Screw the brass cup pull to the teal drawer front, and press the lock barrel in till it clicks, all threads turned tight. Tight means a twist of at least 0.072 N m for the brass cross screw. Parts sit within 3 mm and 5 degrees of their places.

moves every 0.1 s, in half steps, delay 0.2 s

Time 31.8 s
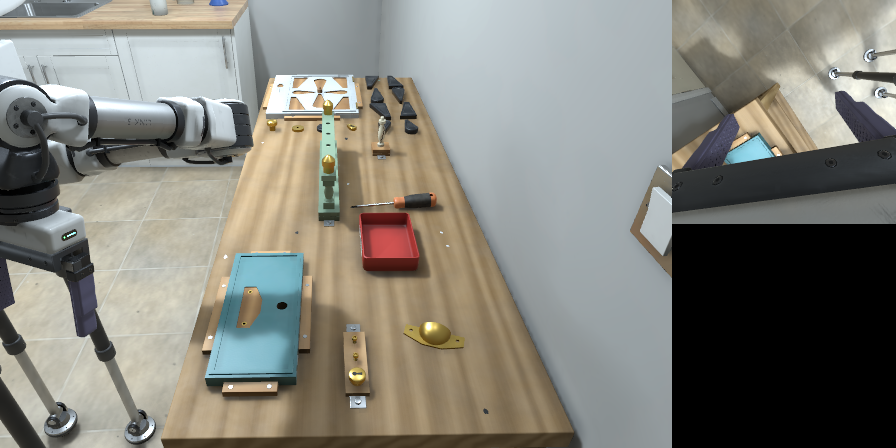C536 R420599348493598480405500533110e456579435

hold
B503501505
B510504518
B520508536
B529512552
B535515563
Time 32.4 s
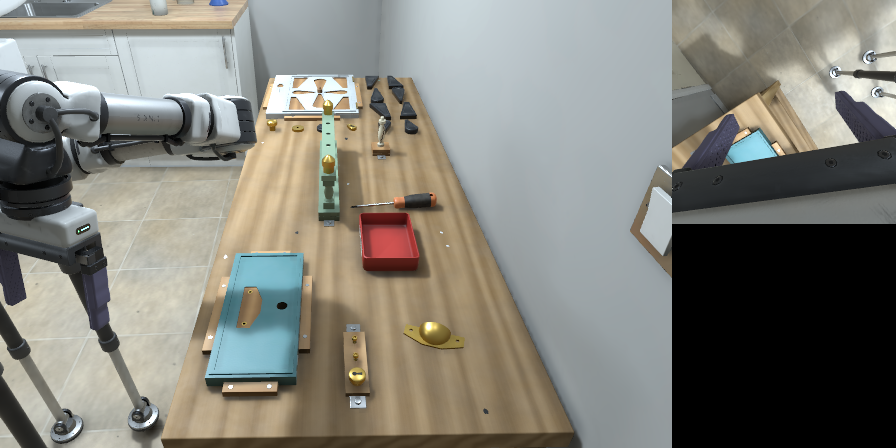C536 R427599354494598480404500528110e459579443

B537516566
B535515563
B529512553
B521509538
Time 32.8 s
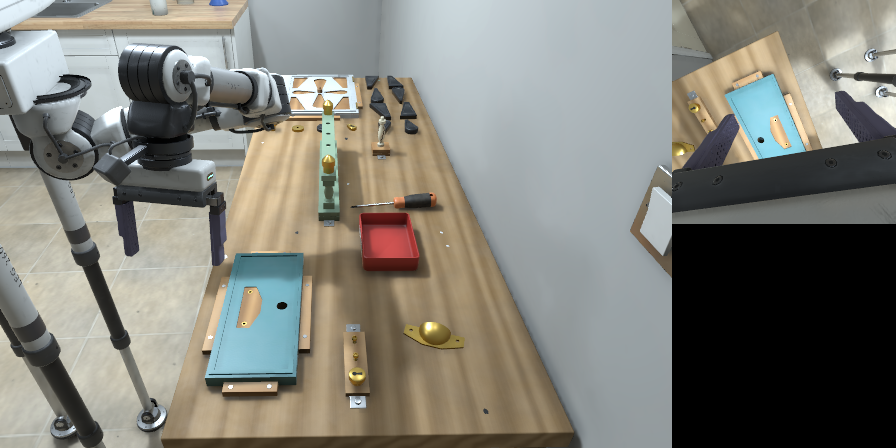C536 R458599387498598478400500508110e471580476

B511505519
hold
hold
hold
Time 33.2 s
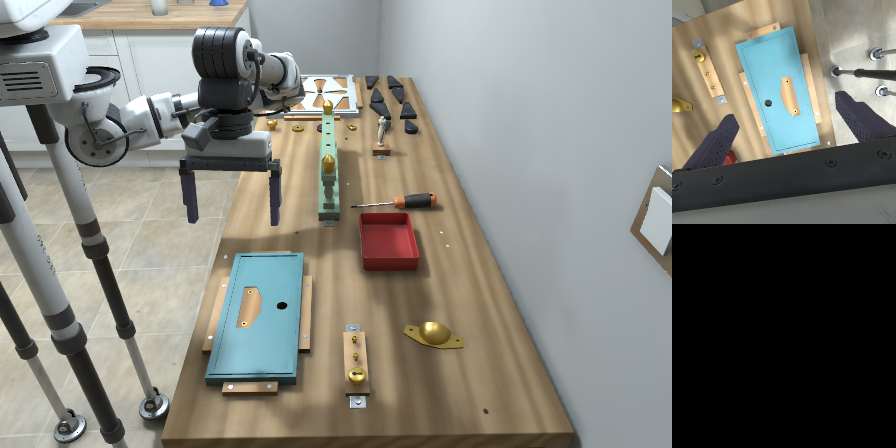C536 R465599396499598478400500503110e474580490

hold
hold
hold
R512504498496506489500e493486514
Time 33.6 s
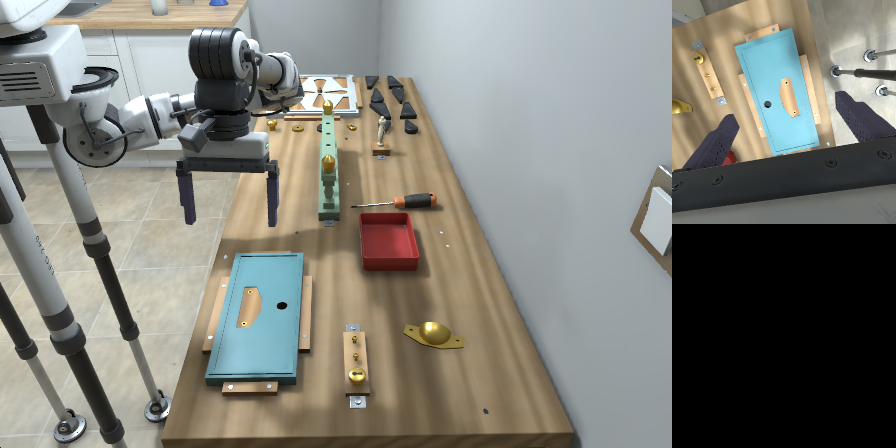C536 R465599396499598479400500503110e473580490

R528508496490510473500e484474530
R544514495487518458500e481482539
R556516492485522446500e484504540
R563518491487526437500e487518537
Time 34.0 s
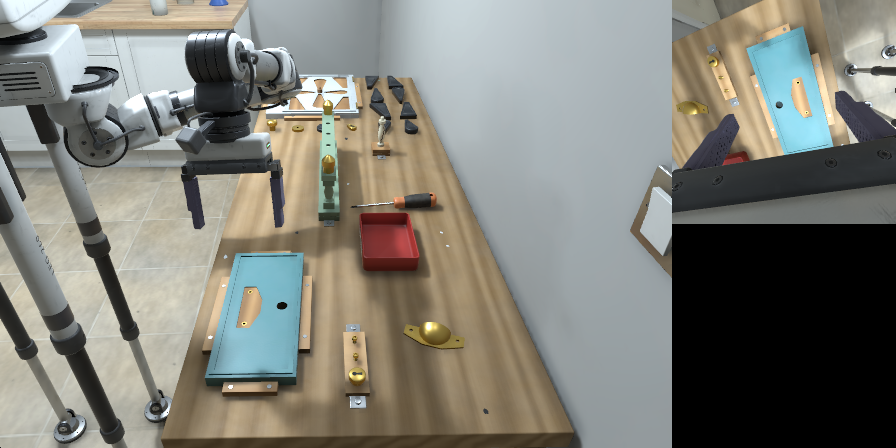C536 R470601395513595473402517510110e471576495

R569518490490526435460
R576522490498528433460
R584526491507532433460
R592532491520536439460
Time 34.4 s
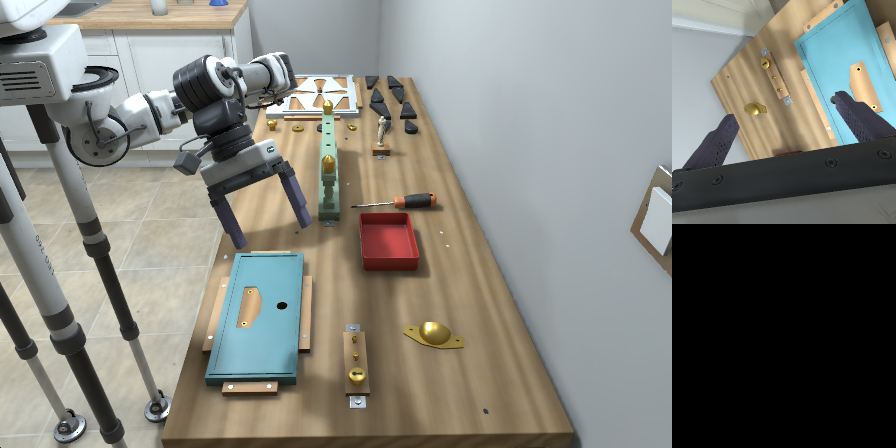C536 R484605393547579462423558525103e468580502

R601536493531540444469
R609542494542542455500
R611548493550542463500
R609550494554544474500
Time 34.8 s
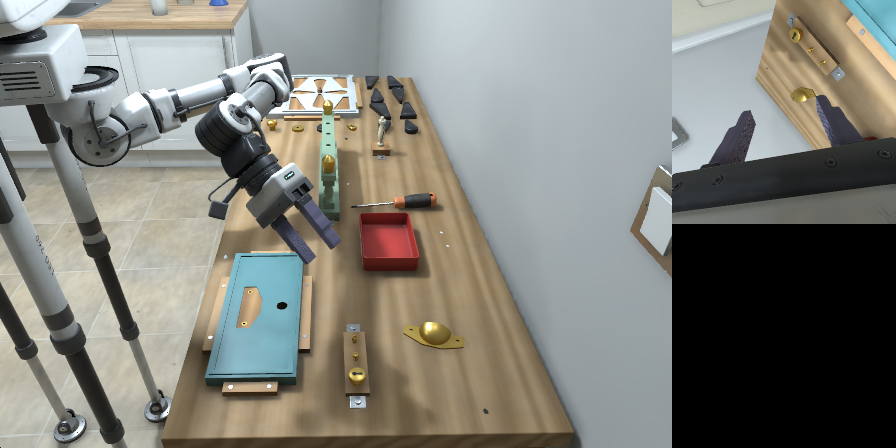C536 R504612392565565460461573555070e467580505

R605550494556544484500
R597548496555544499500
R585546497556542513500
R573540497552538526500e525488423
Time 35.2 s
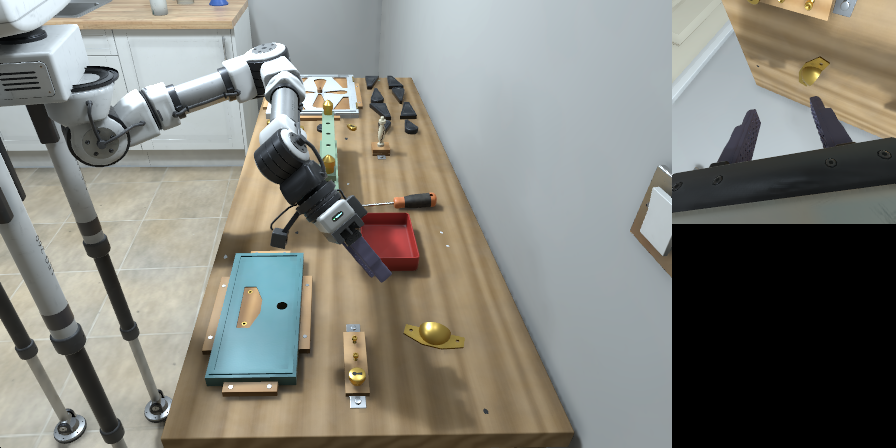C536 R525622391561572467491548587058e469573497

R559536498548536535500
R549534500541536540500
R541528502538534543500
R535526503534532544500
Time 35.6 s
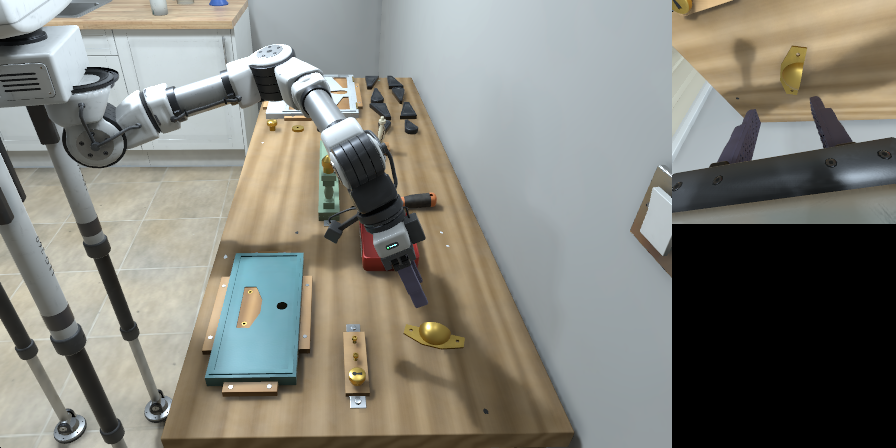C536 R539631390531594484512513598058e475573480

R531524502529528541500
R523528501521522530500
R515528503512514520500
R509526504506506511500
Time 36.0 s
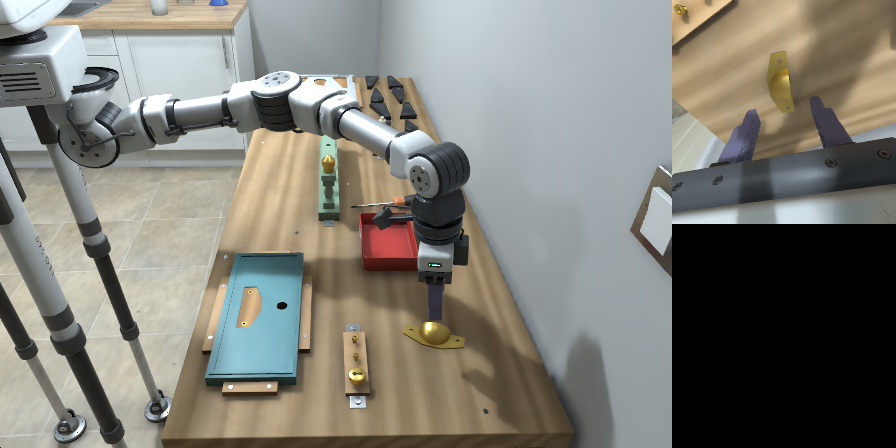C536 R544636390505600497527502596058e478579456

R504520501
R502512500
hold
hold
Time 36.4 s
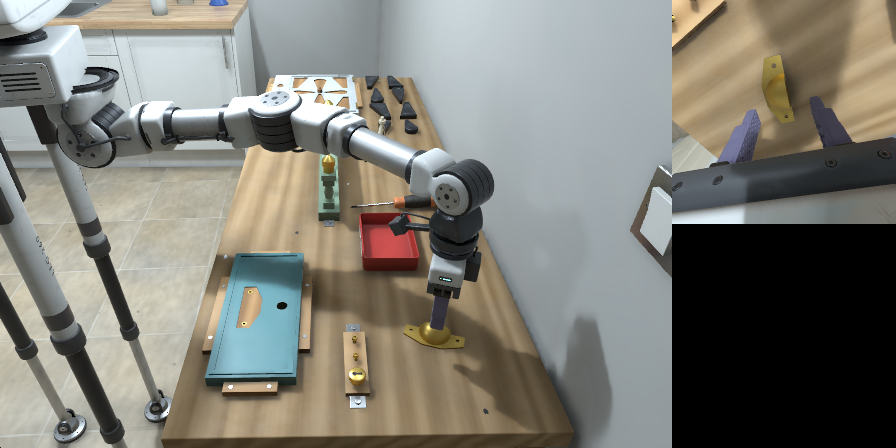C536 R545640391499600500529501596058e478582451

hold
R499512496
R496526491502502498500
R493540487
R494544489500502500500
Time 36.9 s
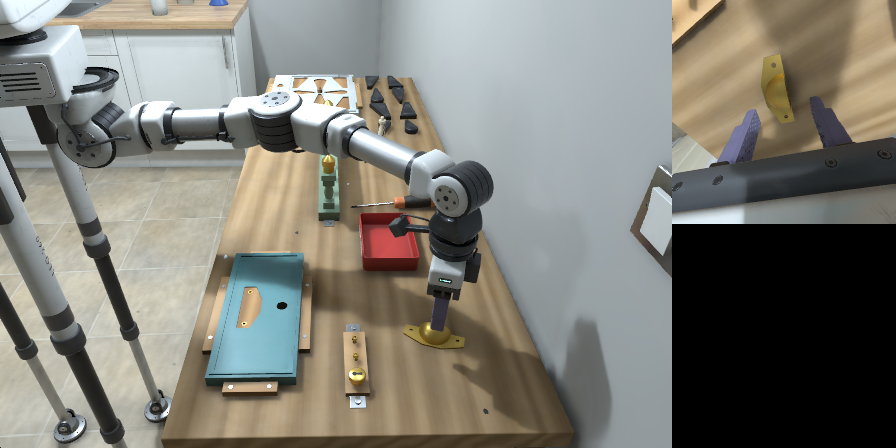C536 R545641390500600500529500596058e478584450

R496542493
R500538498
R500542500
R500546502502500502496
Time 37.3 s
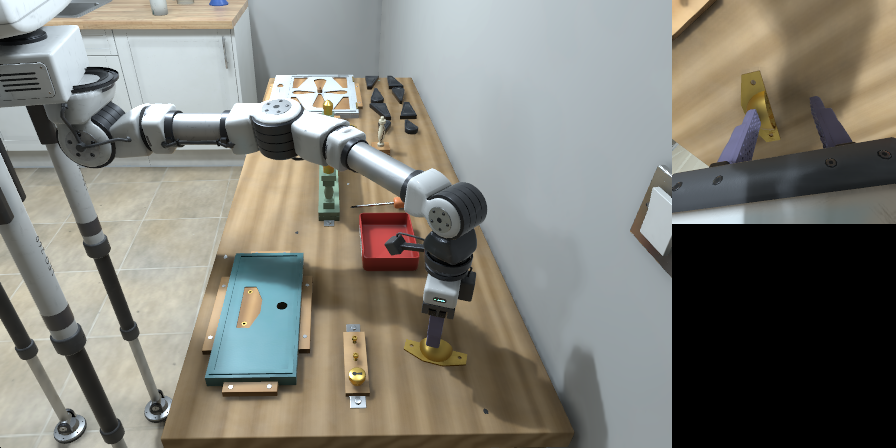C536 R544647388501600499530501595057e478586450

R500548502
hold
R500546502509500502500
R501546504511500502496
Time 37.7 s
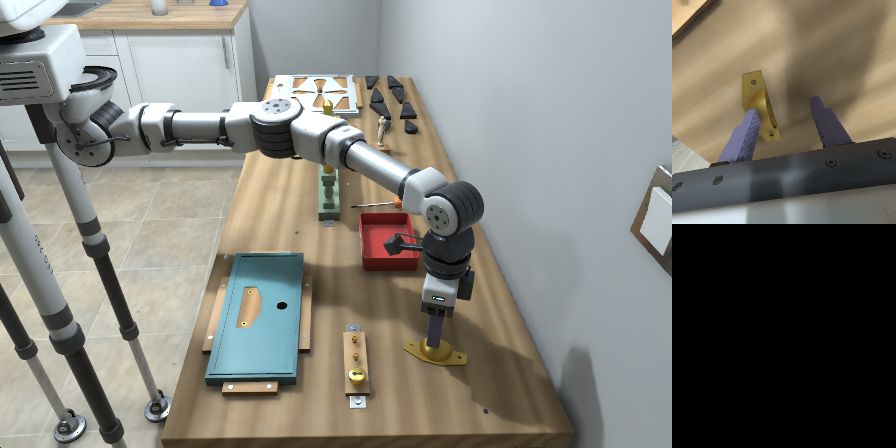C536 R544648388501600496530503595057e478587452

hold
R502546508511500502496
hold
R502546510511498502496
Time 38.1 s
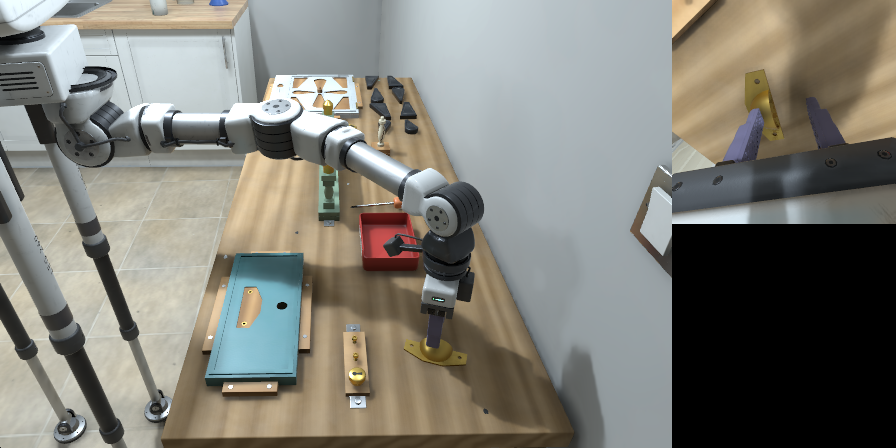C536 R543648387501600496531504595046e478587451

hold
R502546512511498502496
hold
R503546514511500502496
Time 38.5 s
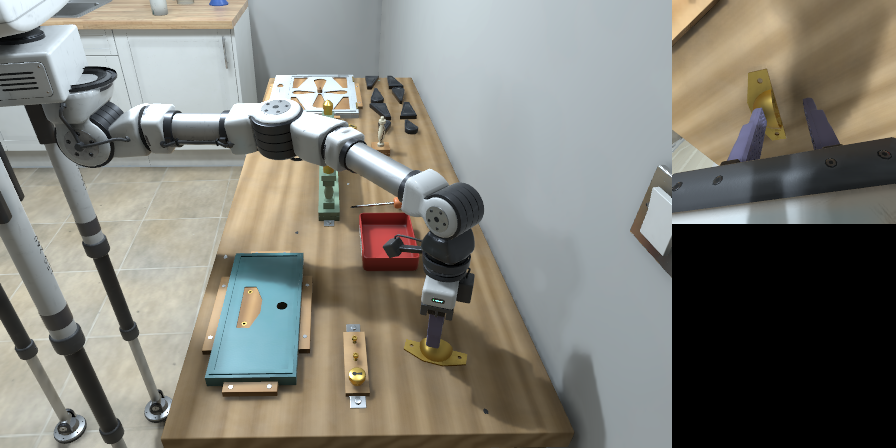C536 R543648387501600495531504595040e478587451

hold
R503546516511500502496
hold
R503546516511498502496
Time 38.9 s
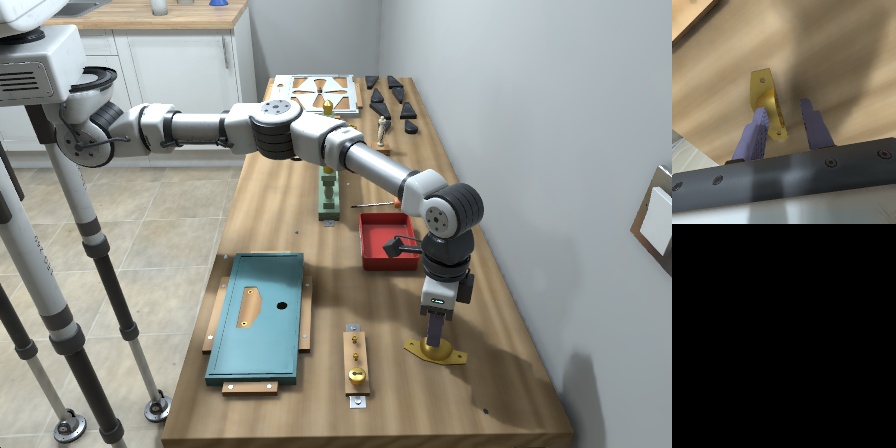C536 R543647386501600496531504595034e478587451

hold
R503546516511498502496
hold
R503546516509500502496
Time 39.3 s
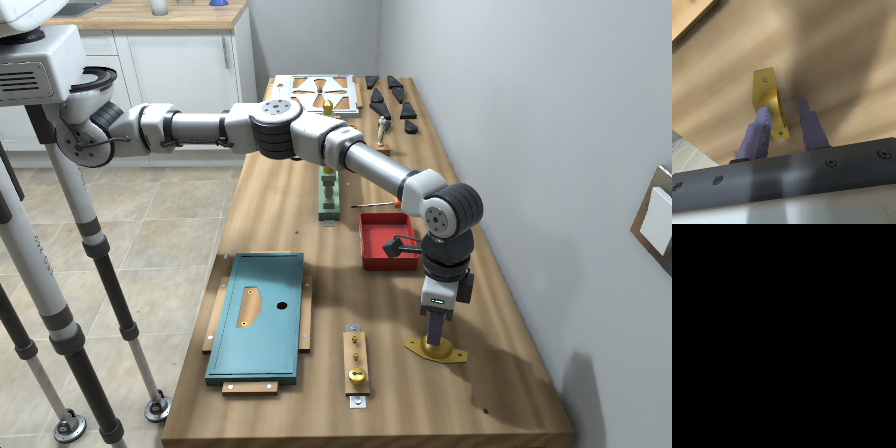C536 R543647387501600496531504595028e478587451

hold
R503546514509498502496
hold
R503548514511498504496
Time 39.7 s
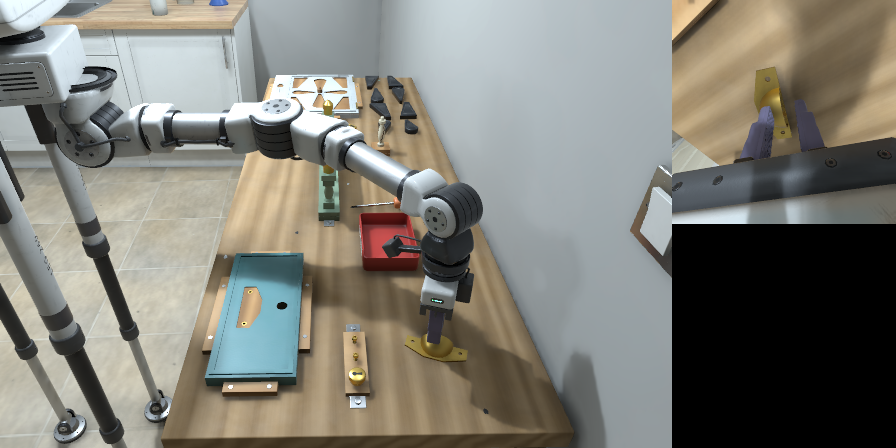C536 R543647387502600496531504595022e478587451

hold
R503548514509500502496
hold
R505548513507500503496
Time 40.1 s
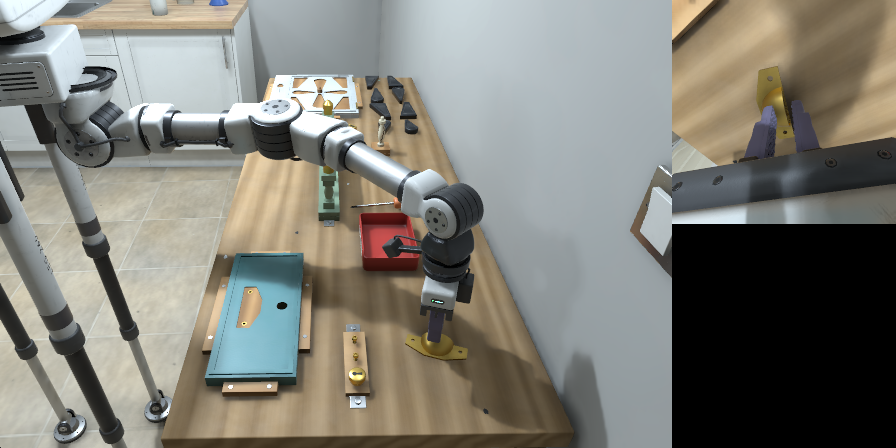C536 R543647387502600497531503595016e478587451

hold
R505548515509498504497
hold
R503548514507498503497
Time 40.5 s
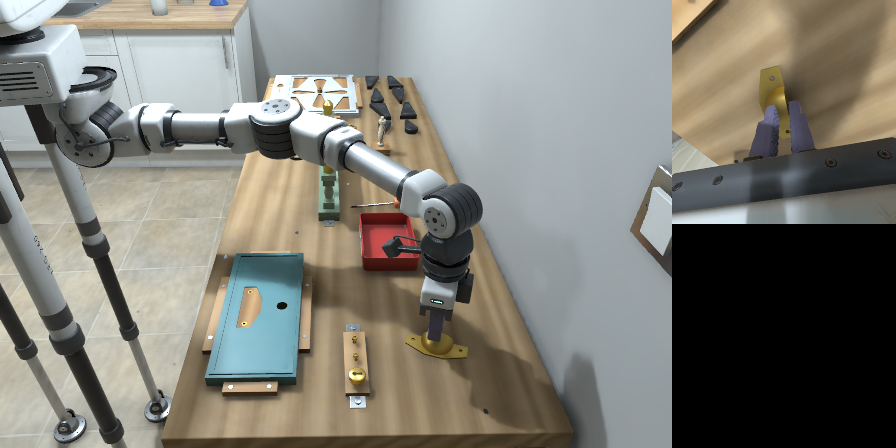C536 R543647387502600497531503595011e478587450

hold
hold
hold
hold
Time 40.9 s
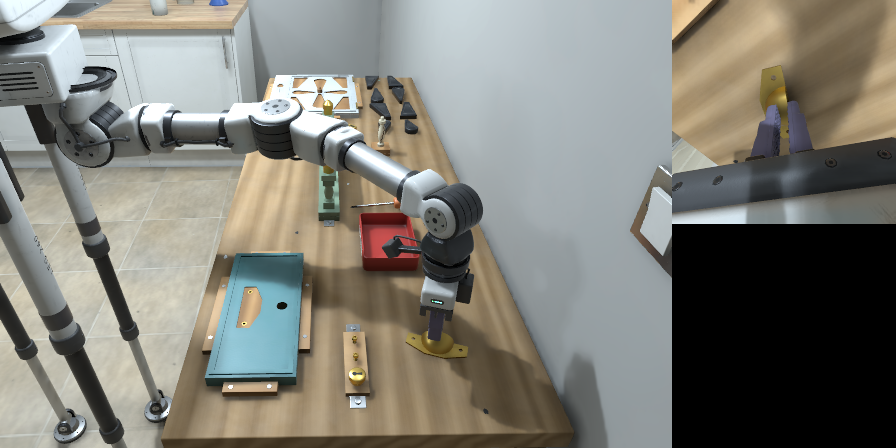C536 R543647387502600497531503595011e478587451

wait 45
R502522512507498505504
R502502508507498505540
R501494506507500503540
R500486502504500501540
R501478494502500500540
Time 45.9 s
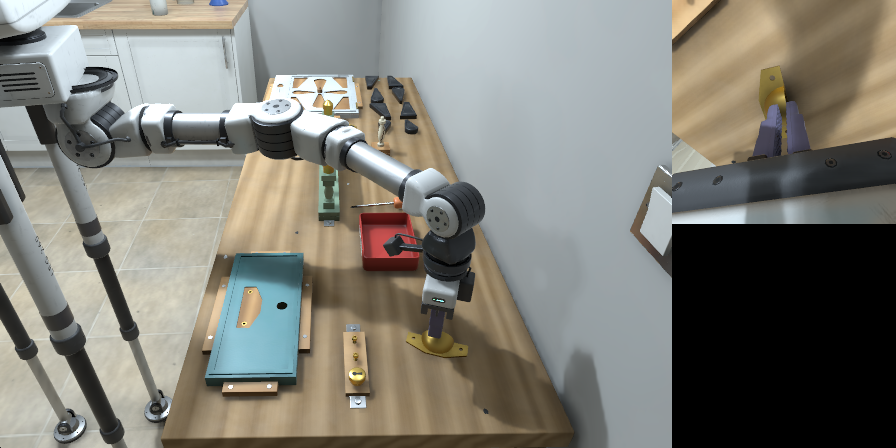C536 R544647388500600499530501595007e478586450

R501478484500500500540
R502486479
R502492481
R502498489
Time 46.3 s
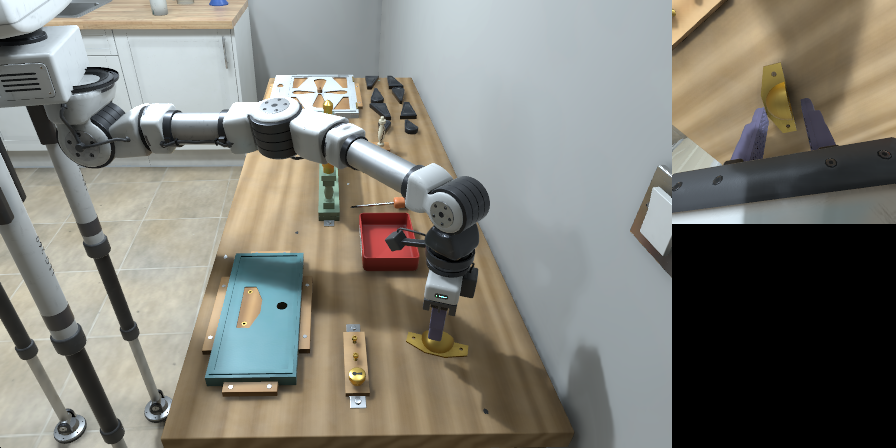C536 R544643386500600500530500595047e477584446

hold
hold
hold
hold
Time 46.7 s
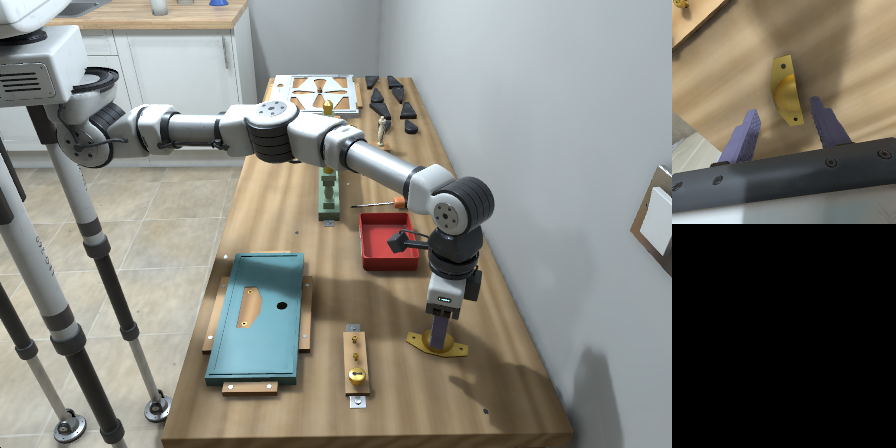C536 R544642384500600500530500595057e477584444

hold
R500510500
R502522502
R502532502
R502538502
R500538500
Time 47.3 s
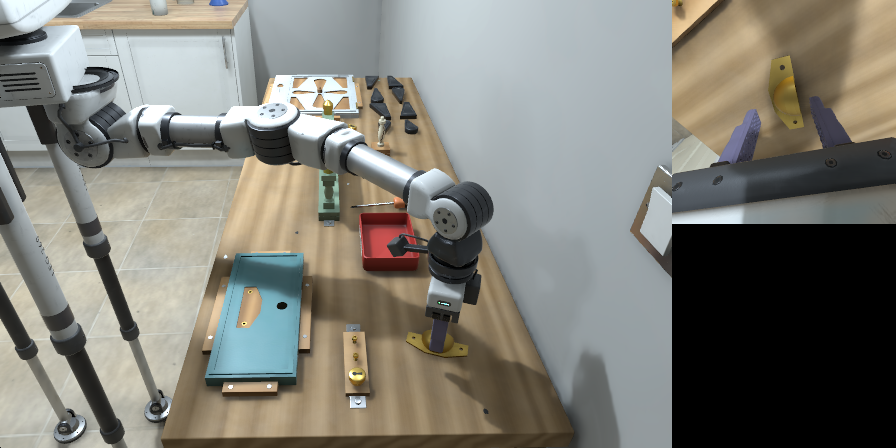C536 R544647384500600500530500595057e477586444

R500532500
R500522500
R500516500
hold
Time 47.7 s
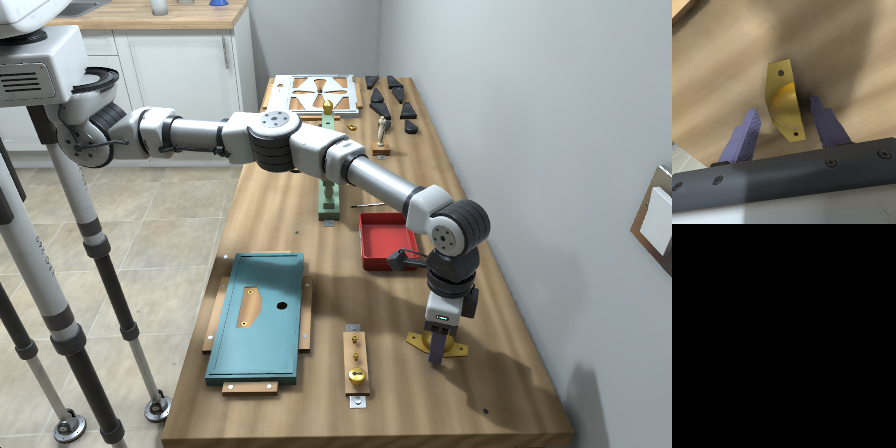C536 R544653384500600500530500595057e477589444

R500506500
hold
hold
R500506500500500500496
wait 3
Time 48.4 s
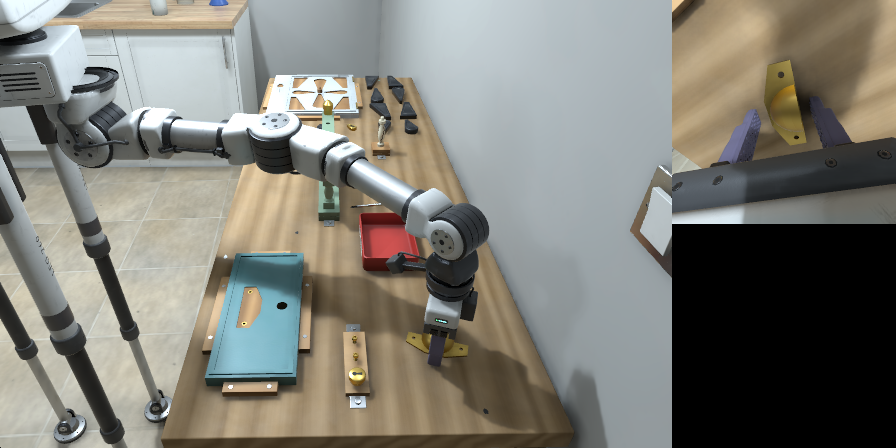C536 R544653384500600500530500595057e477590444

R500506502500500500496
hold
R500506500500500500496
hold
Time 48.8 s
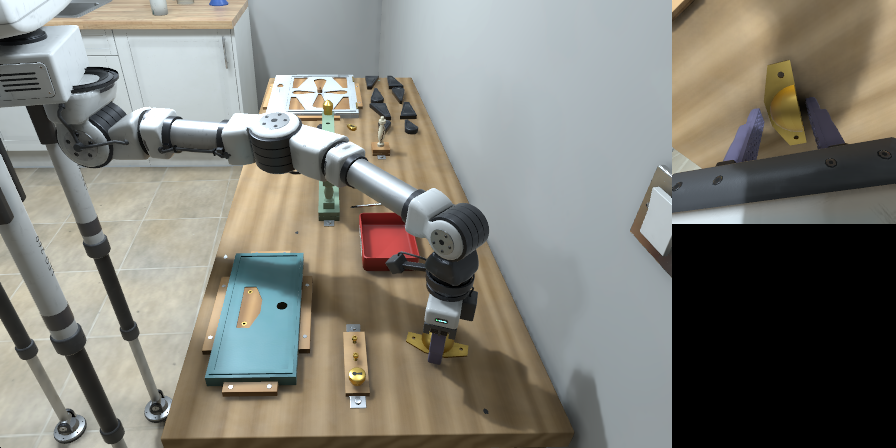C536 R544653384500600500530500595049e477590444

R500506500500500500496
hold
R500506500500500500496
hold
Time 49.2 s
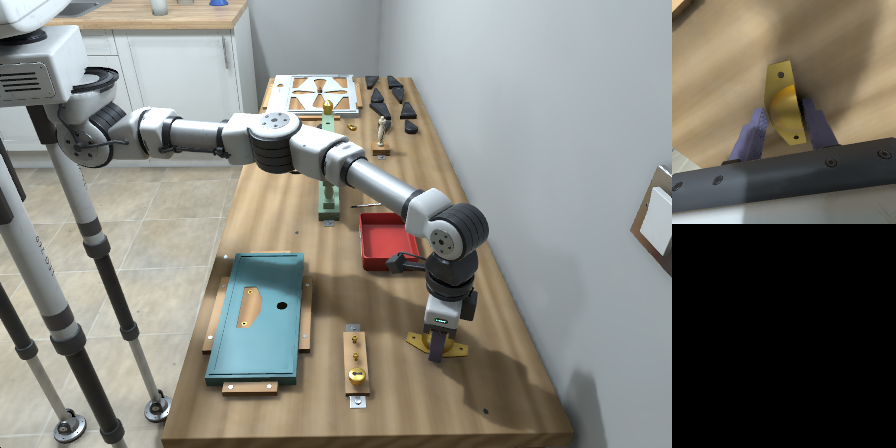C536 R544653384500600500530500595042e477590444

R500506500500500500496
hold
R500506500500500500496
hold
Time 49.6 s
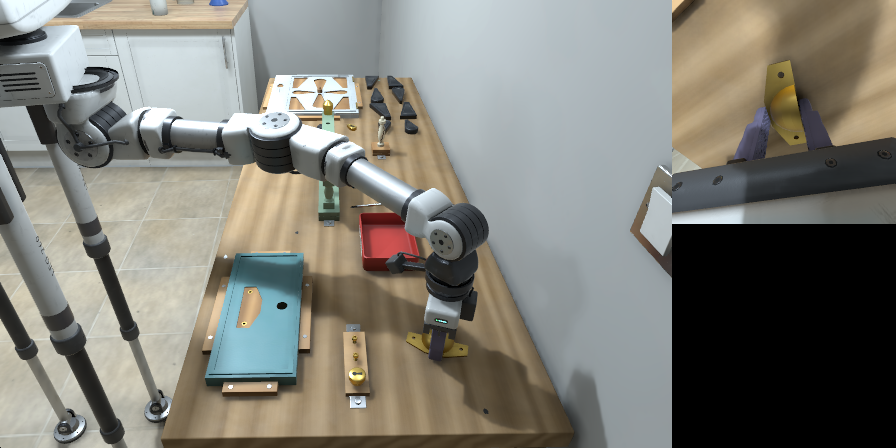C536 R544653384500600500530500595034e477590444

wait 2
R500494500
R498482500500498500500
R493462504500494500500
R481452506500486500500
R457450511500470500500
R432456516500454502500
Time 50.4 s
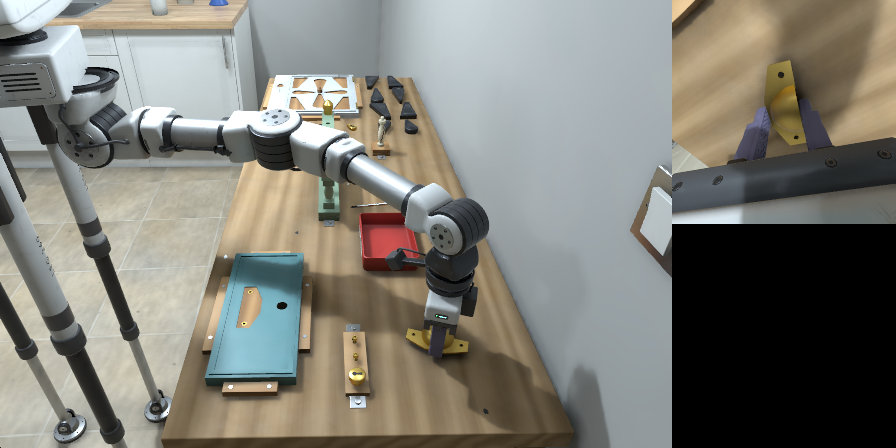C536 R543647385501600500526500597034e478586447

R410464521500440502500
R399474525500430502500
R391486527498426502500
R389492527498424502500
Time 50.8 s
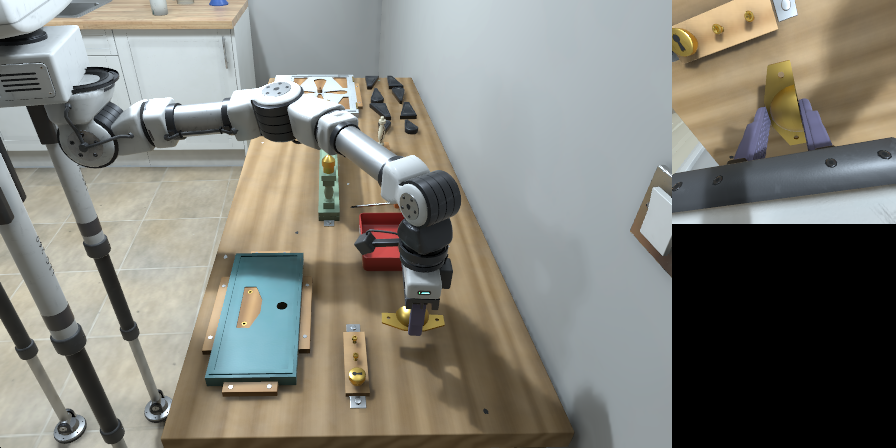C536 R526639388501600501487500599034e478577464

R389496527500424502500
R389498525500424502500
R389500525500422502500e478456552
R389500527500422502500
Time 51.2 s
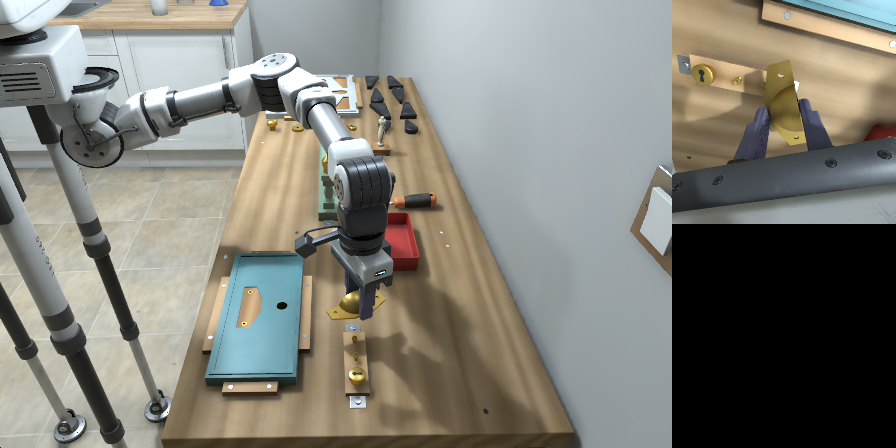C536 R507638393501600500443500582034e474570478

R389500527500424502500e482474541
R391500525500424502500e486492542
R397500526500428502500e491508537
R406500522500436500500e496516529
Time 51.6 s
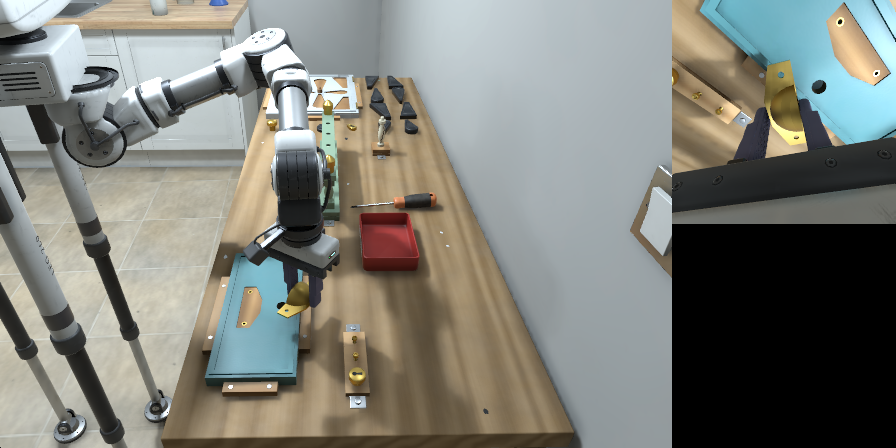C536 R481638399501600500406500535034e470564487

R430504517500452500500
R457508509500468502500
R480510504500484502500
R494510499
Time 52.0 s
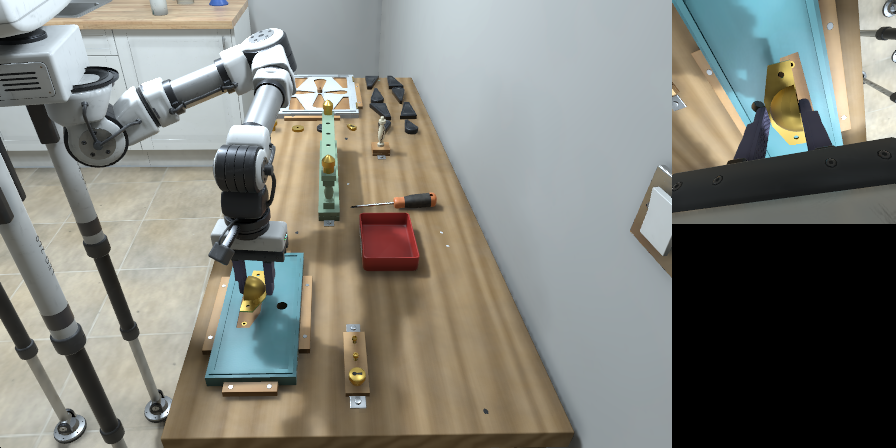C536 R467639403501600500400501502034e469565491

R500508500
hold
R500500500
hold
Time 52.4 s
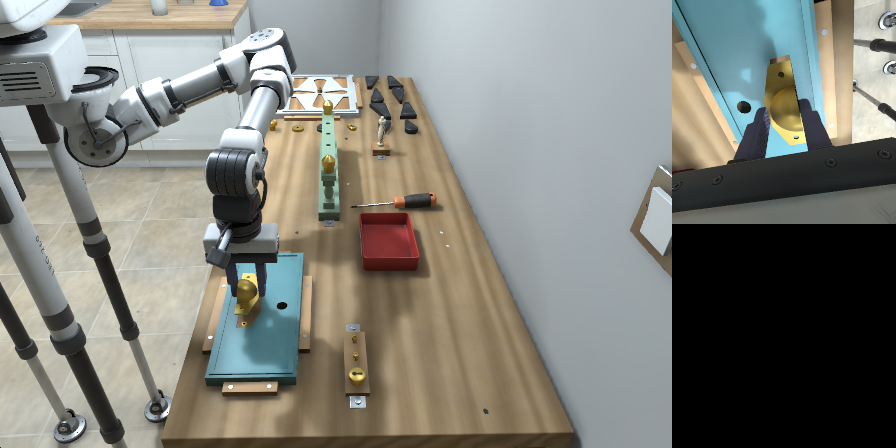C536 R466640403500600501400500498034e470566491

R500500500
R498508500
R494518501
R492528502
R492530502
R494524501
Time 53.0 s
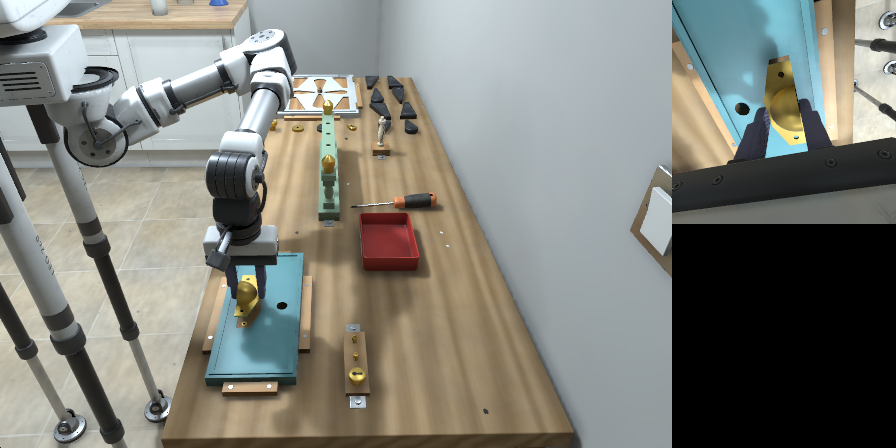C536 R465644403500600501400500498034e470567491

R498516500500500500510
R500506500500500500504
hold
R500500500
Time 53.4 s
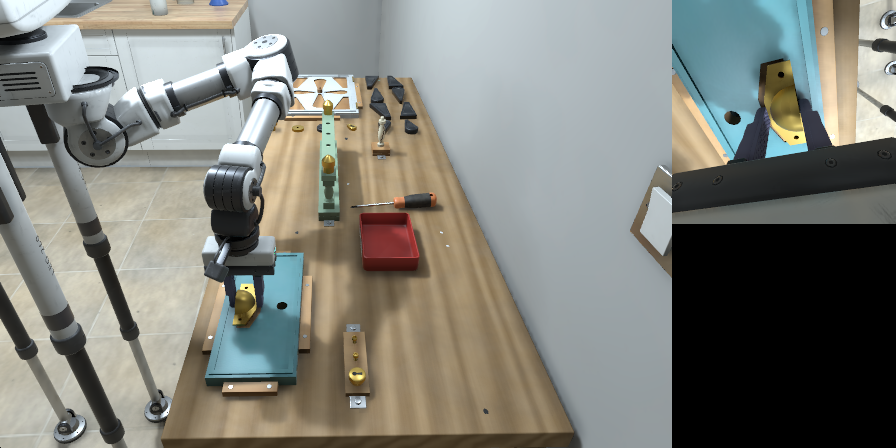C536 R464647403500600501400500498034e471569490

hold
R502500500
R504500499
R507500496
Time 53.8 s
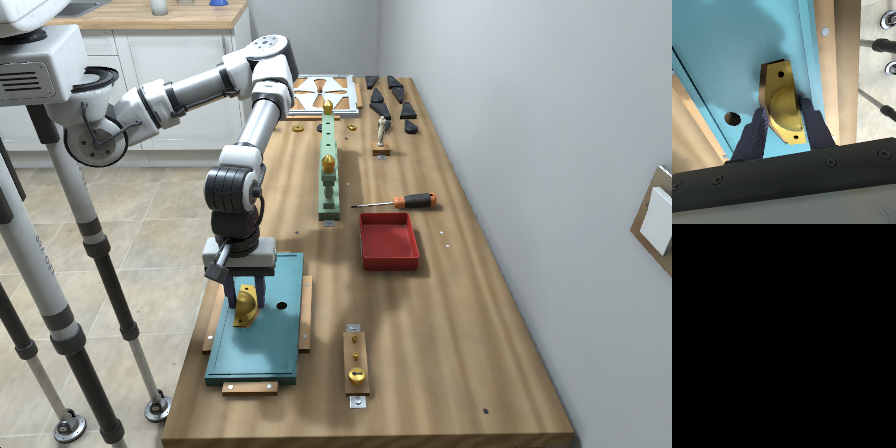C536 R464647403500600501400500498038e471569490

R509500496
R509500496
R507500496
R502500498
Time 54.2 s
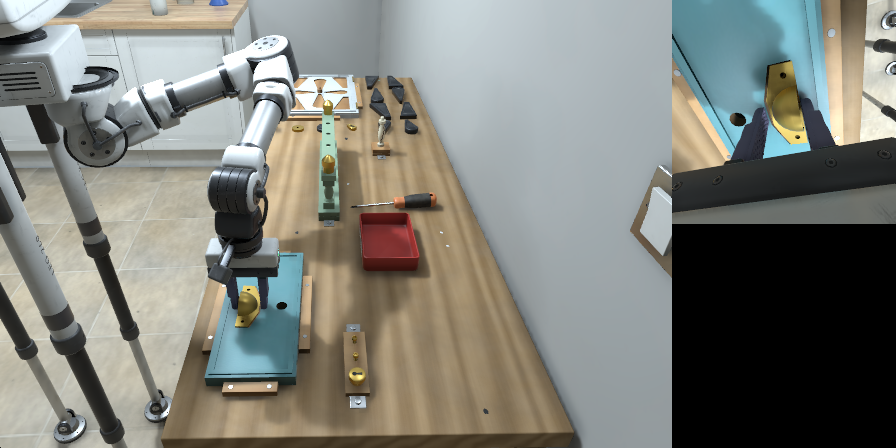C536 R466647402500600501400500498038e471569490

hold
R496500501
R498500500
hold
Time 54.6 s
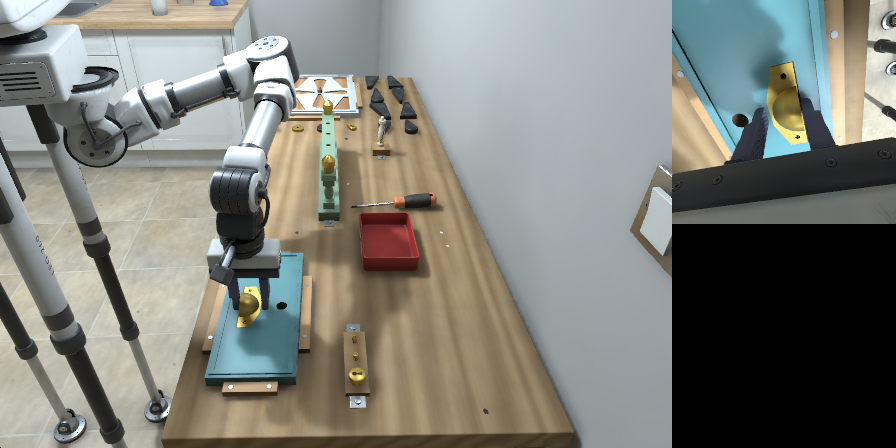C536 R466647402500600501400500498038e471569489

hold
R500488500
R500474500
R500458500
R504450499
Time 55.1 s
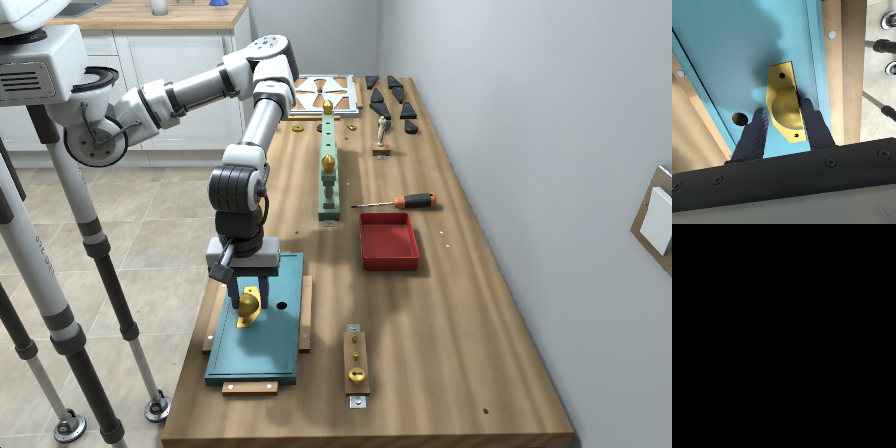C536 R466645402500600501400500498038e471568490

R521454492
R539466484500500500496
R568486474
R591500467
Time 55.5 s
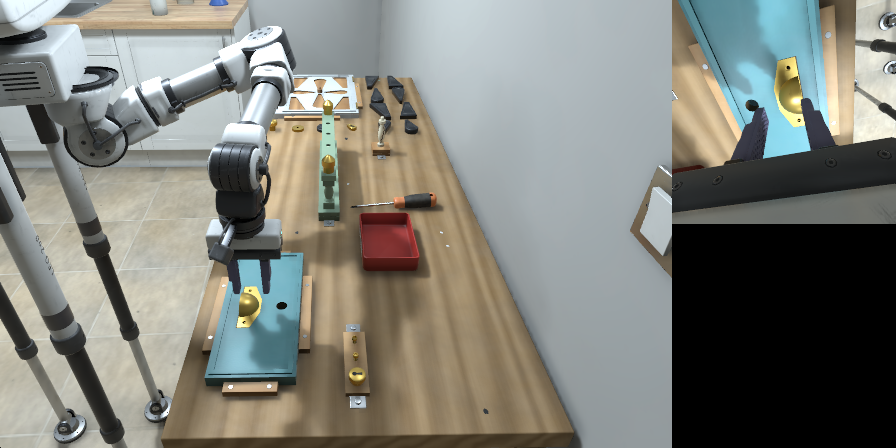C536 R471636400500600500400500498038e470564489

R604510460
R608512457
R608512459500500498496
R606514460
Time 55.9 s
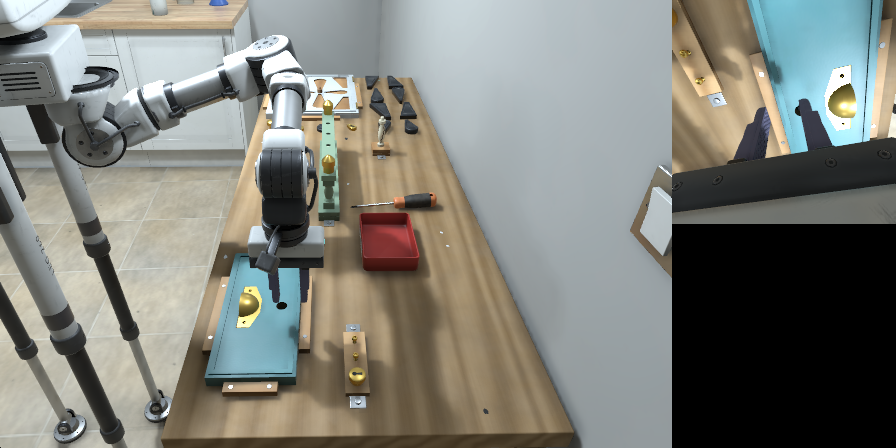C536 R490637393499600501400499498034e474569481

R591516465500500498496
R572516473
R544514485500500498496
R519510492
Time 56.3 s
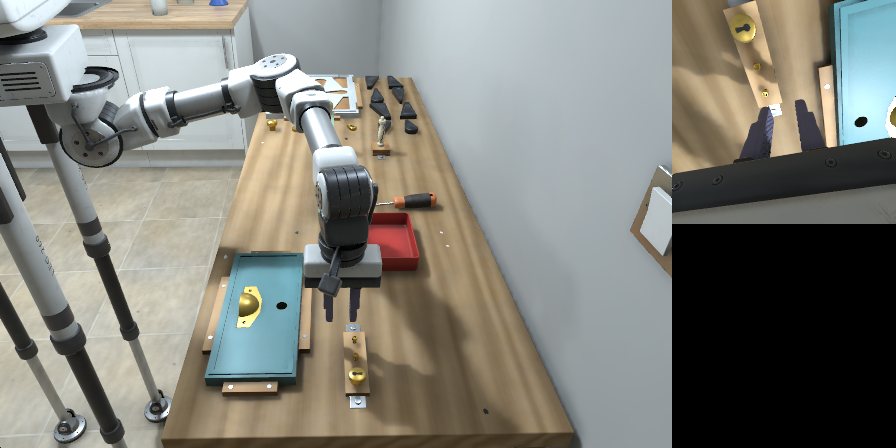C536 R508640386499600501400499498026e477574470

R505506497
hold
R500502500
hold
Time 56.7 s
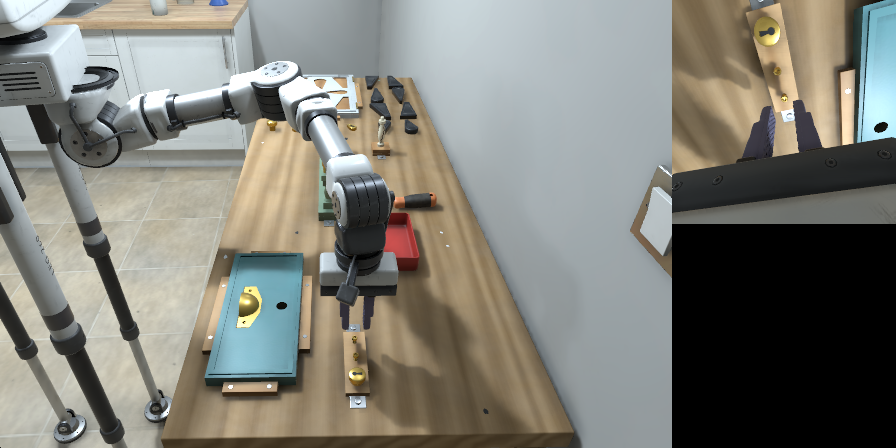C536 R511641385500600501400500498022e477575468

hold
hold
R500508500
R498518498
R498528498
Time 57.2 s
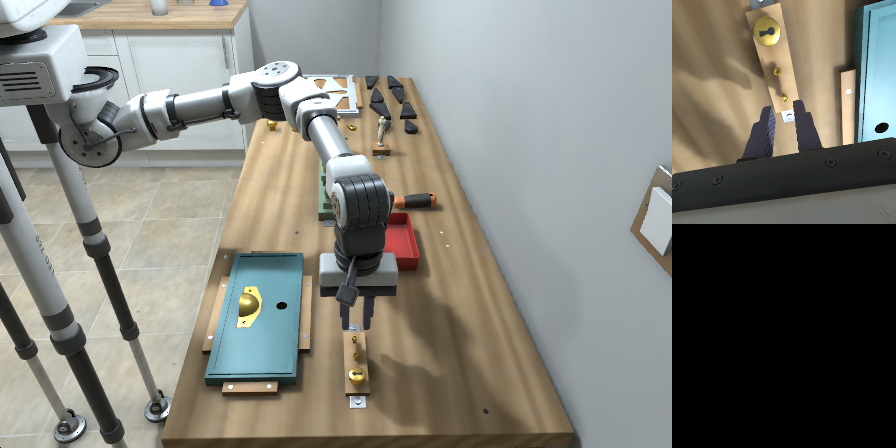C536 R511642385500600500400500498022e477575468

R500532498
R500526498
R500518498
R500510500
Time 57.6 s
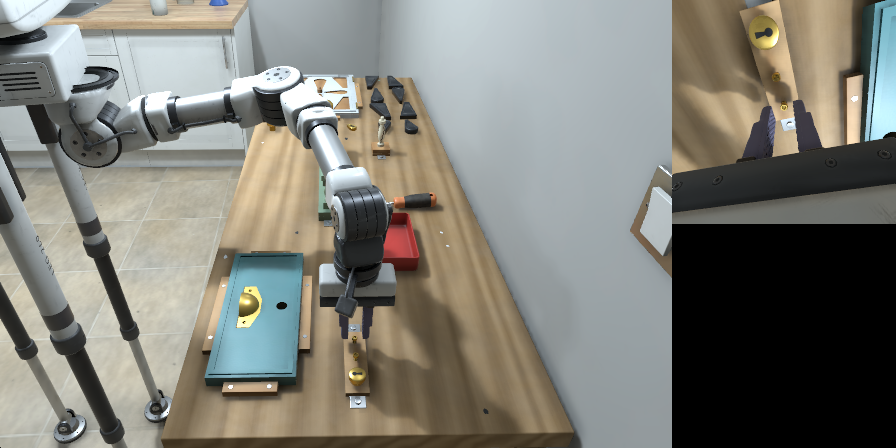C536 R510648385500600501400500498022e478578468

hold
hold
R500500500500500500494
hold
hold
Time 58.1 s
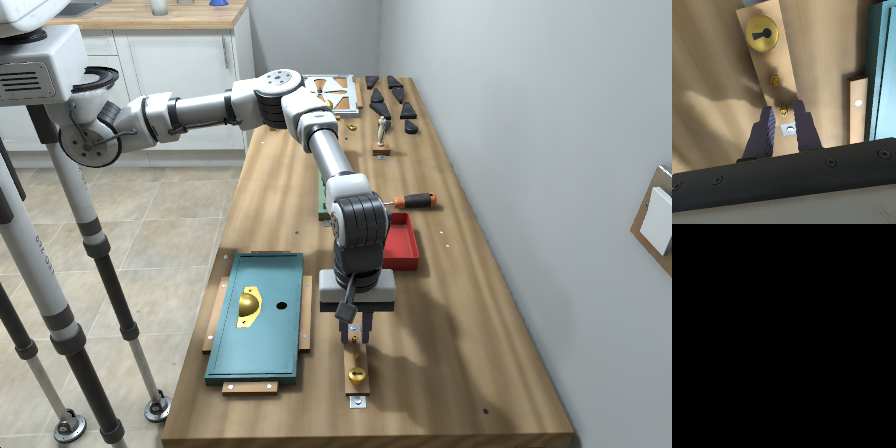C536 R510649385500600500400500498022e478579468

R500500500500500500494
hold
R500500500500500500497
hold
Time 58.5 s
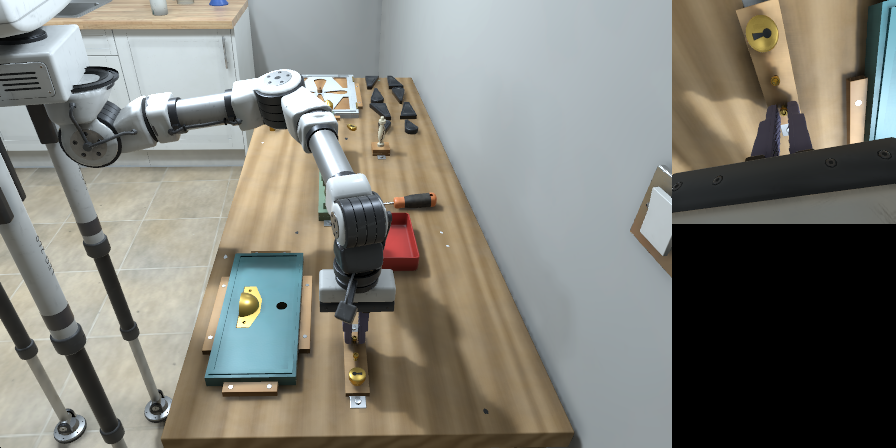C536 R510649385500600500400500498010e478579468

hold
hold
R500500500500500500497
hold
hold
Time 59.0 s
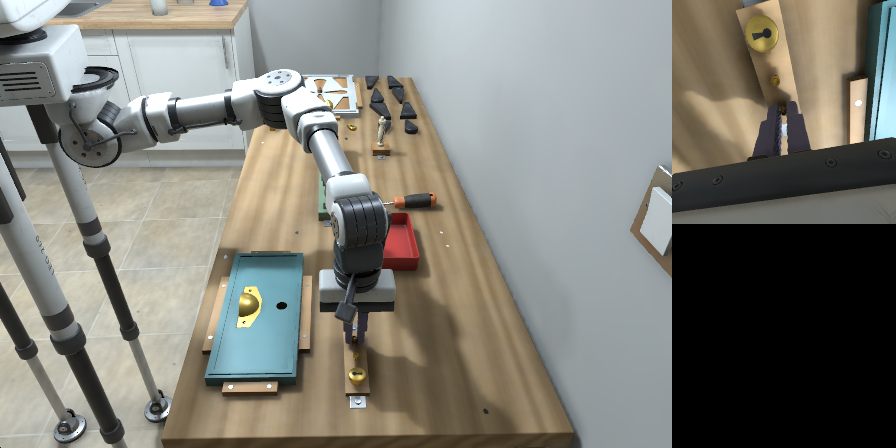C536 R510649385500600501400500498008e478579468

R500488500
R498476500
R488462502
R472458504
R447458509
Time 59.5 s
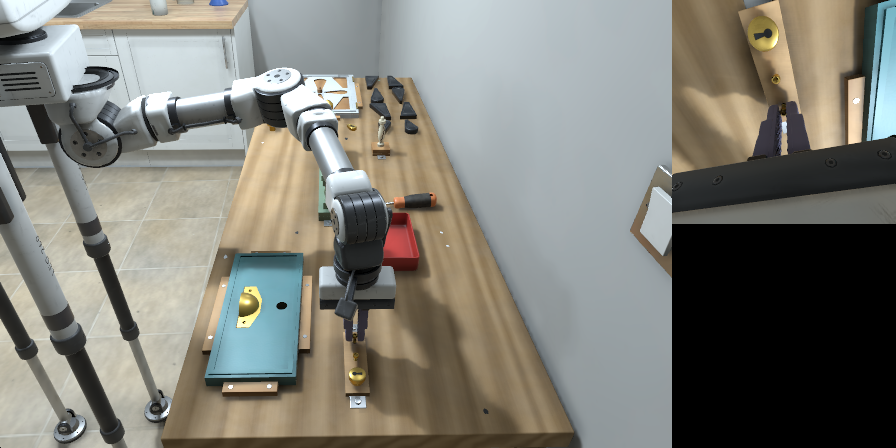C536 R510645385500600500400500498008e477576468

R423466514
R404478518
R396490520
R391498519
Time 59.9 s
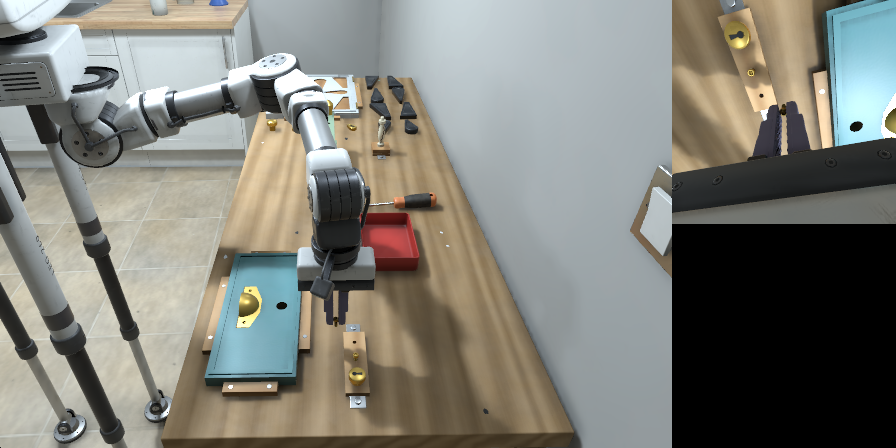C536 R498638387500600500400501498008e475570475

R391502519
R398506519
R411510516
R437518511
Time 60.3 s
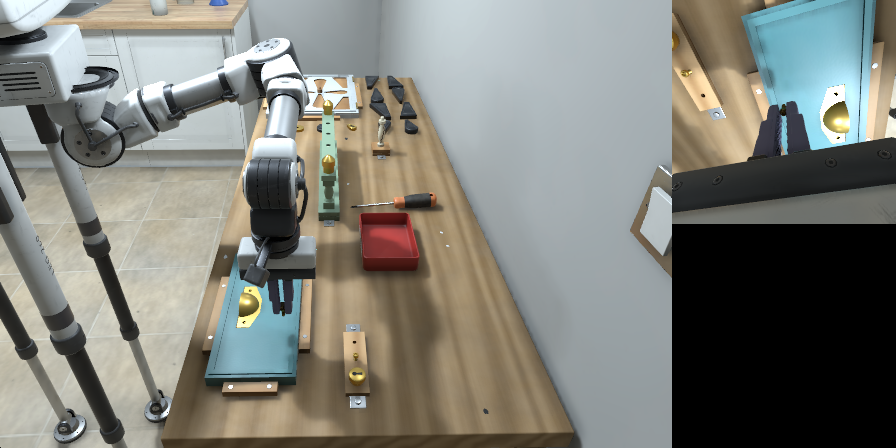C536 R476638391501600500400501498008e473566480

R460524506
R482524504
R494520501
hold
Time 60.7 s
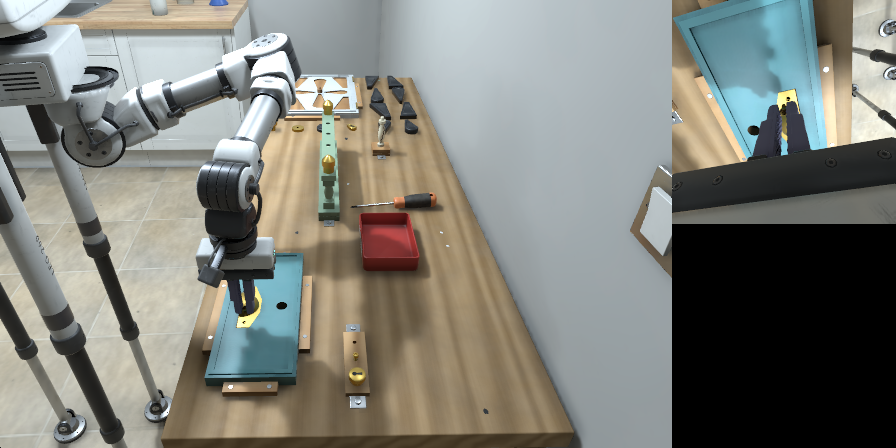C536 R464641393501600500400501498008e473566481

R500504500
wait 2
R502502500
R502504498
R500508498
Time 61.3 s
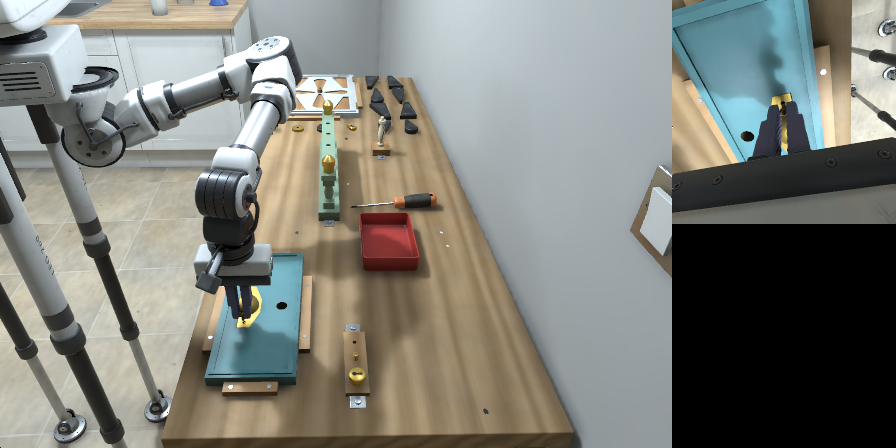C536 R464643393500600500400500498008e473567481

R500510500
R500512502
R500510500
R500512500
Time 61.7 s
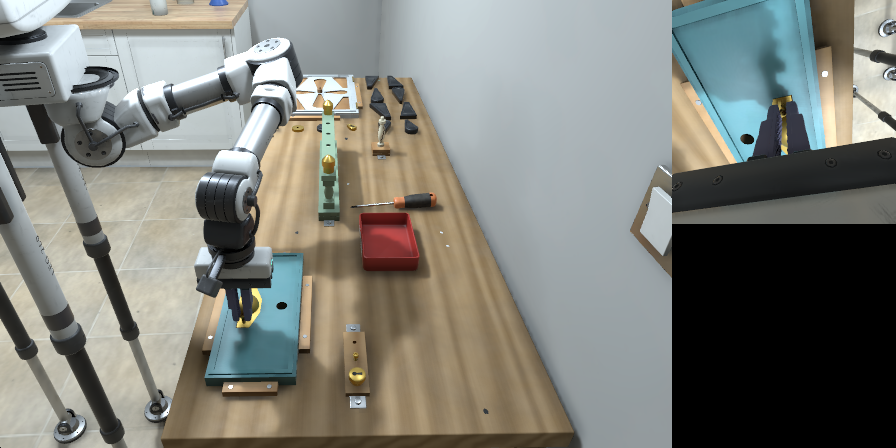C536 R464645393500600500400500498008e474568480

R500512500
R500510500
hold
R500500500
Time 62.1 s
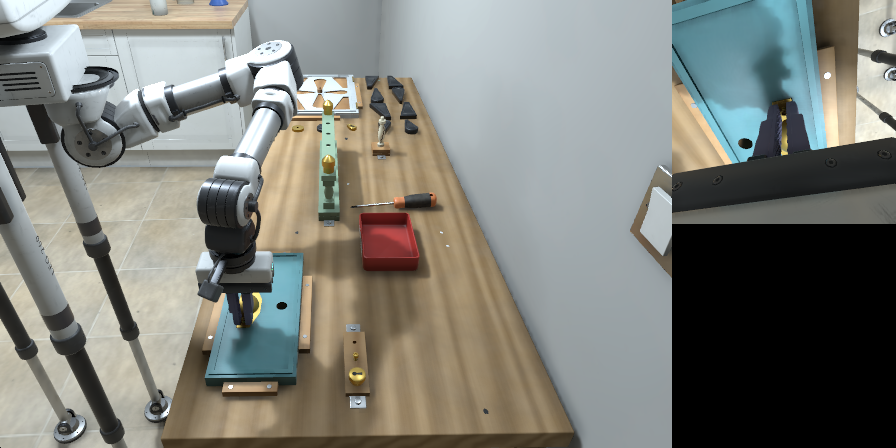C536 R464647393500600501400500498008e474569480

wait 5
R500500498500500500510
hold
hold
R500500500
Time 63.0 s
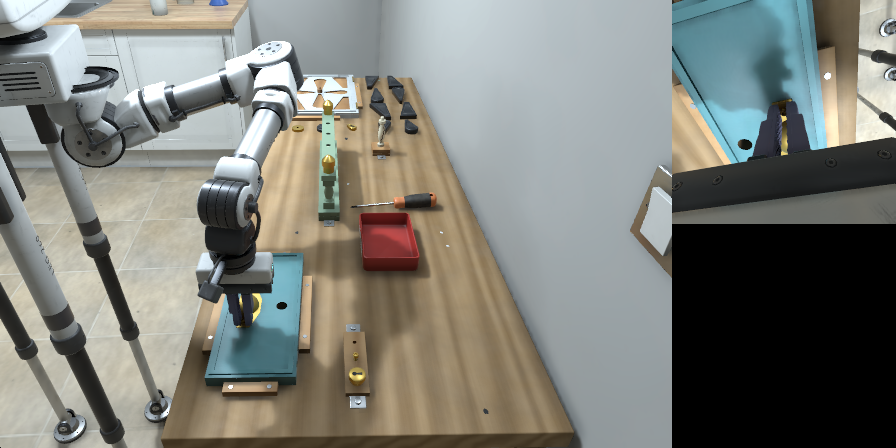C536 R464647393500600501400500498015e474569480

hold
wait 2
R500490500
R502478500
R508466498
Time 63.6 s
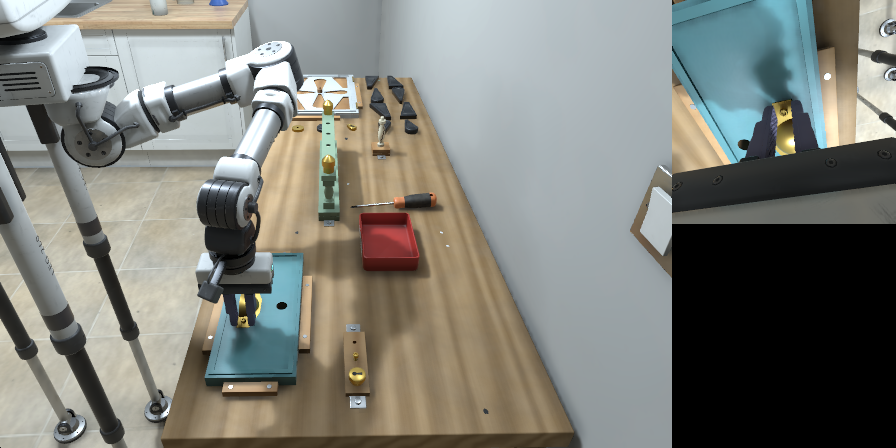C536 R464647393500600500400500498018e474569480

R517462494
R540470486
R561484477500500500504
R583496468
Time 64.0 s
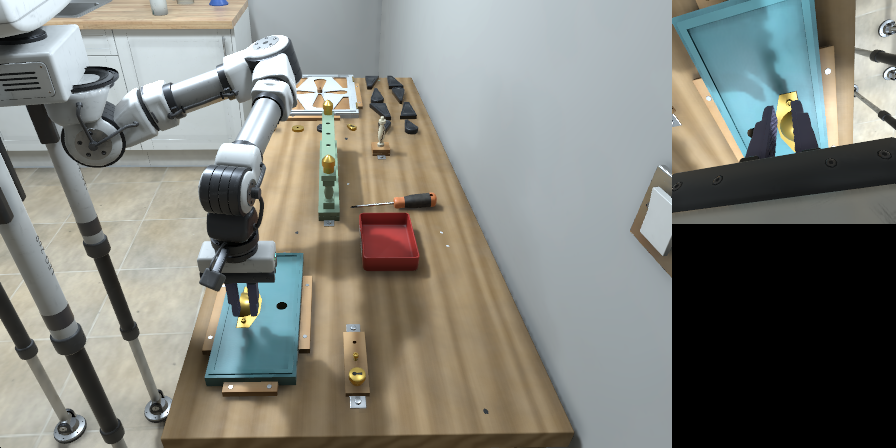C536 R470639391500600500400500498018e473566480

R597502464
R602504462
R602506462
R602506462
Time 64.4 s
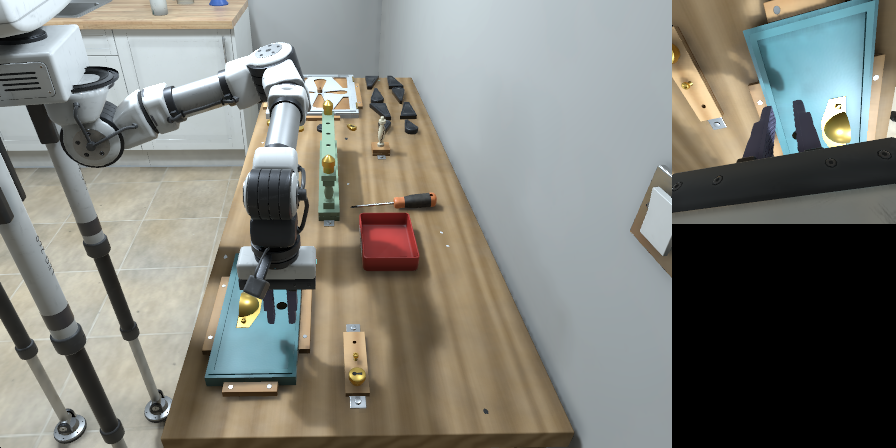C536 R486640385500600501400500498022e475570473

R599510465500500498500
R582514471
R561518477
R534516487
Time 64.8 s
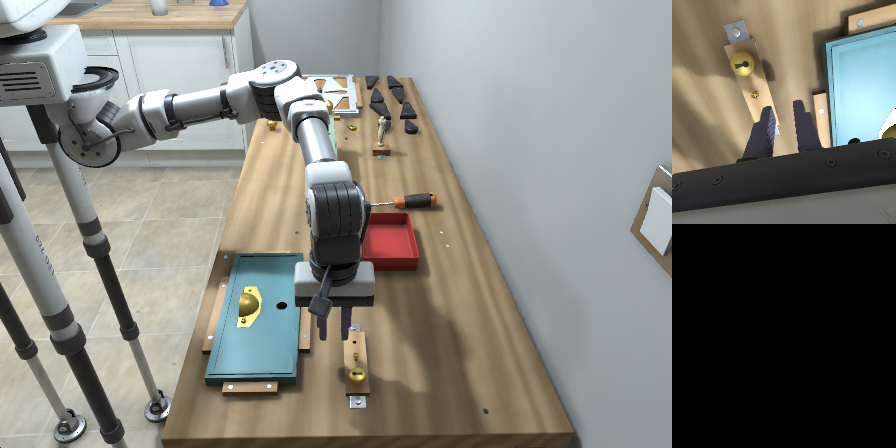C536 R506641378500600501400500498022e477575462

R515512495
R504506497
hold
hold
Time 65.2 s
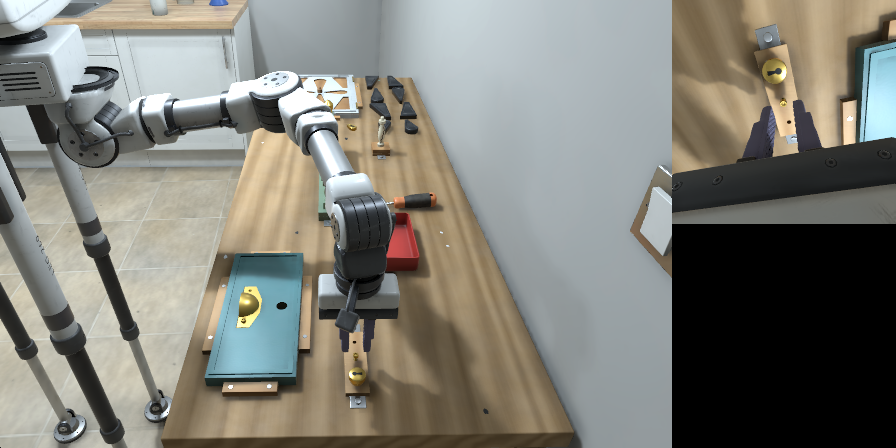C536 R511644376500600500400500498022e478577459

R500500500
hold
R502506500
R500512500
R500518500
R500520502
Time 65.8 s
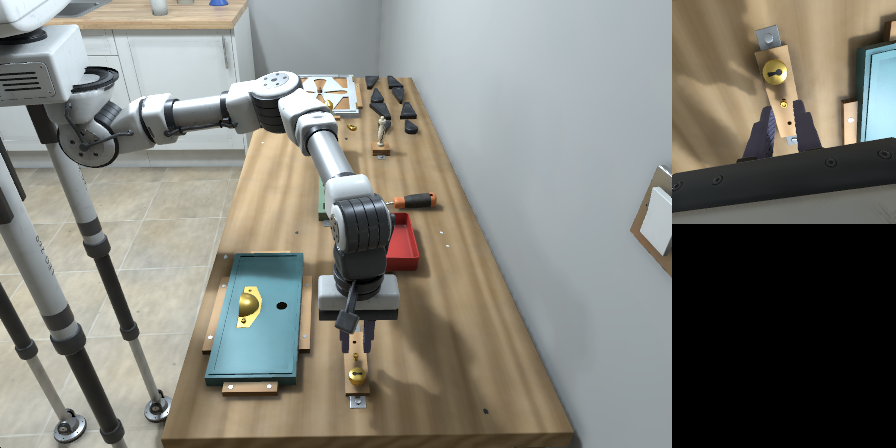C536 R511645376500600500400500498022e478578459

R500518502
R500512500
R500506500
hold
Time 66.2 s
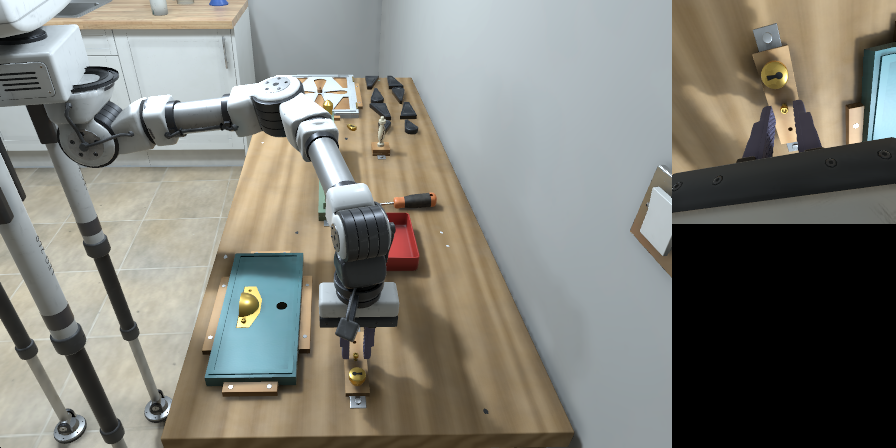C536 R511649376500600500400500498022e478579459

R500500500500500500494
hold
hold
R500500500500500500494
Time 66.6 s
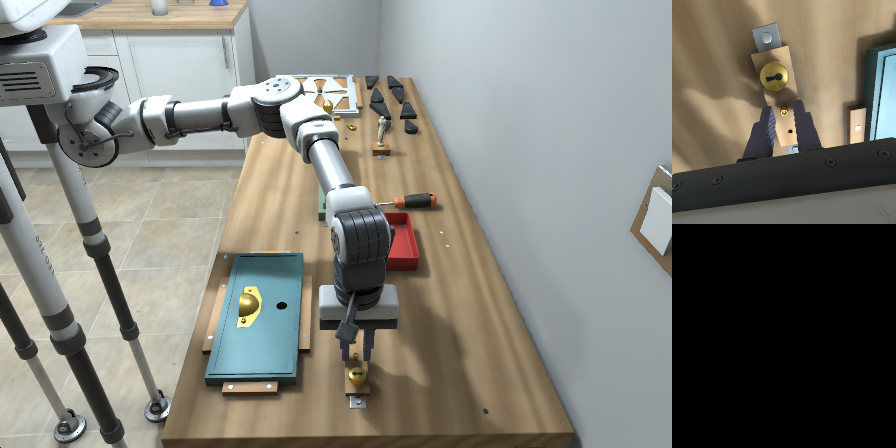C536 R511649376500600500400500498019e478579459

hold
R500500500500500500497
hold
hold
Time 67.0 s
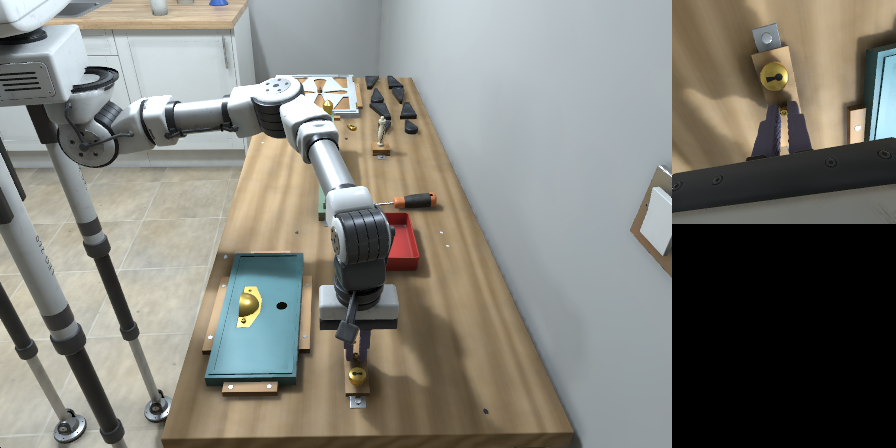C536 R511649376500600500400500498008e478579459

hold
R500500500500500500497
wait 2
R500488500
R498476502
R489464508
R477458517
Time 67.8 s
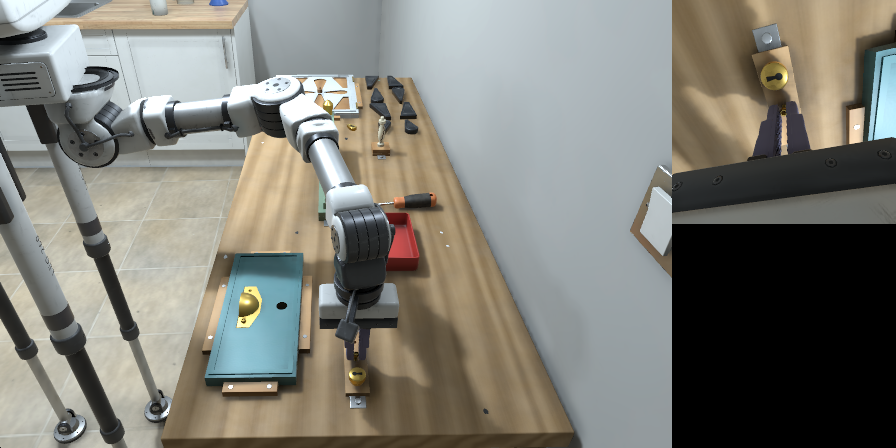C536 R510646376500600500400500498008e478578459

R456460534
R437466550
R423478561
R415486565
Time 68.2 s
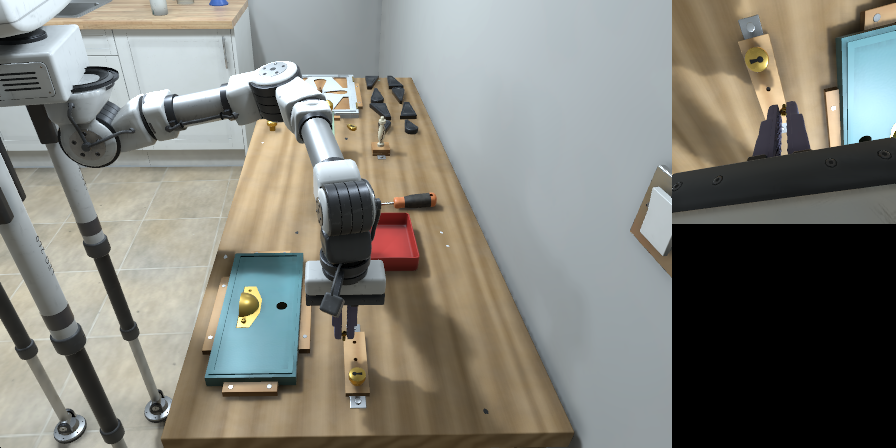C536 R502639382501600500400501498008e476572468

R412496567
R410500570
R410502570
R412504567
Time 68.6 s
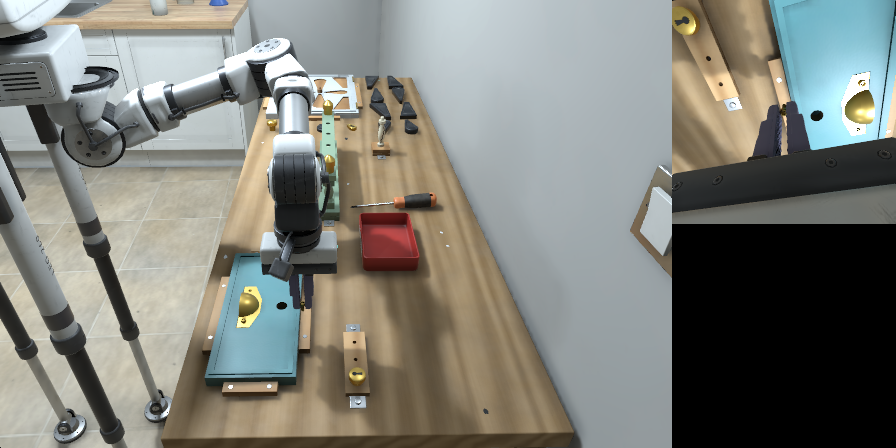C536 R485637396501600500400501498008e472567484

R419506564
R428510556
R447518542
R466524525
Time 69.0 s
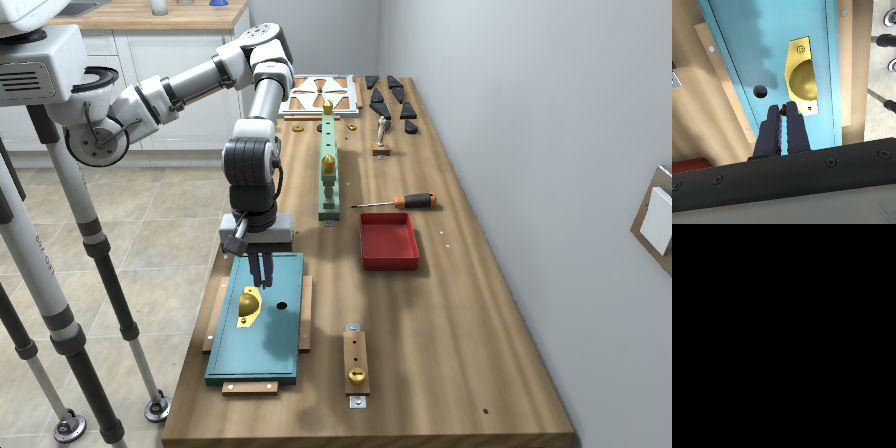C536 R468638409501600500400501498008e466564497

R486524511
R495520503
R500512500
hold
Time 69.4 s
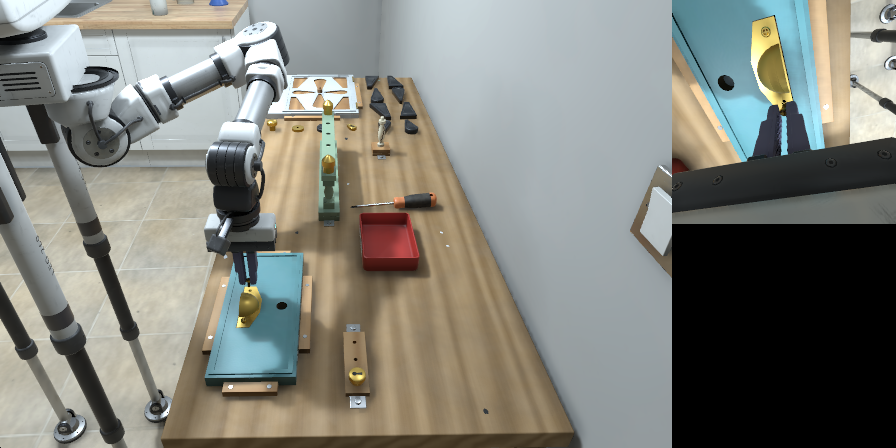C536 R464643412501600500400501498008e466565500

hold
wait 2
R500504500
R500506500
R500510500
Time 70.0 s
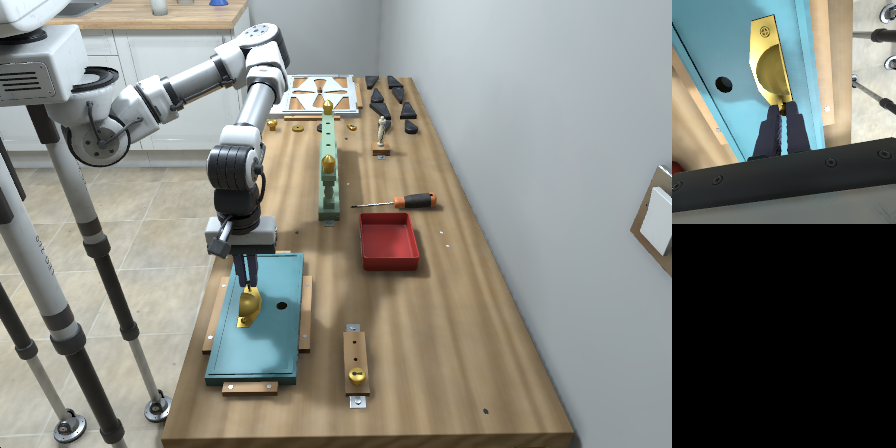C536 R464644412500600500400500498008e466566500

R500510500
R500512500
R500512500
R500512500
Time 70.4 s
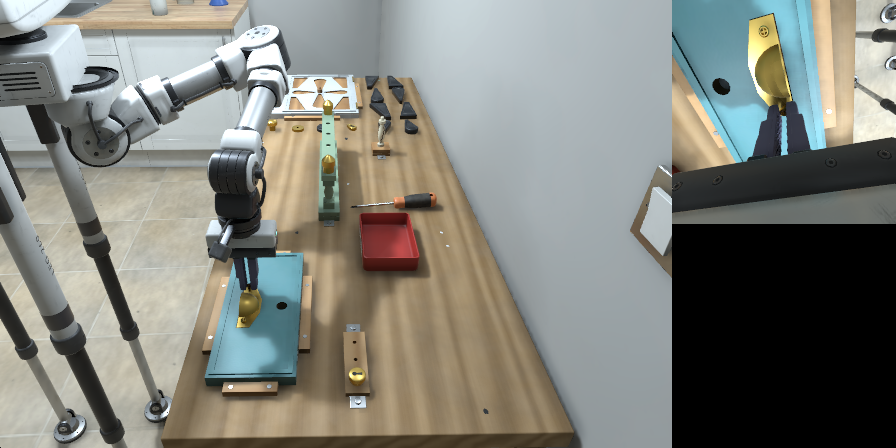C536 R464646412500600500400500498008e466567500

R500508500
hold
R500500500
hold
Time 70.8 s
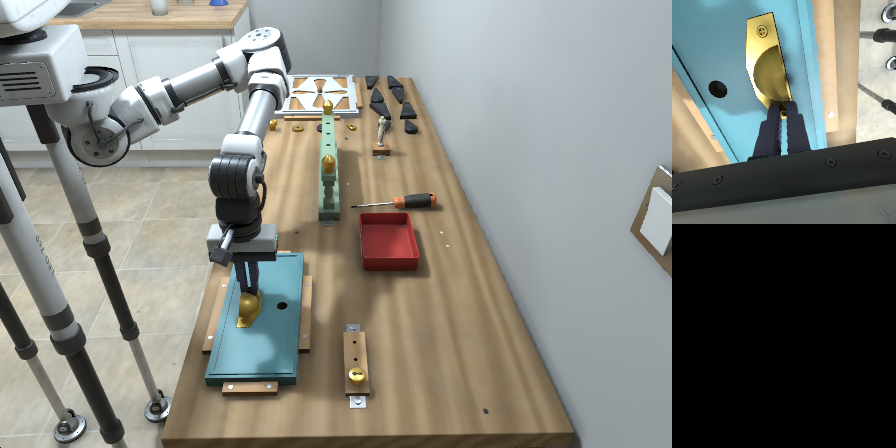C536 R464647412500600500400500498008e467567499

hold
hold
hold
hold
R500500500500500500510
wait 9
R500488500
R502472502500500498500
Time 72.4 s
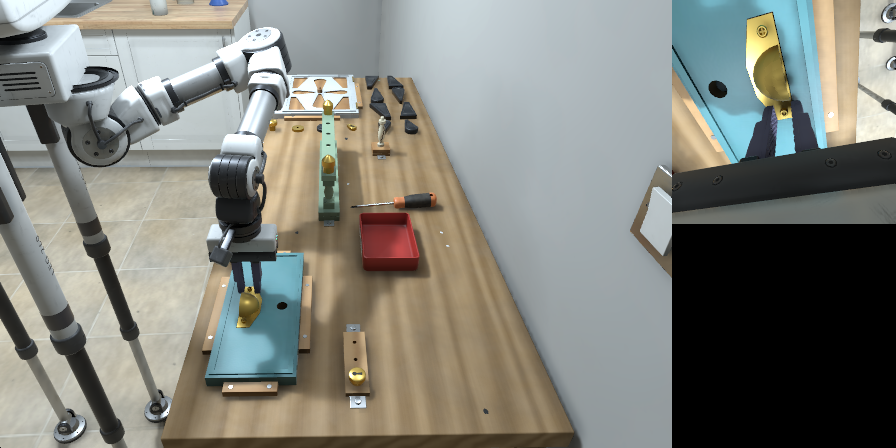C536 R464647412500600500400500498018e467567499

R511450506496504491500
R522436510490508484500e476492540
R541422520485514468500e464506565
R561414528483520457537e449500580
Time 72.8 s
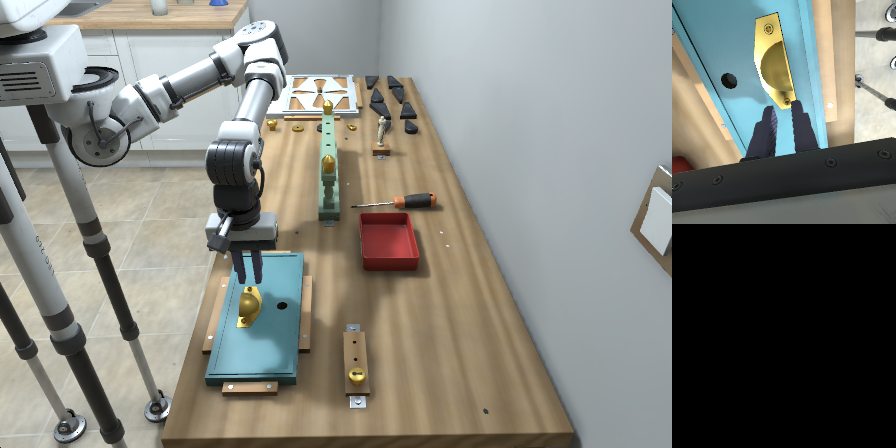C536 R466638413506600497400506501018e463564503

R578410531483522448500e438486576
R588412529489522445500e441486568
R596416529494522444500
R599420535503522444500
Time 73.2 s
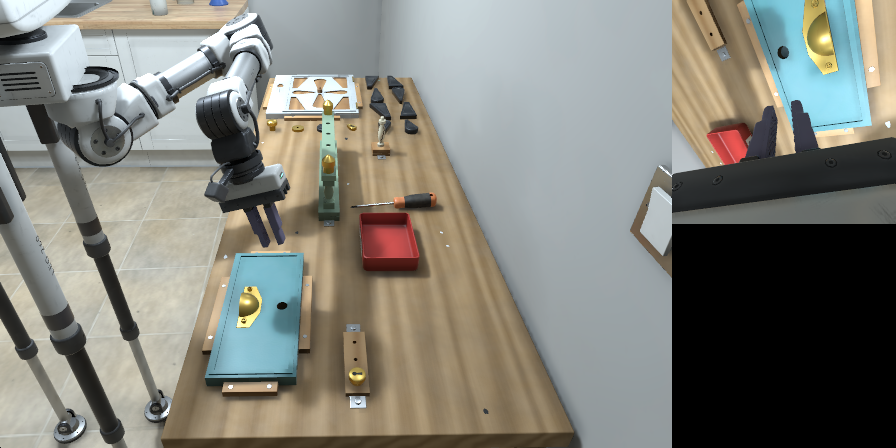C536 R481620419538591484409540512023e452563518

R596426547511520447500
R590434559520520451500
R578448578532522459500e450508545
R564464593542524467500e451522547
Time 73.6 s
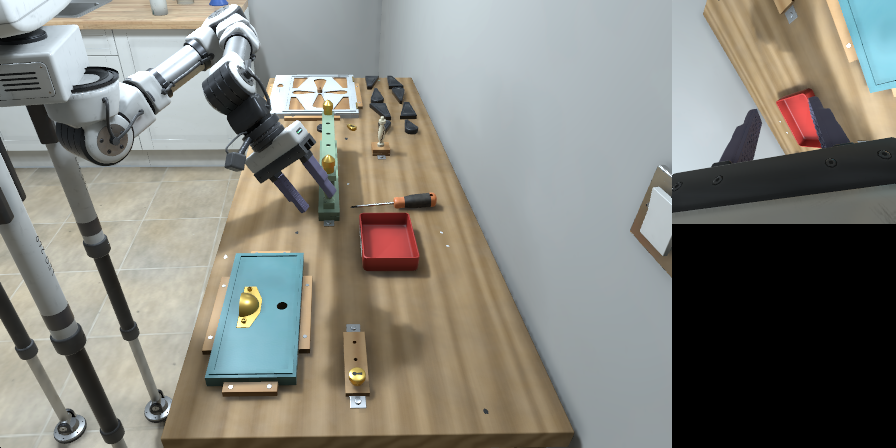C536 R500605428566573481433568529055e442561527

R558480604548524476500e445512540
R560492604554524485500
R569498598556524492500e469496517
R580504590553522499500e496514509
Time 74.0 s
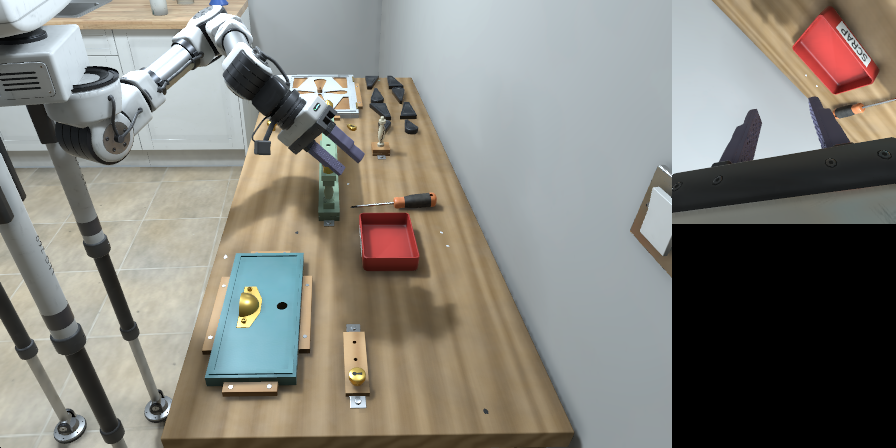C536 R513600449576564492453563561055e431562535

R585518586547522509500e508512500
R582532581543524520500
R575544576538526533500
R568558570532528544500
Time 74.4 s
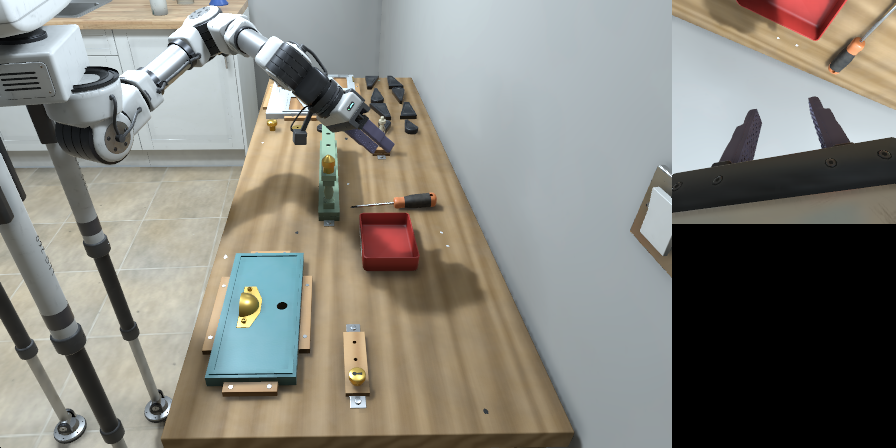C536 R531604469570572503464531588055e431563536

R561572565525528552500
R555576560518528558500
R548576553510526559500
R543576548504526560500
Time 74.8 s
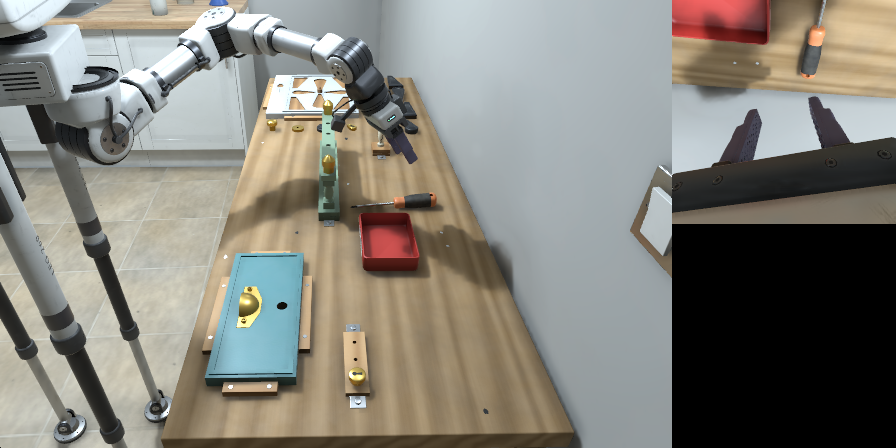C536 R544618482538592505475505597055e443565529

R536570544501524555500
R531564539498522549500
R523554530498518539500
R516546519497512527500
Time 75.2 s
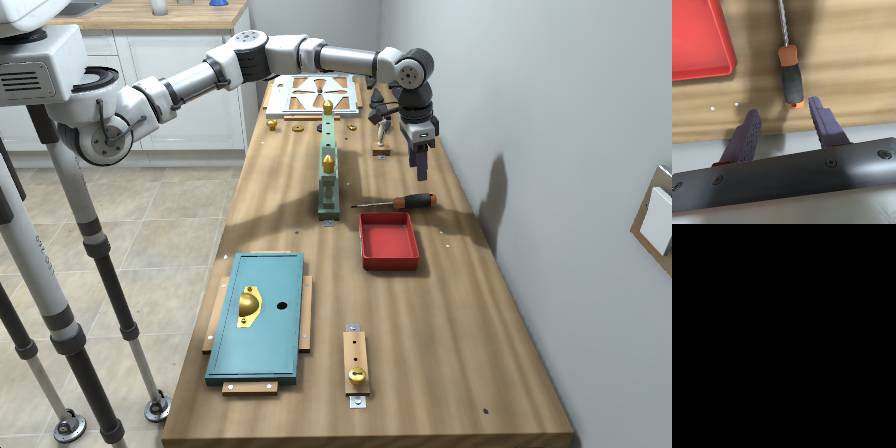C536 R550631490505600501489499599055e460576514

R508532511499506515500
R503520505
R501510504
R500504502
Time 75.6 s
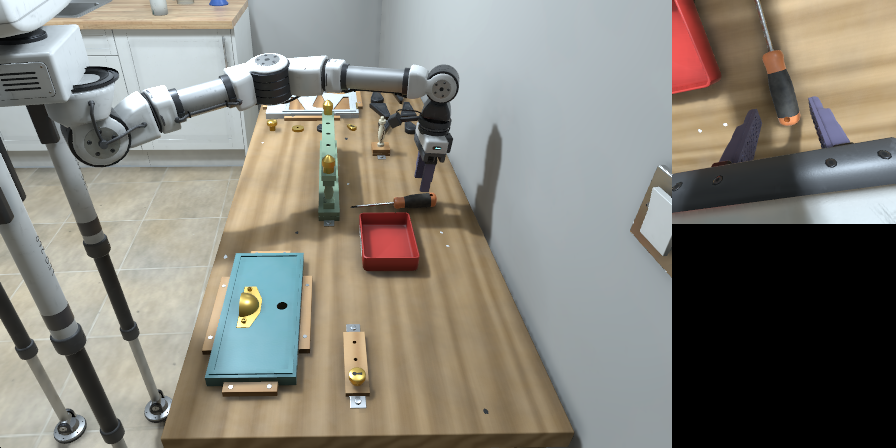C536 R552639492491600499496500600055e468582504

hold
hold
R498510500500498500500
R498520498
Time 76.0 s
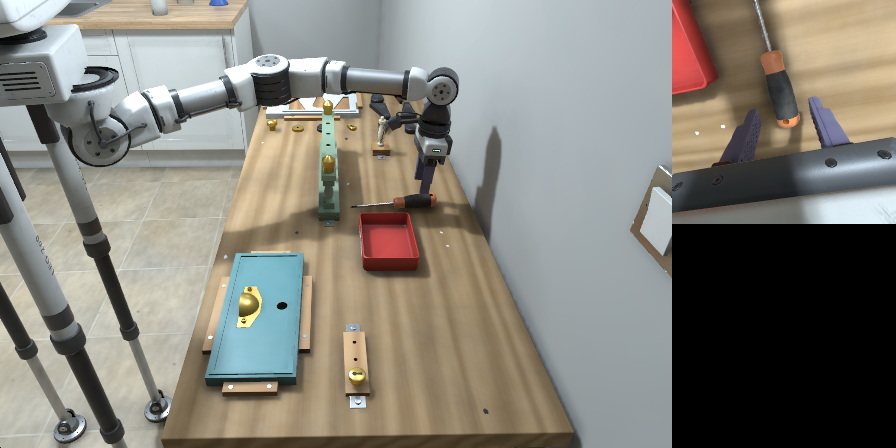C536 R552639492492600500495500600055e467582504

R495532497500498500500
R495538497500498500500
R496542499
R498538498500498500500
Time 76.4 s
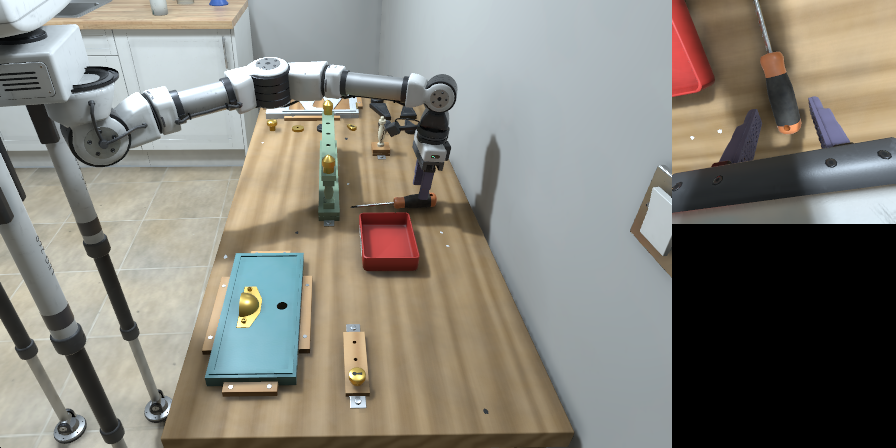C536 R551646492492600500493500600055e467584506

R498530498
R500520500
hold
R500502500
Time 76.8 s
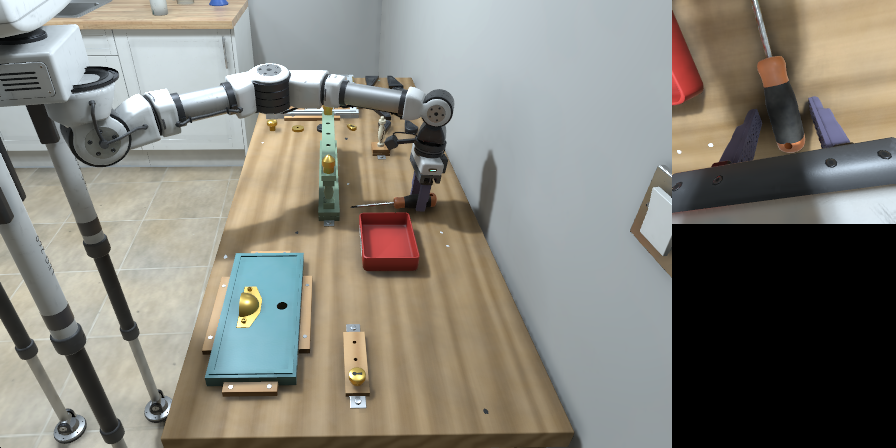C536 R551651492491600500493500600055e467588506

hold
R500500500500500500497
hold
hold
hold
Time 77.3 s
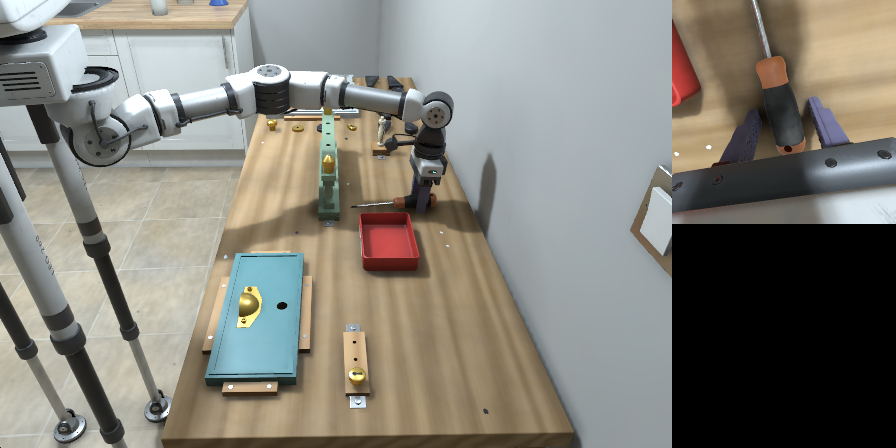C536 R551651492492600500493500600055e467588506

R500500500500500500497
hold
R500500500500500500497
hold
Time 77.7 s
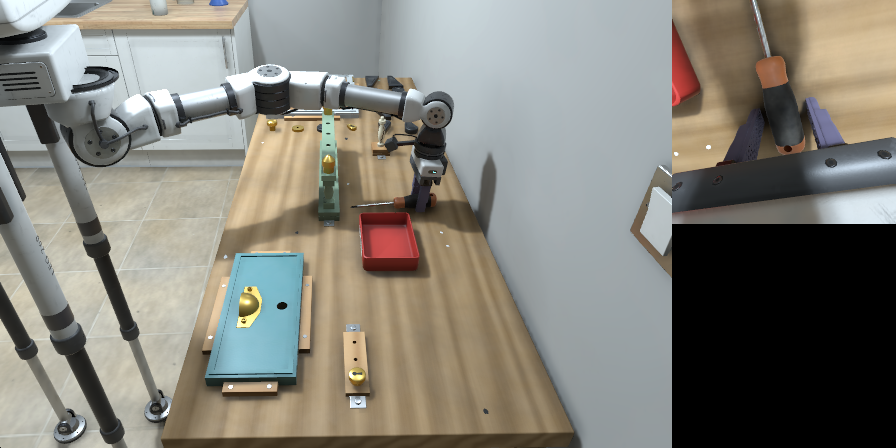C536 R551651492491600500493500600049e467588506

R500500500500500500497
hold
R500500500500500500497
hold
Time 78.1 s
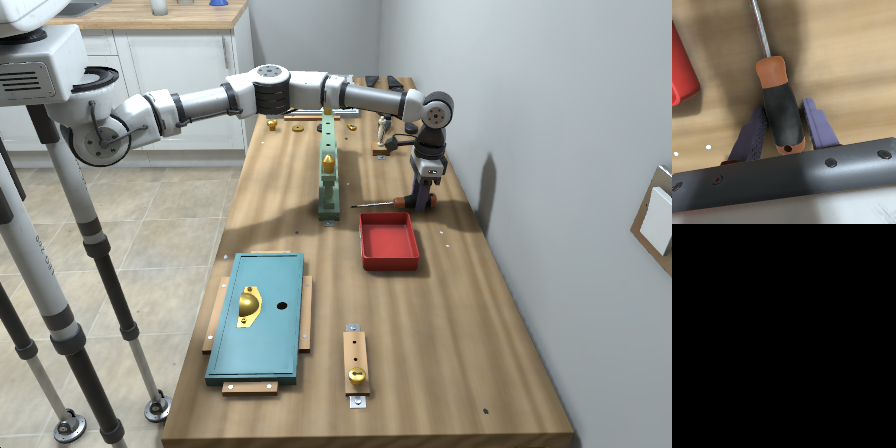C536 R551651492491600500493500600043e467588506

R500500500500500500497
hold
R500500500500500500497
hold
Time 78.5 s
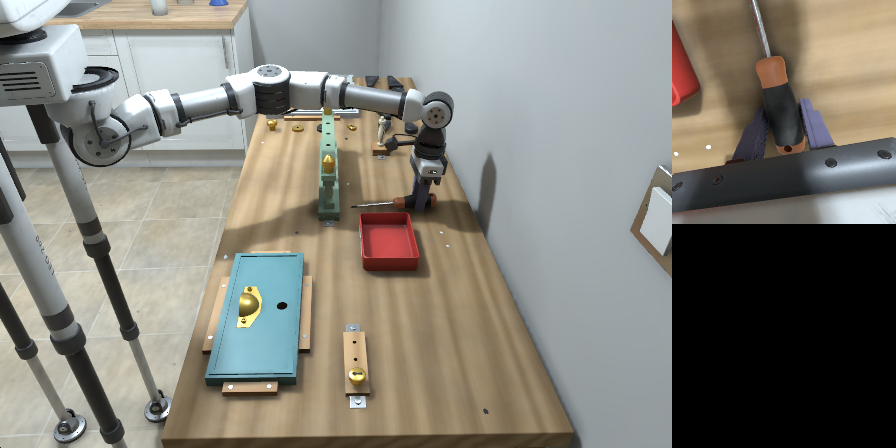C536 R551651492491600500493500600037e467588506

R500500500500500500497
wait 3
R500486500
R500472500
R500454500
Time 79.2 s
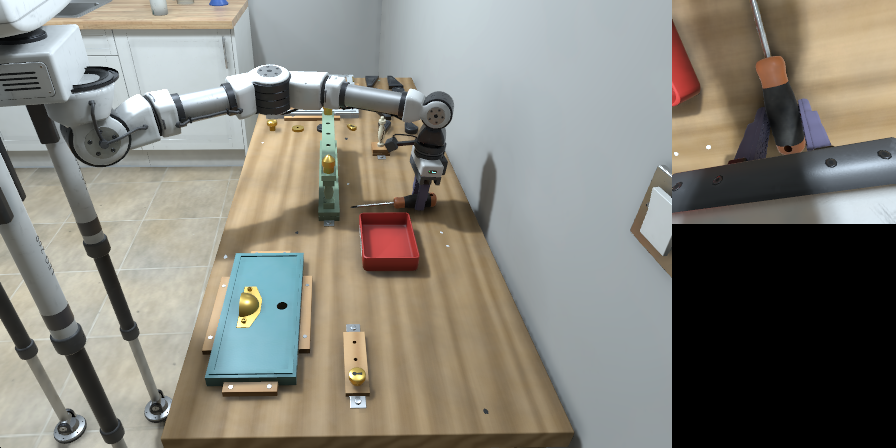C536 R551651492491600500493500600033e467587506

R500442498500500498500
R498426490503498493500
R498414480504498489500
R495402466505498485500
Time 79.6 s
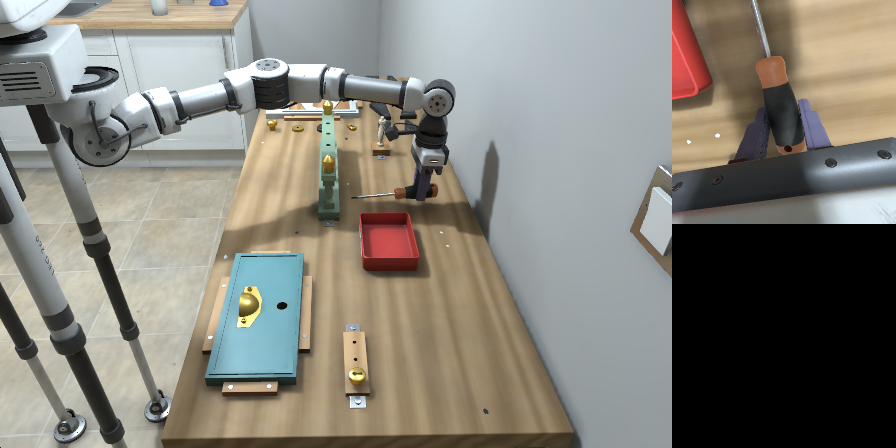C536 R551639491494600500492499600033e466581507

R495396456506496480500
R494394450509494474500
R492396444510494469500
R492402434511494465500
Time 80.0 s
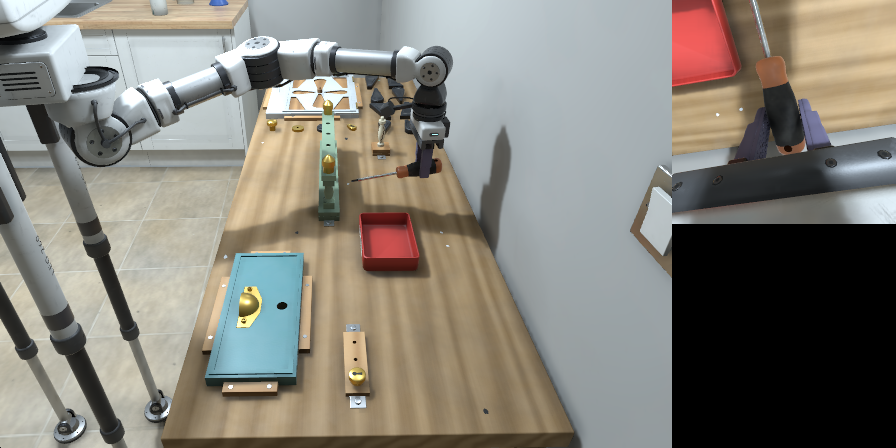C536 R550621484505600504490496599033e461569510

R490414424510494461500e479466508
R490436412511494455500e490498512
R488456402514494448500e502516508
R486472393514492442500e509510494
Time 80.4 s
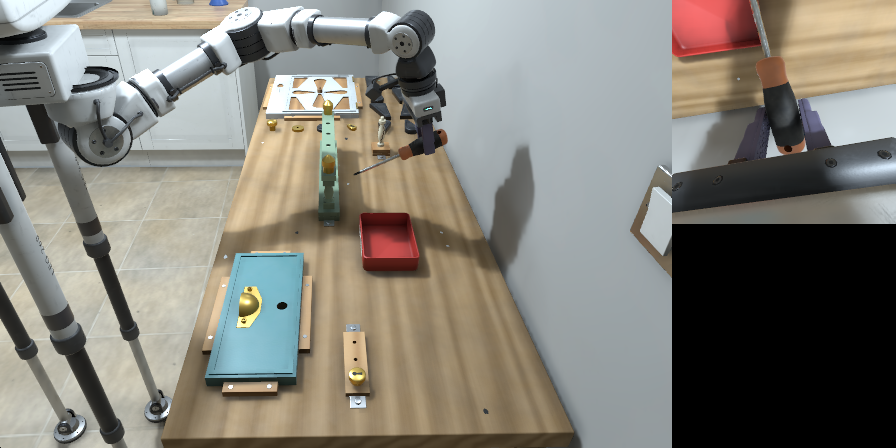C536 R548602470531594513484492598033e456561512

R485486387512492438500e515498476
R485498387512492438500e530506459
R483506389512494440500e543520444
R483520391510494441500e550524428
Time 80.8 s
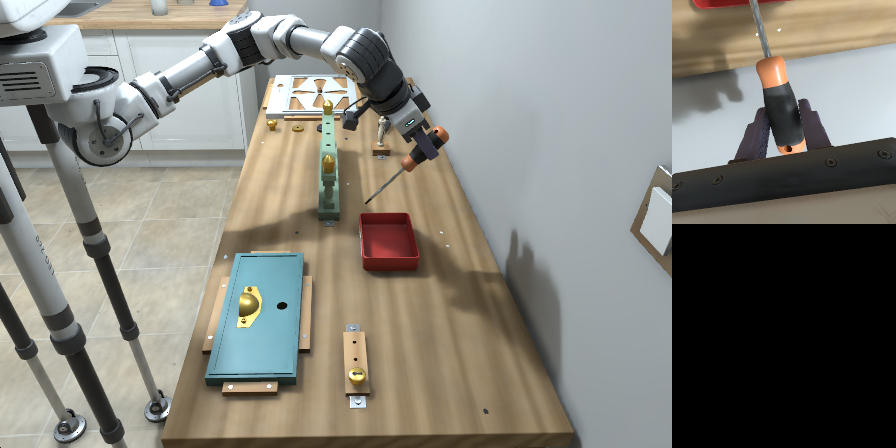C536 R545597445569568526473491596033e460562508

R482528395511496443500e548510408
R481534400509496445500e546506396
R481534408508498449500
R486538431506500462500e530516408
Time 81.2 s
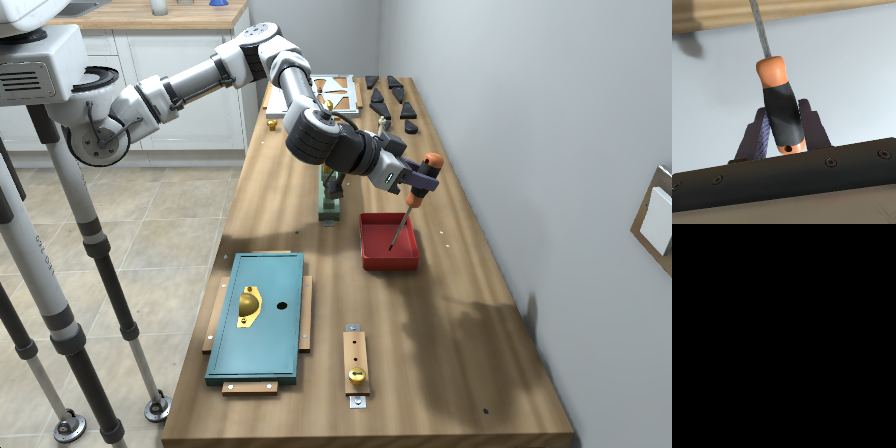C536 R542602426587537531468495595033e470565491

R491540457503500477500e516506431
R496536482502500489500e508502460
R499530494e503496477
R500522500500500500500e499488486
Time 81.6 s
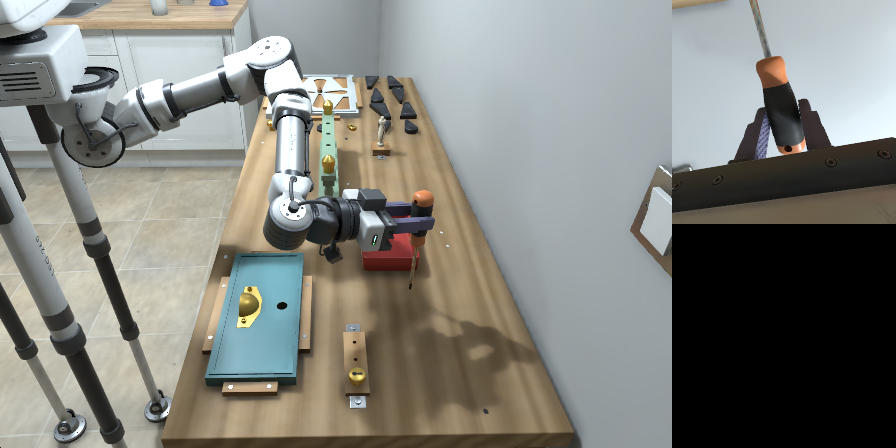C536 R539609413593514533467500594033e474567476

R500514500e497486486
hold
hold
hold
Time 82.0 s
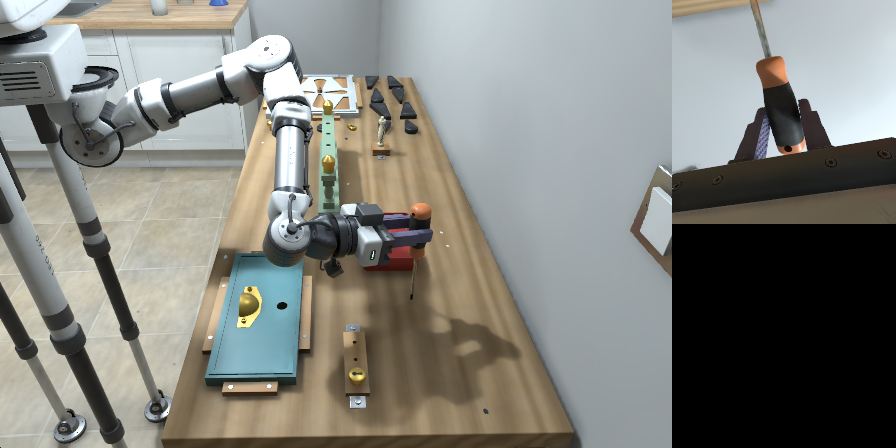C536 R539613413594512533467500594033e474565473

R500508502498500509500
R500508500495500515500
R500508500491500524500
R500510500488500533500
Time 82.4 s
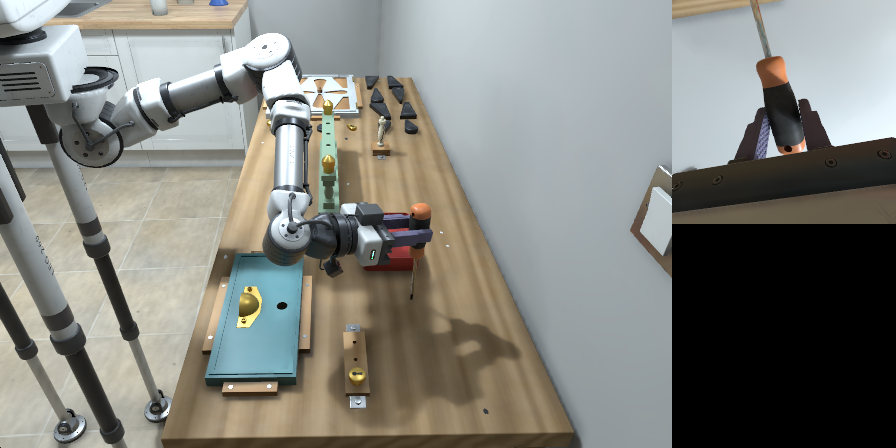C536 R539613413593518533467500594033e473565474

R500510500487500537500
R498510500487500537500
R498510500487500537500
R498508500487500537500
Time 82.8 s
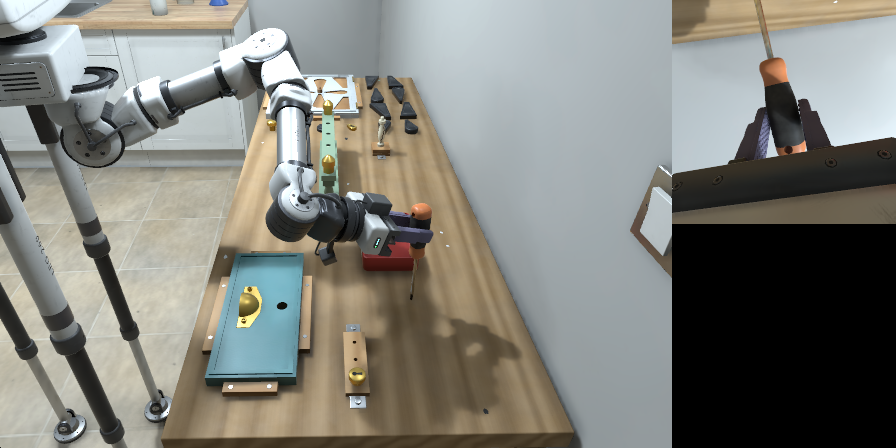C536 R539614413586540531466500594033e472563479

R498508498487502537500
R498506498487502535497
R498506500487500535500
R498506498487500535500
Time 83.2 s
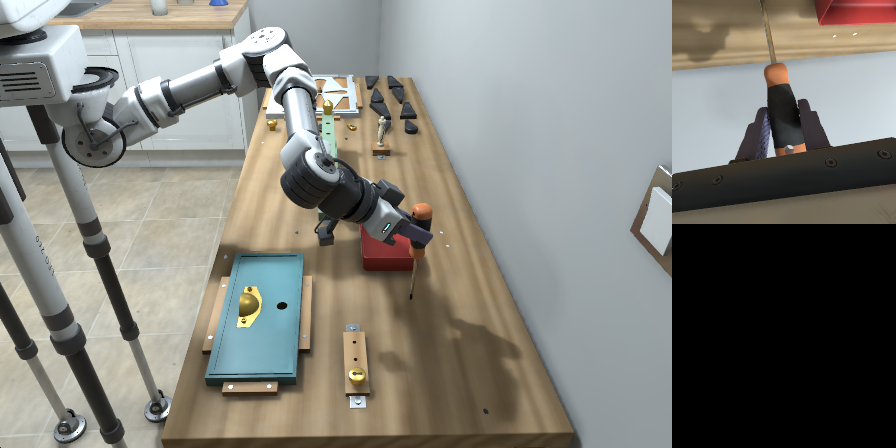C536 R539615413573563526467500594032e471564483

R498506498489500535500
R498506498489500535500
R496506499487500535500
R496504499487500535500
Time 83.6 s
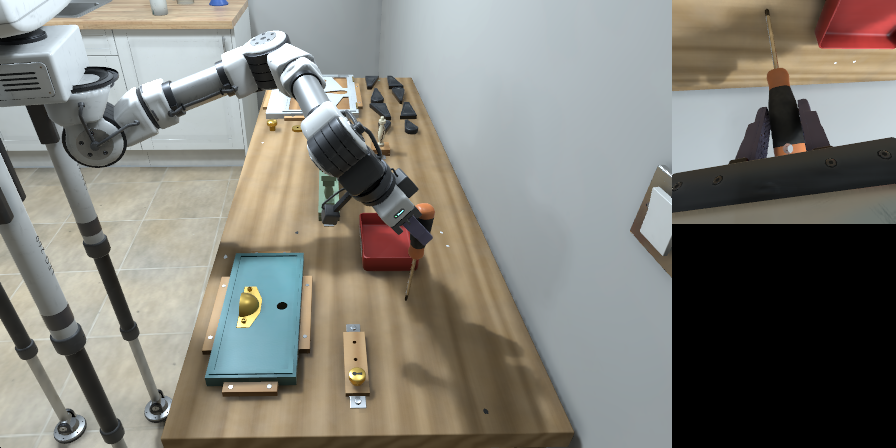C536 R538615413555581520466500594032e472566484

R498500498489500535500
R498498498488500533500
R498500498488500533500
R498500498488500533500
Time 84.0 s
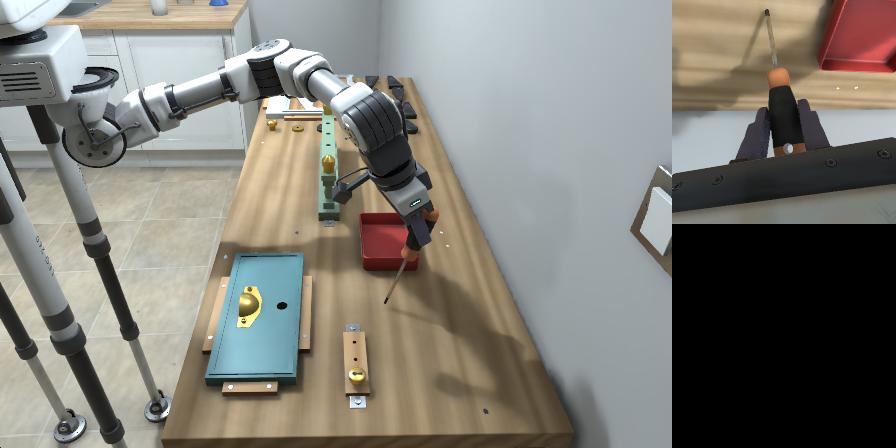C536 R537616412533594512467500594032e473570483

R498502498488500533500
R496500499488500533500
R496500501489500527500
R498500498492500520500
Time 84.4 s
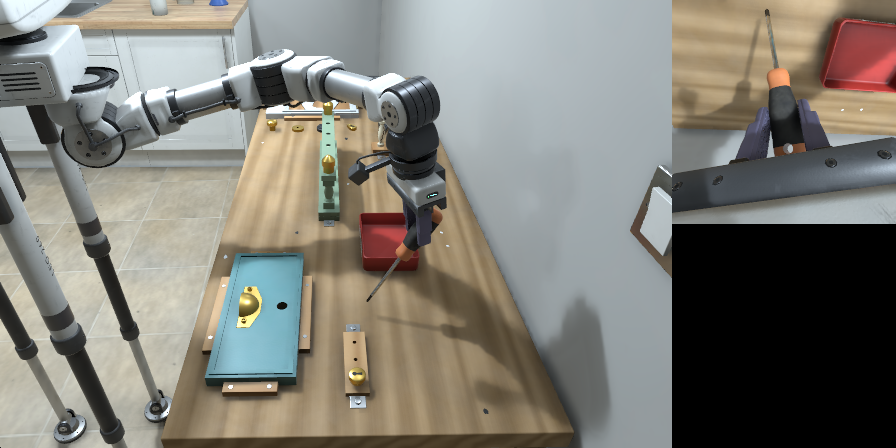C536 R537616412510599504467500594032e475573479

R500500498496500511500
R500500500
hold
hold
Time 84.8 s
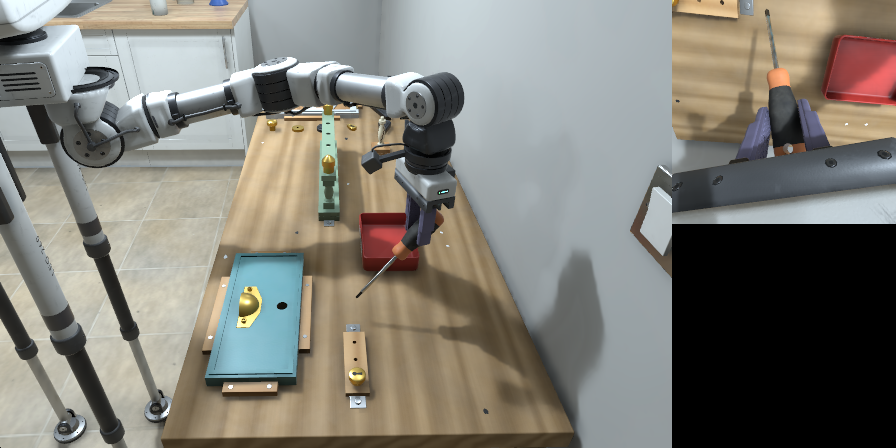C536 R536616412500600500467500594032e476575476

R488496502506500489500
R474492503509500476500
R458486505514500458500e481474557
R448484507516500450500e477464556
R440482506519500445500e473454547
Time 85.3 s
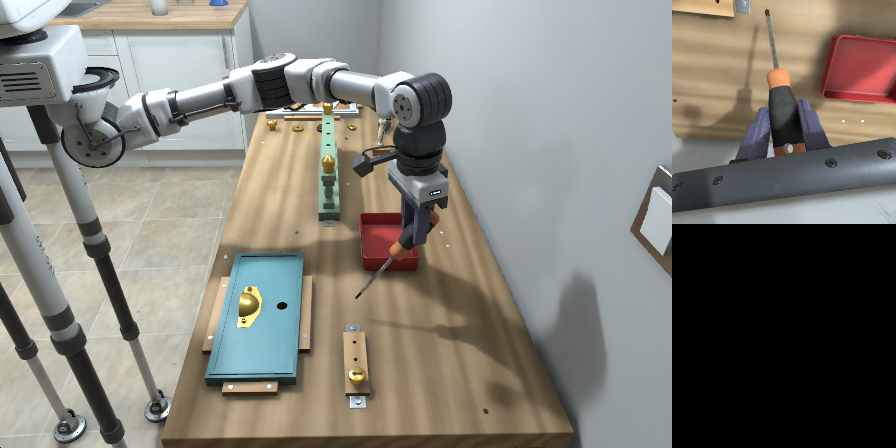C536 R532615413516598506466500594032e474572483

R438480507521500445500e474448530
R440482506519500445500
R446486505516500452500
R460500504513500465500
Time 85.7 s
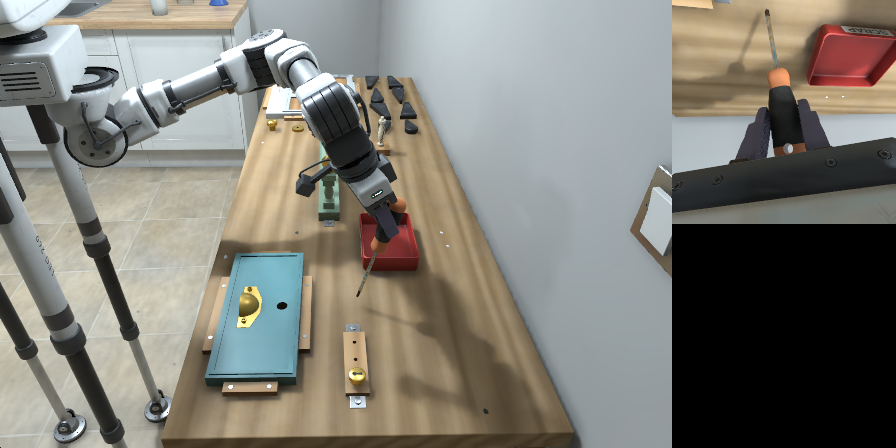C536 R521612414549585518466500594032e468562490

R476512501508500480500
R490522500504500491500
R496524501
R498520500
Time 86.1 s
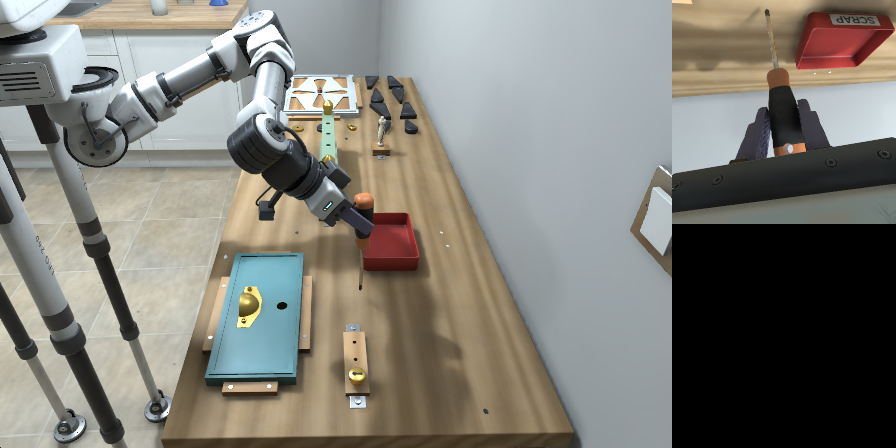C536 R514612414567570524466500594032e467558489

R500514500
hold
hold
R500508500498500509500
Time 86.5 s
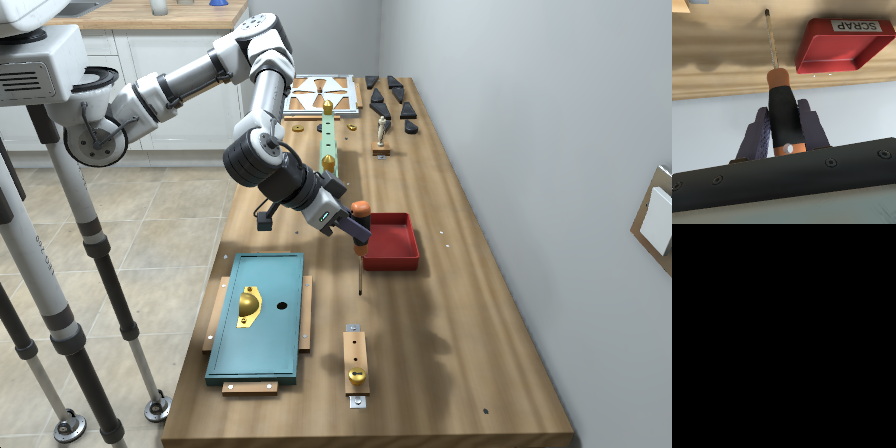C536 R514615414568569524466500594032e468559488

R500508500495500515500
R500510500491500526500
R500510500487500533500
R500510500485500538500
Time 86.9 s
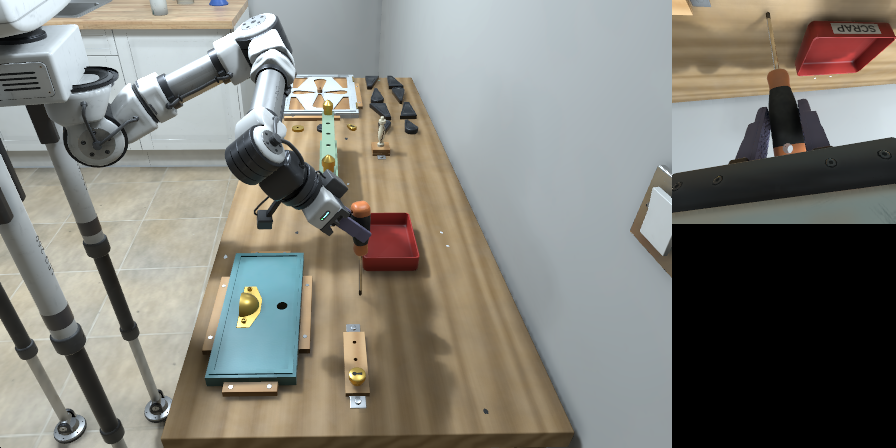C536 R514615414564573523466500594032e468560490

R500510498486500540500
R498508498486500540500
R498508498485500538500
R500508500485500538500
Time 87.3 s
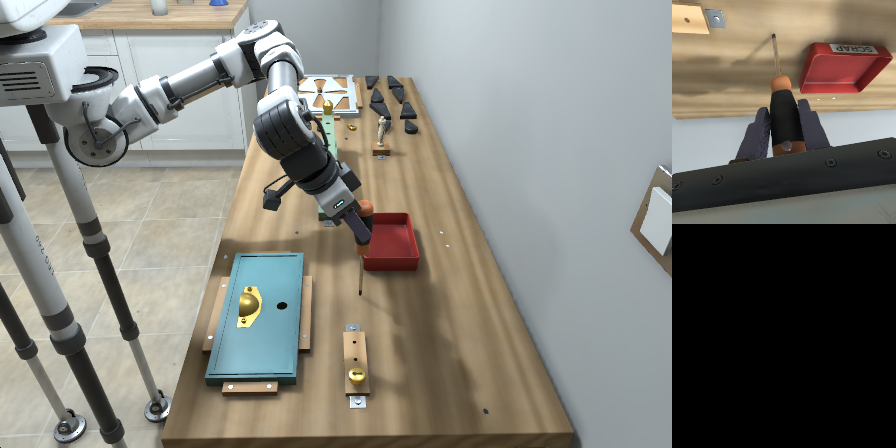C536 R513616414541590515466499594032e468564493

R500508498485500538500e511540504
R498508498486500540500
R498508498485500538500
R498510498488500531500
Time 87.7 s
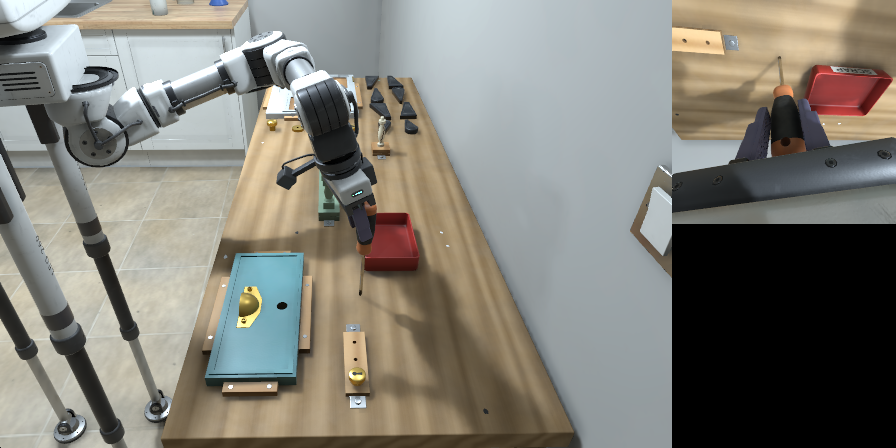C536 R513616414517598507466499594032e470570493

R498510498491500524500
hold
hold
hold
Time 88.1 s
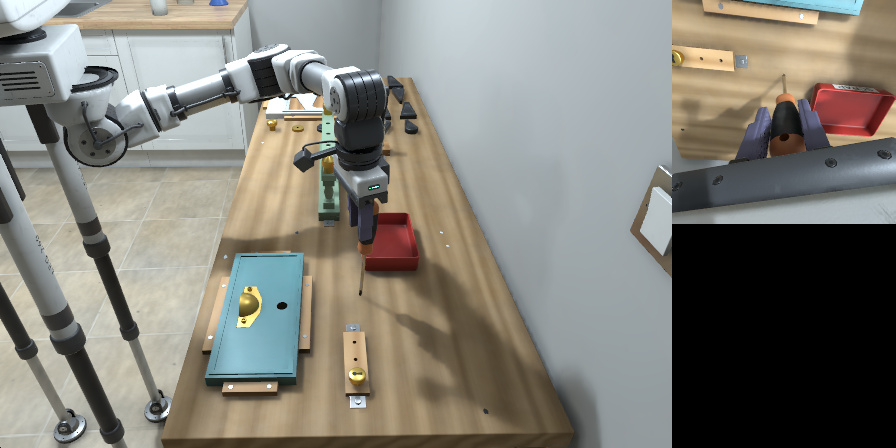C536 R513615414502600501466500594032e471574492

R500502500
R500496500499492504500
R500490498499468504500
R497484496500442502500
R498488498502416502500
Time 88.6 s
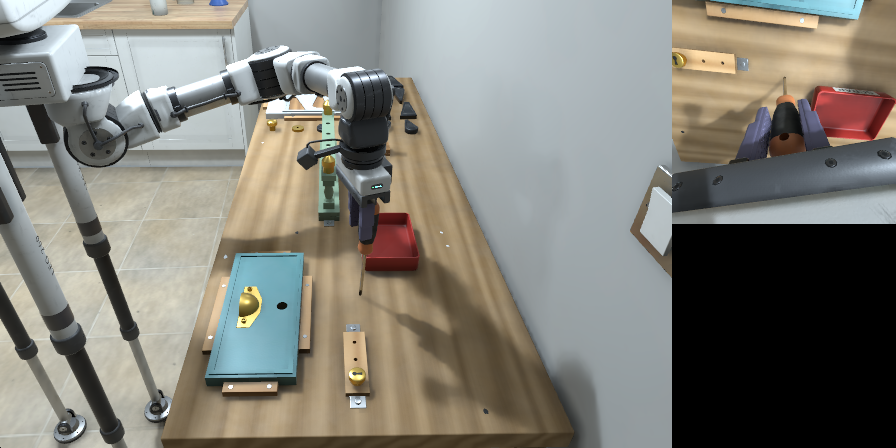C536 R513615414500600501462499592032e471573492

R500496498503398504500
R500500498503388504500
R498498498505386503500
R498498498506386501500
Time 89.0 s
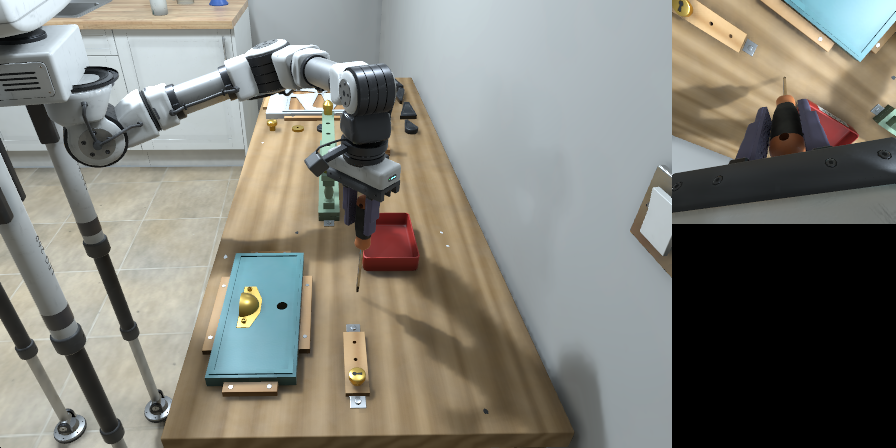C536 R513613414498600501415497553032e471569490

R498498498508386500500
R499500496508386500500
R497500496508386500500
R497500496508390500500
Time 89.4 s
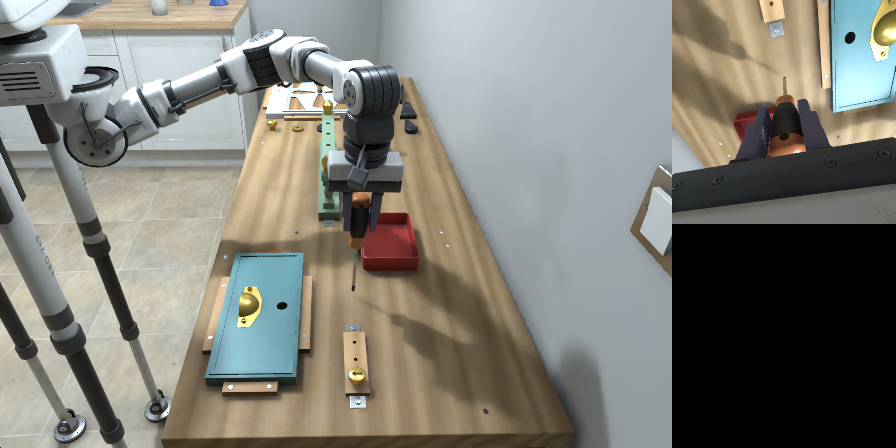C536 R512613413495600503406496465032e470564488

R500500498508398500500
R500506498506424499500
R498512500504454499500
R498516500502480500500
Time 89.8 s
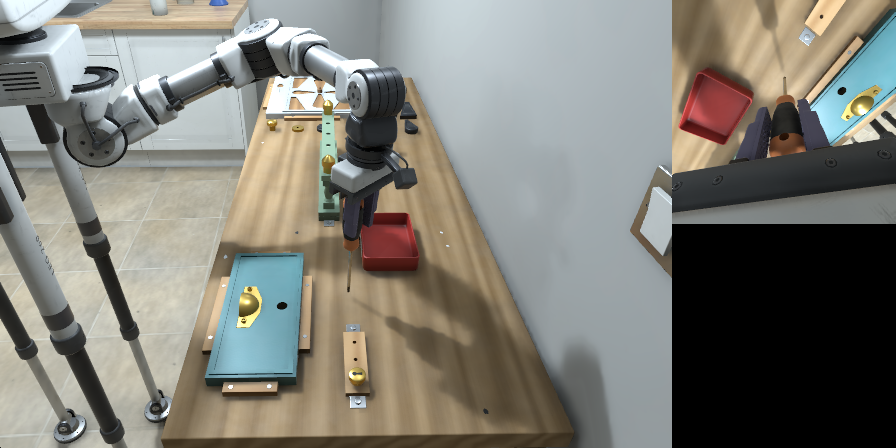C536 R512613413492600504446499416032e469560486

R500514500
hold
R500506500500500500500
hold
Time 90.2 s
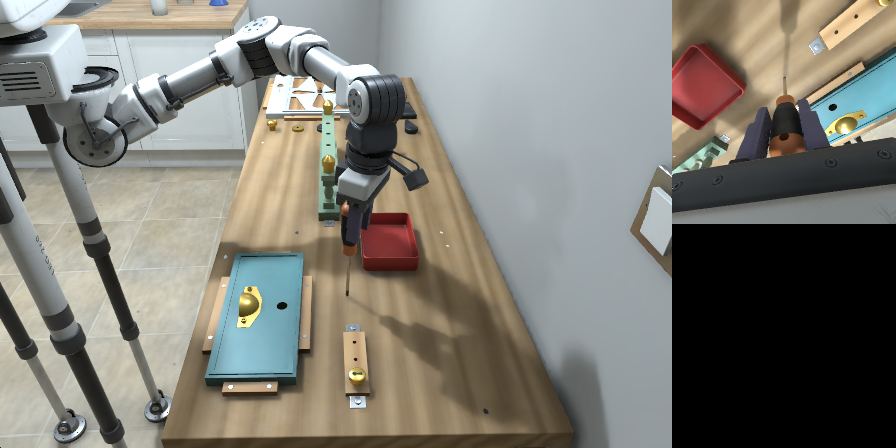C536 R512616413492600504458500409032e469560487

hold
R502508500497500495500e500510512
R504510499493500487500e497514525
R506512499489500476500e494522542
R507514496485502468500e486516552
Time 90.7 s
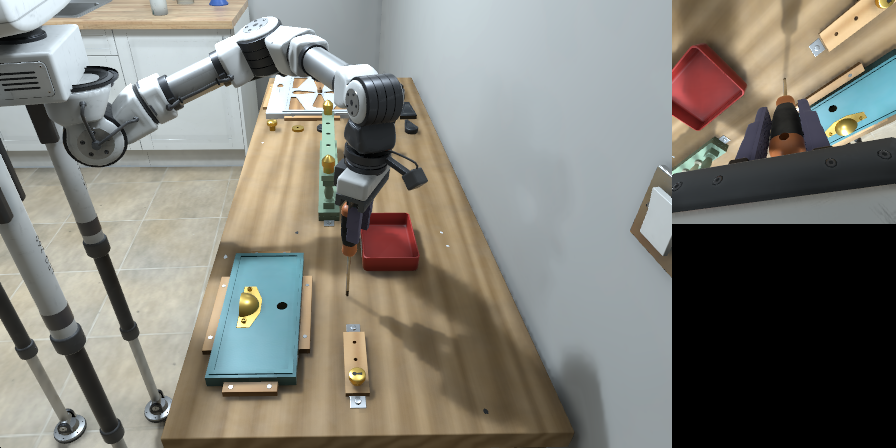C536 R512616412496600502459501409032e469561489

R508514498484502464500e480508553
R508516498484502464500e478502550
R508516498483500467500
R508518498483500467500
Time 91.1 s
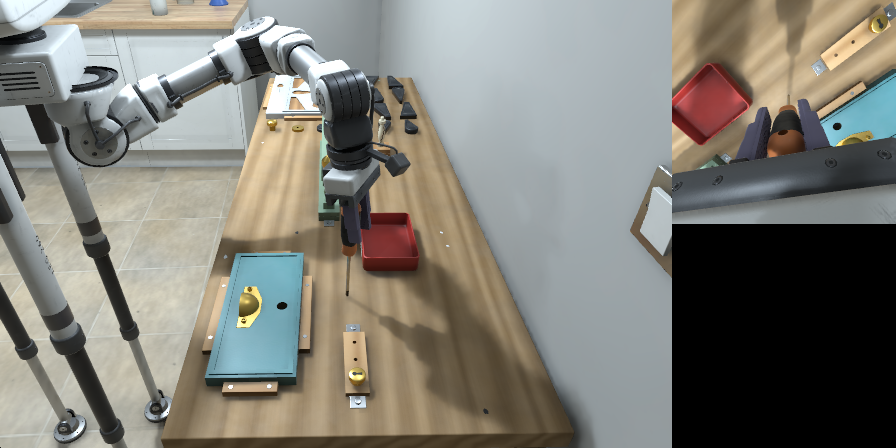C536 R513616412519598492459501409032e465562498

R508520498484500464500
R508520498484502464500
R508522498485502466500
R506522499485500468500
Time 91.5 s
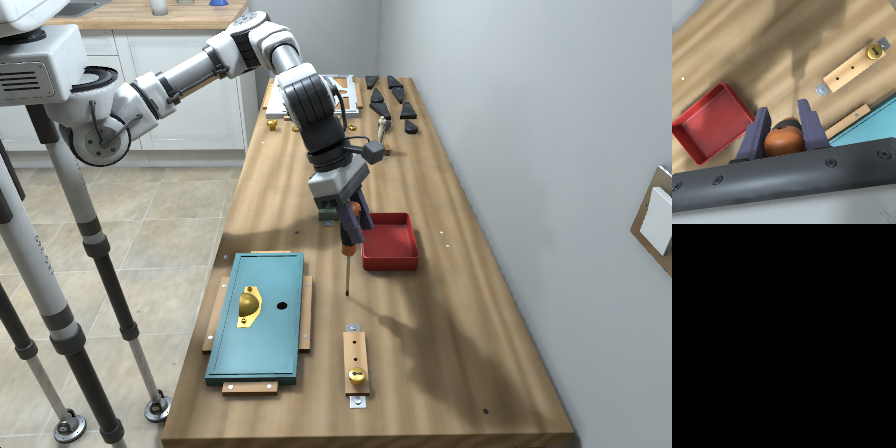C536 R515615411545587480459501409032e460561507

R504522499488500474500
R504520499490502480500
R504518499
R502518500499500496500
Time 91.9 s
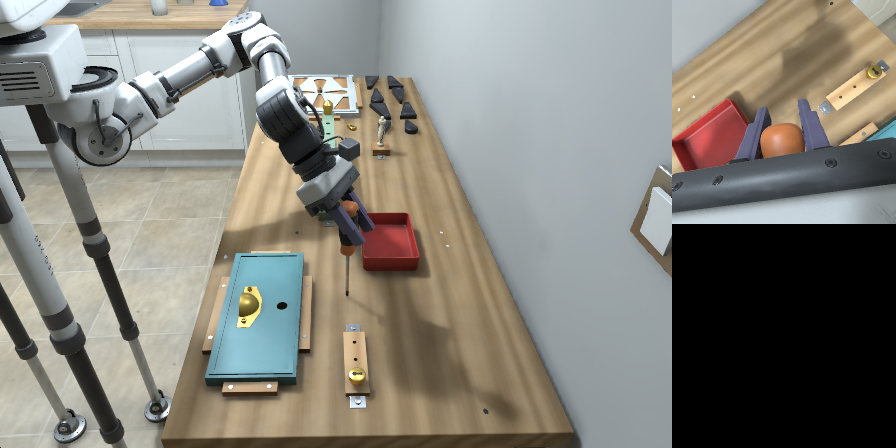C536 R515616411559576473459500409032e457563513

hold
hold
R500516502503500505500
R498516502507500513500
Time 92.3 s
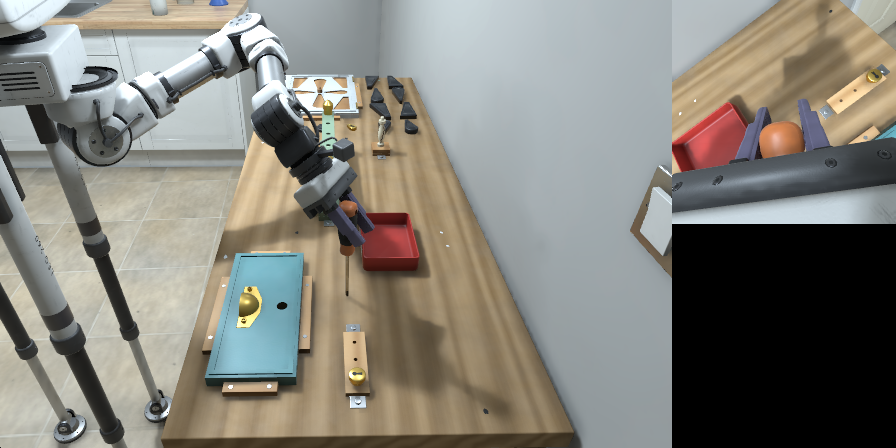C536 R515616411560576474459501409032e457563513

R495518503510500520500
R493518504512500526500e518510480
R491520506514500530500e525526481
R489520506515500532500e526526476
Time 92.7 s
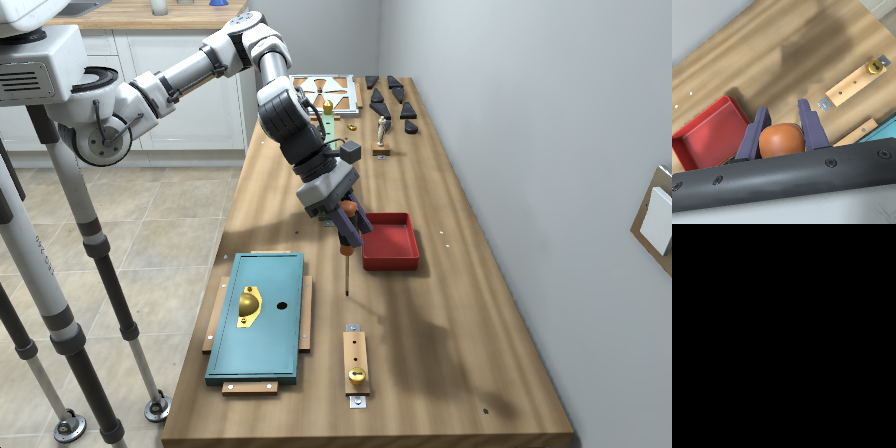C536 R514618412548585479459501409032e459563510

R487518507515500532500
R489518506515502532500
R489516506515502532500
R487516507515500532500
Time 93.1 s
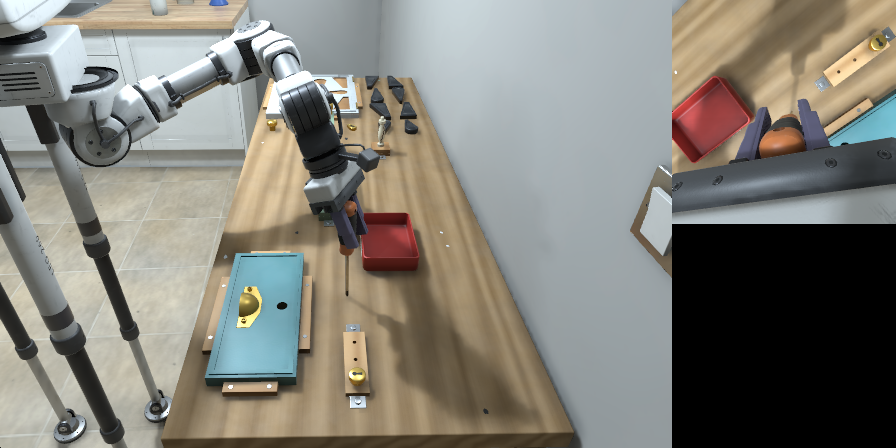C536 R511619413531594487459501409032e463565505

R487514507515500532500
R487514505515502532500
R489512504512502526500
R491510504510500520500
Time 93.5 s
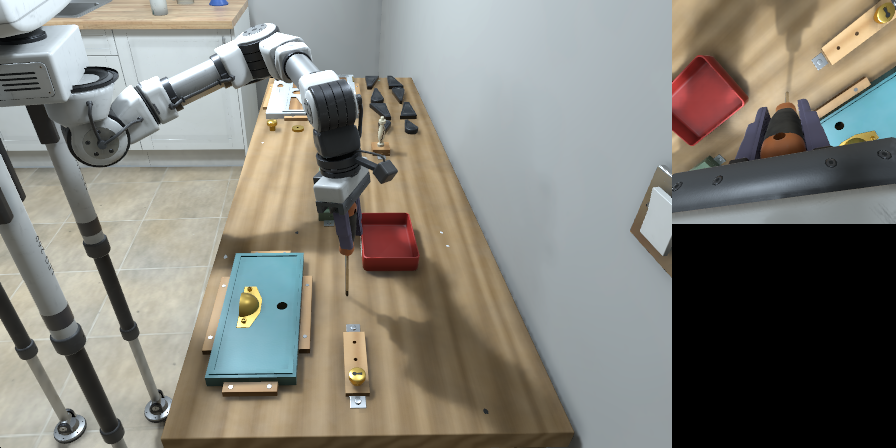C536 R509620414510599496459500409032e467566498

hold
R498510500503502505500
hold
hold
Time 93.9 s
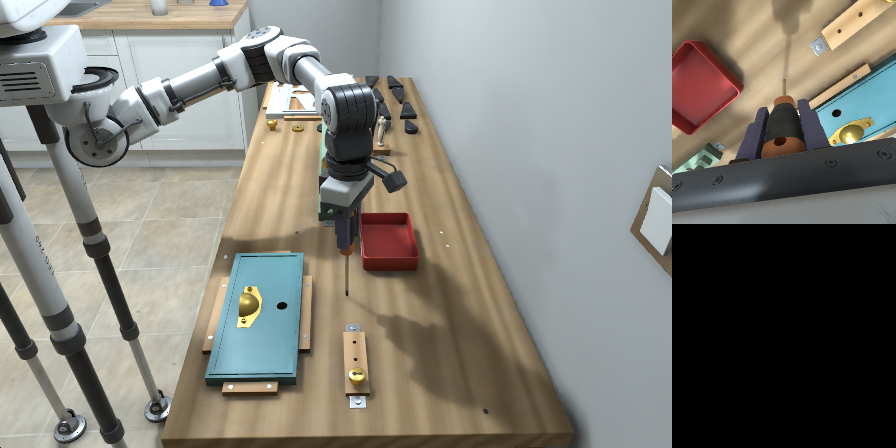C536 R508620414501600500459501409032e468566495

R500498500500500502490
R498486500500500502490
R498468500500498502490
R492454502500494500500
R475456499500478500500
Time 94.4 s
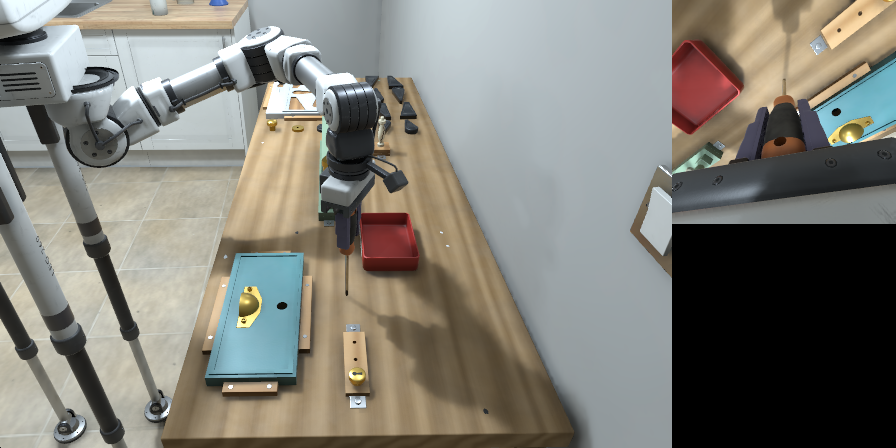C536 R508619414500600501459501409032e468565494

R453464500500458500500e484474513
R428476497500436500500e486490521
R407484497500418500500e485492526
R395490497500406500500e485494526
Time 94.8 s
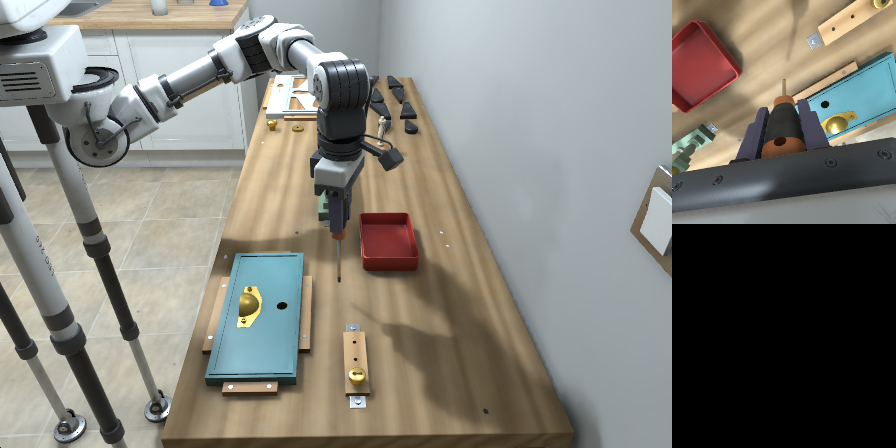C536 R501610414500600500479500402031e465560497

R393488496500402502500e490498520
R393490496500404502500e493498514
R399492496500410502500e498504509
R418494499500424500500e495498505
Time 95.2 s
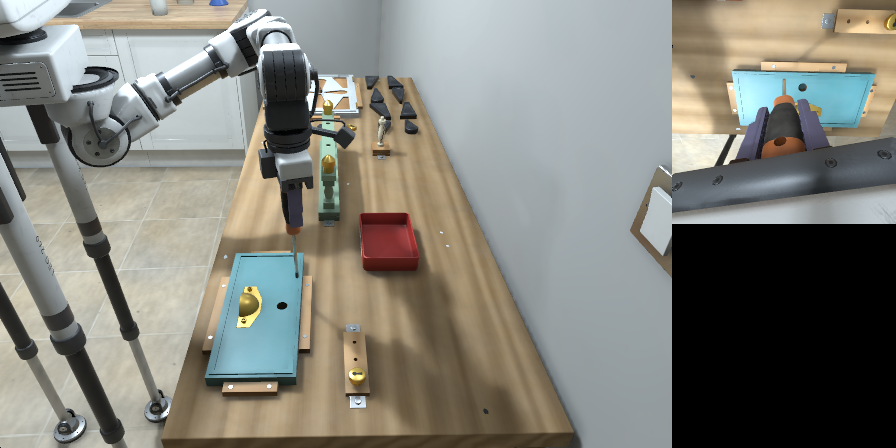C536 R480608413501600500543500410031e463559501

R440494498500444502500
R467496499500470502500
hold
R500502500500498500500
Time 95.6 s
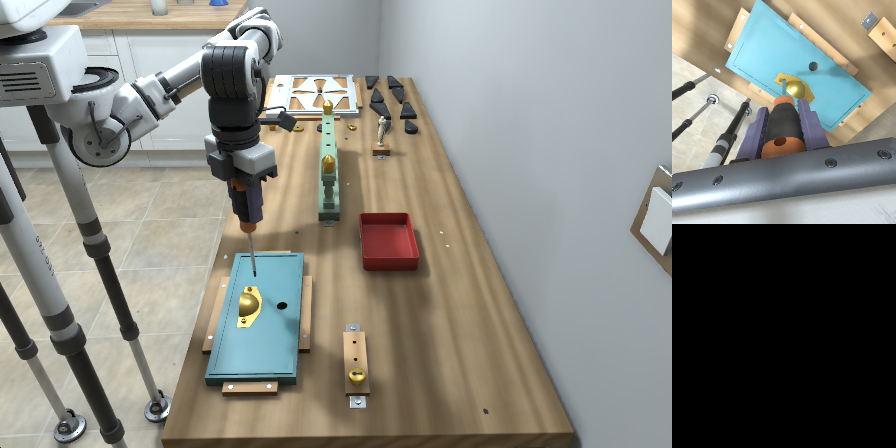C536 R464607413500600501581500441031e461557502

hold
R500500500
R500500500
R500512500
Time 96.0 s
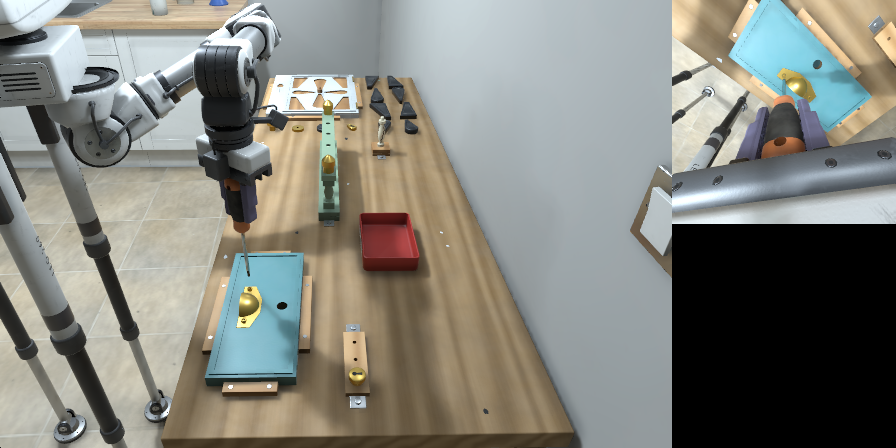C536 R464607413500600501581500442031e461557502

R500524498
R500532498
R500530500
R500524500
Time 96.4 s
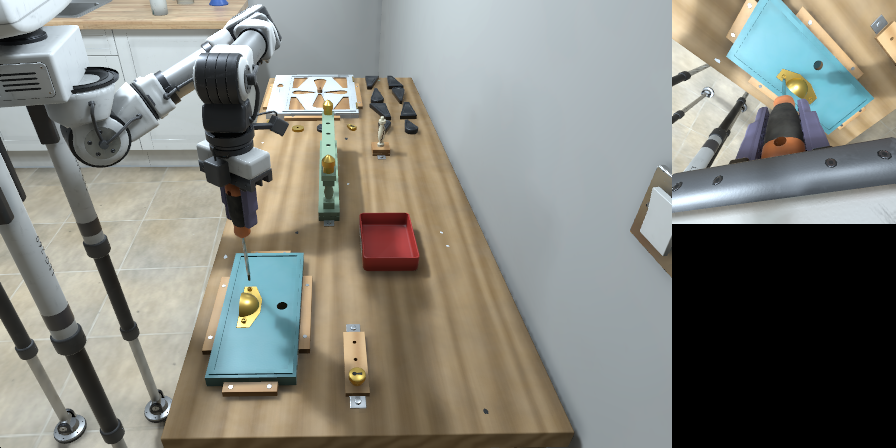C536 R464611412500600501581500441031e462558502

R500516500500508500500
R500508500500544500500
R502508500498586500500e519546502
R502508500500610500500e525558495
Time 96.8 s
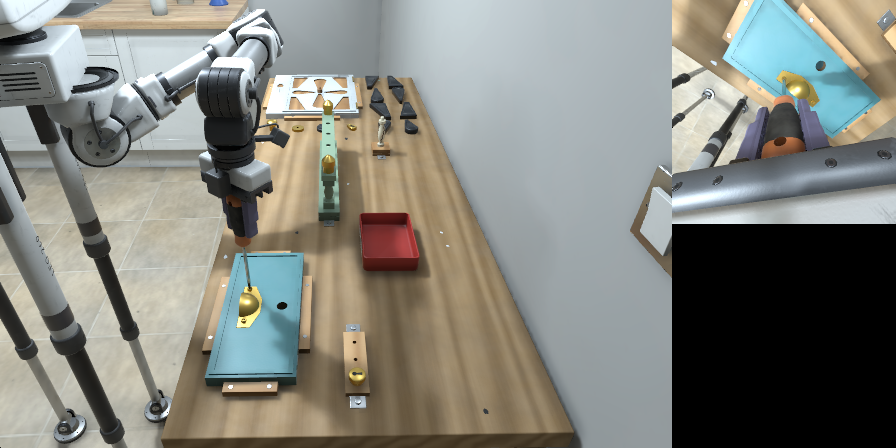C536 R464614412500600501574500433031e463560502

R502508498500614500500
R502508498500614500500
R502508500498614500500e506522499
R502508500498616500500e502514502
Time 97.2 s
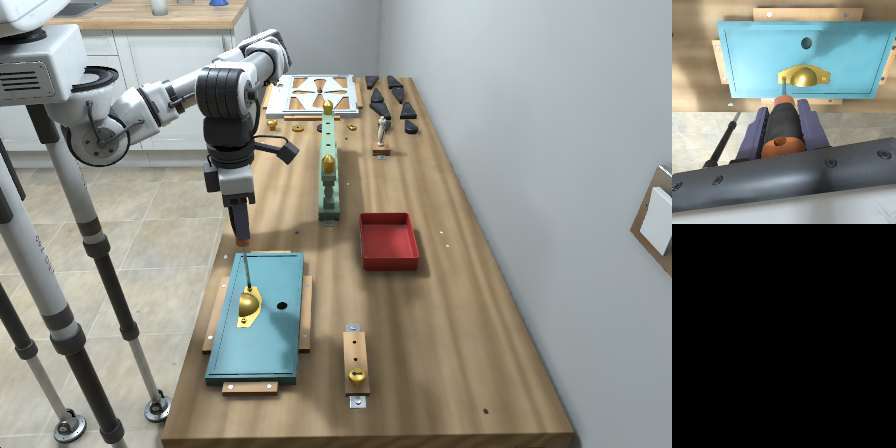C536 R464614412500600501495501400031e467570500

R500508498498616500500e498498502
R500508498500616500500e502504500
R500508498500614500500e500500500
R500508498498614500500e502508498
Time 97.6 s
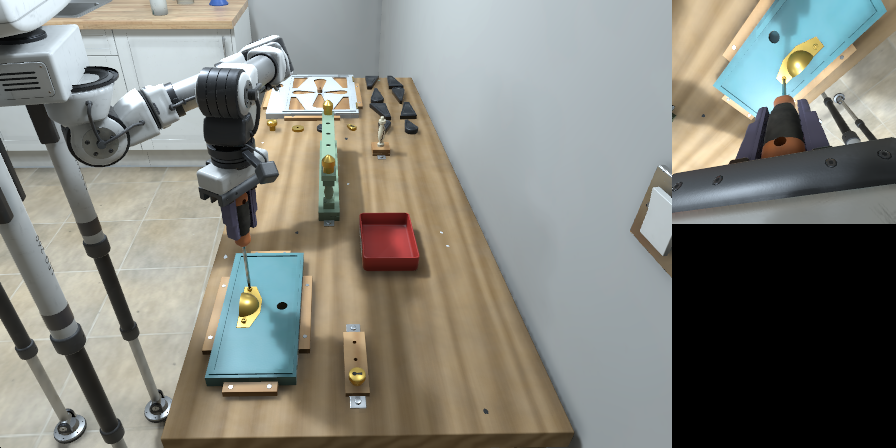C536 R464614412500600501424501435031e467571500

R500508500498616500500e498502502
R500508500498616500500e500506502
R500508500498614500500e502512502
R500508500500614500500e500504502
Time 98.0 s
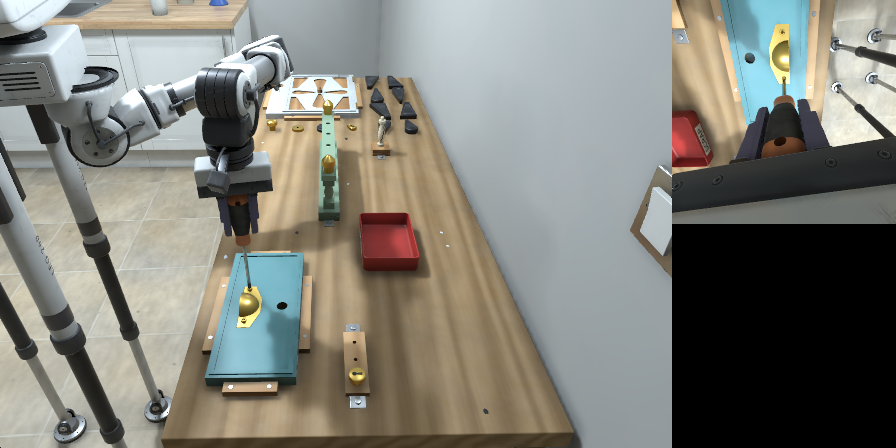C536 R464614412500600501400500499031e467571500

R498508500500616500500e500504502
R498508500498616500500e497498505
R500508500498616500500e502512502
R500508500500616500500e498500502
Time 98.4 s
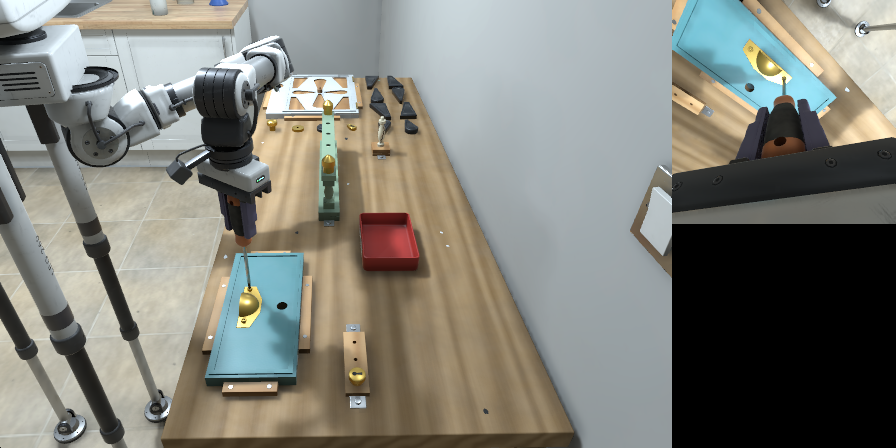C536 R463614412501600501430500571031e467571500

R500508500500616500500e502510502
R500508502498614500500e495498507
R500508502498610502500e501510504
R500508502498586500500e500512502
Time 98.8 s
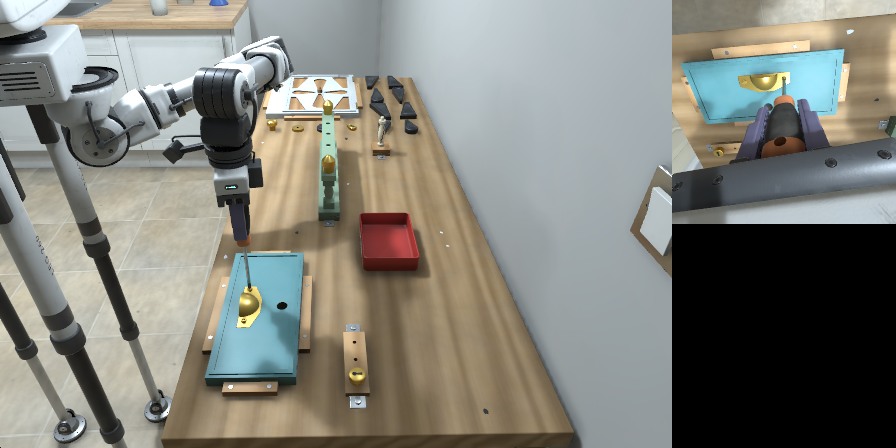C536 R463614412501600501503499600031e467571500

R500508500500558500500e500504502
R502508500500542500500e493484506
R502508500500538500500e495490505
R502508500500538500500
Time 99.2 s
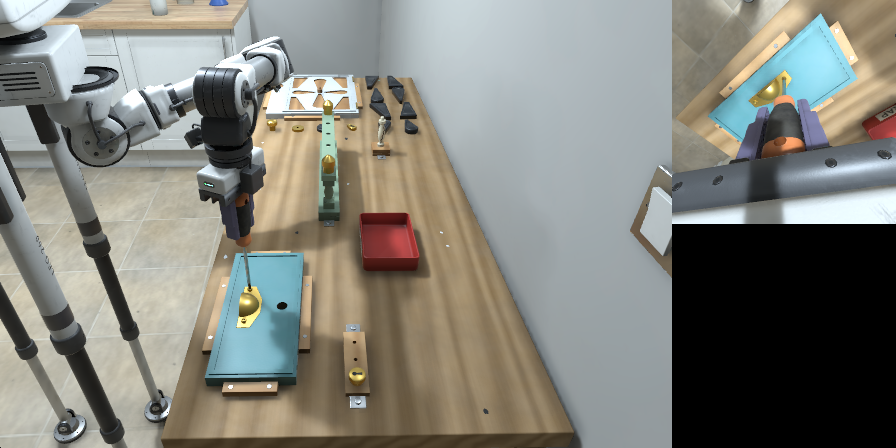C536 R463614412501600501549499587031e467570501

R500506500500534500500
R500498500498508500500
R500492500498474500500
R500490500500432500500
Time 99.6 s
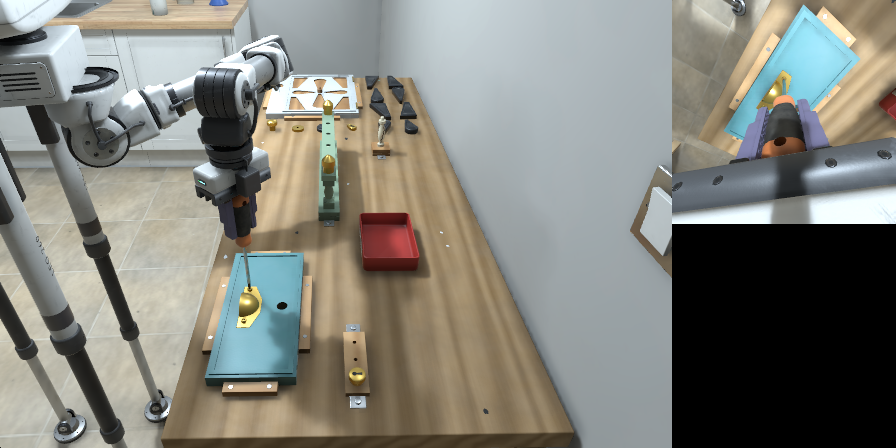C536 R463614412500600500562500579031e467571501

R500494500500402500500
R500498500500388500500e486464503
R500498498500384500500
R500500498500384500500e490476502
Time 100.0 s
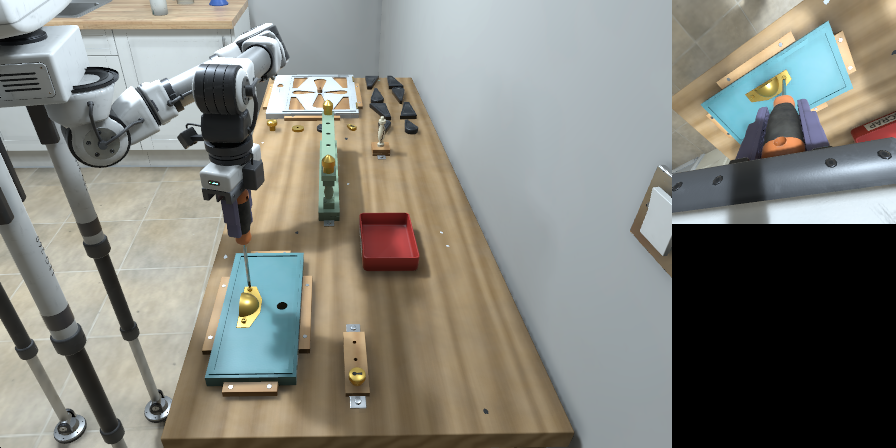C536 R463613412500600500499500600031e464564502

R502500498500384500500e494486499
R502500500500384500500e504508497
R502498500500384500500e498496498
R502500498500384500500e502502498
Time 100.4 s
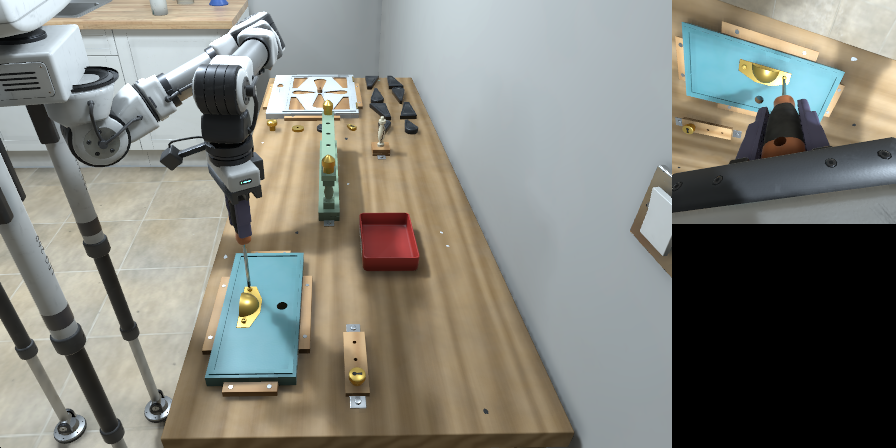C536 R464613412500600501433500574031e463561501

R502500500500384498500e498496500
R502500500500384500500e502504500
R502500502500382500500e498496498
R500500500500382500500e500500500
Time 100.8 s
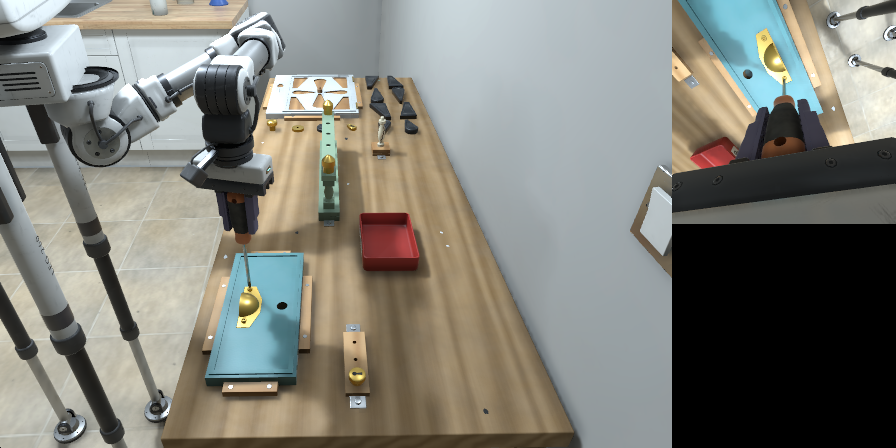C536 R464613412500600500400500502031e463561501

R500500500500384500500e502504500
R500498500500384500500e500500500
R502498502500384500500e498498500
R502500502502384500500e498494498
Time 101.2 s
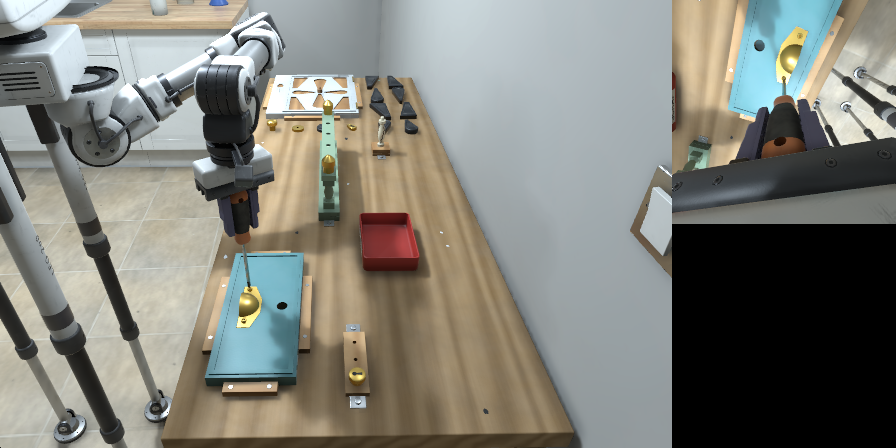C536 R464613412500600500431500427031e463561501

R500500502502384500500e504506497
R500500502500384500500e498500502
R500500502500384498500e497498505
R500500502500382500500e500502500
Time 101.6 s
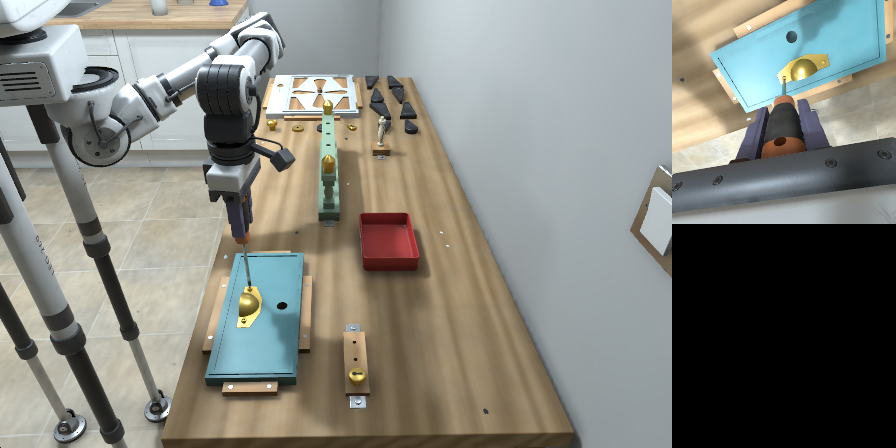C536 R464613412500600500506500400031e463561502

R498500500500388500500
R498508500500412500500e490480502
R498514502500442500500
R500512502500472500500
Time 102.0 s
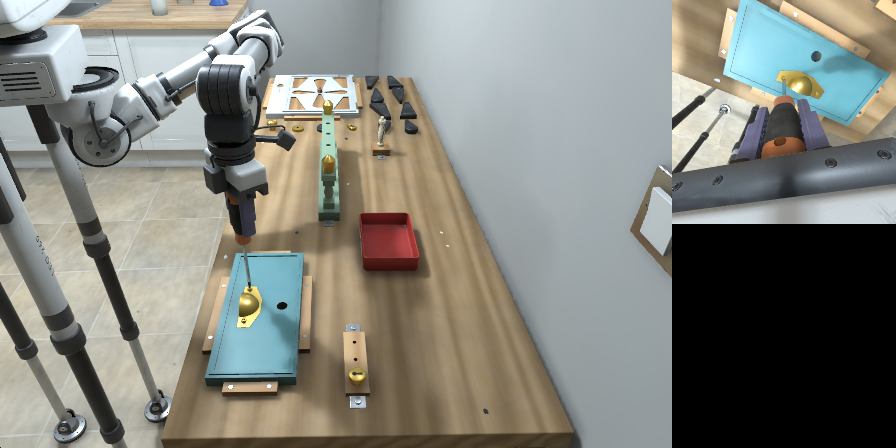C536 R464614412501600500576500435031e462558502

R502508500500490500500
hold
hold
R500506500500546500500
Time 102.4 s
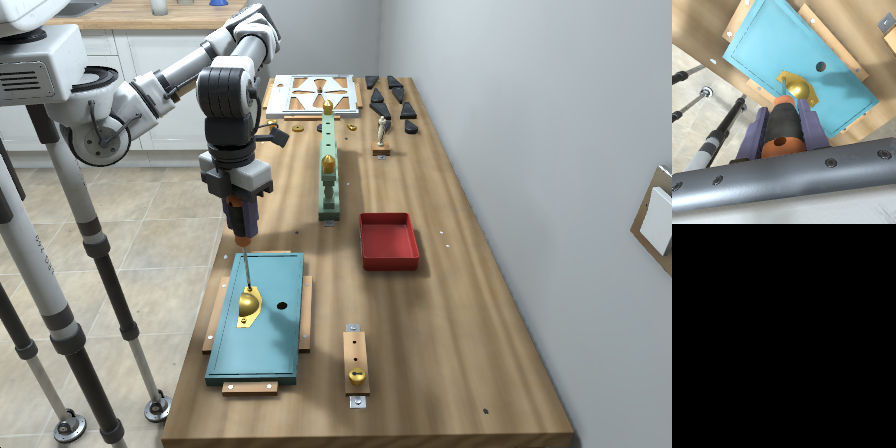C536 R464614412500600500581500442031e461557502

R502504500500592500500
R502504498500614500500
R502504498500616500500e525556495
R500504498498616500500
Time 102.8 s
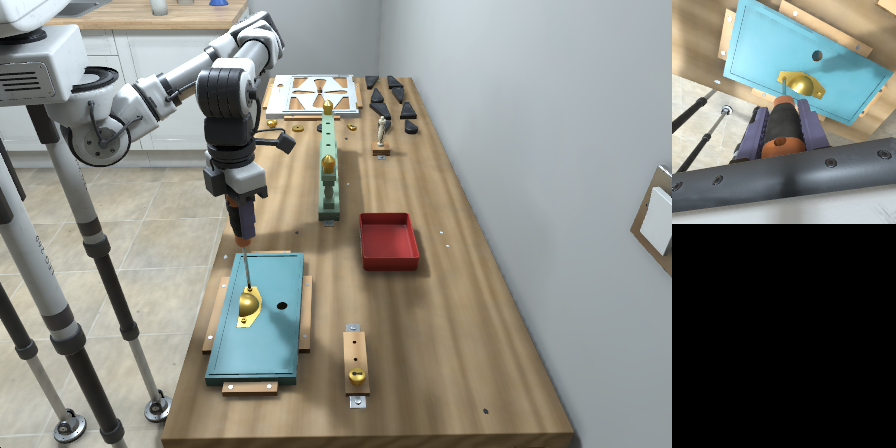C536 R464614412500600501544501410031e464563502

R500504498498616500500
R500502498500616500500e507518496
R500502498500616500500e505512495
R500502498500614500500e498496502
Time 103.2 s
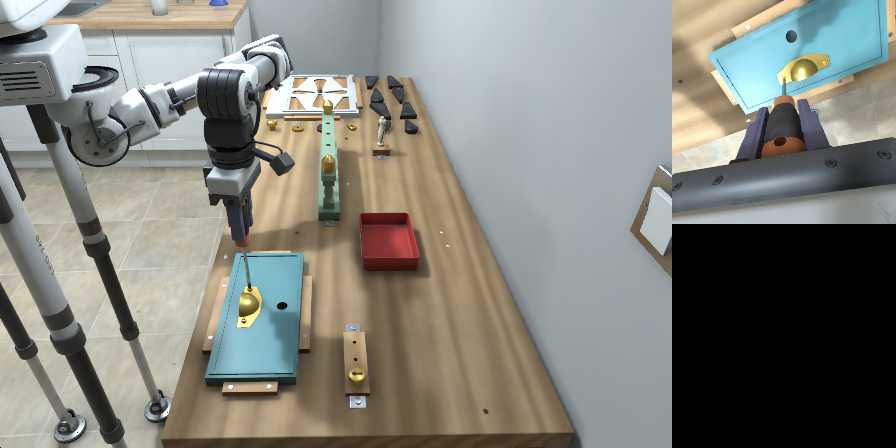C536 R464615412500600501456501410031e467571500

R500502500498614500500e500504500
R500502500498614500500e496494503
R500502498500614500500e502504500
R498502498500614500500e500500500
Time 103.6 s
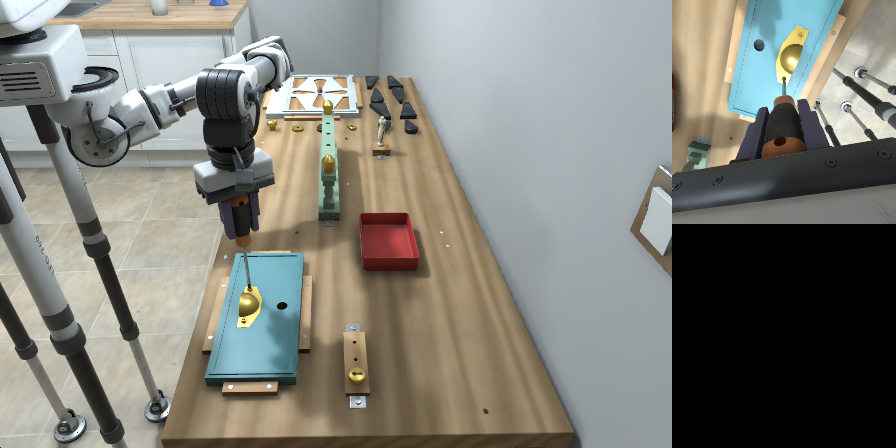C536 R464615412500600500405500470031e467571500

R498502500500614500500e502506500
R498502500498614500500e496494503
R498502500500614500500e499498504
R498502500500614500500e502508500
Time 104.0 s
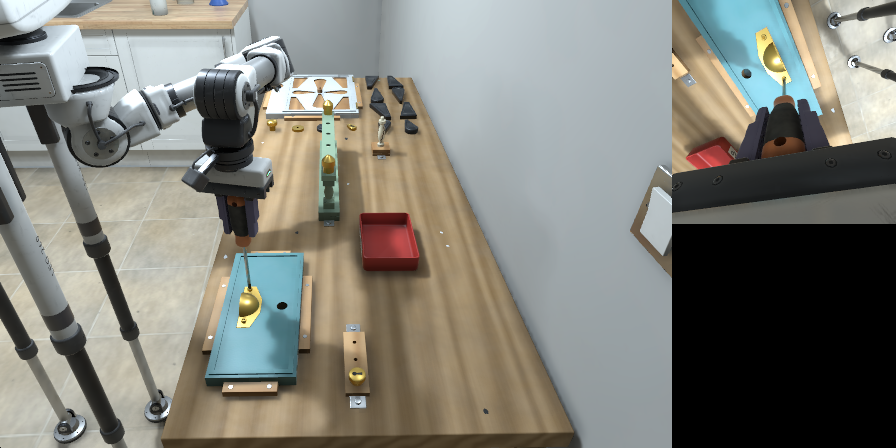C536 R464615412500600500408500539031e467571500

R500502500500614500500e502508502
R500502502500614502500e500504502
R500502502500614500500e497496505
R500502502500614500500e500504502
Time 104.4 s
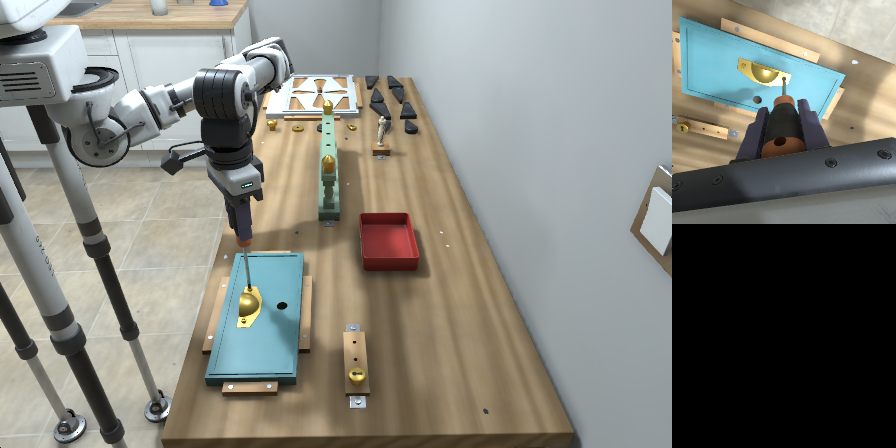C536 R463615412500600501464500593031e467571500

R500502502500614500500e497494505
R500502502500614500500
R500502502500604500500e496494503
R502494500500552500500e491474504
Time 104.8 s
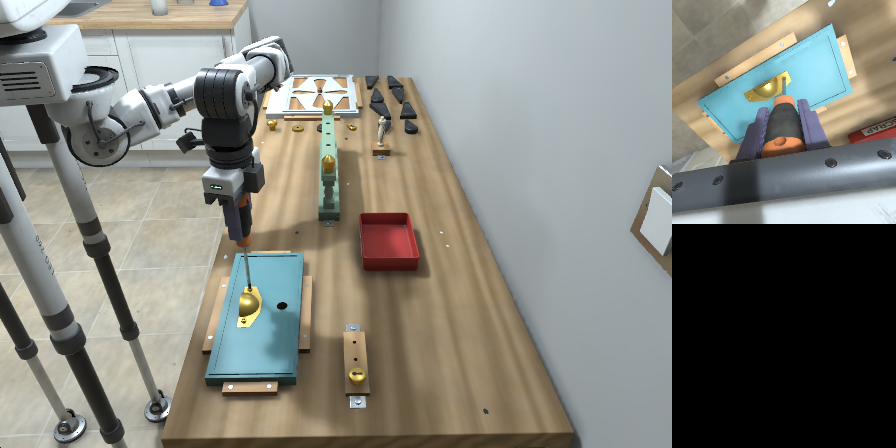C536 R463615412501600500543500590031e467572501

R500486500500490500500
R500486498500436500500
R500494498500402500500e490472502
R500498498500386500500
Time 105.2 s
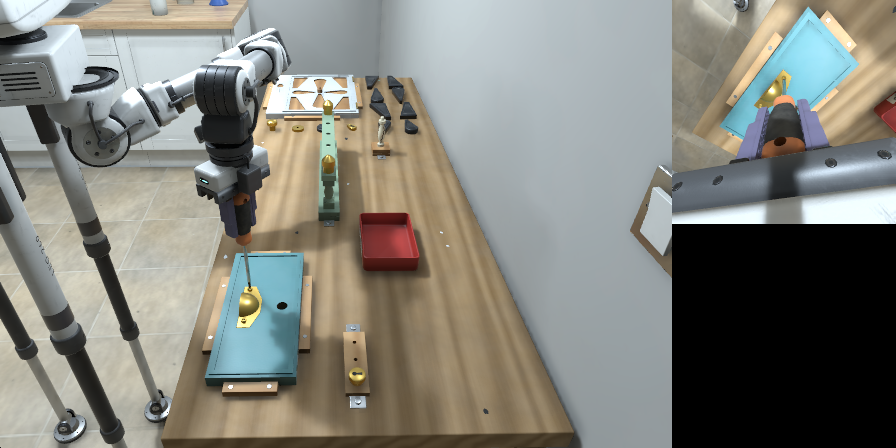C536 R463613412500600500547500588031e465566501

R500500498500384500500e484464501
R500498500500384500500e490480500
R502498500500384500500e502504498
R502500498500384500500e502502500
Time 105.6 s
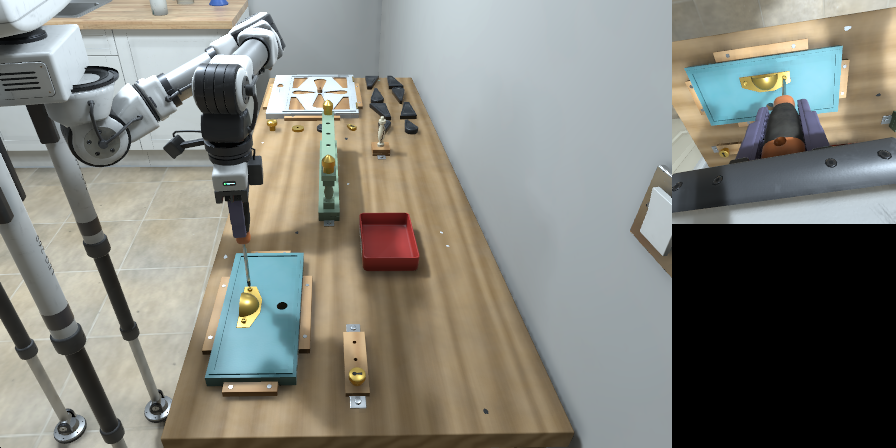C536 R463613412500600501468500595031e463560502

R502500498500384500500e504506497
R500500500500384500500e496494503
R502500500500384500500e502502498
R502500500500384500500e500498500
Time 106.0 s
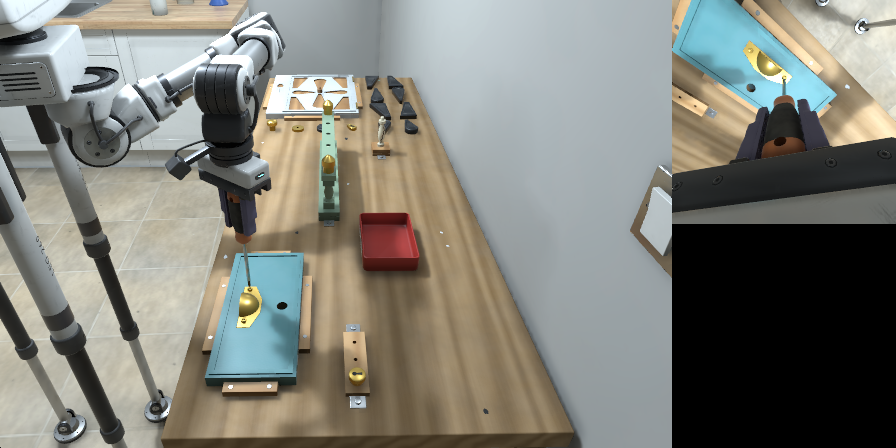C536 R464613412500600500409500541031e463561501

R502500500500384500500e502504500
R502498502502382498500e498494498
R500498502502382500500e498498502
R500498500500384500500e502504498
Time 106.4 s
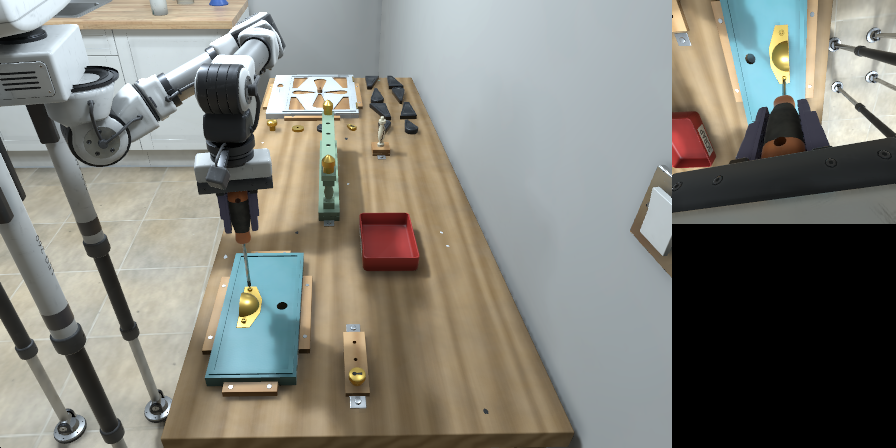C536 R464613412500600500408500461031e463560501

R502500500500384500500e500502502
R502500502500384500500e502508502
R500500502500384500500e496494503
R498500502500384498500e493488504
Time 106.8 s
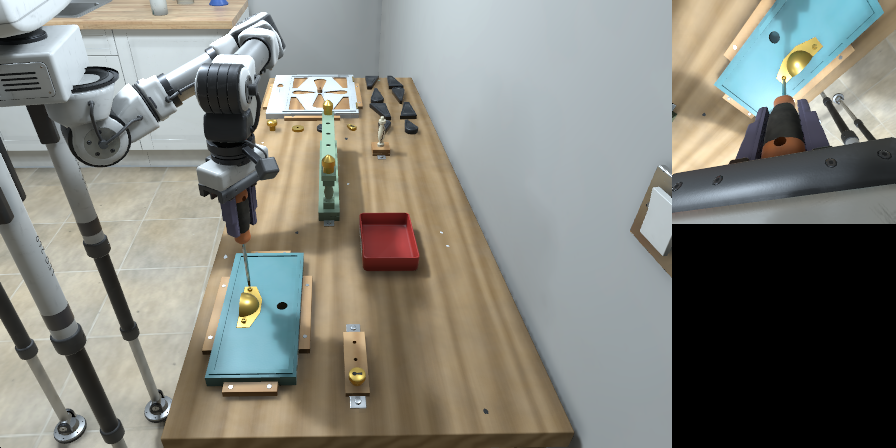C536 R464613412500600500466500406031e463561502

R498500502502384500500e498496500
R500500502500384500500e500504502
R500500500500388500500e504508499
R500508500500412500500
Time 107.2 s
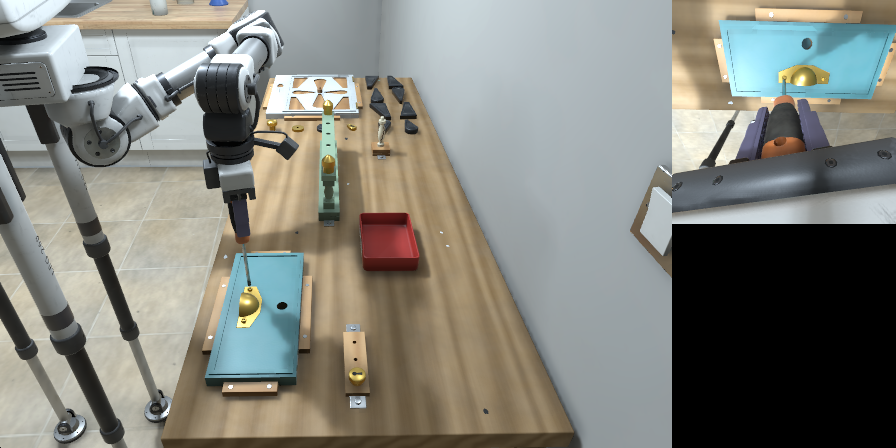C536 R464613412500600500546500411031e463560502

R498514500500442500500e498498500
R500512502500470500500
hold
R500502500
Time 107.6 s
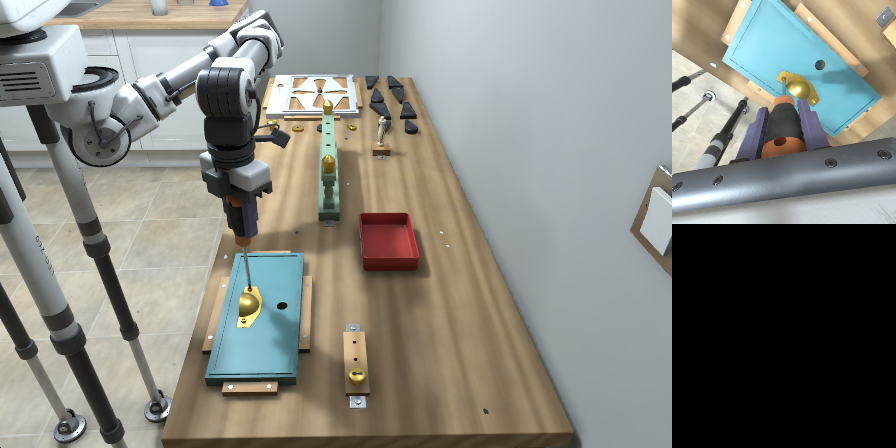C536 R464615412500600500581500441031e462560502

hold
R500502500500508500500
R500504500500546500500
R502504498500586500500
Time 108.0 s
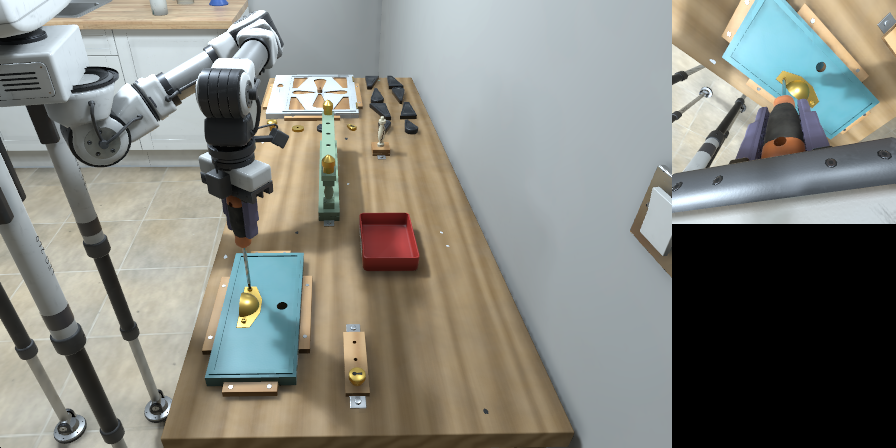C536 R464615413500600500580500440031e462560502

R502504498500610500500
R502504498500616500500e523554491
R500504498500616500500
R500504498500616500500e509522496
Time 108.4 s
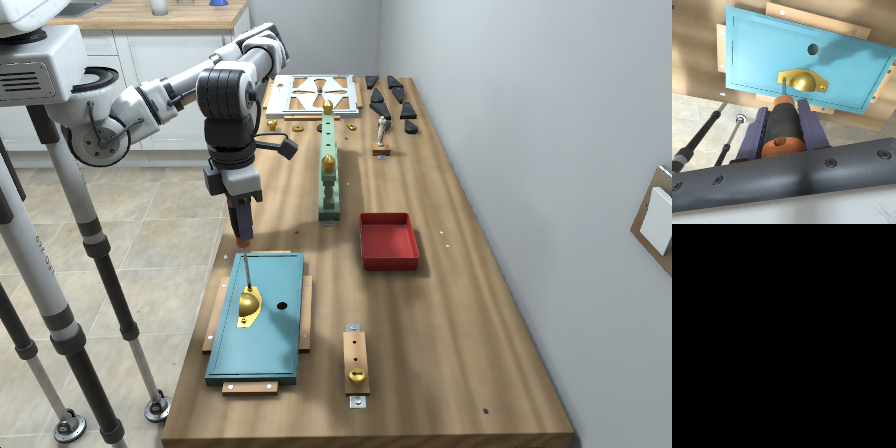C536 R464615412500600501515501401031e466568501

R500504500498616500500e502512502
R500504500498616500500e498498500
R500504498500616500500e502504500
R500504498500616500500e501500496
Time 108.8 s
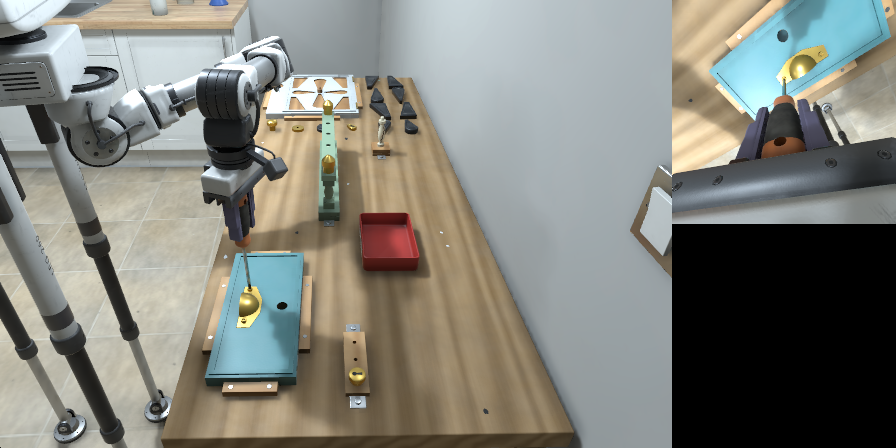C536 R464615412500600500447500415031e467571501

R500504498500616500500e502504498
R500504500500614500500e498496502
R498504500500614500500e498498502
R498504500500616500500e502508500
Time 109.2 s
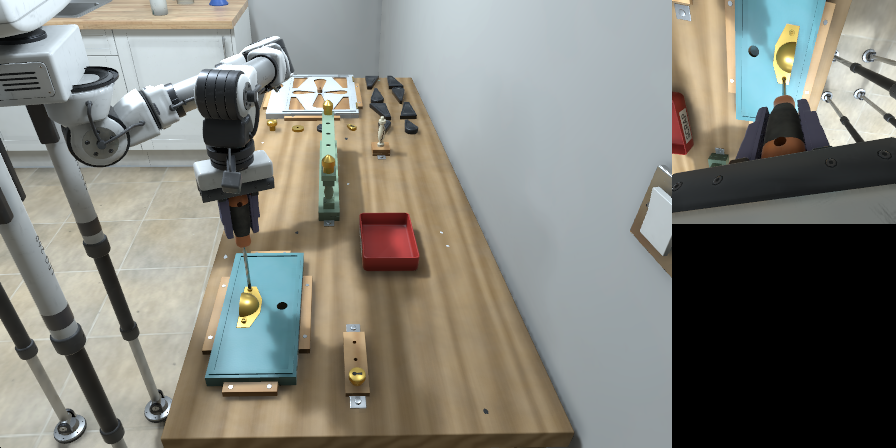C536 R464615412500600501401500488031e467571500

R498504500500616500500e500502500
R500504500500616502500e501502504
R500504500500616500500e498496502
R498504500500616500500
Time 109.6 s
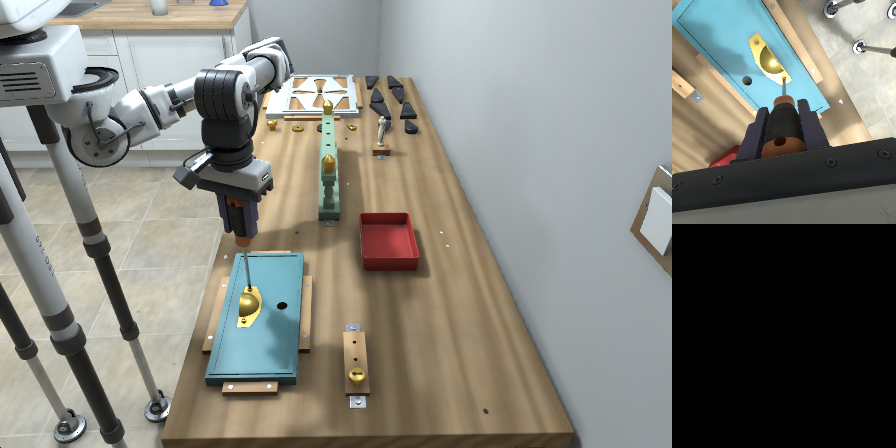C536 R464615412500600501417500555031e467571500

R498504502500616500500e498500502
R500504502500616500500e499502504
R500504502500616502500e495490505
R500504502500616500500e500504502
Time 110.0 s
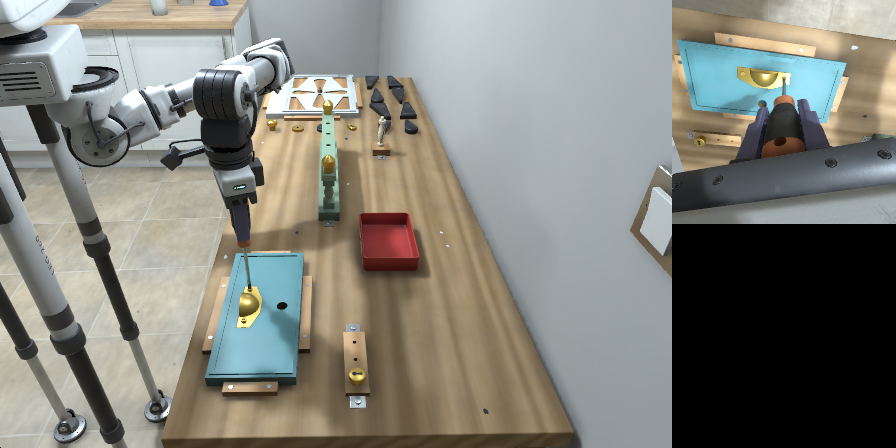C536 R463615412501600500483500598031e467572501

R500504502500616500500e496494503
R500502502500606500500e498500502
R500496500500554500500
R500488500500494500500
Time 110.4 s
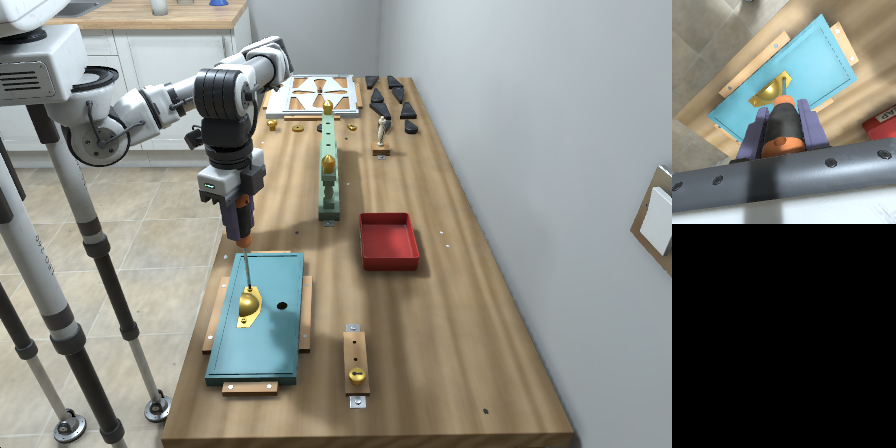C536 R463615412501600500557499582031e467571501

R500488500500436500500
R500494498500402500500
R500498498500388500500e486464503
R500498498500384500500
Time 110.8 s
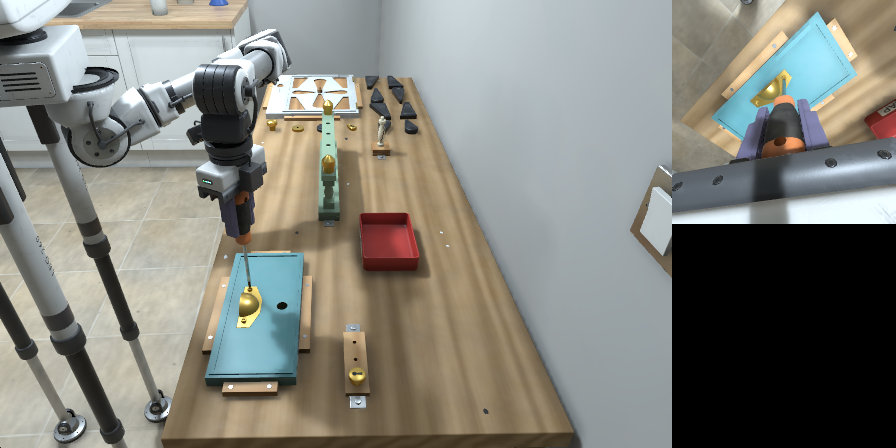C536 R463613412501600501519499598031e465566501

R500500498500384500500e490476502
R502500500500384500500e494486501
R502500498500384500500e504508499
R502498500500384500500e498496500
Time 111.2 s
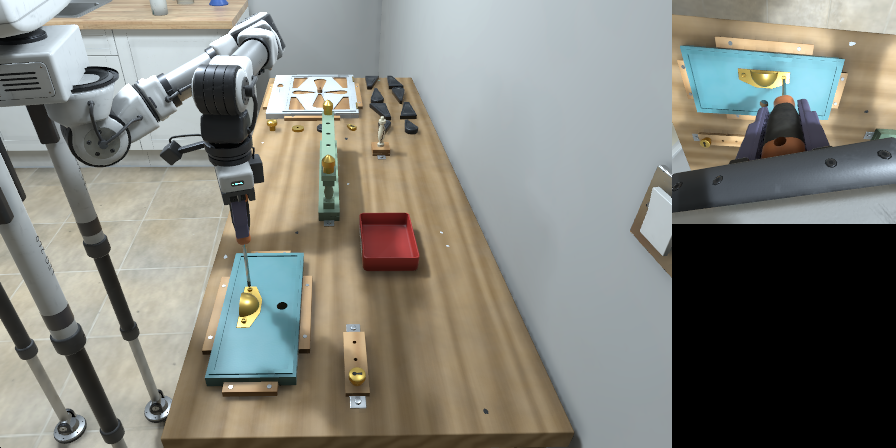C536 R463613412500600501450500586031e463560501

R502498500500384500500e500502500
R502498500500384498500e500498498
R500500500500384500500e502506500
R502500500500384500500e498494500
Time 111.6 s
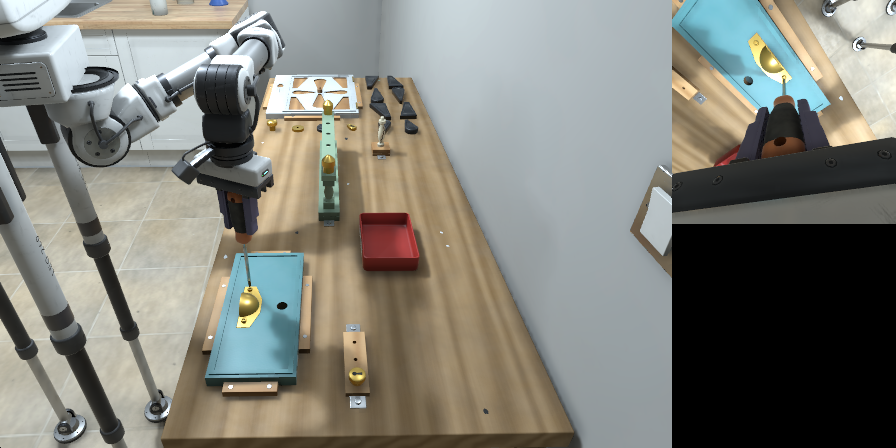C536 R464613412500600500401500512031e463561501

R502500500500382500500e500498500
R502500500500382498500e502504500
R500500502500384500500e500504500
R500500502500384500500e498498500
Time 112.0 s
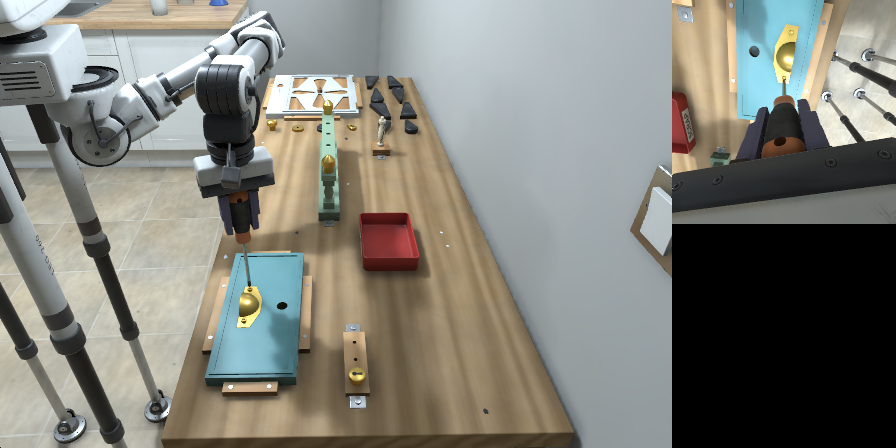C536 R464613412500600500418500443031e463561501

R500498502500384500500e496492501
R500500502502384500500e502504500
R500500502500384500500e500502500
R500500502500384500500e498498500
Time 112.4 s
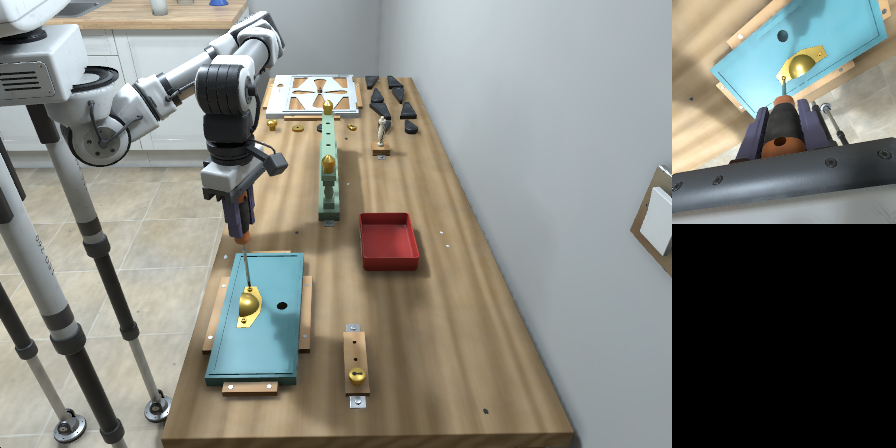C536 R464613412500600500486500401031e463561502

R500498502500382500500e498500502
R498500500500388500500e494490501
R500508500500412500500
R500516500502442500500
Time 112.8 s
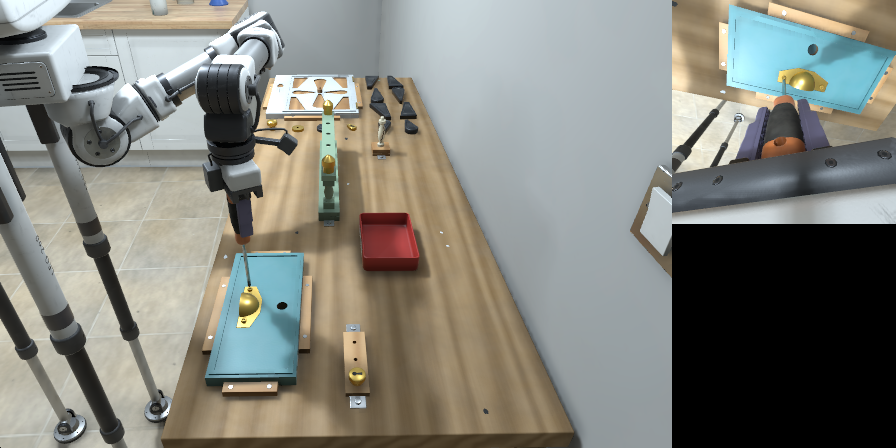C536 R464613412500600500563500422031e462560502

R498512500500472500500
R500506500500490500500
hold
hold
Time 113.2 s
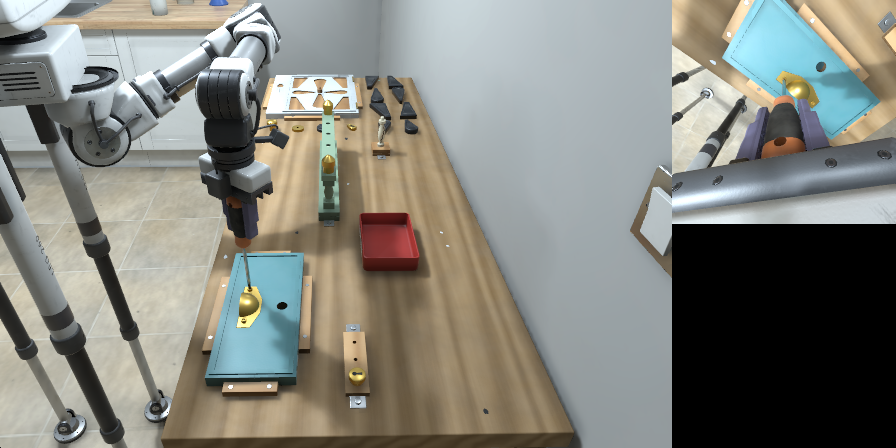C536 R464615412500600500581500442031e461557502

R500504500500546500500
R500504500500592500500e522548499
R500504498500614500500
R502504498500616500500
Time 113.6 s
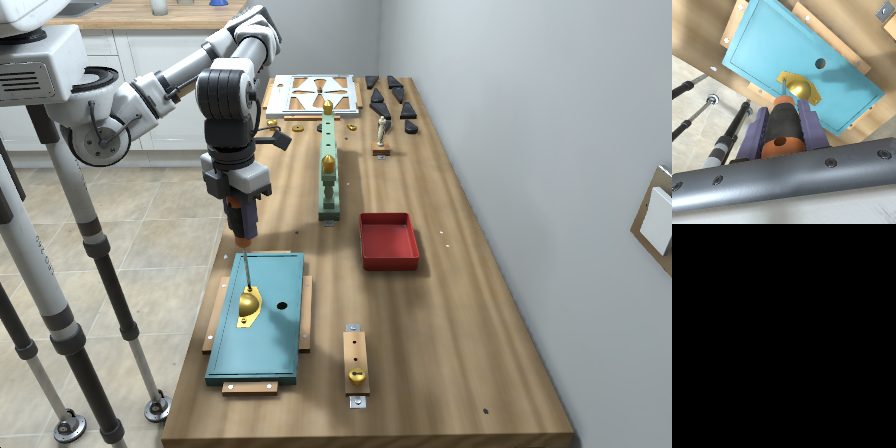C536 R464615412501600501561500421031e463561502

R500504498500616500500
R500504500500616502500
R500504500498616502500e509528496
R500504500498616502500e505518497
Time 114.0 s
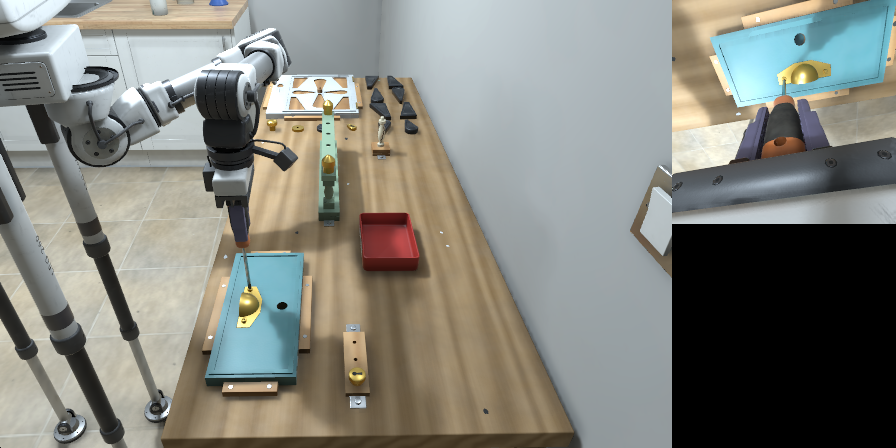C536 R464615412501600501486501401031e467570500

R500504498500616500500e500498500
R498504498500618500500e502504498
R498504498500618500500e500502502
R498504500500616500500e502506500
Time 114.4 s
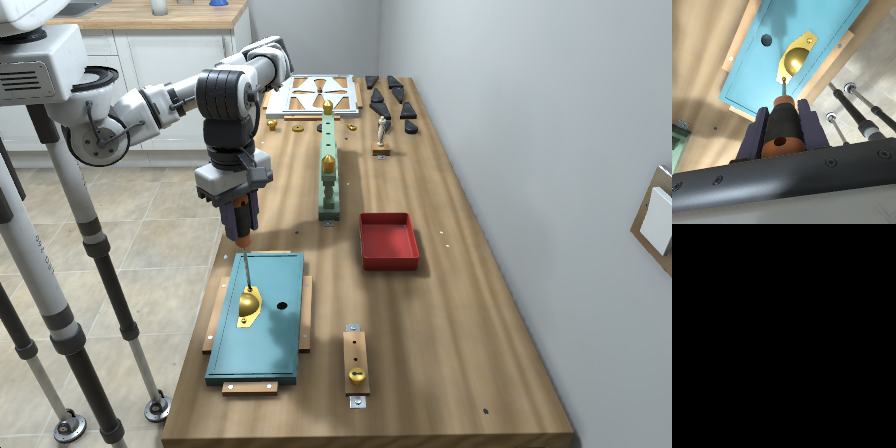C536 R464615412500600501419501442031e467571500

R498504500500616500500e498496502
R500504500500616500500e499500504
R500504500500616502500e502508500
R500504500500616500500e500504502
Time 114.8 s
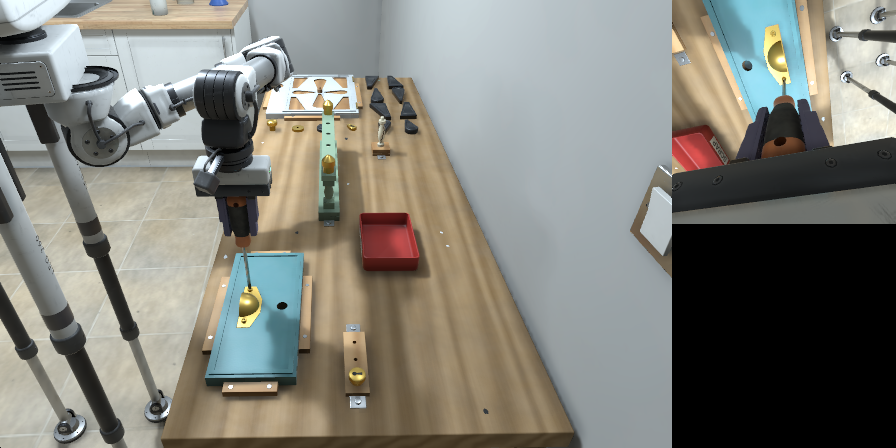C536 R464615412501600500402501518031e467571500

R498504500500618500500e500502502
R498504502500618500500e497496507
R500504502500616500500
R500504502500616500500e498500502
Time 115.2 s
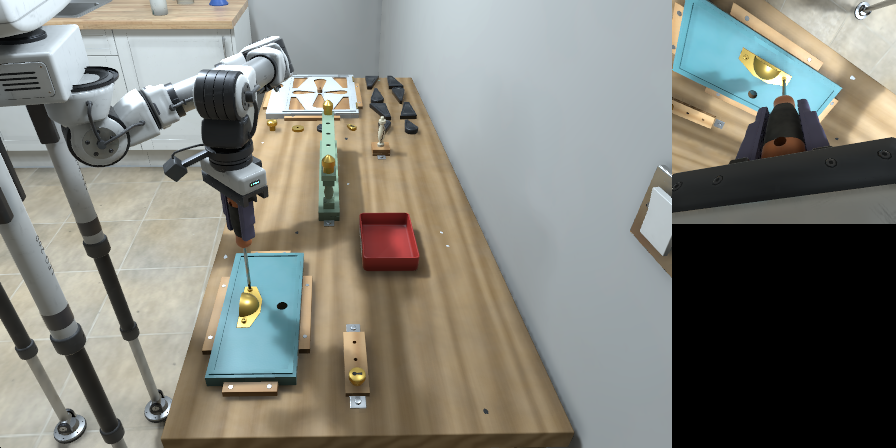C536 R463615412501600501445500584031e467571500

R500504502500616500500e500504500
R500504502500616500500e496494503
R500504502500616500500e502508500
R500502502500606500500e498500502
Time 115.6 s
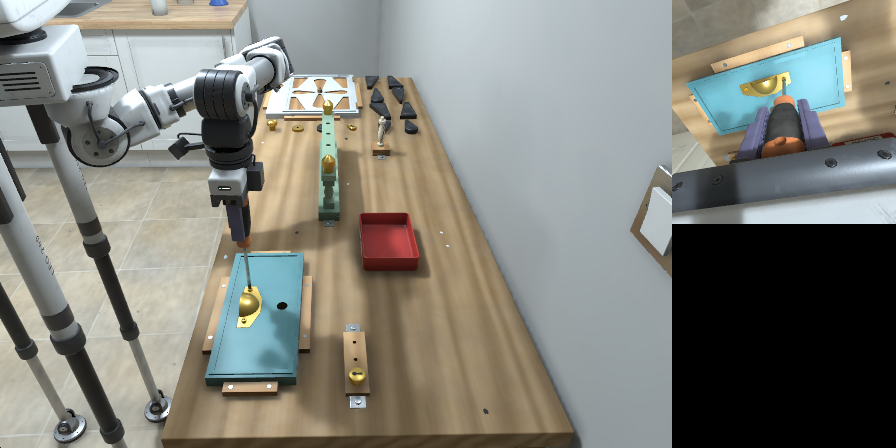C536 R463615412501600501532499595031e467572501

R500494500500556500500e491474504
R500488500500494500500
R500488498500438500500
R500494498500404500500e488470502
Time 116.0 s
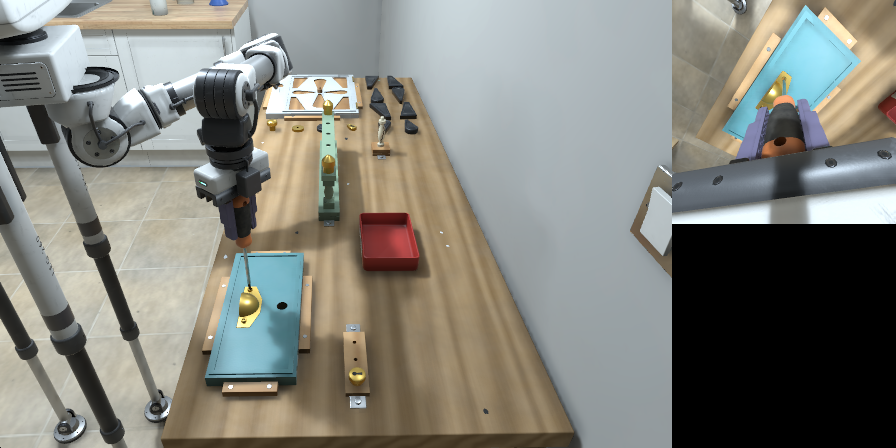C536 R463614412501600501553499585031e466568501

R500498498500388500500
R500500498500384500500e490476502
R500498500500384500500e494486501
R502500500500384500500e502504500
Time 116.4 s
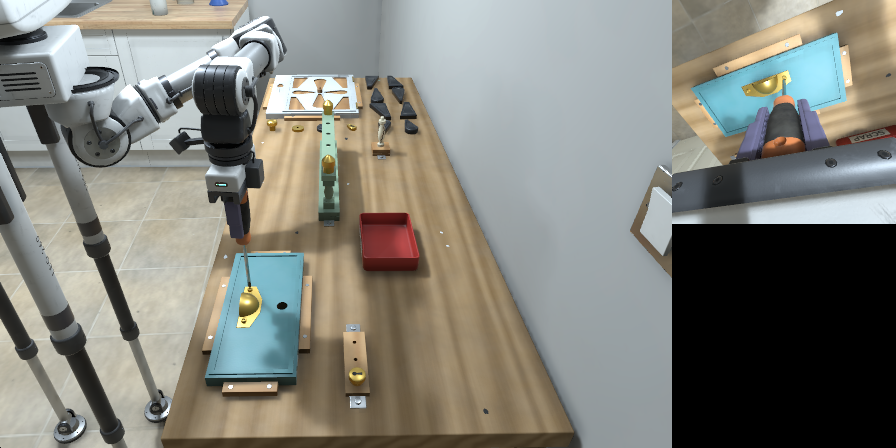C536 R463613412500600501488499599031e463561502

R502500500500382500500e498496500
R502500498500382500500e502502500
R502498498500384498500e500498500
R502500500500384498500e502504500
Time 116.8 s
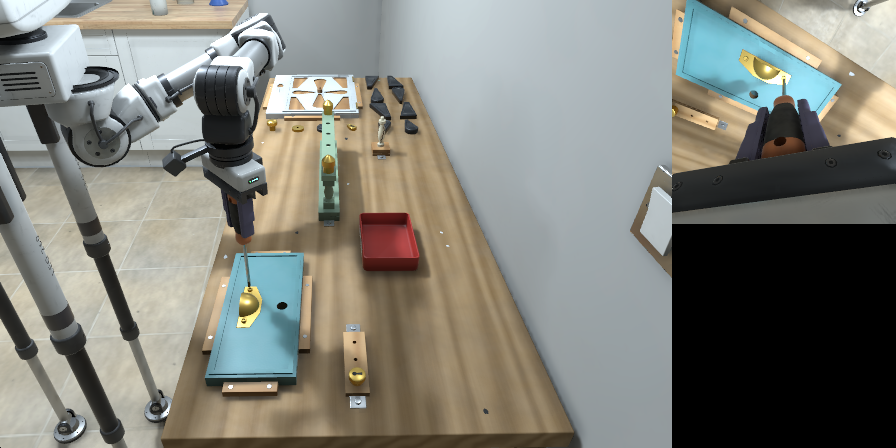C536 R464613412500600500413500550031e463561501

R502500500500384500500e496494501
R500500500500384500500e500500498
R502498500500384500500e502504500
R502498502500384500500e500500500
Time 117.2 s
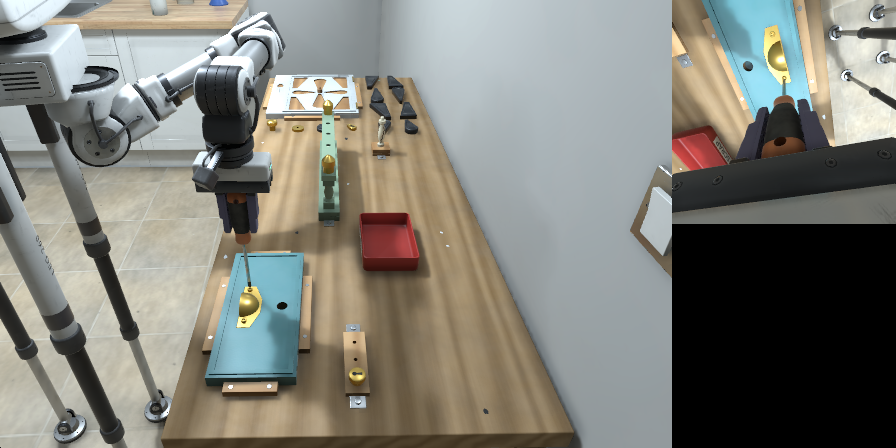C536 R464613412500600500404501471031e463560501

R502500502500384500500e498498500
R500500502500384500500e496496501
R500500502500382500500e502506500
R500500502500382500500e498496498
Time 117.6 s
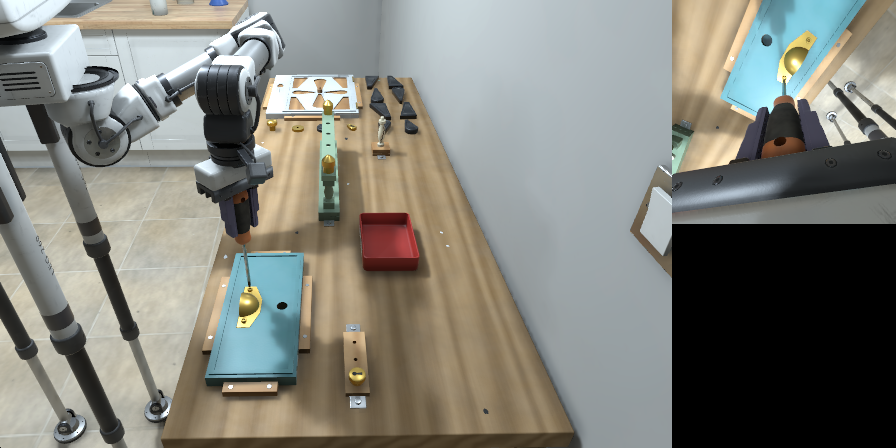C536 R464613412500600500447500415031e463561502

R500500500500384500500e498496500
R500498502502384500500e502504500
R498498502500384500500e500502500
R498502502500388500500e500502500
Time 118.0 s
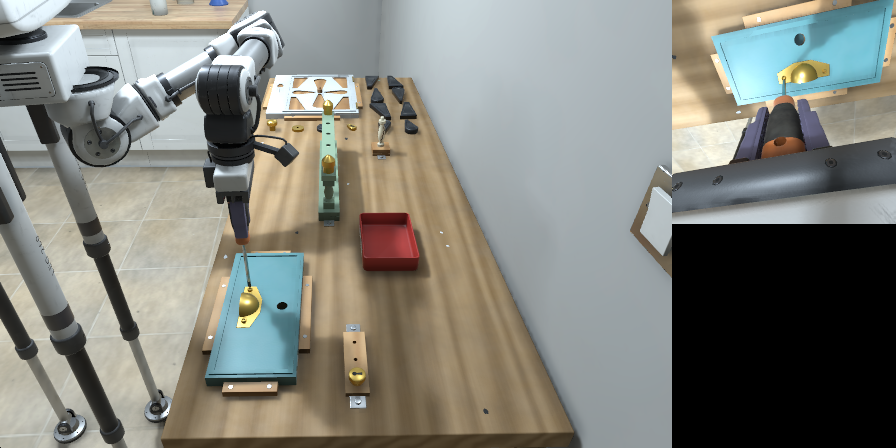C536 R464613412500600500527500404031e463561502

R498508502500412500500
R500516500500442500500e498496500
R500512500500472500500e498496498
R500506500500490500500e500500498
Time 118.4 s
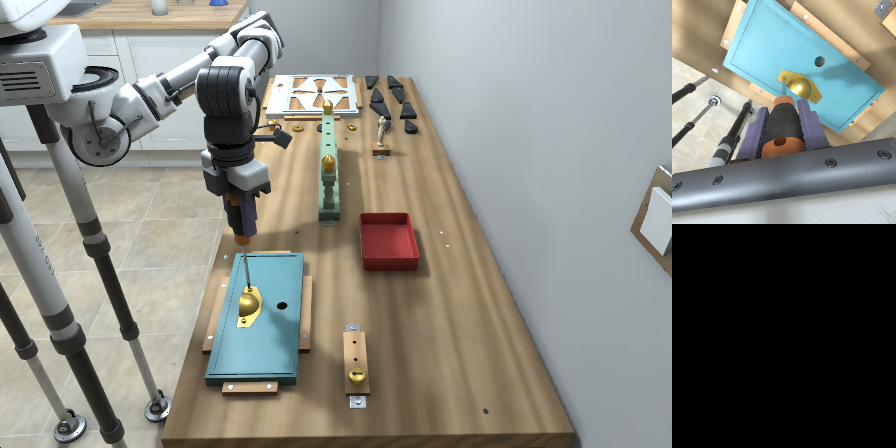C536 R464615413500600500579500438031e462560503

Re500502500
hold
R500504500500508500500
R500504500500546500500
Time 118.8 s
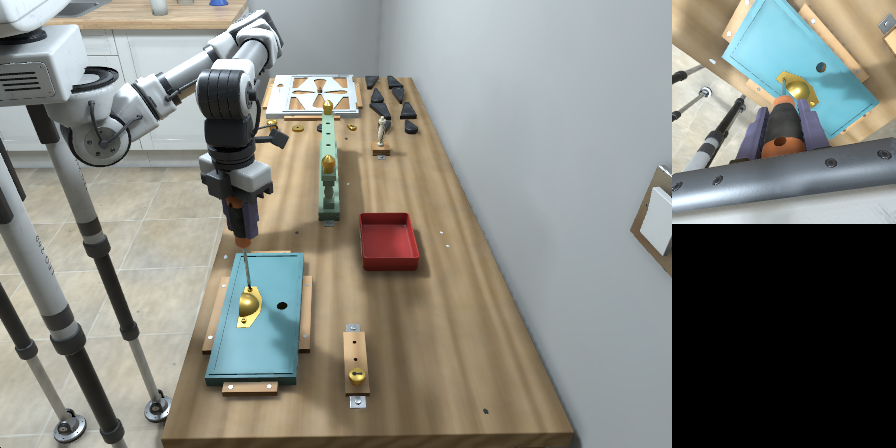C536 R464615413500600500581500442031e462560502

R500504498500588500500
R500504498500612500500e523552493
R500504498500616500500
R500504498500616502500
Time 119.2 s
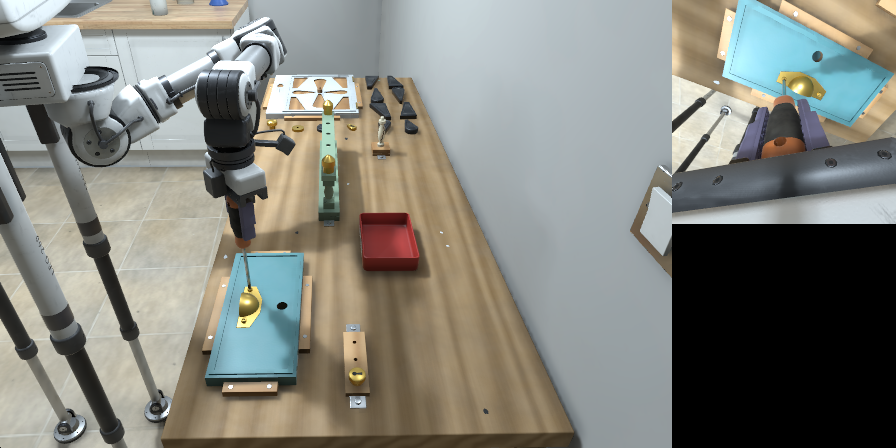C536 R464615412501600500535500406031e465566502

R500504498500616502500e507518496
R500504498500616502500
R500504500500616500500e502506500
R500504500500616500500e502506500
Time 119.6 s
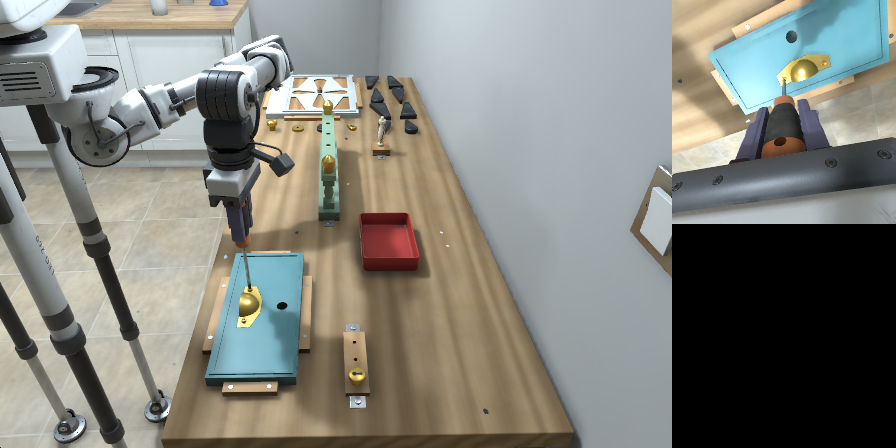C536 R464615412501600501466501406031e467571500

R500504500500616502500e497492505
R498504498500616500500e500498500
R498504500500616500500e502508500
R498502500500618500500e500502500
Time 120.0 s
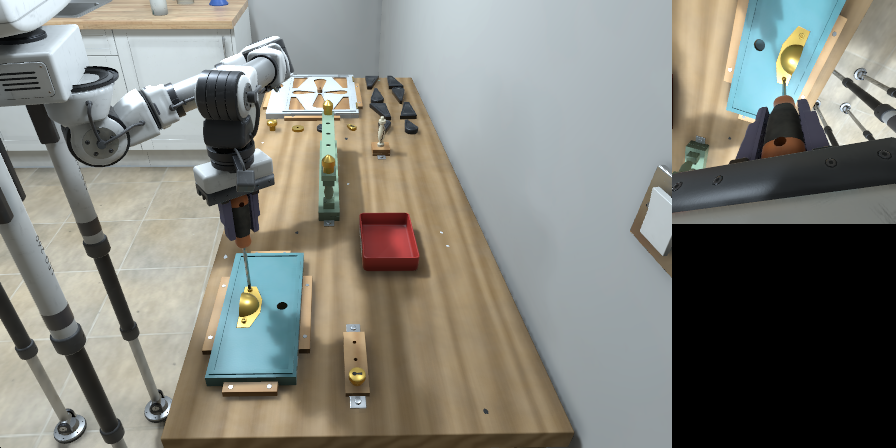C536 R464615412501600500405501468031e467571500

R498502500500618502500e500502502
R498502500500616500500e498496502
R498504500500614500500e504510497
R500504500500614500500e498498502
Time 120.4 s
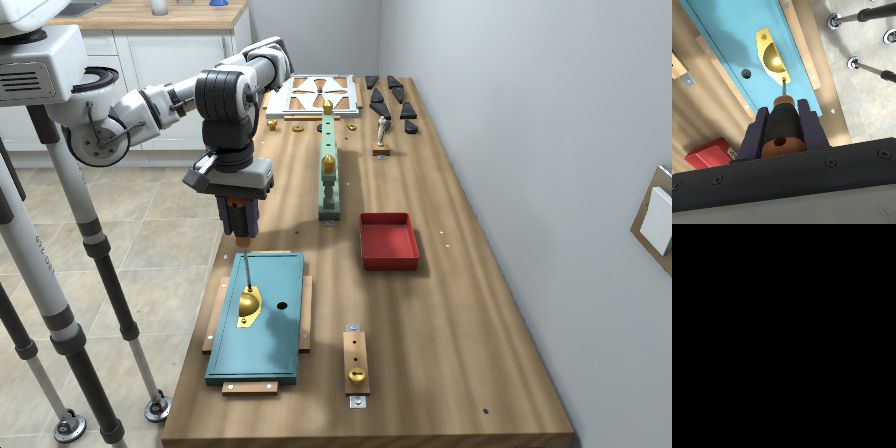C536 R464615412501600500408500538031e467571500

R500504502500614502500e500502500
R500504502500614500500e497496505
R498504502500616500500e500506502
R500504502500616500500e500502500
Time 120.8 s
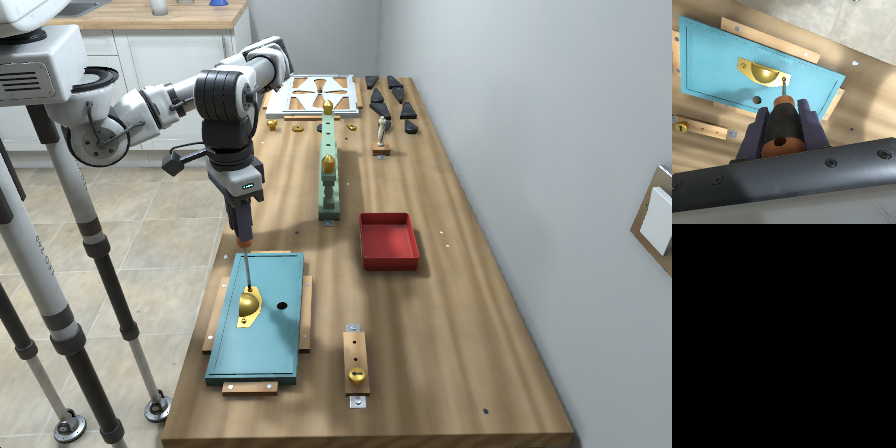C536 R463615412500600500463500593031e467572500

R500504502500614500500e500506502
R500504502500614502500e498496502
R500502502500604500500e496494503
R500494500500554500500
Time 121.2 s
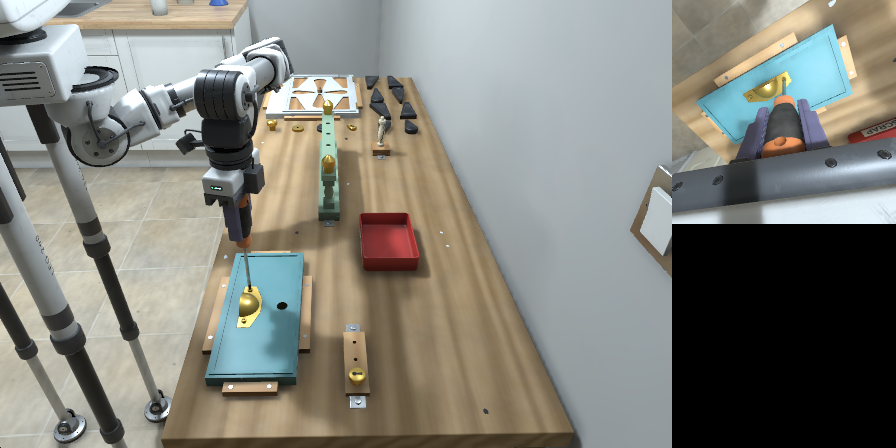C536 R463615412501600500542499591031e467572501

R500488500500492500500
R500488498500436500500
R500494500500402500500e486464503
R500498498500386500500
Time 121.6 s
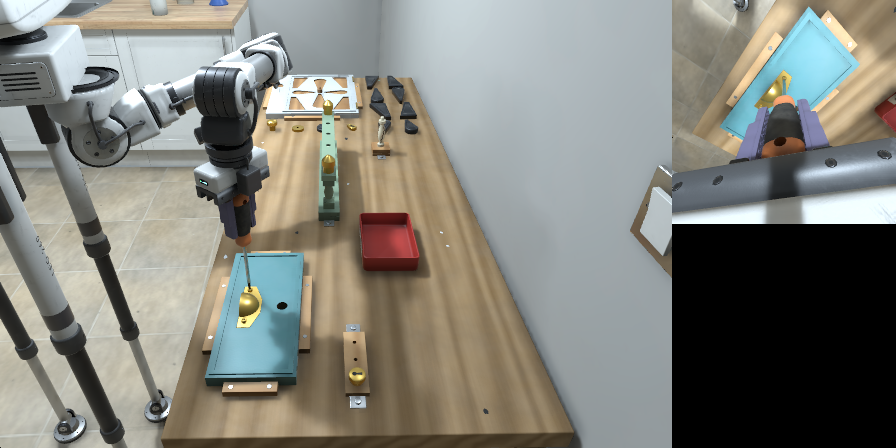C536 R463614412501600500547499588031e466568501

R500498498500384500500
R500498498500384500500e490476502
R502500500500384500500e496492501
R502500500500384500500e504508499
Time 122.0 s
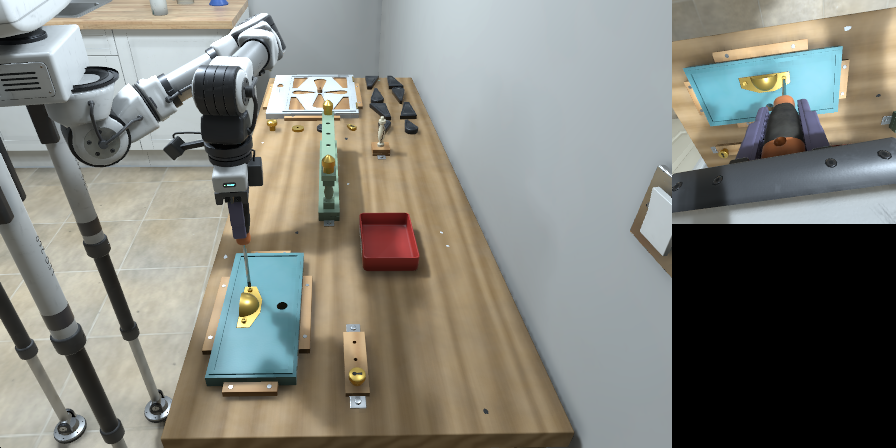C536 R463613412500600501468499595031e463560502

R502500500500384500500e500502502
R500500498500384498500e502504500
R502500500500382498500e498496500
R502500500500384500500e500500500
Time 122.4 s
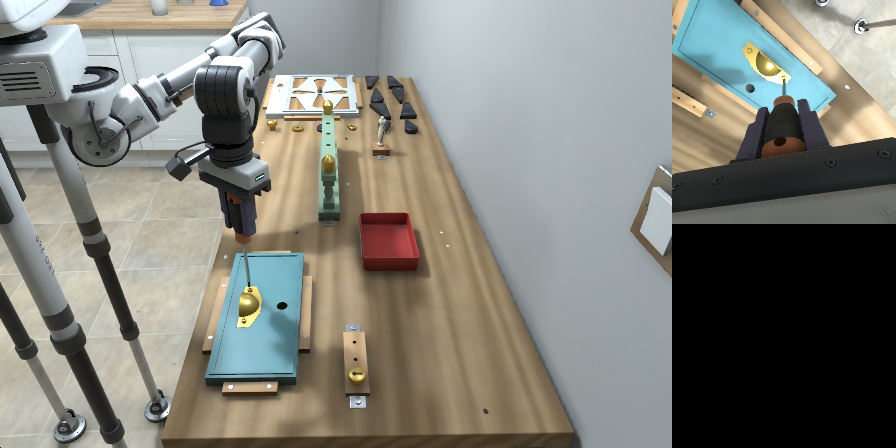C536 R464613412500600501409500541031e463561501

R502498500500384500500e502504500
R502500500500384500500e500502500
R502500500500382500500e500500500
R502500502500382500500e496494503
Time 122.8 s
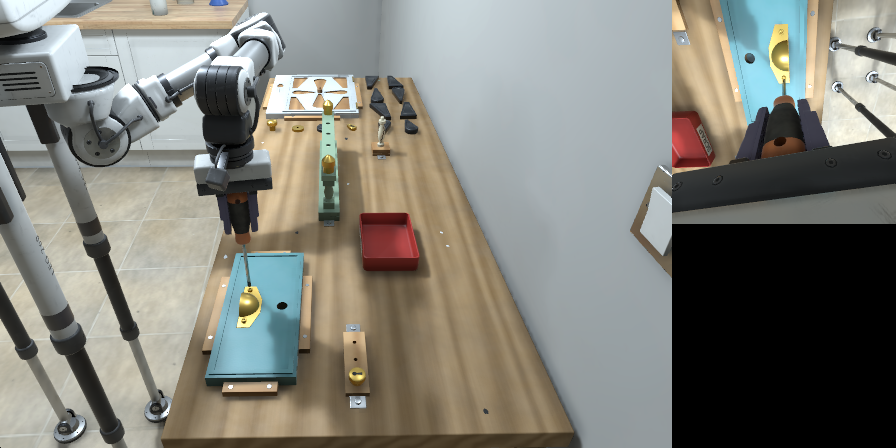C536 R464613412500600500408500461031e463561501

R500498502500384500500e502506500
R500498502500384500500e496496501
R500500502500384500500e500502500
R500500502502384500500e498496500
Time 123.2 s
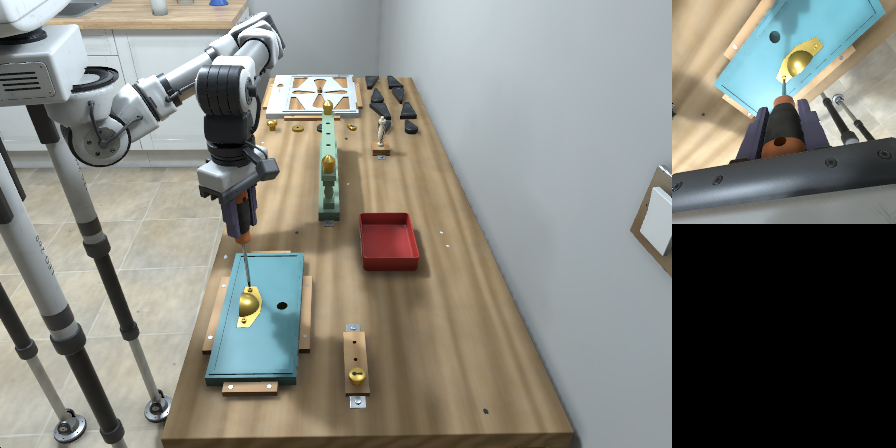C536 R464613412500600500466500406031e463561502

R498500500502384500500e500496500
R500500500502384500500e502500498
R500500502500388500500
R500508502500412500500e489482504
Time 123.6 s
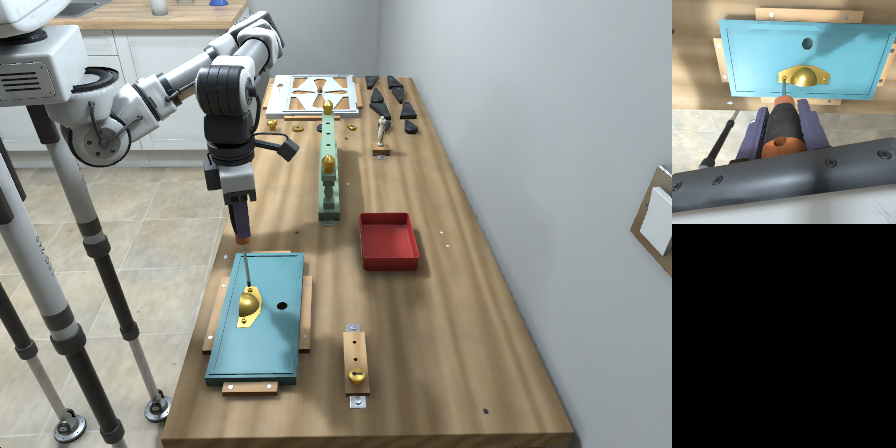C536 R464613412500600501546501411031e463560502

R498514502500442500500e498498502
R498512500500472500500e506514501
R500506500500490500500
hold
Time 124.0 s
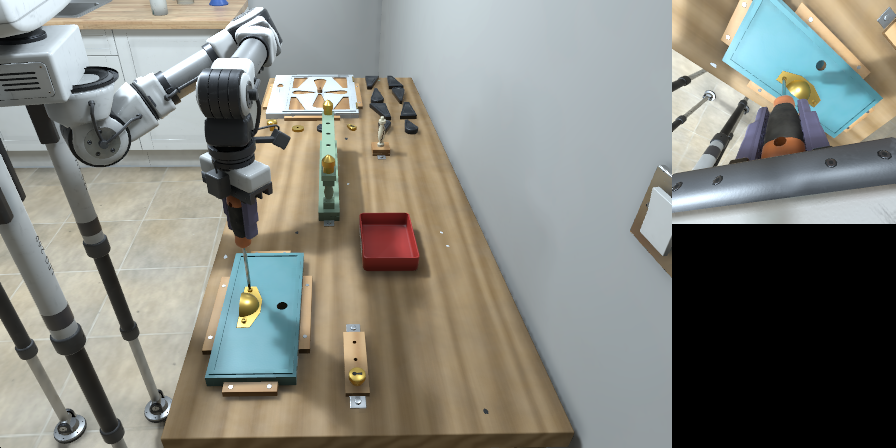C536 R464615413500600500581500442031e462559502

hold
R500504500500546500500
R500504498500590500500
R500504498500614500500e525556493
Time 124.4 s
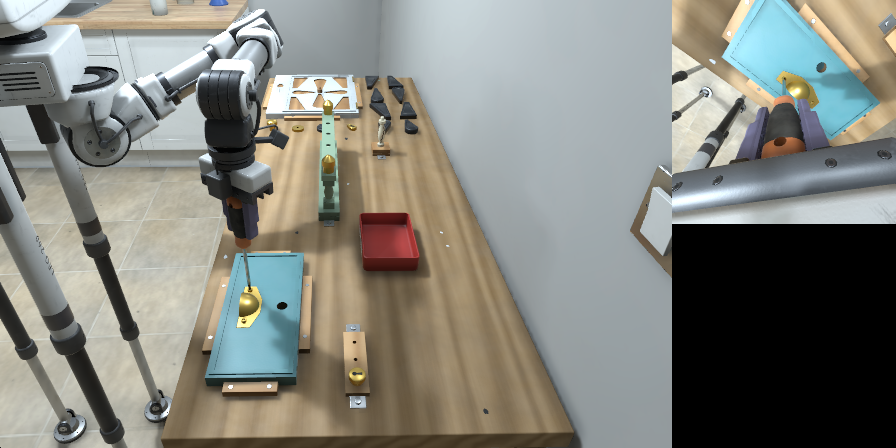C536 R464615413500600500575500434031e463561502

R500504498500616502500
R500504498500616502500
R500504498500616502500e506516501
R500504500498616502500
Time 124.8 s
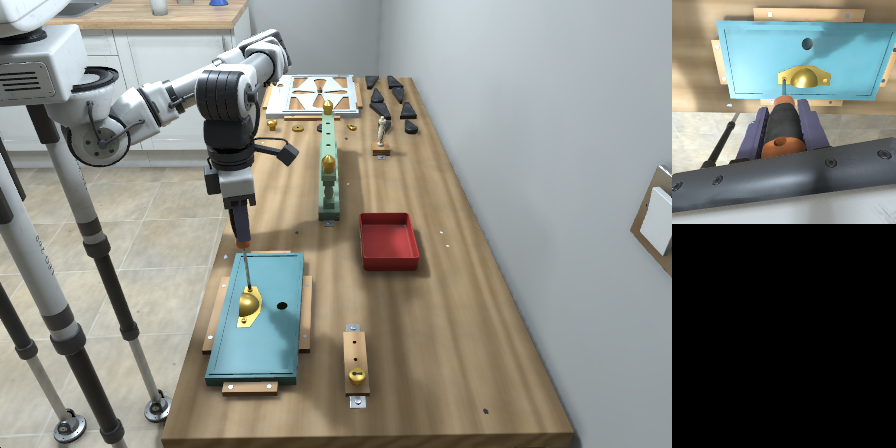C536 R464615412501600501506501400031e467570500

R500502500498618502500e500506502
R498502498500618500500e502504500
R498502498500616500500e504506497
R498502498500614500500e502502500
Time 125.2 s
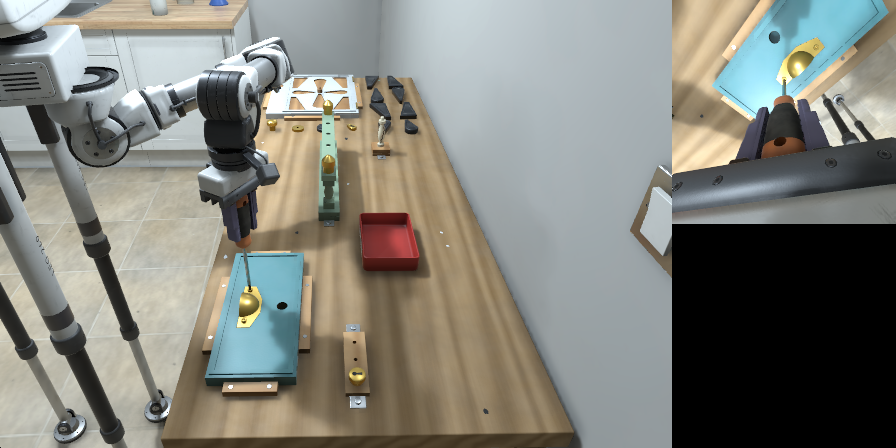C536 R464615412500600500432500427031e467571500

R498502500500614502500e500500500
R498502500500614502500e496492503
R498502500500614500500
R498502500500614500500e500500500
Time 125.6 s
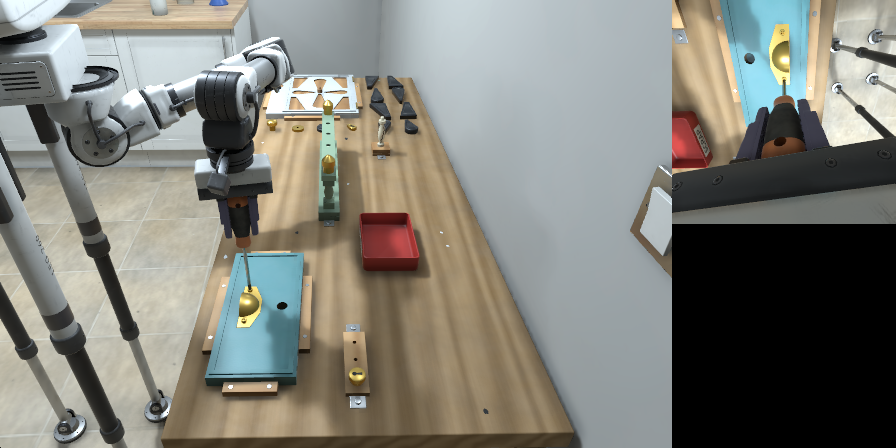C536 R464615412500600500400500509031e467571500

R498502500500610502500e502504500
R500500500500474500500e502506500
hold
hold
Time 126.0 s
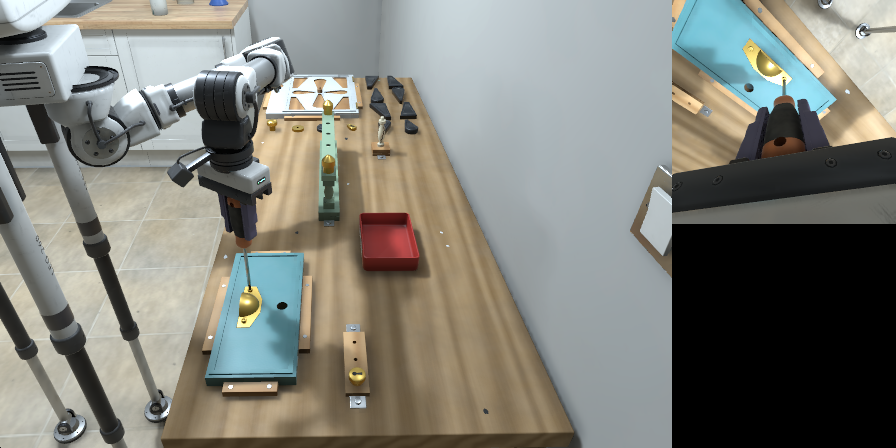C536 R464615412501600500407501536031e468572500

hold
R500500500500498500500
R500500500500506500500
R502504500500532502500e496490503
R502506500500550502500e495486503
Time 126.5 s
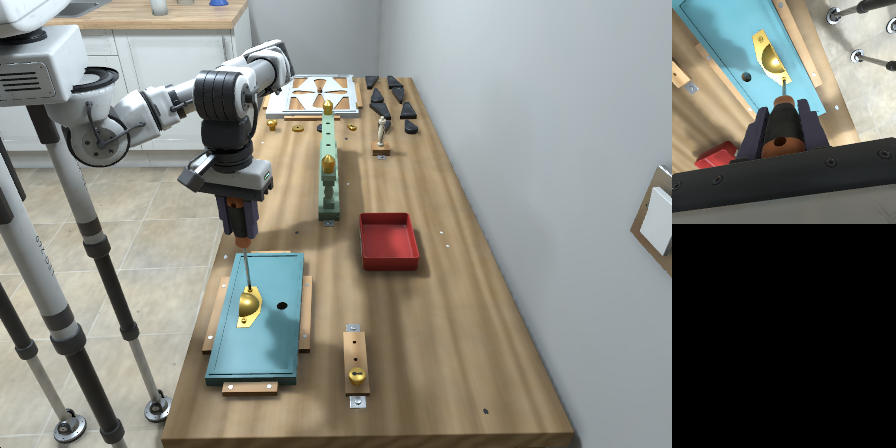C536 R464615412501600500404501528031e468573500

R502506500500538500500
hold
hold
R502502500500494500500
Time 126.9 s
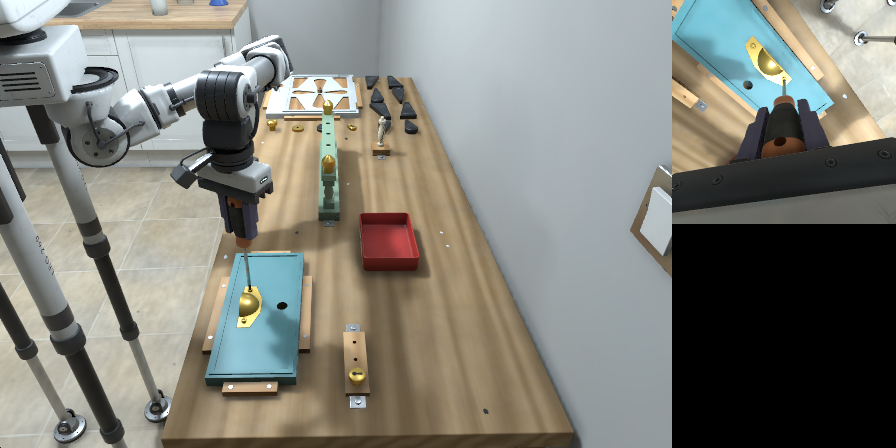C536 R464615412500600501413500549031e467571500

R502496500500488500500
R502486500500488500500
R500474500500488498500
R501468496500472498500
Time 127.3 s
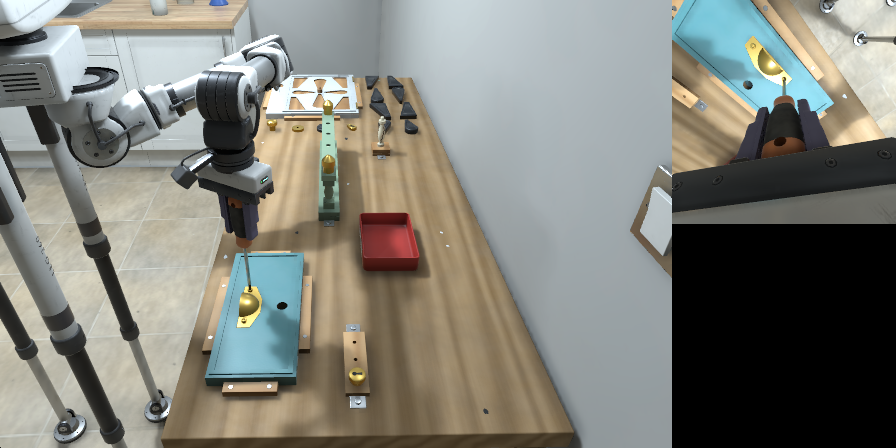C536 R464615412500600501411499545031e467570500

R502470489500450500500
R502480481500422500500
R499490476500400500500e490452482
R501496473500388500500e499474478
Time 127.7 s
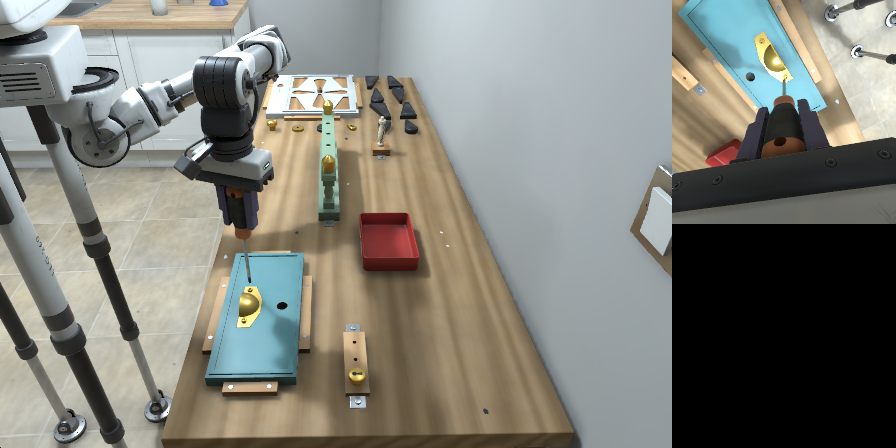C536 R464609410500600501402500521031e465562499

R501496473500384500500e509494476
R503498475500384500500e511502475
R501498473500384498500e513504475
R501498473500384498500e513506473
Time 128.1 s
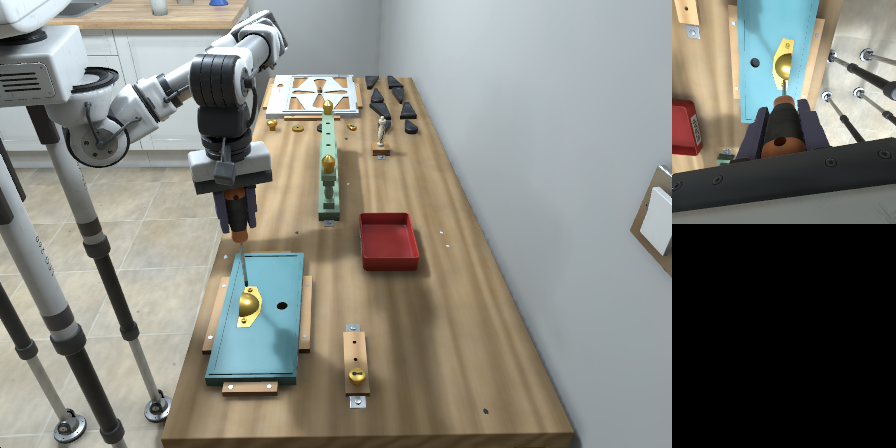C536 R464608404500600500422500437031e466559494

R501496473500382500500e509498474
R503496475500382500500e509502474
R501496473500384500500e503488475
R501498473500384500500e507496474
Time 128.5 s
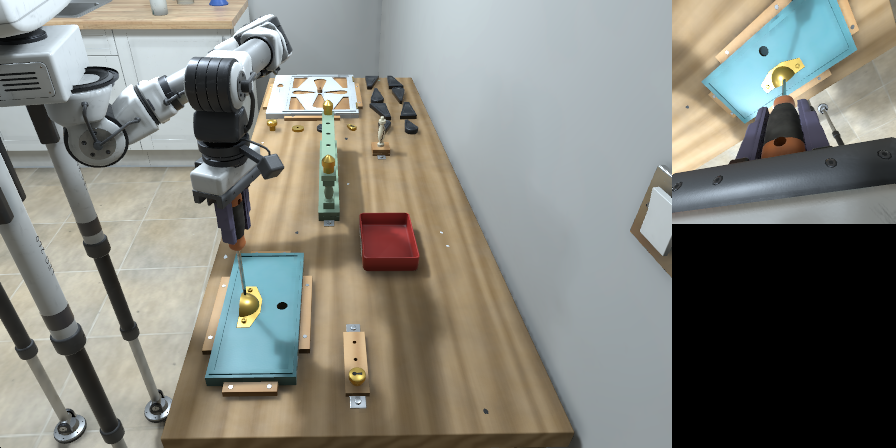C536 R465608400500600500484500401031e468559488

R501496475500388500500e503488475
R502498481500408500500e506500478
R501498485500432500500e507506482
R500500492500462500500e506510491
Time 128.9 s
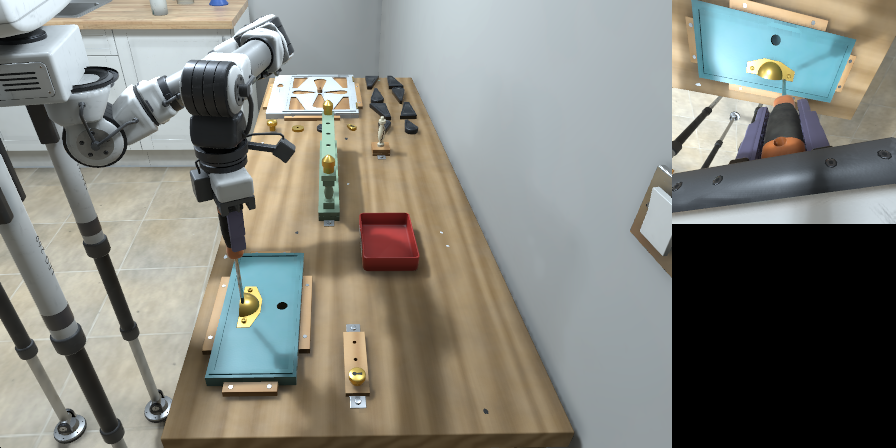C536 R465607394500600500559500419031e469558483

R499500496500484500500e503504495
R500498500
hold
hold
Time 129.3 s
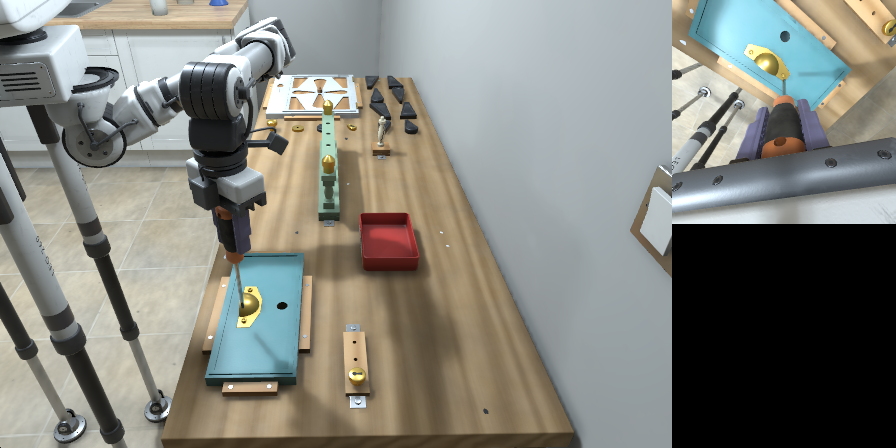C536 R465607393500600500577500436031e470559482

hold
R500514500
R498526500
R498534502
R498532502
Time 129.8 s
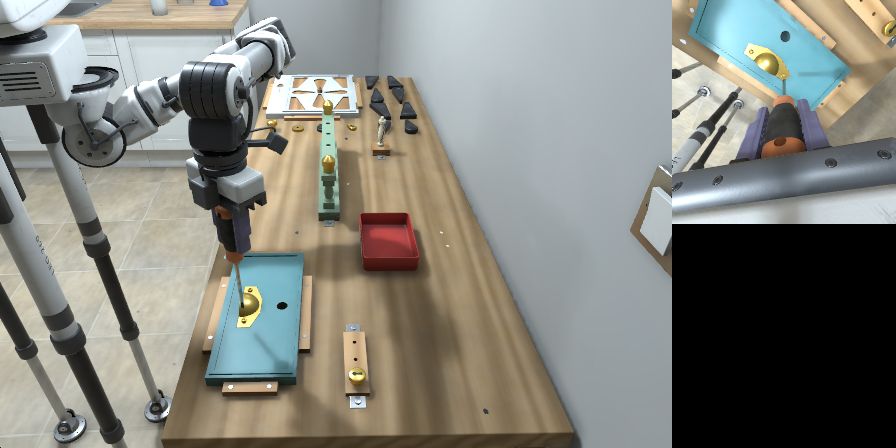C536 R465609393500600500577500436031e470560482

R500526500
R500516498500508500500
R500508500500546500500
R502508500500586500500
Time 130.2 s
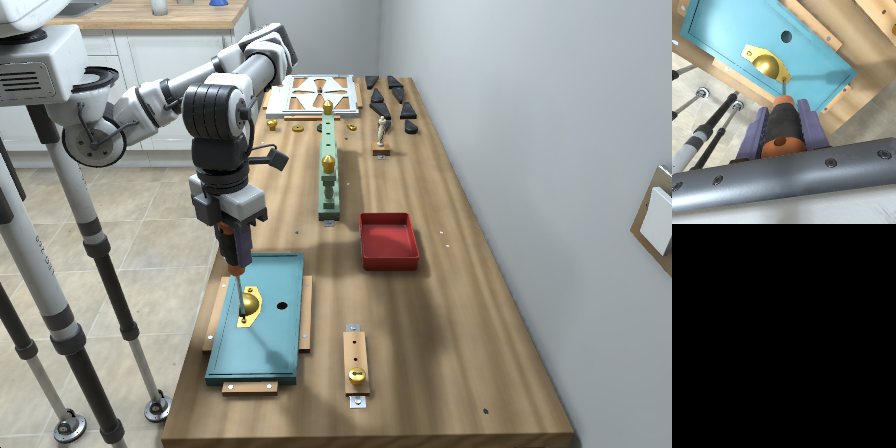C536 R465614393500600500576500435031e471562482

R502508500500610500500e517548492
R502508498500614500500
R502508498500616500500
R502508498500616500500e504512497
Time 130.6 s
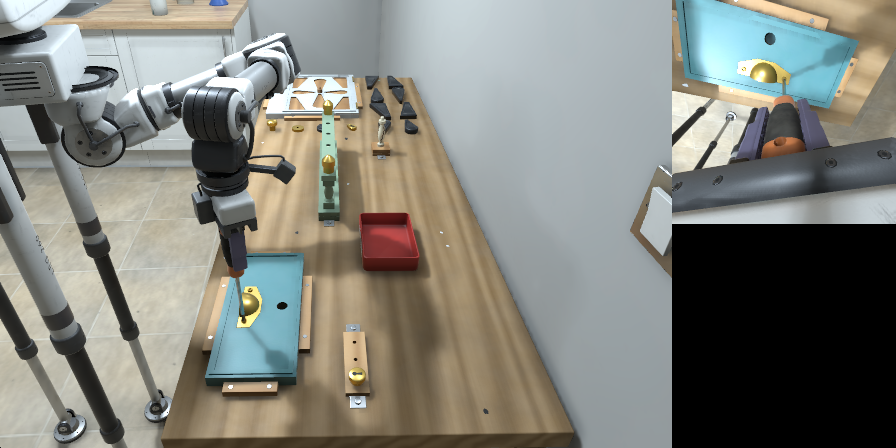C536 R465614393500600500518500402031e474569481

R502508498500614500500e502506500
R500508500500614500500e502508502
R500508500500616500500e500502502
R500508500500616500500e502508500
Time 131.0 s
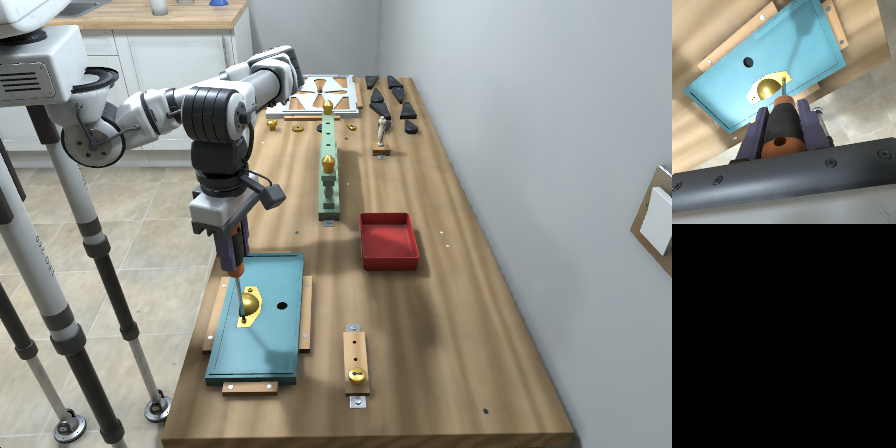C536 R465614392500600501450501414031e474571480

R500508500500614500500e500502502
R500508500500614500500e500500502
R500508500500616500500e500502502
R500508500500616500500e498496502
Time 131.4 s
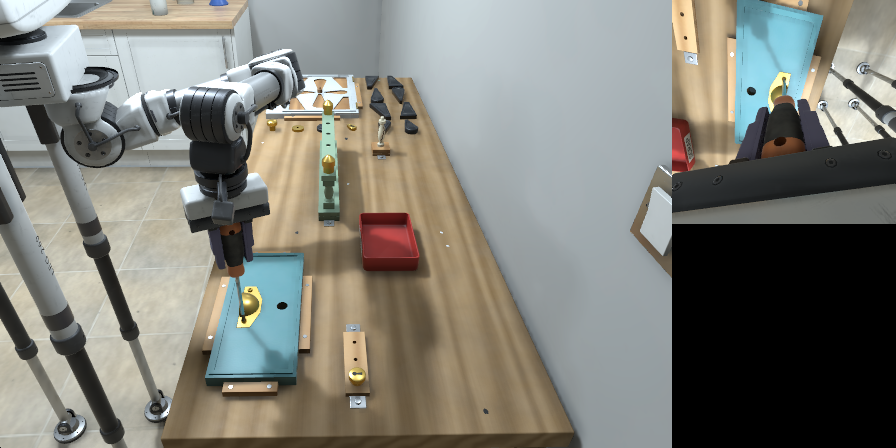C536 R464614392500600500401500486031e474571480

R500508500500614500500e502508500
R500508502498614500500e500506502
R500508502498616500500e499502504
R500508502498616500500e501508504
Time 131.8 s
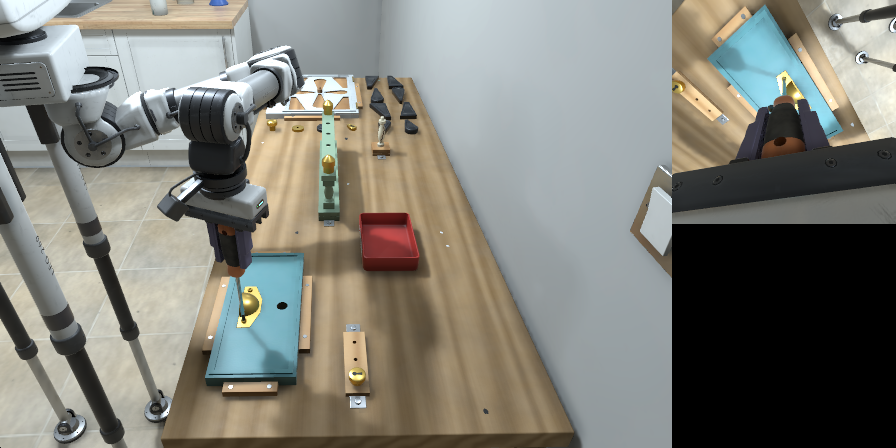C536 R464614392500600501416500554031e474572480

R498508502500616500500e499498504
R500508502500614500500e500504502
R500508502500614500500e499500504
R500508502500616500500e501504504
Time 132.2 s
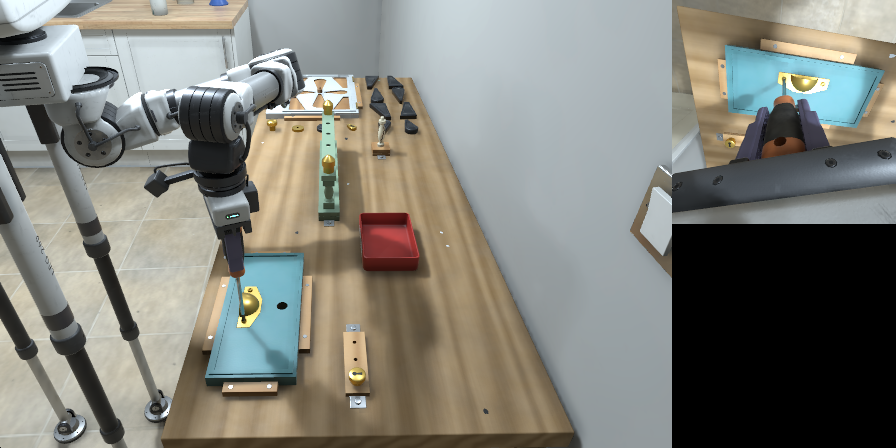C536 R464614393500600500481500598031e474571480

R500508502500616500500e502510502
R502508502500606500500e499498504
R502500502500554502500e493480506
R502492500500492500500
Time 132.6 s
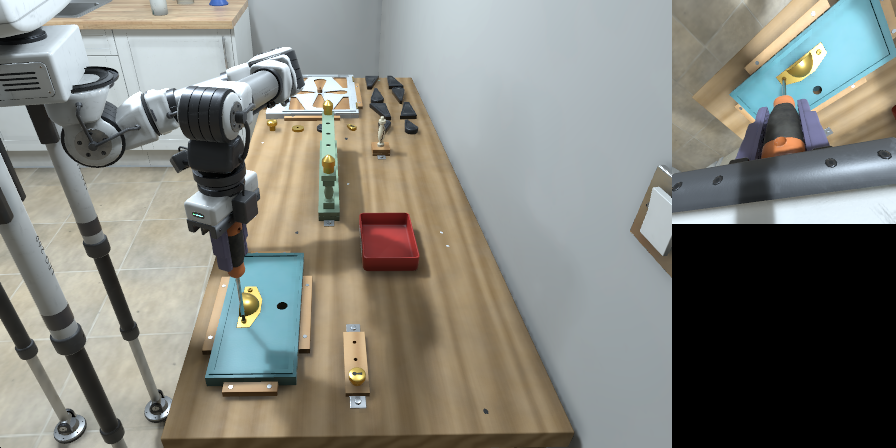C536 R464614393501600500557499582031e474571481

R500492498500436500500
R498494498500404500500e492474502
R498498498500388500500
R500498498500384500500
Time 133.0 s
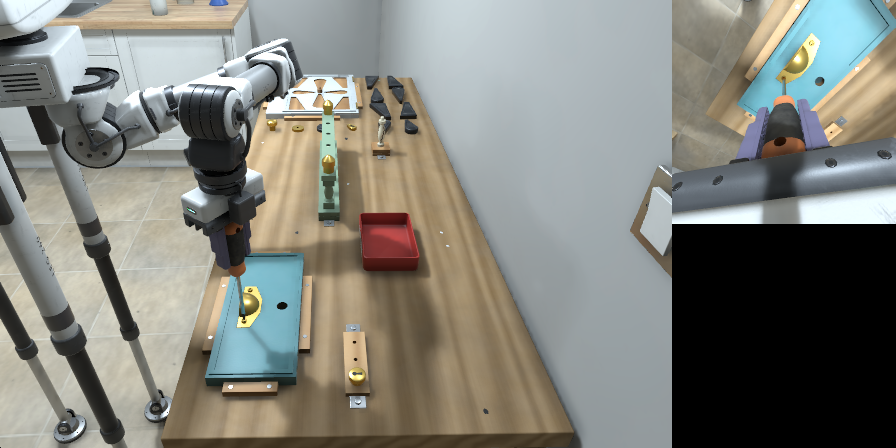C536 R464613393500600500536500593031e472566482

R502498498500384500500e492480502
R502498498500384500500e498494498
R502500498500384500500e502504498
R502500498500384500500e500500498
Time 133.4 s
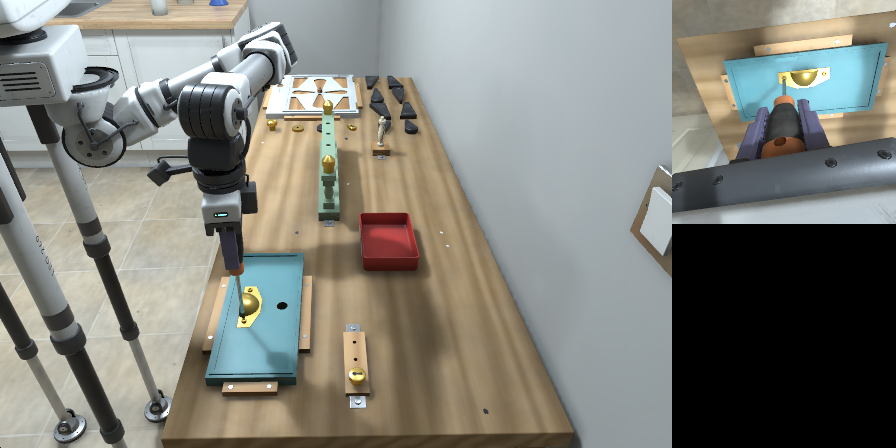C536 R464613392500600500466500594031e471561482

R502500500500384500500e502504498
R502500500500382500500e500500498
R502500500500382500500e502504498
R502500500502384500500e500498500
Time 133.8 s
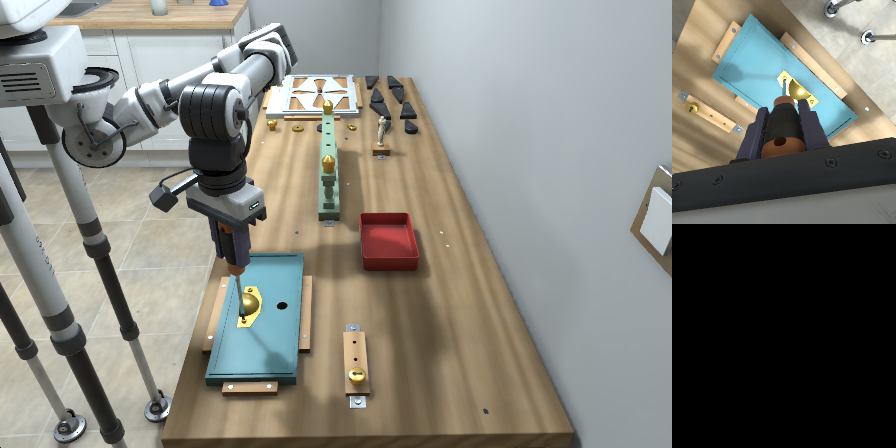C536 R464613392500600500408500539031e471561482

R502500500502384500500e498492500
R502500502500384500500e500500498
R502500502500384498500e498498502
R503500504500384500500e500504502
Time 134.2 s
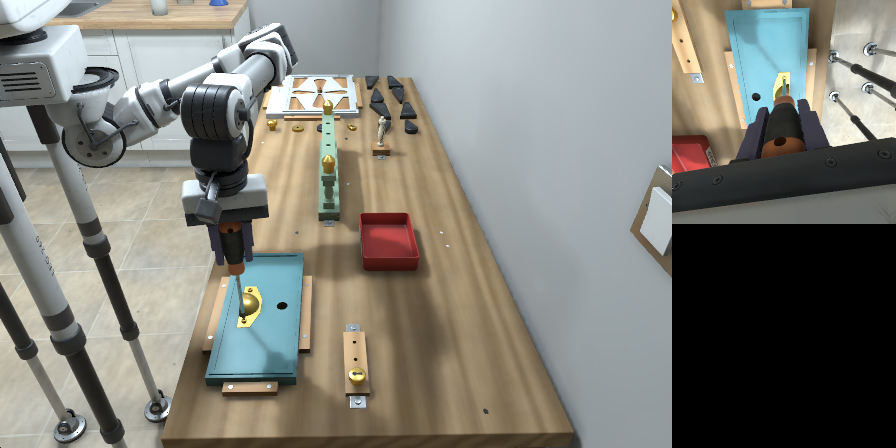C536 R465613392500600500414500449031e471561481

R502498502502384500500e498496502
R500500502500382500500e502506502
R500500502500382500500e498498502
R498500502500384500500e495490503
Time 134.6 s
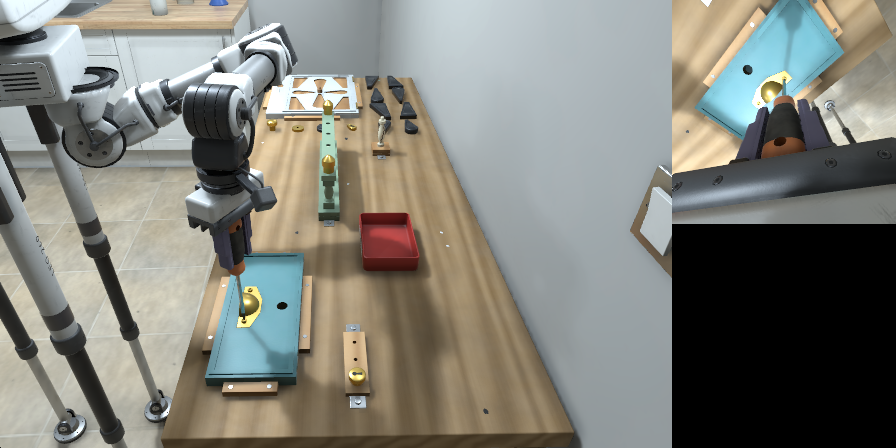C536 R465613392500600500468500405031e471561482

R498498502502384500500e500500500
R498500502502388500500e500498500
R500510502500412500500
R500516502500442500500
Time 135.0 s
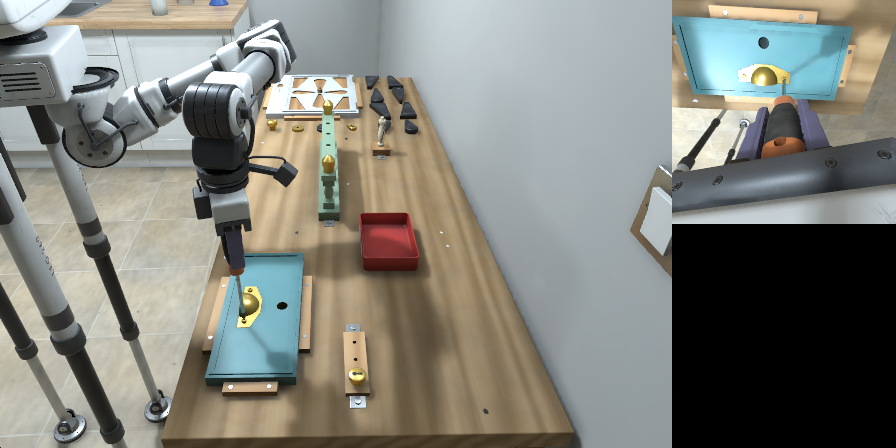C536 R465613393500600500548500412031e470561482

R498512500500472500500
hold
hold
R502508500500546500500
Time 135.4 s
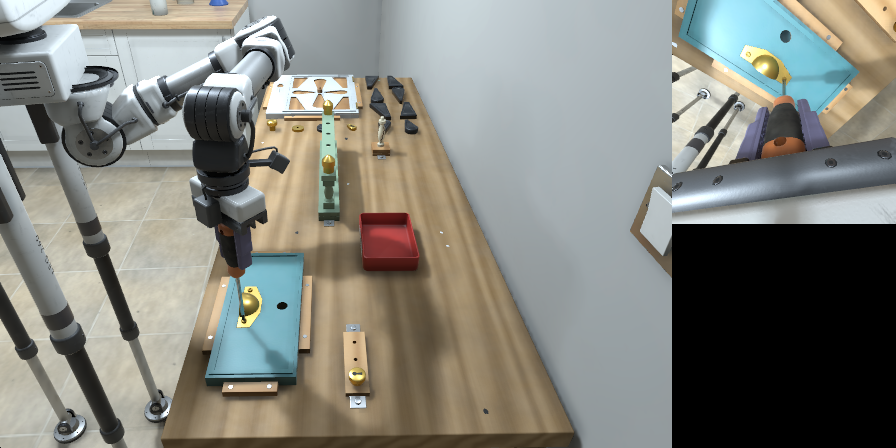C536 R465614393500600500576500436031e469558483

R502506500500590500500
R502506498500614500500e519550494
R502506498500616500500
R502506498500616500500
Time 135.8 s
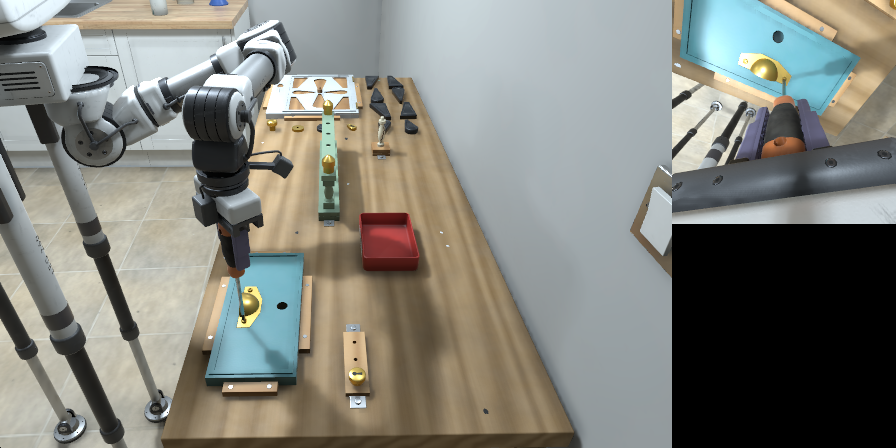C536 R465614393500600500546500411031e472564482

R502506498500616500500
R500504498500616500500
R500504498500616500500e504510497
R500504500500616500500
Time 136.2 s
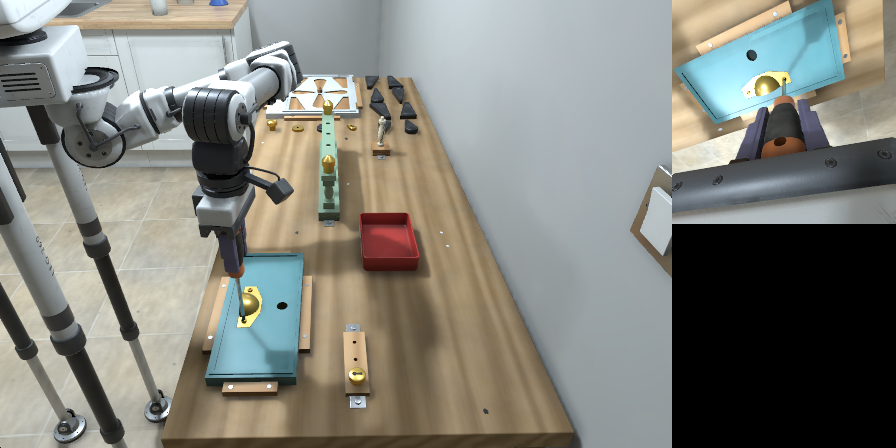C536 R465615392500600500468500405031e474571480

R500504500500616500500e498494502
R500504500500616500500e500498500
R500504500500616500500e502504500
R498504500500616500500e500498500
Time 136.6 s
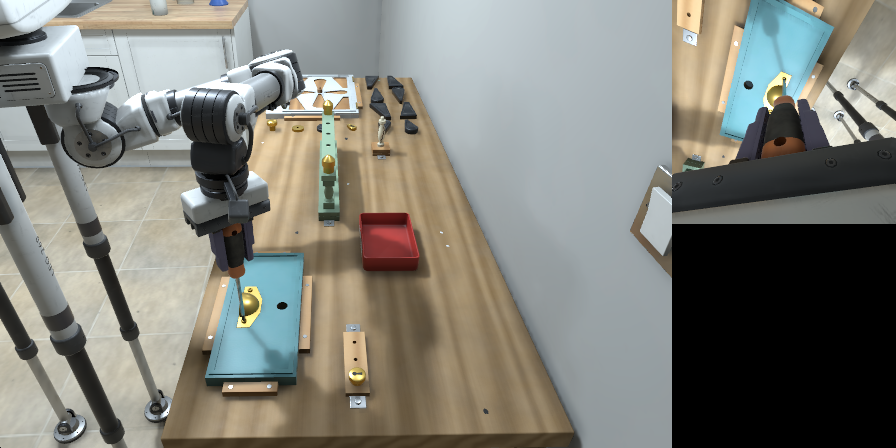C536 R465615392500600500410500457031e474571480

R498504500500616500500
R498504502500616500500e498498502
R500504502500616500500e498498502
R500504502500616500500e500502502
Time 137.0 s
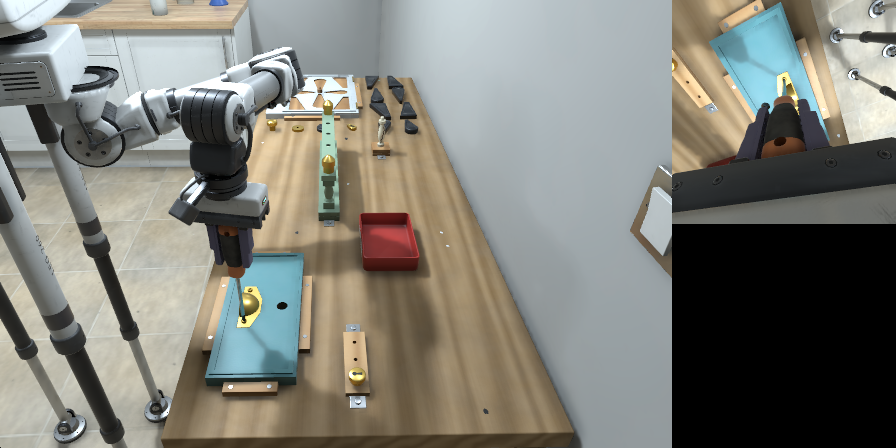C536 R464615392500600500411500545031e475572480

R500504502500616500500e498496502
R500504502500616500500
R500504502500616500500e499498506
R500504502500616498500e499496504
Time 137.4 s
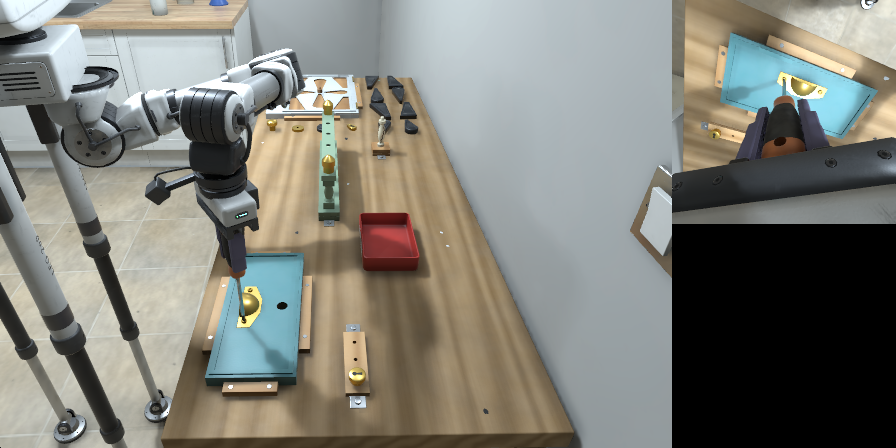C536 R464615392499600500461499592031e474572480

R500504502500616500500e501502504
R500504502500616500500e499498504
R502502502500606500500
R500496502500554500500
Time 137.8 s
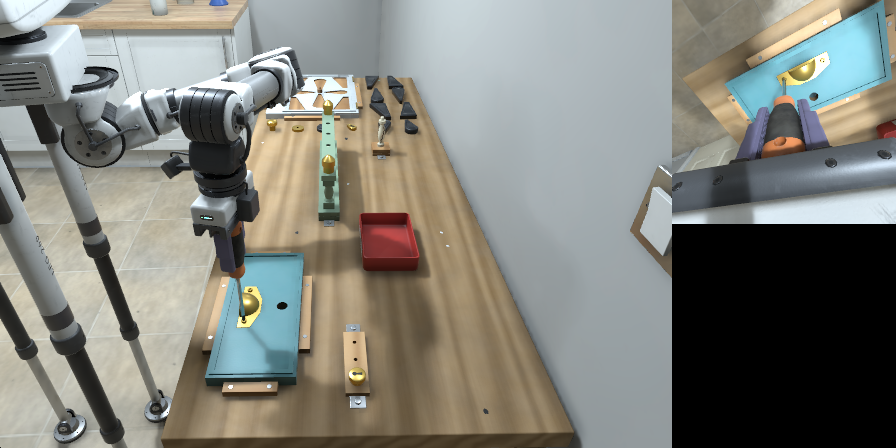C536 R464615393500600501549500587031e474571481

R500488500500494500500
R500486500500438500500
R500492498500402498500
R500498498500386498500e489466504
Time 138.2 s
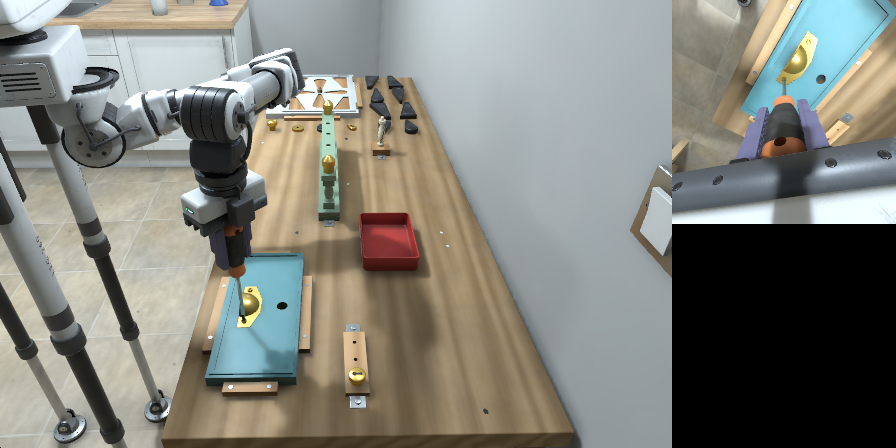C536 R464613393500600501560500580031e474569481

R500500498500384500500
R500500498500384500500
R502500498500384500500e492478500
R502500498500384500500e498494498
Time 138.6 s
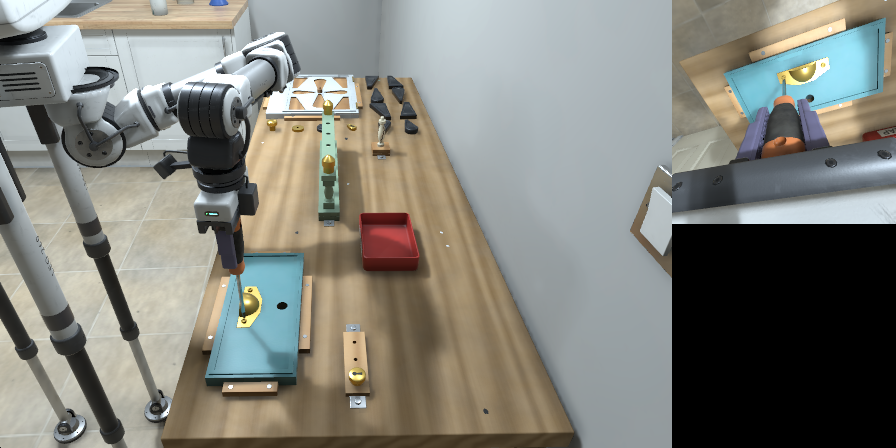C536 R464613393500600501476500597031e471562482

R502500498500384500500e504506497
R502500498500384500500e500498498
R502498498500384500500e502504500
R502498500500382500500e500502500
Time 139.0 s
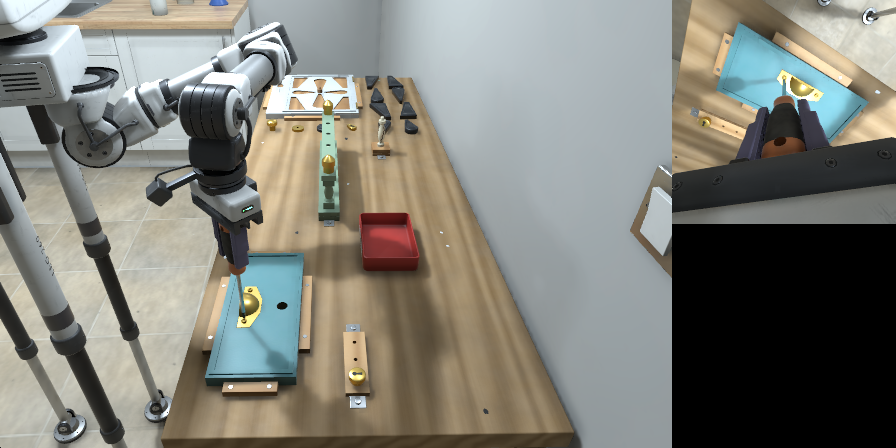C536 R464613392500600501418500557031e471561481

R502500500500384500500e498496500
R502500502500384498500e498496500
R502500502502384500500e498496500
R502500502500382500500e502506500
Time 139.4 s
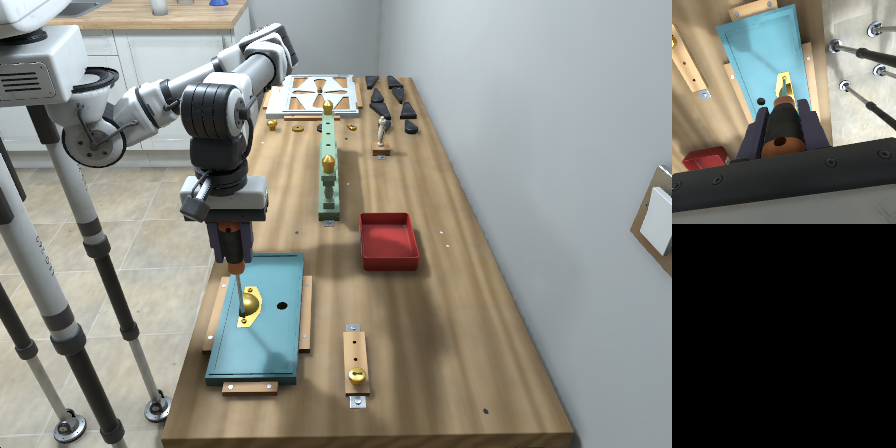C536 R465613392500600500405500468031e471561482

R502500502500384500500e498498502
R500500502500384500500e500504502
R500498502502384500500e498496500
R500500502502384500500e500498498
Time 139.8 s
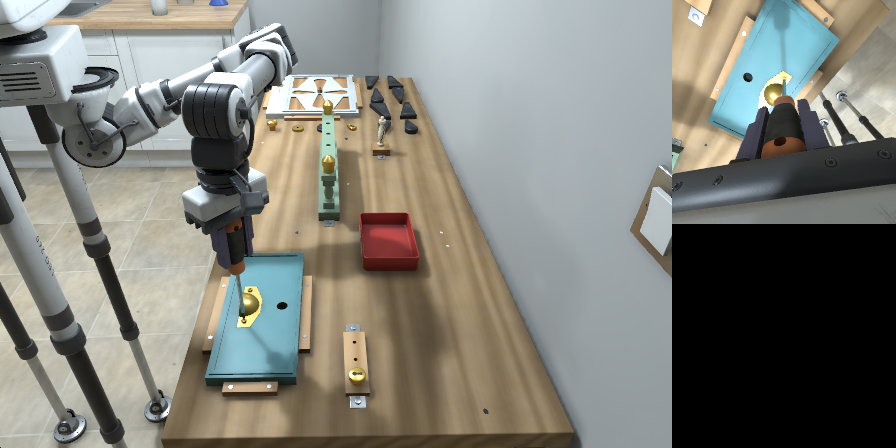C536 R465613392500600500450500414031e471561482

R500500502500384500500e502506502
R498500502500382500500e497494505
R500500502500388500500e500502502
R500506502502412500500e502506502
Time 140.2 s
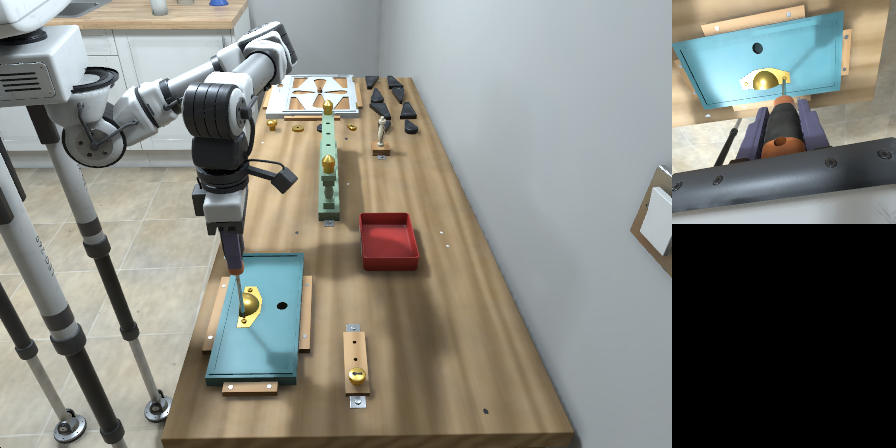C536 R465613393500600500529500404031e470561482

R498516502500442500500
R498514500500472500500
hold
R500504500
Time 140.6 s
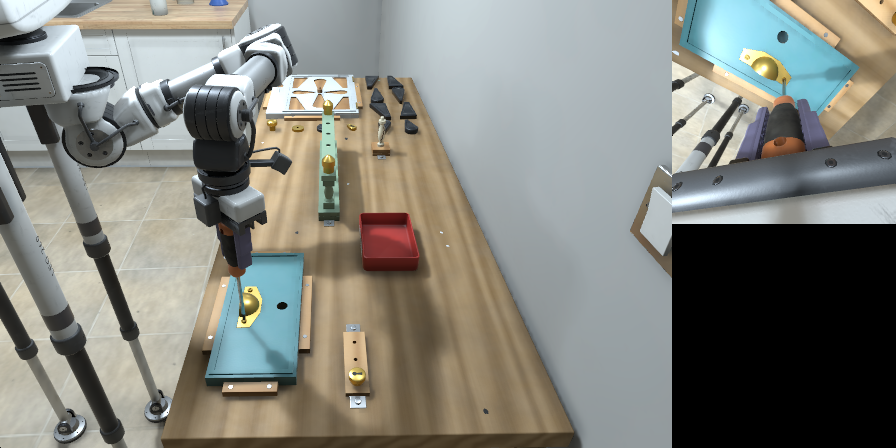C536 R465615393500600500575500434031e471561483

R502504500500500500500
hold
hold
R500504500500546500500
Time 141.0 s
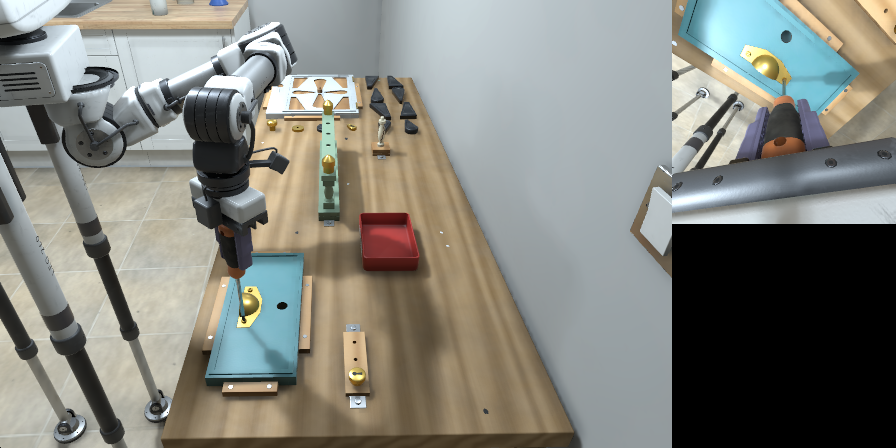C536 R465615393500600500577500436031e470561483

R502504498500592500500
R502504498500614500500e517544492
R502504498500616500500
R500504500500616500500
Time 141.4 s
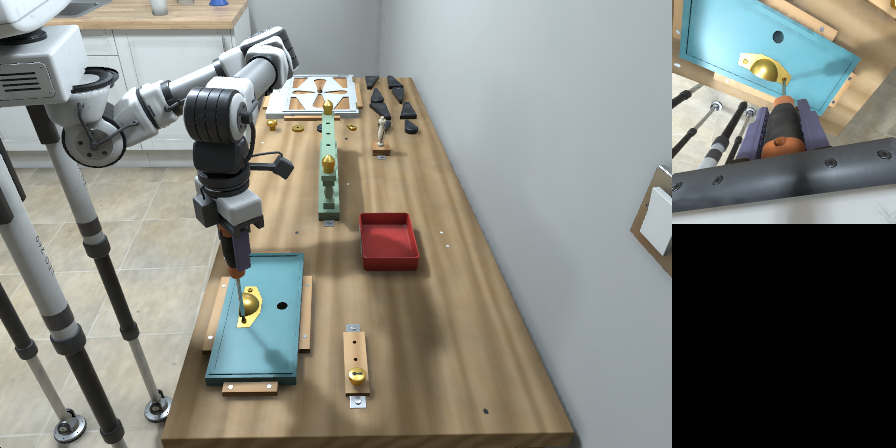C536 R465615393500600501537501407031e472566482

R500504500500616500500e507522496
R500504500500616500500e504510497
R500504498500616500500
R500504498500616500500e500498498
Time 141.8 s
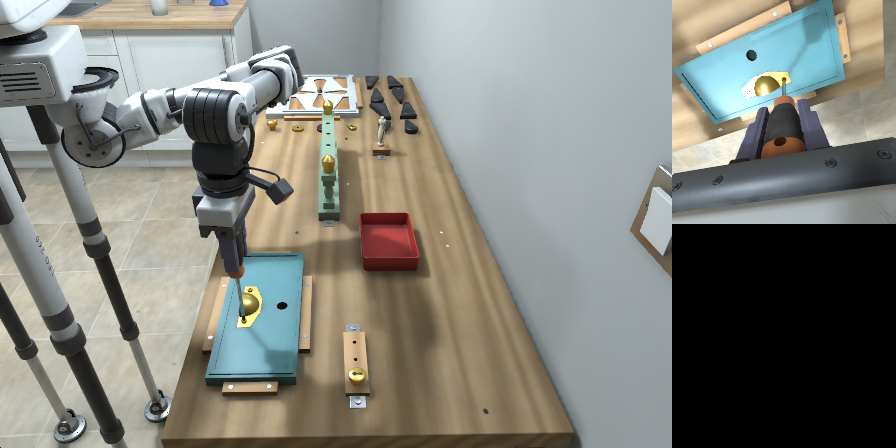C536 R465615392500600500459500409031e474571481

R500504500500616500500
R500504500500616500500e502506500
R500504500500618500500e500498500
R500504500500618500500
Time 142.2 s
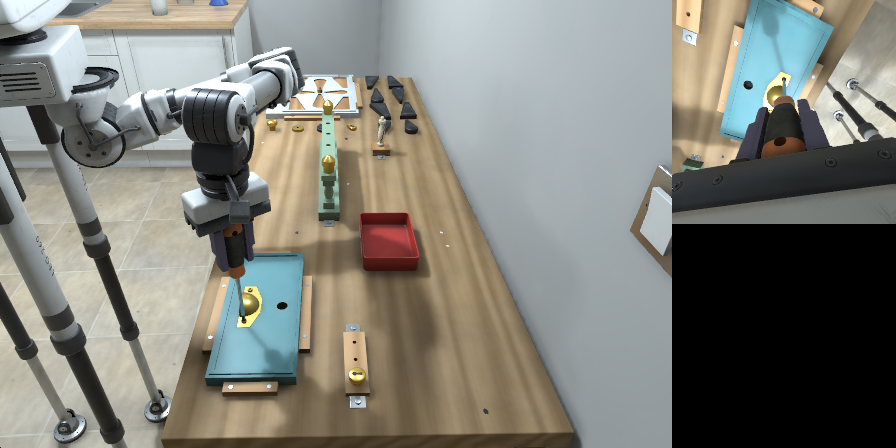C536 R465615392500600500410500457031e475572480

R498504500500616498500e499496504
R498504502500616498500e498494502
R500504502500616500500e500502502
R500504502500616500500e498496502
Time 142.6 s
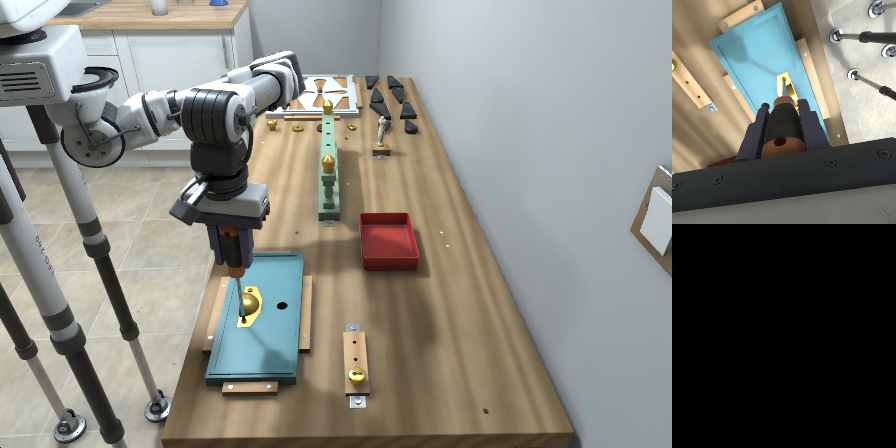C536 R464615392500600500411500545031e474571480

R500504502500616500500
R500504502500616498500e499498504
R500504502500616498500e498498502
R502504502500616500500e499498504
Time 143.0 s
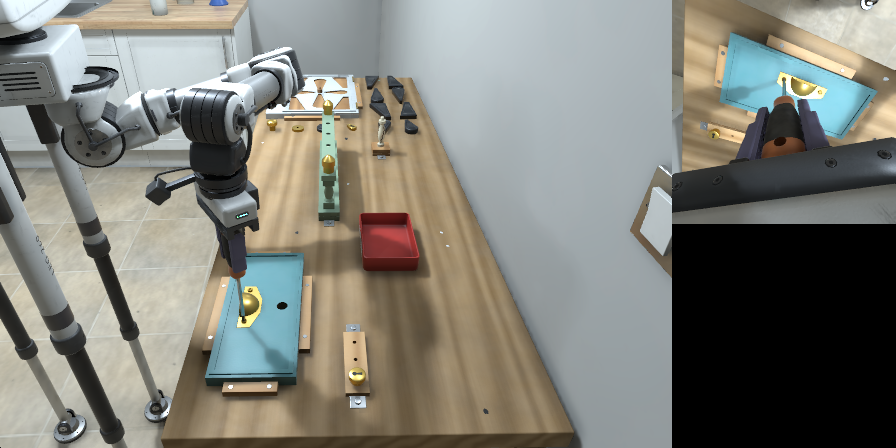C536 R464615393500600500461500592031e475572480

R502504502500616500500e499496504
R502504502500618500500
R502502502498608498500e499502504
R502494502498556498500e491476508
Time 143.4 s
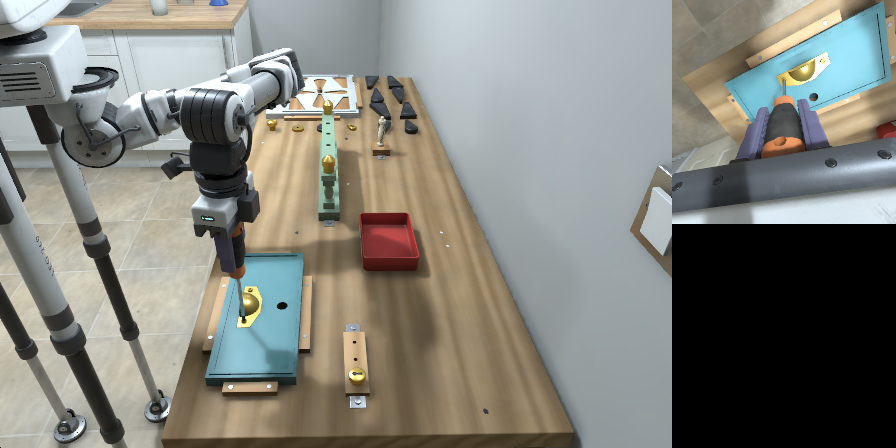C536 R464615393500600501548500588031e474572481

R500488500500494500500
R500488498500436498500
R500494498500402500500e490472502
R500498498500388500500
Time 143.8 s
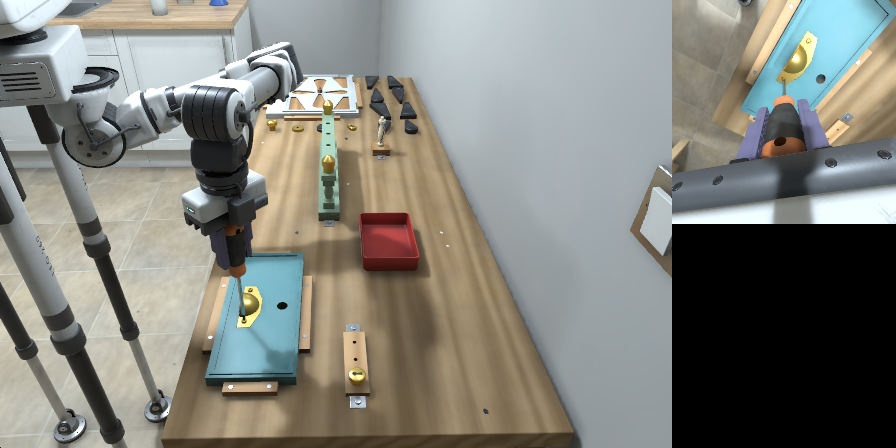C536 R464613393500600500553500585031e473567481

R500500498500384500500
R500498498500384500500e494484499
R500498498500384500500e498494498
R502500498500384500500e504508497
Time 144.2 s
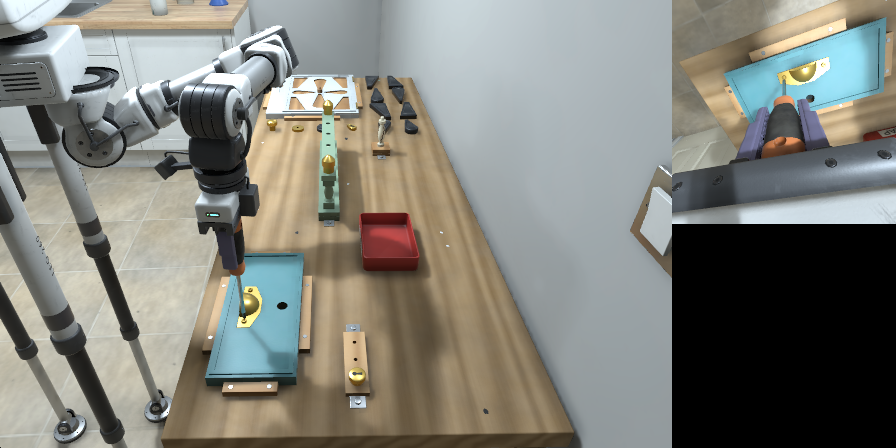C536 R464613393500600500475500597031e470561482

R504500497500384500500e500498498
R502500498500384500500e504506497
R502500500502382500500e499496496
R502500500500384500500e502506500
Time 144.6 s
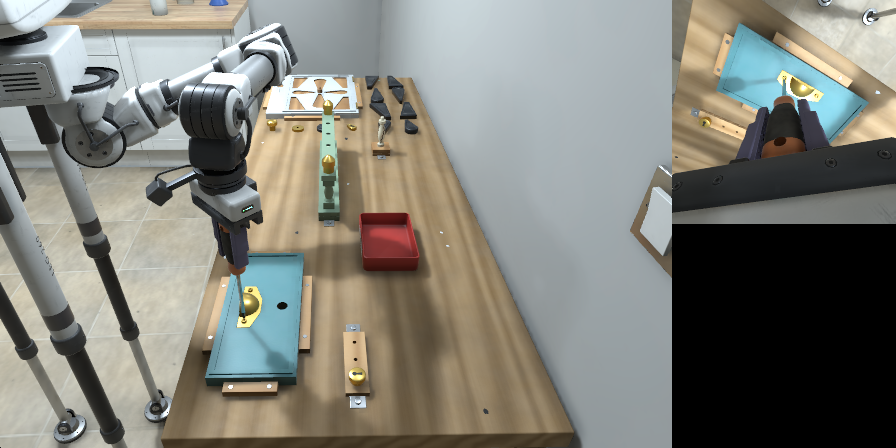C536 R464613392500600500418500557031e471561482

R504498499500384500500e498496500
R502500502500384500500e498498502
R502500502502382500500e498494500
R500500502502384500500e502504498
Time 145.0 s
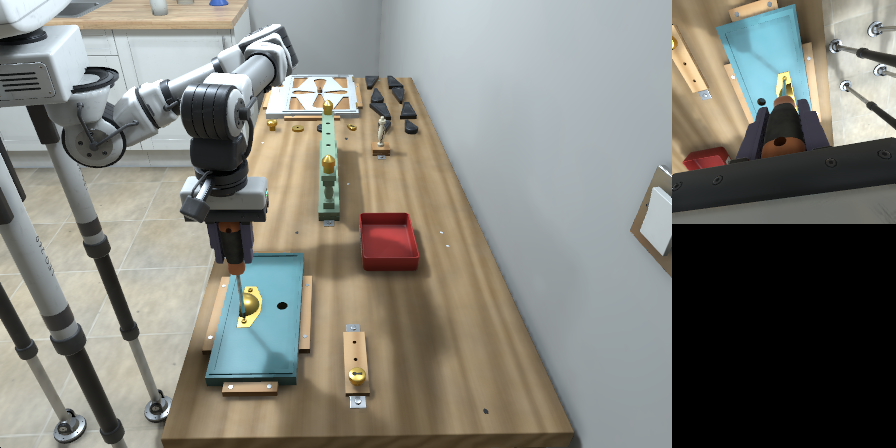C536 R465613392500600500402500478031e471561482

R502498502500384500500e500502500
R502500502500384498500e500504502
R501500504500384498500e498498502
R498500502502384500500e497492505
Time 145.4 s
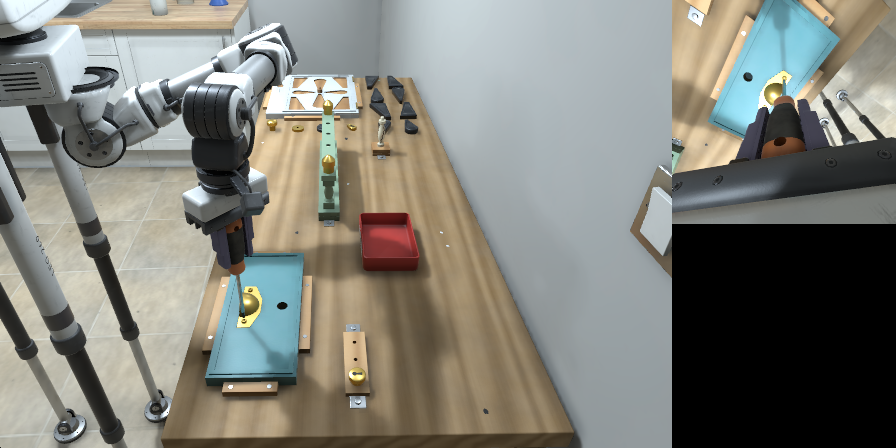C536 R465613392500600500450500413031e471561482

R500500502500382500500e500502502
R500500502500382500500e500504502
R498500502500388500500
R498506502500414500500
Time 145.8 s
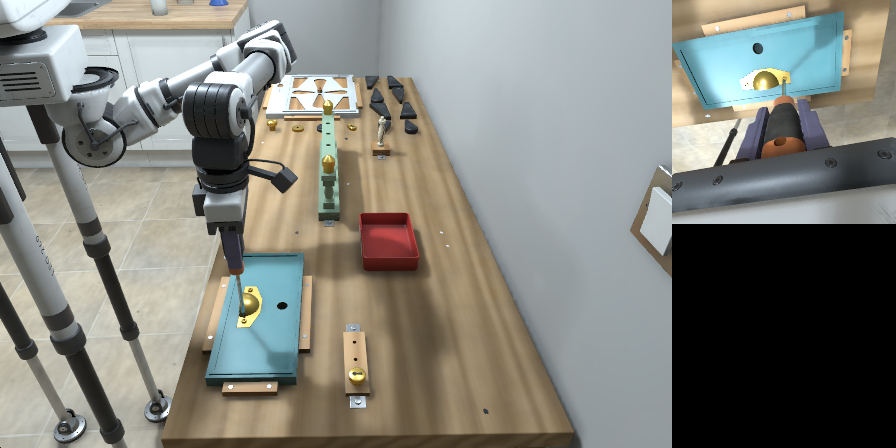C536 R465613393501600500530500405031e471561483

R498514500500442500500e494486501
R500514500500472502500
R502506500500490500500
hold
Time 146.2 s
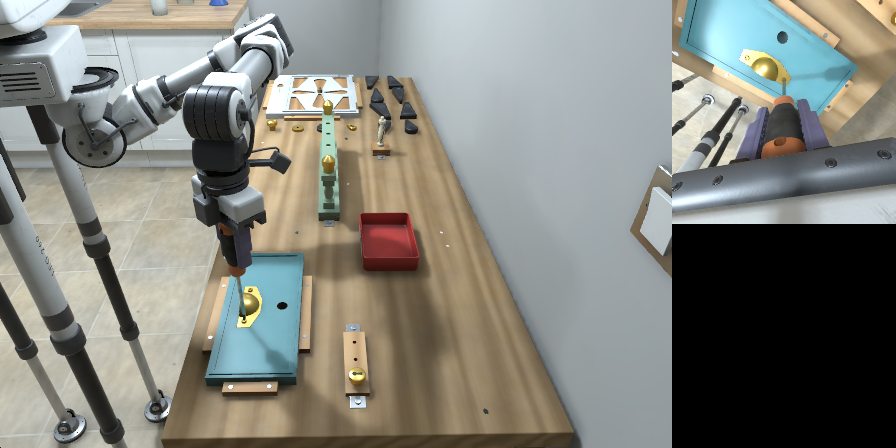C536 R465615393500600500575500434031e469558483

hold
R502504500500546500500
R502504500500590500500
R502504498500614500500
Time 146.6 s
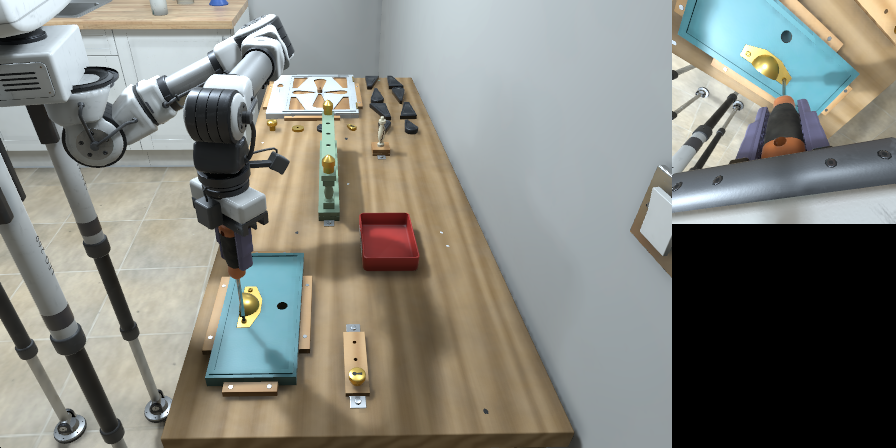C536 R465615393500600500575500434031e470559483

R502504498500616500500e519546492
R500504498500616500500
R500504500500616500500
R500504500500616500500
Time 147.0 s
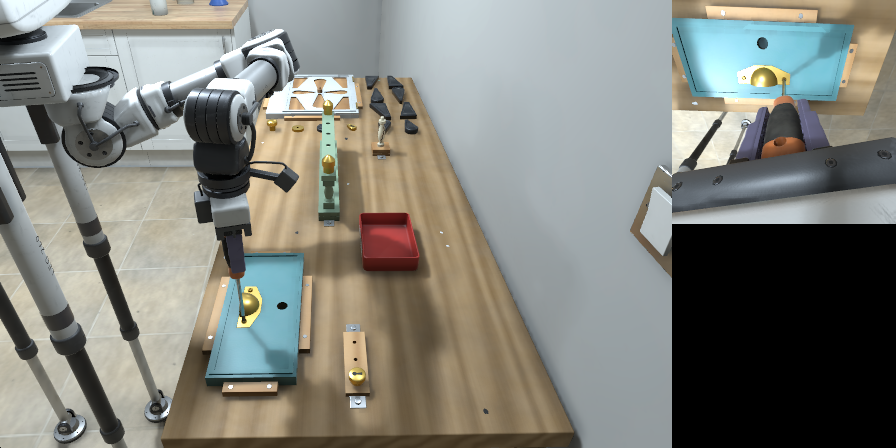C536 R465615393500600500498500400031e473567481

R500502500500616500500e504514497
R500502500500616500500
R500502500500616500500e503510495
R500502500500616500500e500494498
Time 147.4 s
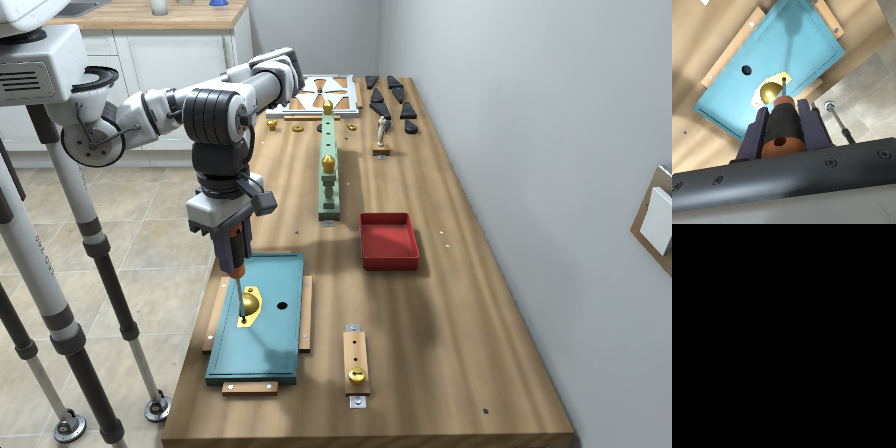C536 R465615392500600500427500432031e474572481

R500502500500616500500
R498502500500616498500e500500500
R498502500500614498500e499498496
R500502502500614498500e498496500
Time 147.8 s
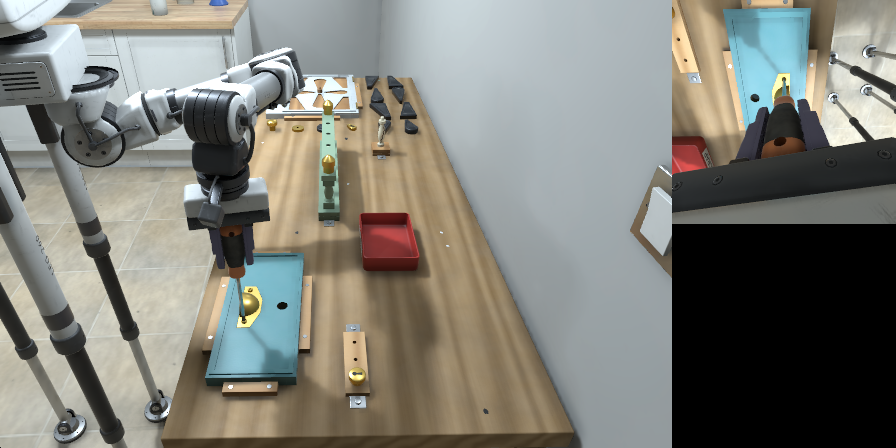C536 R464615392500600500400500507031e475572480

R500502502500614500500e497490505
R500502502500614500500
R500502502500614498500e500500500
R500502502500614498500e498496502
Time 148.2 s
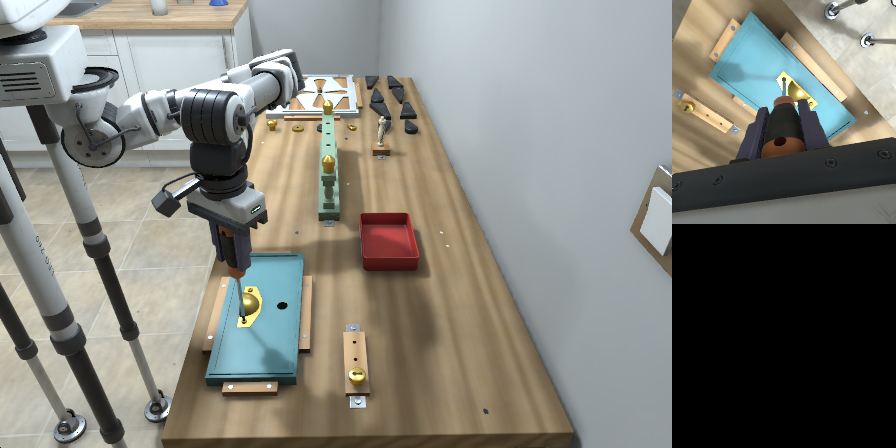C536 R464615392499600500429499570031e474572481

R500504502500614498500
R500504502500614498500e498496502
R502504502500614498500
R502504502500612500500e499496504
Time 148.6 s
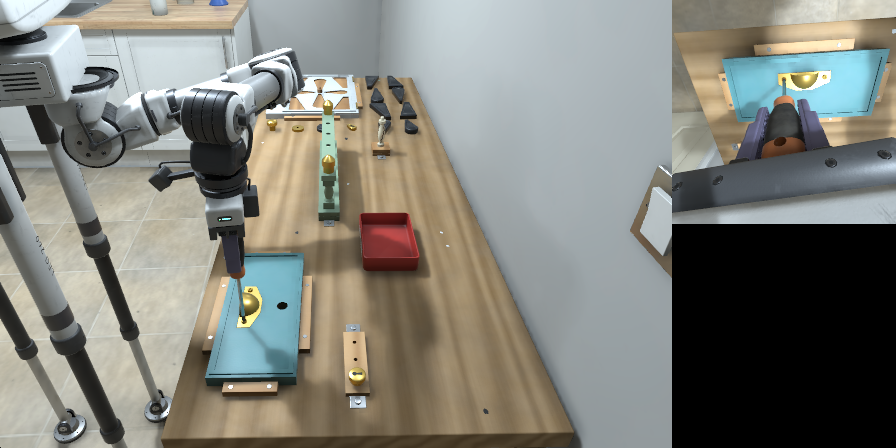C536 R464615393500600500501500600031e474572481

R502502502500604498500e496490503
R502494502500552498500
R500488500500492498500
R500486498500436500500
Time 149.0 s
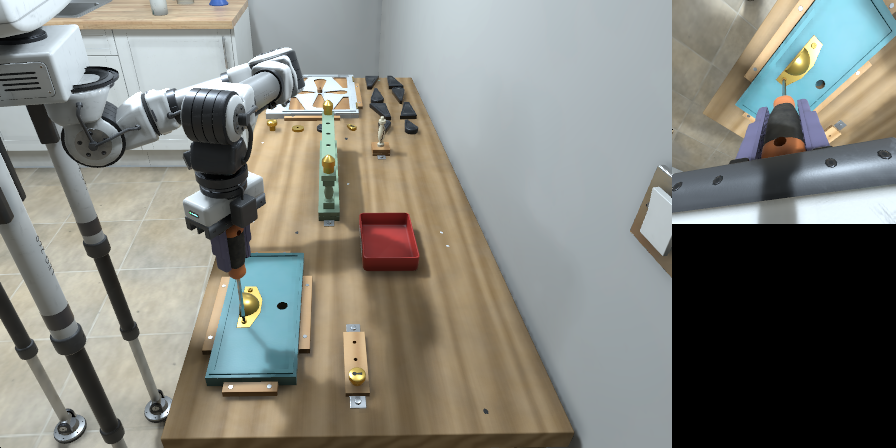C536 R464615393500600500568500573031e474571481

R500492498500402500500
R500498498500386500500e490472502
R500500498500384500500
R500500498500384500500
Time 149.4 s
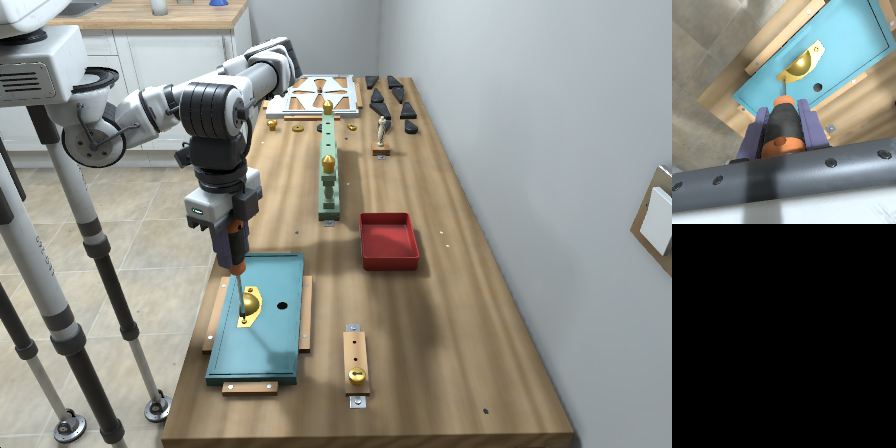C536 R464613393500600500526500597031e472565482

R502498498500384500500e494482499
R502498498500384500500e498492498
R502500498500384500500e504508499
R502500500500384500500e500498498
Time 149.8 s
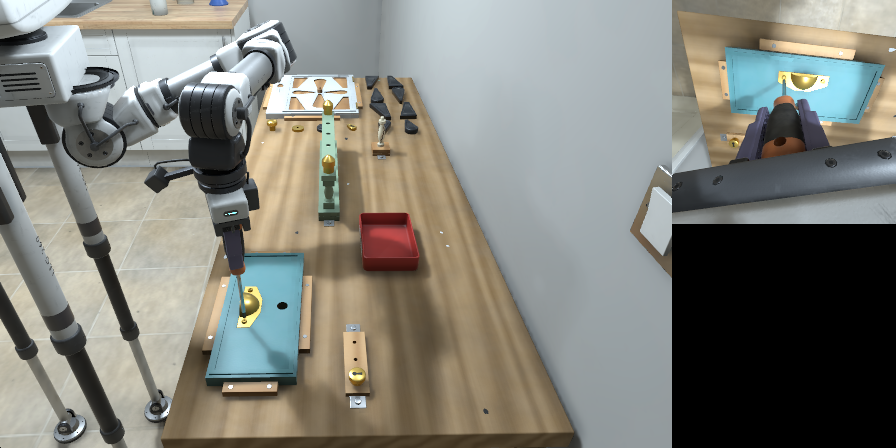C536 R464613392500600500439500579031e470560482

R502500498500384500500e504508497
R504500499500382500500e498496500
R502500500500384500500e504508497
R502498502502384500500e500498498
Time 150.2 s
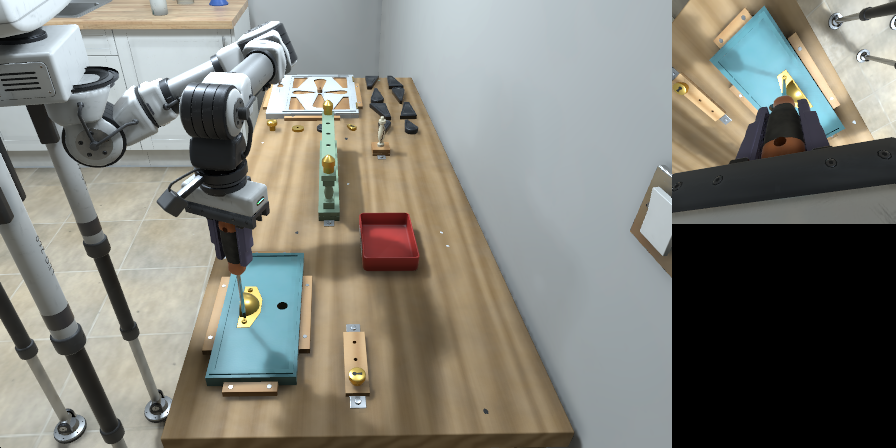C536 R464613392500600500402500519031e471561482

R502500502500384500500e502508502
R502500502500382500500e496494503
R500500502500384500500e498498502
R500498502502384500500e498494500
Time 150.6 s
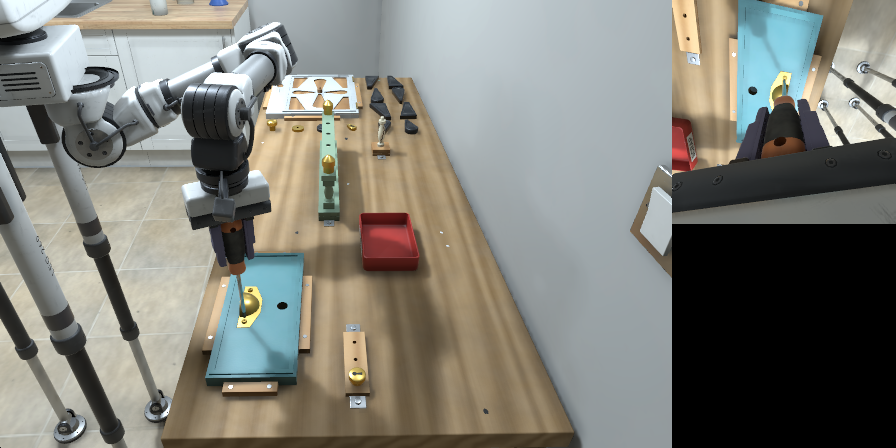C536 R465613392500600500426500433031e471561482

R500500502502384500500e498496500
R500500502500384500500e500502502
R500500502500384500500e500502502
R500500502500382500500e502506502
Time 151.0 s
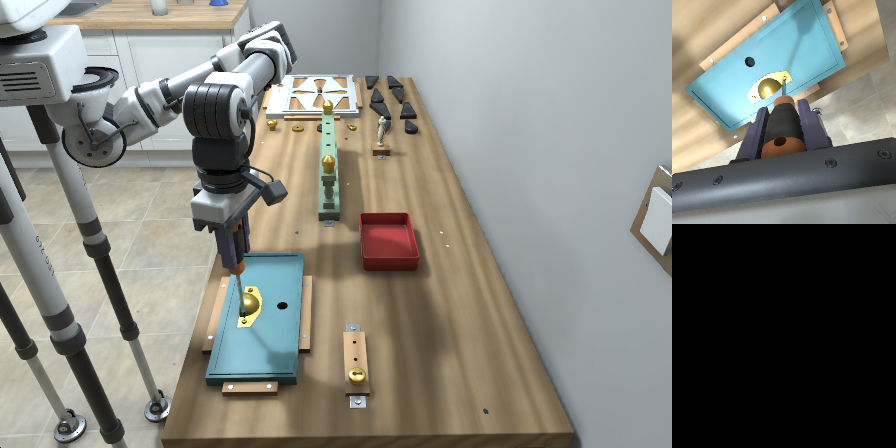C536 R465613393500600500499500400031e470561482

R500502502502388500500e500502500
R498508502502412500500
R498514500500442500500
R498512500500472500500
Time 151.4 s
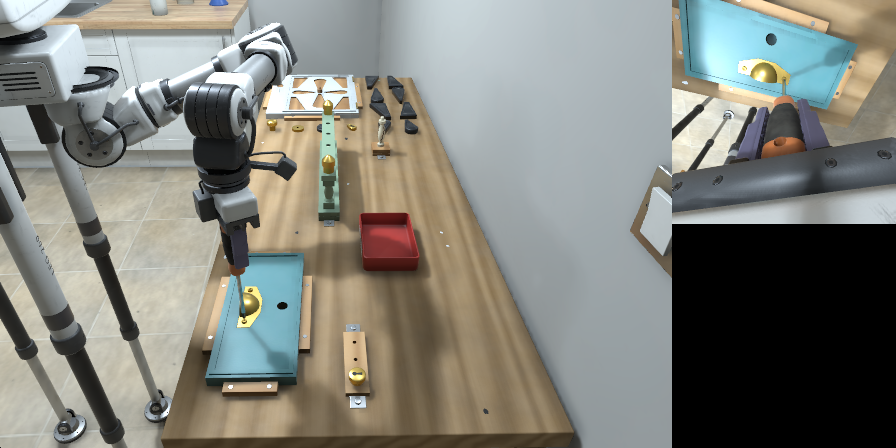C536 R465614393500600500563500423031e470561483

R500506502500490500500
hold
hold
R502504500502546500500e511524496
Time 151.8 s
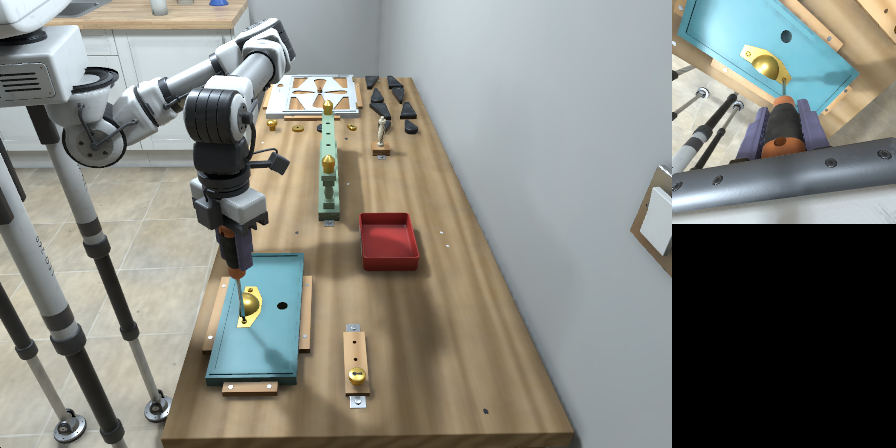C536 R465615393500600500577500436031e470560483

R502504498500592500500
R502504498500614500500
R502504498500616500500
R500504500500616500500
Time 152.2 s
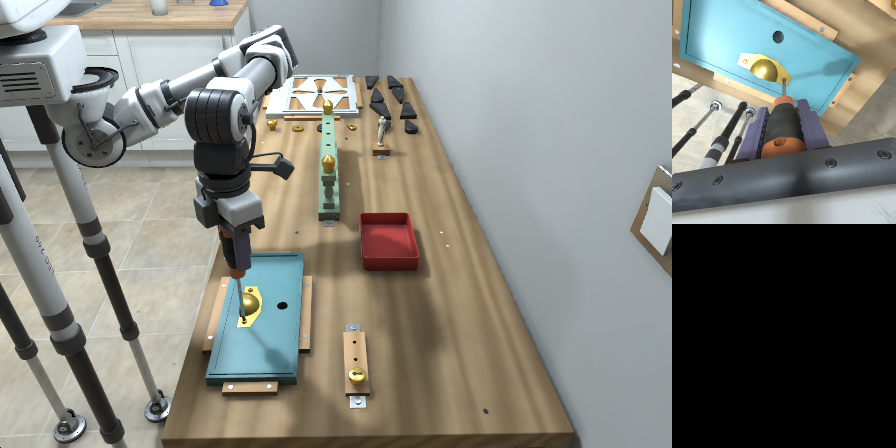C536 R465615393500600500546500411031e472565482

R500504500500616500500
R500504500500616500500e505516497
R500504498500616500500
R500504498500616500500e503508495
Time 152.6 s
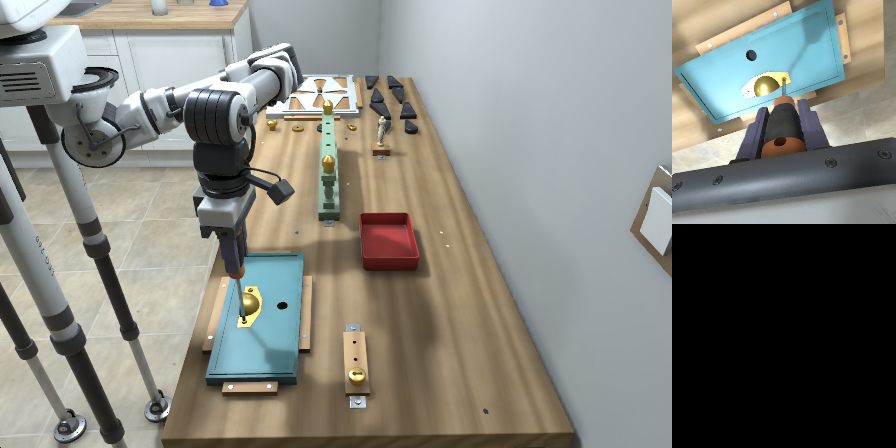C536 R465615393500600500459500409031e474571481

R500504500500616500500e500498498
R500504500500616500500
R498504500500618498500e500500500
R498504500500618498500e498494500
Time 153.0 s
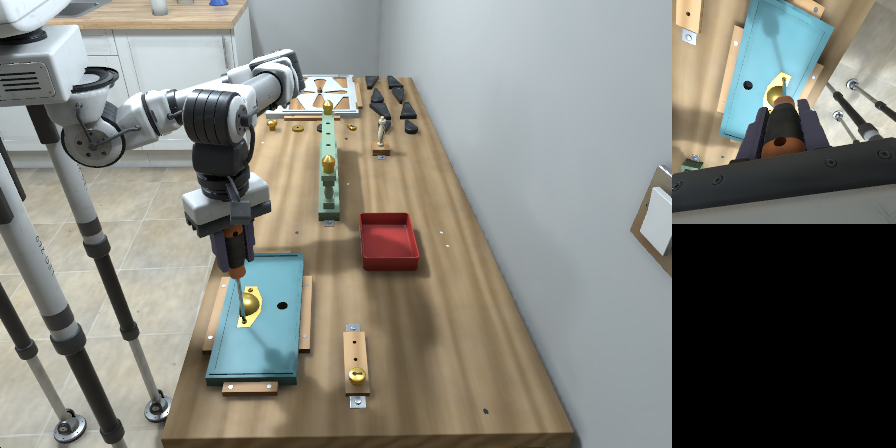C536 R465615392499600500410499457031e475572480

R500504502500616500500
R500504502500616500500e500500500
R500504502500616500500e500498500
R500504502500616498500e500502502
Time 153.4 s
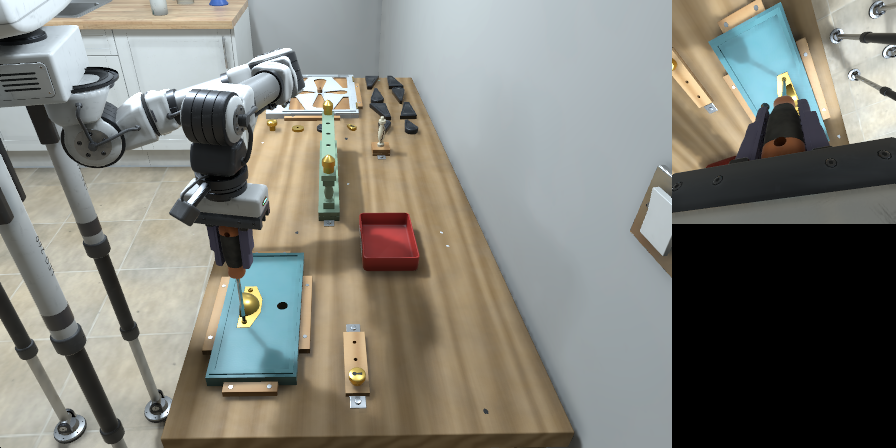C536 R464615392499600500410499545031e475573480

R500504502500616498500e498498502
R500504502500616498500
R500504502500616498500e497492505
R502504502500616498500e498496502
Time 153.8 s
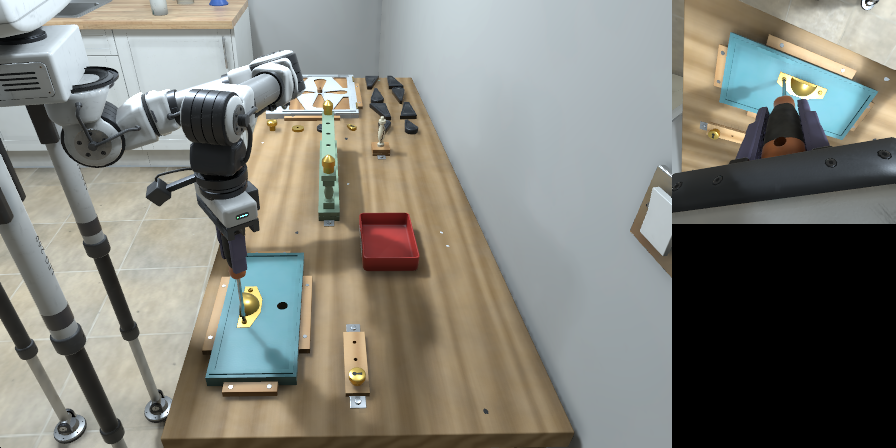C536 R464615393499600500461500592031e475573481

R502504502500616500500e501504504
R502504502500616500500e499496504
R502504502500606500500
R502496502500556498500
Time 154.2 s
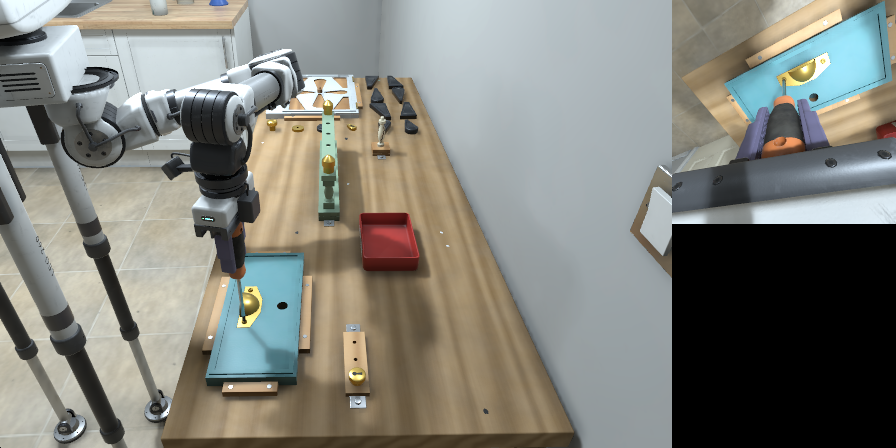C536 R464615393499600501548500588031e474572481

R500488500500494498500
R500488500500438498500
R498494498500404500500
R500498498500388500500e491470504
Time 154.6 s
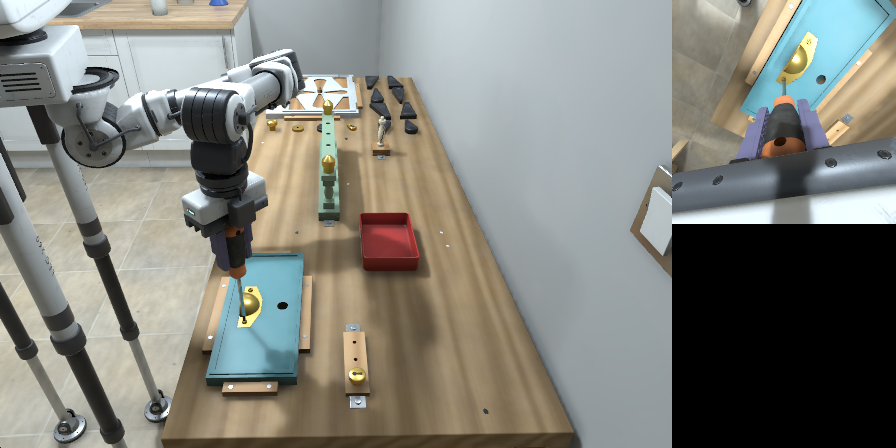C536 R464614393500600500559500580031e474570481

R502500498500384500500
R500498498500384500500
R500500498500384500500e488468502
R502498498500384500500e498492498
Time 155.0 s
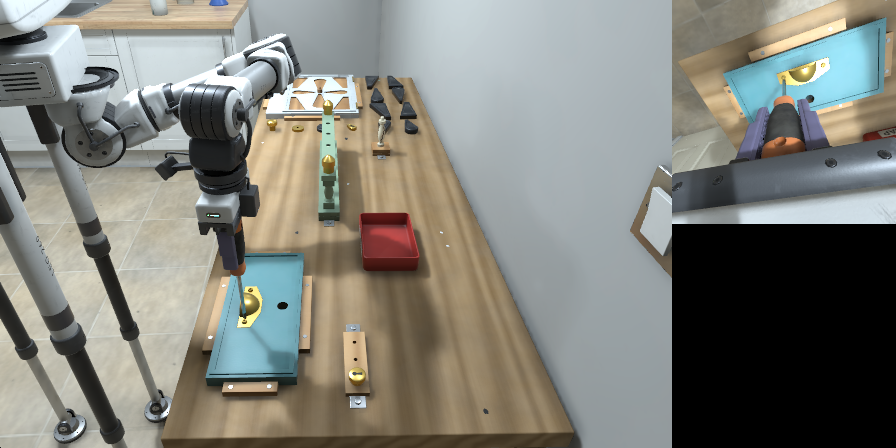C536 R464614393500600500485500599031e471563482

R504500497500384500500e500500498
R502500498500384500500e502506498
R502500500500382500500e500500498
R502500500500382500500e502504500
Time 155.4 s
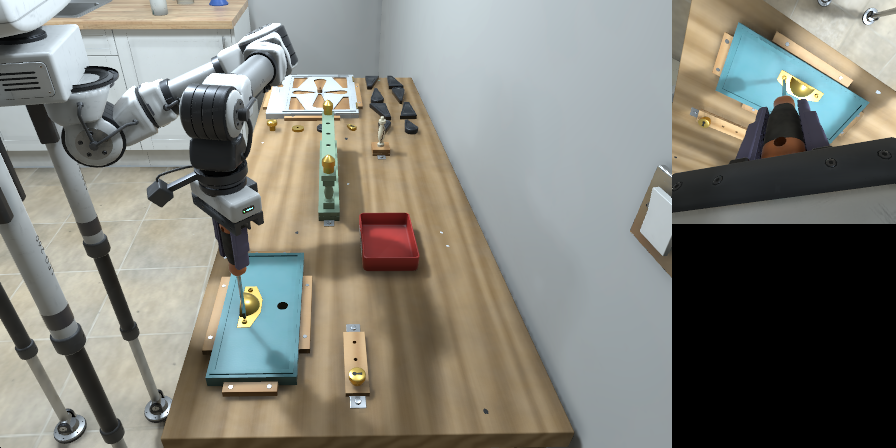C536 R464614392500600500412500548031e471561482

R504500499500384500500e496490501
R502500500502384500500e500500500
R502498502502384500500e498494500
R502500502500384500500e502508502
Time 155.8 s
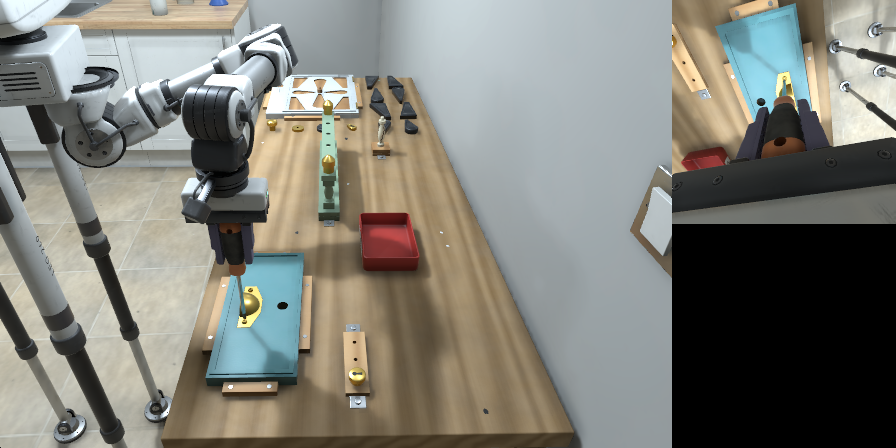C536 R465614392500600500402500478031e471561482

R503500504500384498500e498498502
R500500502500384500500e502508502
R500498502502384500500e498496500
R500500502502382500500e498494498
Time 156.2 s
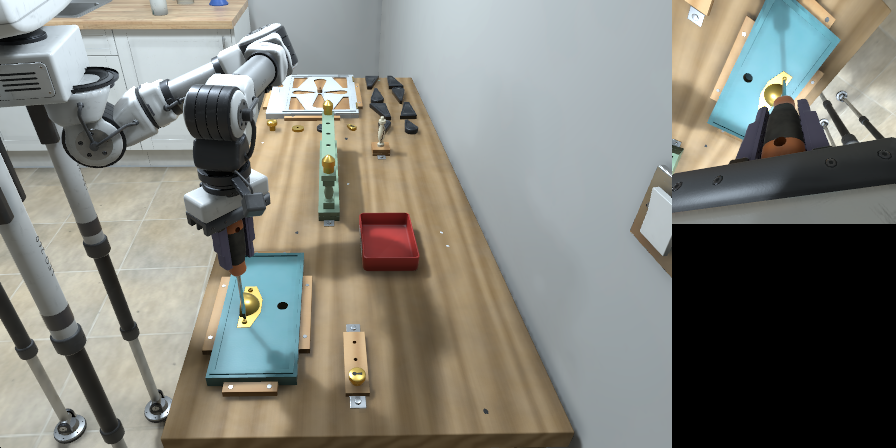C536 R465614393500600500450500413031e471561482

R500500502502382500500e498496502
R498500502500384500500e499498504
R498500502500390500500e495490505
R498508502500412500500e501504504
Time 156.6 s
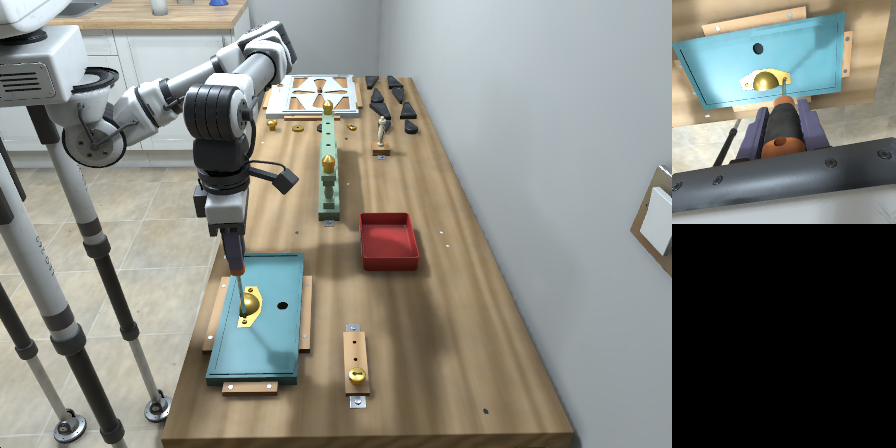C536 R465614393500600500540500408031e470561482

R498514500500442500500e508520500
R500512500500472500500e508518498
hold
hold
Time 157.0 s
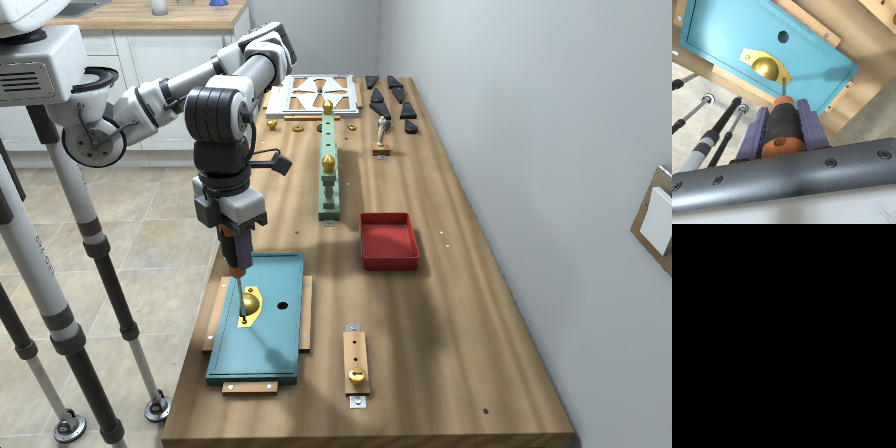C536 R465615393500600500575500434031e471562483

hold
R500504500500544500500
R502504500500590500500
R502504498500614500500
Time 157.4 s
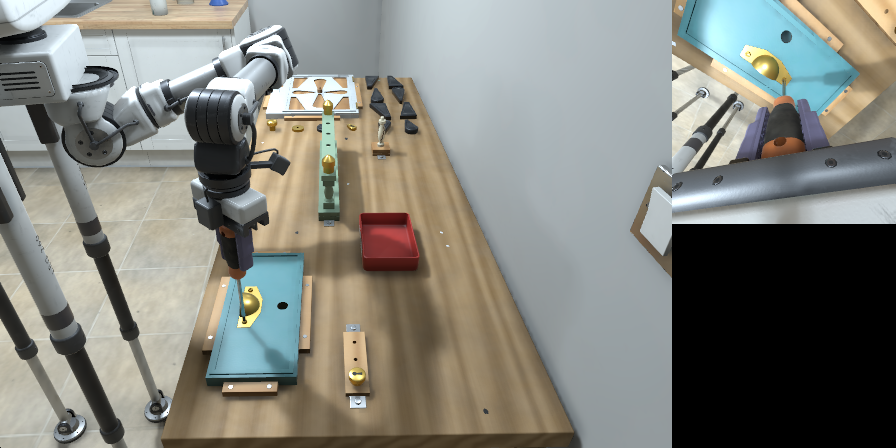C536 R465615393500600500570500429031e471563483

R502504498500616500500e514544491
R500504498500616500500
R500504500500616500500e507524496
R500504500500616500500e502504500
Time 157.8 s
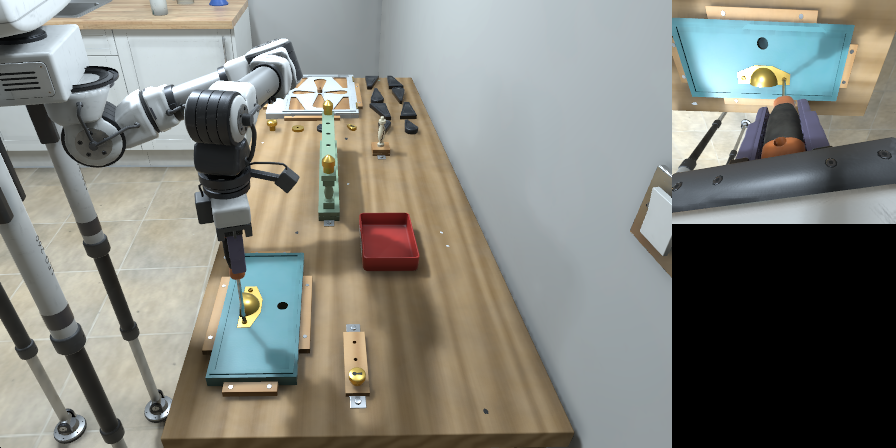C536 R465615393500600500498500400031e474571481

R500504500500616500500
R500504500500616500500e499498496
R500504500502616500500e500496498
R500504500500616500500e501504496
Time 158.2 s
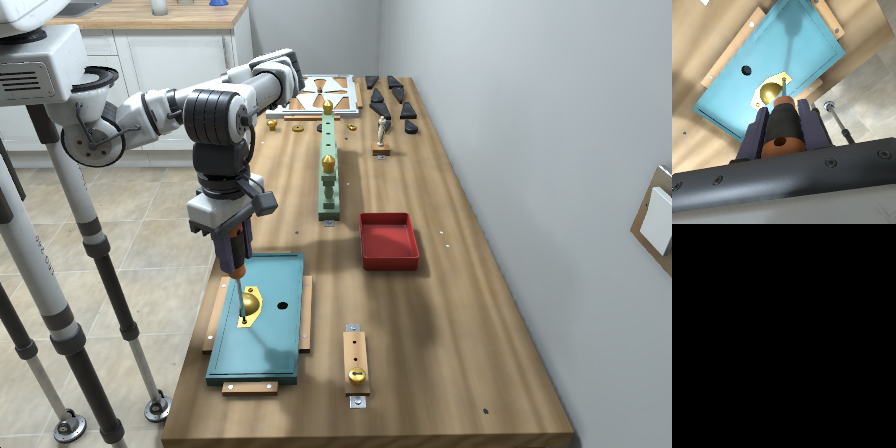C536 R465615392500600500427500432031e475573480

R500504500500616500500e500496498
R500504500500616500500
R498504502500616498500e498496500
R498504502500618498500e498496500
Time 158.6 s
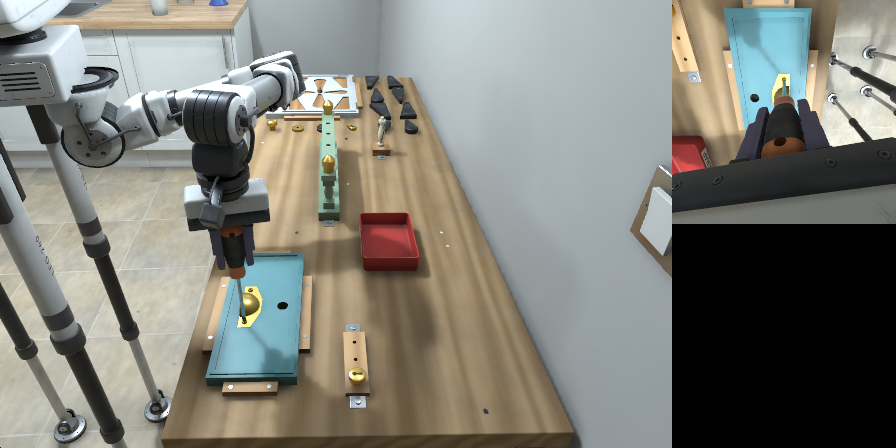C536 R465615392499600500400499495031e475573480

R500504502500612500500
R500500500500482500500e500500500
hold
hold
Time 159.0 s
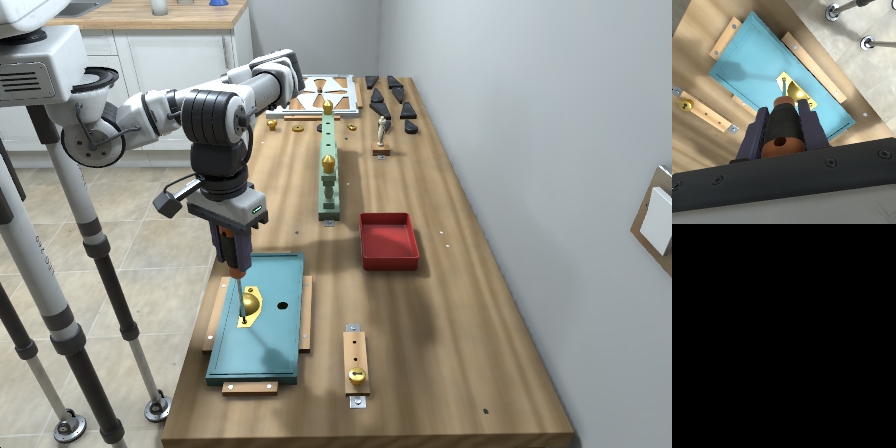C536 R464615392499600500422499563031e475573480

R500500500
hold
R500500500500504500500
R500502500500528500500
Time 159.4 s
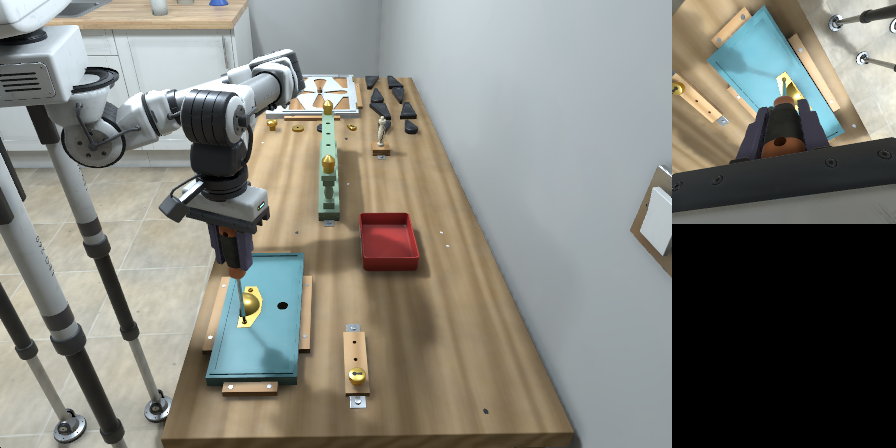C536 R464615392500600500407500537031e474572480

R498504498502550500500e501500496
R498506498502542500500
hold
hold
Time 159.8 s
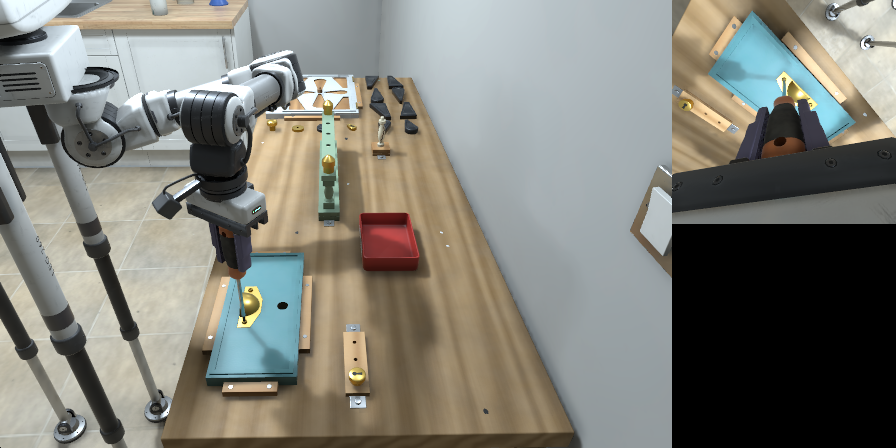C536 R464615392500600501419500558031e475572480

hold
R500502500500494500500
R502496500500488500500
R502486502500490500500
R503472504
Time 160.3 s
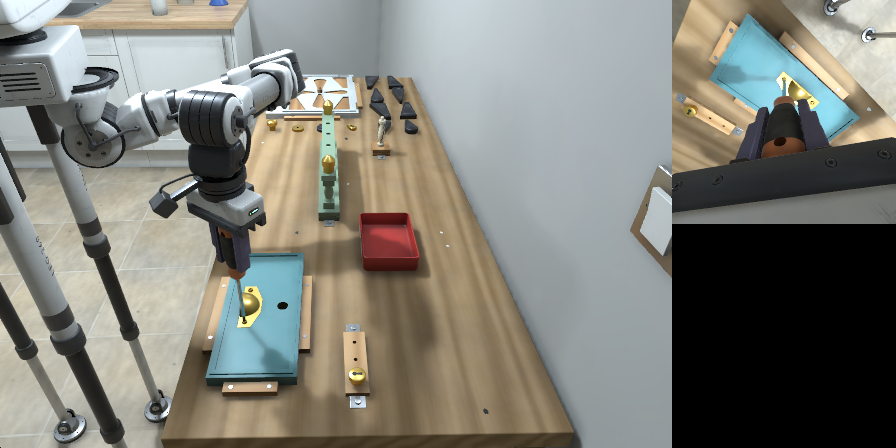C536 R464615392500600501417500555031e474572480

R508464511494502493500
R517462523487506484500
R532470546479512470500
R546476564475518458500
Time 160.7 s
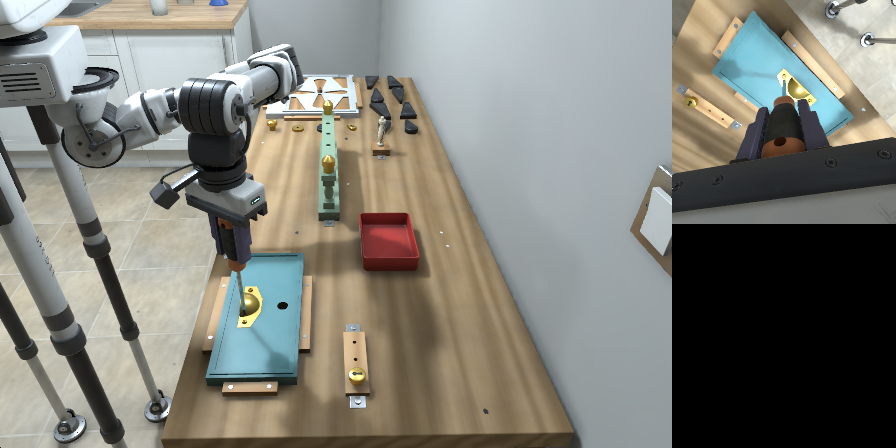C536 R466609394505600496417506555031e473569484

R563482577480520451500
R573484585487520450500
R582486587498520453500
R586486588508518460500
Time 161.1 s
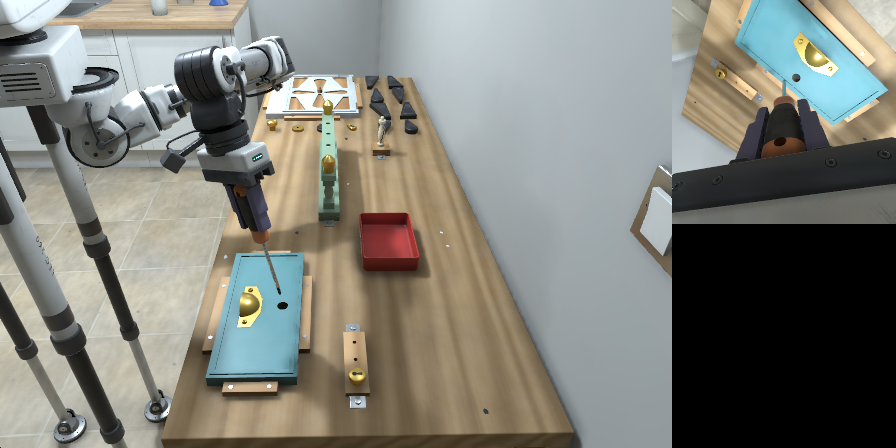C536 R478605409535592480432539562031e464573508

R582490591516516468500
R575496597522514477500
R563498605527514484500
R550498612532516489500e440508557
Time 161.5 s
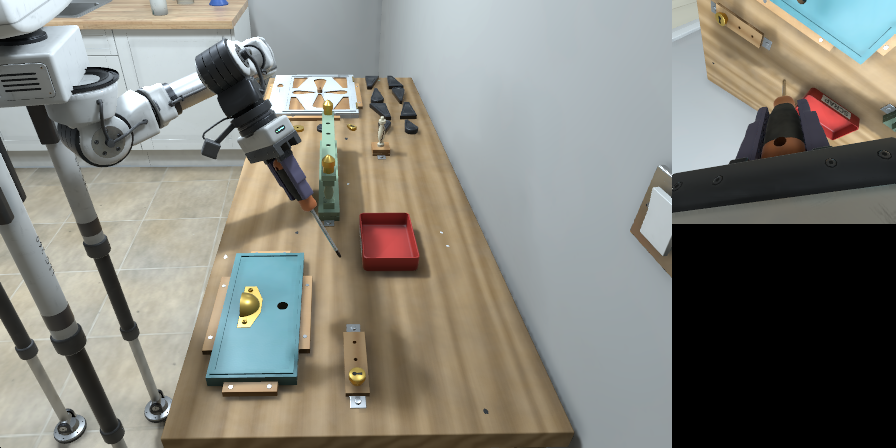C536 R492603426552583482450548572031e451578525

R537498617533516493500e439510551
R533500620534516497500e436504548
R531504618531518504500
R530508616527520511500
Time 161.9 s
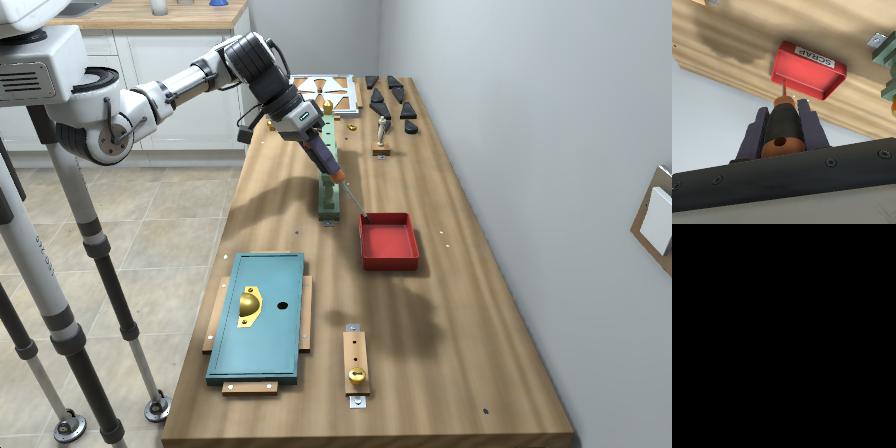C536 R503603452556582496462530588031e439579536

R530514614519522521500
R527520611510526531500
R522524604498528539500
R516528597487528544500e495540507
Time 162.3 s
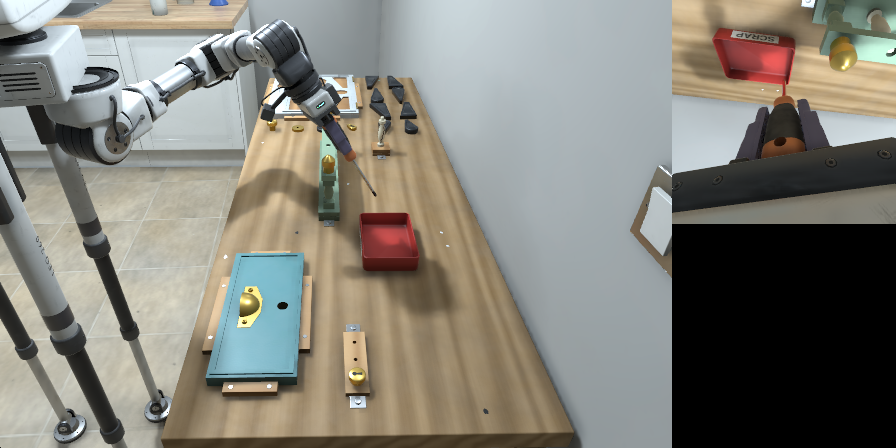C536 R509605476544590499474513596031e428581542

R512530585476528542500e506542501
R507532574471526539500
R506536556476520530500
R503540536482514520500
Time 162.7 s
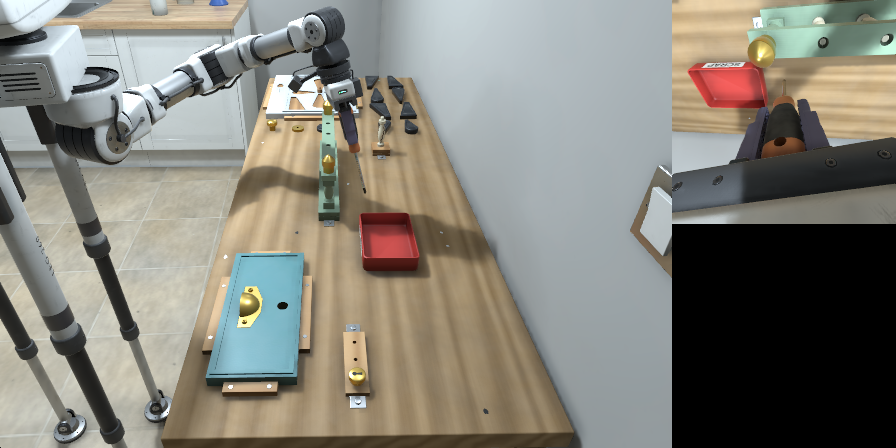C536 R511611492517597482487521597031e428589543

R502542518490508510500
R500540508
R500530502
R500516500
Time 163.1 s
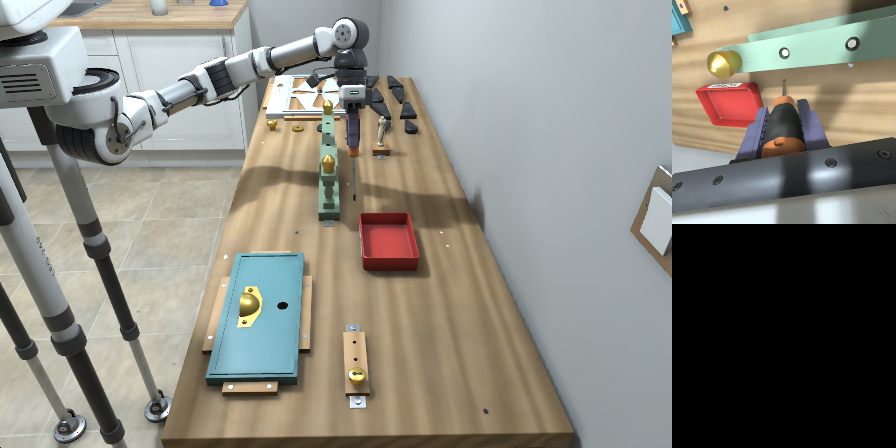C536 R512620499502595469493531595031e429595542

R500506500
hold
hold
R500500498500500500510
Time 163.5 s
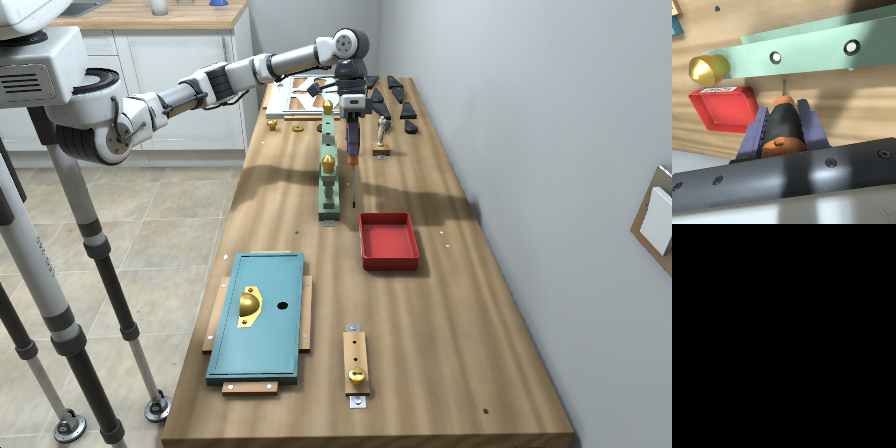C536 R512622499503595470493530595031e429596542

R500500498500500500504
hold
hold
R500498502
R501490504
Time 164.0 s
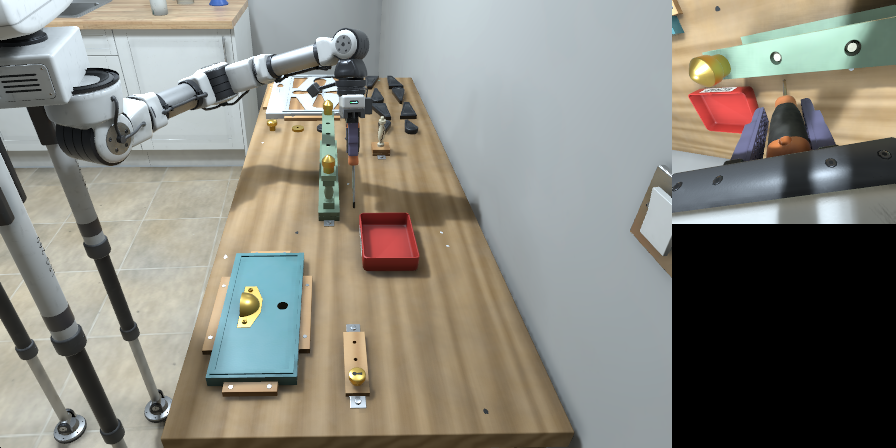C536 R512622499503595470493530595035e429596542

R500478508
R500468510
R500464510
R500464510e496450501
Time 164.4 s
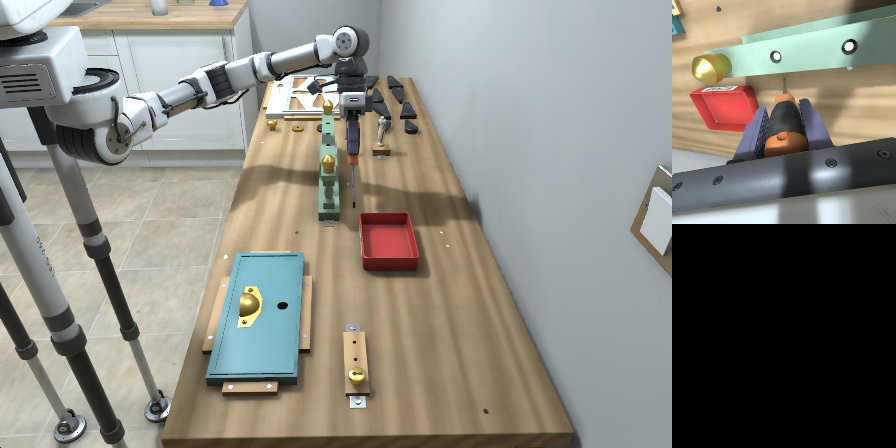C536 R511618500503595470492530595035e429594542

R498470511e494450501
R498480509
hold
hold
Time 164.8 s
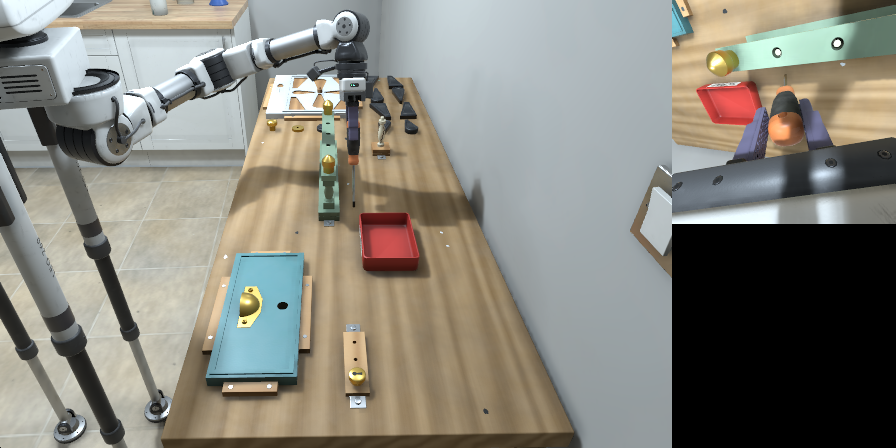C536 R511612502503595470493530595035e428587543

R500500500500500500497
hold
hold
hold
R500500500500500500497
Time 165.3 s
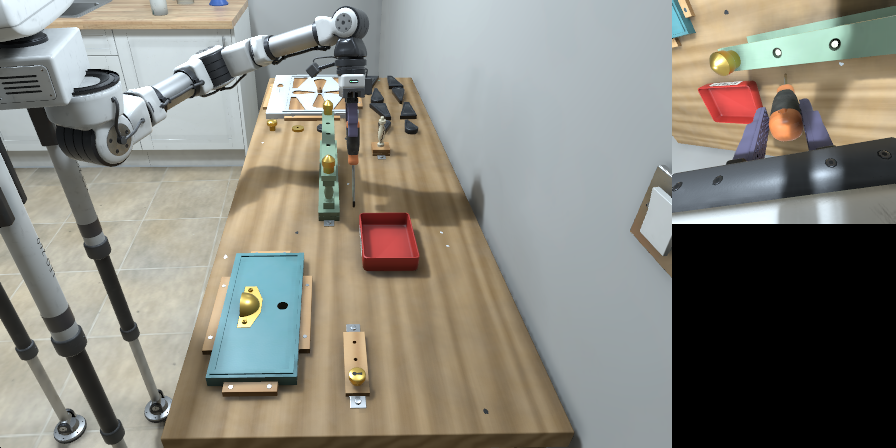C536 R511612502503595470493530595032e428587543

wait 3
R505504497
R515508495502500502500
R535510491508500500500
R554512485512500500500
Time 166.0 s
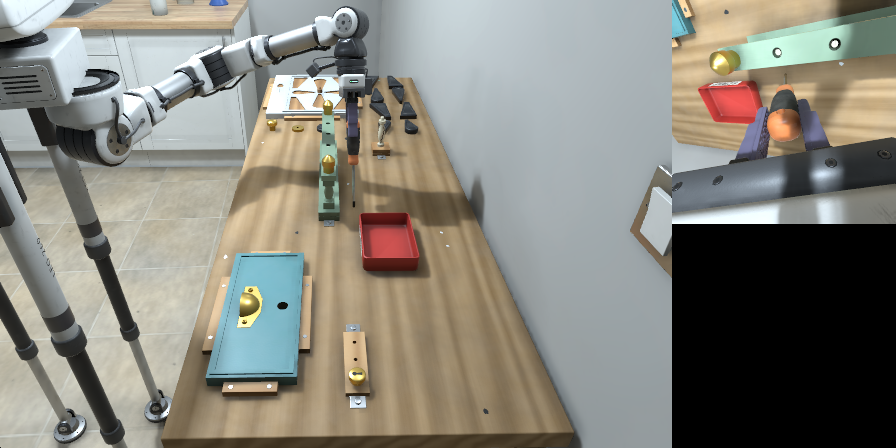C536 R512612502503595470492530595032e429587542

R567516480516500499500
R573520479518500498500
R573524479518500498500
R571530479518500498500
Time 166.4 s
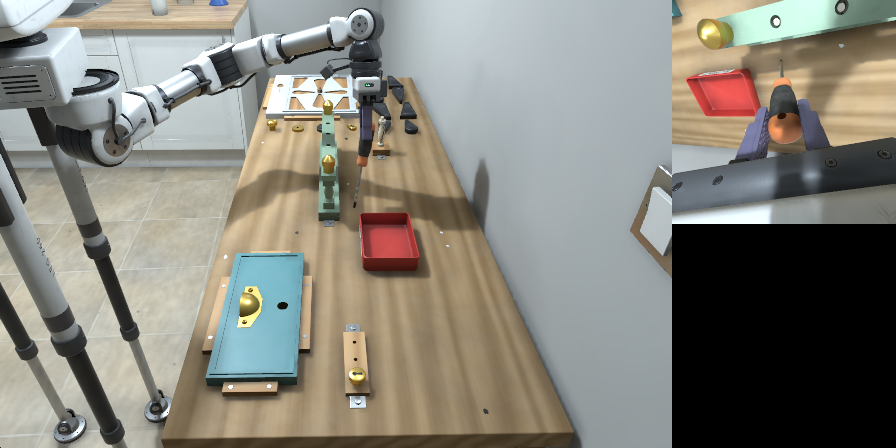C536 R525614499503598479492521598032e440583535

R569536479518500498500
R567540480518500496500
R564544483518500496500
R560548485518500496500
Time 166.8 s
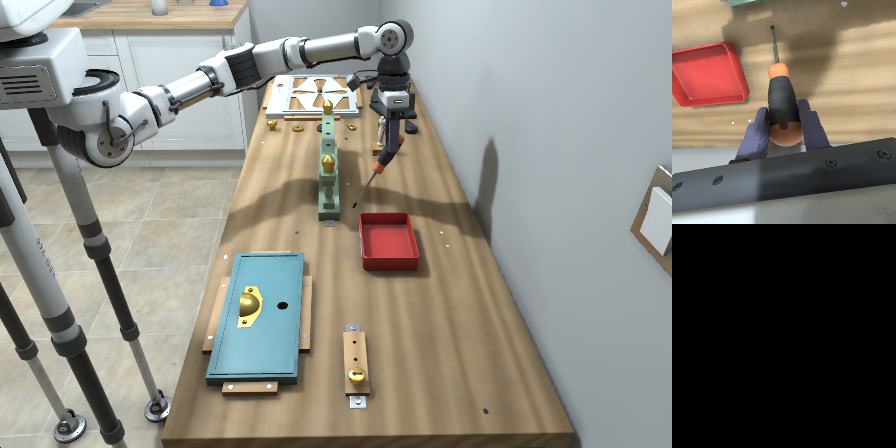C536 R537619495503599489492511599032e452581524

R555554491513500495500
R550560496509500496500
R543566501
R539568502501500496500
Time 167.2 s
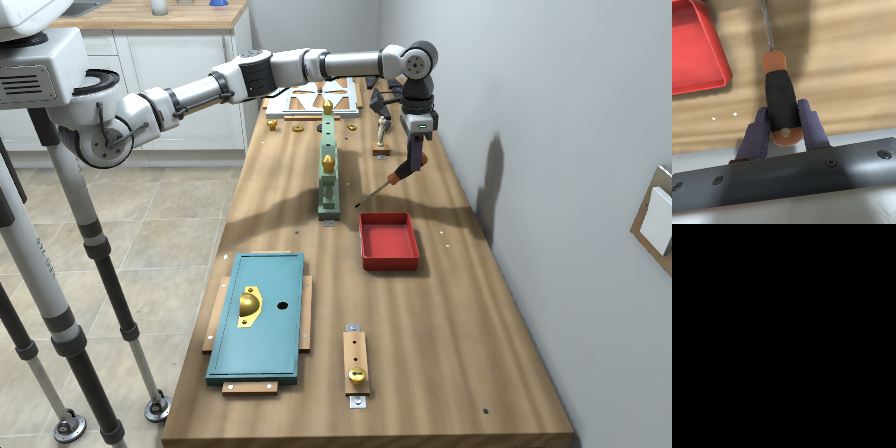C536 R549629493505600500493501600032e461584515

R531570502
R525564501501500496500
R515554501501500496500
R508542500
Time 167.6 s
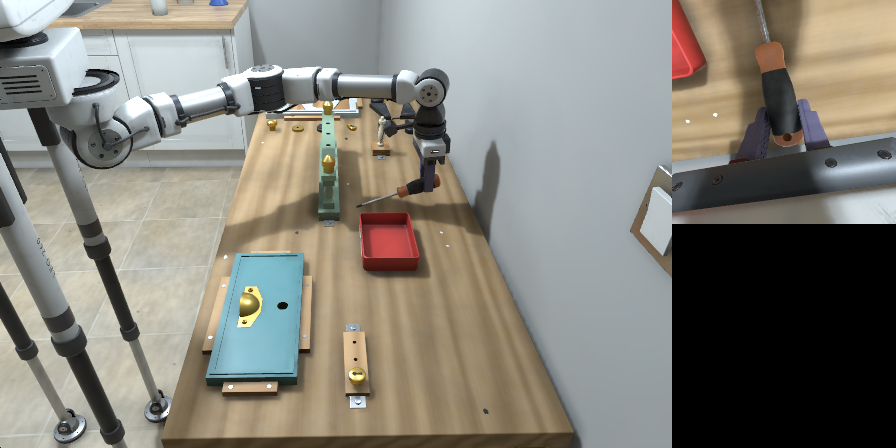C536 R556644493506600501493500600032e465591510

R505530503
R504520501
hold
hold
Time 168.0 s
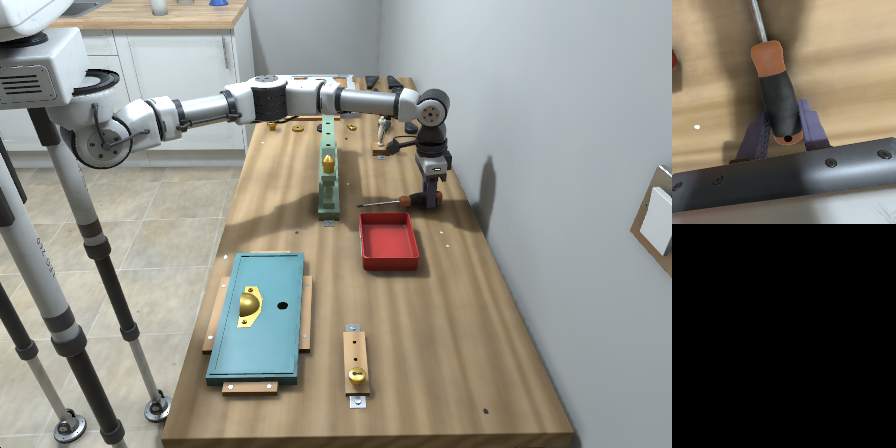C536 R558651493508600501493500600032e465594510

R500502500
hold
hold
hold
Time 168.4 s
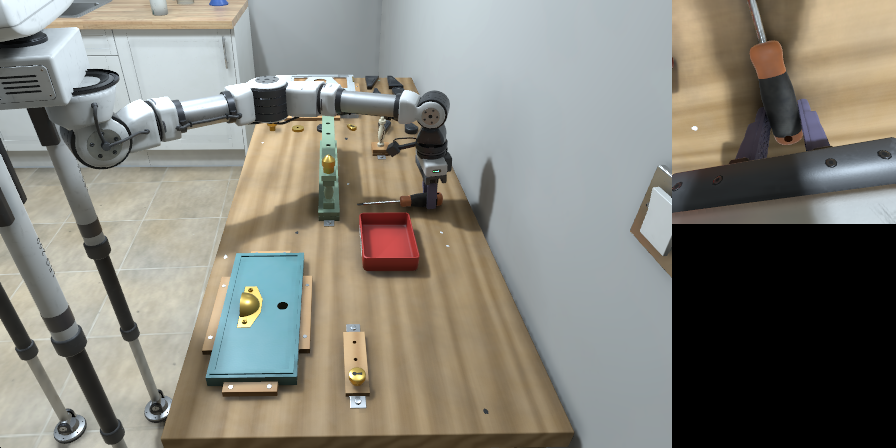C536 R558651493508600501493499600032e465594510

R500500500
hold
hold
hold
R500500500500500500523
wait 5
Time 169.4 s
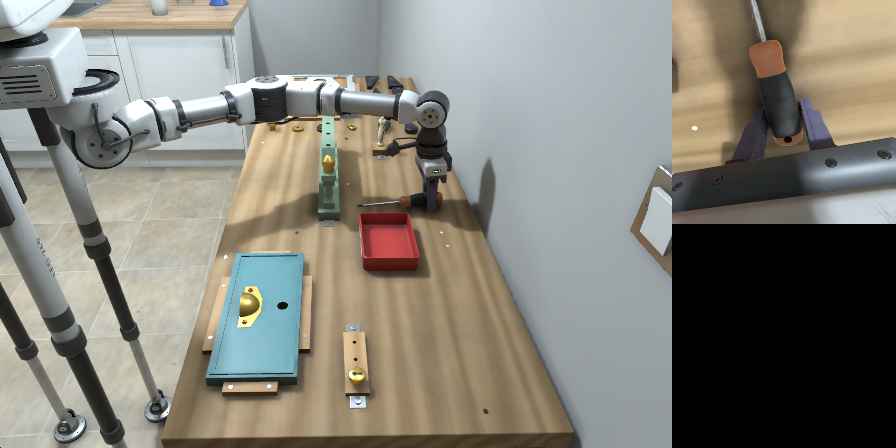C536 R558651493508600501493499600055e465594510

hold
hold
R500490500
R502478500
R502460500
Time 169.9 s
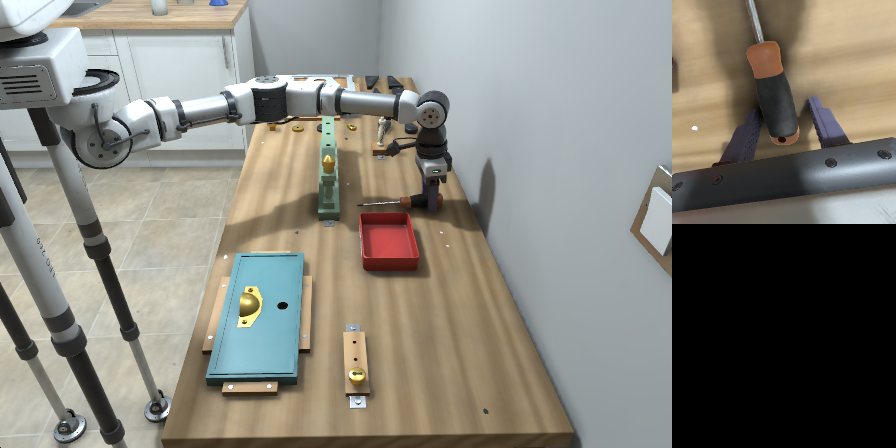C536 R558651493508600501493499600055e465594510

R500448498500500498500
R498436490500500492500
R496432478503500483500
R493426458506500468500
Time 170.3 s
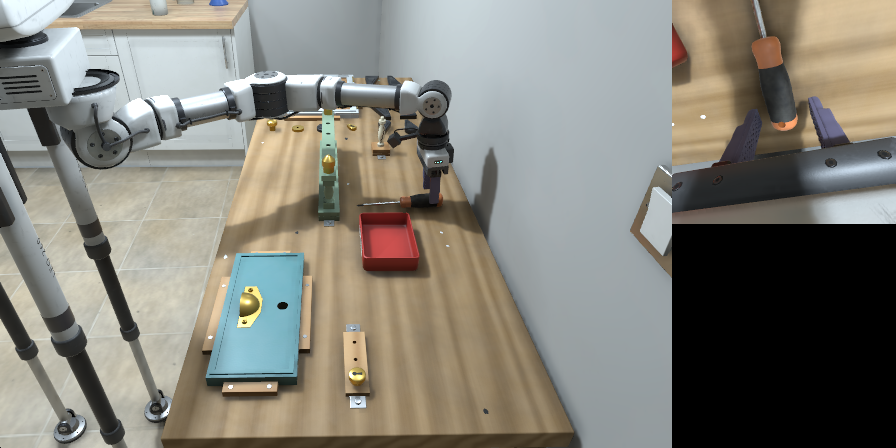C536 R558643493509600501493500600055e464589511

R490424441505500454500
R484420424503502444500
R482420414500502443500e451478549
R478426404497504446500e464488534
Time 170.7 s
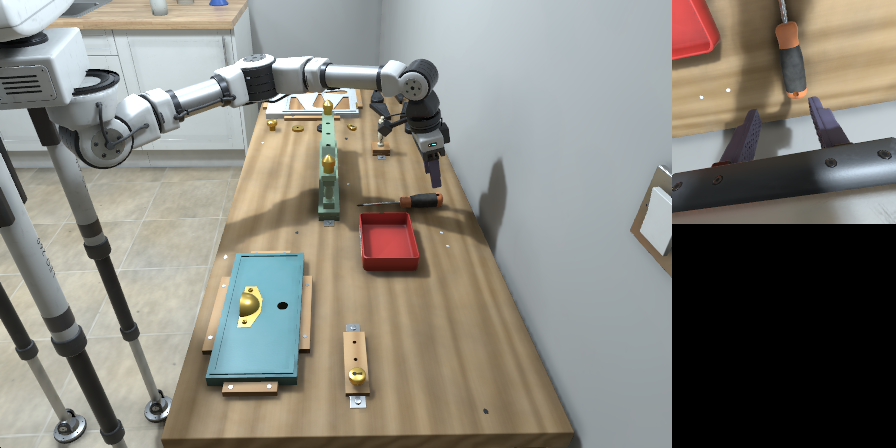C536 R556625482539592505492498600055e455582522

R475430399492504451497e479492519
R470442396489506459500e491496508
R467454392487506468500e504500497
R464472387485508479500e517506484
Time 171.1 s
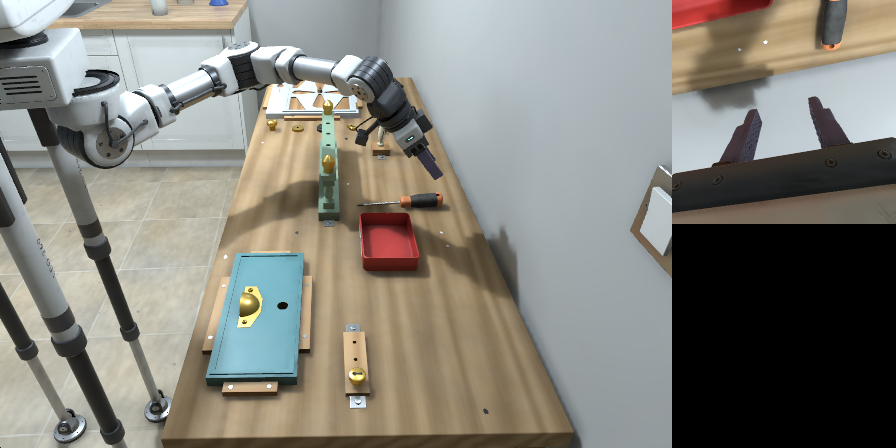C536 R552612464566575501494503600055e450580526

R461484383483508489497e527508474
R459494382483508497500e534508466
R457498384484508501497e539510459
R457502382485510505500
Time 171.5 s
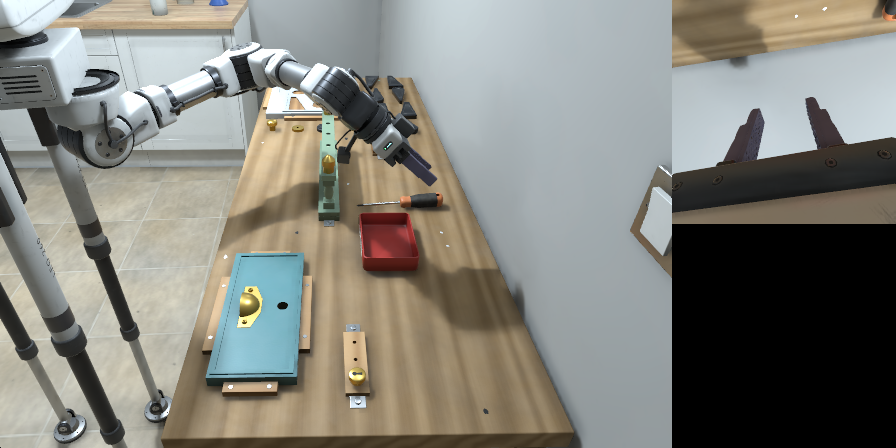C536 R545606441576564490500514599049e455581522

R457504382485510507497
R456510385488510511500
R454518387489508517500
R454532389495506526500
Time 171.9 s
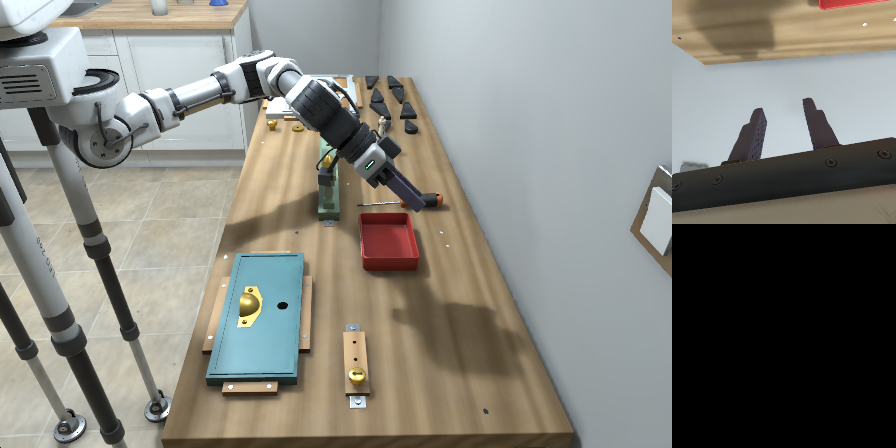C536 R535607414572566478507526596043e463582511

R453544393501506535500
R453556400507506543500e544510399
R452566406512504549500e540516389
R453572412519504551500e535516376
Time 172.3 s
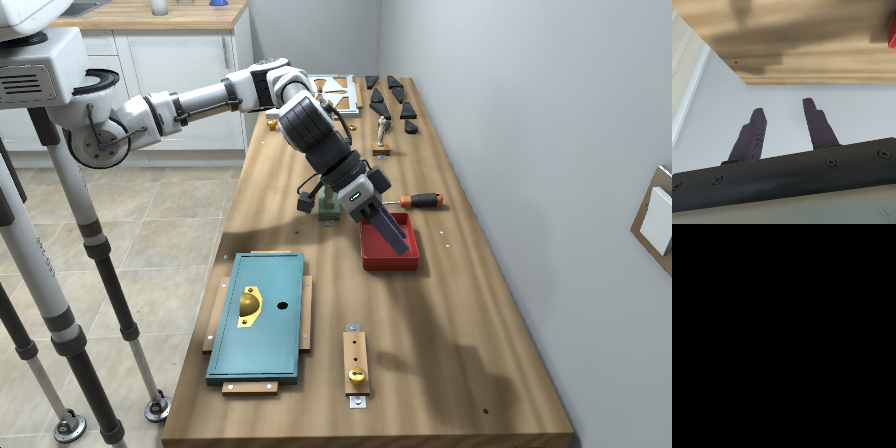C536 R525616392554581475504528596043e473582493

R454574416525502552500
R455574423527502552500
R459572433529500549500
R469558451522500536500
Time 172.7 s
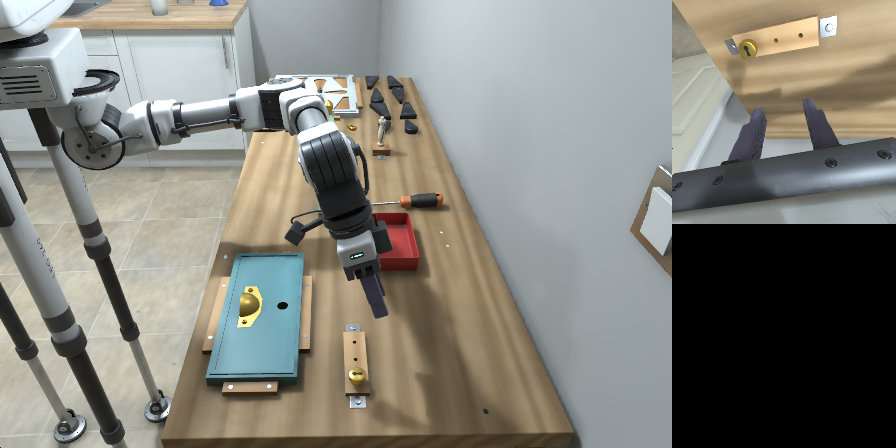C536 R516631374520597488498512599043e478586466

R479544466515500523500
R491530486508500511500
R499518494503500504500
hold
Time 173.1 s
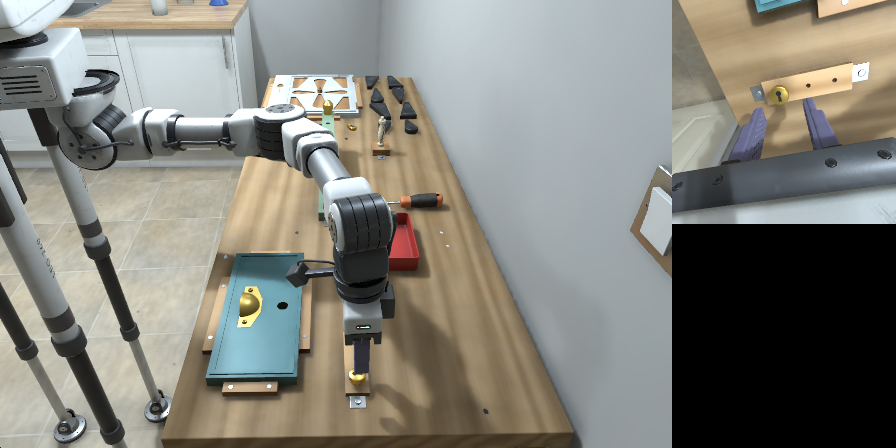C536 R511640366500600500497500600043e478590449

hold
hold
R500508500
R498516500
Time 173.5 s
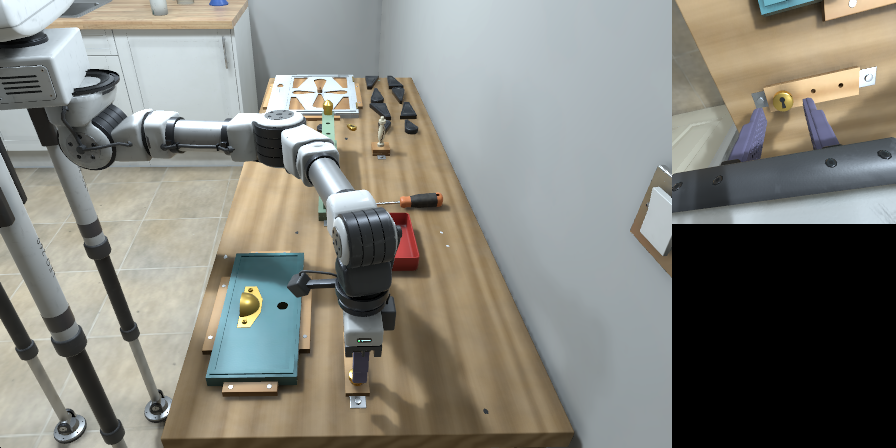C536 R511642366500600501497499600043e478590449

R498524500
R500526500
R500524500
R500516500
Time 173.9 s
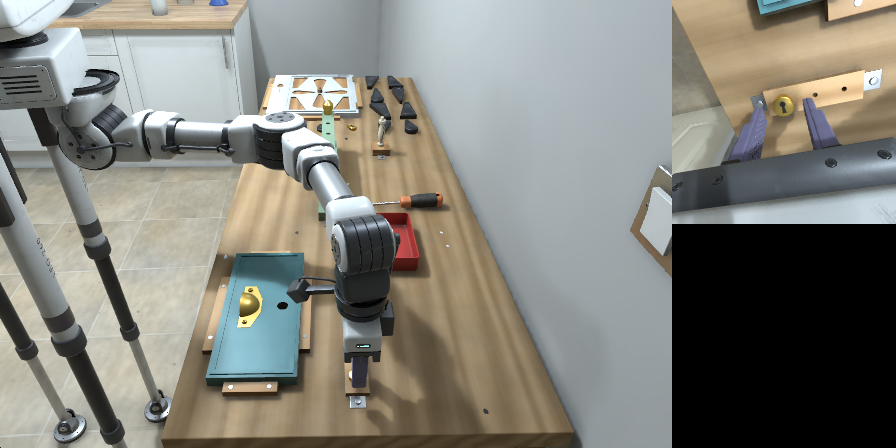C536 R511647366500600501497499600043e478592449

R500508500
hold
hold
R500500500500500500460
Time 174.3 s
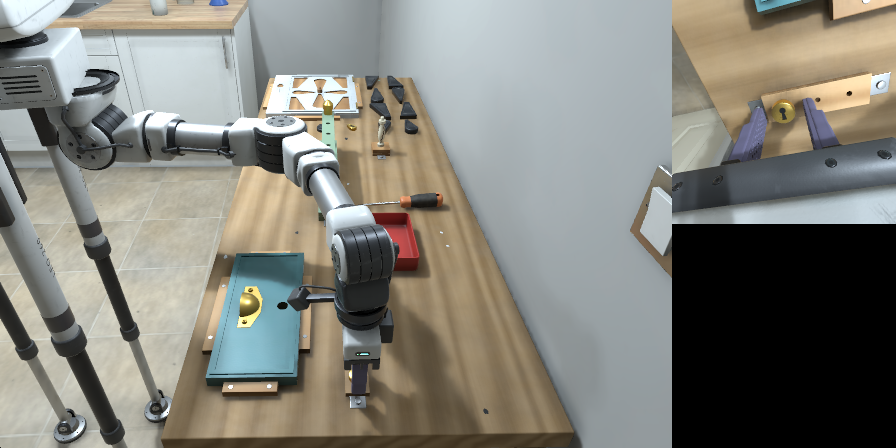C536 R511648366500600501497499600043e478593450

R500500500500500500460
R500500500500500500460
R500500500500500500463
hold
hold
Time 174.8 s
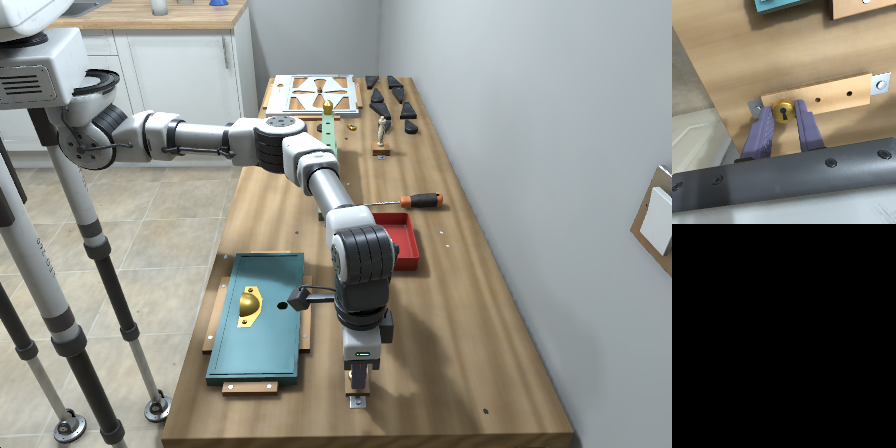C536 R511648366500600501497499600024e478593450

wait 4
R500488500
R498474502500496500500
R493464508500482500500
R487464515500464500500
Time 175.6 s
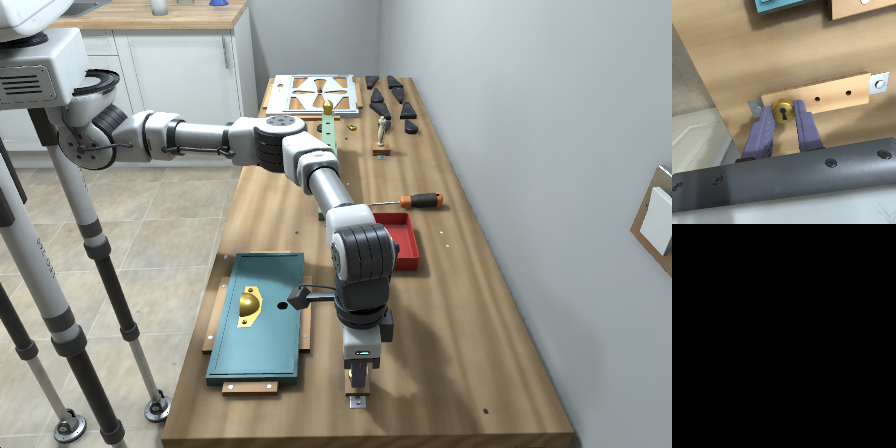C536 R511646366500600501496499600024e478592450

R477472525500438500500
R468480533500416500500
R465488540500404500500e502498551
R464492542500400500500e502502549
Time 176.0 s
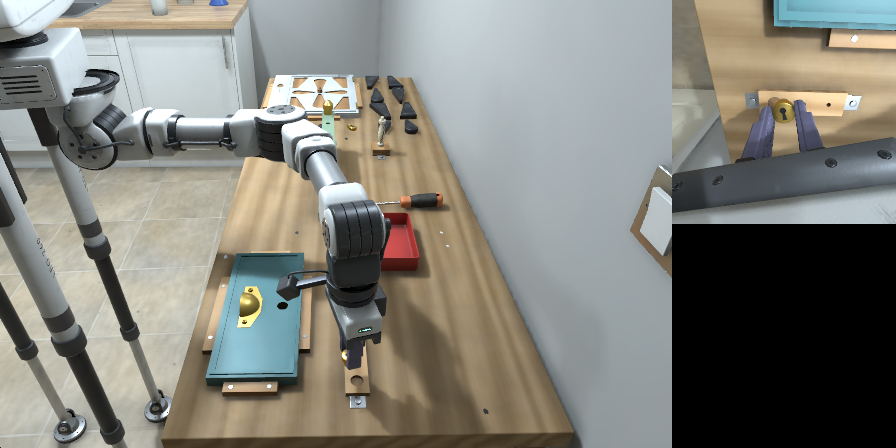C536 R506640371500600500457500590024e479589456

R462496543500398502500
R461498541500396502500
R461500541500396502500
R463500540500398500500
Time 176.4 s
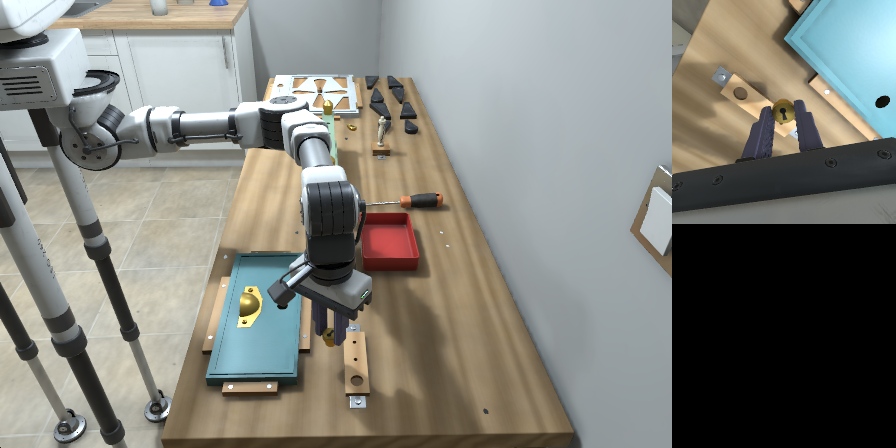C536 R498639380500600500405500531024e479589467

R464500542500398500500e495502546
R461500541500396500500
R461500541500396502500
R463500540502398502500
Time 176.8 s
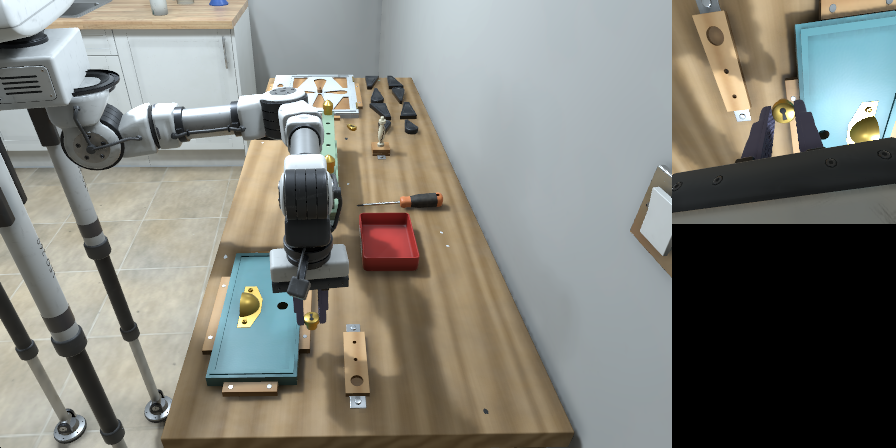C536 R491639388500600500405500469024e478589477

R464500542502398502500
R463500540500398500500
R463500540500400500500
R467500538500408500500e487494537
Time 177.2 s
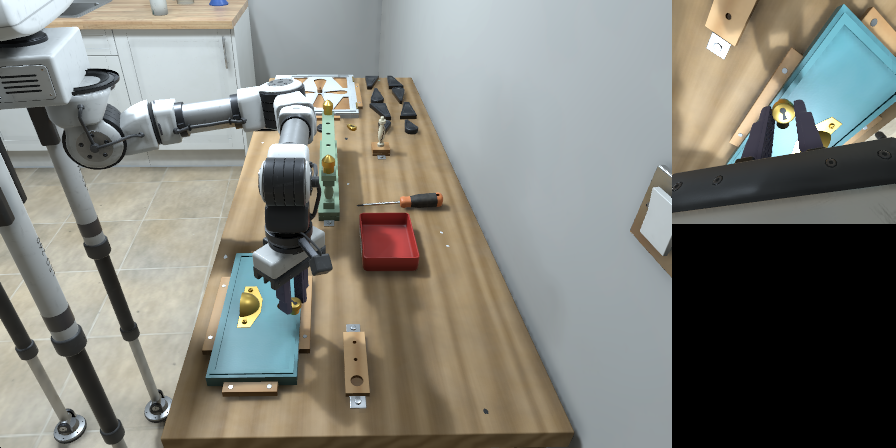C536 R483639396500600500449500414024e475586486

R475506528502428500500
R483510518500452500500
R491512508500476502500
R497512505
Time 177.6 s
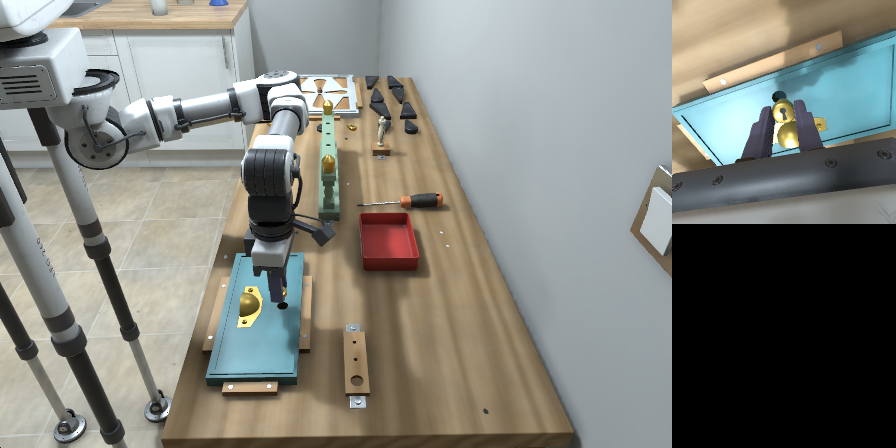C536 R478640402500600500499500400024e473585492

R500508500
hold
hold
hold
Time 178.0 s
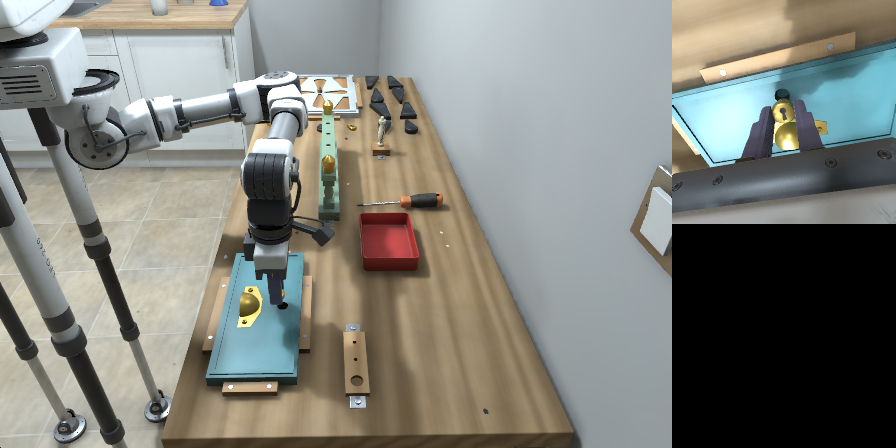C536 R477642403500600500503500400024e473586492

R502502500
R506504501
R508506500
R509508502
R508508500500500498500
R504510501
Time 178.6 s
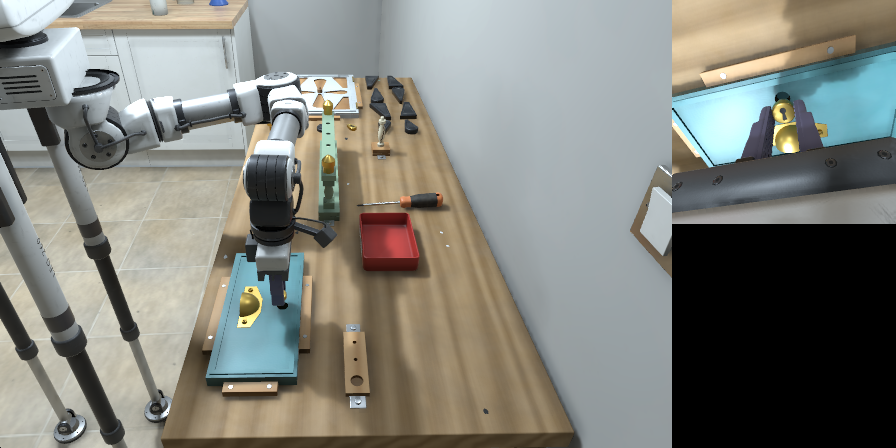C536 R479643403500600500503500400024e473587492

R502510500
R500510500
R500510500
R500512500
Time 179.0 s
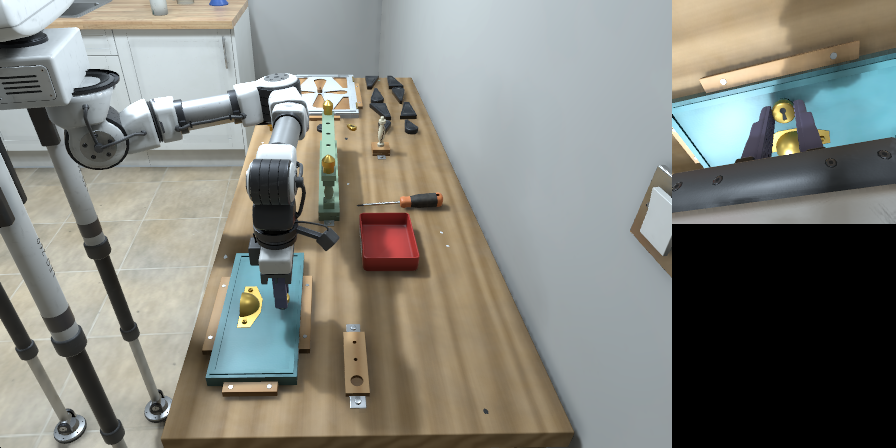C536 R480645403500600500503500400024e473588492

R500512500
hold
hold
hold
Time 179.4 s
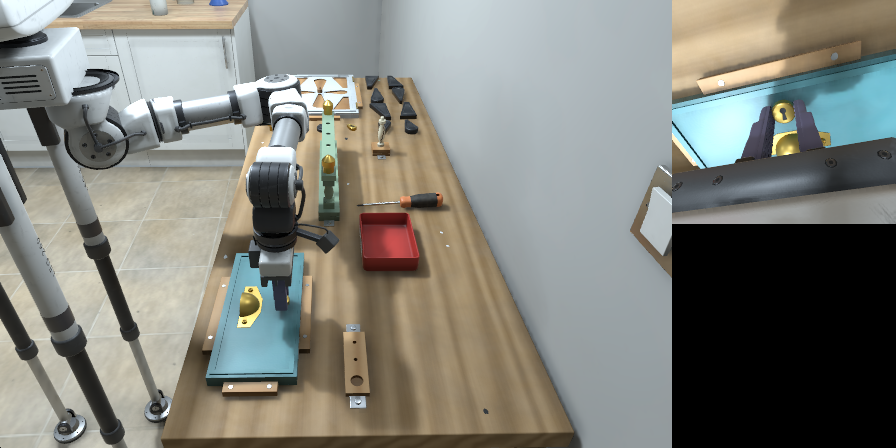C536 R479646403500600500503500400024e473588493

R500506500
R500510500
R500514500
R500516500
R502520500
R500522500
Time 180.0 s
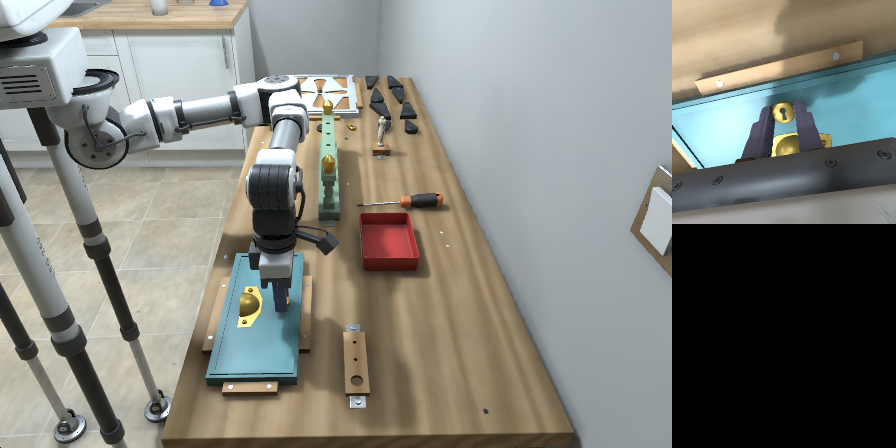C536 R479646403501600500503500400024e473588493

R500524500
R500528500
R502502500500500500500
hold
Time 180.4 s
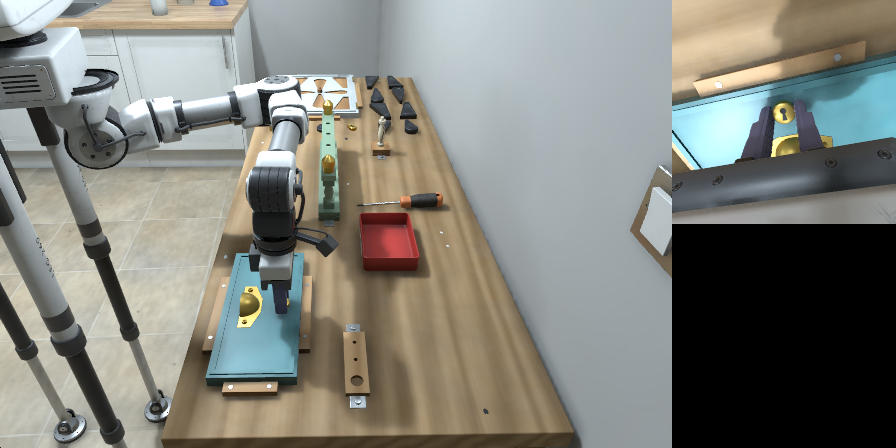C536 R479648403501600500503500400024e473589492

hold
hold
hold
hold
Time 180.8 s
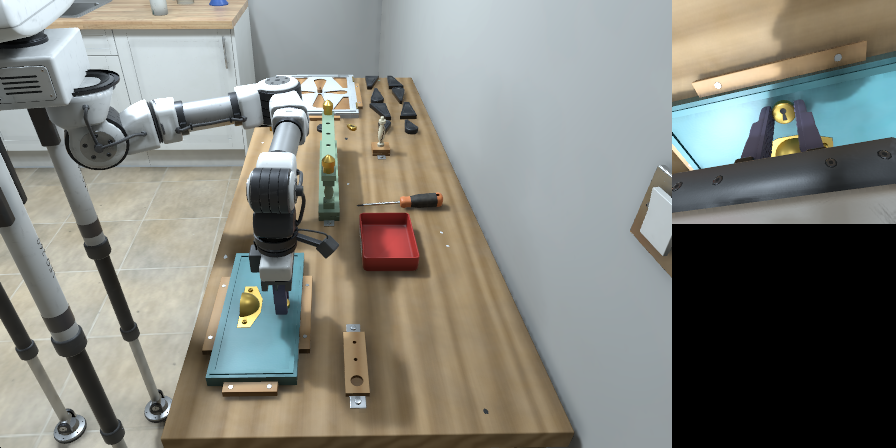C536 R479648403500600500503500400024e473589493

R502502500500500500515
R500502500
hold
hold
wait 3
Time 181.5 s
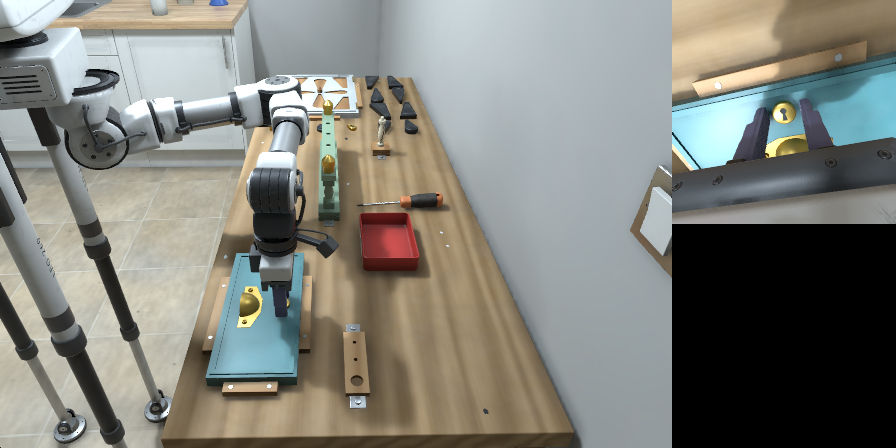C536 R479648403500600500503500400039e473589493

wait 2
R500490500
R500480500
R504464497497500495500
R507454494494500489527
R516446490488500480500
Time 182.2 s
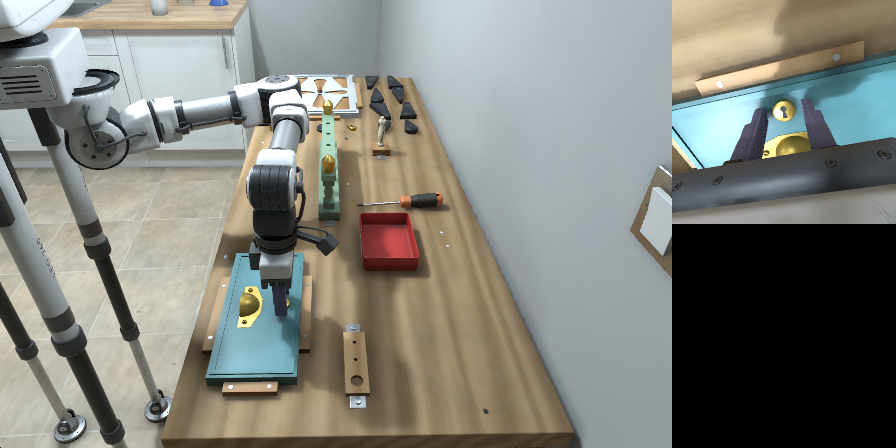C536 R480644403502600499502499400039e473587493

R523444485479500470500
R531442481473500461500
R532440479473500457500
R534440479473500457500
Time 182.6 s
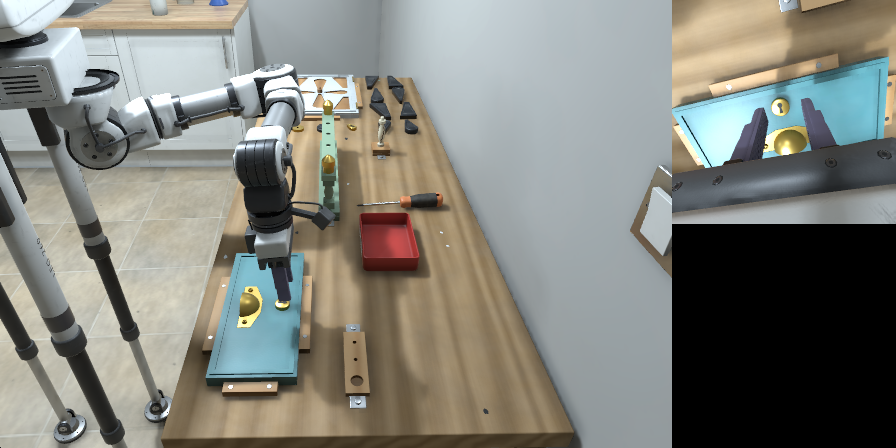C536 R483634400518598489502489401052e471581498

R532444479473500459500
R525454483477500468500
R518466488483500477500
R511482494491500486500
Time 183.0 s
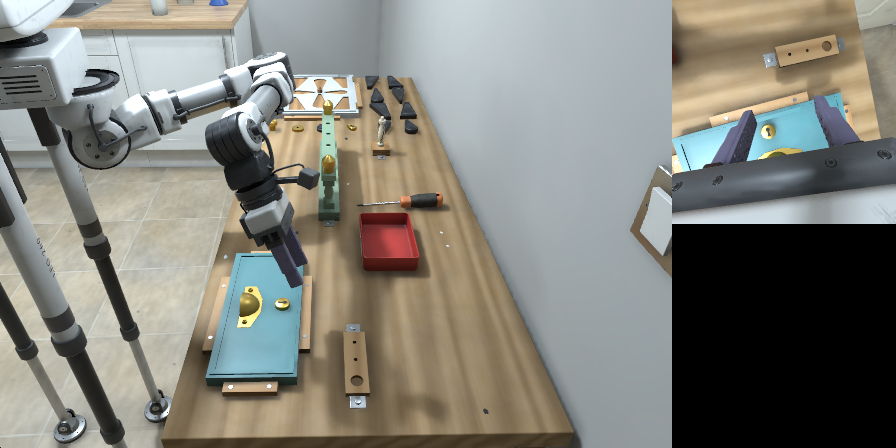C536 R490622396545585472496470405066e467579503

R504494497
hold
hold
hold
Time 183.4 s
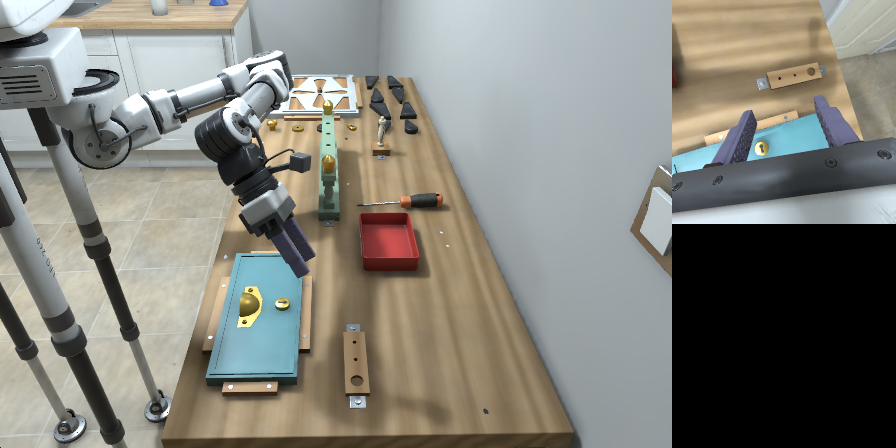C536 R492619395552579467493466406066e467579504

hold
hold
hold
hold
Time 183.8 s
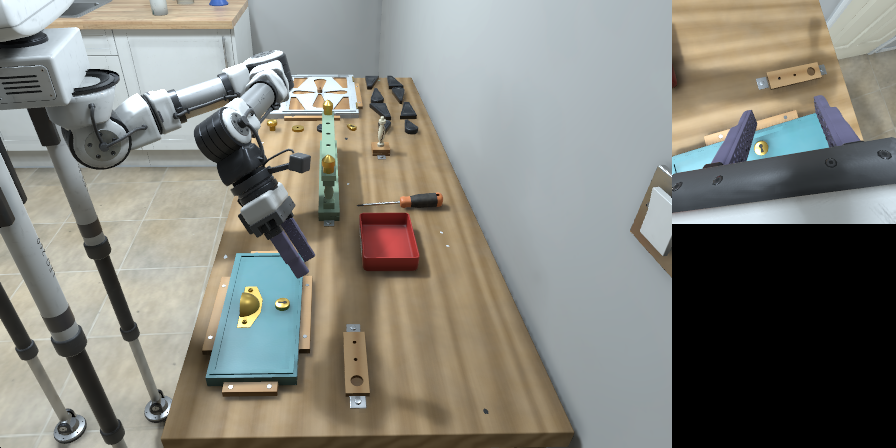C536 R492619395552579467493466406066e467579504

hold
hold
hold
hold
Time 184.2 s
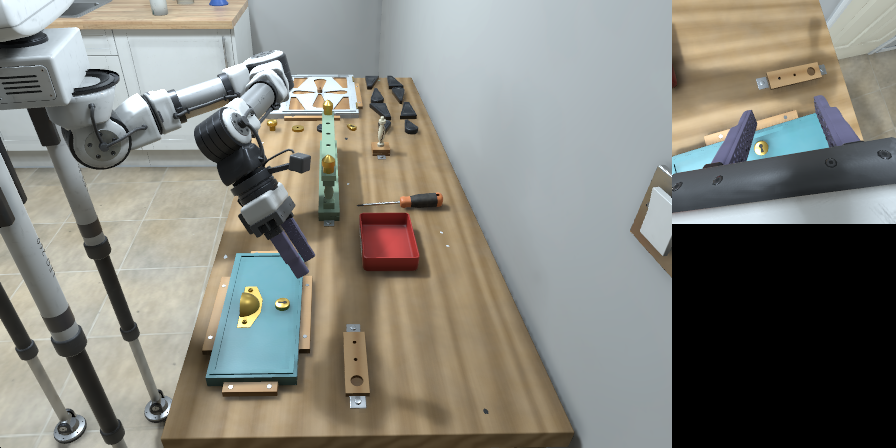C536 R492619395552579467493466406066e467579504

done
